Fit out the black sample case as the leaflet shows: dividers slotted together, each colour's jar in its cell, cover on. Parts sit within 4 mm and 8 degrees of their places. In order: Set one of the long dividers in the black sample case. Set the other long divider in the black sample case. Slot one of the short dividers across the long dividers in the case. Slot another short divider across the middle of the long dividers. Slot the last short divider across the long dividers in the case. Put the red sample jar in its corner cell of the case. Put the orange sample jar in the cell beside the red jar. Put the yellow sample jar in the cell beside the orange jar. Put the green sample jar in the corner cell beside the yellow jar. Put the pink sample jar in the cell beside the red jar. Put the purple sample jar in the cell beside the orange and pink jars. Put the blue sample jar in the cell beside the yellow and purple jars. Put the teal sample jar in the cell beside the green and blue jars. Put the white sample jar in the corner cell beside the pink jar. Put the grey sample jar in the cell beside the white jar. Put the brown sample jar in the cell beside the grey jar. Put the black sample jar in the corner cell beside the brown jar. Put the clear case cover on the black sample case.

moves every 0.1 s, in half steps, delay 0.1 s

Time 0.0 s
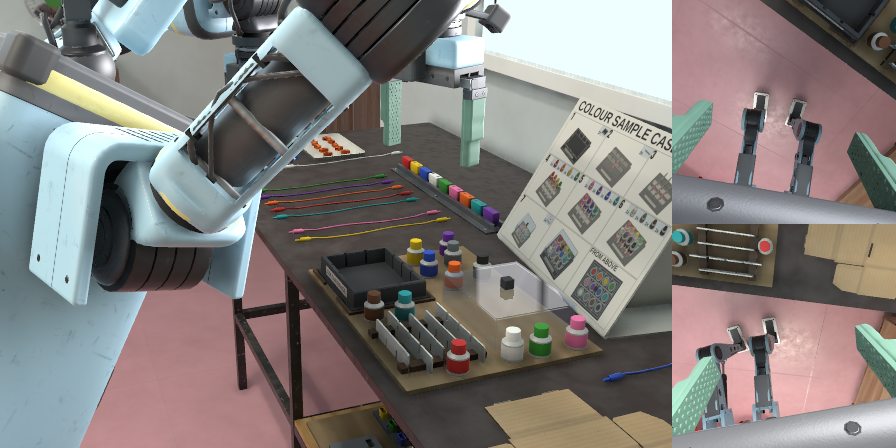C520 R527561475500600499564500423110e511511400 L474578549501600500564499423110e413535595

hold
B500502503
B501506509
B502513518
B503519527
B504525535
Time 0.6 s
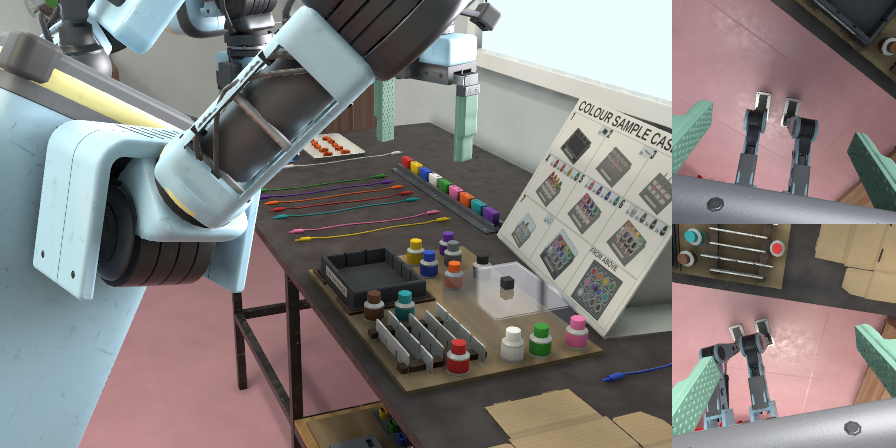C520 R524561485500600500568500426110e511511410 L467578556501600500568499427110e404535599

B504529541
B504532545
B505534548
B505535550
B504534549
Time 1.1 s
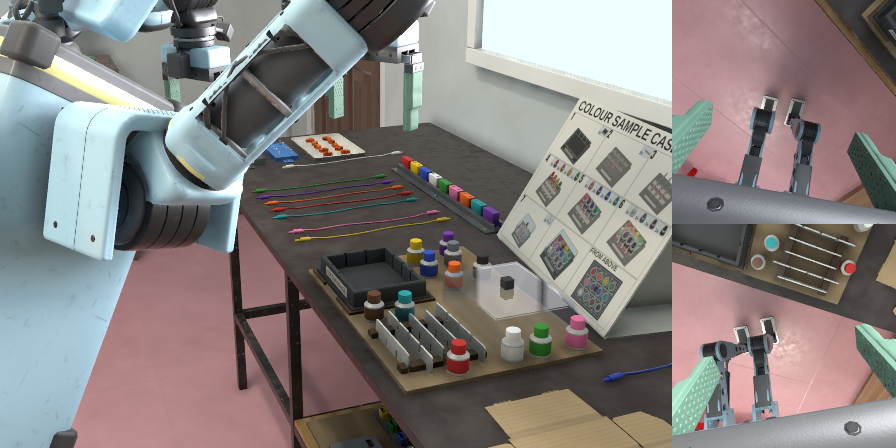C520 R509561521500600499579500439110e509511445 L441578581501600500580499440110e371535613

B504533546
B504530542
B504525537
B503520530
B502515522
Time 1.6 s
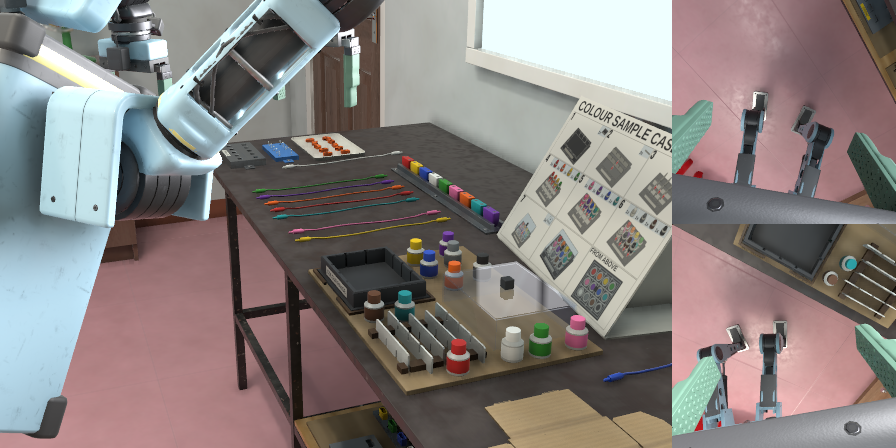C520 R491561549500600499588499452110e503511474 L414578598501600500588499452110e341535619

B501509513
hold
hold
R508512491500496500500 B500500500
R513524484500492500500
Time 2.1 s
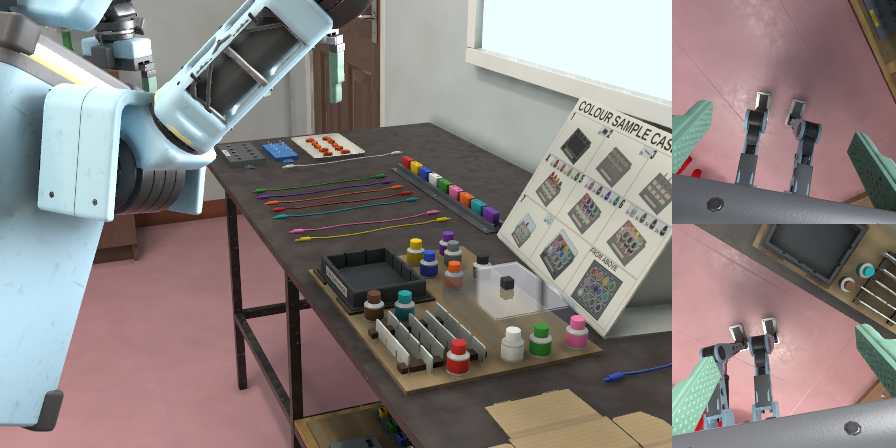C520 R488562552500600499589500455110e502511477 L410578600501600500589499454110e336535619

R523542471500486500500
R536558457500478500460
R548568444500472500460
R553568438500468500460
R554568434500468500460
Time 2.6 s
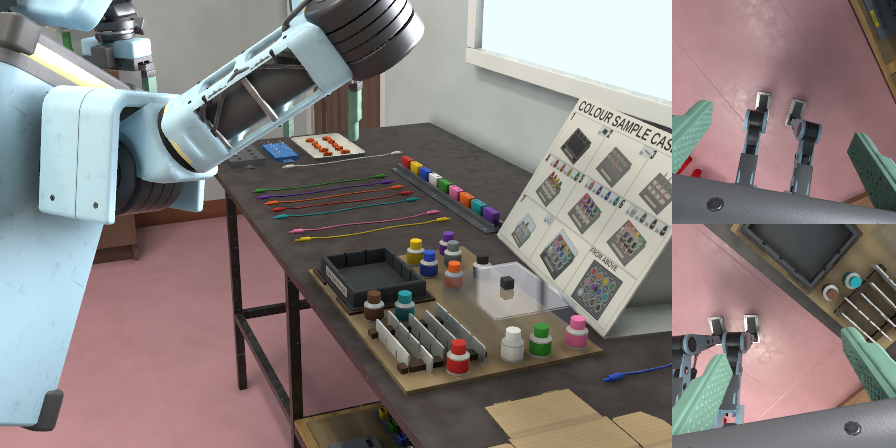C520 R498577540500600500597500475075e511528465 L410578600501600500589499455110e336535619

R553568436500468500460
R551562441500470500460
R548558444499474497470
R540550452499476497500
R531540463498480499500e499612491
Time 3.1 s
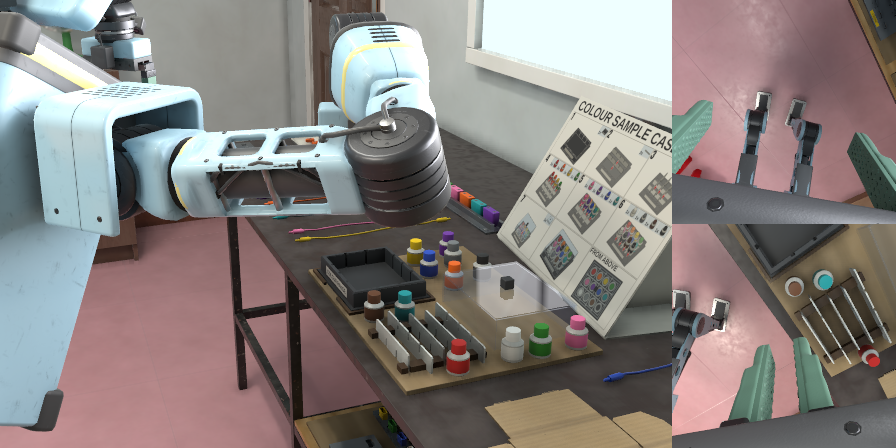C520 R511594525500600500600500502016e517567453 L410578600501600500589499455110e336535619

R526534470498484499500e491570485
R526532470498486499500e485540474
R527536466498484499500e481536468
R538550456501478498500e469546454
R544564447501474498500e461554449
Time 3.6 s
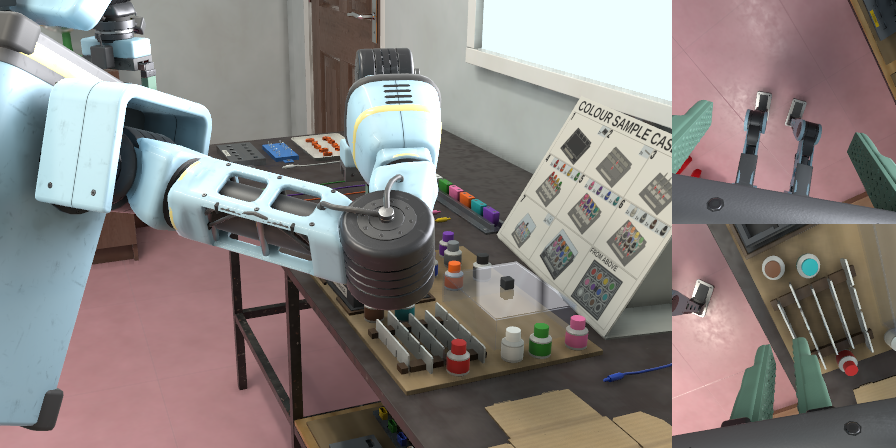C520 R519605515500600500598500519016e512582446 L409578600501600500589499455110e336536619

R540568452498476499500e463540454
R530568465498482499500e469520461
R519566480500488500500e475502466
R509560489500494500500e483492473
R504550495e490492483
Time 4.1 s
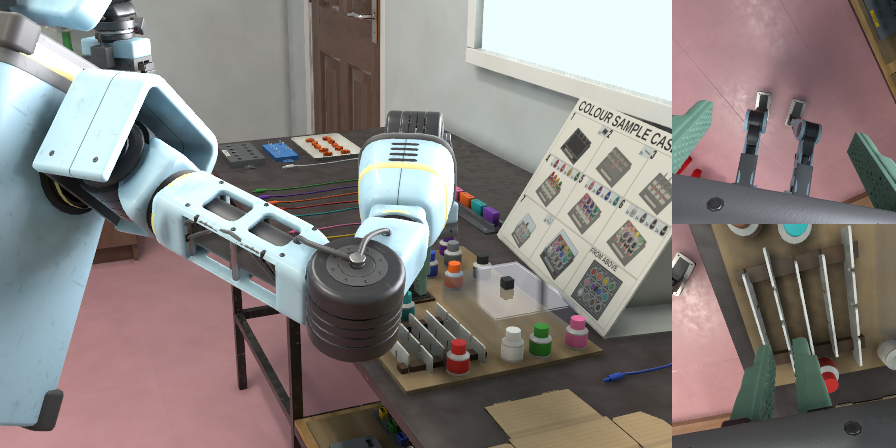C520 R526623507499600500594501533016e505587435 L410578600501600500589499455110e336535619

R503538499e494500493
R499526502501500498500
R499516502
hold
hold
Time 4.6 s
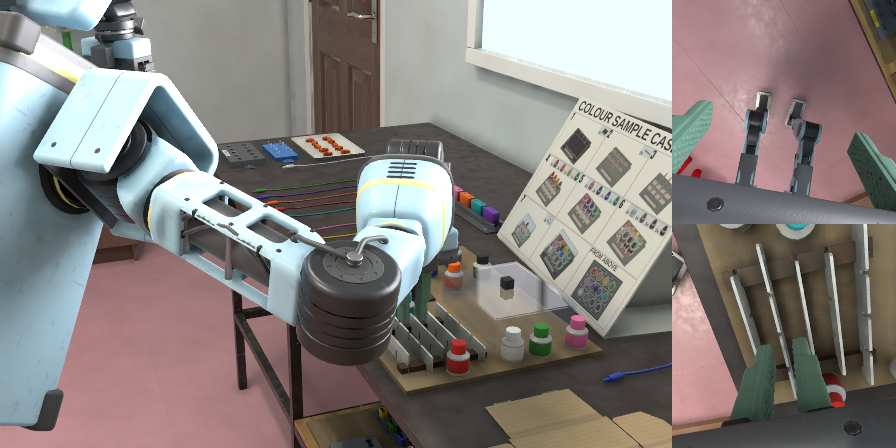C520 R526629507500600500594500533016e504587434 L410578600501600500589499455110e336535619

R497510503
R495522507500502500500
R498530506
R499536502
R499534502
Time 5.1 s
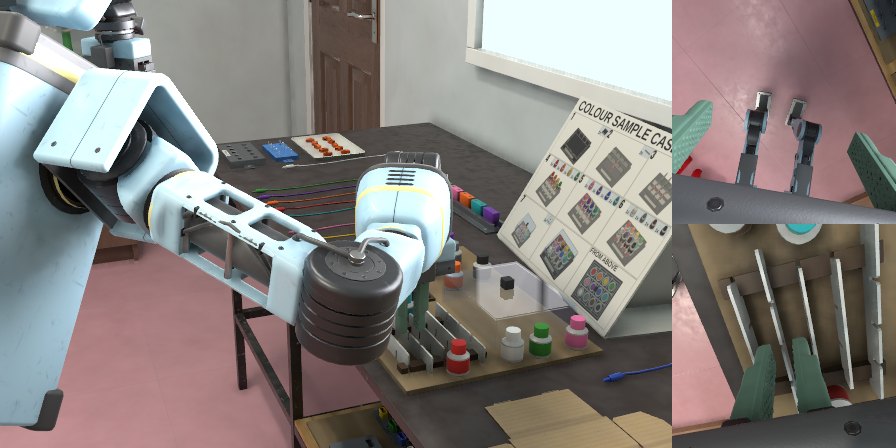C520 R525636508500600500595500533016e504587434 L410578600501600500589499455110e336535619

R500526500
R500516500
R500510500500500500500
hold
hold
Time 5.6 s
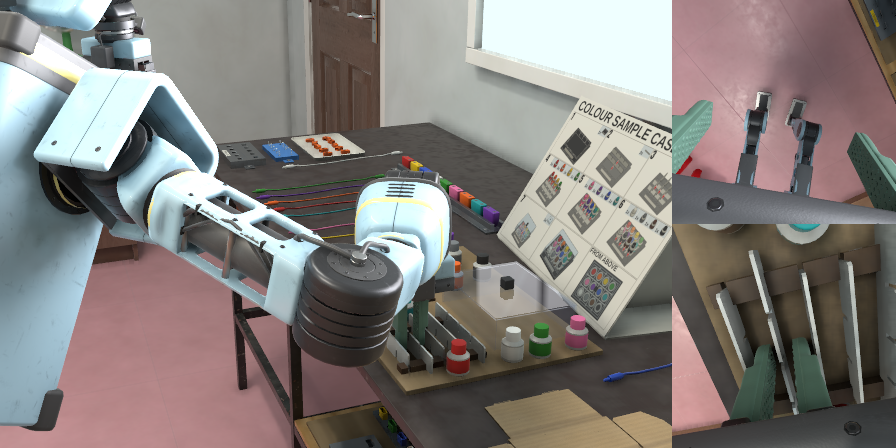C520 R525640508500600500595500533016e503587434 L410578600501600500589499455110e336535619

R500500500500500500484
hold
hold
hold
R502496501
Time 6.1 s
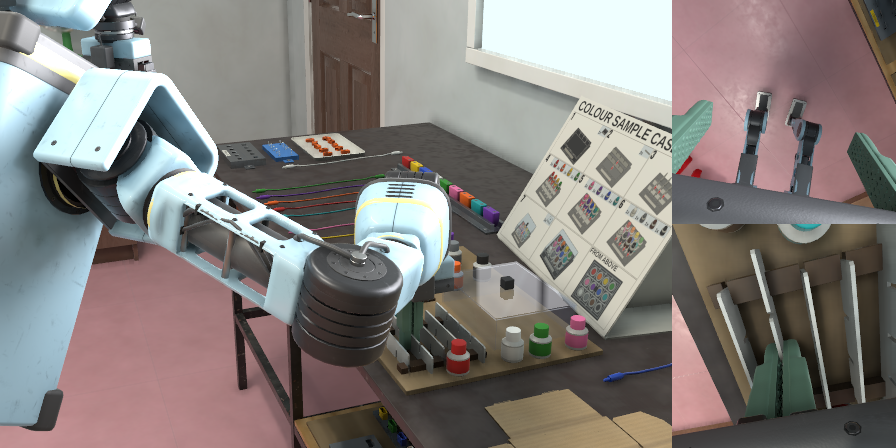C520 R525640508500600500595500533002e503587434 L409578600501600500589499455110e336535619

R502484501
R501470503
R500450504
R499438508
R496452524
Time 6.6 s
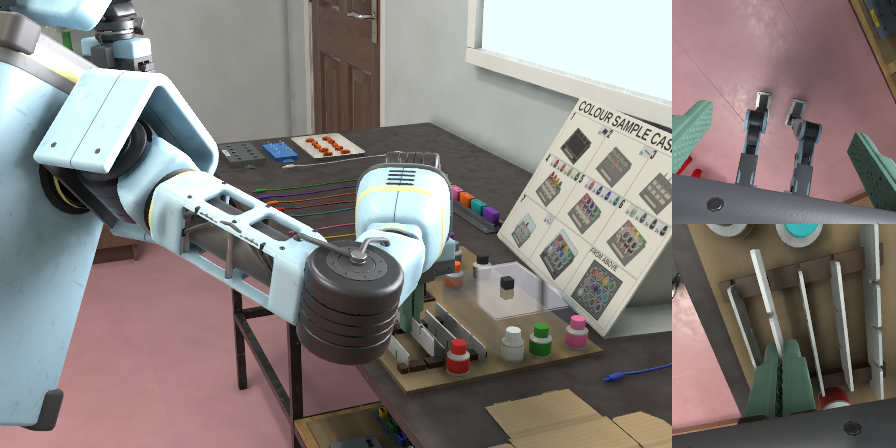C520 R525630508500600500595500533002e505587435 L410578600501600500589499455110e336535619

R494474545
R492490570
R489498591
R486500599
R486500599
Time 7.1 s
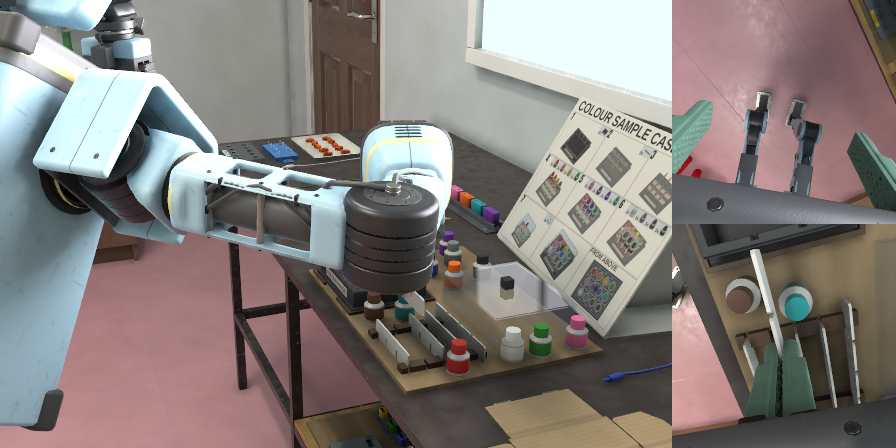C520 R523626528500600499595500533002e517570452 L410578600501600500589499455110e336535619

R486502600e531418605
R487502603e522434612
R486502599e512446609
R487502592e504458604
R489508576
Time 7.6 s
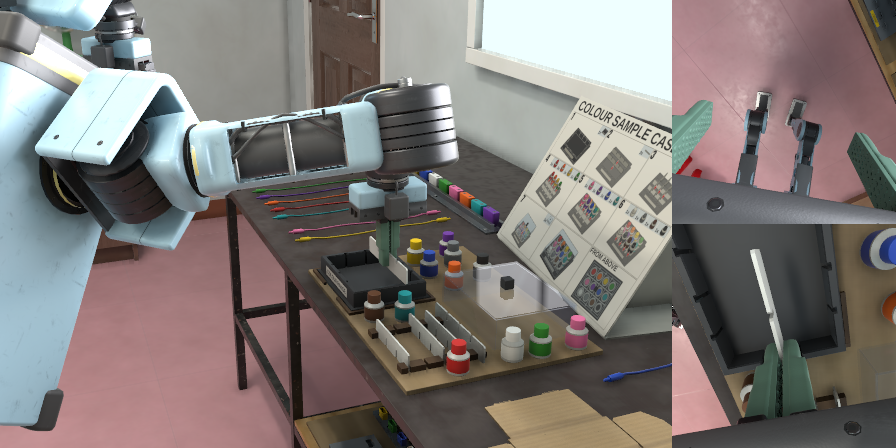C520 R520627555500600499595500532002e522552481 L410578600501600500589499455110e336535619

R493514558
R496516535
R497516516
R500510504
hold
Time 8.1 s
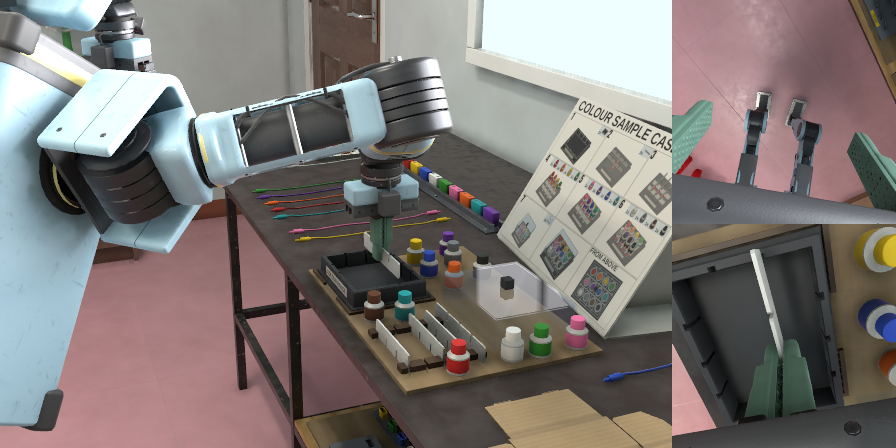C520 R519630564500600500595500532002e522550491 L410578600501600500589499455110e336535619

hold
R500500500
hold
R502496496
R503494493
R503498493
R502504496
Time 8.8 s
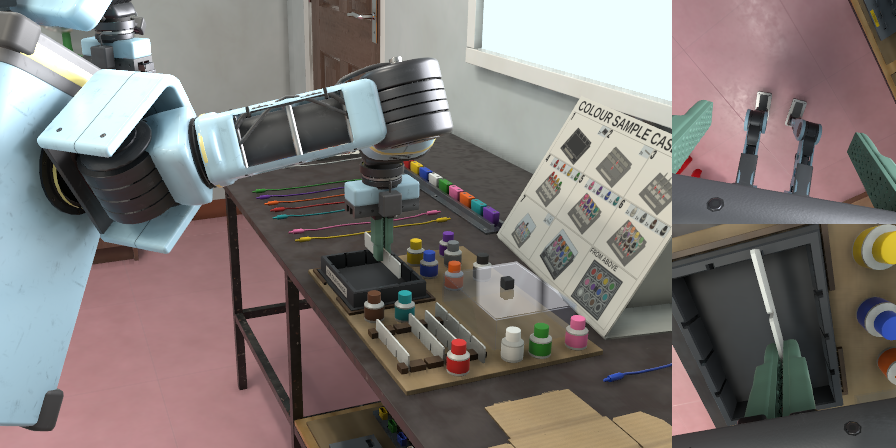C520 R519629563500600500595500533002e522550490 L410578600501600500589499455110e336535619

R500508500
R500512500
R500512500
R500512500
R500510500
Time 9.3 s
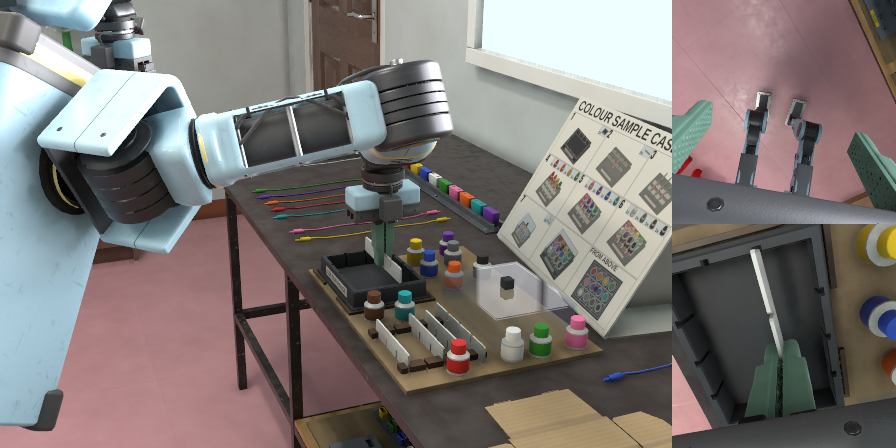C520 R519632562501600499595500532002e522551491 L410578600501600500589499455110e336535619

R500514500
R500516500
R501516498
R501512498
R500512500
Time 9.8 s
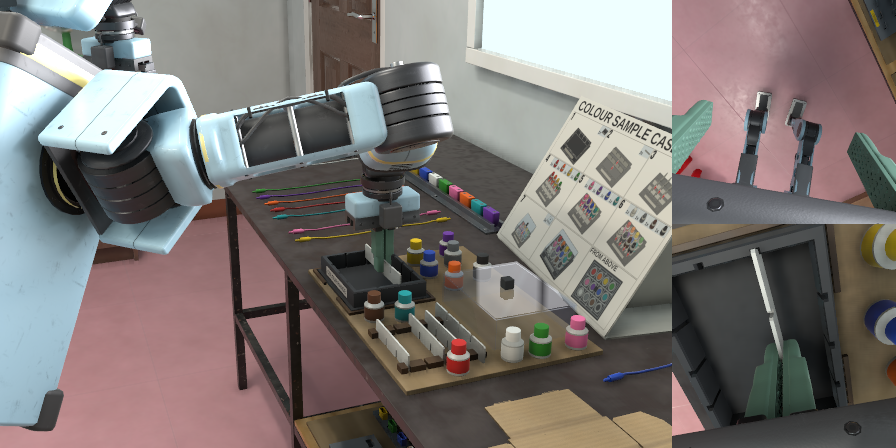C520 R519635562500600500595500532002e522552492 L410578600501600500589499455110e336535619

R500510500
R500510500
R500508500
hold
hold
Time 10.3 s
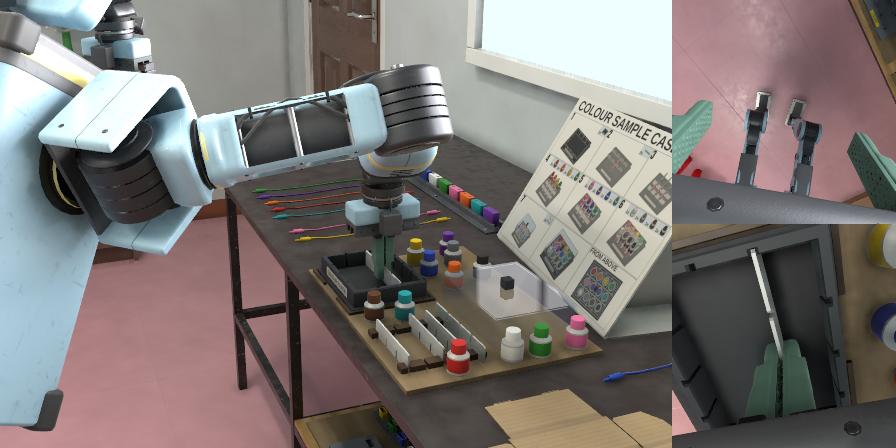C520 R519638562500600500595500532002e522553492 L410578600501600500589499455110e336535619

R500500500500500500511
R500498500
R502488501
R501474498
R501460498
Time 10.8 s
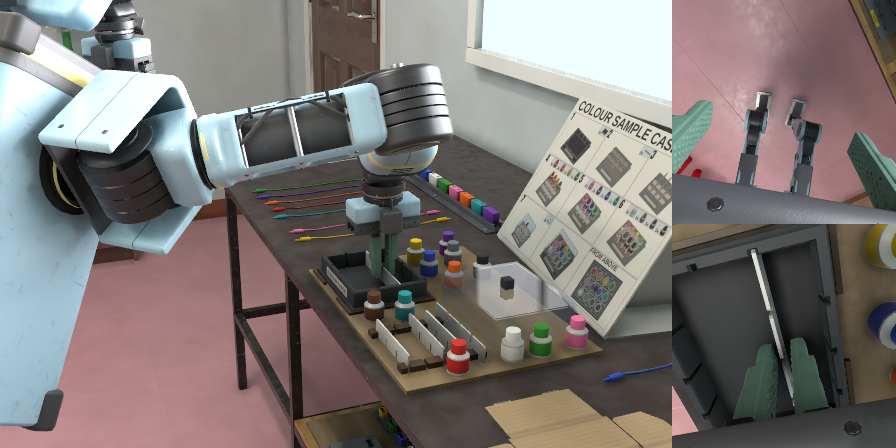C520 R519635562500600500595500532013e522552491 L410578600501600500589499455110e336535619

R502454494
R510468482
R519488465
R530498445
R538500427500500500503
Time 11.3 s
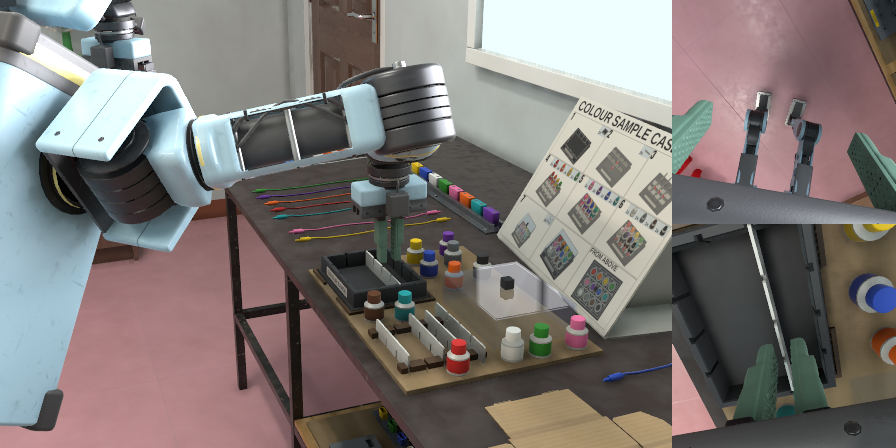C520 R523628555500600500595500532013e522552481 L410578600501600500589499455110e336535619

R542500418
R544500412
R546500413
R545500415
R544500417
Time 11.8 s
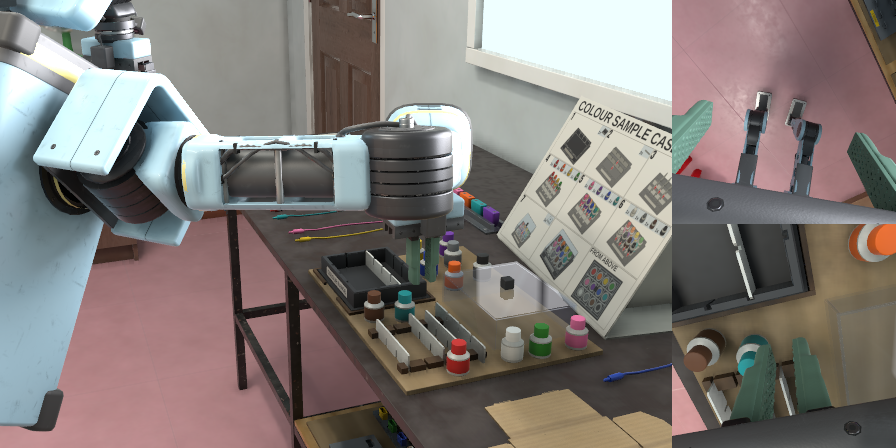C520 R535628532500600501595500533016e519565457 L410578600501600500589499455110e336535619

R541500420
R536506431498500499500e475546450
R527510446
R519514465
R512514481
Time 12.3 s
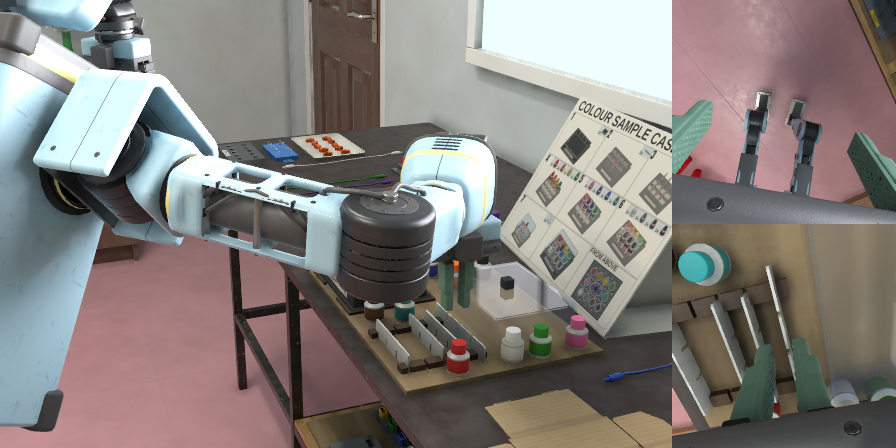C520 R543630515500600500595500533016e513577445 L410578600501600500589499455110e336536619

R506510492
hold
hold
R497512501
R497526501
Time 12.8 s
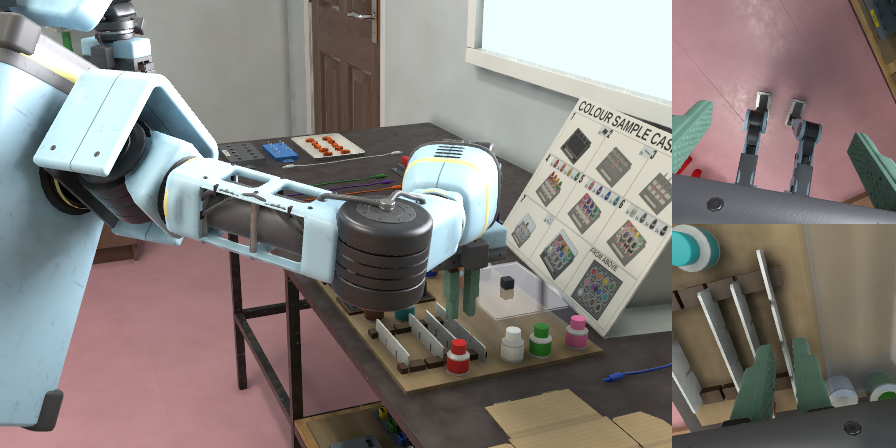C520 R543633514500600500595500533016e512578444 L410578600501600500589499455110e336535619

R500532500
R500530500
R500524500
R500514500
R500506500
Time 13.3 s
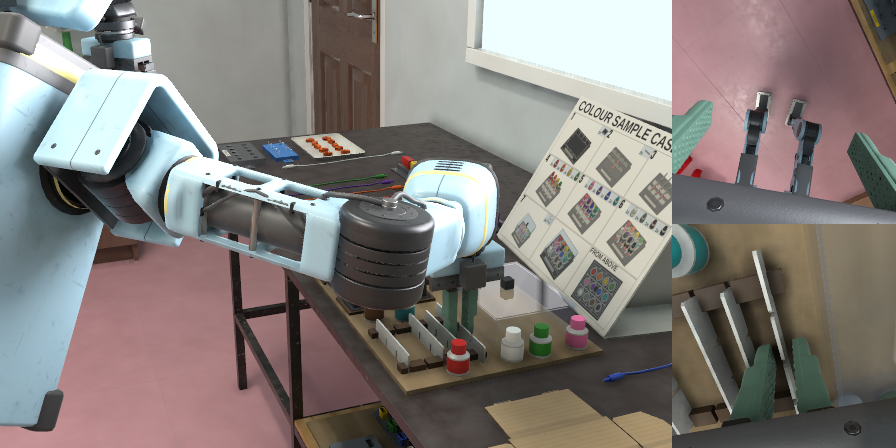C520 R543640514500600500595500533016e512578444 L410578600501600500589499455110e336536619

hold
hold
R500500500500500500484
hold
hold
hold
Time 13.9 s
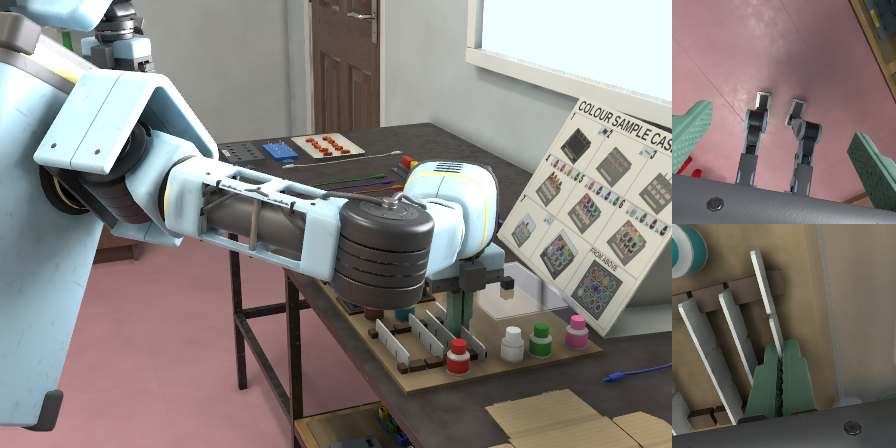C520 R543640514500600500595500533002e512578444 L410578600501600500589499455110e336536619

R500498500
R500486500
R499472502
R498452504
R493442510
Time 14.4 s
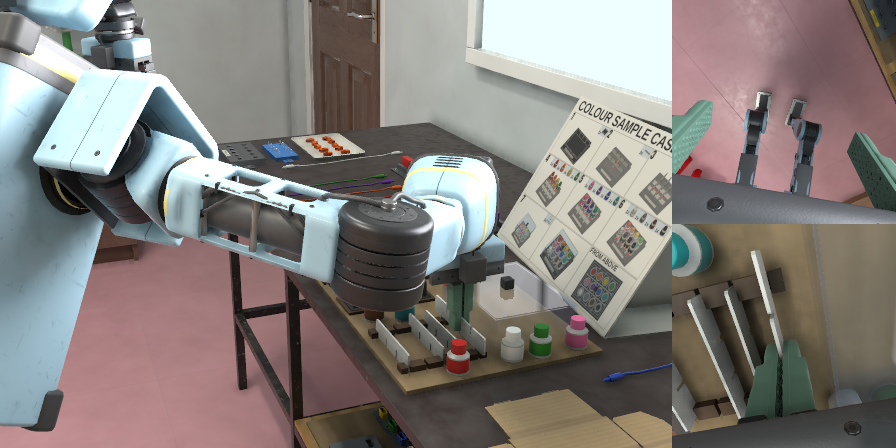C520 R543634514500600500595500533002e512578444 L410578600501600500589499455110e336536619

R481452524
R469470541
R456488557
R448496571
R444500576
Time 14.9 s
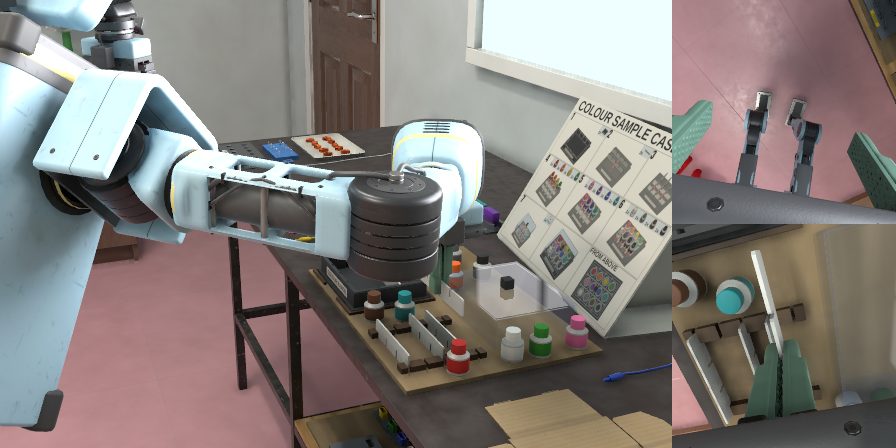C520 R534626527500600499595500533002e517569453 L410578600501600500589499455110e336536619

R443502578
R441502577
R442500580e515448582
R443500578499500502500e510454589
R445502572e504462587
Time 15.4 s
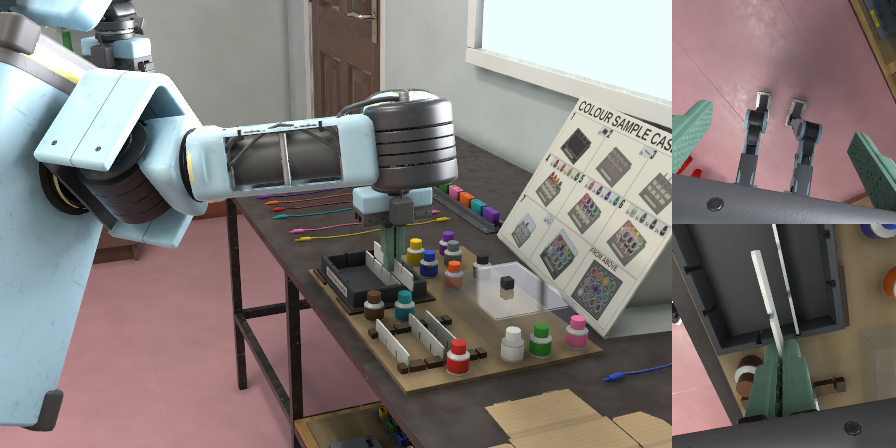C520 R519626548500600499595500533002e522554475 L410578600501600500589499455110e336535619

R454506561
R464510548
R478512532
R488514519
hold
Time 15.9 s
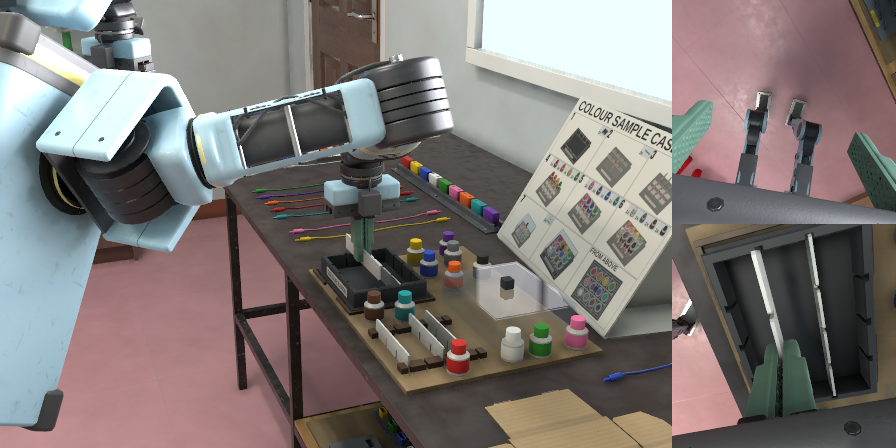C520 R510629560500600499595500532002e522549489 L410578600501600500589499455110e336535619

R499502502
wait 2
R501500498
R502500494
R502500494
R502504496
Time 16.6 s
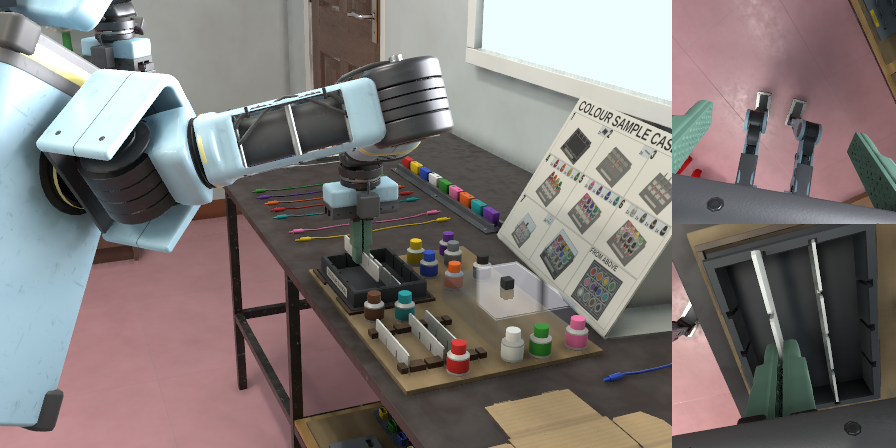C520 R510629559500600499595500532002e522550488 L410578600501600500589499455110e336535619

R501508498
R500510500
R500512500
R500512500
R500512500502500501500
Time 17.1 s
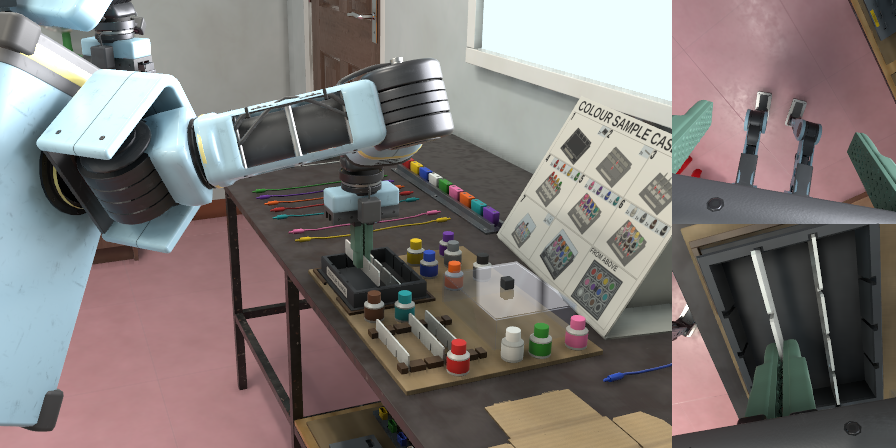C520 R511632559500600499595500532002e522550489 L410578600501600500589499455110e336535619

R500512500
R501514498
R501512498
R501514498
R501514498
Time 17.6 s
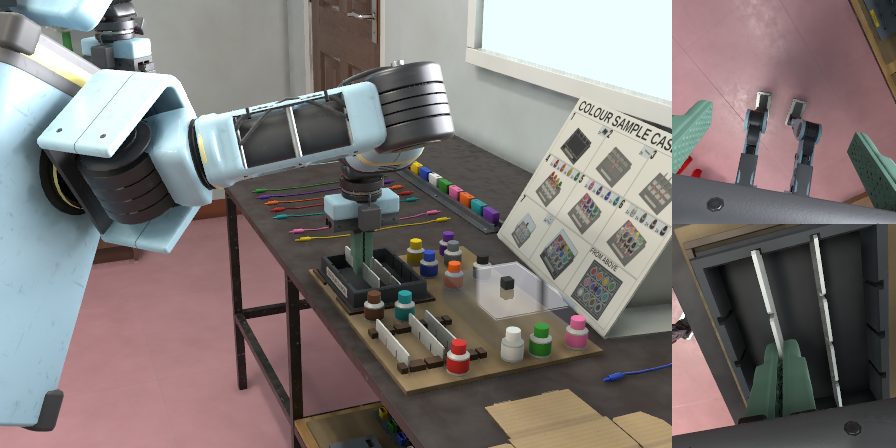C520 R511635559500600500595500533002e522551489 L410578600501600500589499455110e336535619

R501512498
R501510498
R501508498
R501506498
hold
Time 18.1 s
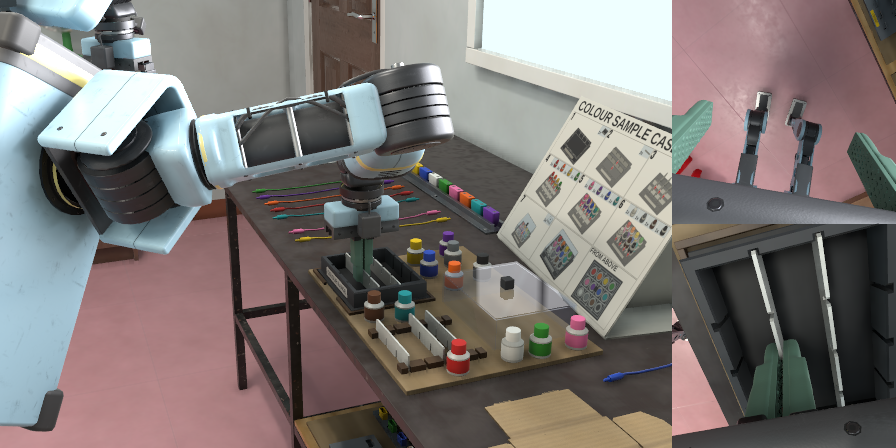C520 R511637559500600500595500533002e522552490 L409578600501600500589499455110e336535619

hold
hold
R501500498500500500511
R500498500
R500486500
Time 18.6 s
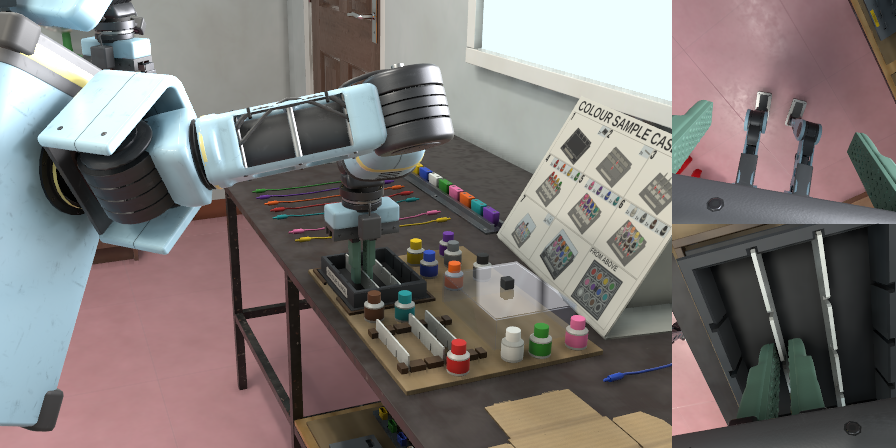C520 R511638559500600500595500532013e522552490 L410578600501600500589499455110e336535619

R500470500
R501458498
R501454494
R503468477
R508488456
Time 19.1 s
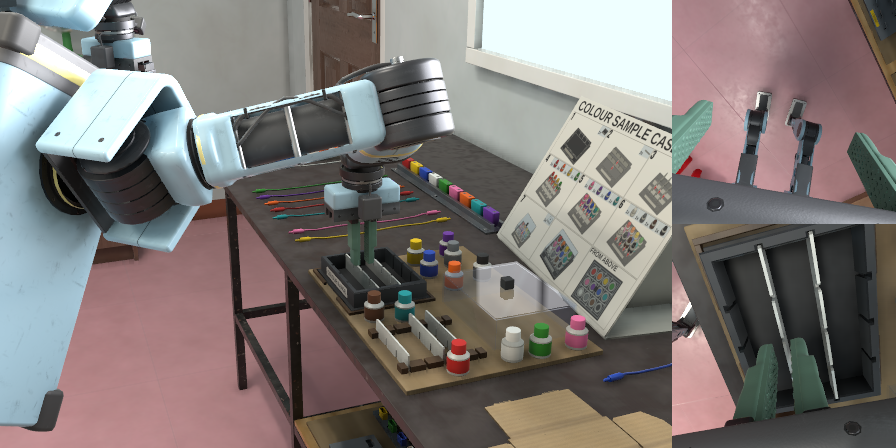C520 R511628557500600500595500533013e522550485 L409578600501600500589499455110e336535619

R514500432e502534425
R515500413498500499503e497552399
R516500402
R516500400
R518500401
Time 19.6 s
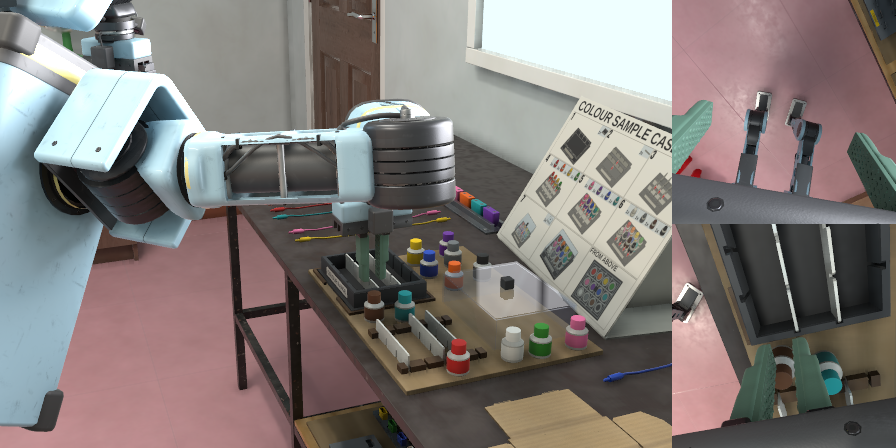C520 R515628534500600500595500533016e519565458 L410578600501600500589499455110e336536619

R518500401
R517500403
R517500405e438580421
R515506419e443558439
R511512433e451540453
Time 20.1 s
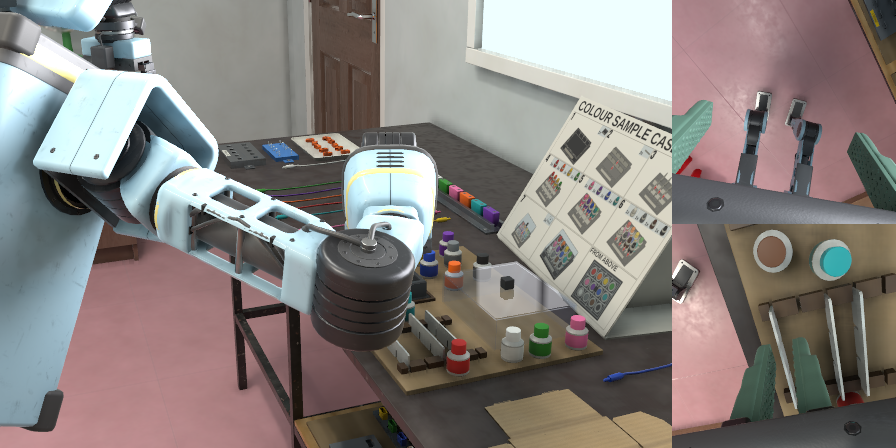C520 R518629509499600500595500533016e504588435 L410578600501600500589499455110e336536619

R510514456
R506516476
R502510490
hold
hold
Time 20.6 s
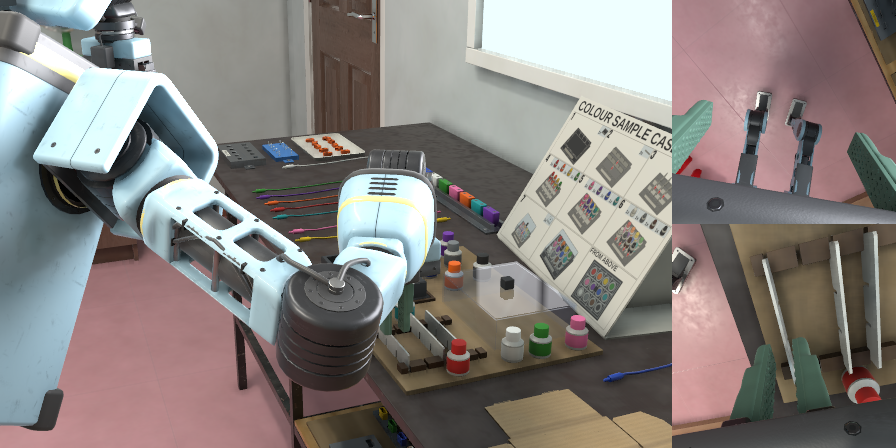C520 R520631503500600499595501533016e499592431 L410578600501600500589499455110e336535619

hold
R498502506
R497506512
R497516512501500498500
R499528506
R499532502
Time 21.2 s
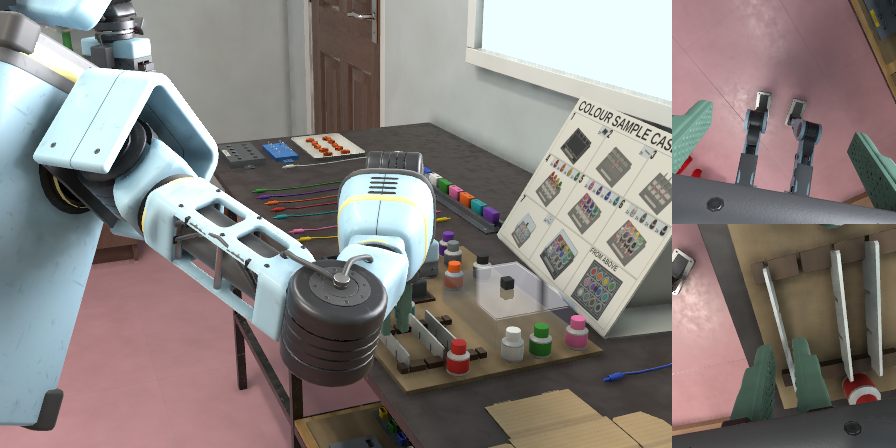C520 R519634505500600499595500533016e500591431 L410578600501600500589499455110e336535619

R500526500
R500518500
R500512500
hold
hold
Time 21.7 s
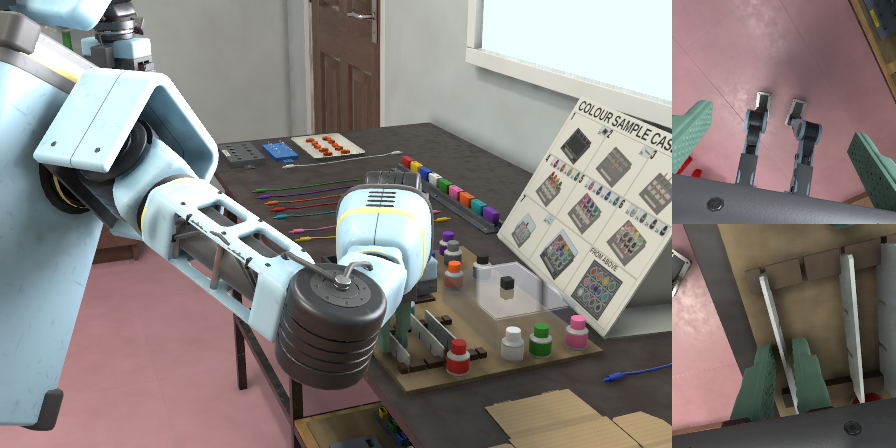C520 R519639505500600500595500533016e499592431 L410578600501600500589499455110e336535619

R500500500500500500484
hold
hold
hold
R500498500
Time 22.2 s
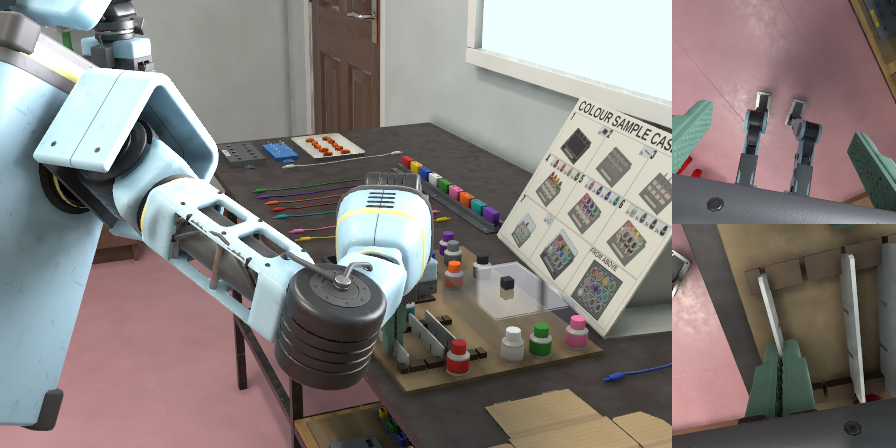C520 R519639505500600500595500533002e499592431 L410578600501600500589499455110e336535619

R500486500
R499470502
R499452506500504500500
R498442510500508500500
R496452524500518500500
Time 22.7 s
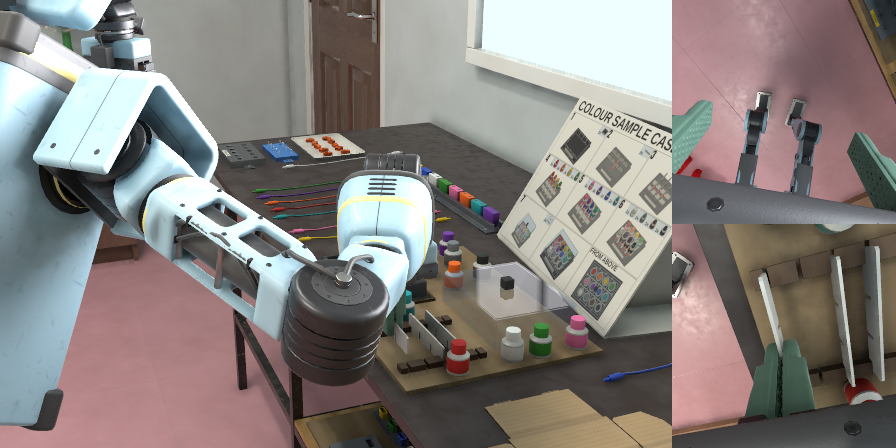C520 R519630506501600500595499530002e501590433 L410578600501600500589499455110e336535619

R494472541499528502500
R494488550499534502500
R493498551502536501500
R493500553502536501500
R493500553500536500500
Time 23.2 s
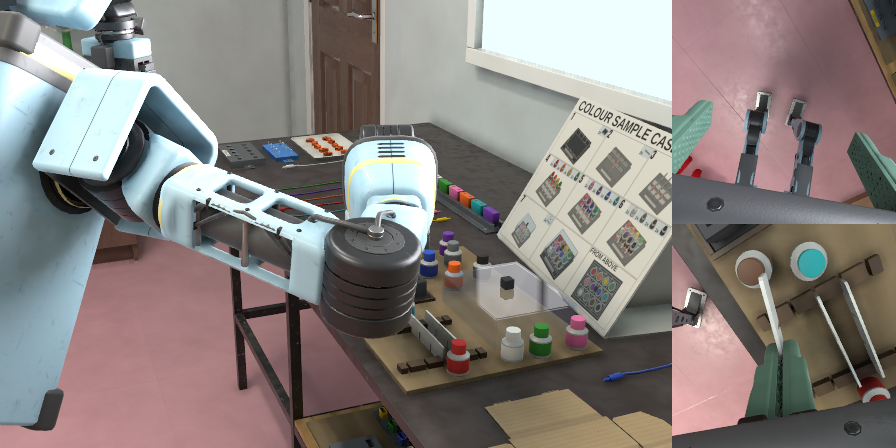C520 R517626518500600499600500500002e511580443 L410578600501600500589499455110e336535619

R493500553500536500500
R493500551502536501500
R493500551502536501500
R493500553502536501500
R493500553500536500500
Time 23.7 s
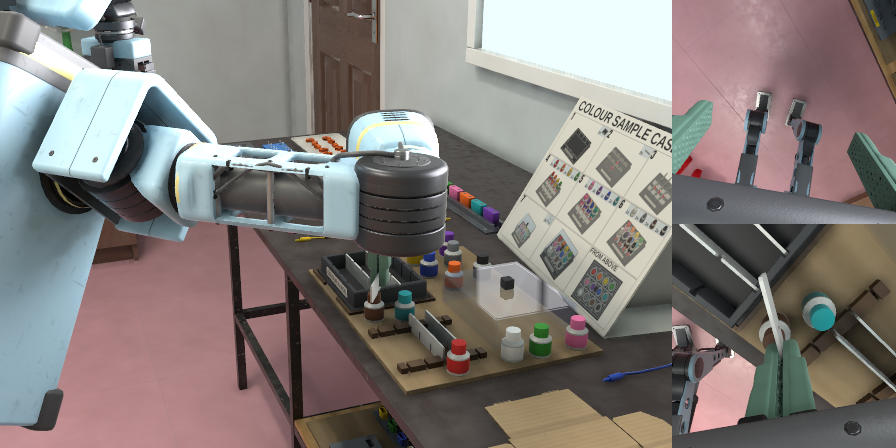C520 R515626533500600499594500466002e519565457 L410578600501600500589499455110e336535619

R493500553500536500500
R491500553502536501500e511462557
R493500551502536501500e508472558
R494500550500536500500e505470559
R493500551500536500500
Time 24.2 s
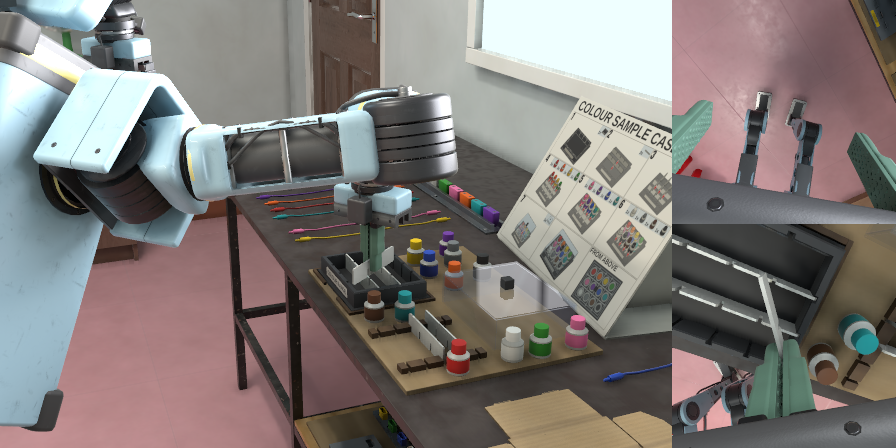C520 R514626547500600499577499436002e522553474 L410577600501600500589499455110e336535619

R493500553500536500500
R493500553502536501500
R493500551502536501500
R493502551500536500500
R493506551500534500500
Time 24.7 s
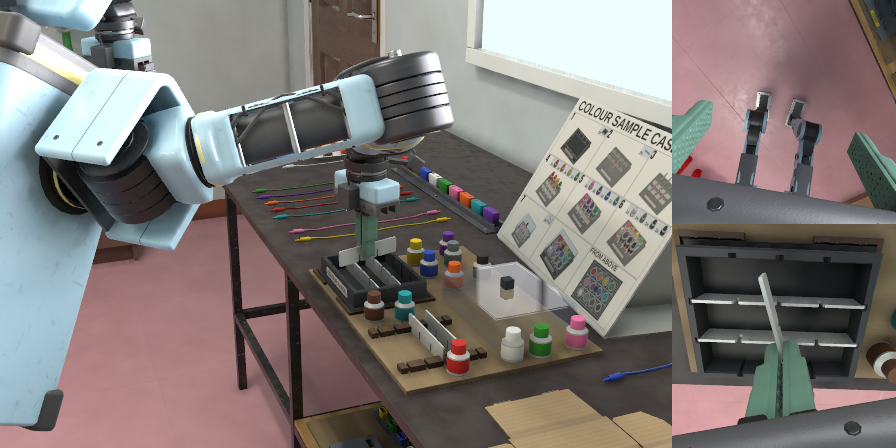C520 R512626561500600499551499414002e521547490 L410578600501600500589499455110e336535619

R493512547500532500500
R496516535500526500500
R497514523500516500500
R498508510503508499500
R500502504503502499500
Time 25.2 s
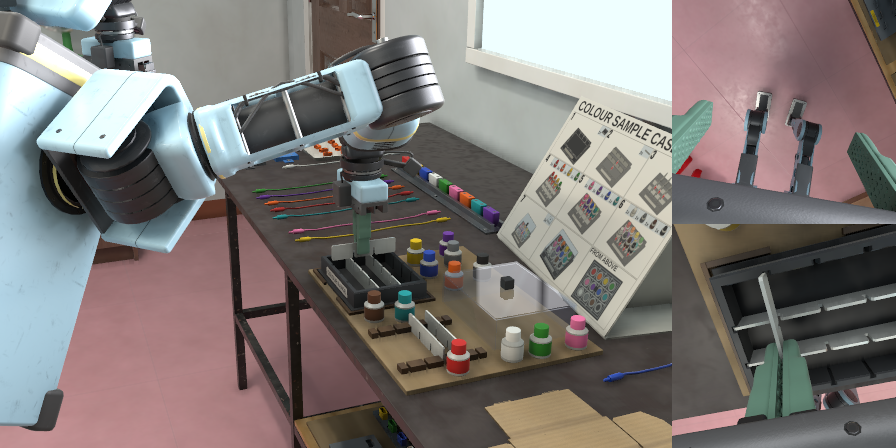C520 R511629570500600499532499405002e519546500 L410578600501600500589499455110e336535619

hold
hold
hold
R500502496
R501504494498500499500
R502508496
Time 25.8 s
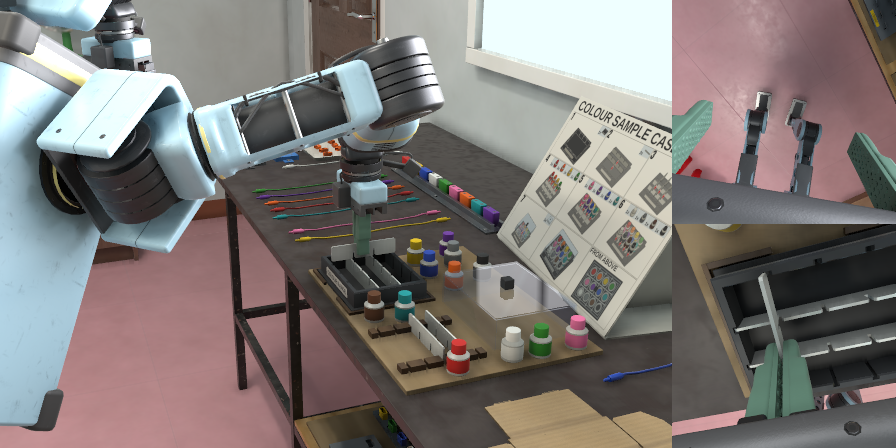C520 R511630569500600499532499405002e520546500 L410578600501600500589499455110e336535619

R501510498
R500512500
R500512500
R500512500
R500512500
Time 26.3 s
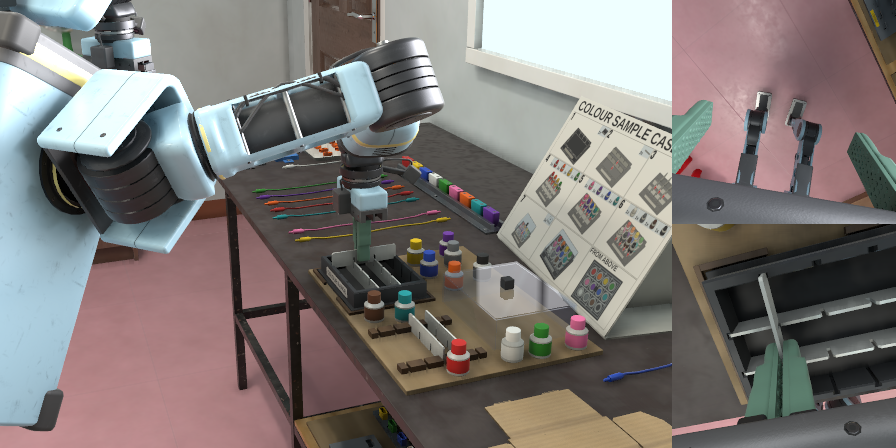C520 R511633569500600499532499405002e520547501 L410578600501600500589499455110e336535619

R500512500
R500512500
R500512500
R500510500
R500510500
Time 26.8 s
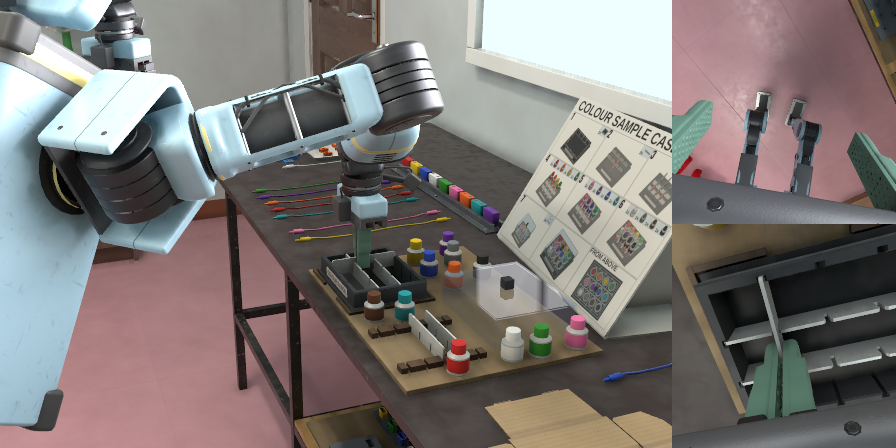C520 R511636569500600499532499405002e520548502 L410578600501600500589499455110e336535619

R500510500
R500508500
hold
hold
R500500500500500500511
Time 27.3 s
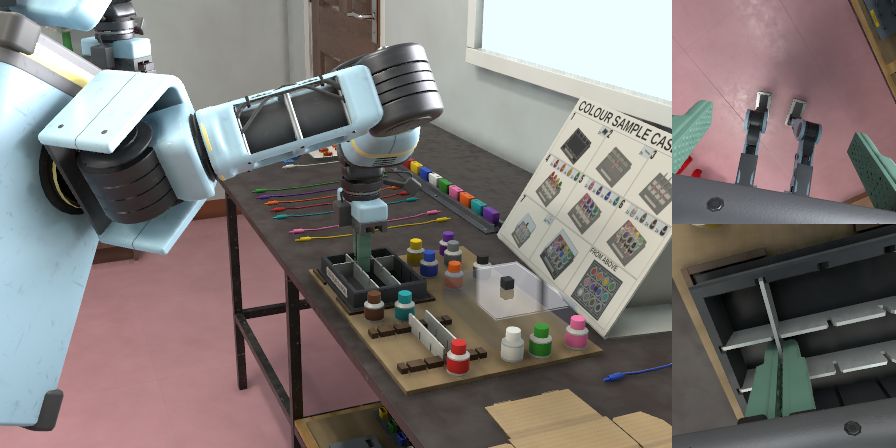C520 R511638569500600499532499405002e520548502 L410578600501600500589499455110e336535619

R500498500
R500486500
R500470500
R501458498500498500500
R502456494500496500500
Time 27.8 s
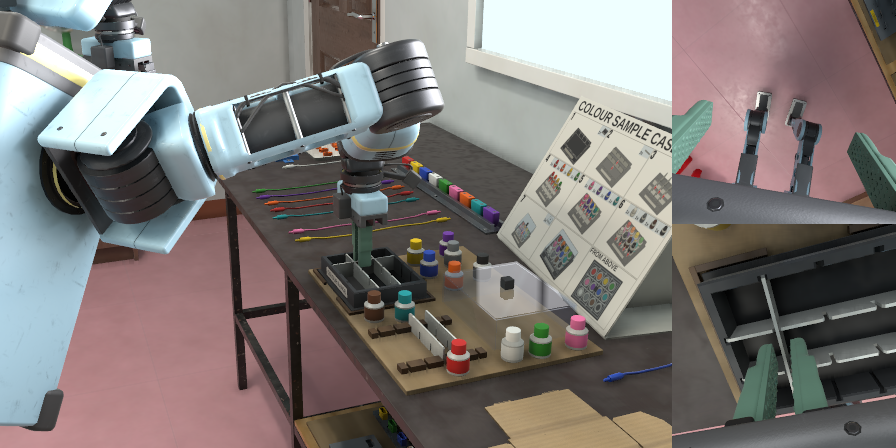C520 R511632569500600499533499406013e520546500 L410578600501600500589499455110e336535619

R506470481500486500500
R512488466500474500500e509512458
R517498455500468500500
R519500451500466500500
R517500451500464500500
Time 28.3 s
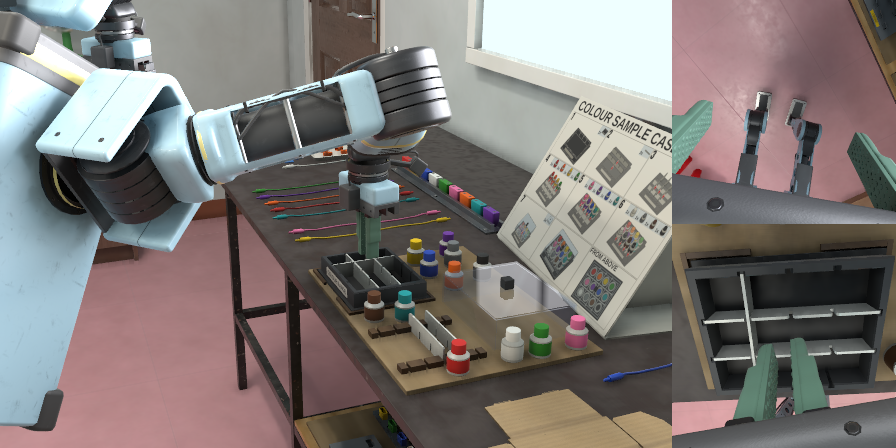C520 R514628560500600499554499416013e521548488 L410578600501600500589499455110e336535619

R517500449498462499503
R517500449498462499500
R519500450500464500500
R519500451500464500500
R519500450500464500500
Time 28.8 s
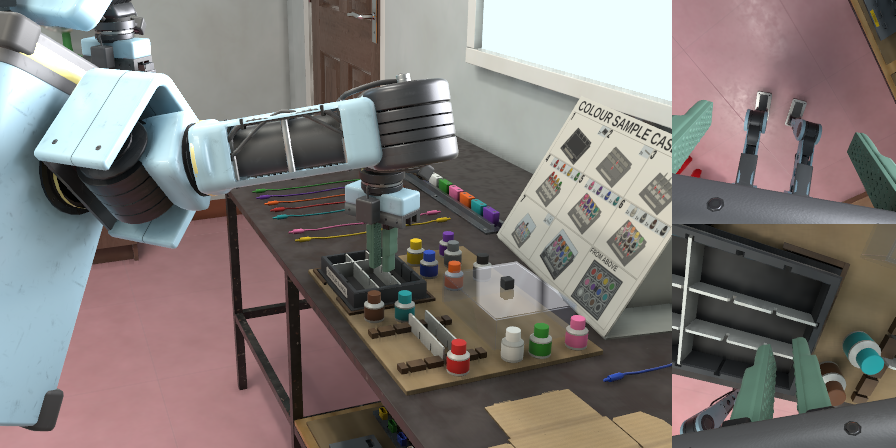C520 R519628546500600499580499440016e522554472 L410578600501600500589499455110e336535619

R517500449500462500500
R517500449500462500500
R517500451499464497500
R517500451498464499500
R517500449500464500500
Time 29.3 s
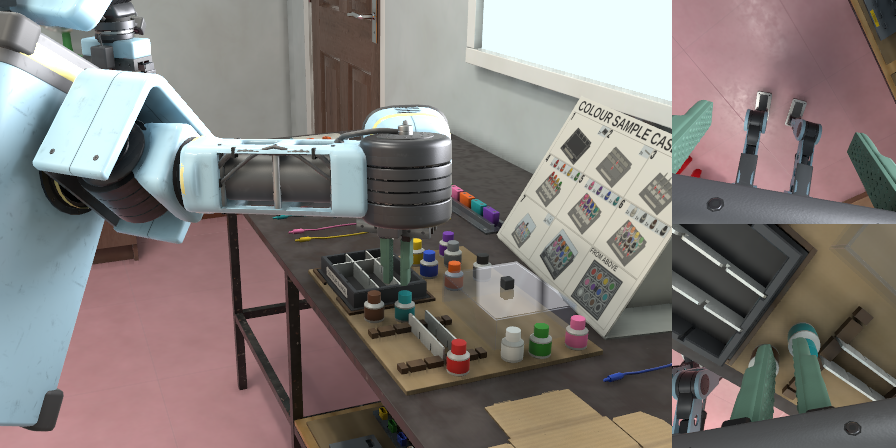C520 R524628532500600500596499471016e519566456 L410578600501600500589499455110e336535619

R519500450500464500500
R519500450498462499500
R519500450498462499500
R517500449498464499500e473542460
R517500451500464500500e473534462
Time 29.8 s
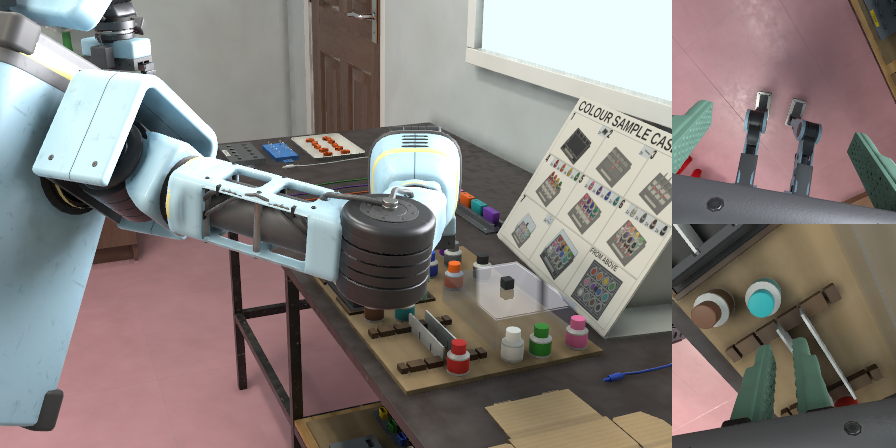C520 R528628518500600500600500505016e512580444 L410578600501600500589499455110e336535619

R517506451500464500500
R518514453498466499500
R513516464498474499500
R508514477498482499500
R505508489
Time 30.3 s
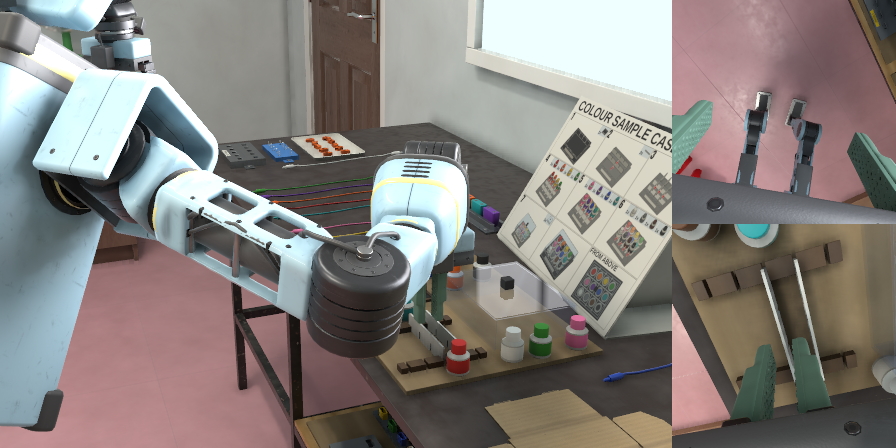C520 R532631508500600500595500532016e505587437 L410578600501600500589499455110e336535619

R501504498500498500500
hold
hold
R497502507
R495506513
R495518511
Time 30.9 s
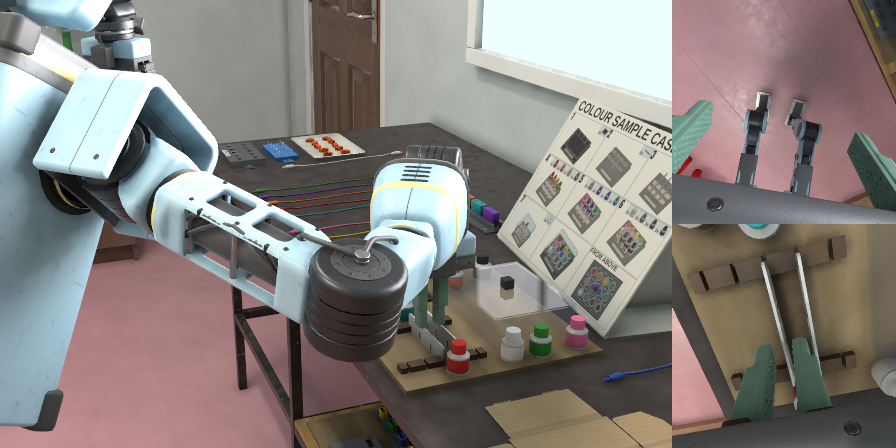C520 R532632508500600500594500533016e506587437 L410578600501600500589499455110e336535619

R497530507
R499532502
R500526500
R500518500
R500512500
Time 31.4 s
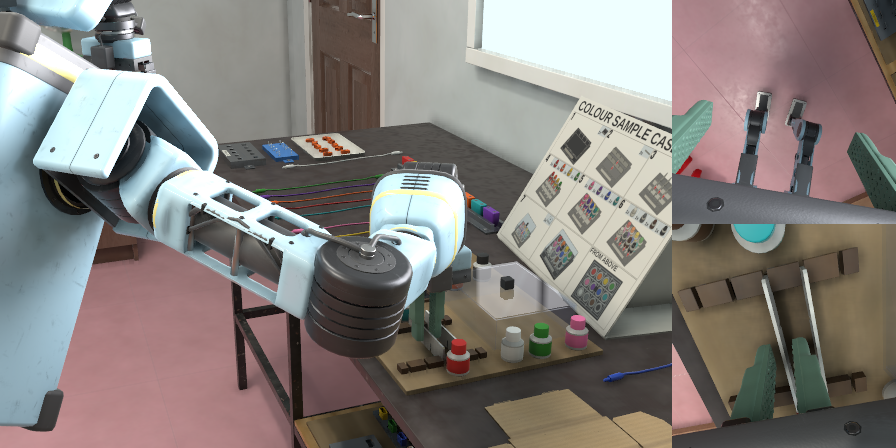C520 R531639510500600499594500533016e506587437 L410578600501600500589499455110e336535619

hold
hold
R500500500500500500484
hold
hold
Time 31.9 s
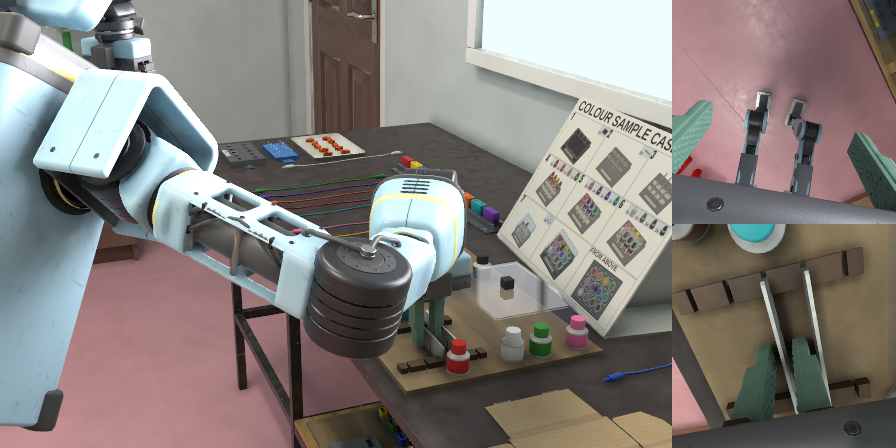C520 R531640510500600500594500533003e506587437 L410578600501600500589499455110e336535619

hold
R500496500
R500484500
R500470500
R499450502
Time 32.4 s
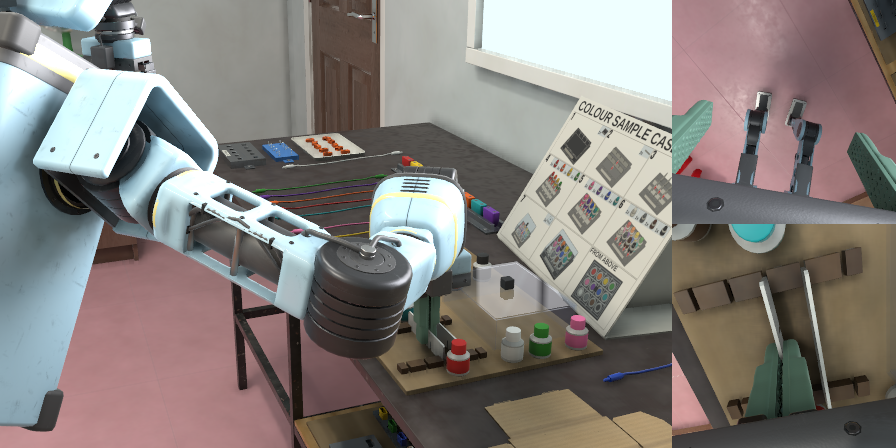C520 R531637509500600500594500533002e506587437 L410578600501600500589499455110e336535619

R498440504500502500500
R496452514500512500500
R492474525500522500500
R488490534500530500500
R485498539500534500500
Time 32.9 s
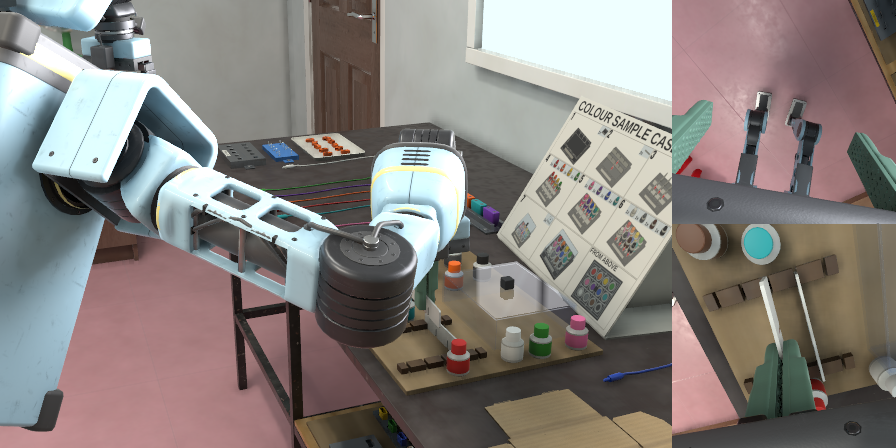C520 R530626513500600500598500522002e510583441 L410578600501600500589499455110e336535619

R485500541500536500500
R484500543502538501500
R486500544502538501500
R486500542502538501500
R486500542500538500500
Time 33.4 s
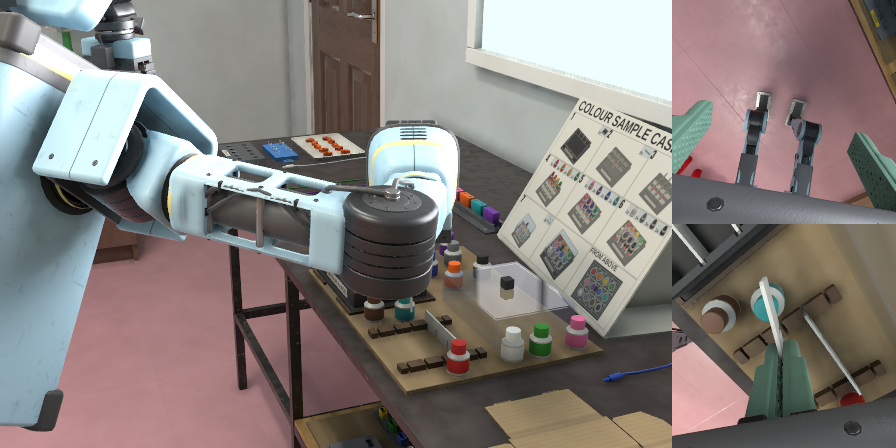C520 R526626525501600499599499487002e516573450 L410578600501600500589499455110e336535619

R484500543500538500500
R484502543500538500500
R485502541501538503500
R486500542502538501500
R486498542500538500500
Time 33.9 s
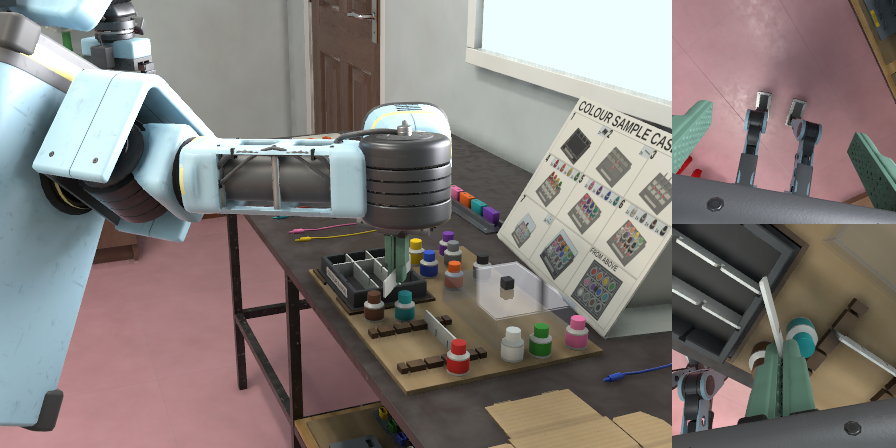C520 R522627536500600499588499453002e520560462 L410578600501600500589499455110e336535619

R484500543500538500500
R486500544502536501500e506474548
R486500542502536501500e505482545
R486500542500538500500
R484500543500538500500
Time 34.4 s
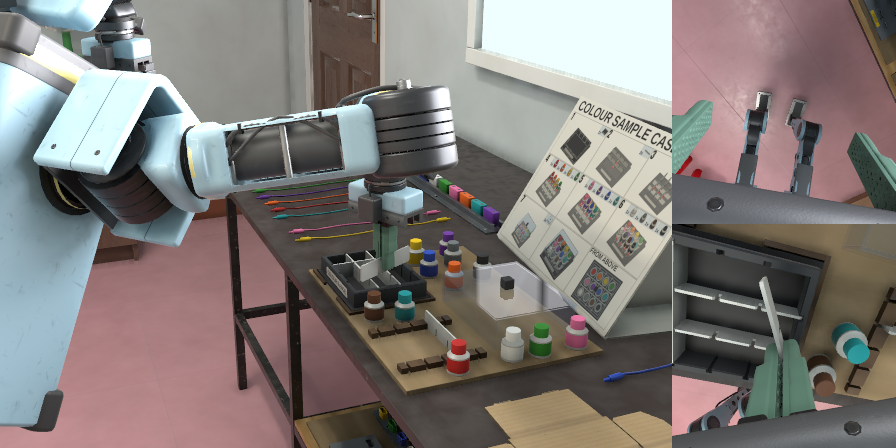C520 R518626548500600499566499425002e522552476 L410578600501600500589499455110e336535619

R485500541500538500500
R485504541499536502500
R488508538502534501500
R490512528502524501500
R495514517500516500500
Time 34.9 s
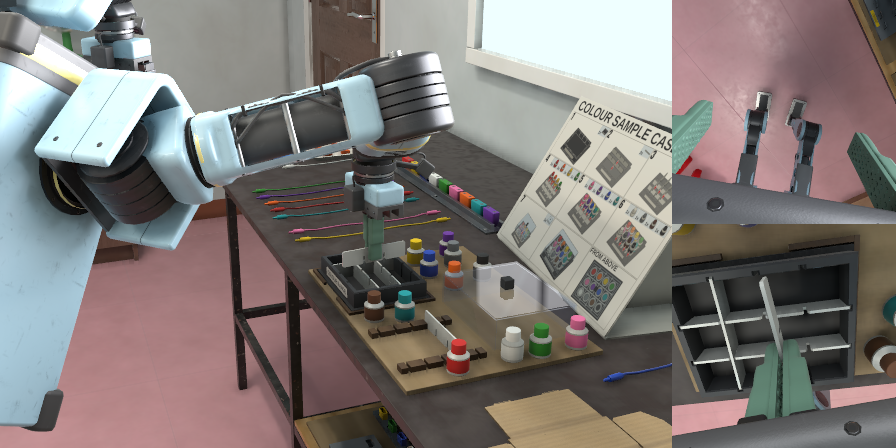C520 R515628559500600499537499407002e521547488 L410578600501600500589499455110e336535619

R497510507
hold
hold
hold
R500502500
R501506503
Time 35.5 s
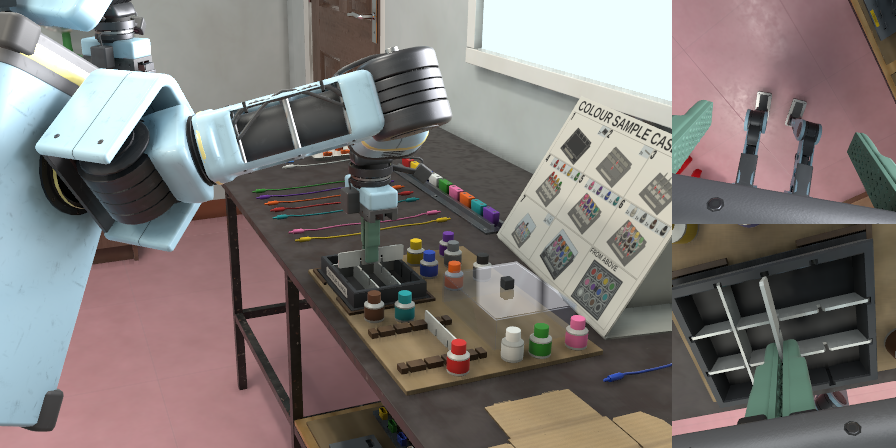C520 R514629560500600498533499406002e521547490 L410578600501600500589499455110e336535619

R501510503
R502510501
R503510499
R500512500
R500512500503500499500
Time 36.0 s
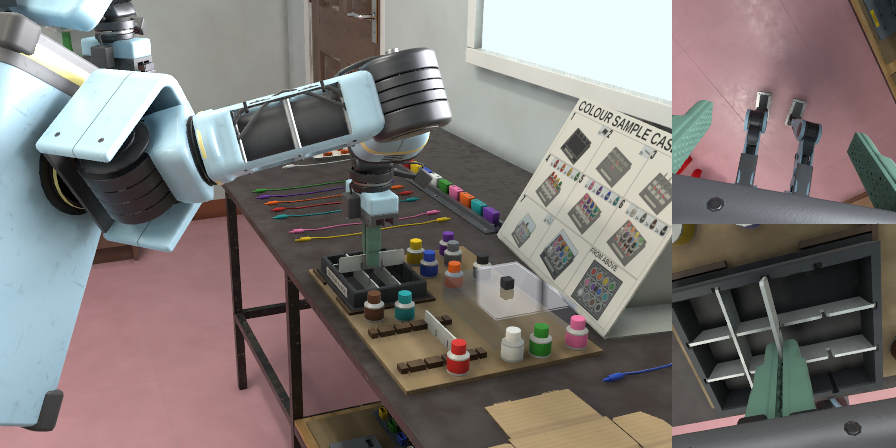C520 R514632561500600498533498406002e521548491 L410578600501600500589499455110e336535619

R500512500
R500512500
R500512500
R500510500
R500510500
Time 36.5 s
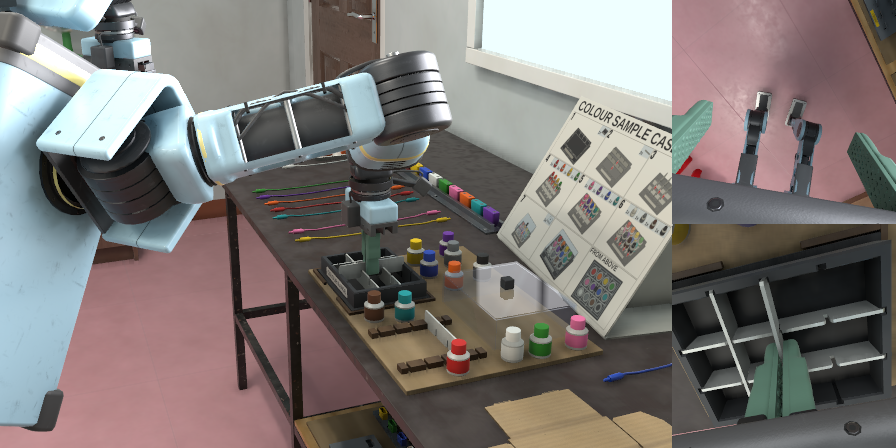C520 R514635561500600499533499406002e521549492 L410578600501600500589499455110e336535619

R500512500
R500512500
R500508500
hold
hold
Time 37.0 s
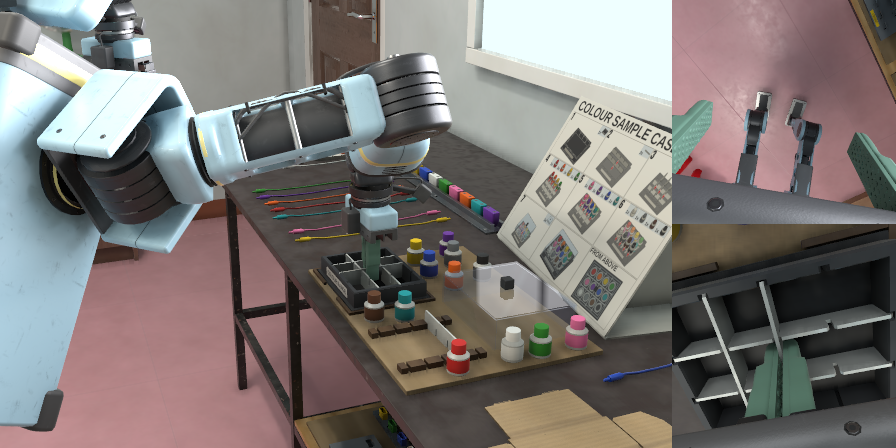C520 R514638561500600499533499406002e522550492 L410578600501600500589499455110e336535619

hold
R500500500500500500511
R500498500
R500486500
R500472500
R501458498
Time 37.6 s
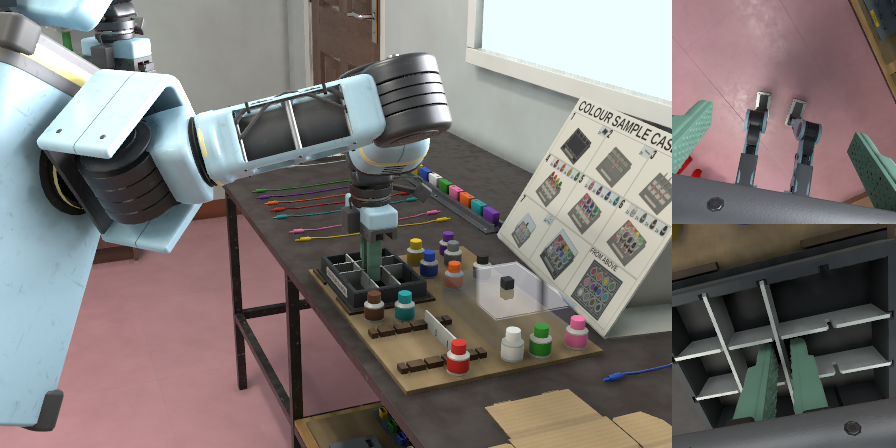C520 R514636561500600499533499406013e521549491 L410578600501600500589499455110e336535619

R502456494500496500500
R509470484500486500500
R514488471500474500500
R518498462498468499500
R519500460498464499500
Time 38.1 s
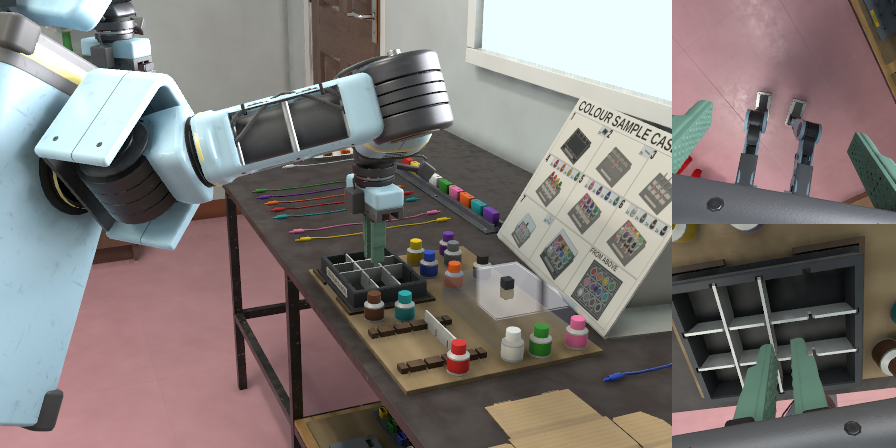C520 R517628556500600500545500411013e522549483 L410578600501600500589499455110e336536619

R520500458500464500500
R520500458500464500503e501528446
R520500458500464500500e500532450
R520500458500464500500
R520500458500462500500
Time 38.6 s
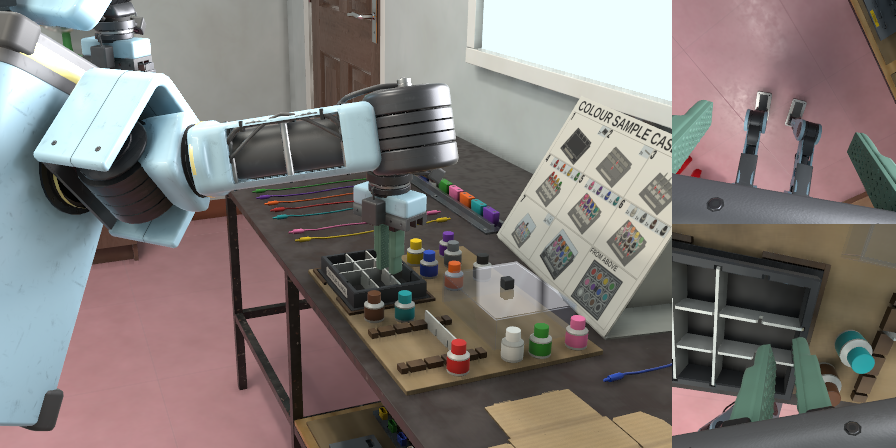C520 R522628545500600500573500432016e521556469 L410578600501600500589499455110e336535619

R520500458498462499500
R520500458498464499500
R520500458500464500500
R520500458500464500500
R521500457499464497500
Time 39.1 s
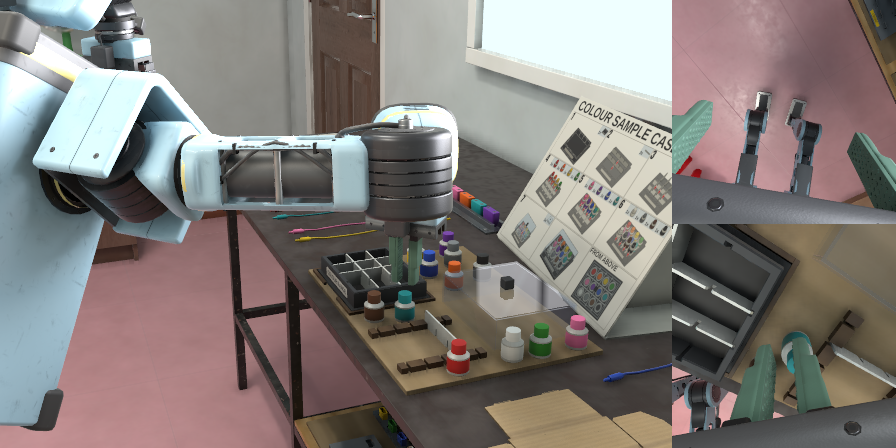C520 R527628534500600500592500461016e519565457 L410578600501600500589499455110e336535619

R520500458499462497500
R520500458500462500500
R522500459500464500500
R522500457498464499500
R520500458498464499500
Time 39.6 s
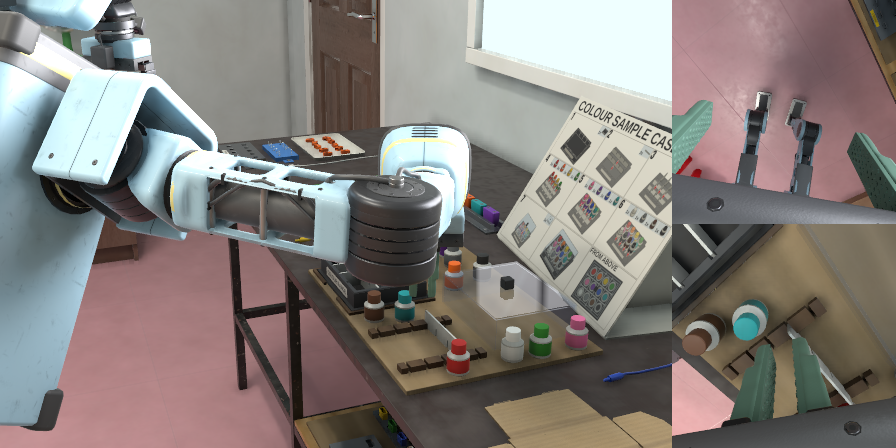C520 R532628522500600500600500495016e514577447 L410578600501600500589499455110e336535619

R520500458500464500500
R520506458500464500500
R518512462498466499500
R514516471498474499500
R508514482500482500500e490506487
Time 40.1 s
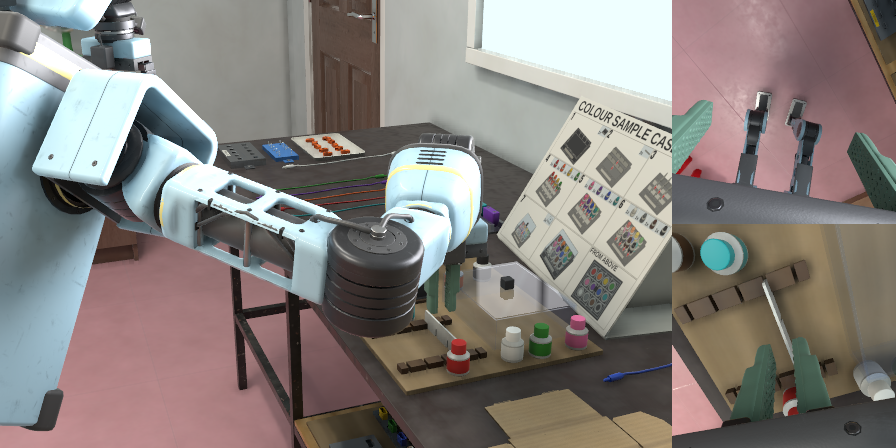C520 R537630511500600500596500527016e509585440 L410578600501600500589499455110e336535619

R504508491
hold
hold
R497510507
R495520513
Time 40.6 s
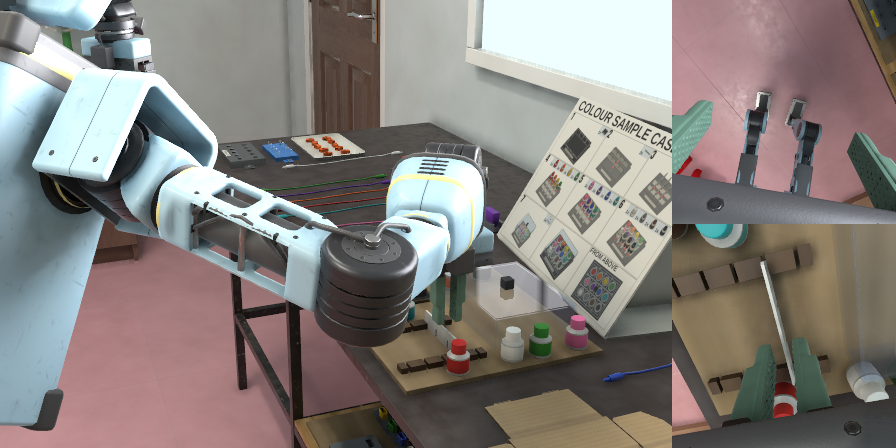C520 R538632510500600500595500532016e508585440 L410578600501600500589499455110e336535619

R496530509
R498534504
R500528500
R500518500
hold
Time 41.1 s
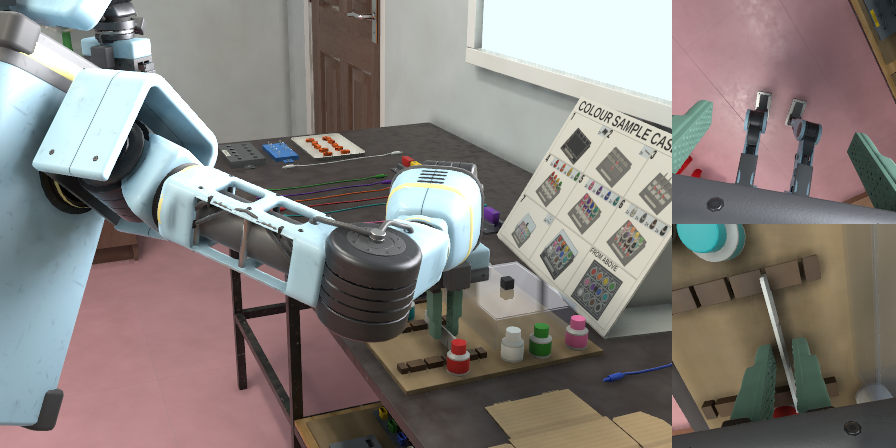C520 R537639511500600500595500532016e509584440 L410578600501600500589499455110e336535619

hold
R500500500501500498484
hold
hold
hold
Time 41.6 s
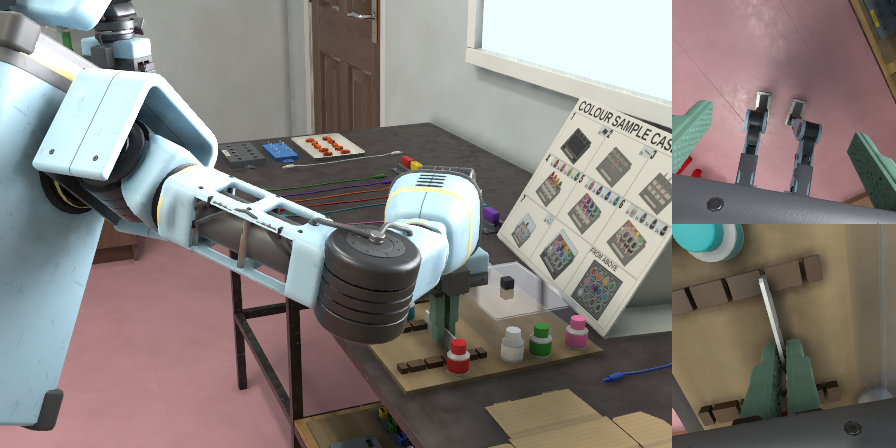C520 R537640511500600500595500532002e508585440 L410578600501600500589499455110e336535619

R500496500
R500484500
R500468500
R498448504498504499500
R493438510497510501500
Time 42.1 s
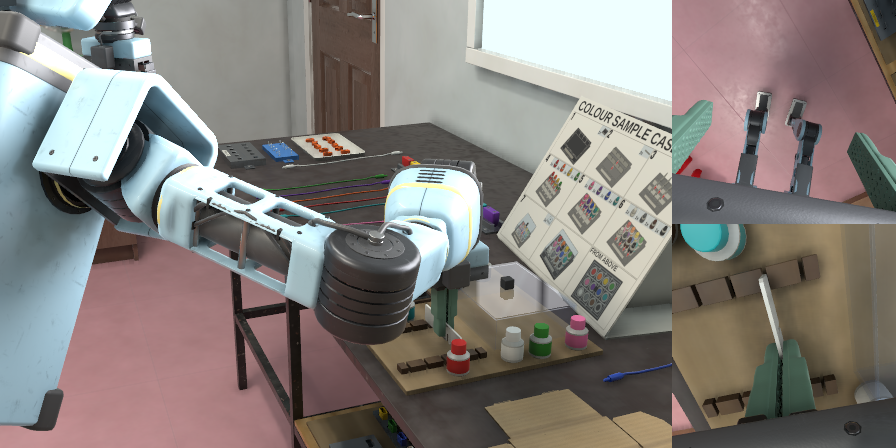C520 R537635511500600500595500532002e509584440 L410578600501600500589499455110e336535619

R489452521499522502500
R485478530500532500500
R483492534500538500500
R481498535502540501500
R481500535502538501500
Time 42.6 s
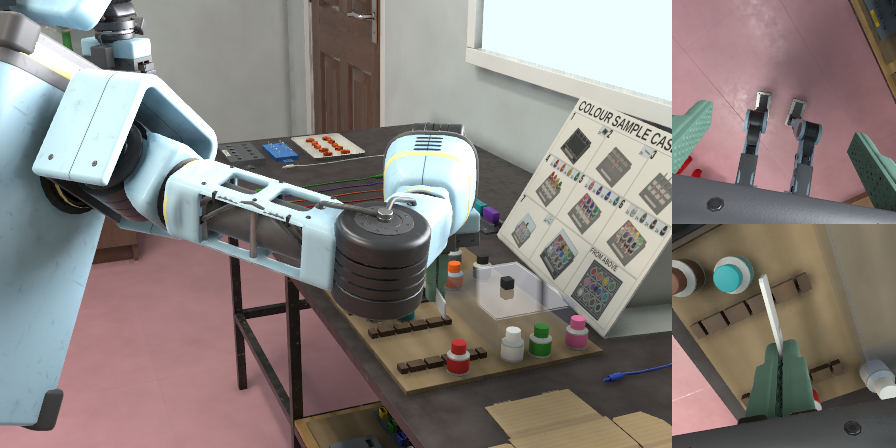C520 R534626518500600499600500506002e513578446 L410578600501600500589499455110e336535619

R483500534500538500500
R483500534500540500500
R482500536502540501500
R481502535502538501500
R481502535500538500500
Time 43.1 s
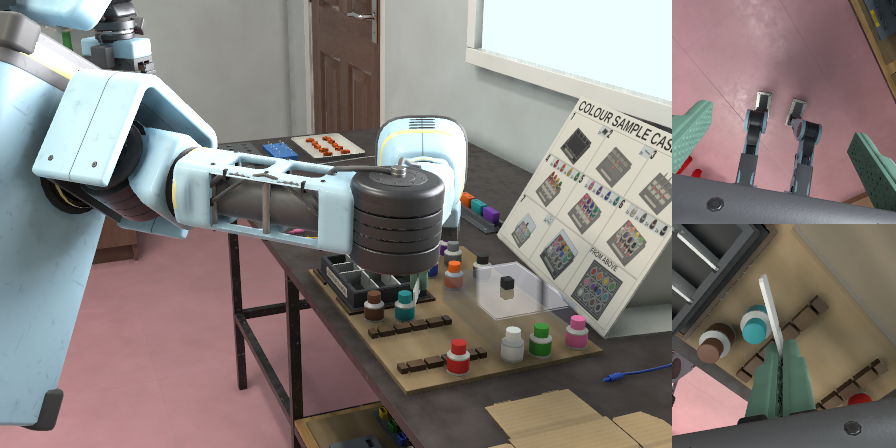C520 R529626528500600500595499470002e518568453 L410578600501600500589499455110e336535619

R481500535499538502500
R482500536501540503500
R483500534502540501500e509474534
R483500534500538500500e508476536
R481500533500538500500
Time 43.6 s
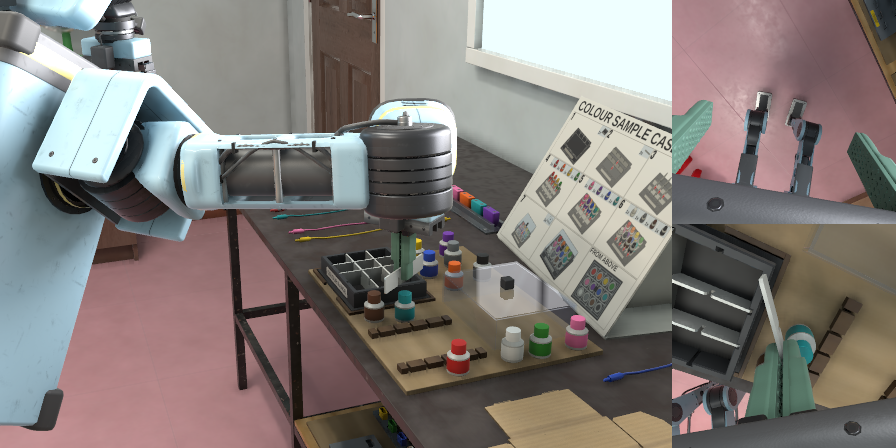C520 R524626537500600499578499437002e521559463 L410578600501600500589499455110e336535619

R482498536500538500500
R481500535500540500500
R481502535500540500500
R481506533502538501500
R484510532502536501500
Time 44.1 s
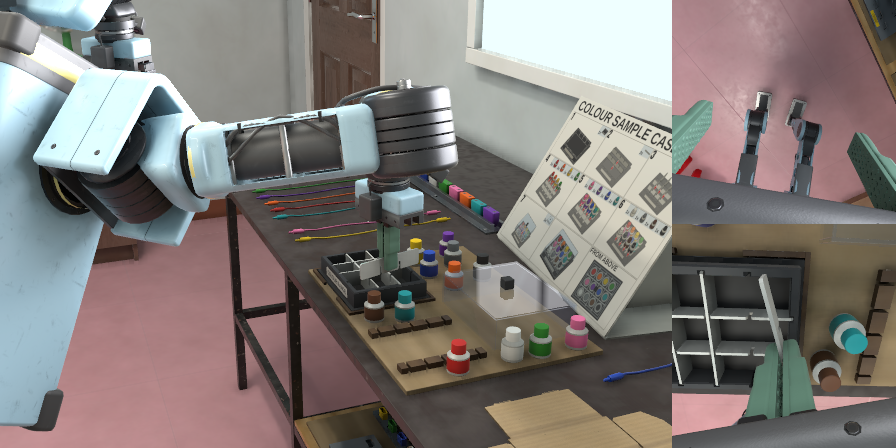C520 R519626547500600498550499413002e522552475 L410578600501600500589499455110e336535619

R487514525499528502500
R491514516500518500500
R497508507
R499502502500502500500
R500500500
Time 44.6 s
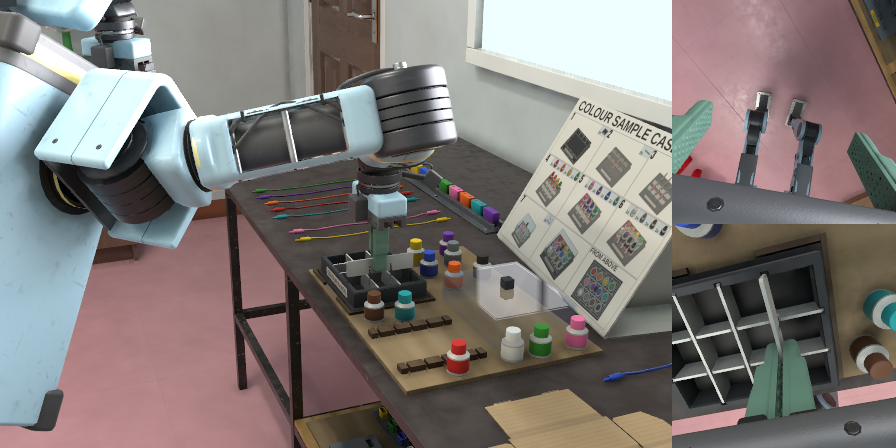C520 R517629552500600499533499406002e522550480 L410578600501600500589499455110e336535619

hold
hold
R500504500
R500508500
R500510500
R500512500
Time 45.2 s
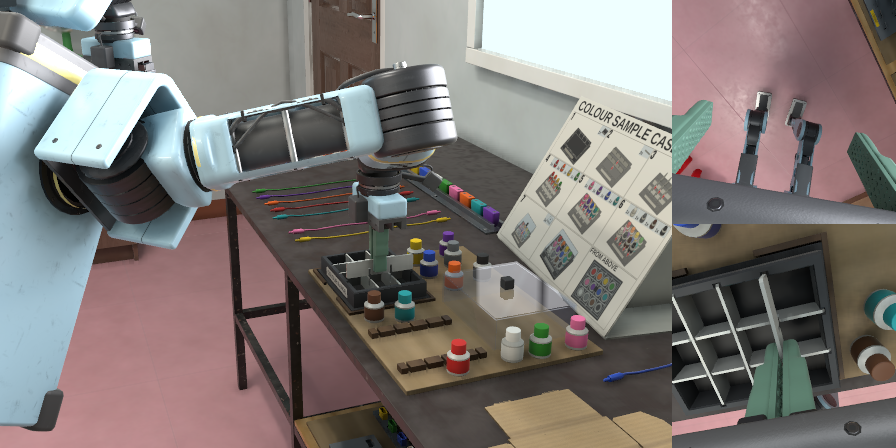C520 R517630552500600499533499406002e522550481 L410578600501600500589499455110e336535619

R500512500
R500512500
R500512500
R500512500
R500510500
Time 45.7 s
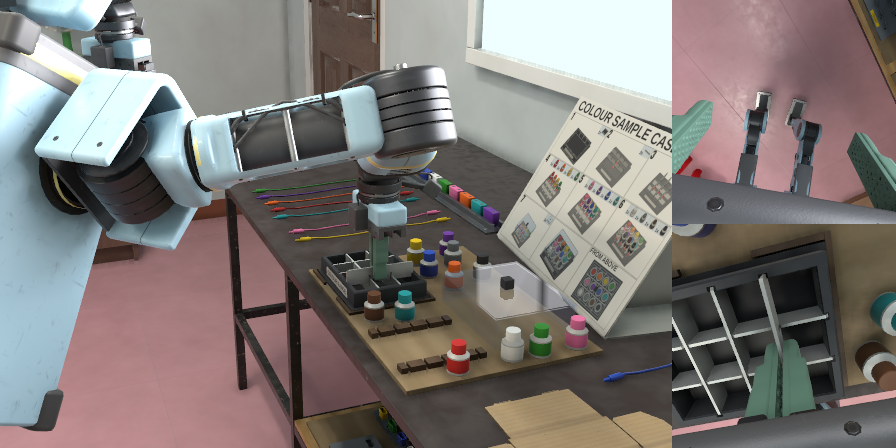C520 R517634552500600499533499406002e522551482 L410578600501600500589499455110e336535619

R500510500
R500512500
R500512500
R500512500
R500510500
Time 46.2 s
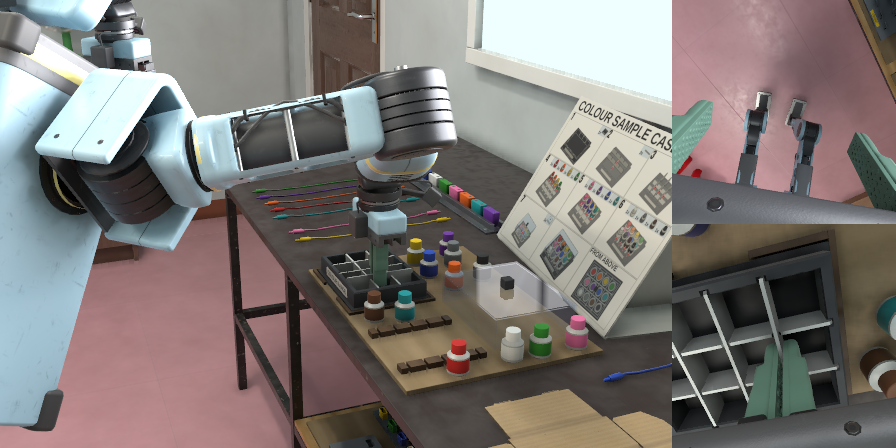C520 R517637552500600499533499405002e522552483 L410578600501600500589499455110e336535619

R500506500
hold
hold
R500500500500500500511
R500498500
R500486500
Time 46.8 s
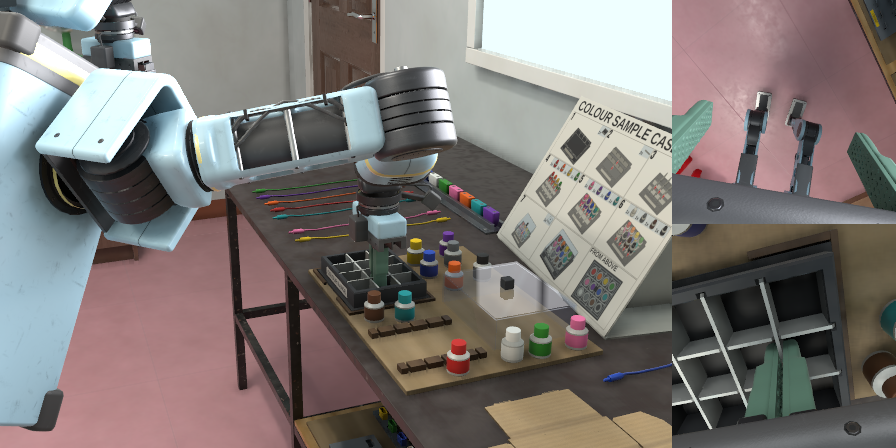C520 R517638552500600499533499405008e522552483 L410578600501600500589499455110e336535619

R500472500
R501456498
R502450494
R508462482e500510465
R516482463e500524450
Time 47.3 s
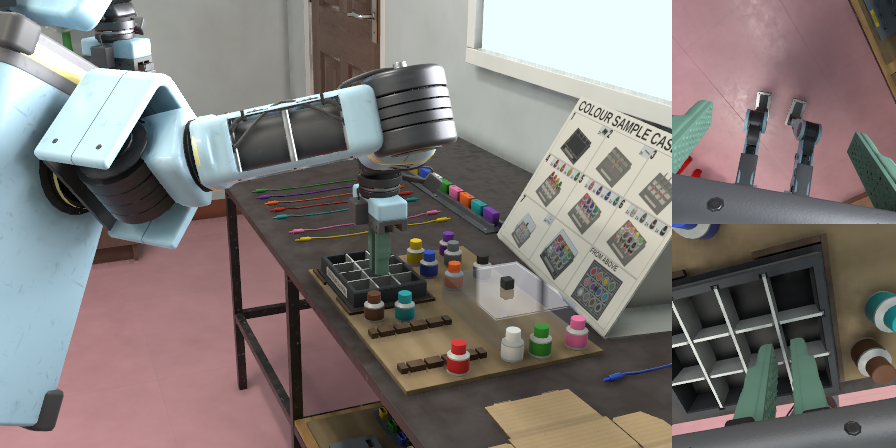C520 R517628551500600499533499406013e522551477 L409578600501600500589499455110e336535619

R525496441
R532498425500500500523
R533500412
R537500409
R537500409
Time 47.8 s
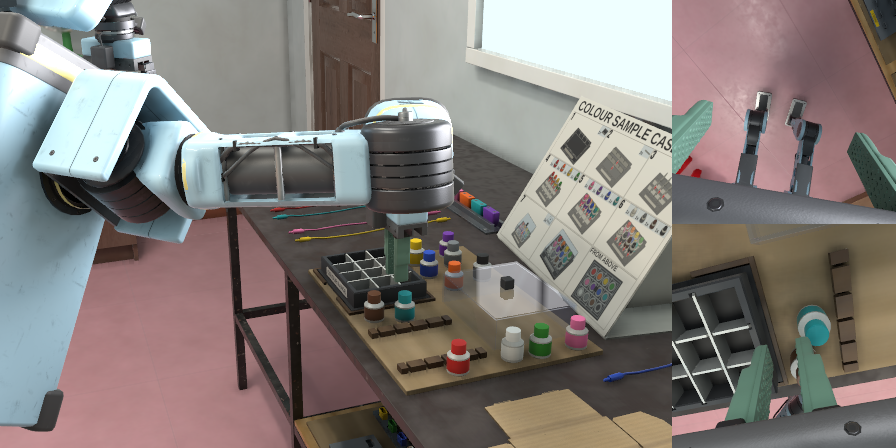C520 R525627532499600499533500406035e518568454 L410578600501600500589499455110e336536619

R537500409501502498500e456594425
R537500409
R537500407
R537500409
R534502415e459522454
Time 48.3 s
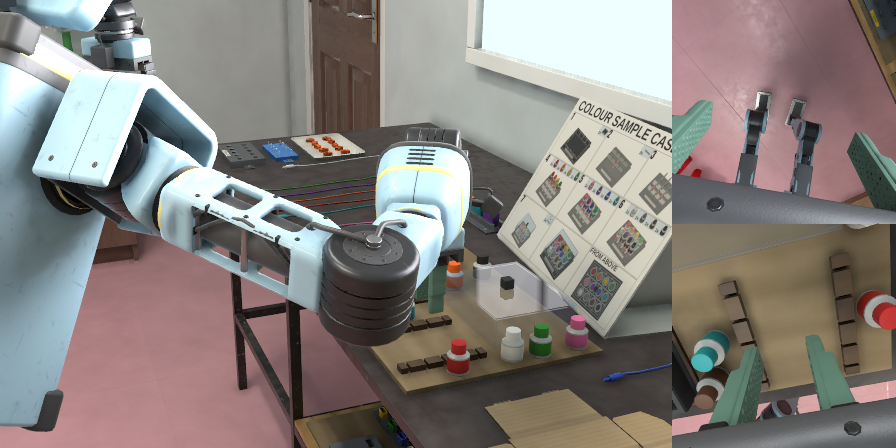C520 R534627508499600501532501405036e505590437 L410578600501600500589499455110e336536619

R531500428e468496458
R524498443e477490468
R516498461e484494480
R509500478
hold
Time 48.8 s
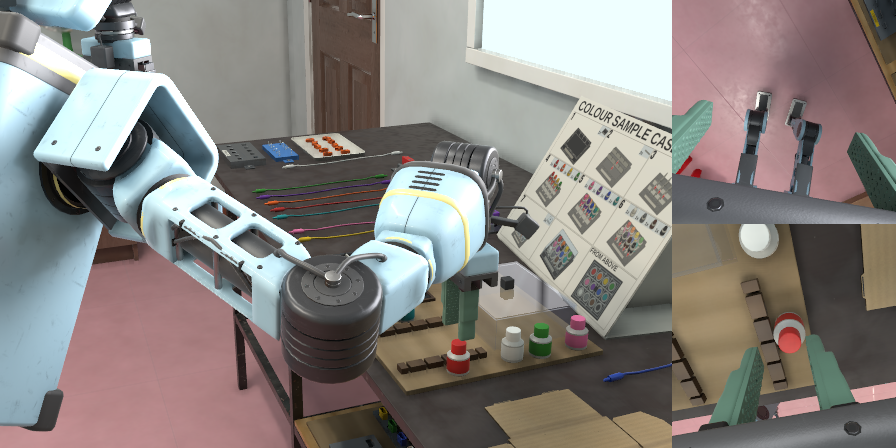C520 R540627492499600500532501405036e499589430 L410578600501600500589499455110e336535619

hold
R500500500
hold
R500502500
R499512502
R497522503
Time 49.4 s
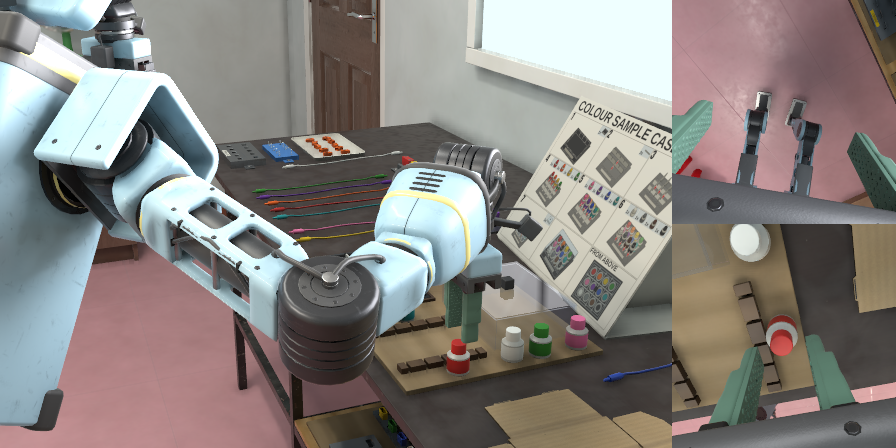C520 R540628492500600500532500405036e499589430 L410578600501600500589499455110e336535619

R497526503501498498500
R499526502
R500520500500500500500
R500512500
hold
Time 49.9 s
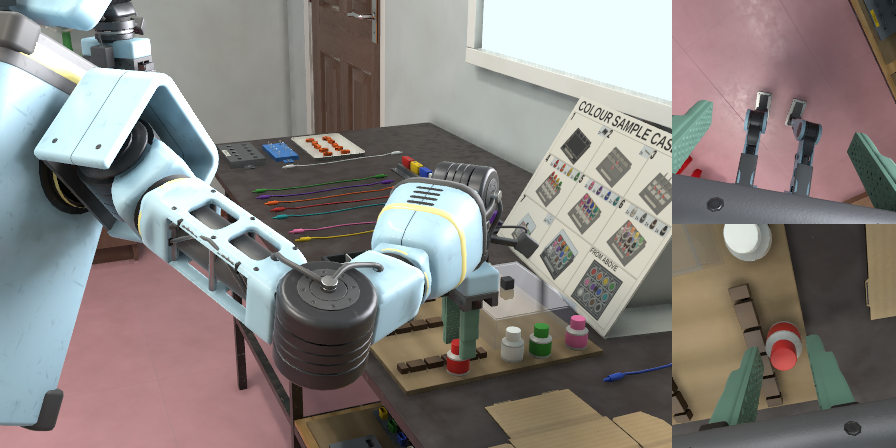C520 R540634492500600500533500405036e498590429 L410578600501600500589499455110e336535619

hold
R500500500500500500478
hold
hold
hold
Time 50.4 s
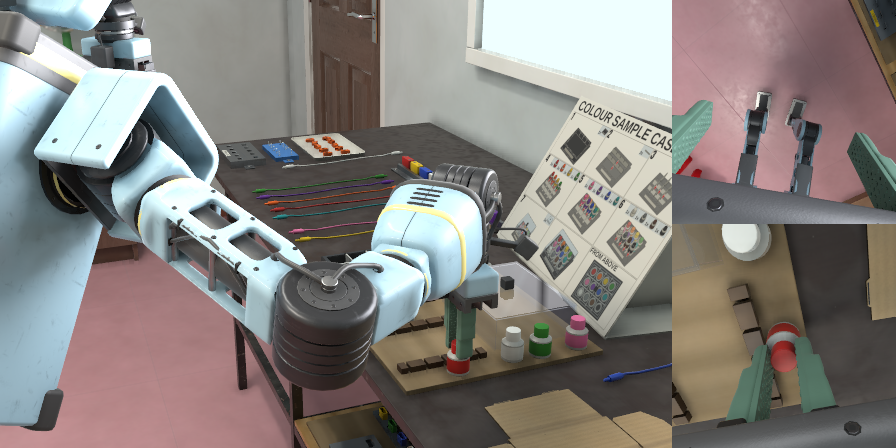C520 R540634492500600500533500405019e498590429 L410578600501600500589499455110e336535619

R500498500
R500484500
R499468502
R499450508e513482505
R495438517e520466509
R490452539e529462519
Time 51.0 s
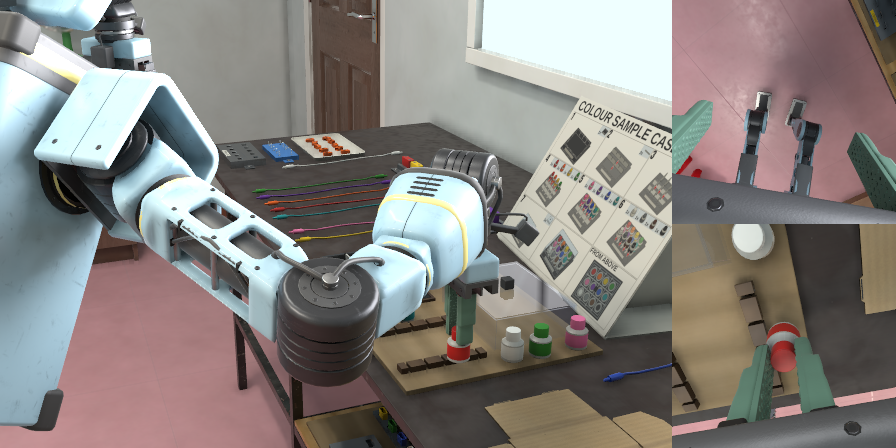C520 R540626493500600500532500405019e500587430 L410578600501600500589499455110e336536619

R484476563
R480494583
R476498596
R474500602501500503500
R474500602
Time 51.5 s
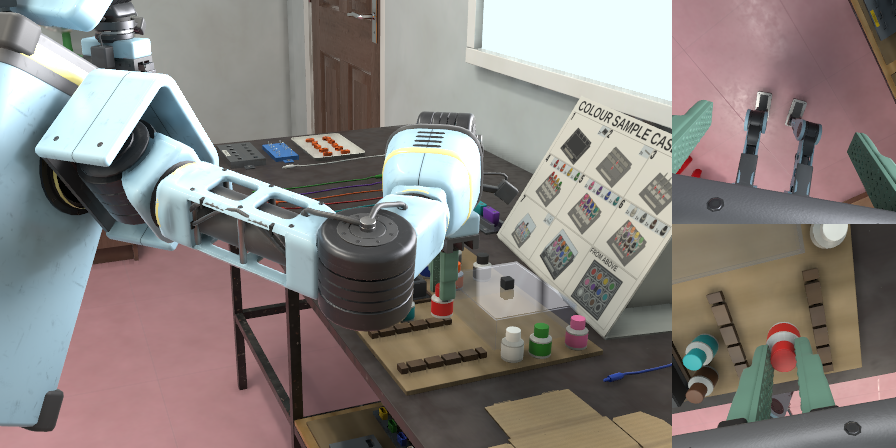C520 R535620513500600499533499405019e512575444 L410578600501600500589499455110e336535619

R475500600
R472500601
R472500601
R474502602
R476502603
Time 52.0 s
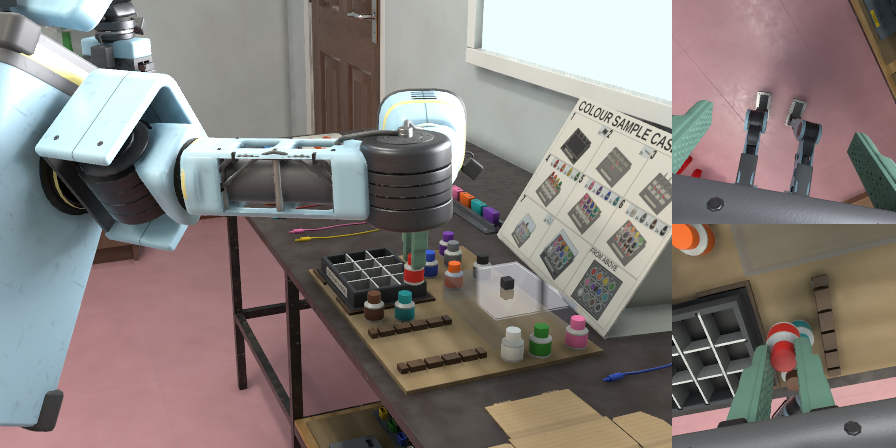C520 R528620541500600499532499405019e522559468 L410578600501600500589499455110e336535619

R476500603
R475500600500500500500
R474502596
R477506584
R484512569e491498568
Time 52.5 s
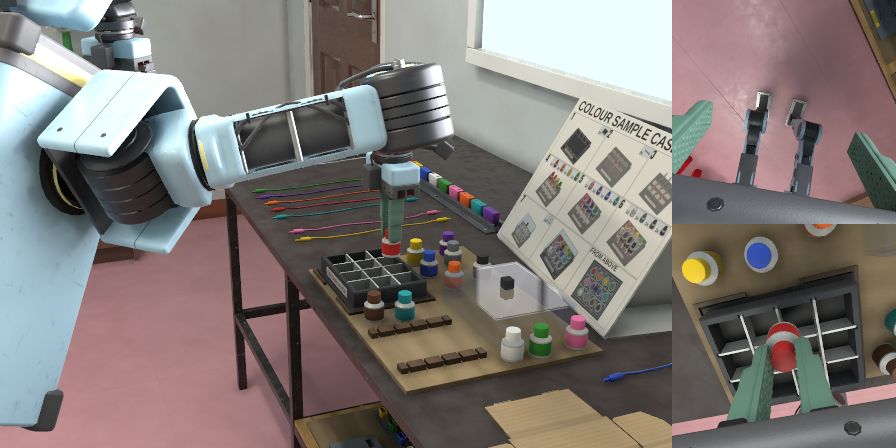C520 R521621568500600499532499405019e521550496 L410578600501600500589499455110e336535619

R489516547e494508545
R493518527
R497510512
hold
hold
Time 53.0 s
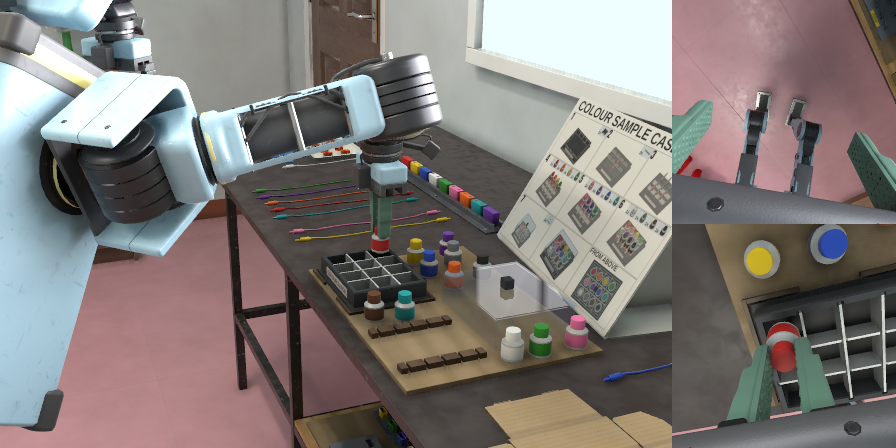C520 R519624577500600499532499405019e520551503 L410578600501600500589499455110e336535619

R499502497
R499506497
R499518497
R500528500
R500530500
R500524500
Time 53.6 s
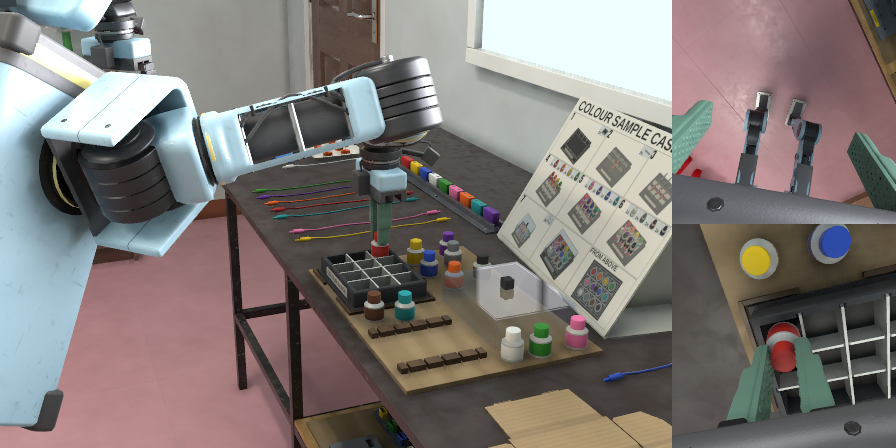C520 R519629577500600499532499405019e520553504 L410578600501600500589499455110e336535619

R500518500
R500512500501500498510
R500504500501500498507
hold
hold
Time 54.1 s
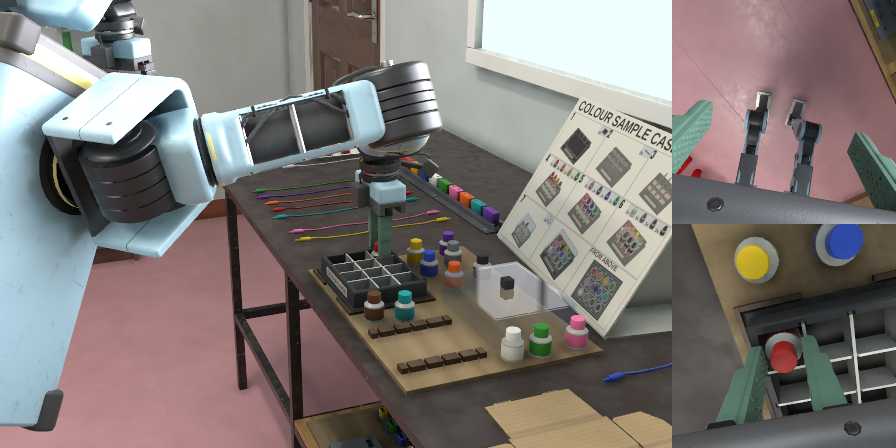C520 R519632577501600499532499405026e520553505 L410578600501600500589499455110e336535619

R500498500
R500488500
R500476500
R503474497
R509480493
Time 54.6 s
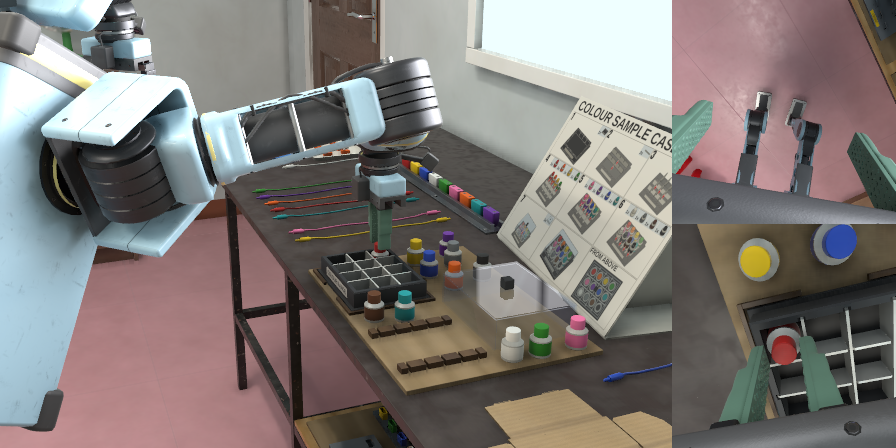C520 R519628577501600499532499405026e520552503 L409578600501600500589499455110e336535619

R526488485
R543496475500500500510
R560500460
R572500453
R578500450
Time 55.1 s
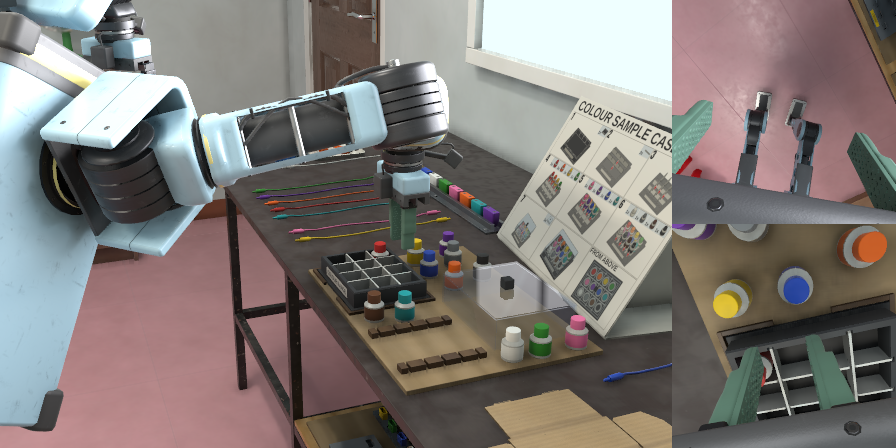C520 R532626568500600500532500405036e522553495 L410578600501600500589499455110e336536619

R575500452
R563500459500500500500e505518467
R550500469e503514477
R533502479
R517500490
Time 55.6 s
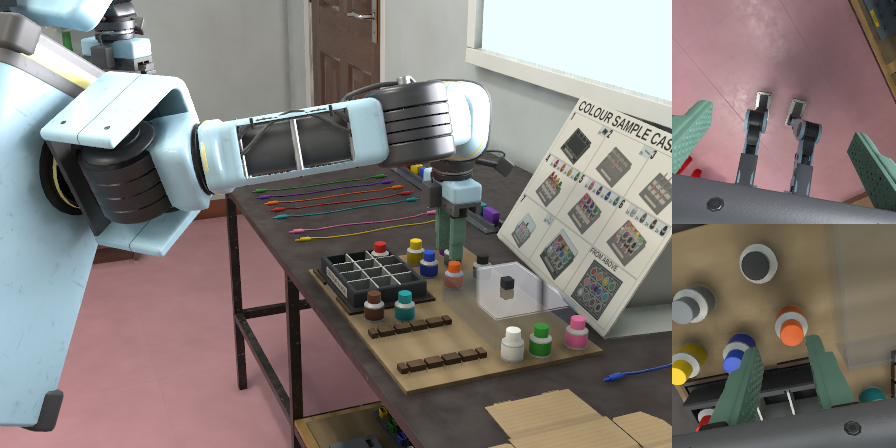C520 R547627558500600500532500405036e523556488 L410578600501600500589499455110e336536619

R508500497
hold
hold
hold
R500510500
R500522500
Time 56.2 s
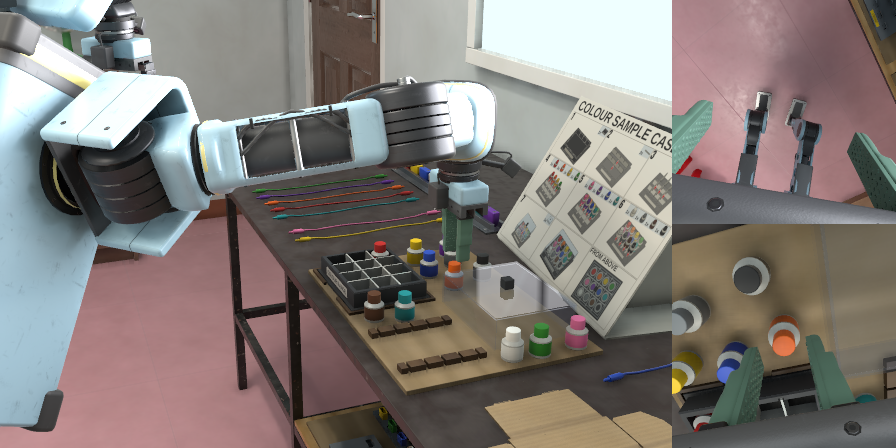C520 R548627558500600500532500405036e523556488 L410578600501600500589499455110e336536619

R500528500
R500528500
R500522500
R500512500
R500506500
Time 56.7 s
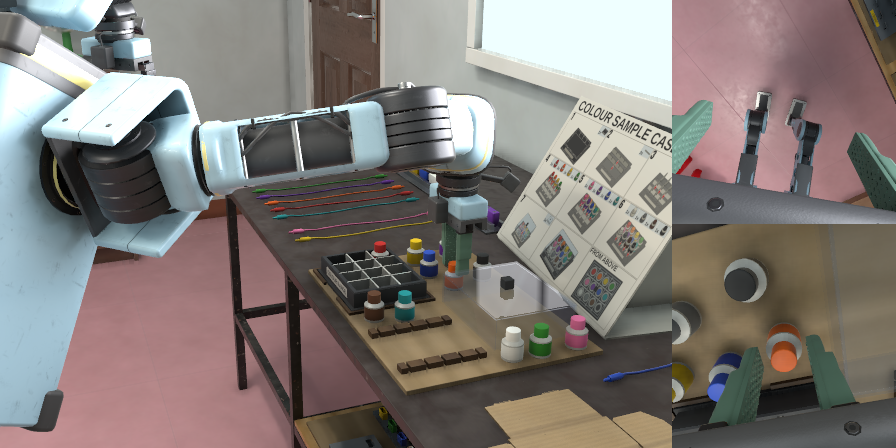C520 R548633558500600500532500405036e523558489 L410578600501600500589499455110e336536619

hold
hold
R500500500502500501478
hold
hold
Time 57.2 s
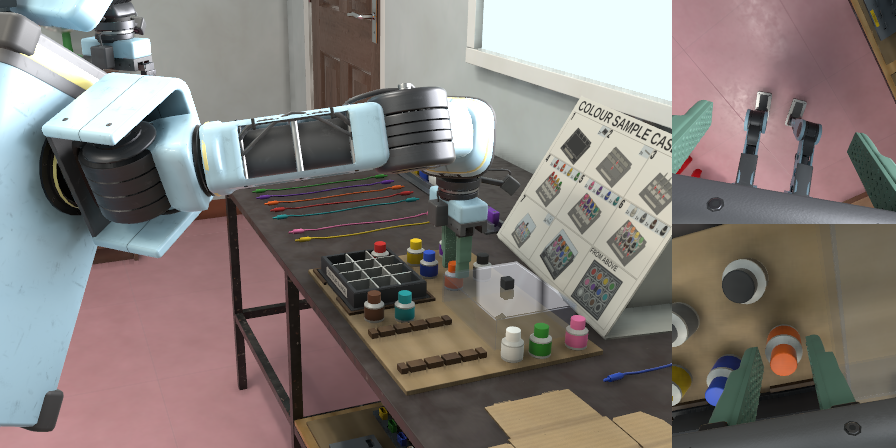C520 R548634558500600500532500405028e523558489 L410578600501600500589499455110e336536619

hold
R500502500
hold
R498500499
R497486501
R492470503
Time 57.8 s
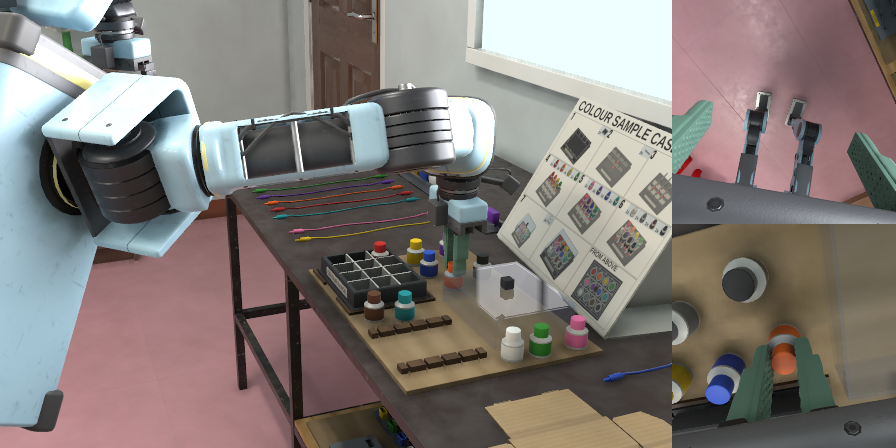C520 R548633558500600500532501405019e523557488 L410578600501600500589499455110e336536619

R474456511
R453450519
R432466527498500499500
R417486532497500501500
R419498531e498496525
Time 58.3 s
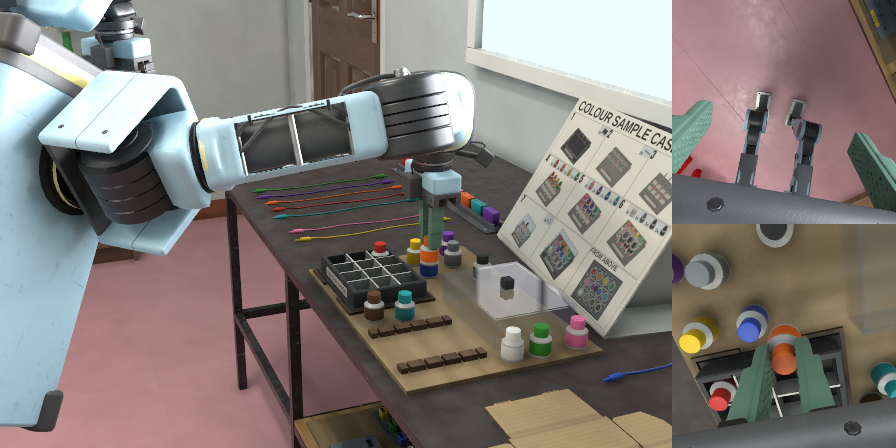C520 R534623564500600500532500405019e522552490 L409578600501600500589499455110e336536619

R432500527
R452504516
R471504512
R487502505
hold
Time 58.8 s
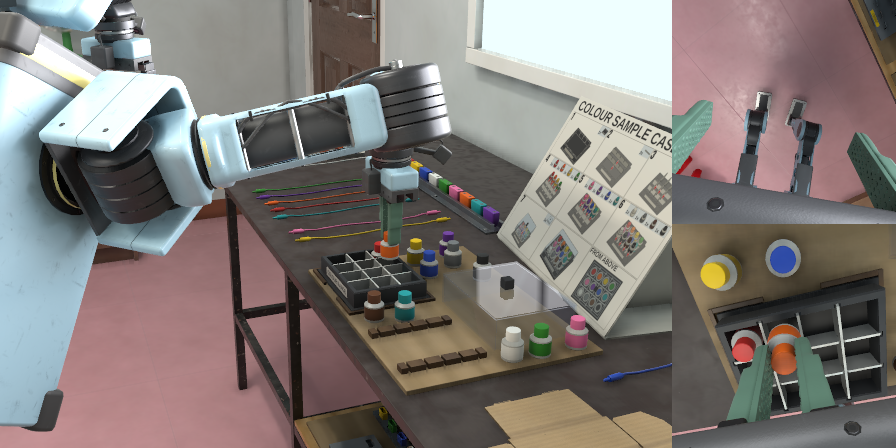C520 R522624568500600499532499405019e522552494 L410578600501600500589499455110e336535619

hold
R500504500
R498510499
R498520499
R500530500
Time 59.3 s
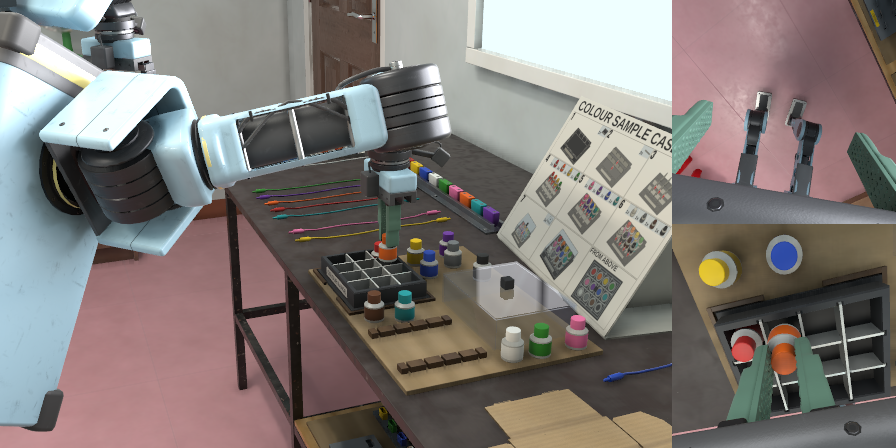C520 R522626568500600499532500405019e522552494 L410578600501600500589499455110e336535619

R500530500
R500526500
R500518500
R500510500500500500510
R500504500500500500507
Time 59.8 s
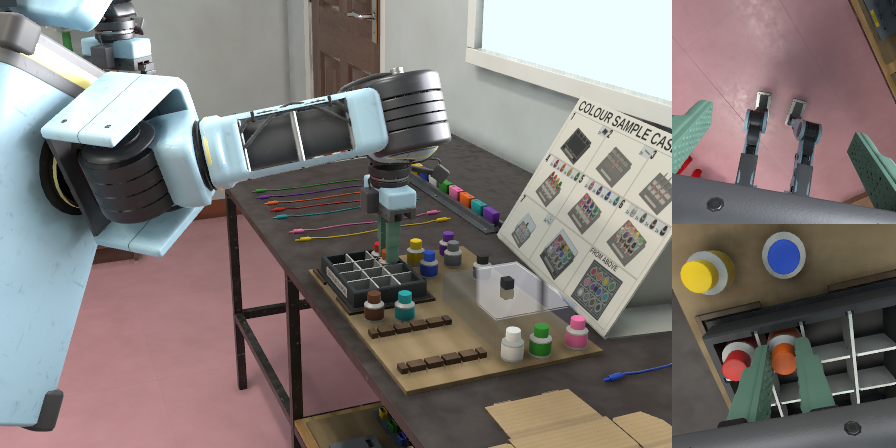C520 R522632568500600499532500405020e522554495 L410578600501600500589499455110e336535619

hold
hold
R500498500
R500486500
R500476500
R500474500
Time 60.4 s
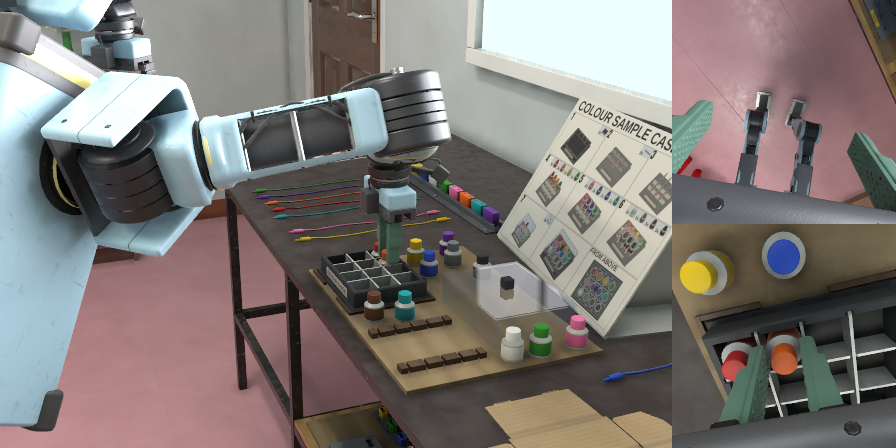C520 R522630568500600499532500405026e522553495 L410578600501600500589499455110e336535619

R503478503
R510486513
R519496526500500500510
R533502540
R543502551
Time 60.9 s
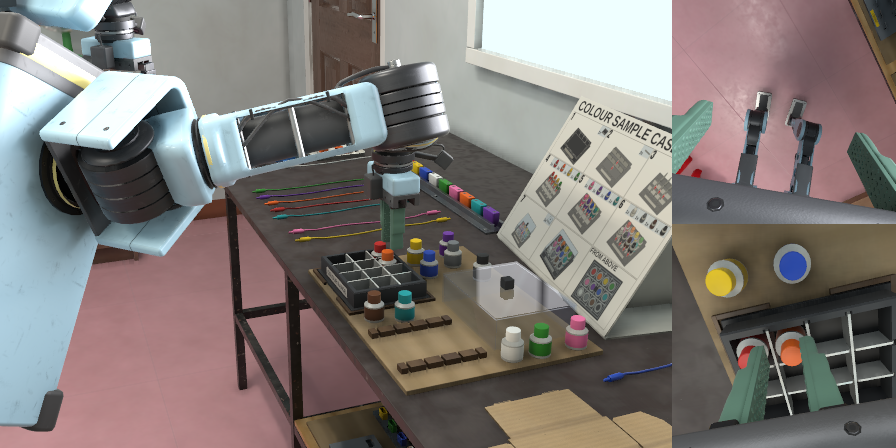C520 R525627572500600499532500405036e521552500 L410578600501600500589499455110e336535619

R542500550
R535500541503500499500
R523500527
R514500517
hold
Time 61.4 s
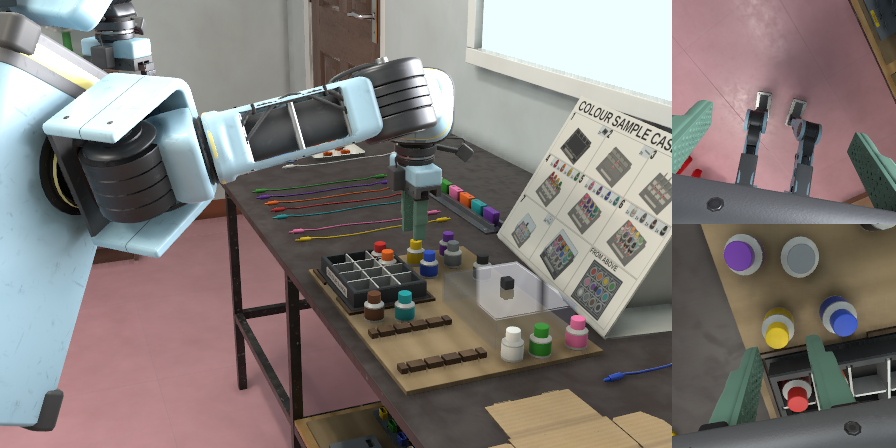C520 R534627583499600500532501405036e519553510 L410578600501600500589499455110e336535619

hold
hold
R504510502
R505522504
R501528503
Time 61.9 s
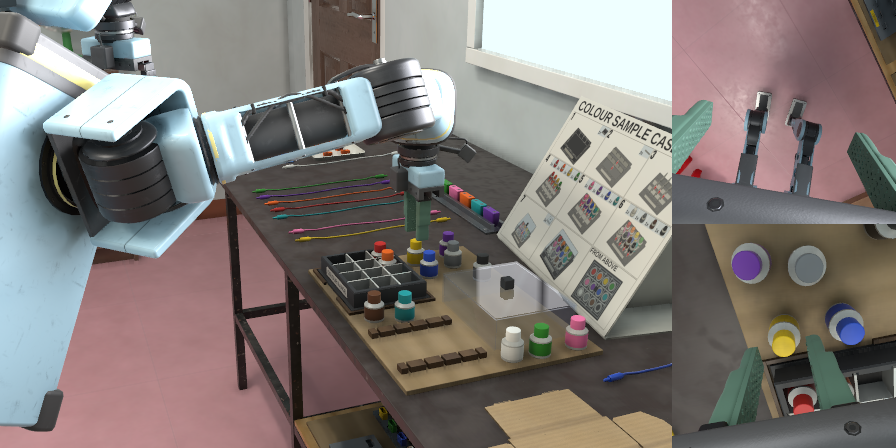C520 R535629584500600500532501405036e518554511 L410578600501600500589499455110e336535619

R500526500
R500518500
R500510500
R500506500
hold
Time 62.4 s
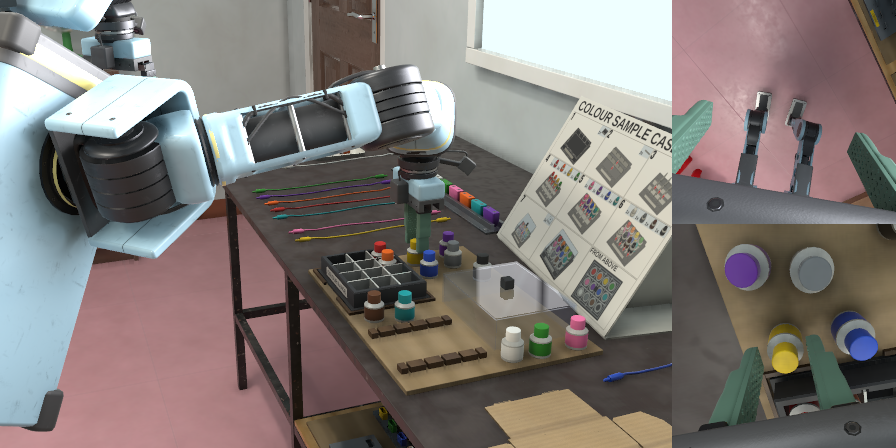C520 R535633584500600501532501405036e519556512 L410578600501600500589499455110e336535619

R500500500
R500500500500500500478
hold
hold
hold
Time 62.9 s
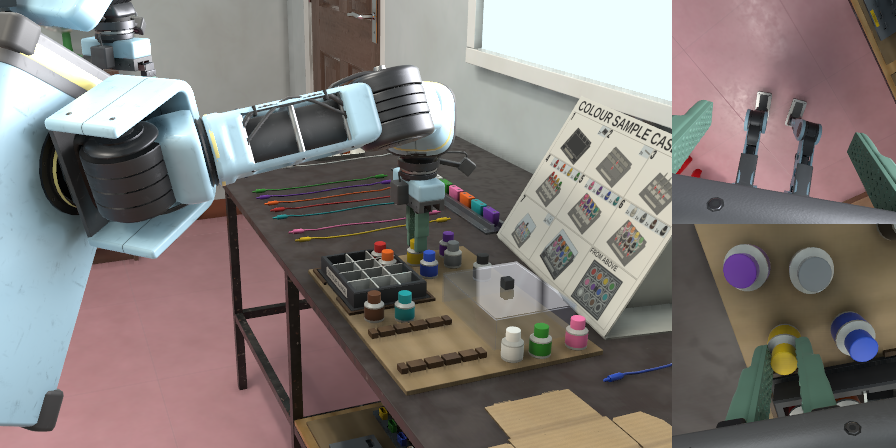C520 R535633584500600500532501405019e519556512 L410578600501600500589499455110e336535619

R500498500
R500488500e502500496
R499474497e503496493
R495454487
R489438474
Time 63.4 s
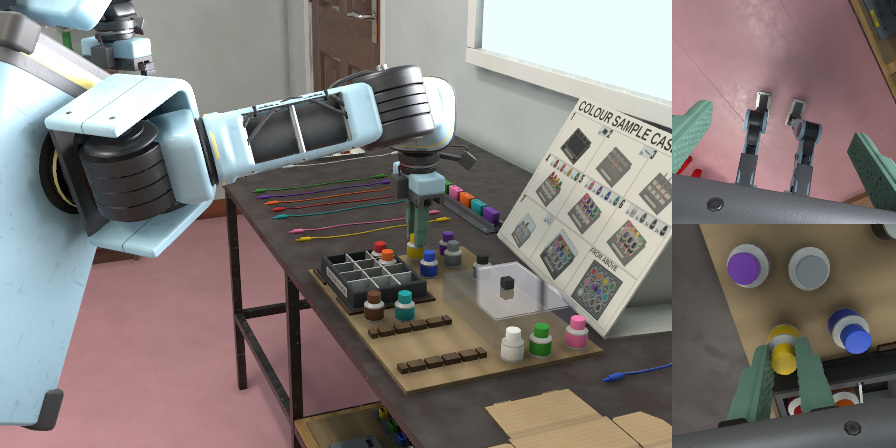C520 R535628583500600501532501405019e519554509 L410578600501600500589499455110e336535619

R480444455498500499500
R473460436
R472480427
R471492429
R475500441
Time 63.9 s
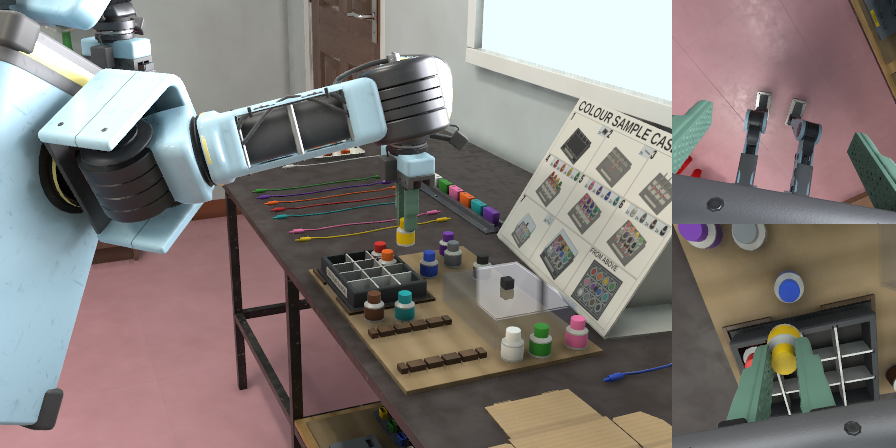C520 R528619566501600500533500405019e522550491 L410578600501600500589499455110e336535619

R482504455
R489514474
R495524487e502514494
R498524495e502512501
R498516499e501508503
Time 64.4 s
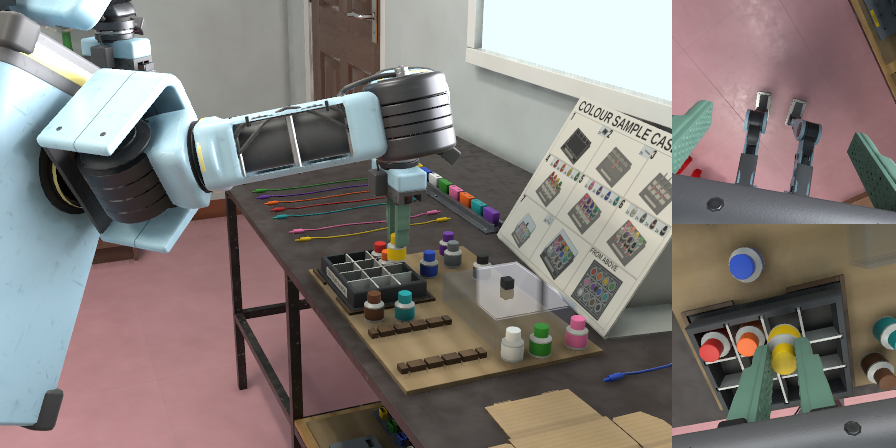C520 R525623559500600500533500405019e522553485 L410578600501600500589499455110e336535619

R499508502e501506503
hold
hold
hold
R503504499
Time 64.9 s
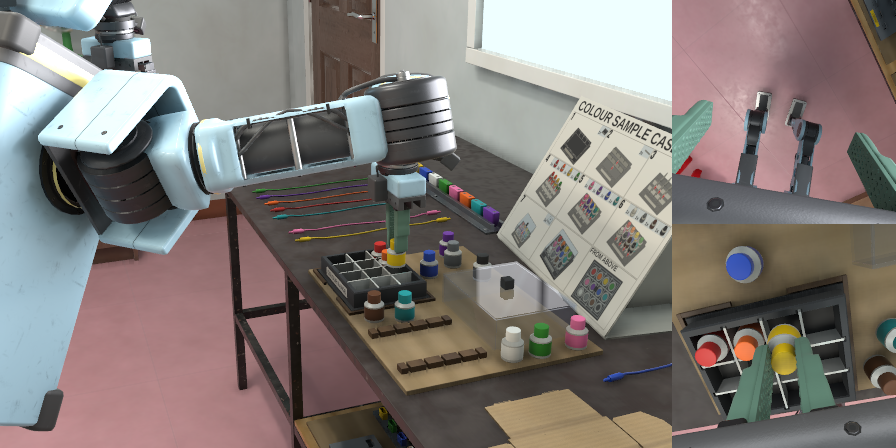C520 R525624560500600500533500405019e523554485 L410578600501600500589499455110e336535619

R503512499
R502522501499500502500
R502528501
R500530500
R500526500
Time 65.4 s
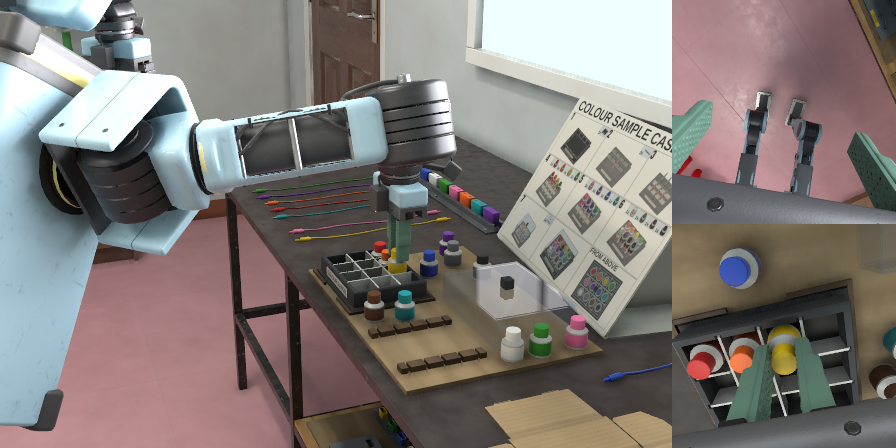C520 R525630560499600499532500405019e523555486 L410578600501600500589499455110e336535619

R500518500
R500510500500500500510
R500504500500500500507
hold
hold
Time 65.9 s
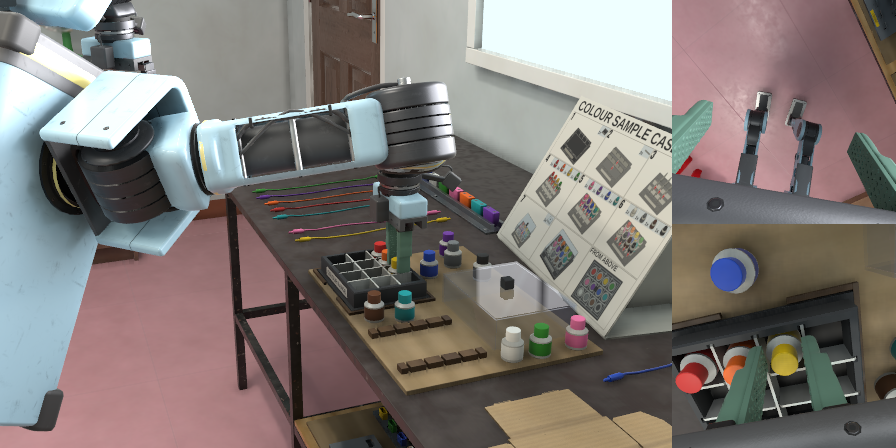C520 R525632560500600499533500405026e523556487 L410578600501600500589499455110e336535619

R500498500
R500484500
R500470500
R500472500
R502480496
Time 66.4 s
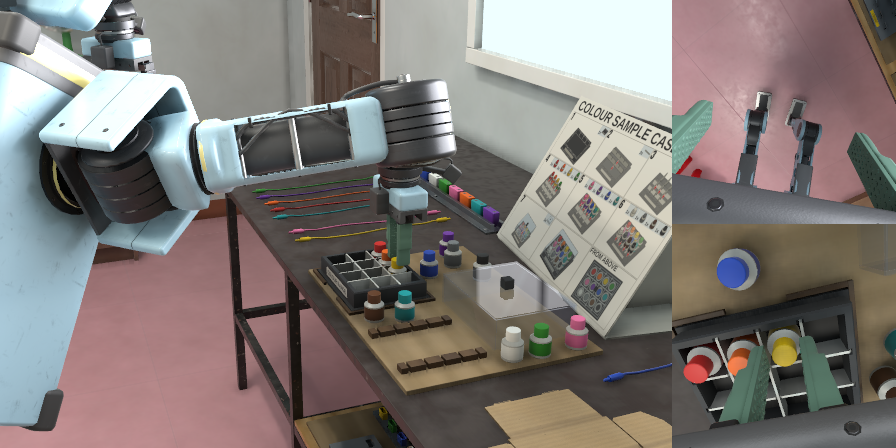C520 R525628560500600500533500405026e523554486 L410578600501600500589499455110e336535619

R512490481
R527496466
R544500447
R558500429501500498504
R565500419
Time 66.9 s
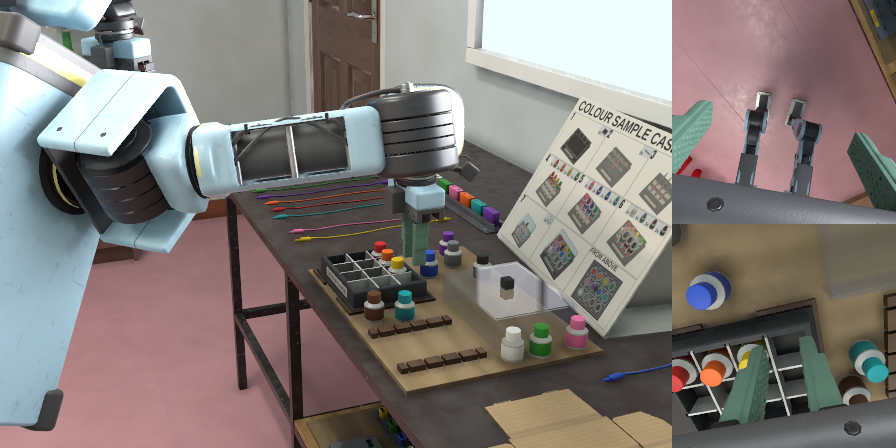C520 R534626548500600500533500405030e522557474 L410578600501600500589499455110e336535619

R566500417
R566500417
R567500415
R567500415
R568500418
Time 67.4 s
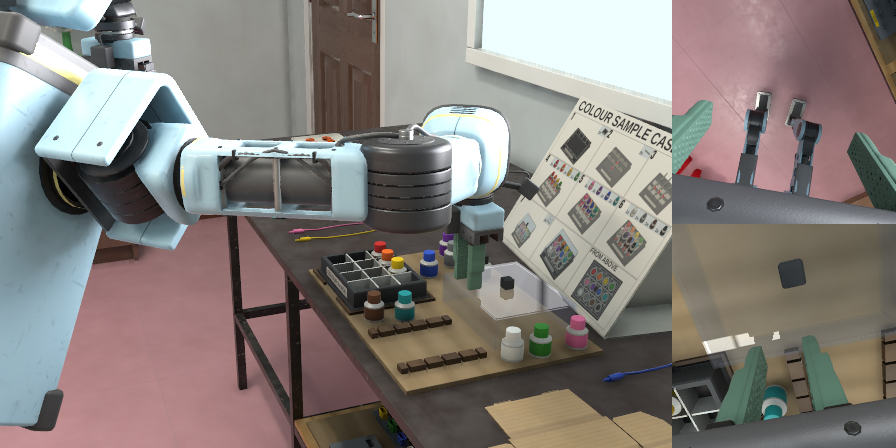C520 R552627525499600500533501405030e519566456 L410578600501600500589499455110e336535619

R568500418
R565500419499500497500
R557500427
R547498440
R533500458
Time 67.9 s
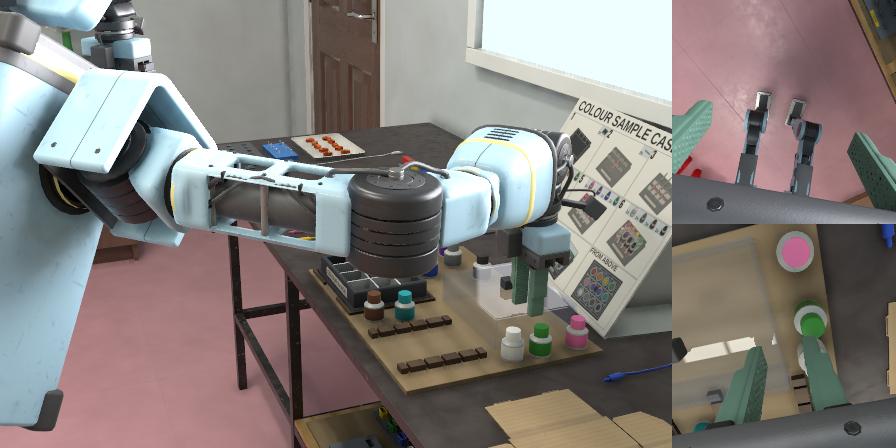C520 R568627505500600501533501406030e515572449 L410578600501600500589499455110e336535619

R521502476
R510502491
hold
hold
hold
R497512503
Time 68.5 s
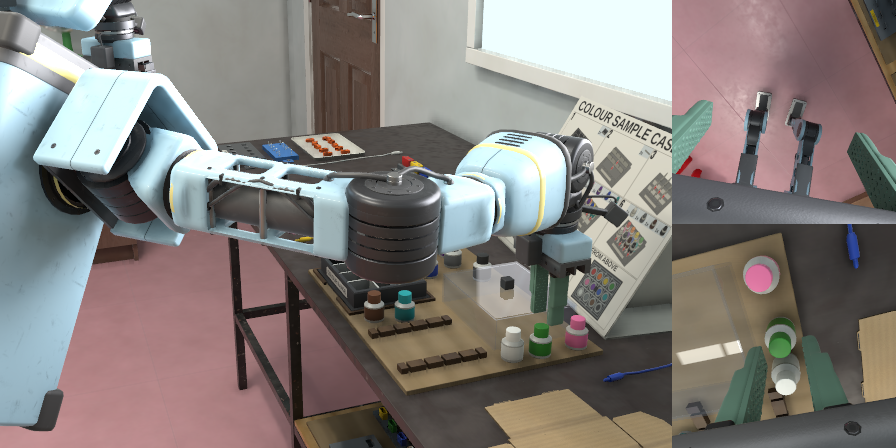C520 R571627502500600500533500406030e515572449 L410578600501600500589499455110e336535619

R493522506
R493528506
R498528504
R500520500
R500512500
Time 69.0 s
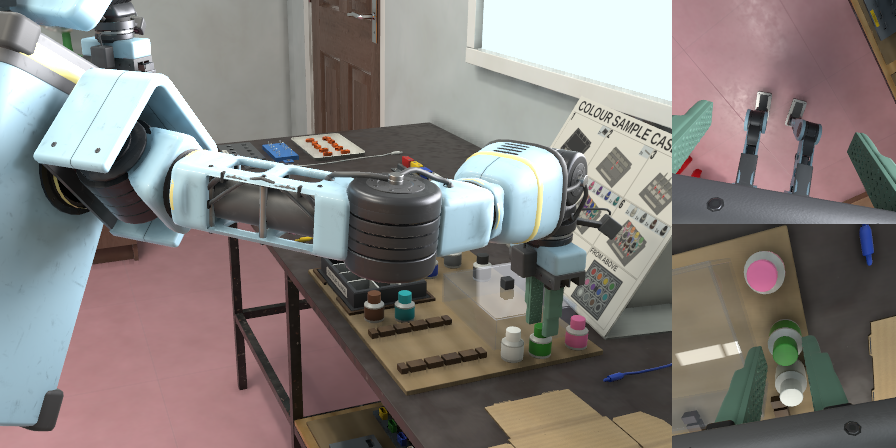C520 R570633503500600500533500405030e515573449 L410578600501600500589499455110e336535619

R500506500
hold
hold
R500500500500500500484
hold
hold
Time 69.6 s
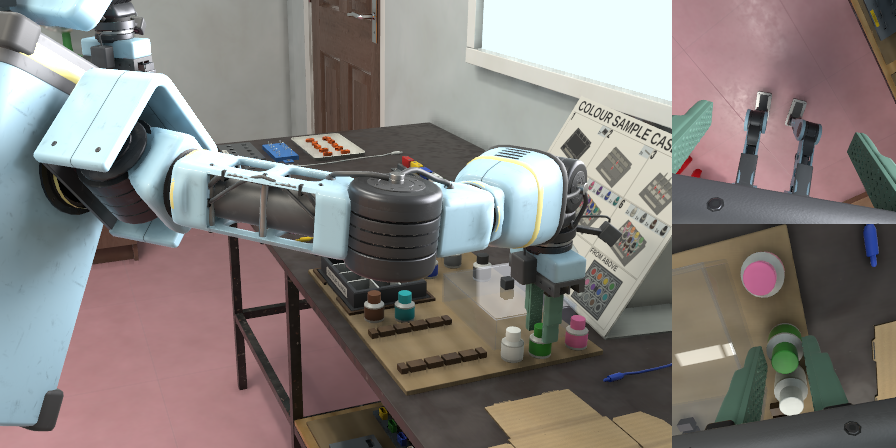C520 R570634503500600500533500405024e515573449 L410578600501600500589499455110e336535619

hold
R500498500
R500486500
R500470500
R500448500
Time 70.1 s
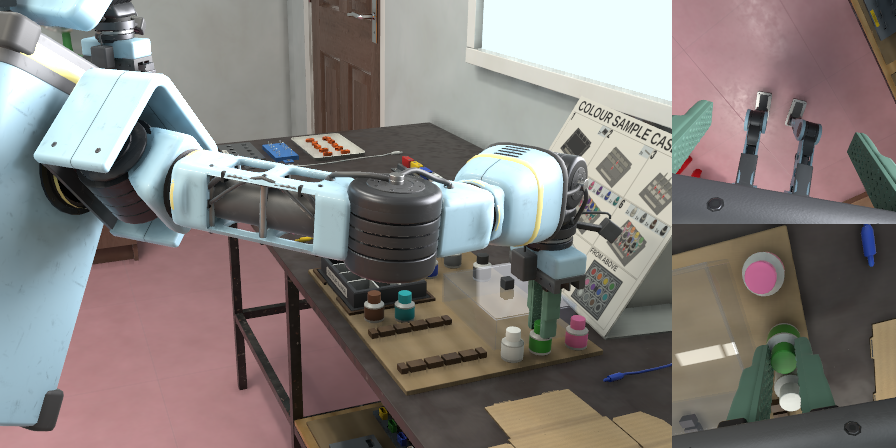C520 R570631503500600500533500406019e515573449 L410578600501600500589499455110e336535619

R499436502
R492446508
R484466517
R470484535
R453494554
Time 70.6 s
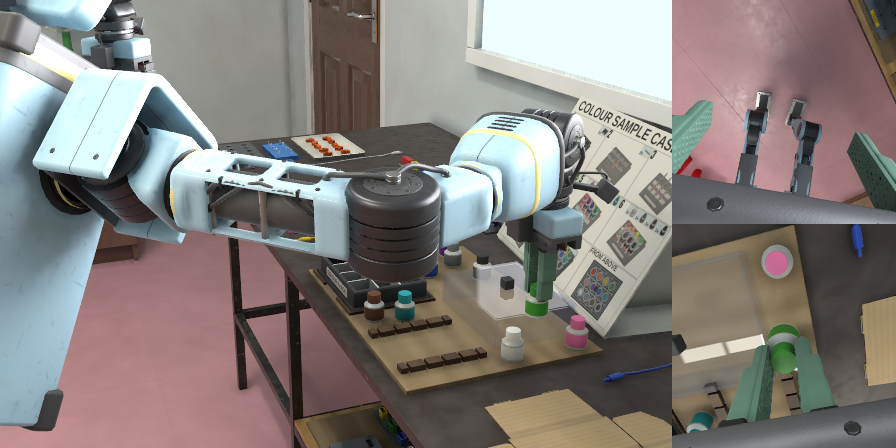C520 R566619507500600500533500405019e516572449 L410578600501600500589499455110e336535619

R441500568
R436502575
R433502576
R430500577501500503500
R432500578e514472543 Le500500500
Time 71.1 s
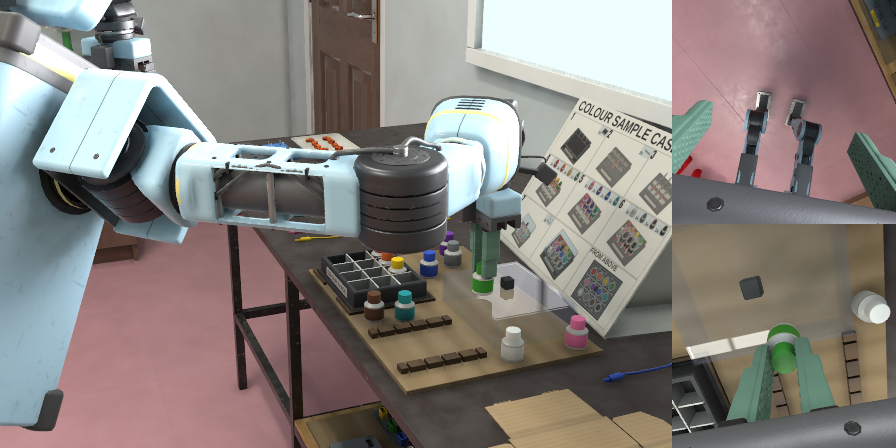C520 R549619527500600500533500405019e519565456 L410578600501600500589499455110e336535619

R433500576e516476550
R434502574
R436502573
R446512562
R455522548499500502500
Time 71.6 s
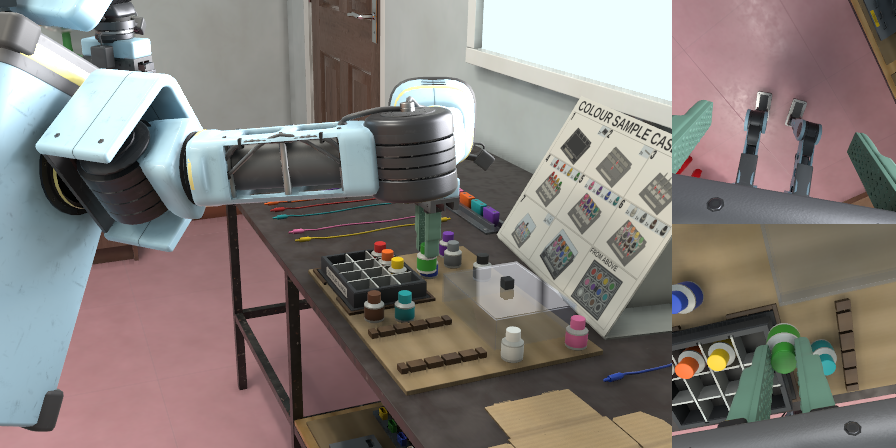C520 R532620546501600500533499405019e522558471 L409578600501600500589499455110e336535619

R471522531
R484518517
R492510508
hold
hold
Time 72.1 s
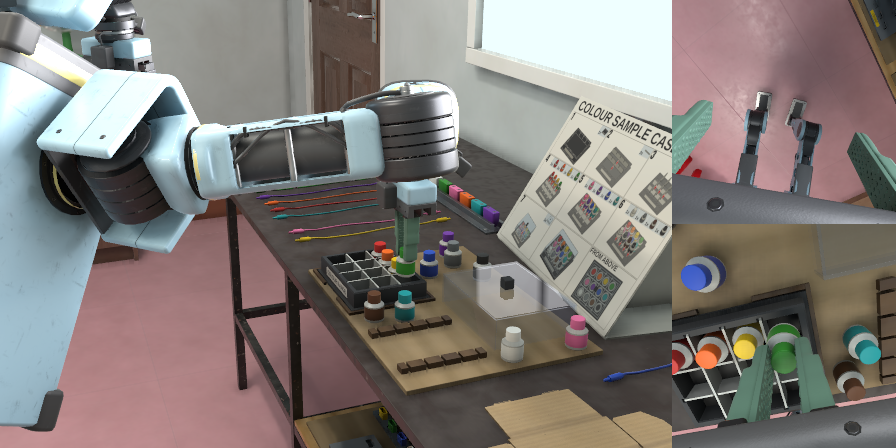C520 R528624551500600499533499405019e523556476 L410578600501600500589499455110e336535619

hold
R502504501
R502510501501500498500
R500520500
R499528497
R500530500
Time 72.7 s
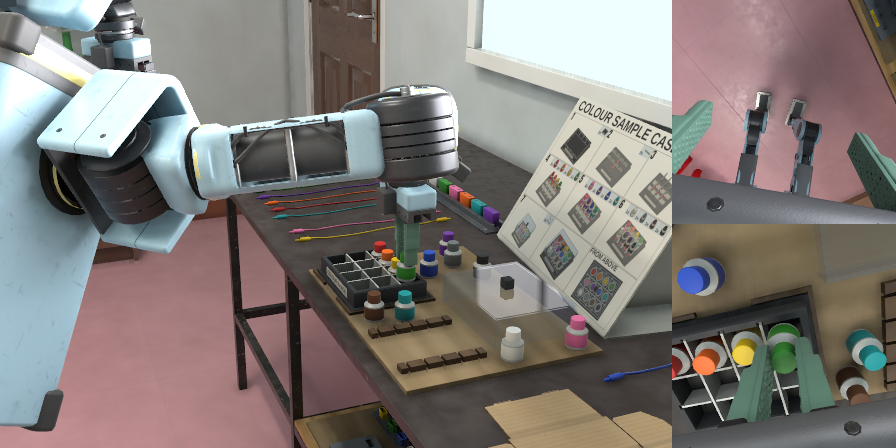C520 R528628551501600499533499405019e523557477 L410578600501600500589499455110e336535619

R500526500
R500518500
R500510500500500500510
R500504500500500500507
hold
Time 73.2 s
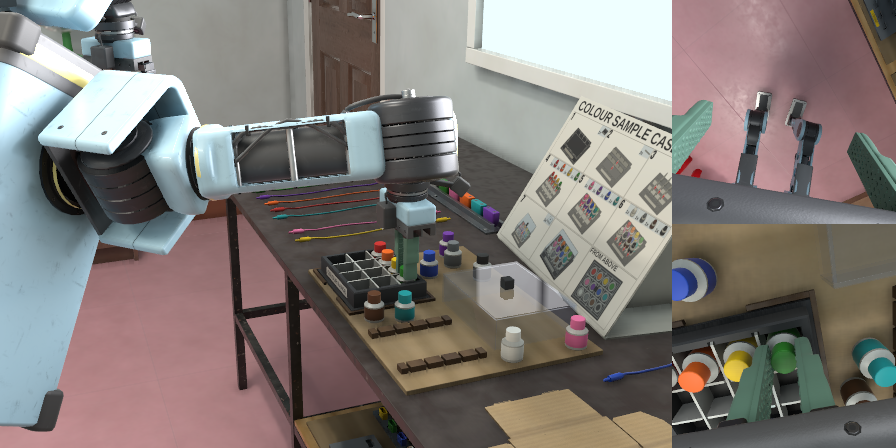C520 R528632551501600499532499405026e523558478 L410578600501600500589499455110e336535619

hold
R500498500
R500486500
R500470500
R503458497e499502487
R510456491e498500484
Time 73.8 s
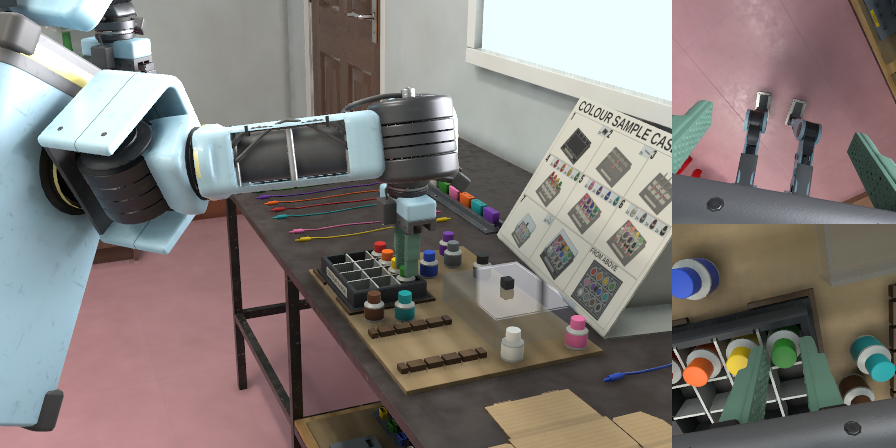C520 R528628551501600500533499405026e523557476 L410578600501600500589499455110e336535619

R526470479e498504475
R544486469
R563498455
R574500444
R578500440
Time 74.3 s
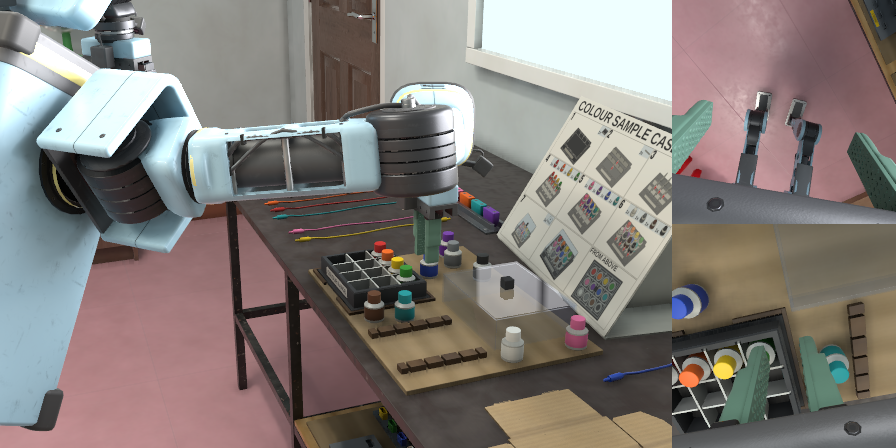C520 R539623542500600500533500405026e522560467 L410578600501600500589499455110e336535619

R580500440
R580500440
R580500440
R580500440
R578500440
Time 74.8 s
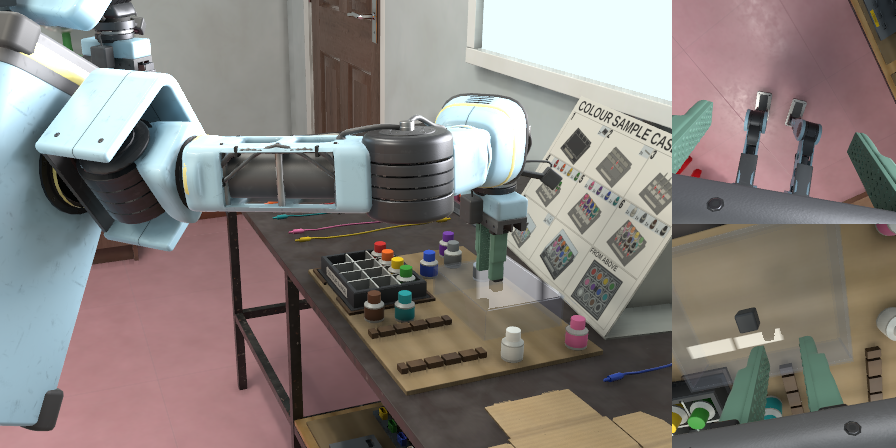C520 R561623526499600500533500405026e520563461 L410578600501600500589499455110e336535619

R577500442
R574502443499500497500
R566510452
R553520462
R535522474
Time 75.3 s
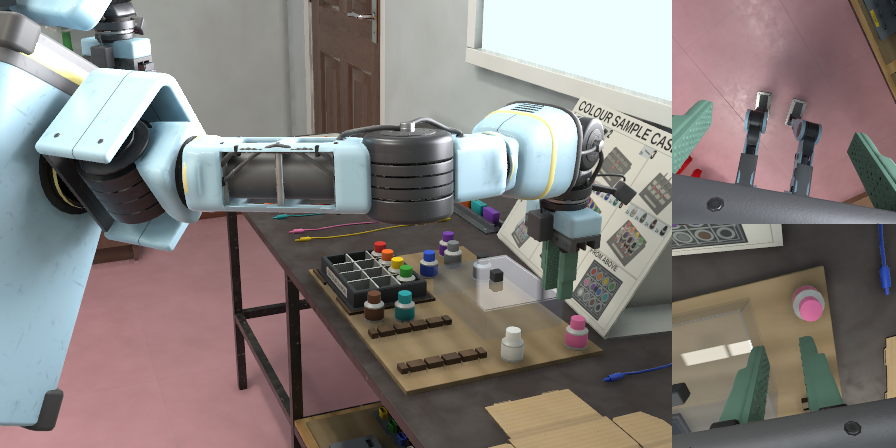C520 R580624511500600500533500405026e521563463 L410578600501600500589499455110e336535619

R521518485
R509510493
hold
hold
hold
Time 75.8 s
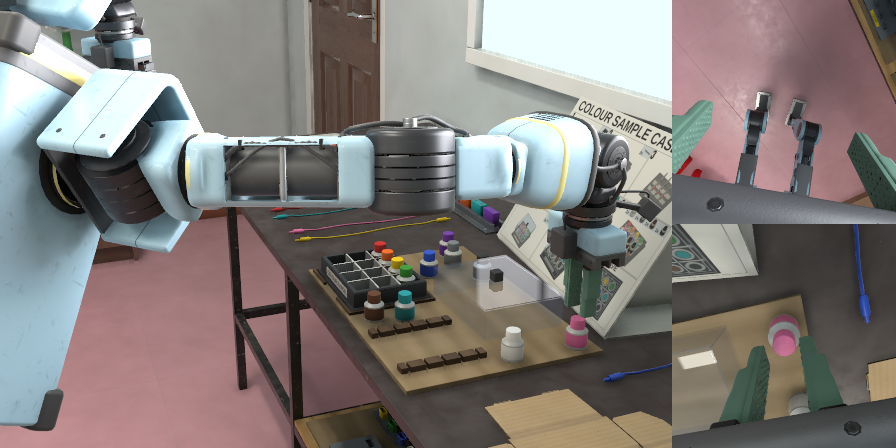C520 R584627508500600500533500405026e521563465 L410578600501600500589499455110e336535619

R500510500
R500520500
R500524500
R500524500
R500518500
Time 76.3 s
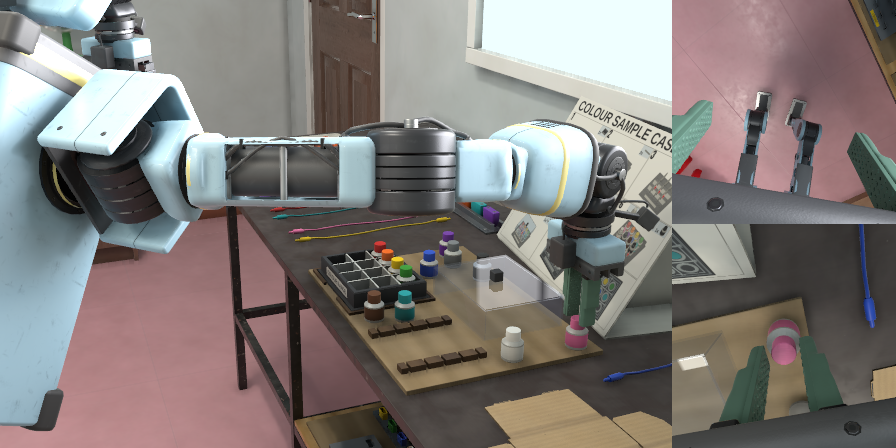C520 R584632508500600500533500405026e521563465 L410578600501600500589499455110e336535619

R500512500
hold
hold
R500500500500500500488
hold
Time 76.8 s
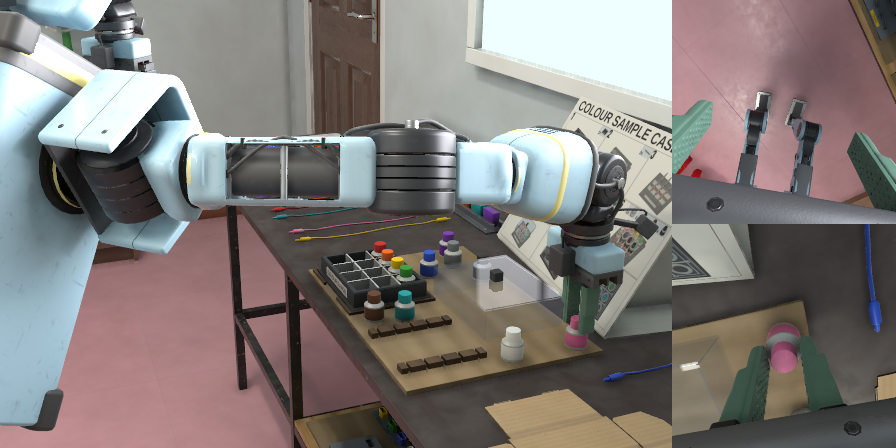C520 R584634508500600500533500405020e521564466 L410578600501600500589499455110e336535619

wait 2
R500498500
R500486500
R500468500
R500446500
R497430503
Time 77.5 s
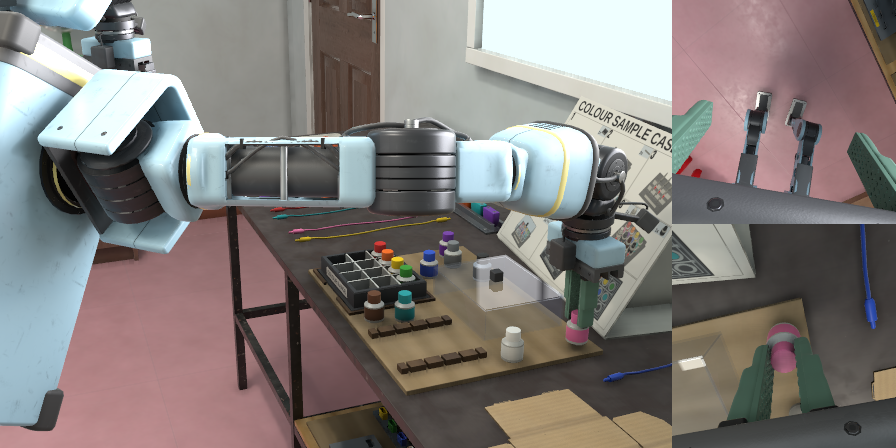C520 R584629508500600500533500405019e521562465 L410578600501600500589499455110e336535619

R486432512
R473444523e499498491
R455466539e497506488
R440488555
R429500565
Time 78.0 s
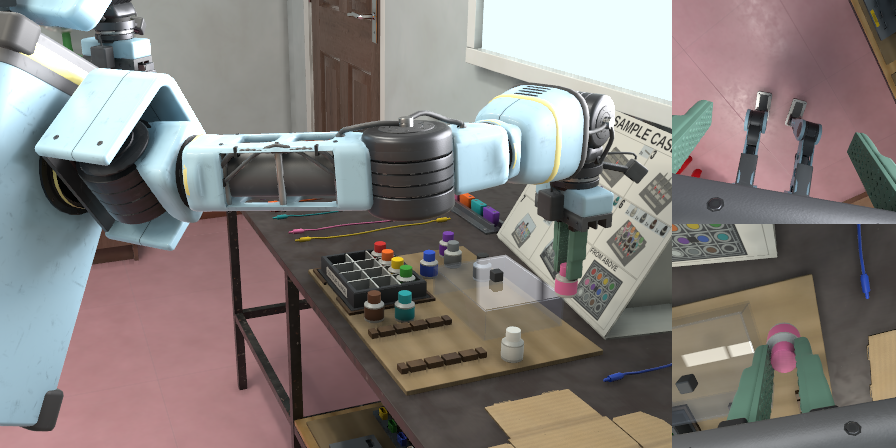C520 R576615515501600500533499405019e520562462 L410578600501600500589499455110e336535619

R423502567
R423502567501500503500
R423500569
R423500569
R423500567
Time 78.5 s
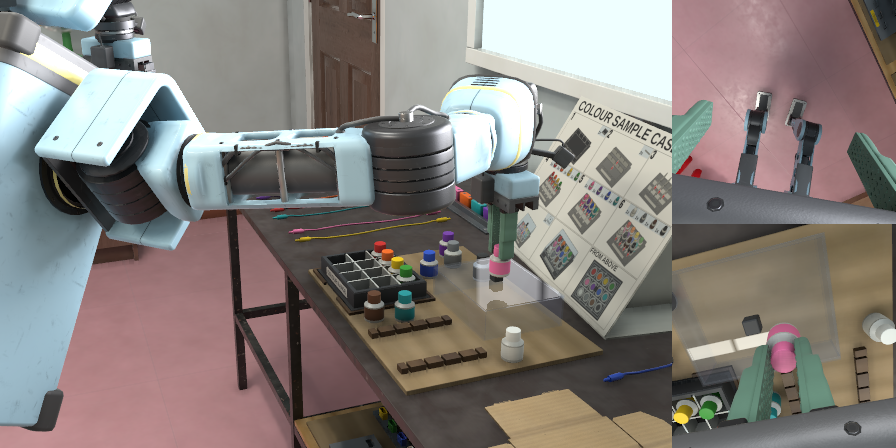C520 R556615533500600499533499405019e521559466 L410578600501600500589499455110e336535619

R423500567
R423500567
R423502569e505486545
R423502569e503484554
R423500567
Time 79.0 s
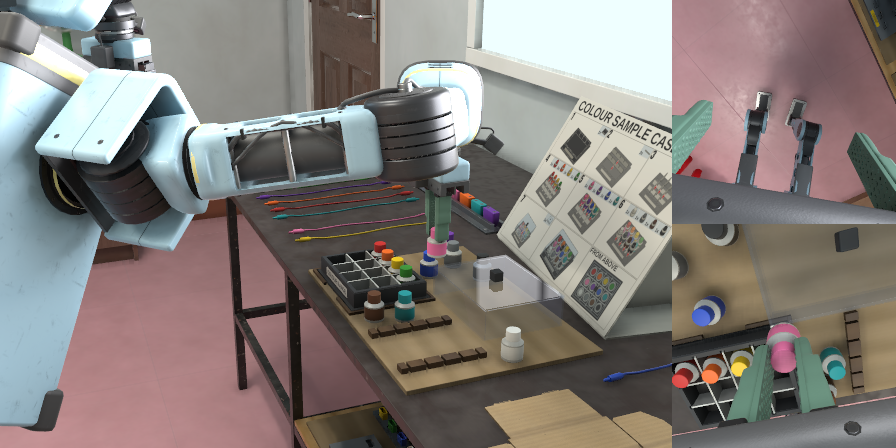C520 R535615552501600499532499405019e522554479 L410578600501600500589499455110e336535619

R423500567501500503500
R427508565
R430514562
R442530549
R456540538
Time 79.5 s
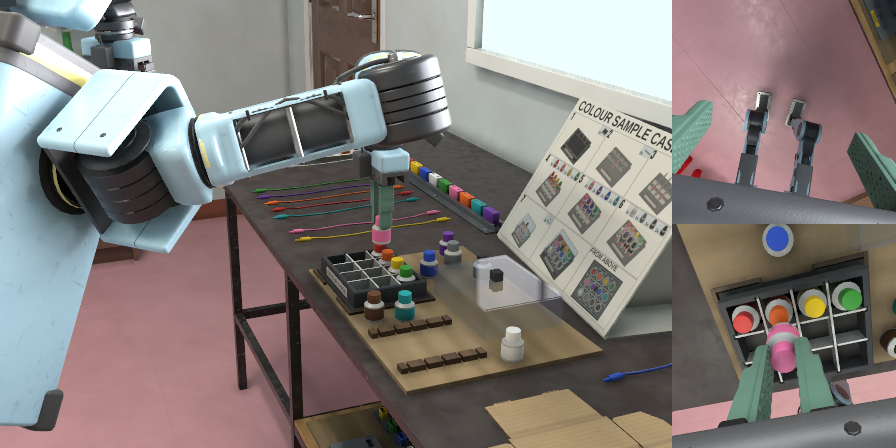C520 R516617570500600499532499405019e521548496 L410578600501600500589499455110e336535619

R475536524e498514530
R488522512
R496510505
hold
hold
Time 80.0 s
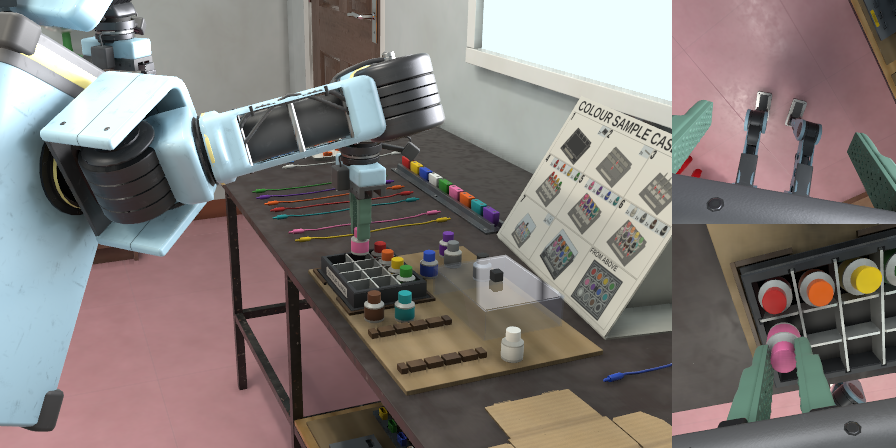C520 R511624574500600500532500405019e520550501 L410578600501600500589499455110e336535619

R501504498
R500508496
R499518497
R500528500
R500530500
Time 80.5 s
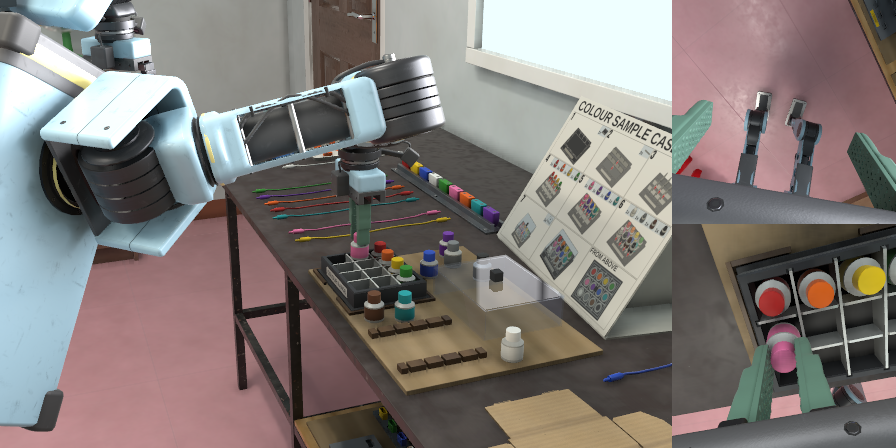C520 R510628574500600499532499405019e521552501 L410578600501600500589499455110e336535619

R500526500
R500516500
R500510500500500500510
R500504500500500500507
hold
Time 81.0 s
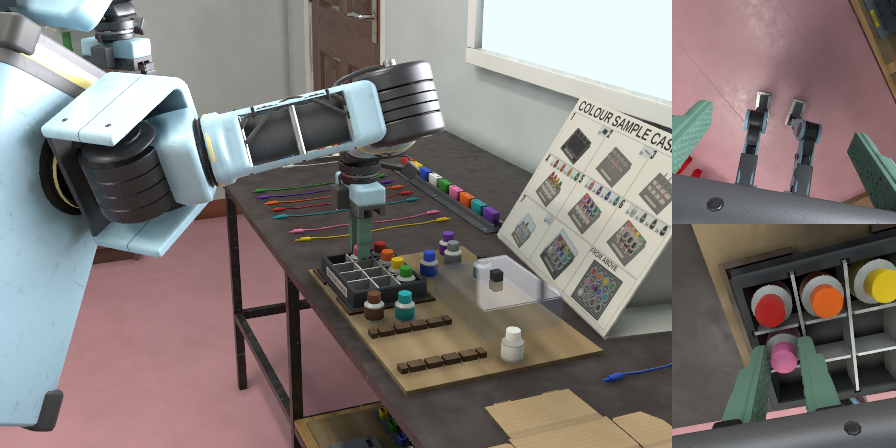C520 R510632574500600499532499405025e521553502 L410578600501600500589499455110e336535619

hold
R500498500
R500486500
R502472501
R507472503
R517482507
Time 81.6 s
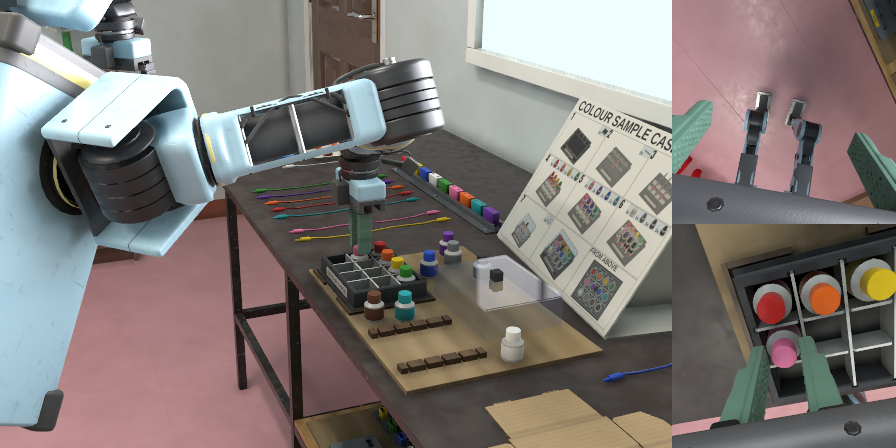C520 R511628574500600500533500405026e521551501 L410578600501600500589499455110e336535619

R538492518
R560498528501500498510
R580502536
R590502543
R594500544
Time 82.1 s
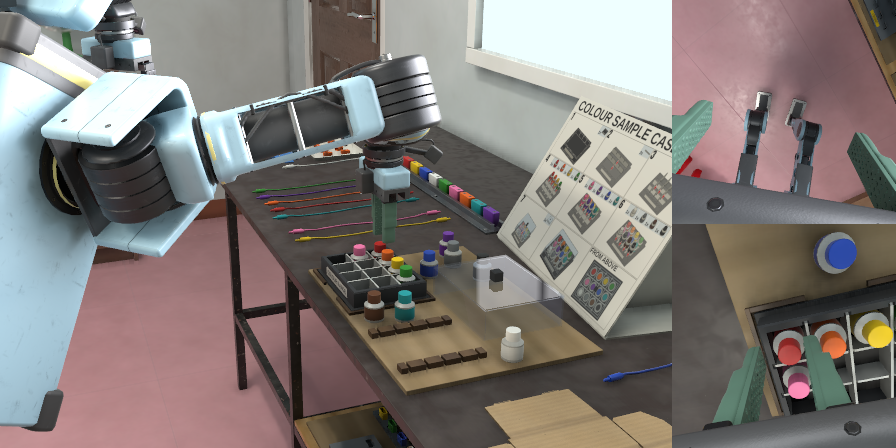C520 R526627581500600500532500405036e519553509 L410578600501600500589499455110e336535619

R595500543
R584500538
R569502532
R547502522
R527502514
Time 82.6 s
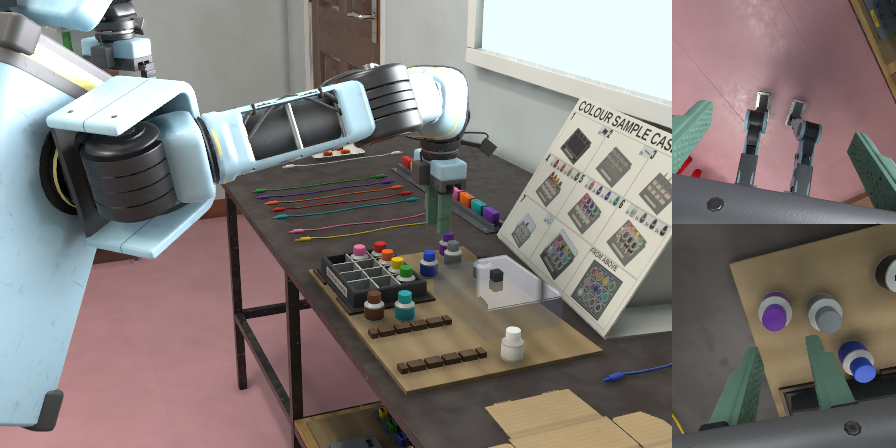C520 R548627590500600500532500405036e514559524 L410578600501600500589499455110e336535619

R515502506
R506500502
hold
hold
R500510500
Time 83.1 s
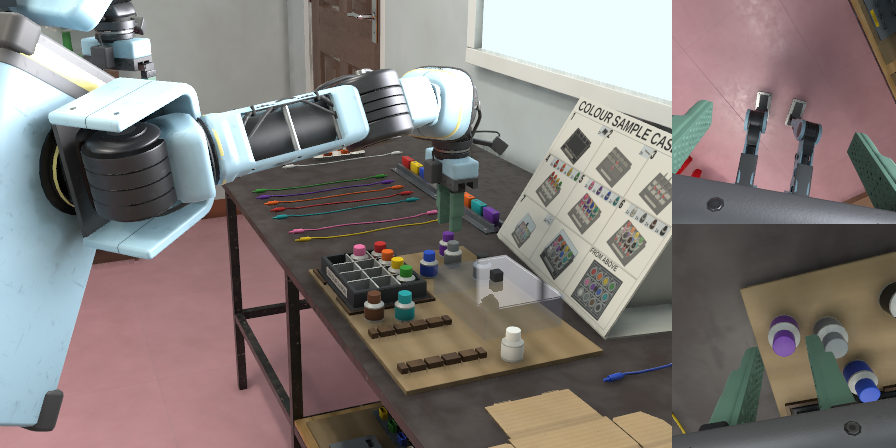C520 R550627592500600500532500405036e513560526 L410578600501600500589499455110e336535619

R500520500
R500526500
R500526500
R500518500
R500510500
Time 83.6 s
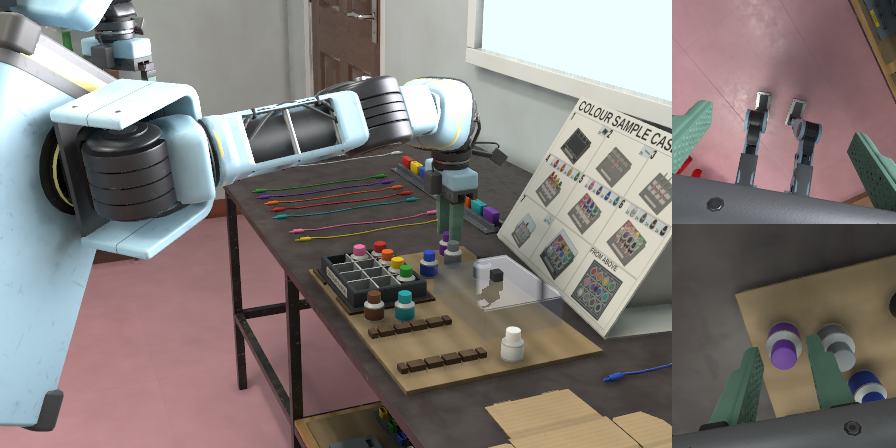C520 R550632592500600500532500405036e513563526 L410578600501600500589499455110e336535619

R500506500
hold
hold
R500498500500500500478
hold
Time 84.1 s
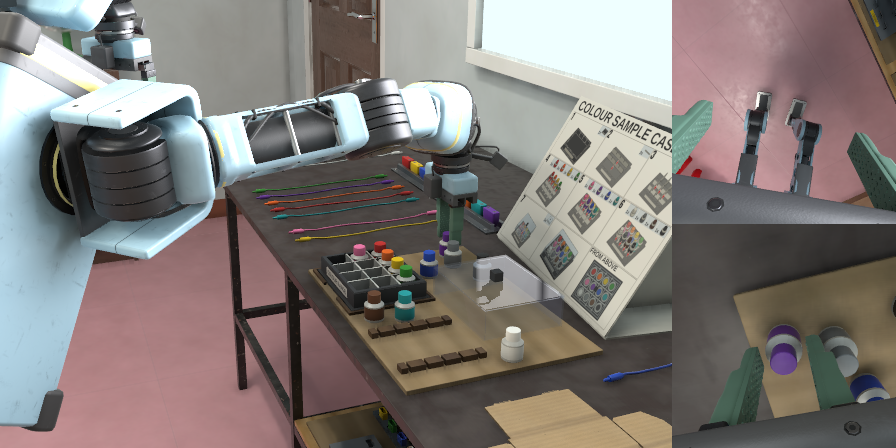C520 R550633592500600500532500405029e513563526 L410578600501600500589499455110e336535619

R500500500
hold
R500498500
R498486499
R493470495
R478448484
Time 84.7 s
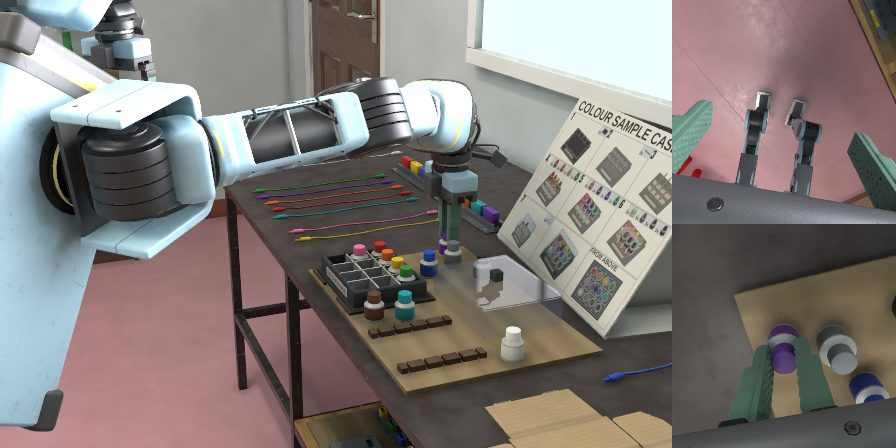C520 R550631592500600500532500405019e513561525 L410578600501600500589499455110e336535619

R462434471e523454440
R442446458
R429468448
R422486443
R418496441
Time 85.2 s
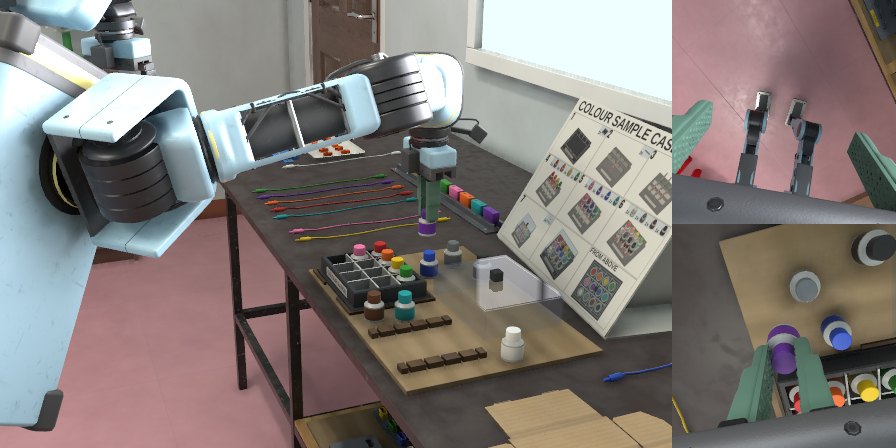C520 R536619581501600500532500405019e519550506 L410578600501600500589499455110e336535619

R418500441498500504500
R424500444e510504446
R439500454
R451502466
R470512479
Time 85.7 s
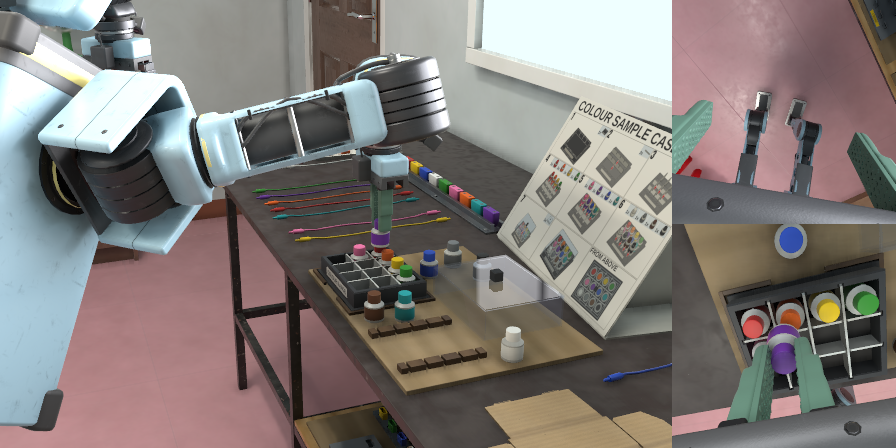C520 R517619567500600500533500405019e522550492 L410578600501600500589499455110e336535619

R485524489
R495526496
R500520500
R500512500
R500504500
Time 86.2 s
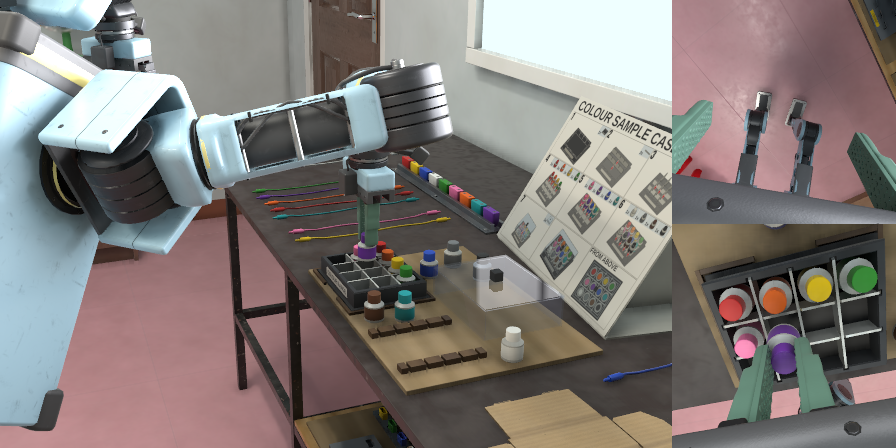C520 R513624565500600500532500405019e522551491 L410578600501600500589499455110e336535619

hold
hold
R502504501
R503508499
R501520498
R500528500
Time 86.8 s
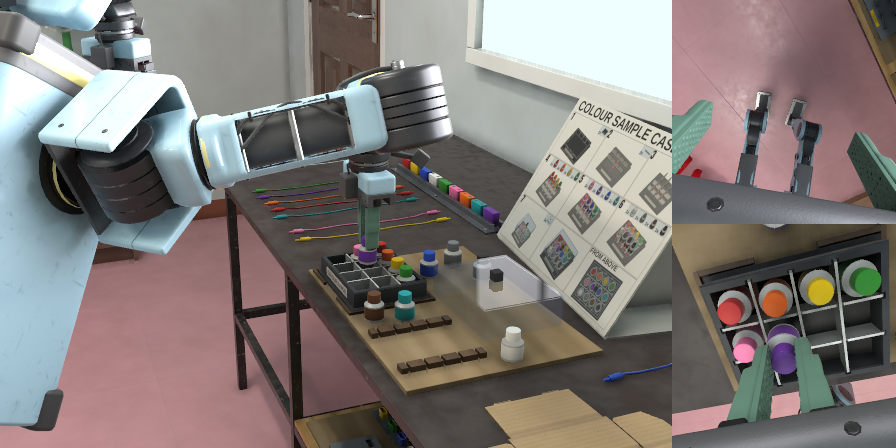C520 R514625565500600500532500405019e522552492 L410578600501600500589499455110e336535619

R500530500
R500524500
R500518500
R500510500501500498510
R500504500501500498507
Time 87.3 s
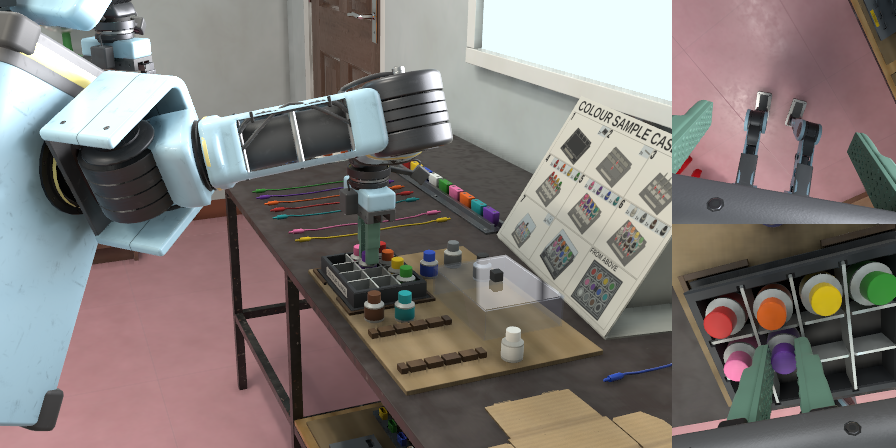C520 R514632565500600500532500405019e522554493 L410578600501600500589499455110e336535619

hold
hold
R500498500
R500486500
R500472500
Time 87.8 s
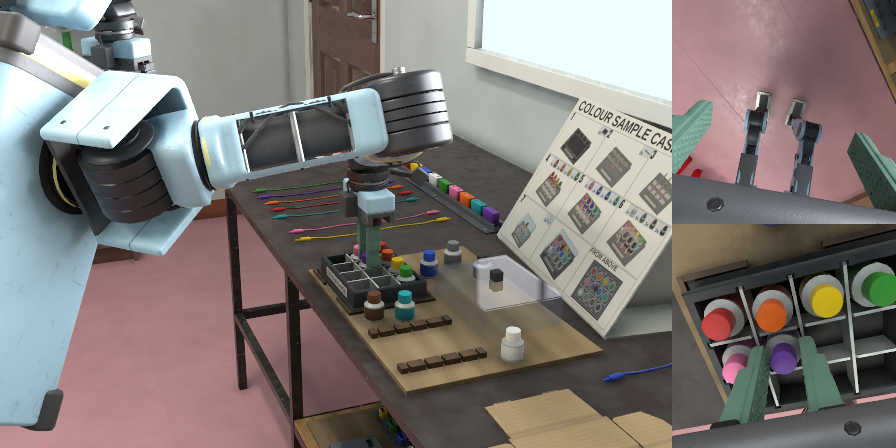C520 R514632565501600500532500405026e522553493 L410578600501600500589499455110e336535619

R500474500
R504482502
R520492504
R540498508500500500510
R564502512
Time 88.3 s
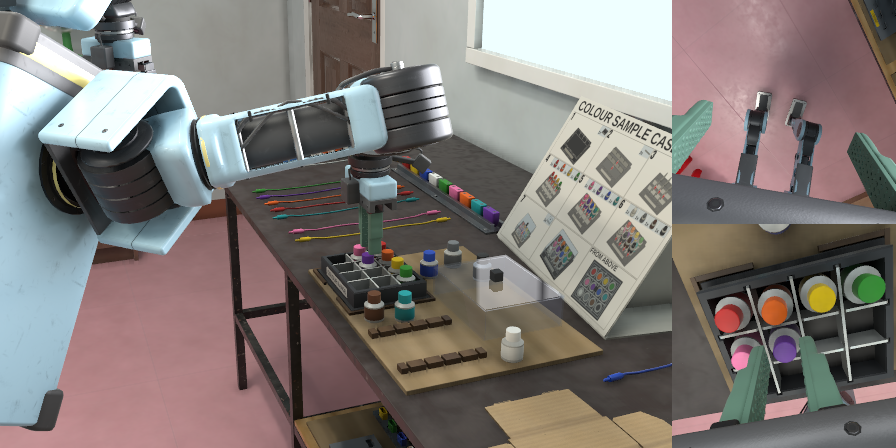C520 R517627566501600500532500405026e522552492 L409578600501600500589499455110e336535619

R582500516e501512513
R584500516
R572500515
R550500510
R530500506
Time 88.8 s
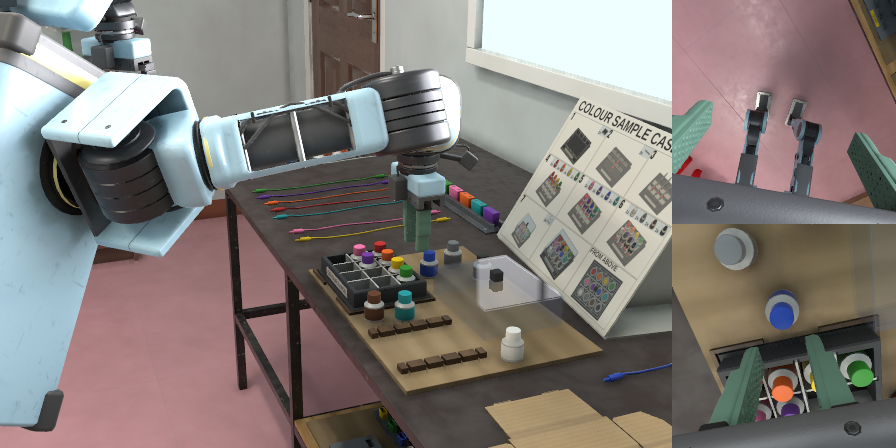C520 R536627570500600500532500405036e522554497 L410578600501600500589499455110e336535619

R514500502
hold
hold
hold
R502510501
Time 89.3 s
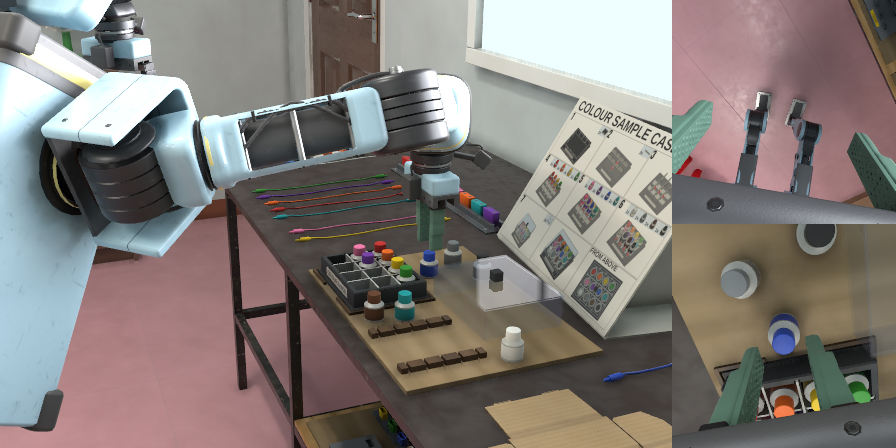C520 R539627570500600500532500405036e522554497 L410578600501600500589499455110e336535619

R502520501
R500526500
R500526500
R500518500
R500510500
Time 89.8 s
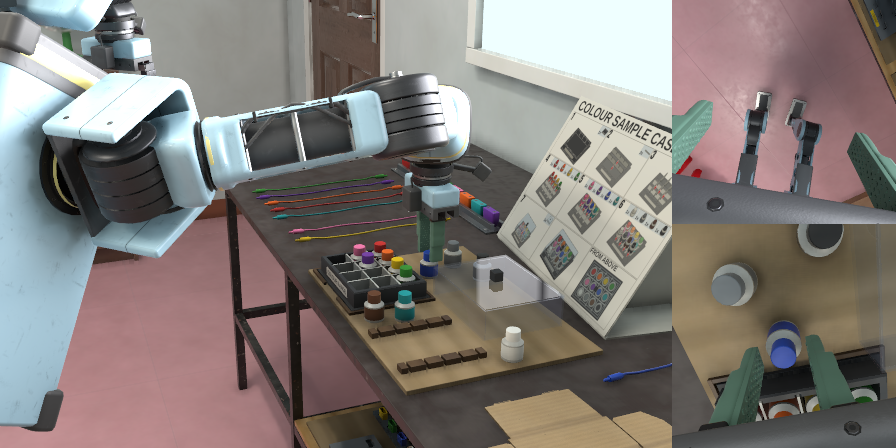C520 R539632570500600500532500405036e522556499 L410578600501600500589499455110e336535619

R500506500
hold
hold
R500498500500500500478
hold
hold
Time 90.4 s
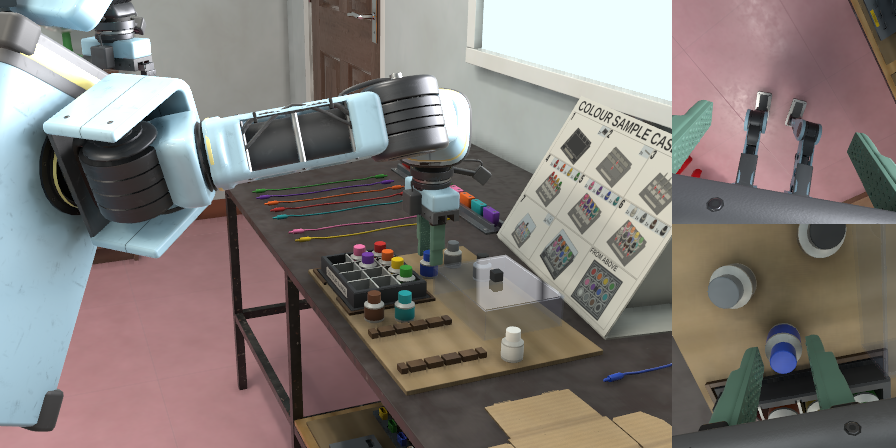C520 R539633570500600500532500405028e522556499 L410578600501600500589499455110e336535619

hold
R500498500
R500488500
R498474499
R493452497
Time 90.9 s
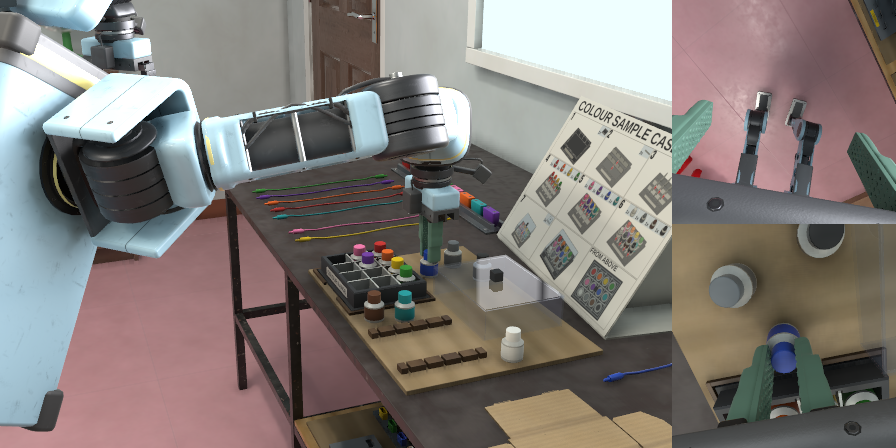C520 R539631570500600500532500405019e522555498 L410578600501600500589499455110e336535619

R484438491
R466444479
R448462469
R434480461e504504450
R428494459e503508451
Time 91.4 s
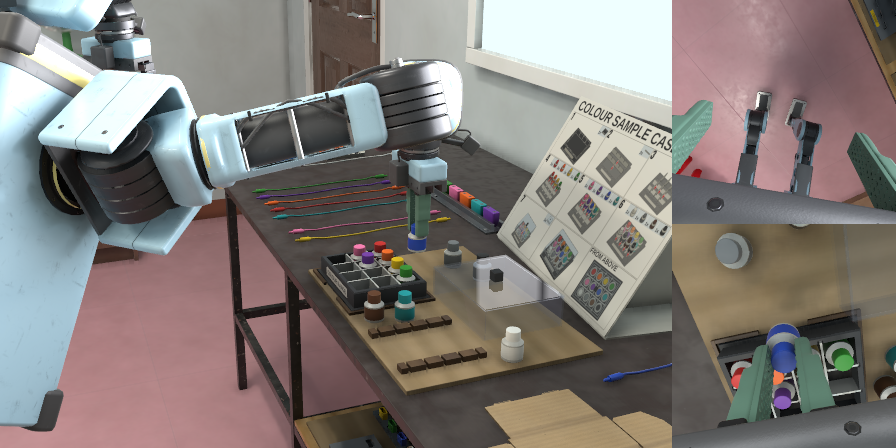C520 R530619565501600500532500405019e522552488 L410578600501600500589499455110e336535619

R438500463e501504461
R451500473e500502474
R467502481497500501500e501506487
R482504490e501504494
R493516495
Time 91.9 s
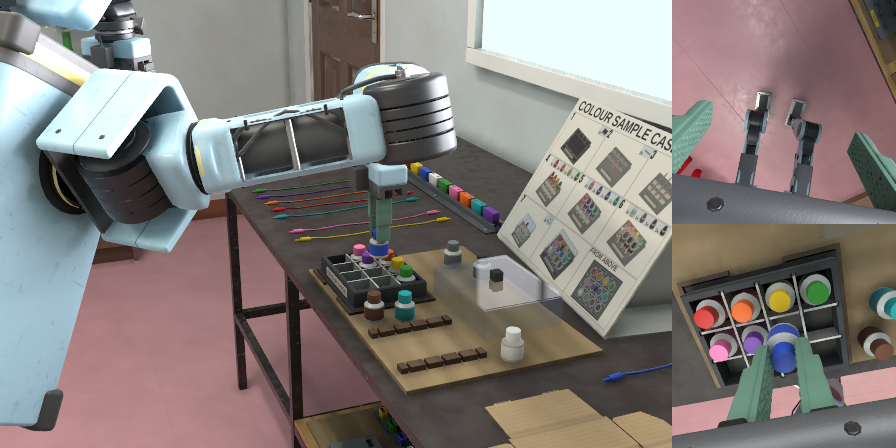C520 R517619557501600499532499405019e522553482 L410578600501600500589499455110e336535619

R498524499
R500524500
R500518500
R500510500
hold
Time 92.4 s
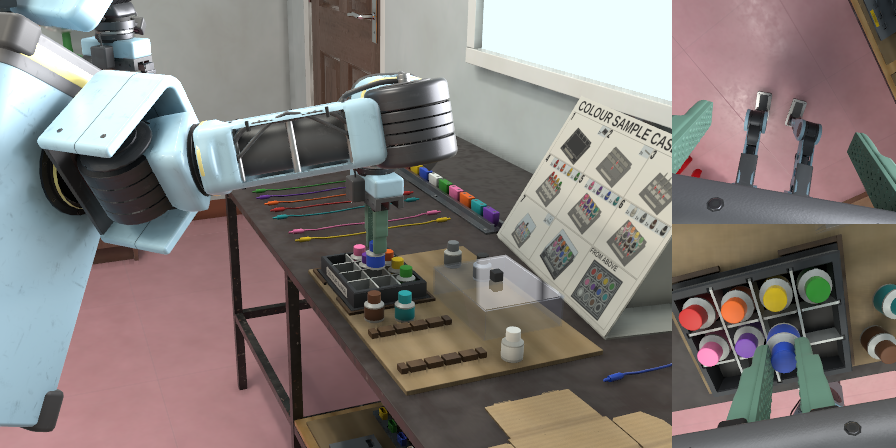C520 R516624557501600499532499405019e523554482 L410578600501600500589499455110e336535619

hold
R502504501
R503510499
R503522499
R502530501
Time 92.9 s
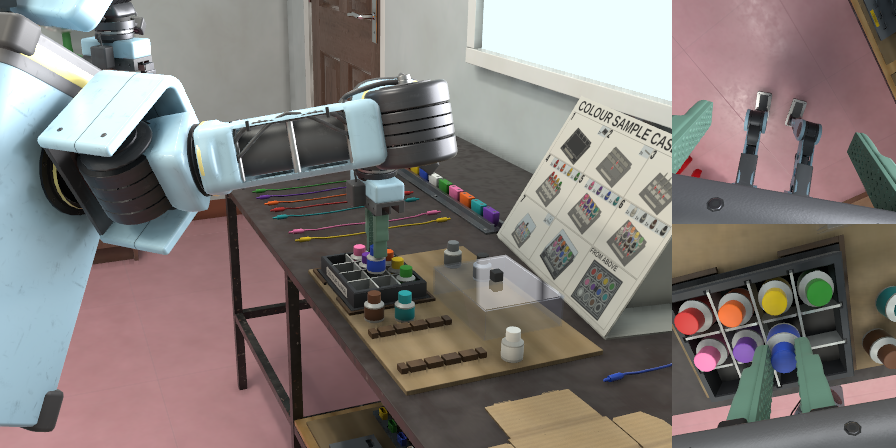C520 R517626557501600499532499405019e523554483 L410578600501600500589499455110e336535619

R500530500
R500524500502500501500
R500516500
R500510500500500500510
R500506500500500500507
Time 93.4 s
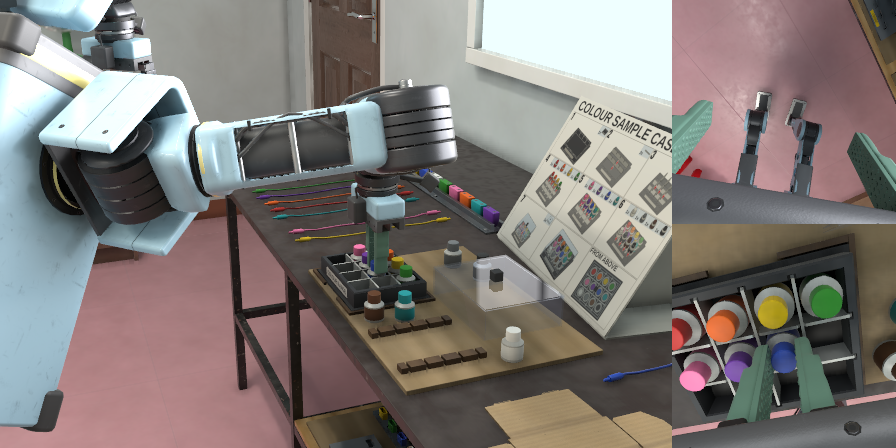C520 R517632557500600500533500405022e523556484 L410578600501600500589499455110e336535619

hold
hold
R500498500
R500486500
R500476500
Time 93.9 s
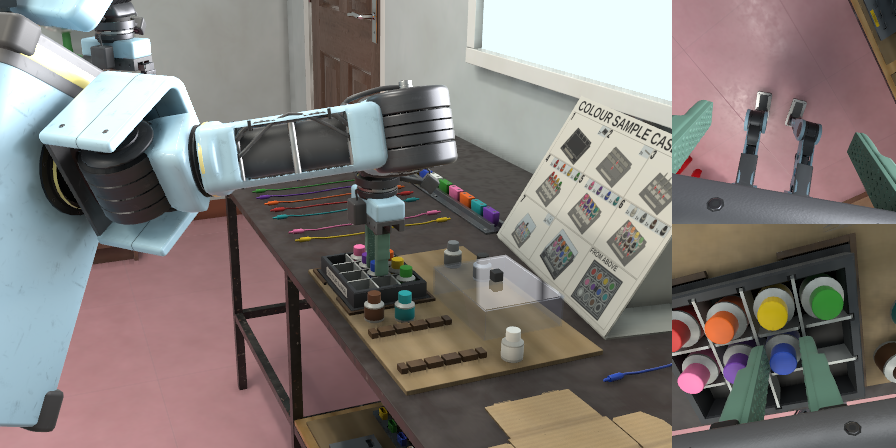C520 R517631557500600500532500405026e523556483 L410578600501600500589499455110e336536619

R501474498
R502478496
R505488483
R511496468500500500510
R519498445
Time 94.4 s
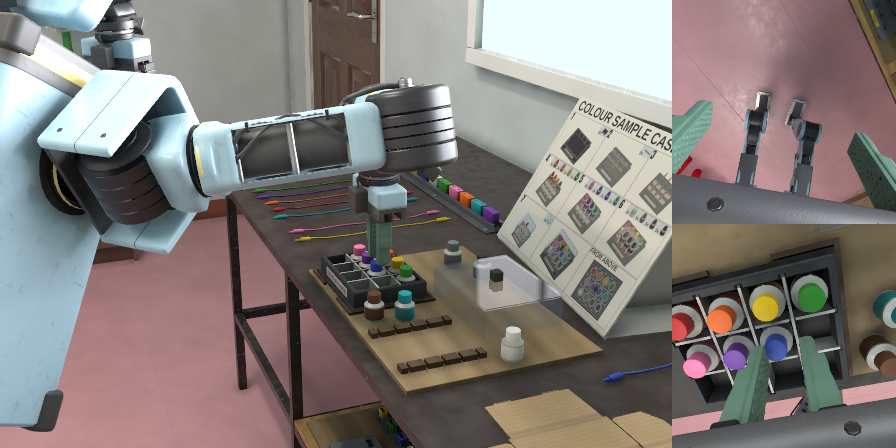C520 R518627553500600500533500405034e523556478 L410578600501600500589499455110e336536619

R526500429
R528500423
R527500427
R521500440
R515500454
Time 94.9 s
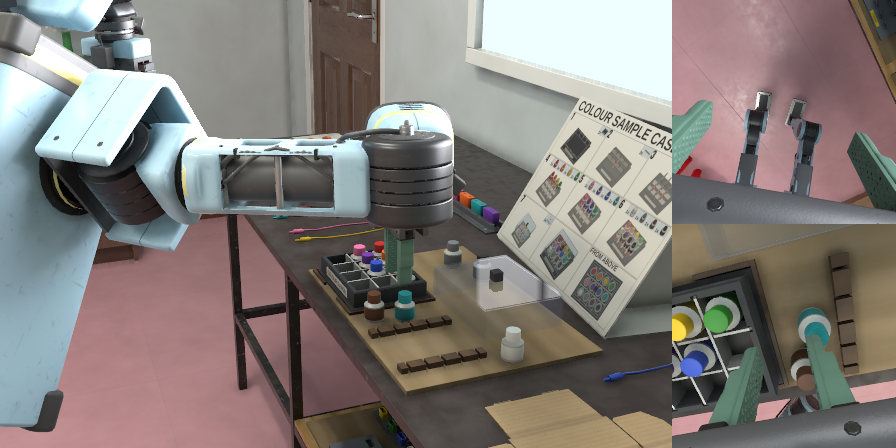C520 R525627534500600501533501405036e519566458 L410578600501600500589499455110e336536619

R509500473
R505500489
hold
R500500500
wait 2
R500510500
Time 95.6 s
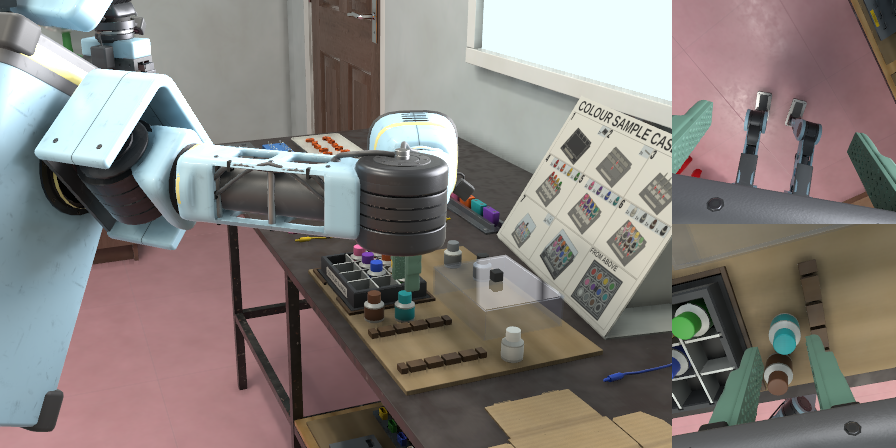C520 R526627531500600500533500405036e518568454 L410578600501600500589499455110e336536619

R500522500
R500528500
R500526500
R502520501
R500514500
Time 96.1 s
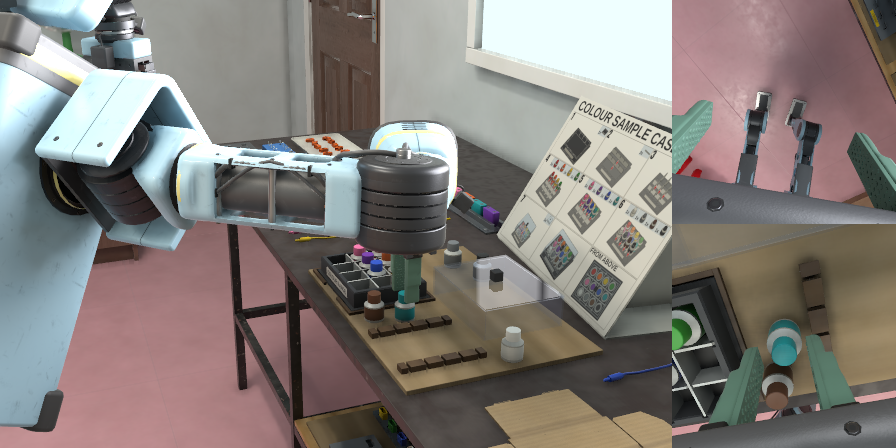C520 R526632531500600500533500405036e518568455 L410578600501600500589499455110e336535619

hold
hold
R500500500500500500478
hold
hold
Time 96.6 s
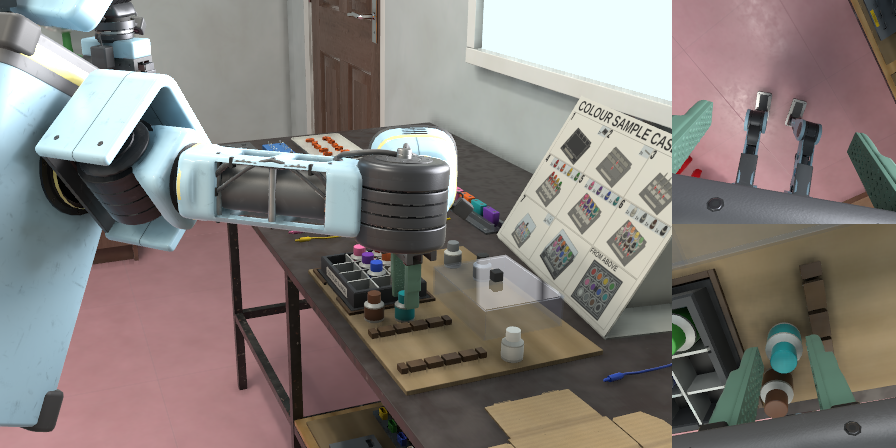C520 R526634531500600500533500405027e518568455 L410578600501600500589499455110e336535619

hold
R500496500
R500486500
R499472502
R498458510
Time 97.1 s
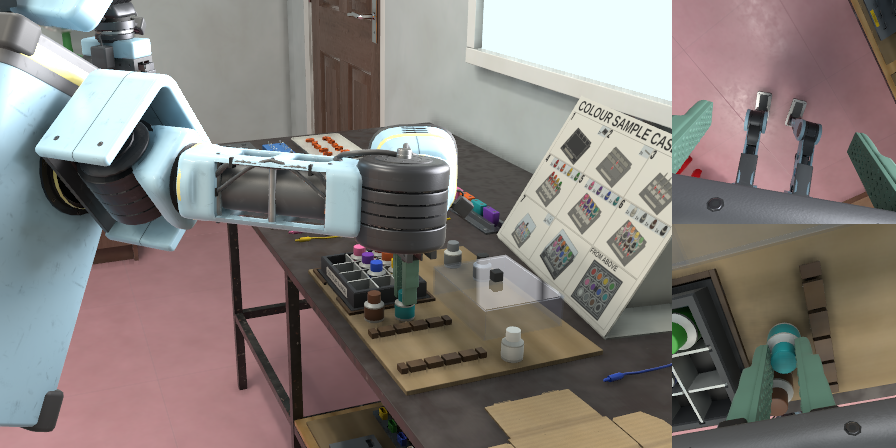C520 R526632531500600500533500405019e518568455 L410578600501600500589499455110e336536619

R494452519
R485466539
R478484558
R478498562497500501500e516462564
R480500557e512474564
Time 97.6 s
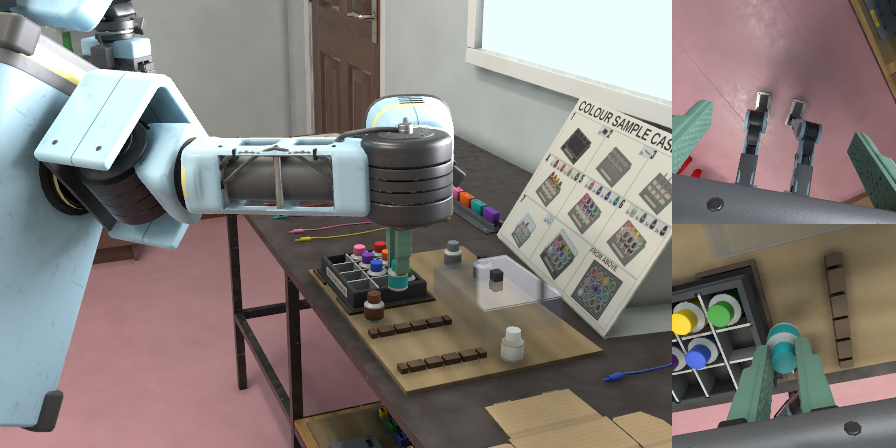C520 R522623540500600500533500405019e521560466 L410578600501600500589499455110e336535619

R485504541
R490504524
hold
R499500502
hold
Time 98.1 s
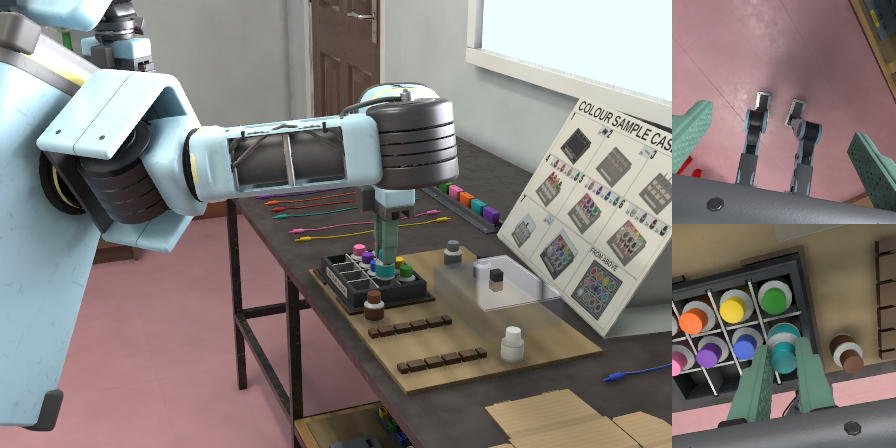C520 R520624548500600499532499405019e522557473 L410578600501600500589499455110e336535619

hold
R500506500
R501512498
R501522498
R500528500
R500528500
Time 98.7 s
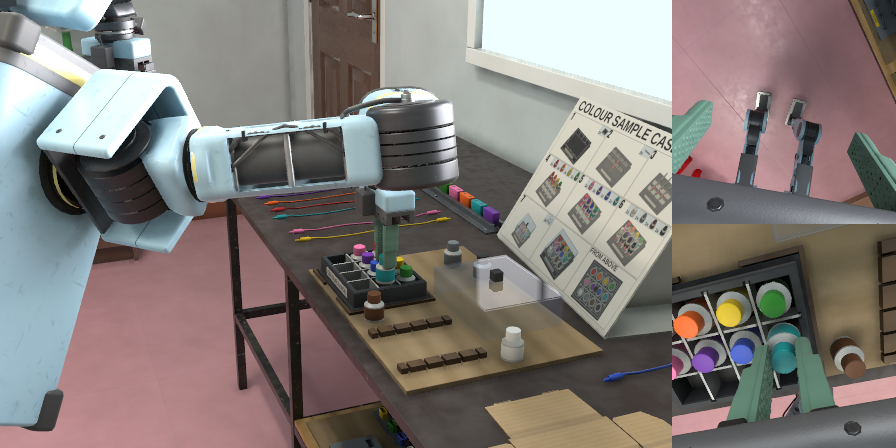C520 R520627548500600499533499405019e522558474 L410578600501600500589499455110e336535619

R498526499
R500518500
R500510500502500501510
R500504500502500501507
hold
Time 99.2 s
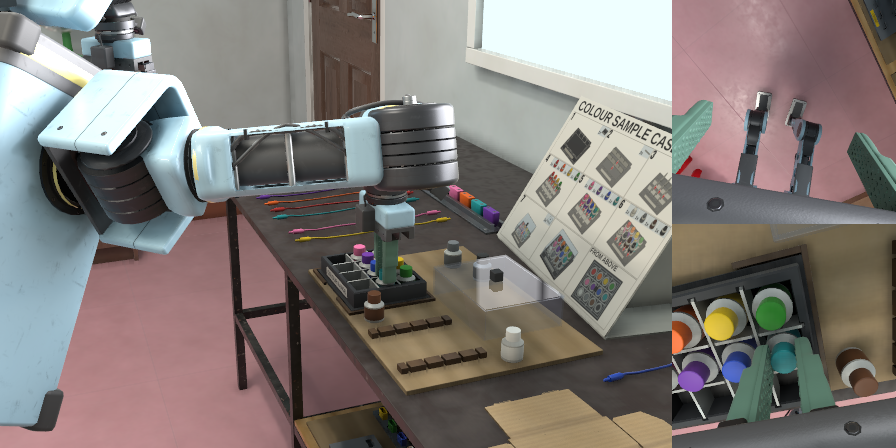C520 R519632548500600500532500405027e523559474 L410578600501600500589499455110e336535619

hold
R500498500
R500486500
R500472500
R500472500
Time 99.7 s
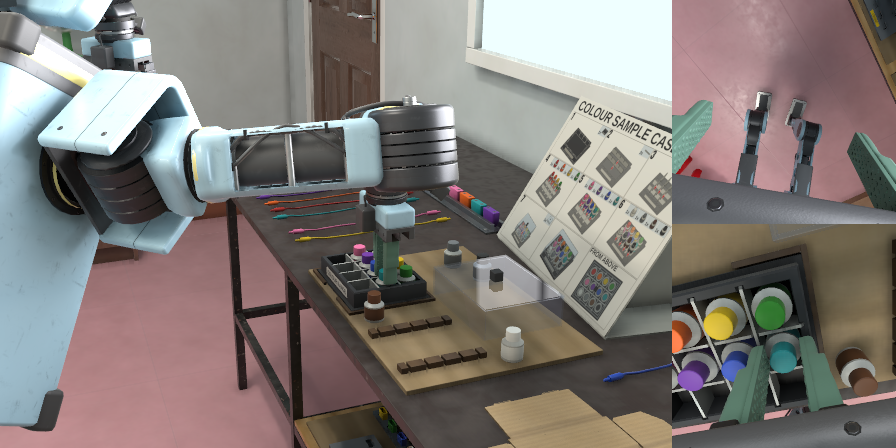C520 R520630548500600500532500405026e522558473 L410578600501600500589499455110e336535619

R503480497500498500500
R513490486500490500500
R524496473501482498500
R538500457499474497500
R547500446498466499510
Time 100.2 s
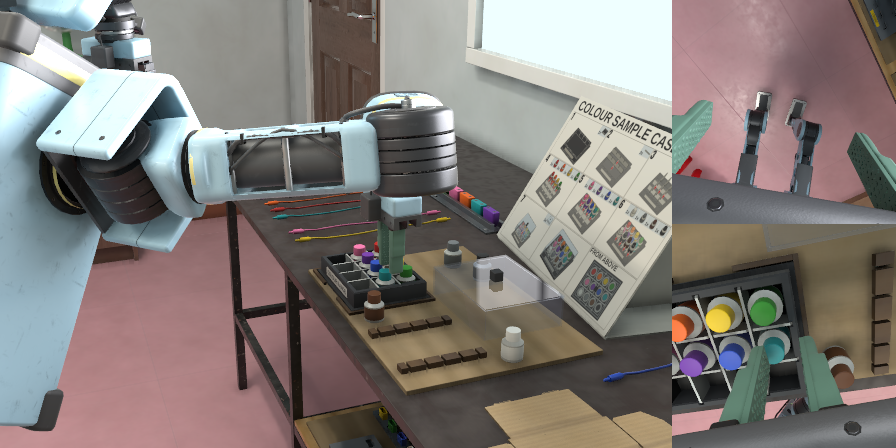C520 R523627544500600500542500409026e521560467 L410578600501600500589499455110e336535619

R551500441500462500500
R552500439500462500500
R552500439500462500500
R551500441499462497500
R554500440499462497500
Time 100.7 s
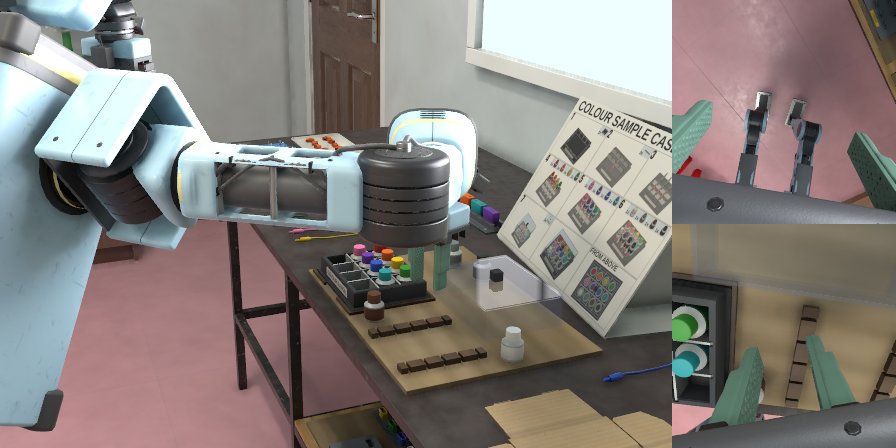C520 R537627528499600500570501429036e517569452 L410578600501600500589499455110e336535619

R552498439498462499500
R551498441498462499500
R551500441498462499500e484518471
R552500439500462500500e485512474
R551500441501462498500
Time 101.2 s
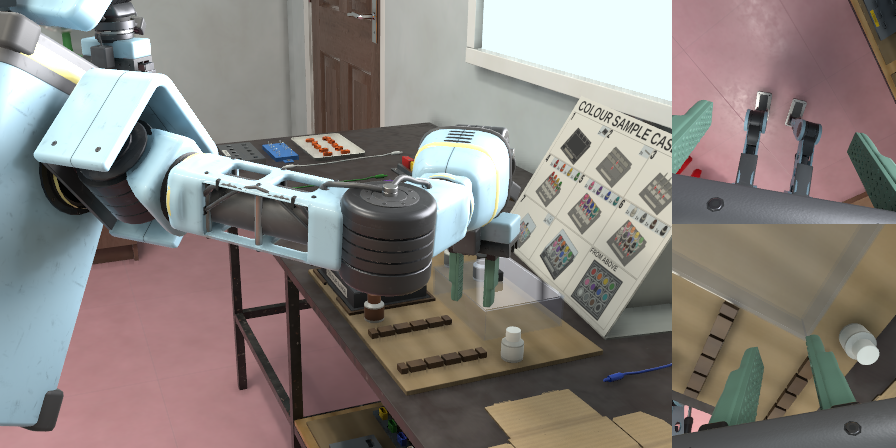C520 R551627511499600500591501458036e513575444 L410578600501600500589499455110e336535619

R543500449499468497500
R536500461498474499500
R523504477498484499500
R510506491498492499500
R502504496
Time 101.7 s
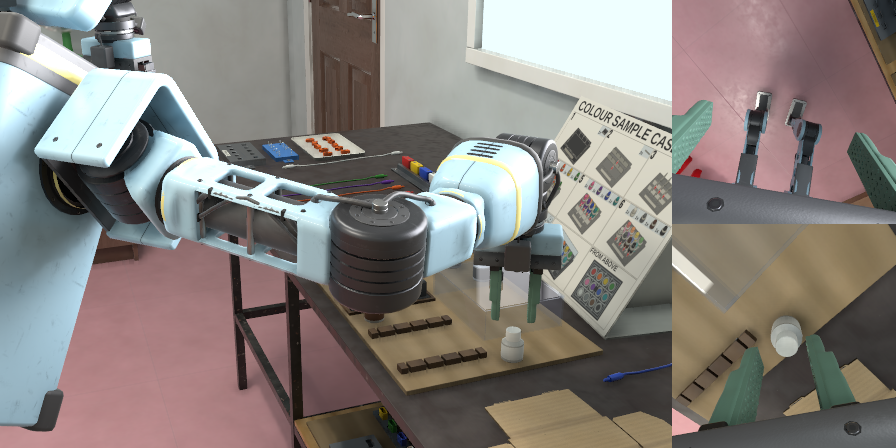C520 R560627501500600500598500481036e511577442 L410578600501600500589499455110e336535619

hold
R500500500
hold
hold
R497510501
R497520501
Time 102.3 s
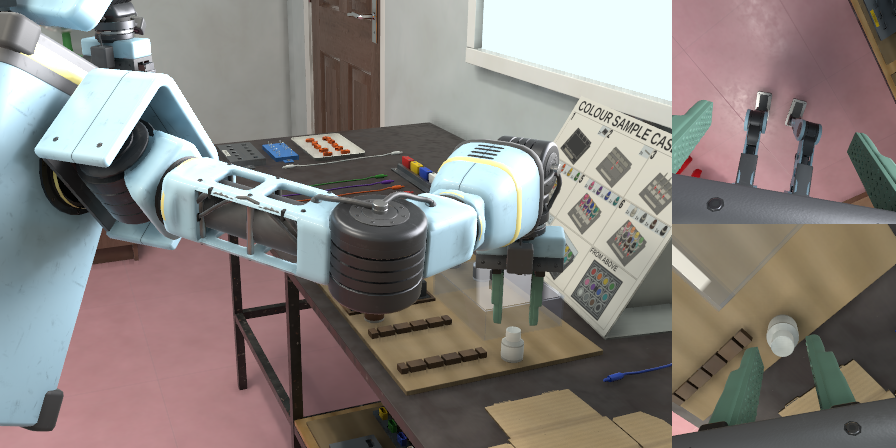C520 R560628501500600500598500481036e511577442 L410578600501600500589499455110e336535619

R498526499
R501524498
R500518500503500499500
R500512500
R500506500500500500500
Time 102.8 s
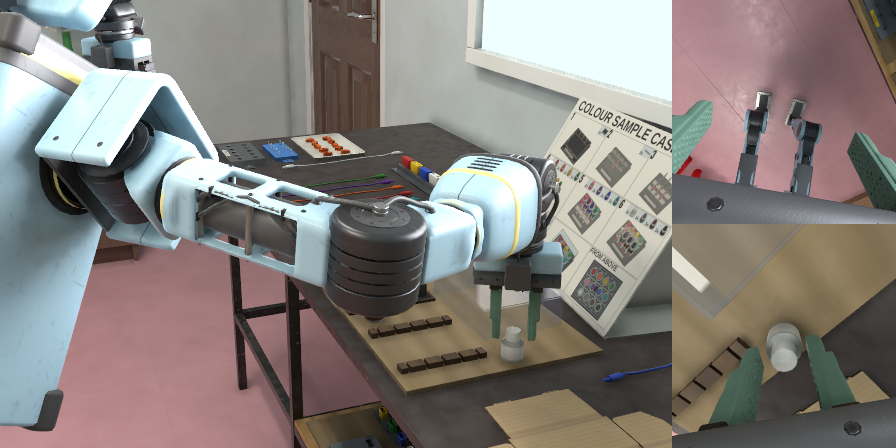C520 R560634500500600501598500481036e511578441 L410578600501600500589499455110e336535619

hold
hold
R500500500500500500478
hold
hold
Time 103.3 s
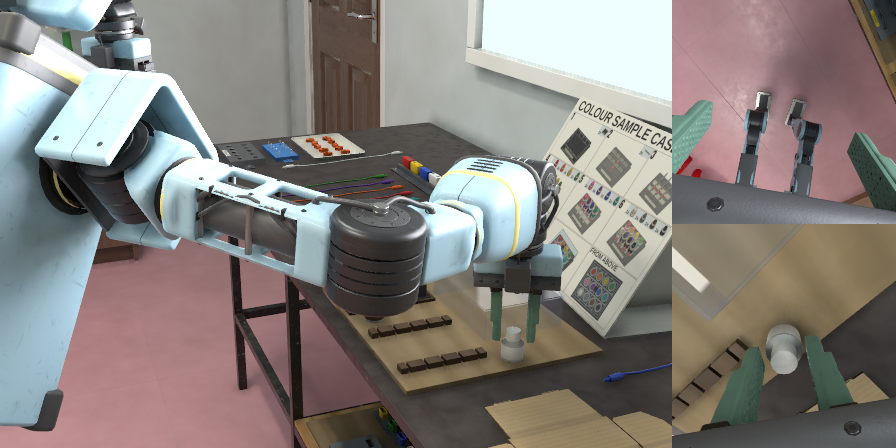C520 R560634500500600500598500481020e511578441 L410578600501600500589499455110e336535619

hold
R500498500
R500486500
R500468500
R500448500
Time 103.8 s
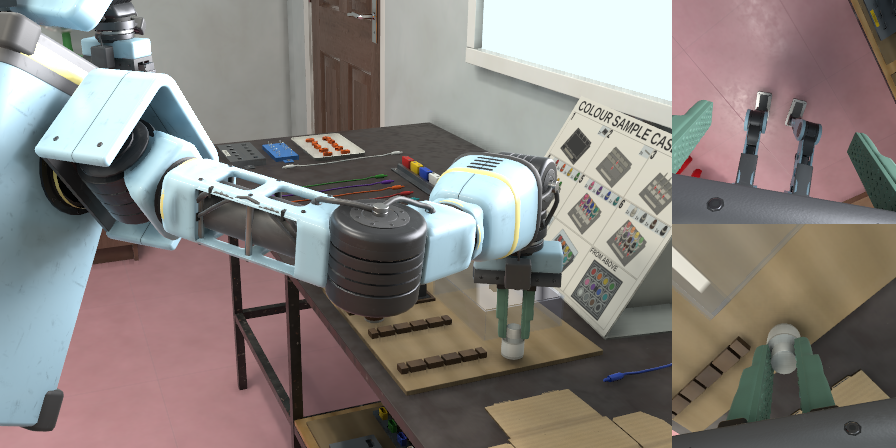C520 R560631500500600500598500481019e511578441 L410578600501600500589499455110e336535619

R497436501
R496446505500502500500
R491466511500506500500
R477486527499512502500
R463496547499518502500
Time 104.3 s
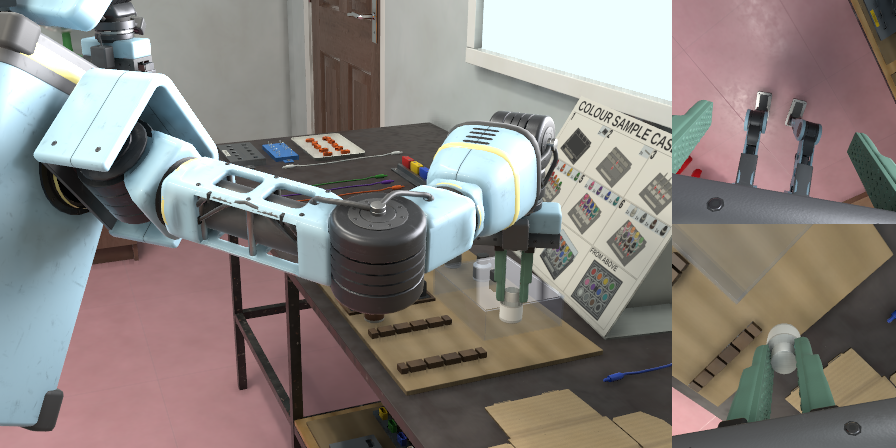C520 R557619503500600500597500476019e512577443 L410578600501600500589499455110e336535619

R449500563500526500500
R438500574502532501500
R434502578502534501500
R433502580502534501500
R433500580501534503500
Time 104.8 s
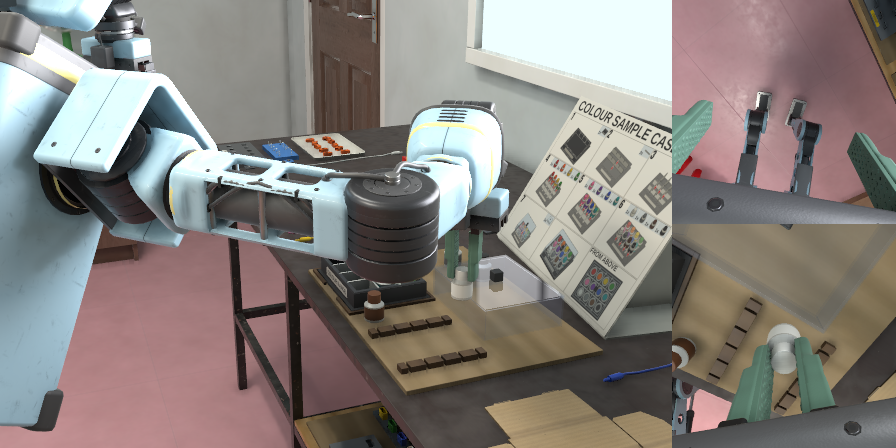C520 R541619523501600500587499450019e516570451 L410578600501600500589499455110e336535619

R433500580501534503500
R434500578499534502500
R434500578500534500500e519462567
R434500578502534501500
R434502578501534503500
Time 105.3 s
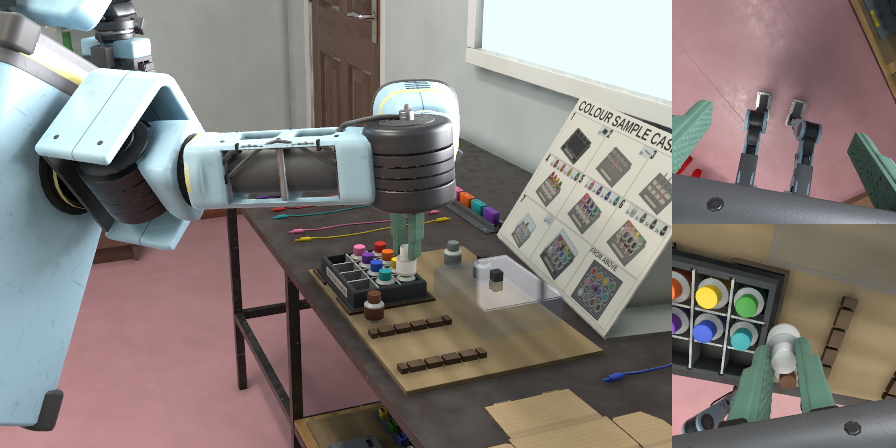C520 R523619544500600499567499425019e522559469 L410578600501600500589499455110e336535619

R434500578501534503500
R434500578500534500500
R438500574500532500500
R443502567502530501500e492480579
R455512555501524503500e494494560
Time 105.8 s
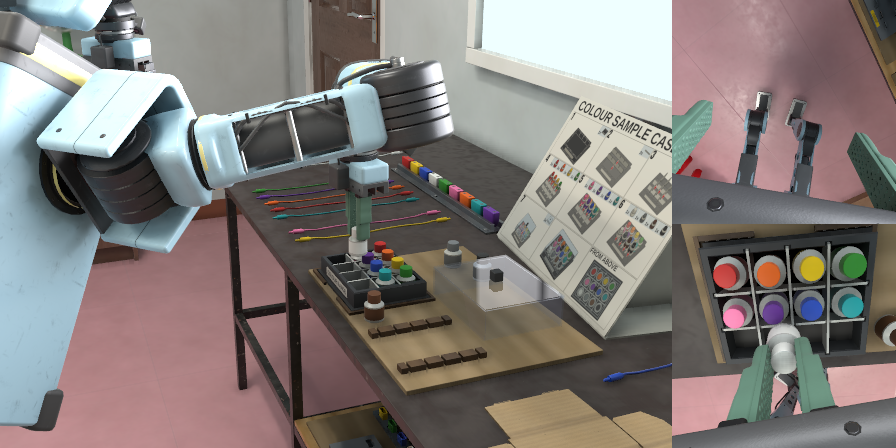C520 R507619565500600499541499409019e521549492 L409578600501600500589499455110e336535619

R468520539501518503500
R482522521500510500500
R492518509
hold
R500502500
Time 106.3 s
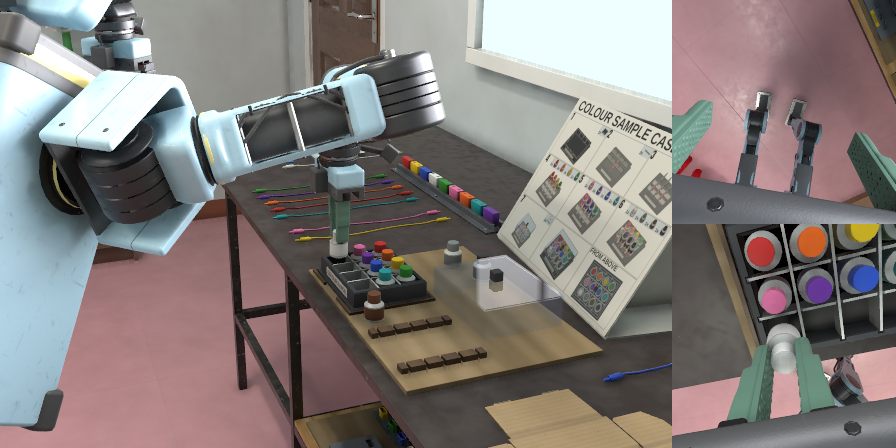C520 R502624571500600499533499406019e520550500 L410578600501600500589499455110e336535619

hold
hold
R503502499501500498500
R503508499
R502518501
R500528500
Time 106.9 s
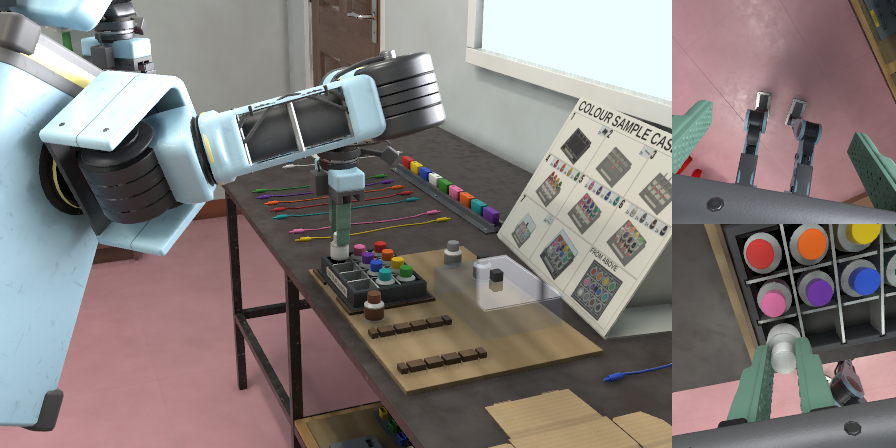C520 R502626571501600499533499406019e521550500 L410578600501600500589499455110e336535619

R500530500
R500526500503500499500
R500516500
R498510499500500500510
R500506500500500500507
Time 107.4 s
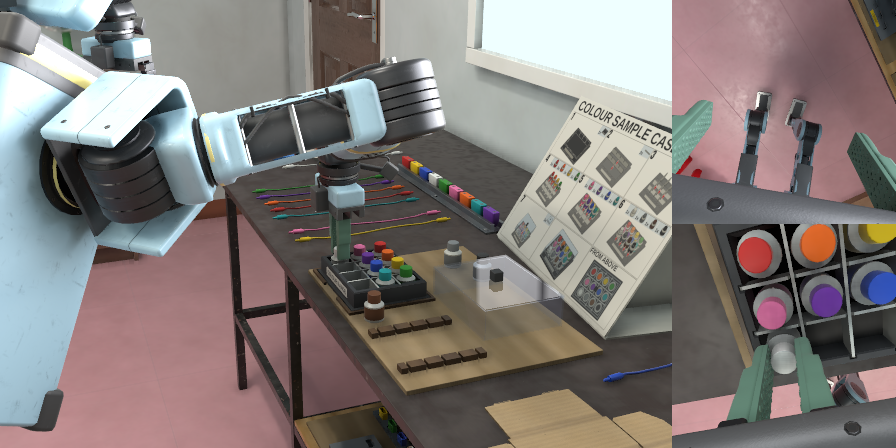C520 R502632571501600500533500406022e521552501 L410578600501600500589499455110e336535619

R500502500
hold
R500496500
R500484500
R500474500
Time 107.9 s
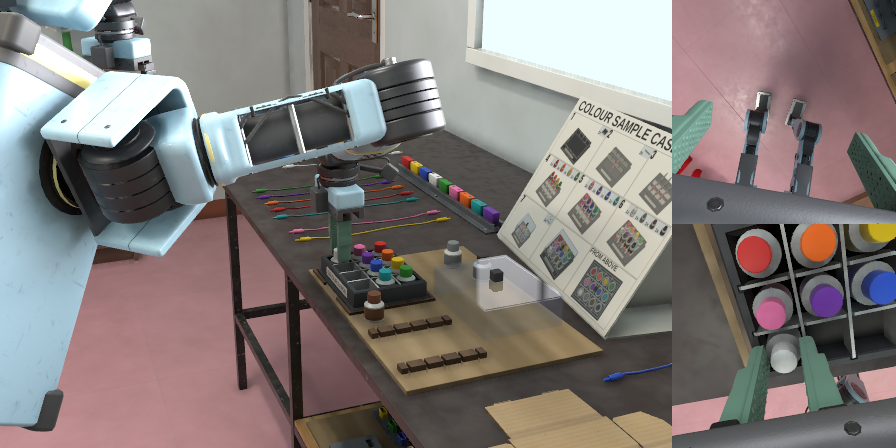C520 R502631571501600500533500406026e521552501 L410578600501600500589499455110e336535619

R502474501
R508480501
R528490505
R548498510500500500510
R572502515
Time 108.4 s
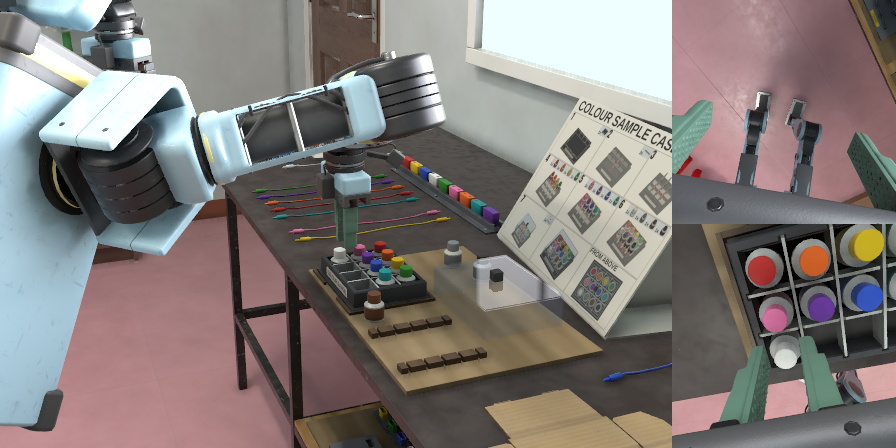C520 R508626572501600500533500406032e521550499 L410578600501600500589499455110e336535619

R590500519e502514505
R598500520e502518512
R602500522
R602500522
R597500522
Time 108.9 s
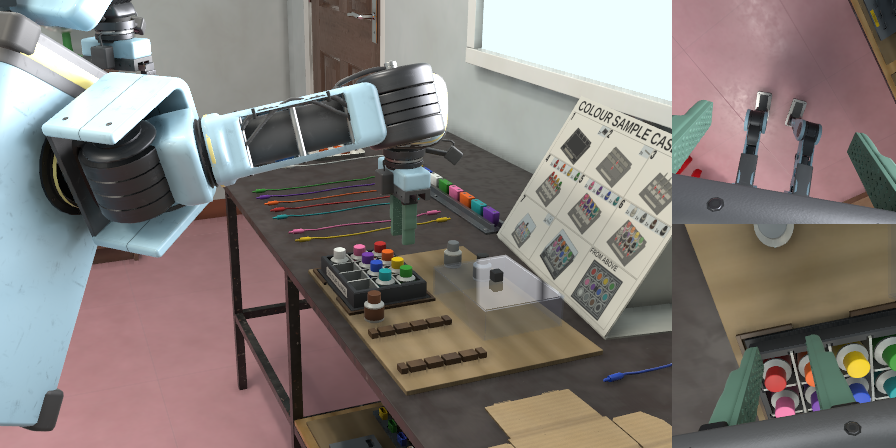C520 R534626577500600500533500406036e521554504 L410578600501600500589499455110e336535619

R586500517
R570500515
R545502511
R527504507
R514502502
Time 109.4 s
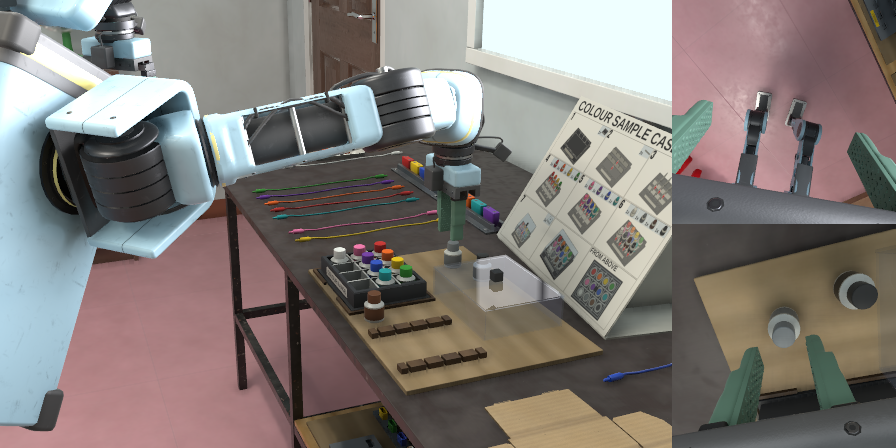C520 R550627580500600500533500406036e519557512 L410578600501600500589499455110e336535619

hold
R500500500
hold
R500502500
R500510500
R500520500
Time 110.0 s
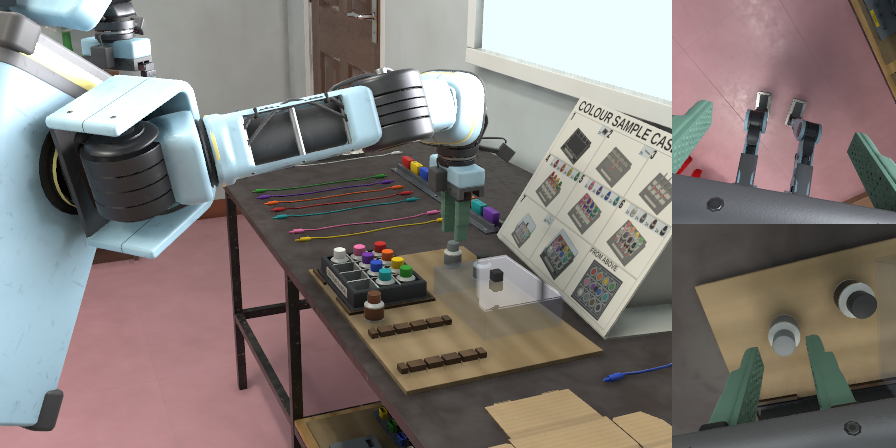C520 R551627581500600501533500406036e519557512 L410578600501600500589499455110e336535619

R499526502
R500526500
R500520500
R500512500
hold
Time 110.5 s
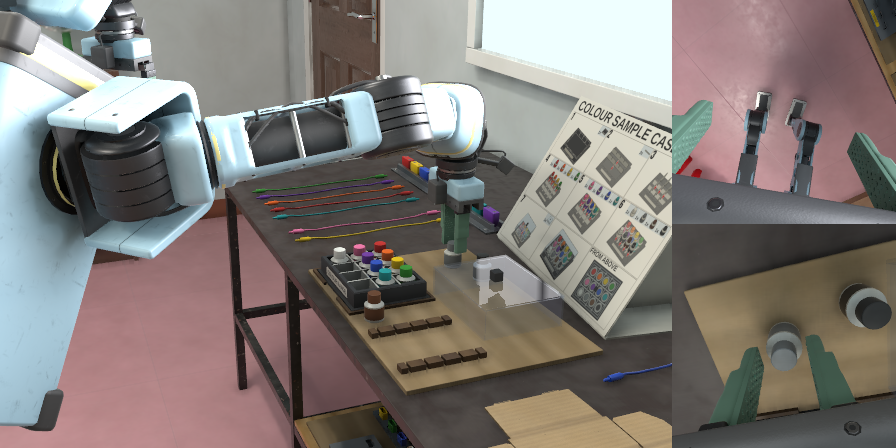C520 R551633581500600500533500406036e519560513 L410578600501600500589499455110e336535619

hold
R500500500500500500478
hold
hold
hold
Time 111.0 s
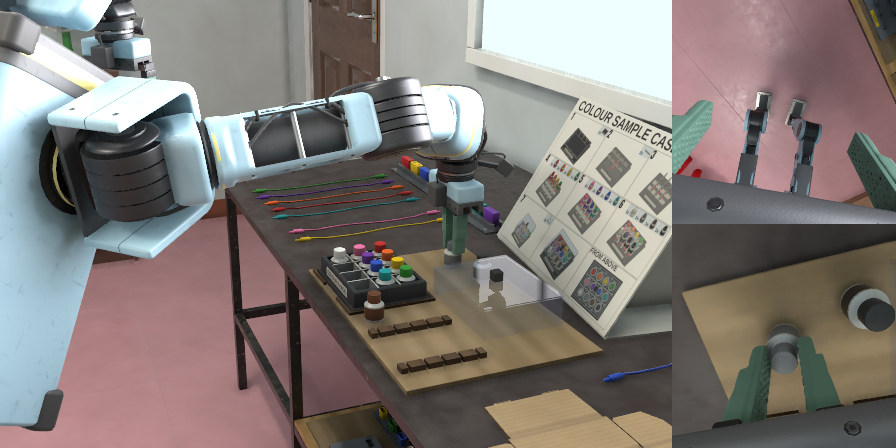C520 R551633581500600500533500406020e519560513 L410578600501600500589499455110e336535619

R500498500
R498486499
R493470497
R476450490
R457436484
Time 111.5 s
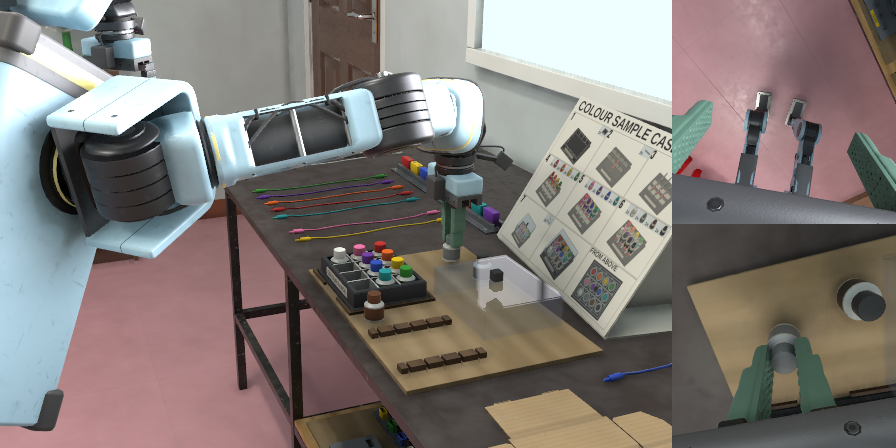C520 R548627580500600501533500406019e519556510 L410578600501600500589499455110e336535619

R437446473
R421466466
R411484464e509492447
R407494463
R407500463
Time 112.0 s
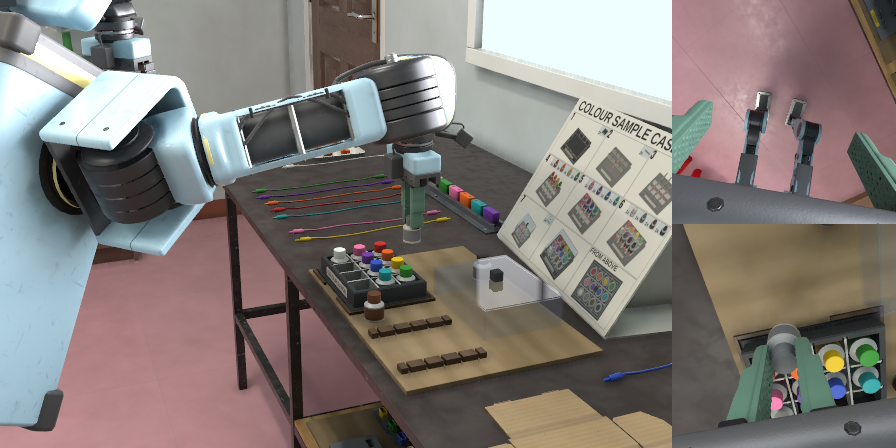C520 R527619571501600501533500406019e521551496 L410578600501600500589499455110e336535619

R411500464
R418502467
R432500471
R448500478
R465504485
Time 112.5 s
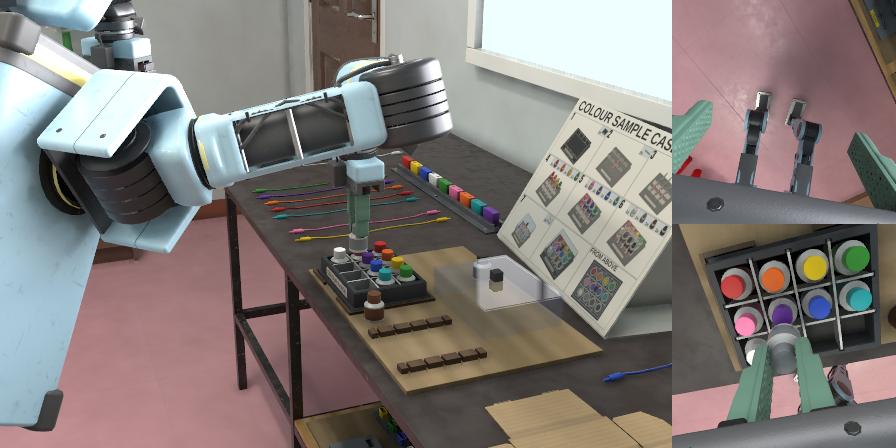C520 R507619563501600501533500406019e522549489 L410578600501600500589499455110e336535619

R483514495
R494524498499500502500
R500524500
R500518500
R500508500
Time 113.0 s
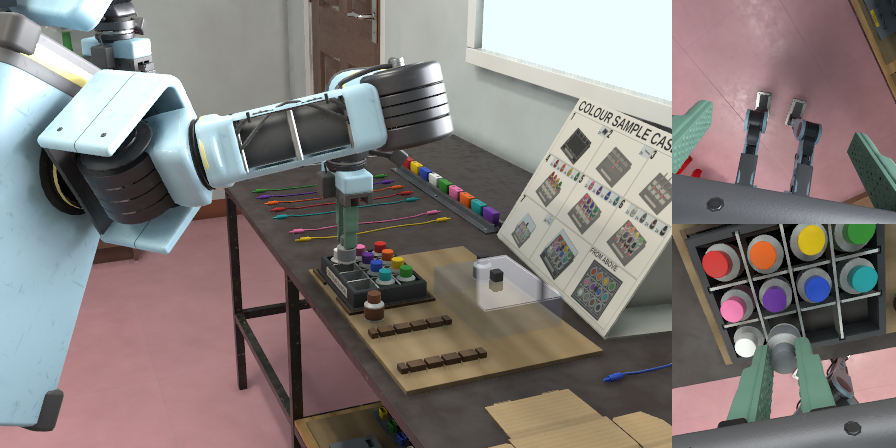C520 R505624562500600500533500406019e522551490 L410578600501600500589499455110e336535619

R500502500
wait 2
R502504501498500499500
R502510501
R500522500
R500530500e503514503
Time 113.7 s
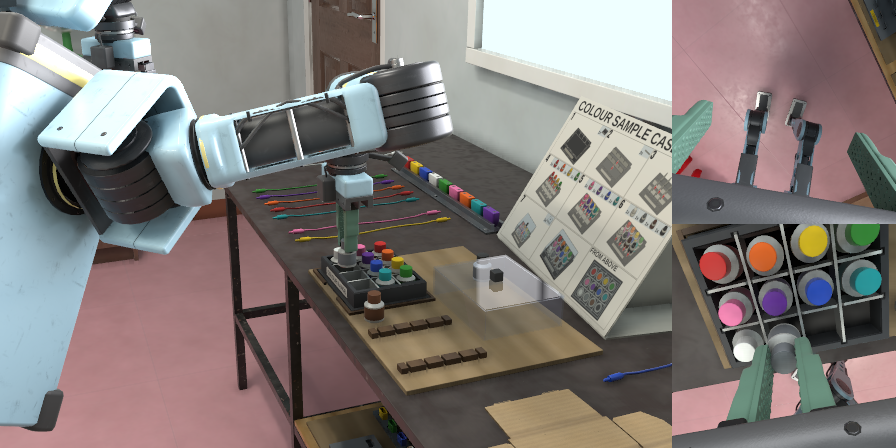C520 R505625562501600499533499406019e522551491 L410578600501600500589499455110e336535619

R500530500e503516503
R500524500
R500516500
R500510500500500500510
R500506500500502500507
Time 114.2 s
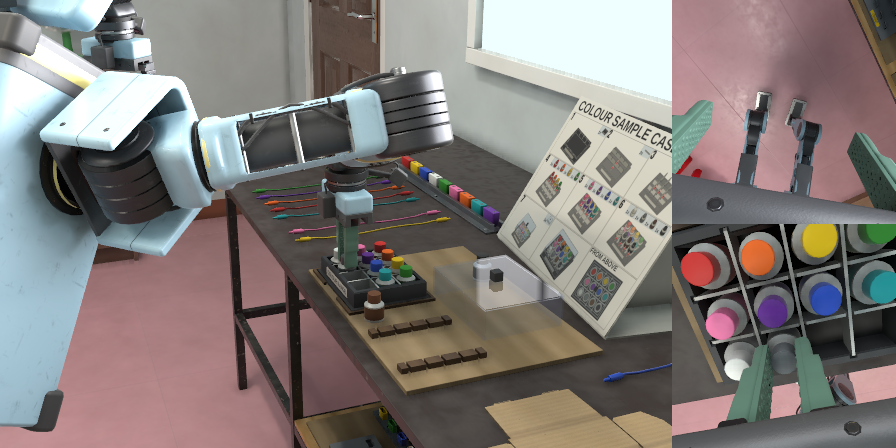C520 R505632562501600500533499406019e522554492 L410578600501600500589499455110e336535619

hold
hold
R501498498
R501486498
R500474500
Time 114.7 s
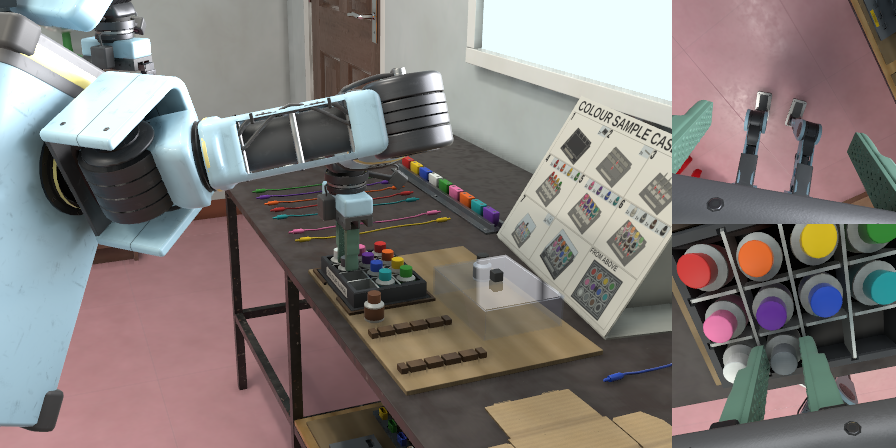C520 R505631562501600499532499405026e522553491 L410578600501600500589499455110e336535619

R500474500
R502480496
R506488481
R511496463500498500510
R519500441
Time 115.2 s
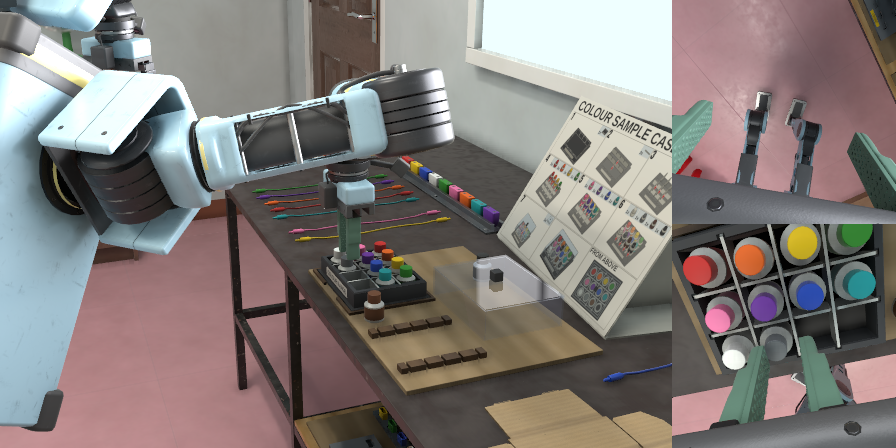C520 R506627558501600500533499405032e522553486 L410578600501600500589499455110e336535619

R524500423
R527498416
R525500415
R522500427500502500500
R518500442
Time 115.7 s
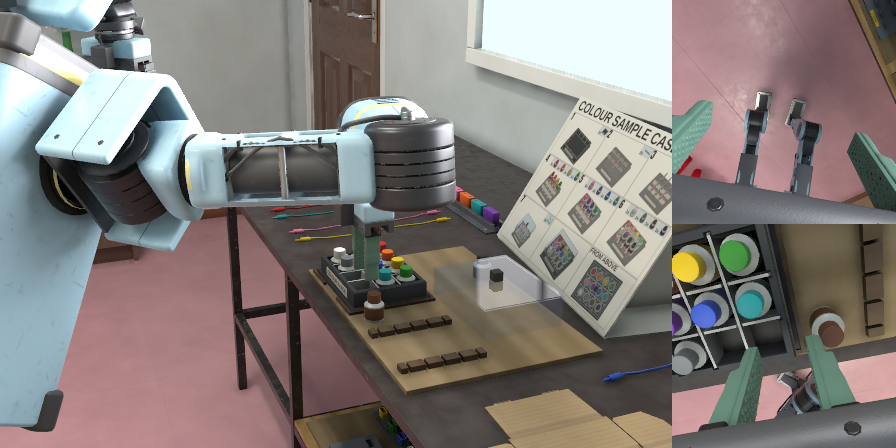C520 R513627537500600500532500405036e520563461 L410578600501600500589499455110e336536619

R512502462
R508502477
hold
R501500498
R500500500
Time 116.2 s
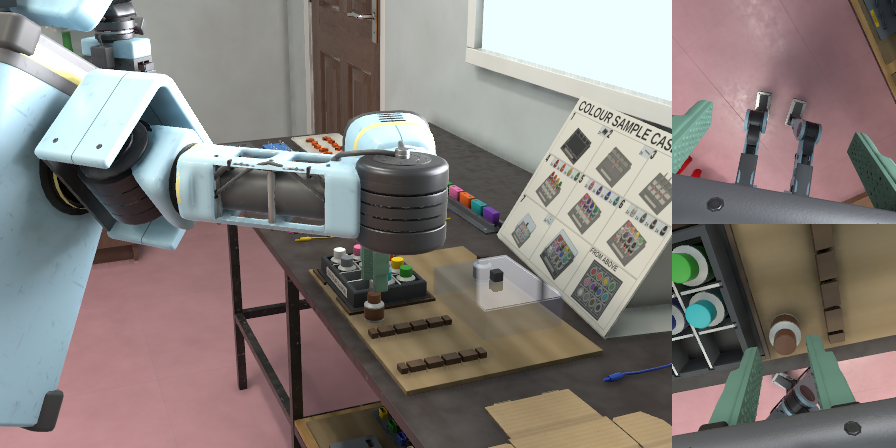C520 R514627531500600500532500405036e518568454 L410578600501600500589499455110e336535619

hold
R500502500
R500510500
R500520500
R501524498
R500524500
R500520500
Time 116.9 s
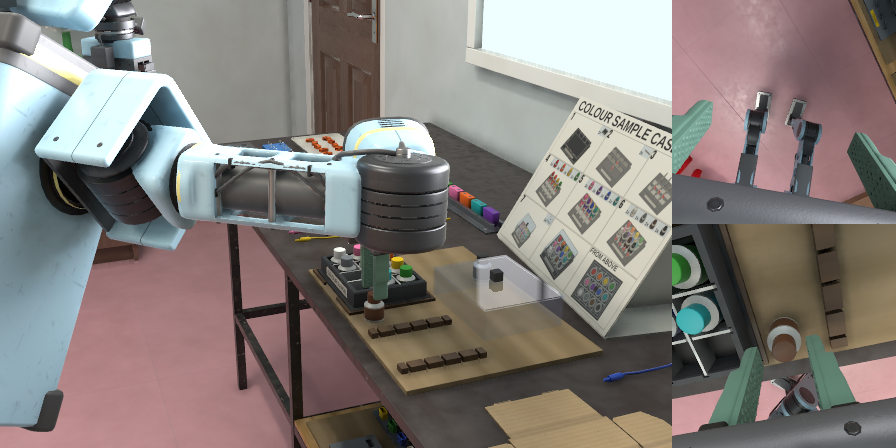C520 R514631531500600500532500405036e518568455 L410578600501600500589499455110e336535619

R500512500
hold
hold
R500500500500500500478
hold
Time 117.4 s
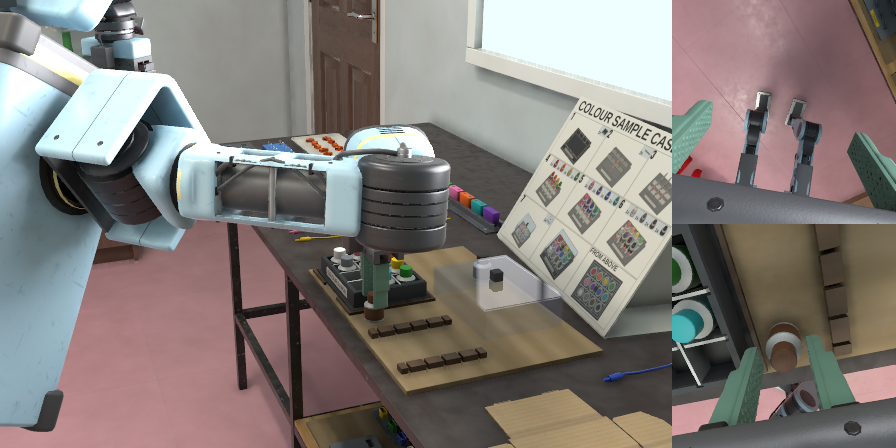C520 R514633531500600500532500405036e518568455 L410578600501600500589499455110e336535619

hold
hold
R500498500
R500488500
R500474500
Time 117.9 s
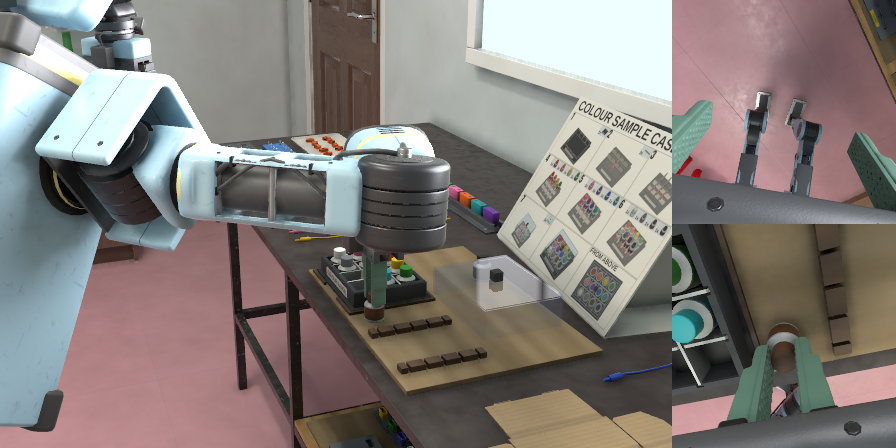C520 R514632531500600500532500405019e518568455 L410578600501600500589499455110e336535619

R498460504
R496452509
R493464525
R487482545
R482496564e520460571
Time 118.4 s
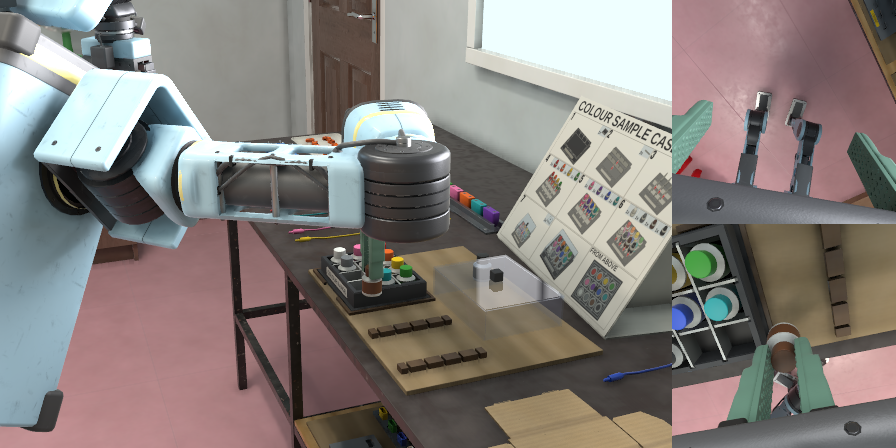C520 R513623536500600500532500405019e520563460 L410578600501600500589499455110e336535619

R478500573499500502500e516458585
R477502569499498502500e510462583
R485500556
R488502538500500500500
R492504523
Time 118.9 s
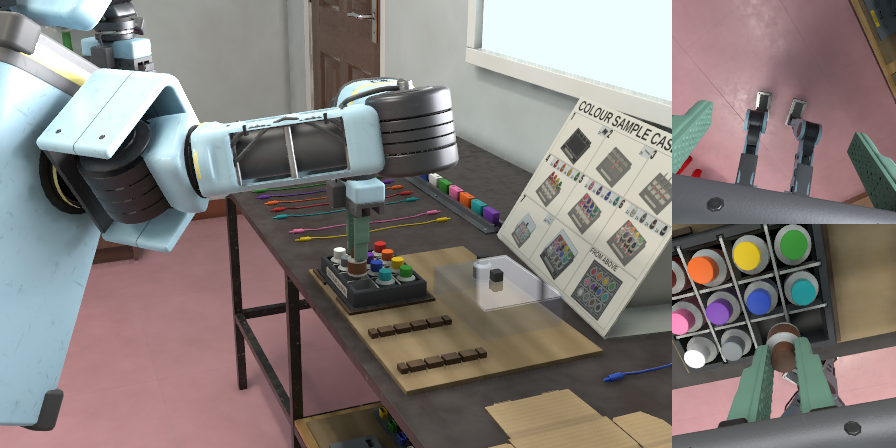C520 R508623552500600499533499405019e522554479 L410578600501600500589499455110e336535619

R497504512
hold
hold
R501500498
hold
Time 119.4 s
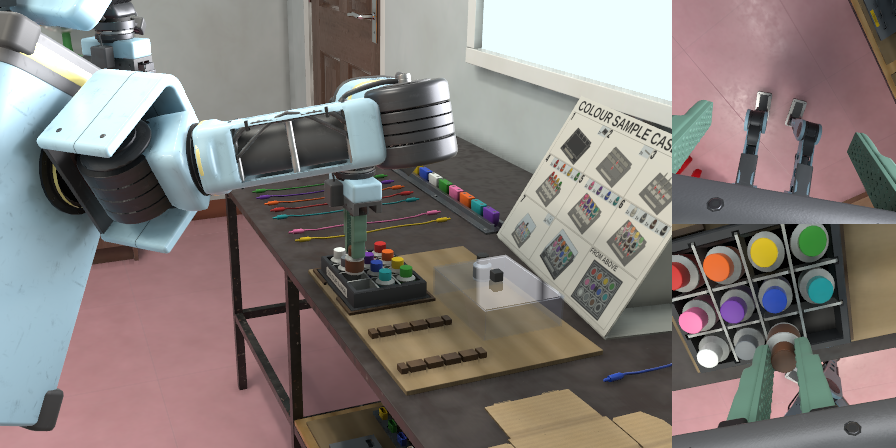C520 R508624554500600499533499405019e523554481 L410578600501600500589499455110e336535619

hold
R501504498
R502510496501500498500
R501520498
R500528500
R500528500
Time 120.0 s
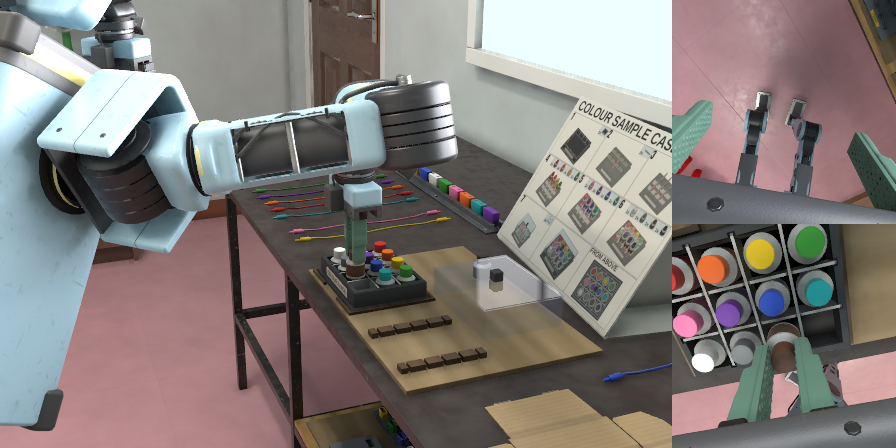C520 R508627553501600499533499405019e523555481 L410578600501600500589499455110e336535619

R500524500
R500518500
R500512500500500500510
R500504500500500500507
hold
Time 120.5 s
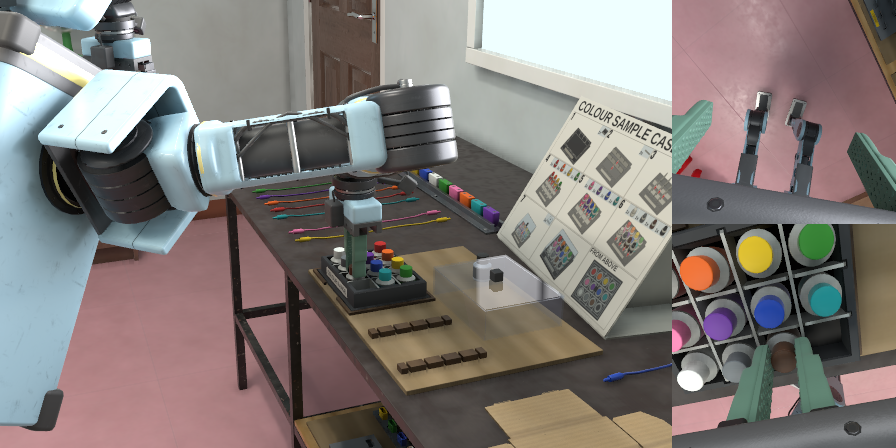C520 R508632553501600499532499405029e523555482 L410578600501600500589499455110e336535619

hold
R500498500
R500486500
R500476500
R502474501
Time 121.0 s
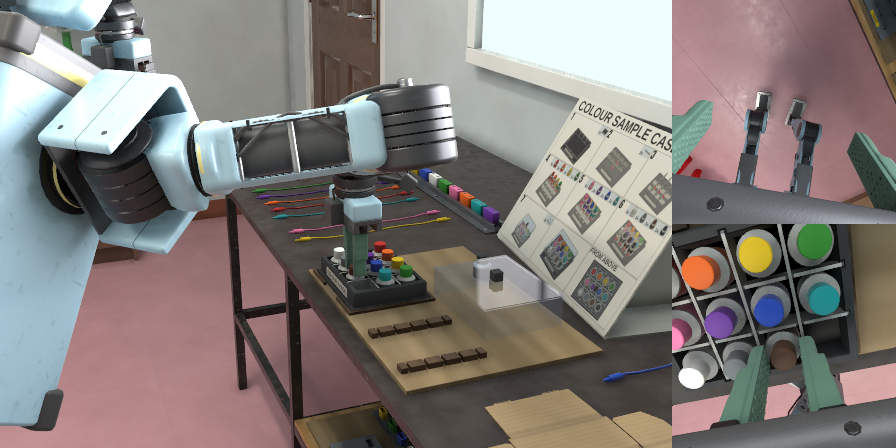C520 R508629553501600499533499405026e523555482 L410578600501600500589499455110e336535619

R506480502
R520488504
R539498510
R561502515
R579502518500500500510e502508512
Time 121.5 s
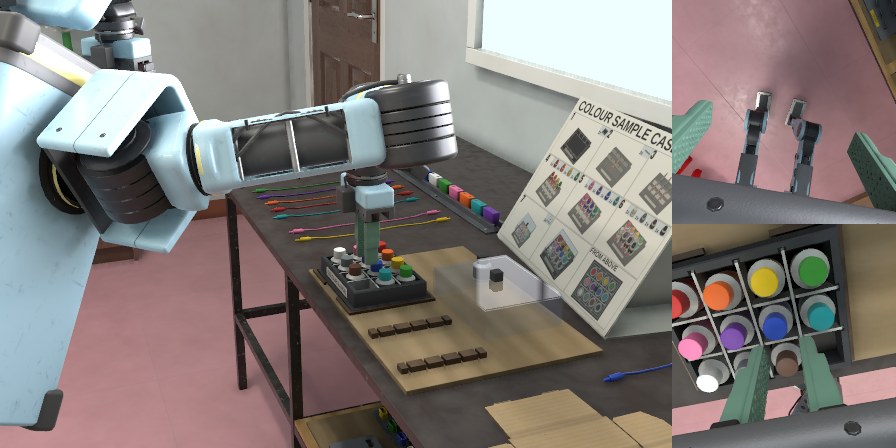C520 R516627555500600499533499405026e523554482 L410578600501600500589499455110e336535619

R588500522
R593500522
R595498523503500499500
R595500523
R592500524
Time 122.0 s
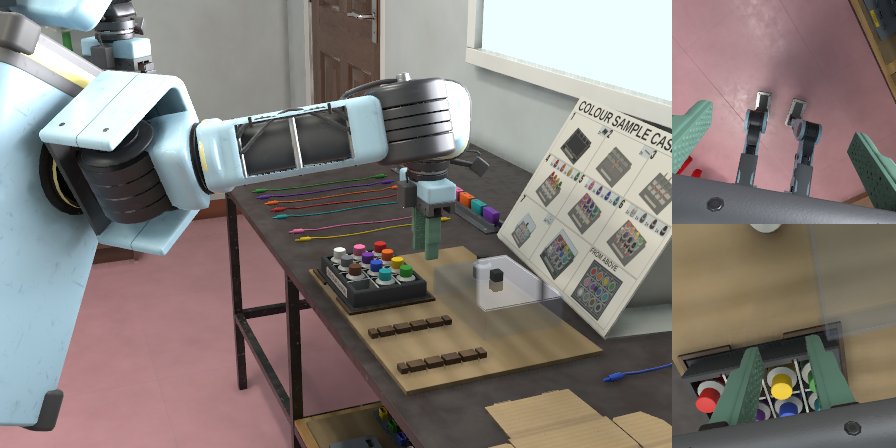C520 R541627561500600500532500405036e523555489 L410578600501600500589499455110e336535619

R588502522
R576500520
R561500515
R539500510
R524500506
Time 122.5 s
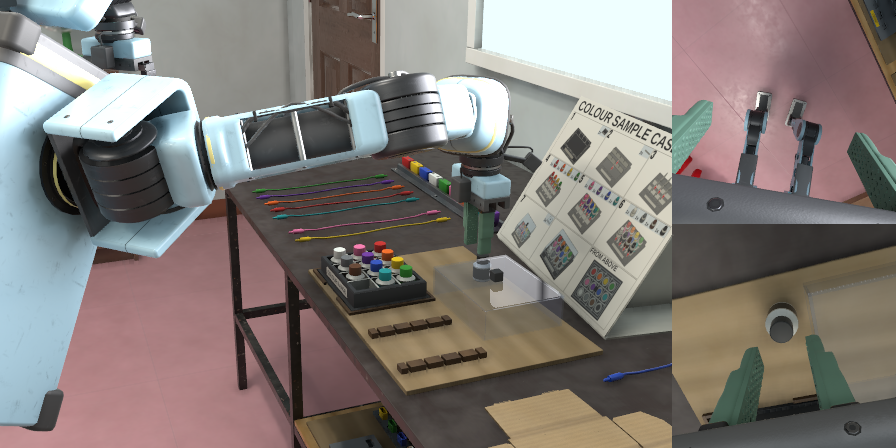C520 R560627566499600500532500405036e521556501 L410578600501600500589499455110e336535619

hold
hold
hold
hold
R500510500
R499522502
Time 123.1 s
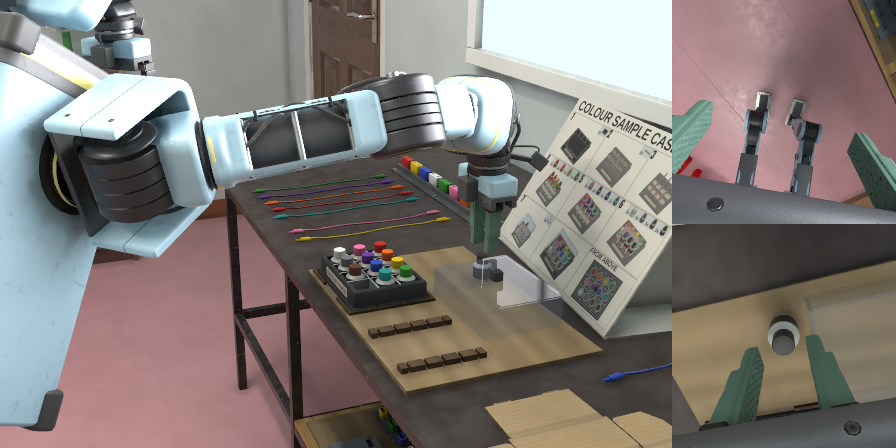C520 R561627566500600500532500405036e521557502 L410578600501600500589499455110e336535619

R499528502
R500528500
R500534500
R500536500501500503478
R500536500501500503500
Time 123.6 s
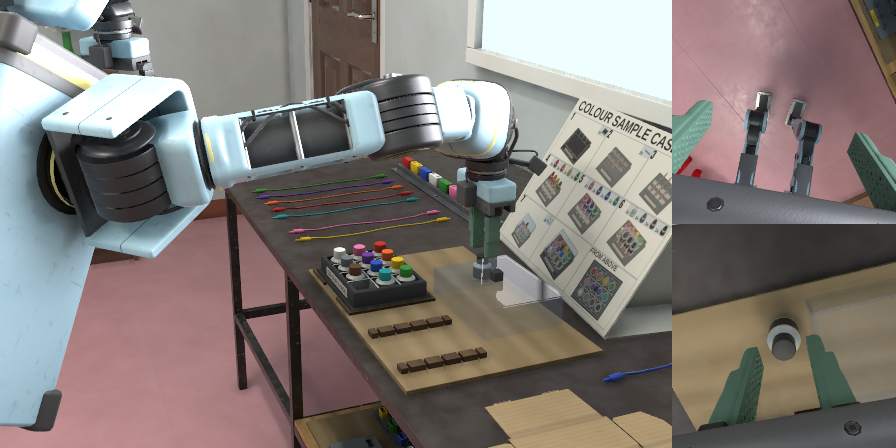C520 R561629566501600499532499405036e521558504 L409577600501600500589499455110e336535619

hold
hold
R502528490
R500512489
R494494489
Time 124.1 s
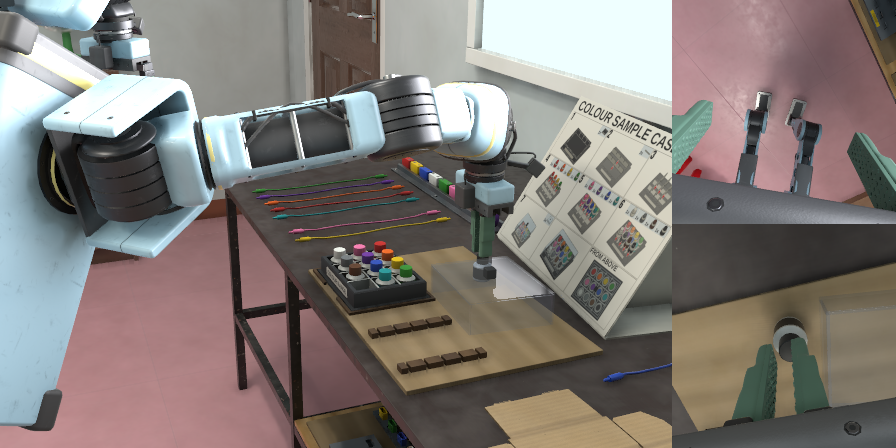C520 R560630567501600500533500405014e521558503 L409578600501600500589499455110e336535619

R474464485
R452438480
R428444469e505480426
R412468461
R407488458
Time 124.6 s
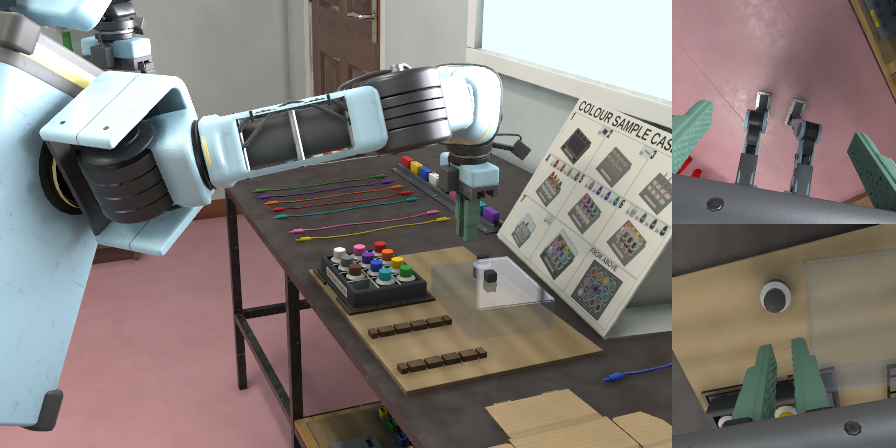C520 R548620561501600500532500405014e522553488 L409577600501600500589499455110e336535619

R402498458
R401500458
R402500458
R412500461
R423500467497500503500
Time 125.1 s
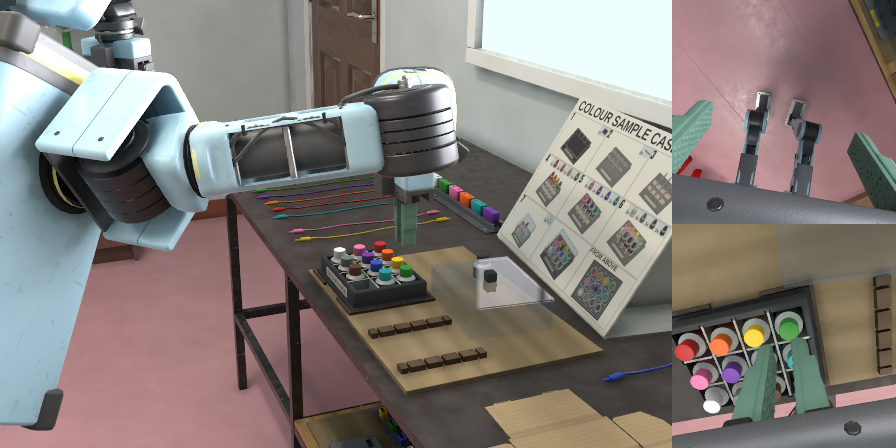C520 R522619550501600500533500405014e522555473 L409578600501600500589499455110e336535619

R441500475
R461504484
R482514492
R494524498
R498524499e502512501
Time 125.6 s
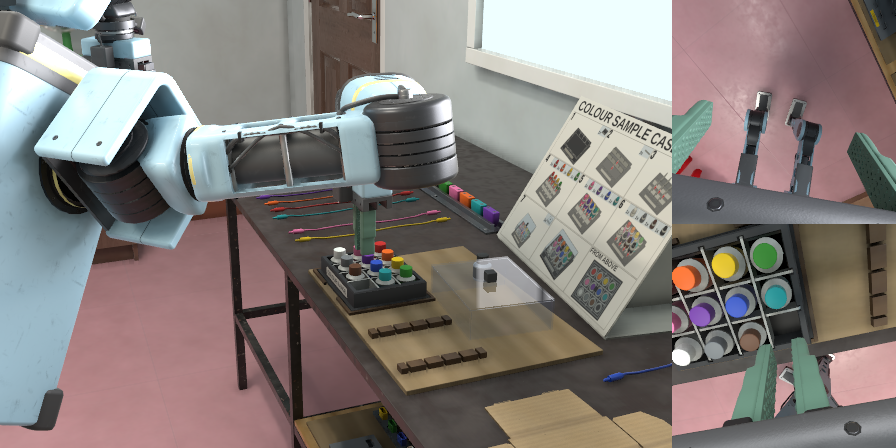C520 R511621545500600499533499405014e522556471 L410578600501600500589499455110e336535619

R500520500
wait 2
R500500500
hold
R502500501
R511500505500494500500
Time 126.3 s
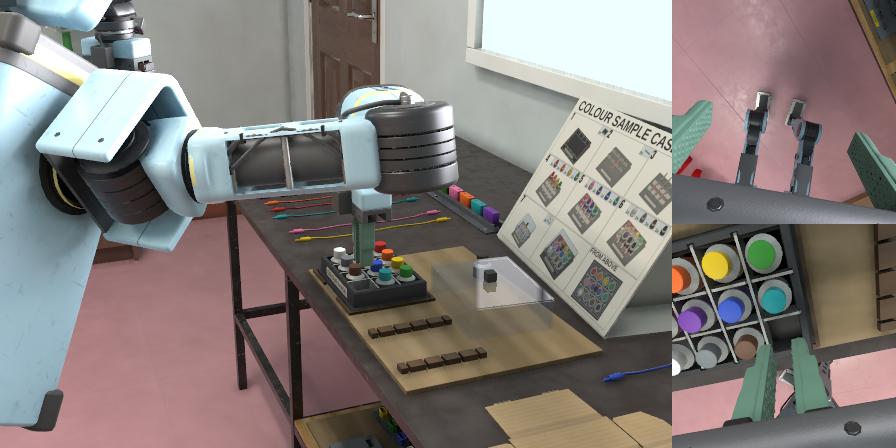C520 R511624545500600499533499405014e522558471 L410578600501600500589499455110e336535619

R522500509500486500500
R539500516500476500500
R553500523501468498519
R561500526501464498500
R561500526500464500500
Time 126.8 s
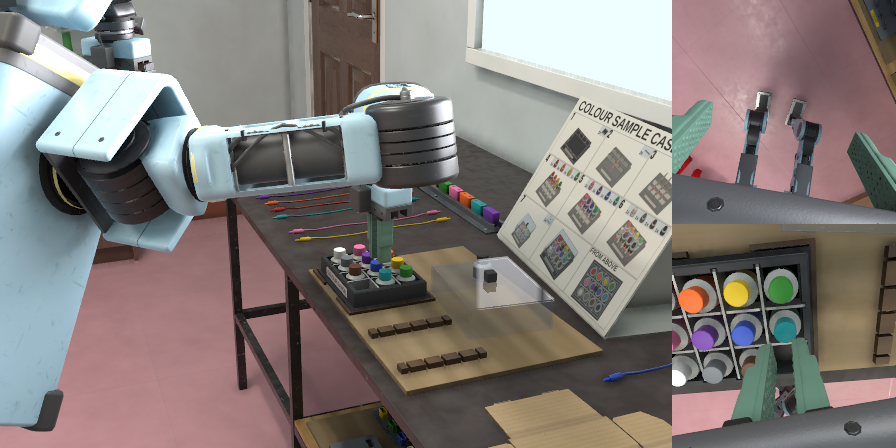C520 R521624549501600499551499414028e522556475 L410578600501600500589499455110e336535619

R560500528500464500500
R561502526501464498500
R561500526501464498500
R561500526501462498500
R560500528500462500500
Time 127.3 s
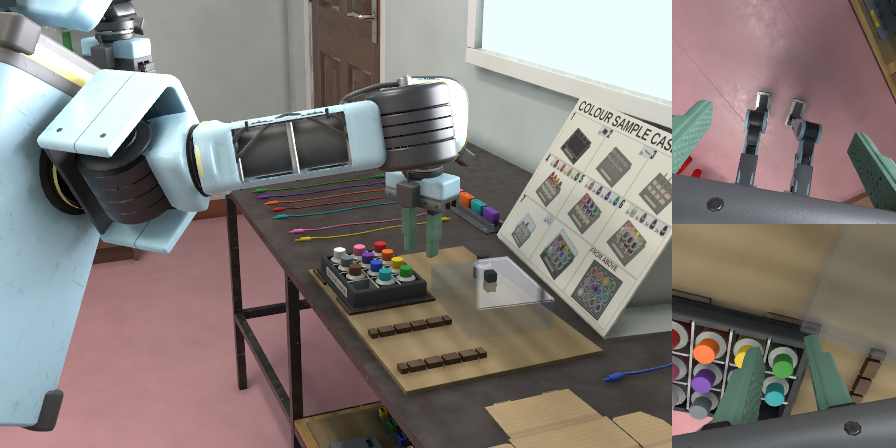C520 R537624556500600499577499436033e523554484 L410578600501600500589499455110e336535619

R561500526500464500500
R561500526501464498500
R561502526501462498500
R557506524500464500500
R552510522500468500500
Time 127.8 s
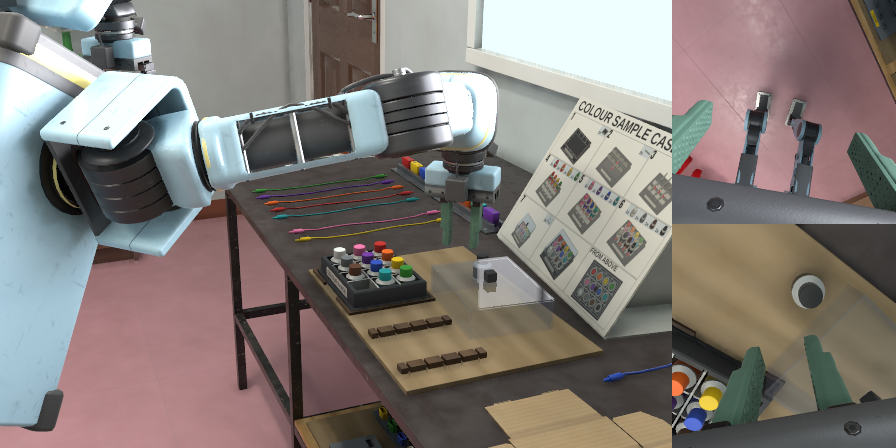C520 R554624563500600500594500466033e522555497 L410578600501600500589499455110e336535619

R537514516501478498500
R522514509501486498500
R511508505
hold
R500500500
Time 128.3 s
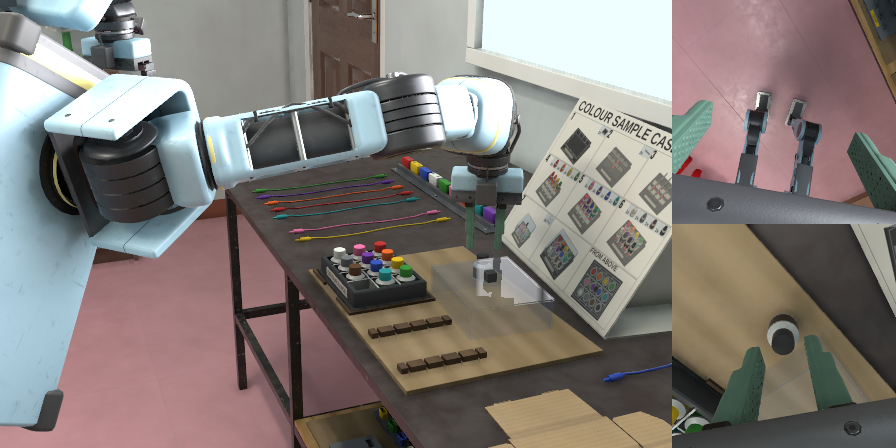C520 R561627566500600500598500481033e521557503 L410578600501600500589499455110e336535619

hold
R501502498
R498510499
R497520501
R497526501
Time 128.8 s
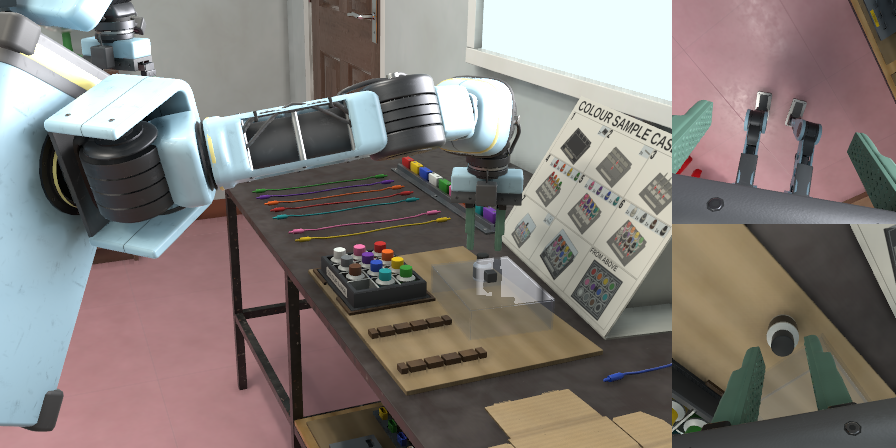C520 R561628566500600500598500481033e521558503 L410578600501600500589499455110e336535619

R500526500
R500520500
R500512500
hold
hold
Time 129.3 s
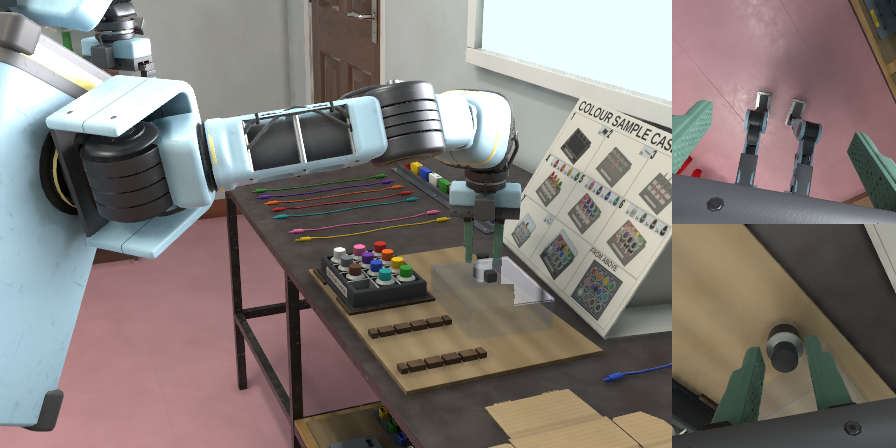C520 R561633566500600500598500481033e521559503 L410578600501600500589499455110e336535619

R500500500500500500481
hold
hold
hold
R500498500
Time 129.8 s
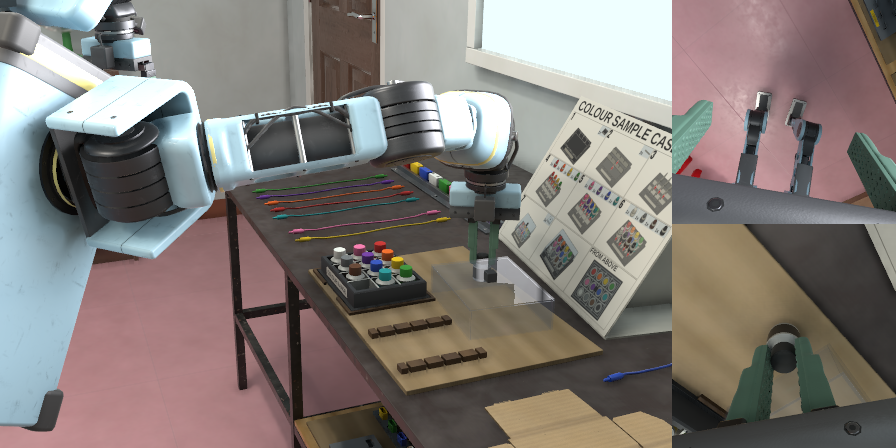C520 R561633566500600500598500481019e521559503 L410578600501600500589499455110e336535619

R498486499
R493470497500504500500e503492484
R476448490500514500500
R460434483500524500500
R447444475500532500500
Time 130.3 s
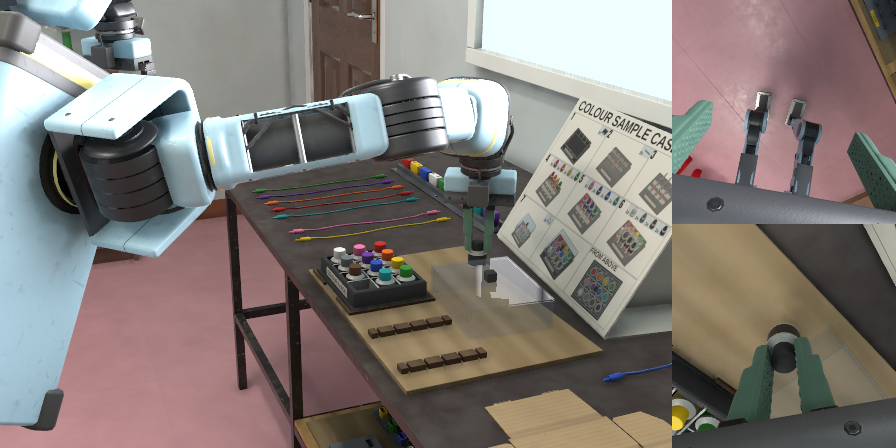C520 R556623564501600500596500471019e522555497 L410578600501600500589499455110e336535619

R442464473499536502500
R439484474499538502500
R437496473499538502500
R437500473499536502500
R439500474499536502500
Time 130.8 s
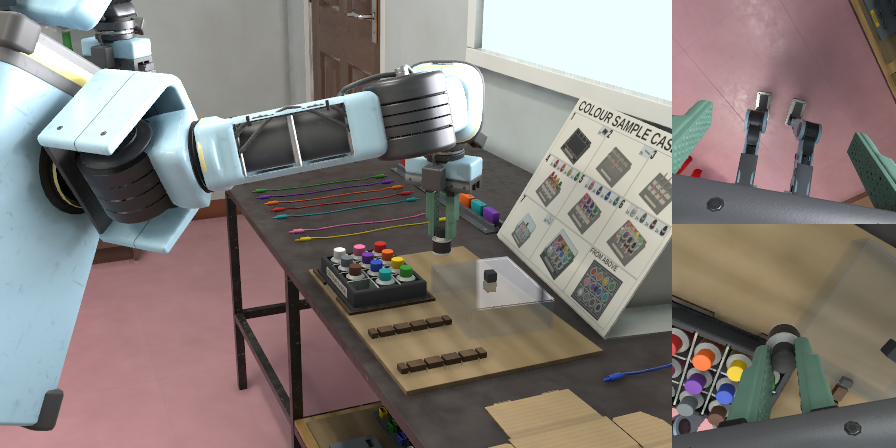C520 R539618557501600500580499440019e522552483 L410578600501600500589499455110e336535619

R437500473499538502500
R440500472499538502500
R440500472499538502500
R437500473500538500500
R439500474500536500500e499516471
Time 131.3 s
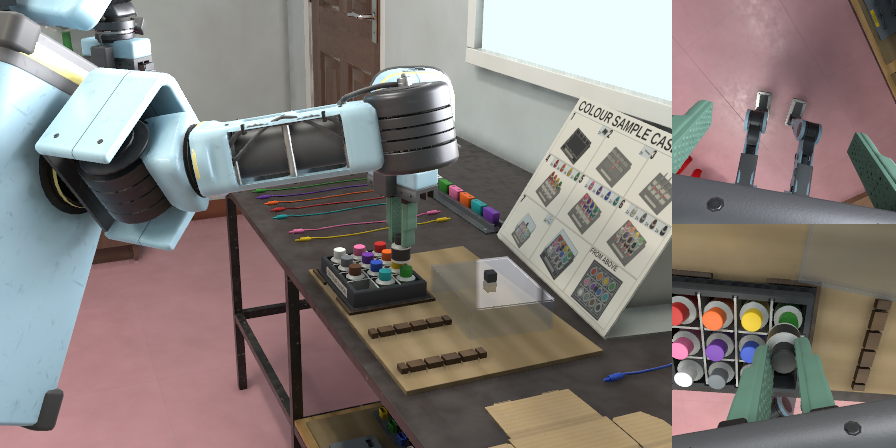C520 R522618550501600499554499416019e522554474 L410578600501600500589499455110e336535619

R442500473499536502500
R453500478499530502500
R463502484499522502500
R478516491499512502500
R493526497
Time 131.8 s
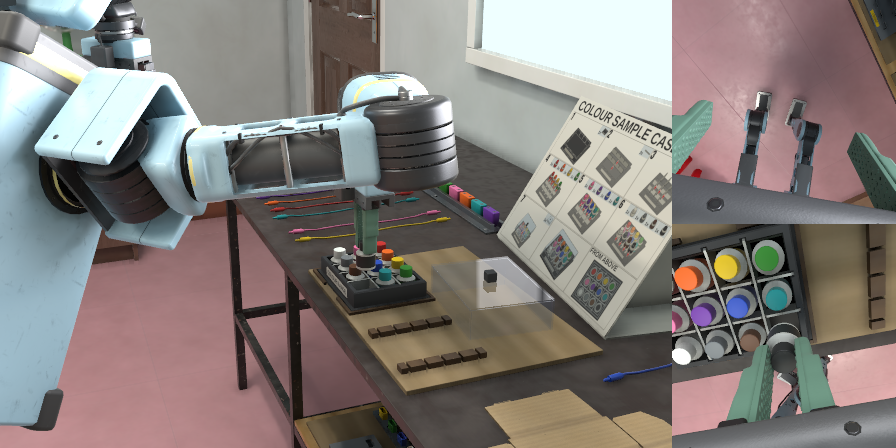C520 R511620545500600499533499406019e522557470 L409578600501600500589499455110e336535619

R500526500500502500500
R500520500
R500510500
hold
hold
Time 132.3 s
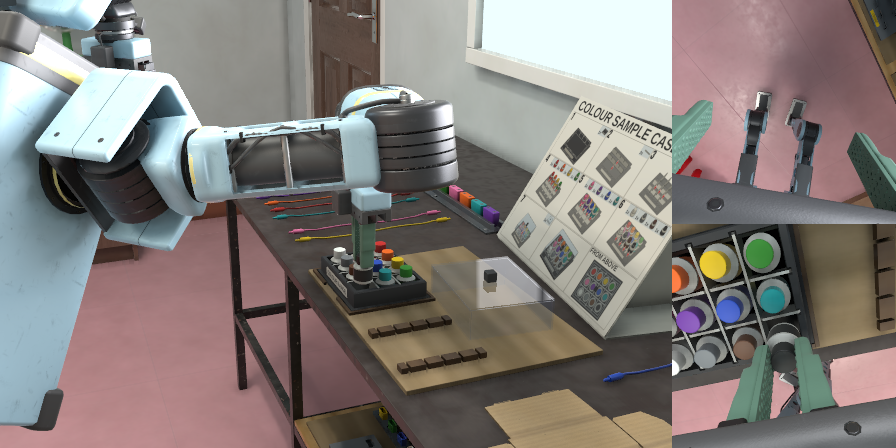C520 R511624545500600499532499405019e522557471 L410578600501600500589499455110e336535619

hold
R500504500
R500510500503500499500
R500520500
R500528500
R499530502
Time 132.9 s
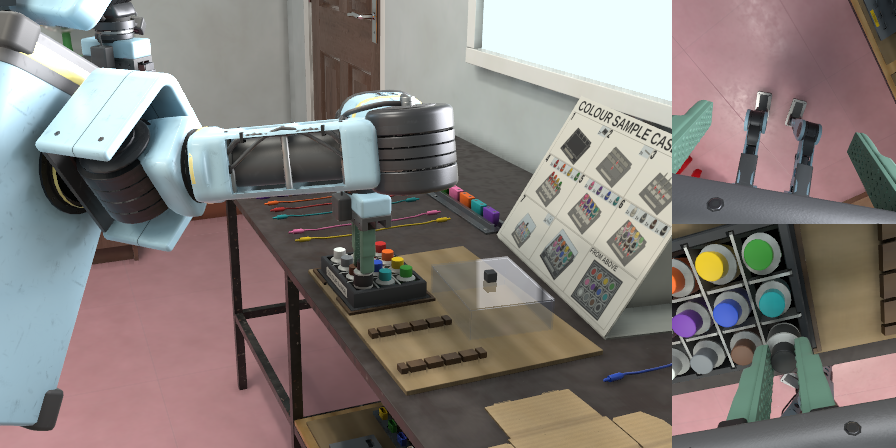C520 R511628545501600500532500405019e522558471 L410578600501600500589499455110e336535619

R500526500
R500518500
R500510500500500500510
R500504500500500500507
hold
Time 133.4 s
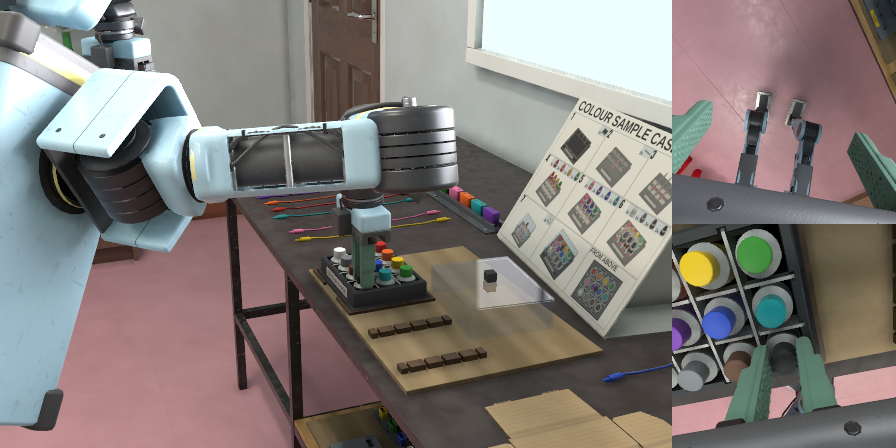C520 R511632545501600500532500405028e522559472 L410578600501600500589499455110e336535619

hold
R500498500
R500486500
R502470501
R504456500
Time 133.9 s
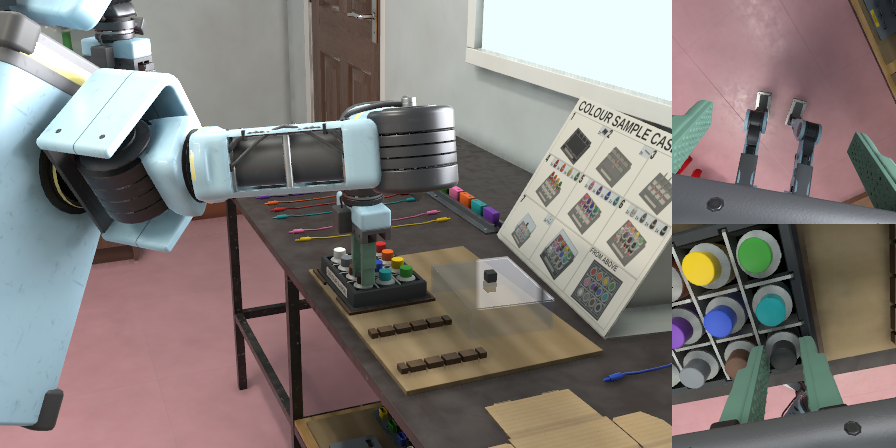C520 R511629545501600500532500405026e522558471 L410578600501600500589499455110e336535619

R512450497
R533464494
R554482490500502500514
R575496488
R591500485500502500500
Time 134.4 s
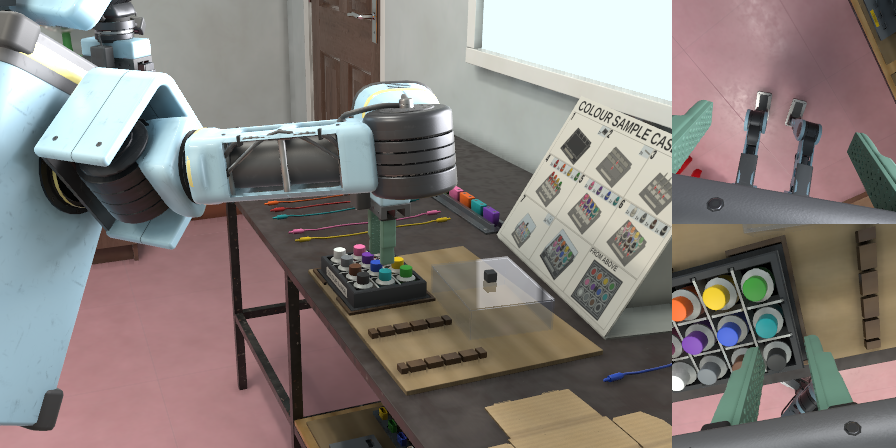C520 R522621543500600500532500405040e521558467 L410578600501600500589499455110e336535619

R597500482498504499500
R597500482e501508498
R598500485501504498500
R594500483
R582498487501502498500
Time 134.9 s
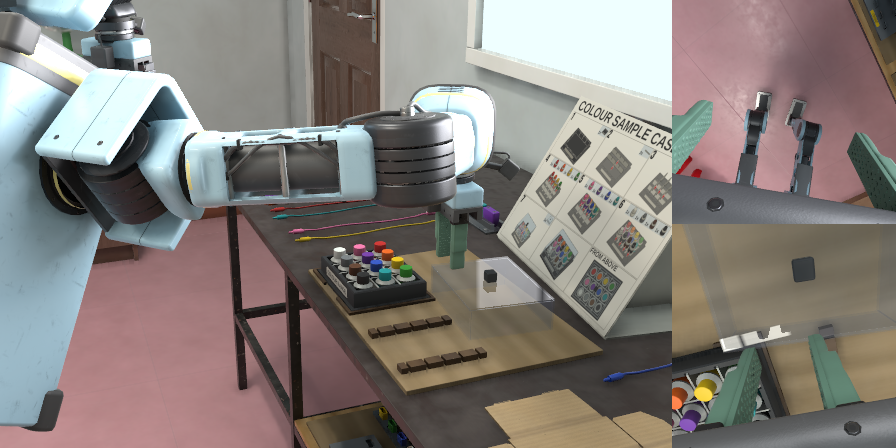C520 R548621538500600500529500404040e521559467 L410578600501600500589499455110e336535619

R566500489
R544500493
R526500496500502500500
R512500498
hold
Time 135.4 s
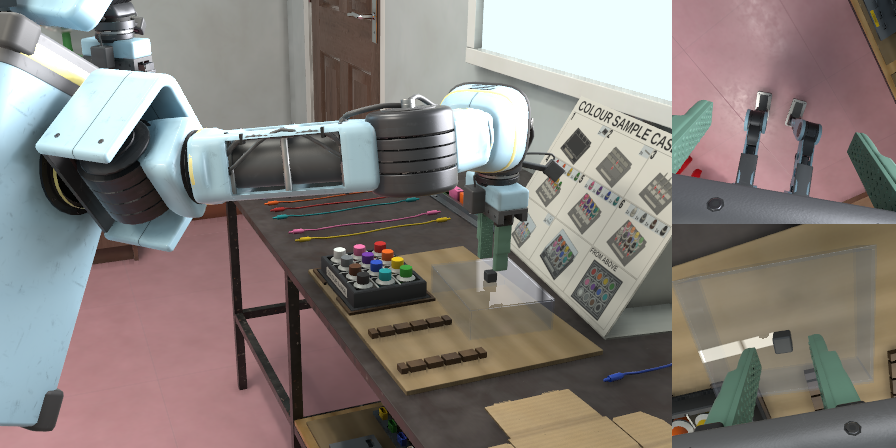C520 R559621536499600500527501404040e522558470 L410578600501600500589499455110e336535619

hold
R497508501501504498500
R497516503501508498500
R499526502498508499500
R499530502
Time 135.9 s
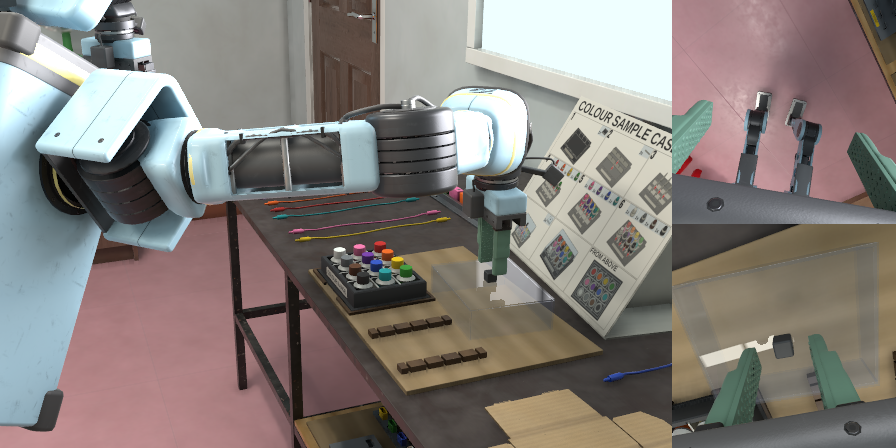C520 R559625537500600500523500403040e522559470 L410578600501600500589499455110e336535619

R500524500
R500516500
R500508500
hold
hold
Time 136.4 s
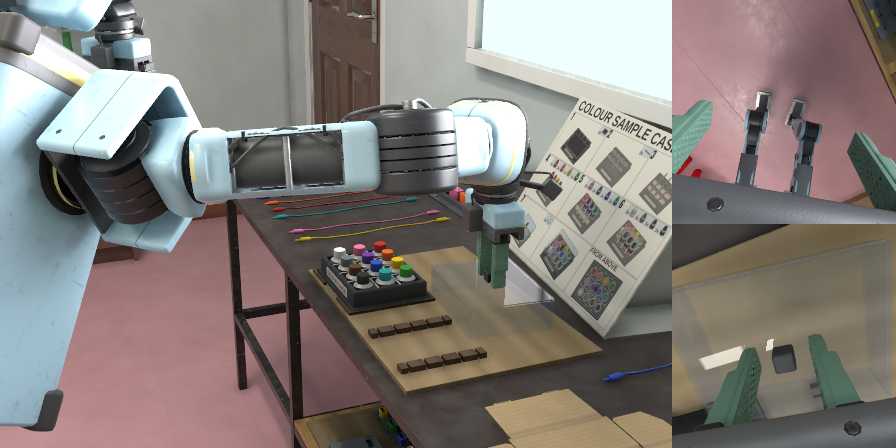C520 R559629537500600500523500403040e522559471 L410578600501600500589499455110e336535619

R500500500502500501469
hold
hold
hold
hold
hold
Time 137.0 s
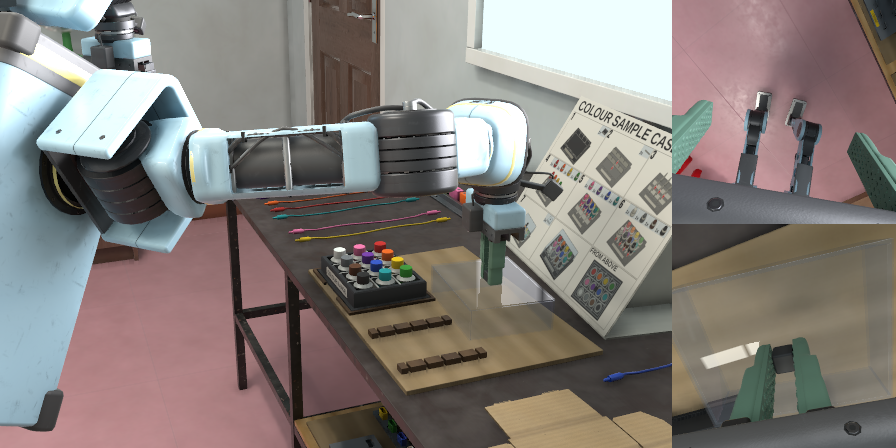C520 R559629537500600500523500403016e522559471 L410578600501600500589499455110e336535619

R500492500500500500493
R500480500
R497458501
R492440503
R480438511
R463454521498498499500
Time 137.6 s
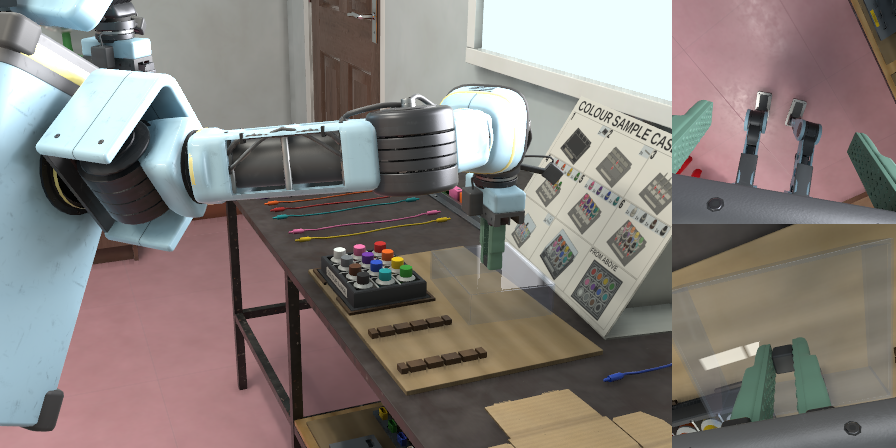C520 R557619537500600501523501403016e522557469 L410578600501600500589499455110e336535619

R443472532498496499500e501492509
R426488542499494502500e502494516
R418498545499494502500e502492520
R412500547500494500500
R412500549500494500500
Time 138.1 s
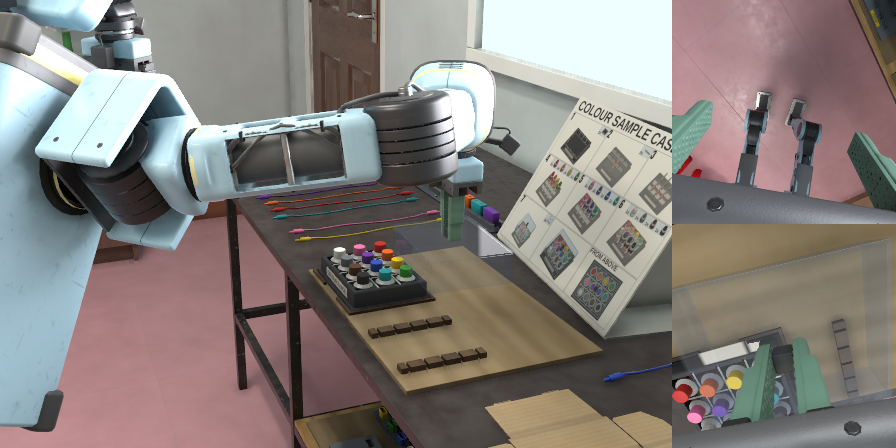C520 R540614548501600499527499404016e522554474 L410577600501600500589499455110e336535619

R412500547499494502500
R420500544501494503500
R432500536
R447506527499496502500
R464518519
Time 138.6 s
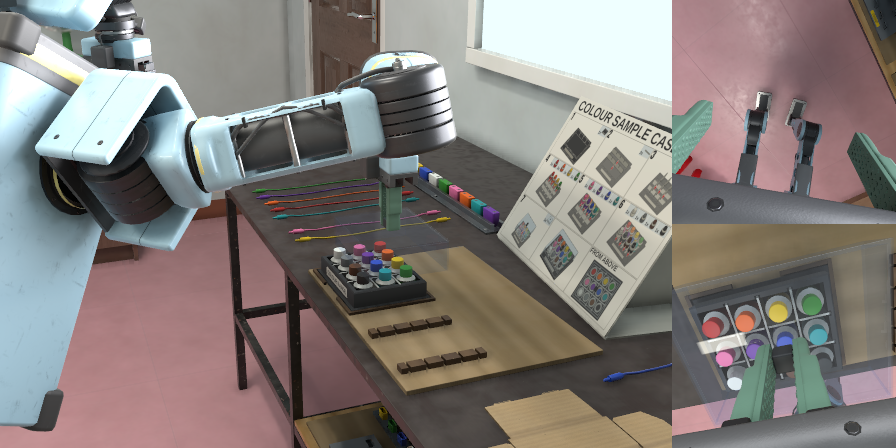C520 R519614559501600499531499405016e522549485 L410578600501600500589499455110e336535619

R482522512
R494520504
R498512499
hold
hold
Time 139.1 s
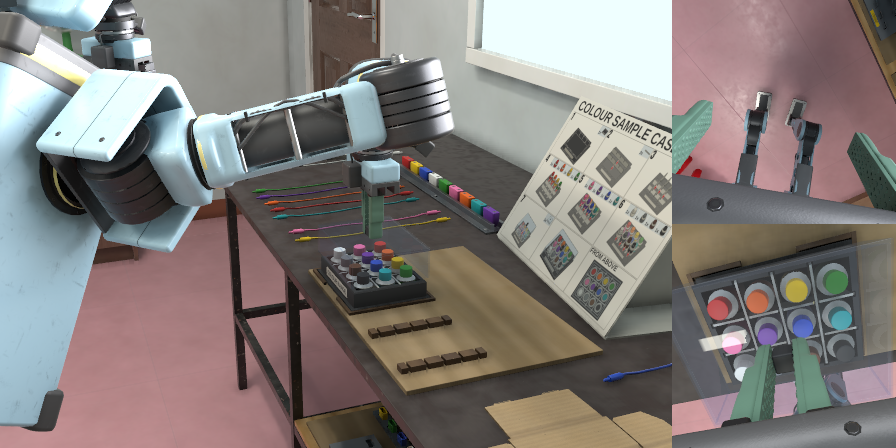C520 R515619561500600499532499405016e522549487 L410578600501600500589499455110e336535619

hold
R501502498
R501506498
R499508497
R500508500
R500510500
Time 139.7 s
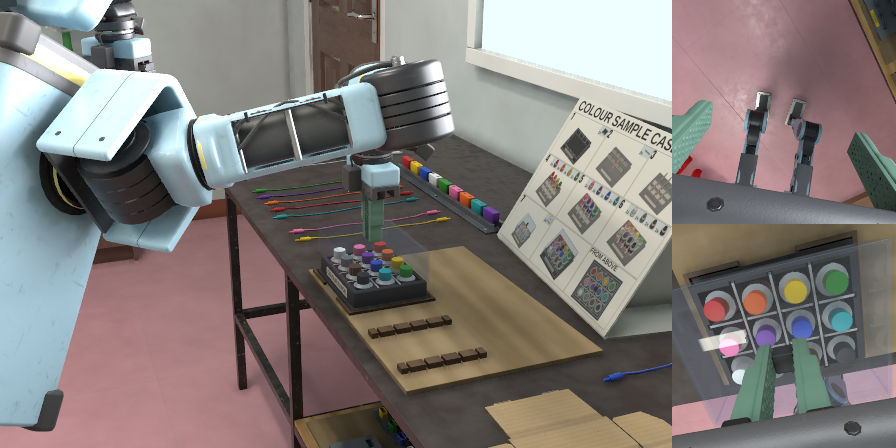C520 R515621561500600499532499405016e522550487 L410578600501600500589499455110e336535619

R501512498
R499512497e503512499
R498510499500500500500
R500510500
R500510500
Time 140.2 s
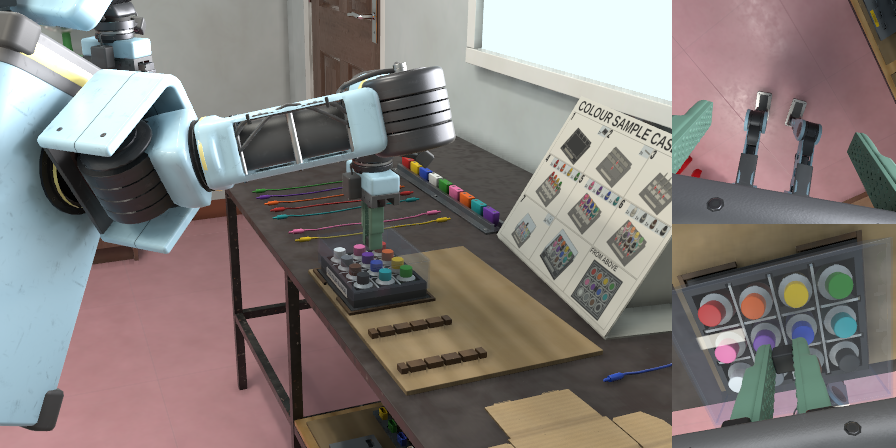C520 R515624561501600499533499406016e522552487 L410578600501600500589499455110e336535619

R500510500
R500510500
R500510500
R500510500
hold
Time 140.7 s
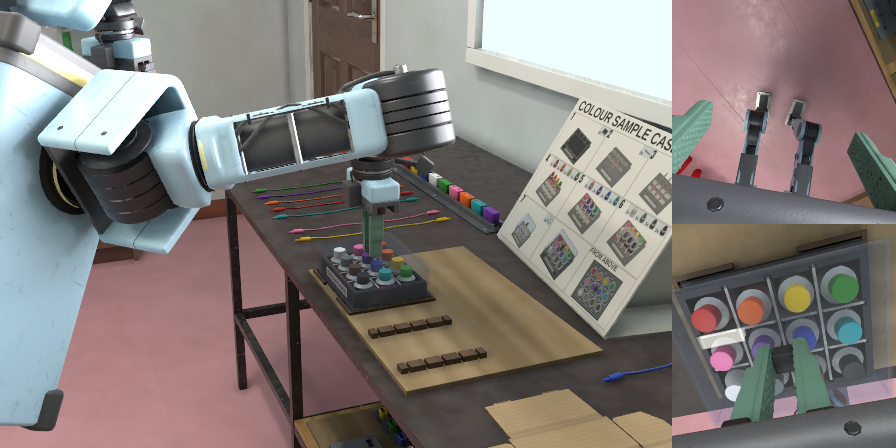C520 R515627561501600499533499405016e522552488 L410578600501600500589499455110e336535619

hold
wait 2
R500502500500500500519
R500500500
R500490500
R500476500
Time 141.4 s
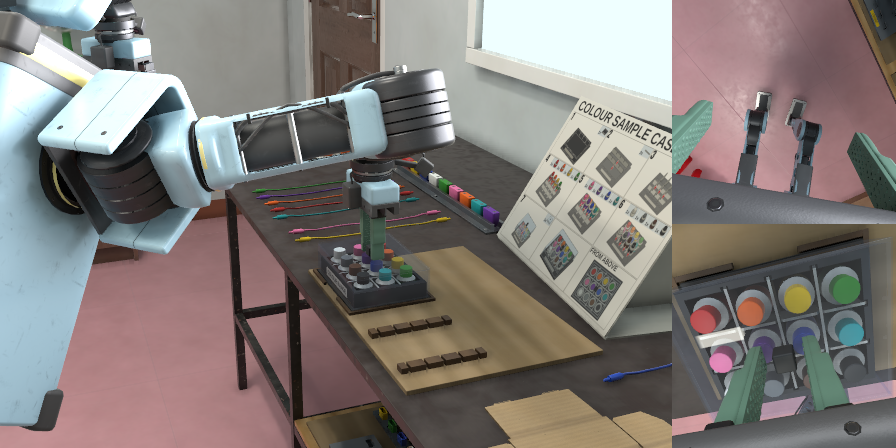C520 R515626561501600499533499405035e522552487 L410578600501600500589499455110e336535619

R499456497
R495438496500500500525
R482430486
R472430473
R468434467
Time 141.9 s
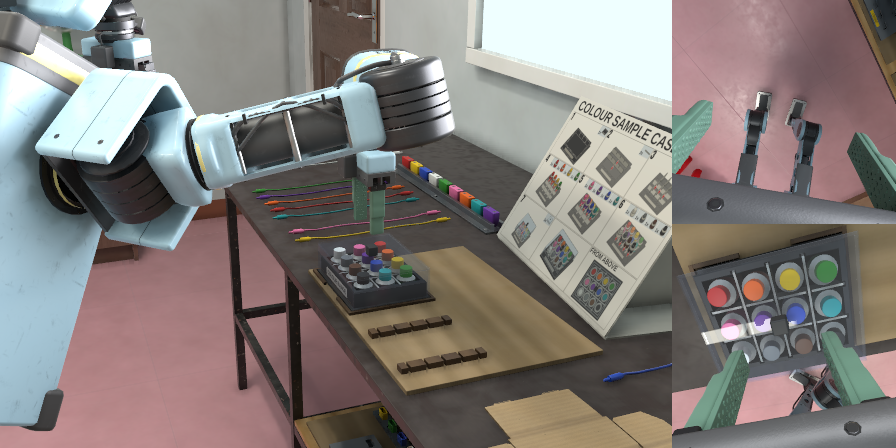C520 R512610558501600500533500406060e521548482 L410578600501600500589499455110e336535619

R468438469
R475452476e497496481
R485470485e500504489
Re500500496
R498498499
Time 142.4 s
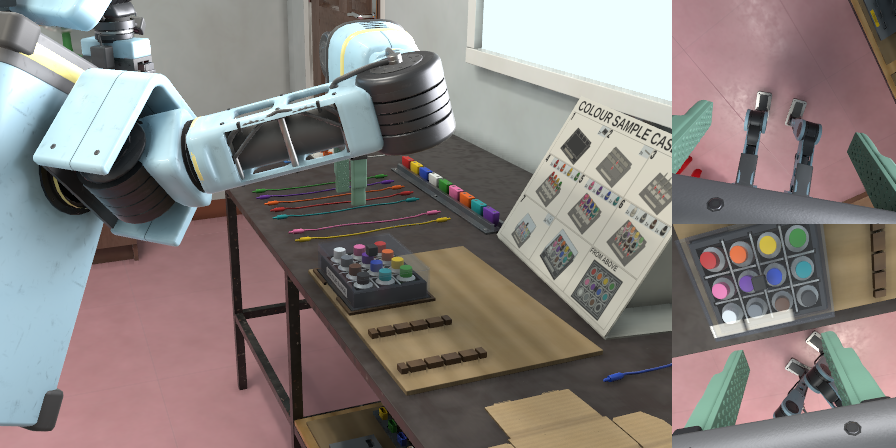C520 R506600552501600500533499406060e521547477 L410578600501600500589499455110e336535619

hold
hold
hold
hold
hold
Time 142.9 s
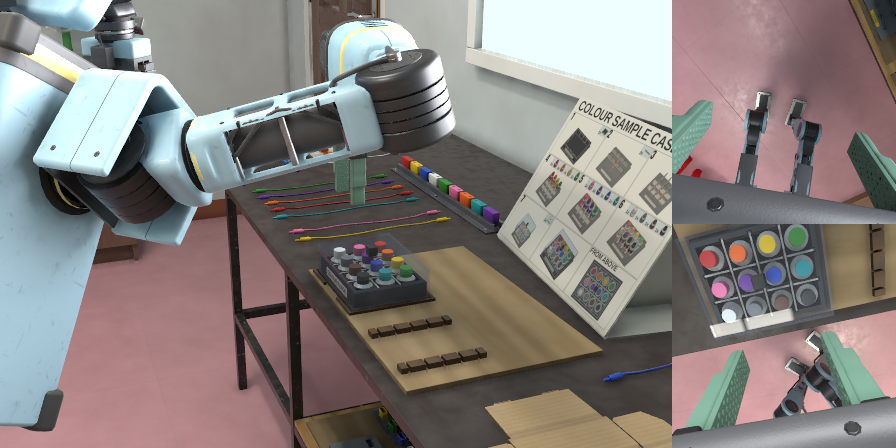C520 R506599552501600500533499406060e521546478 L410578600501600500589499455110e336535619

hold
hold
hold
hold
hold
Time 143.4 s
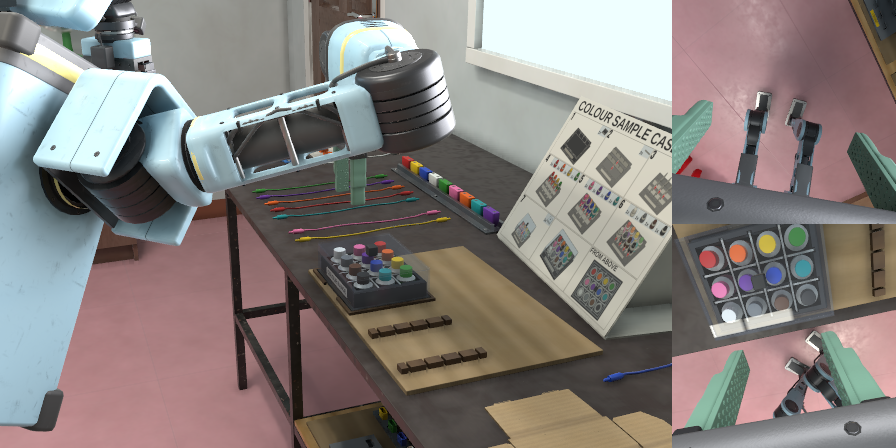C520 R506599552501600500533499406060e521546478 L410578600501600500589499455110e336535619

done
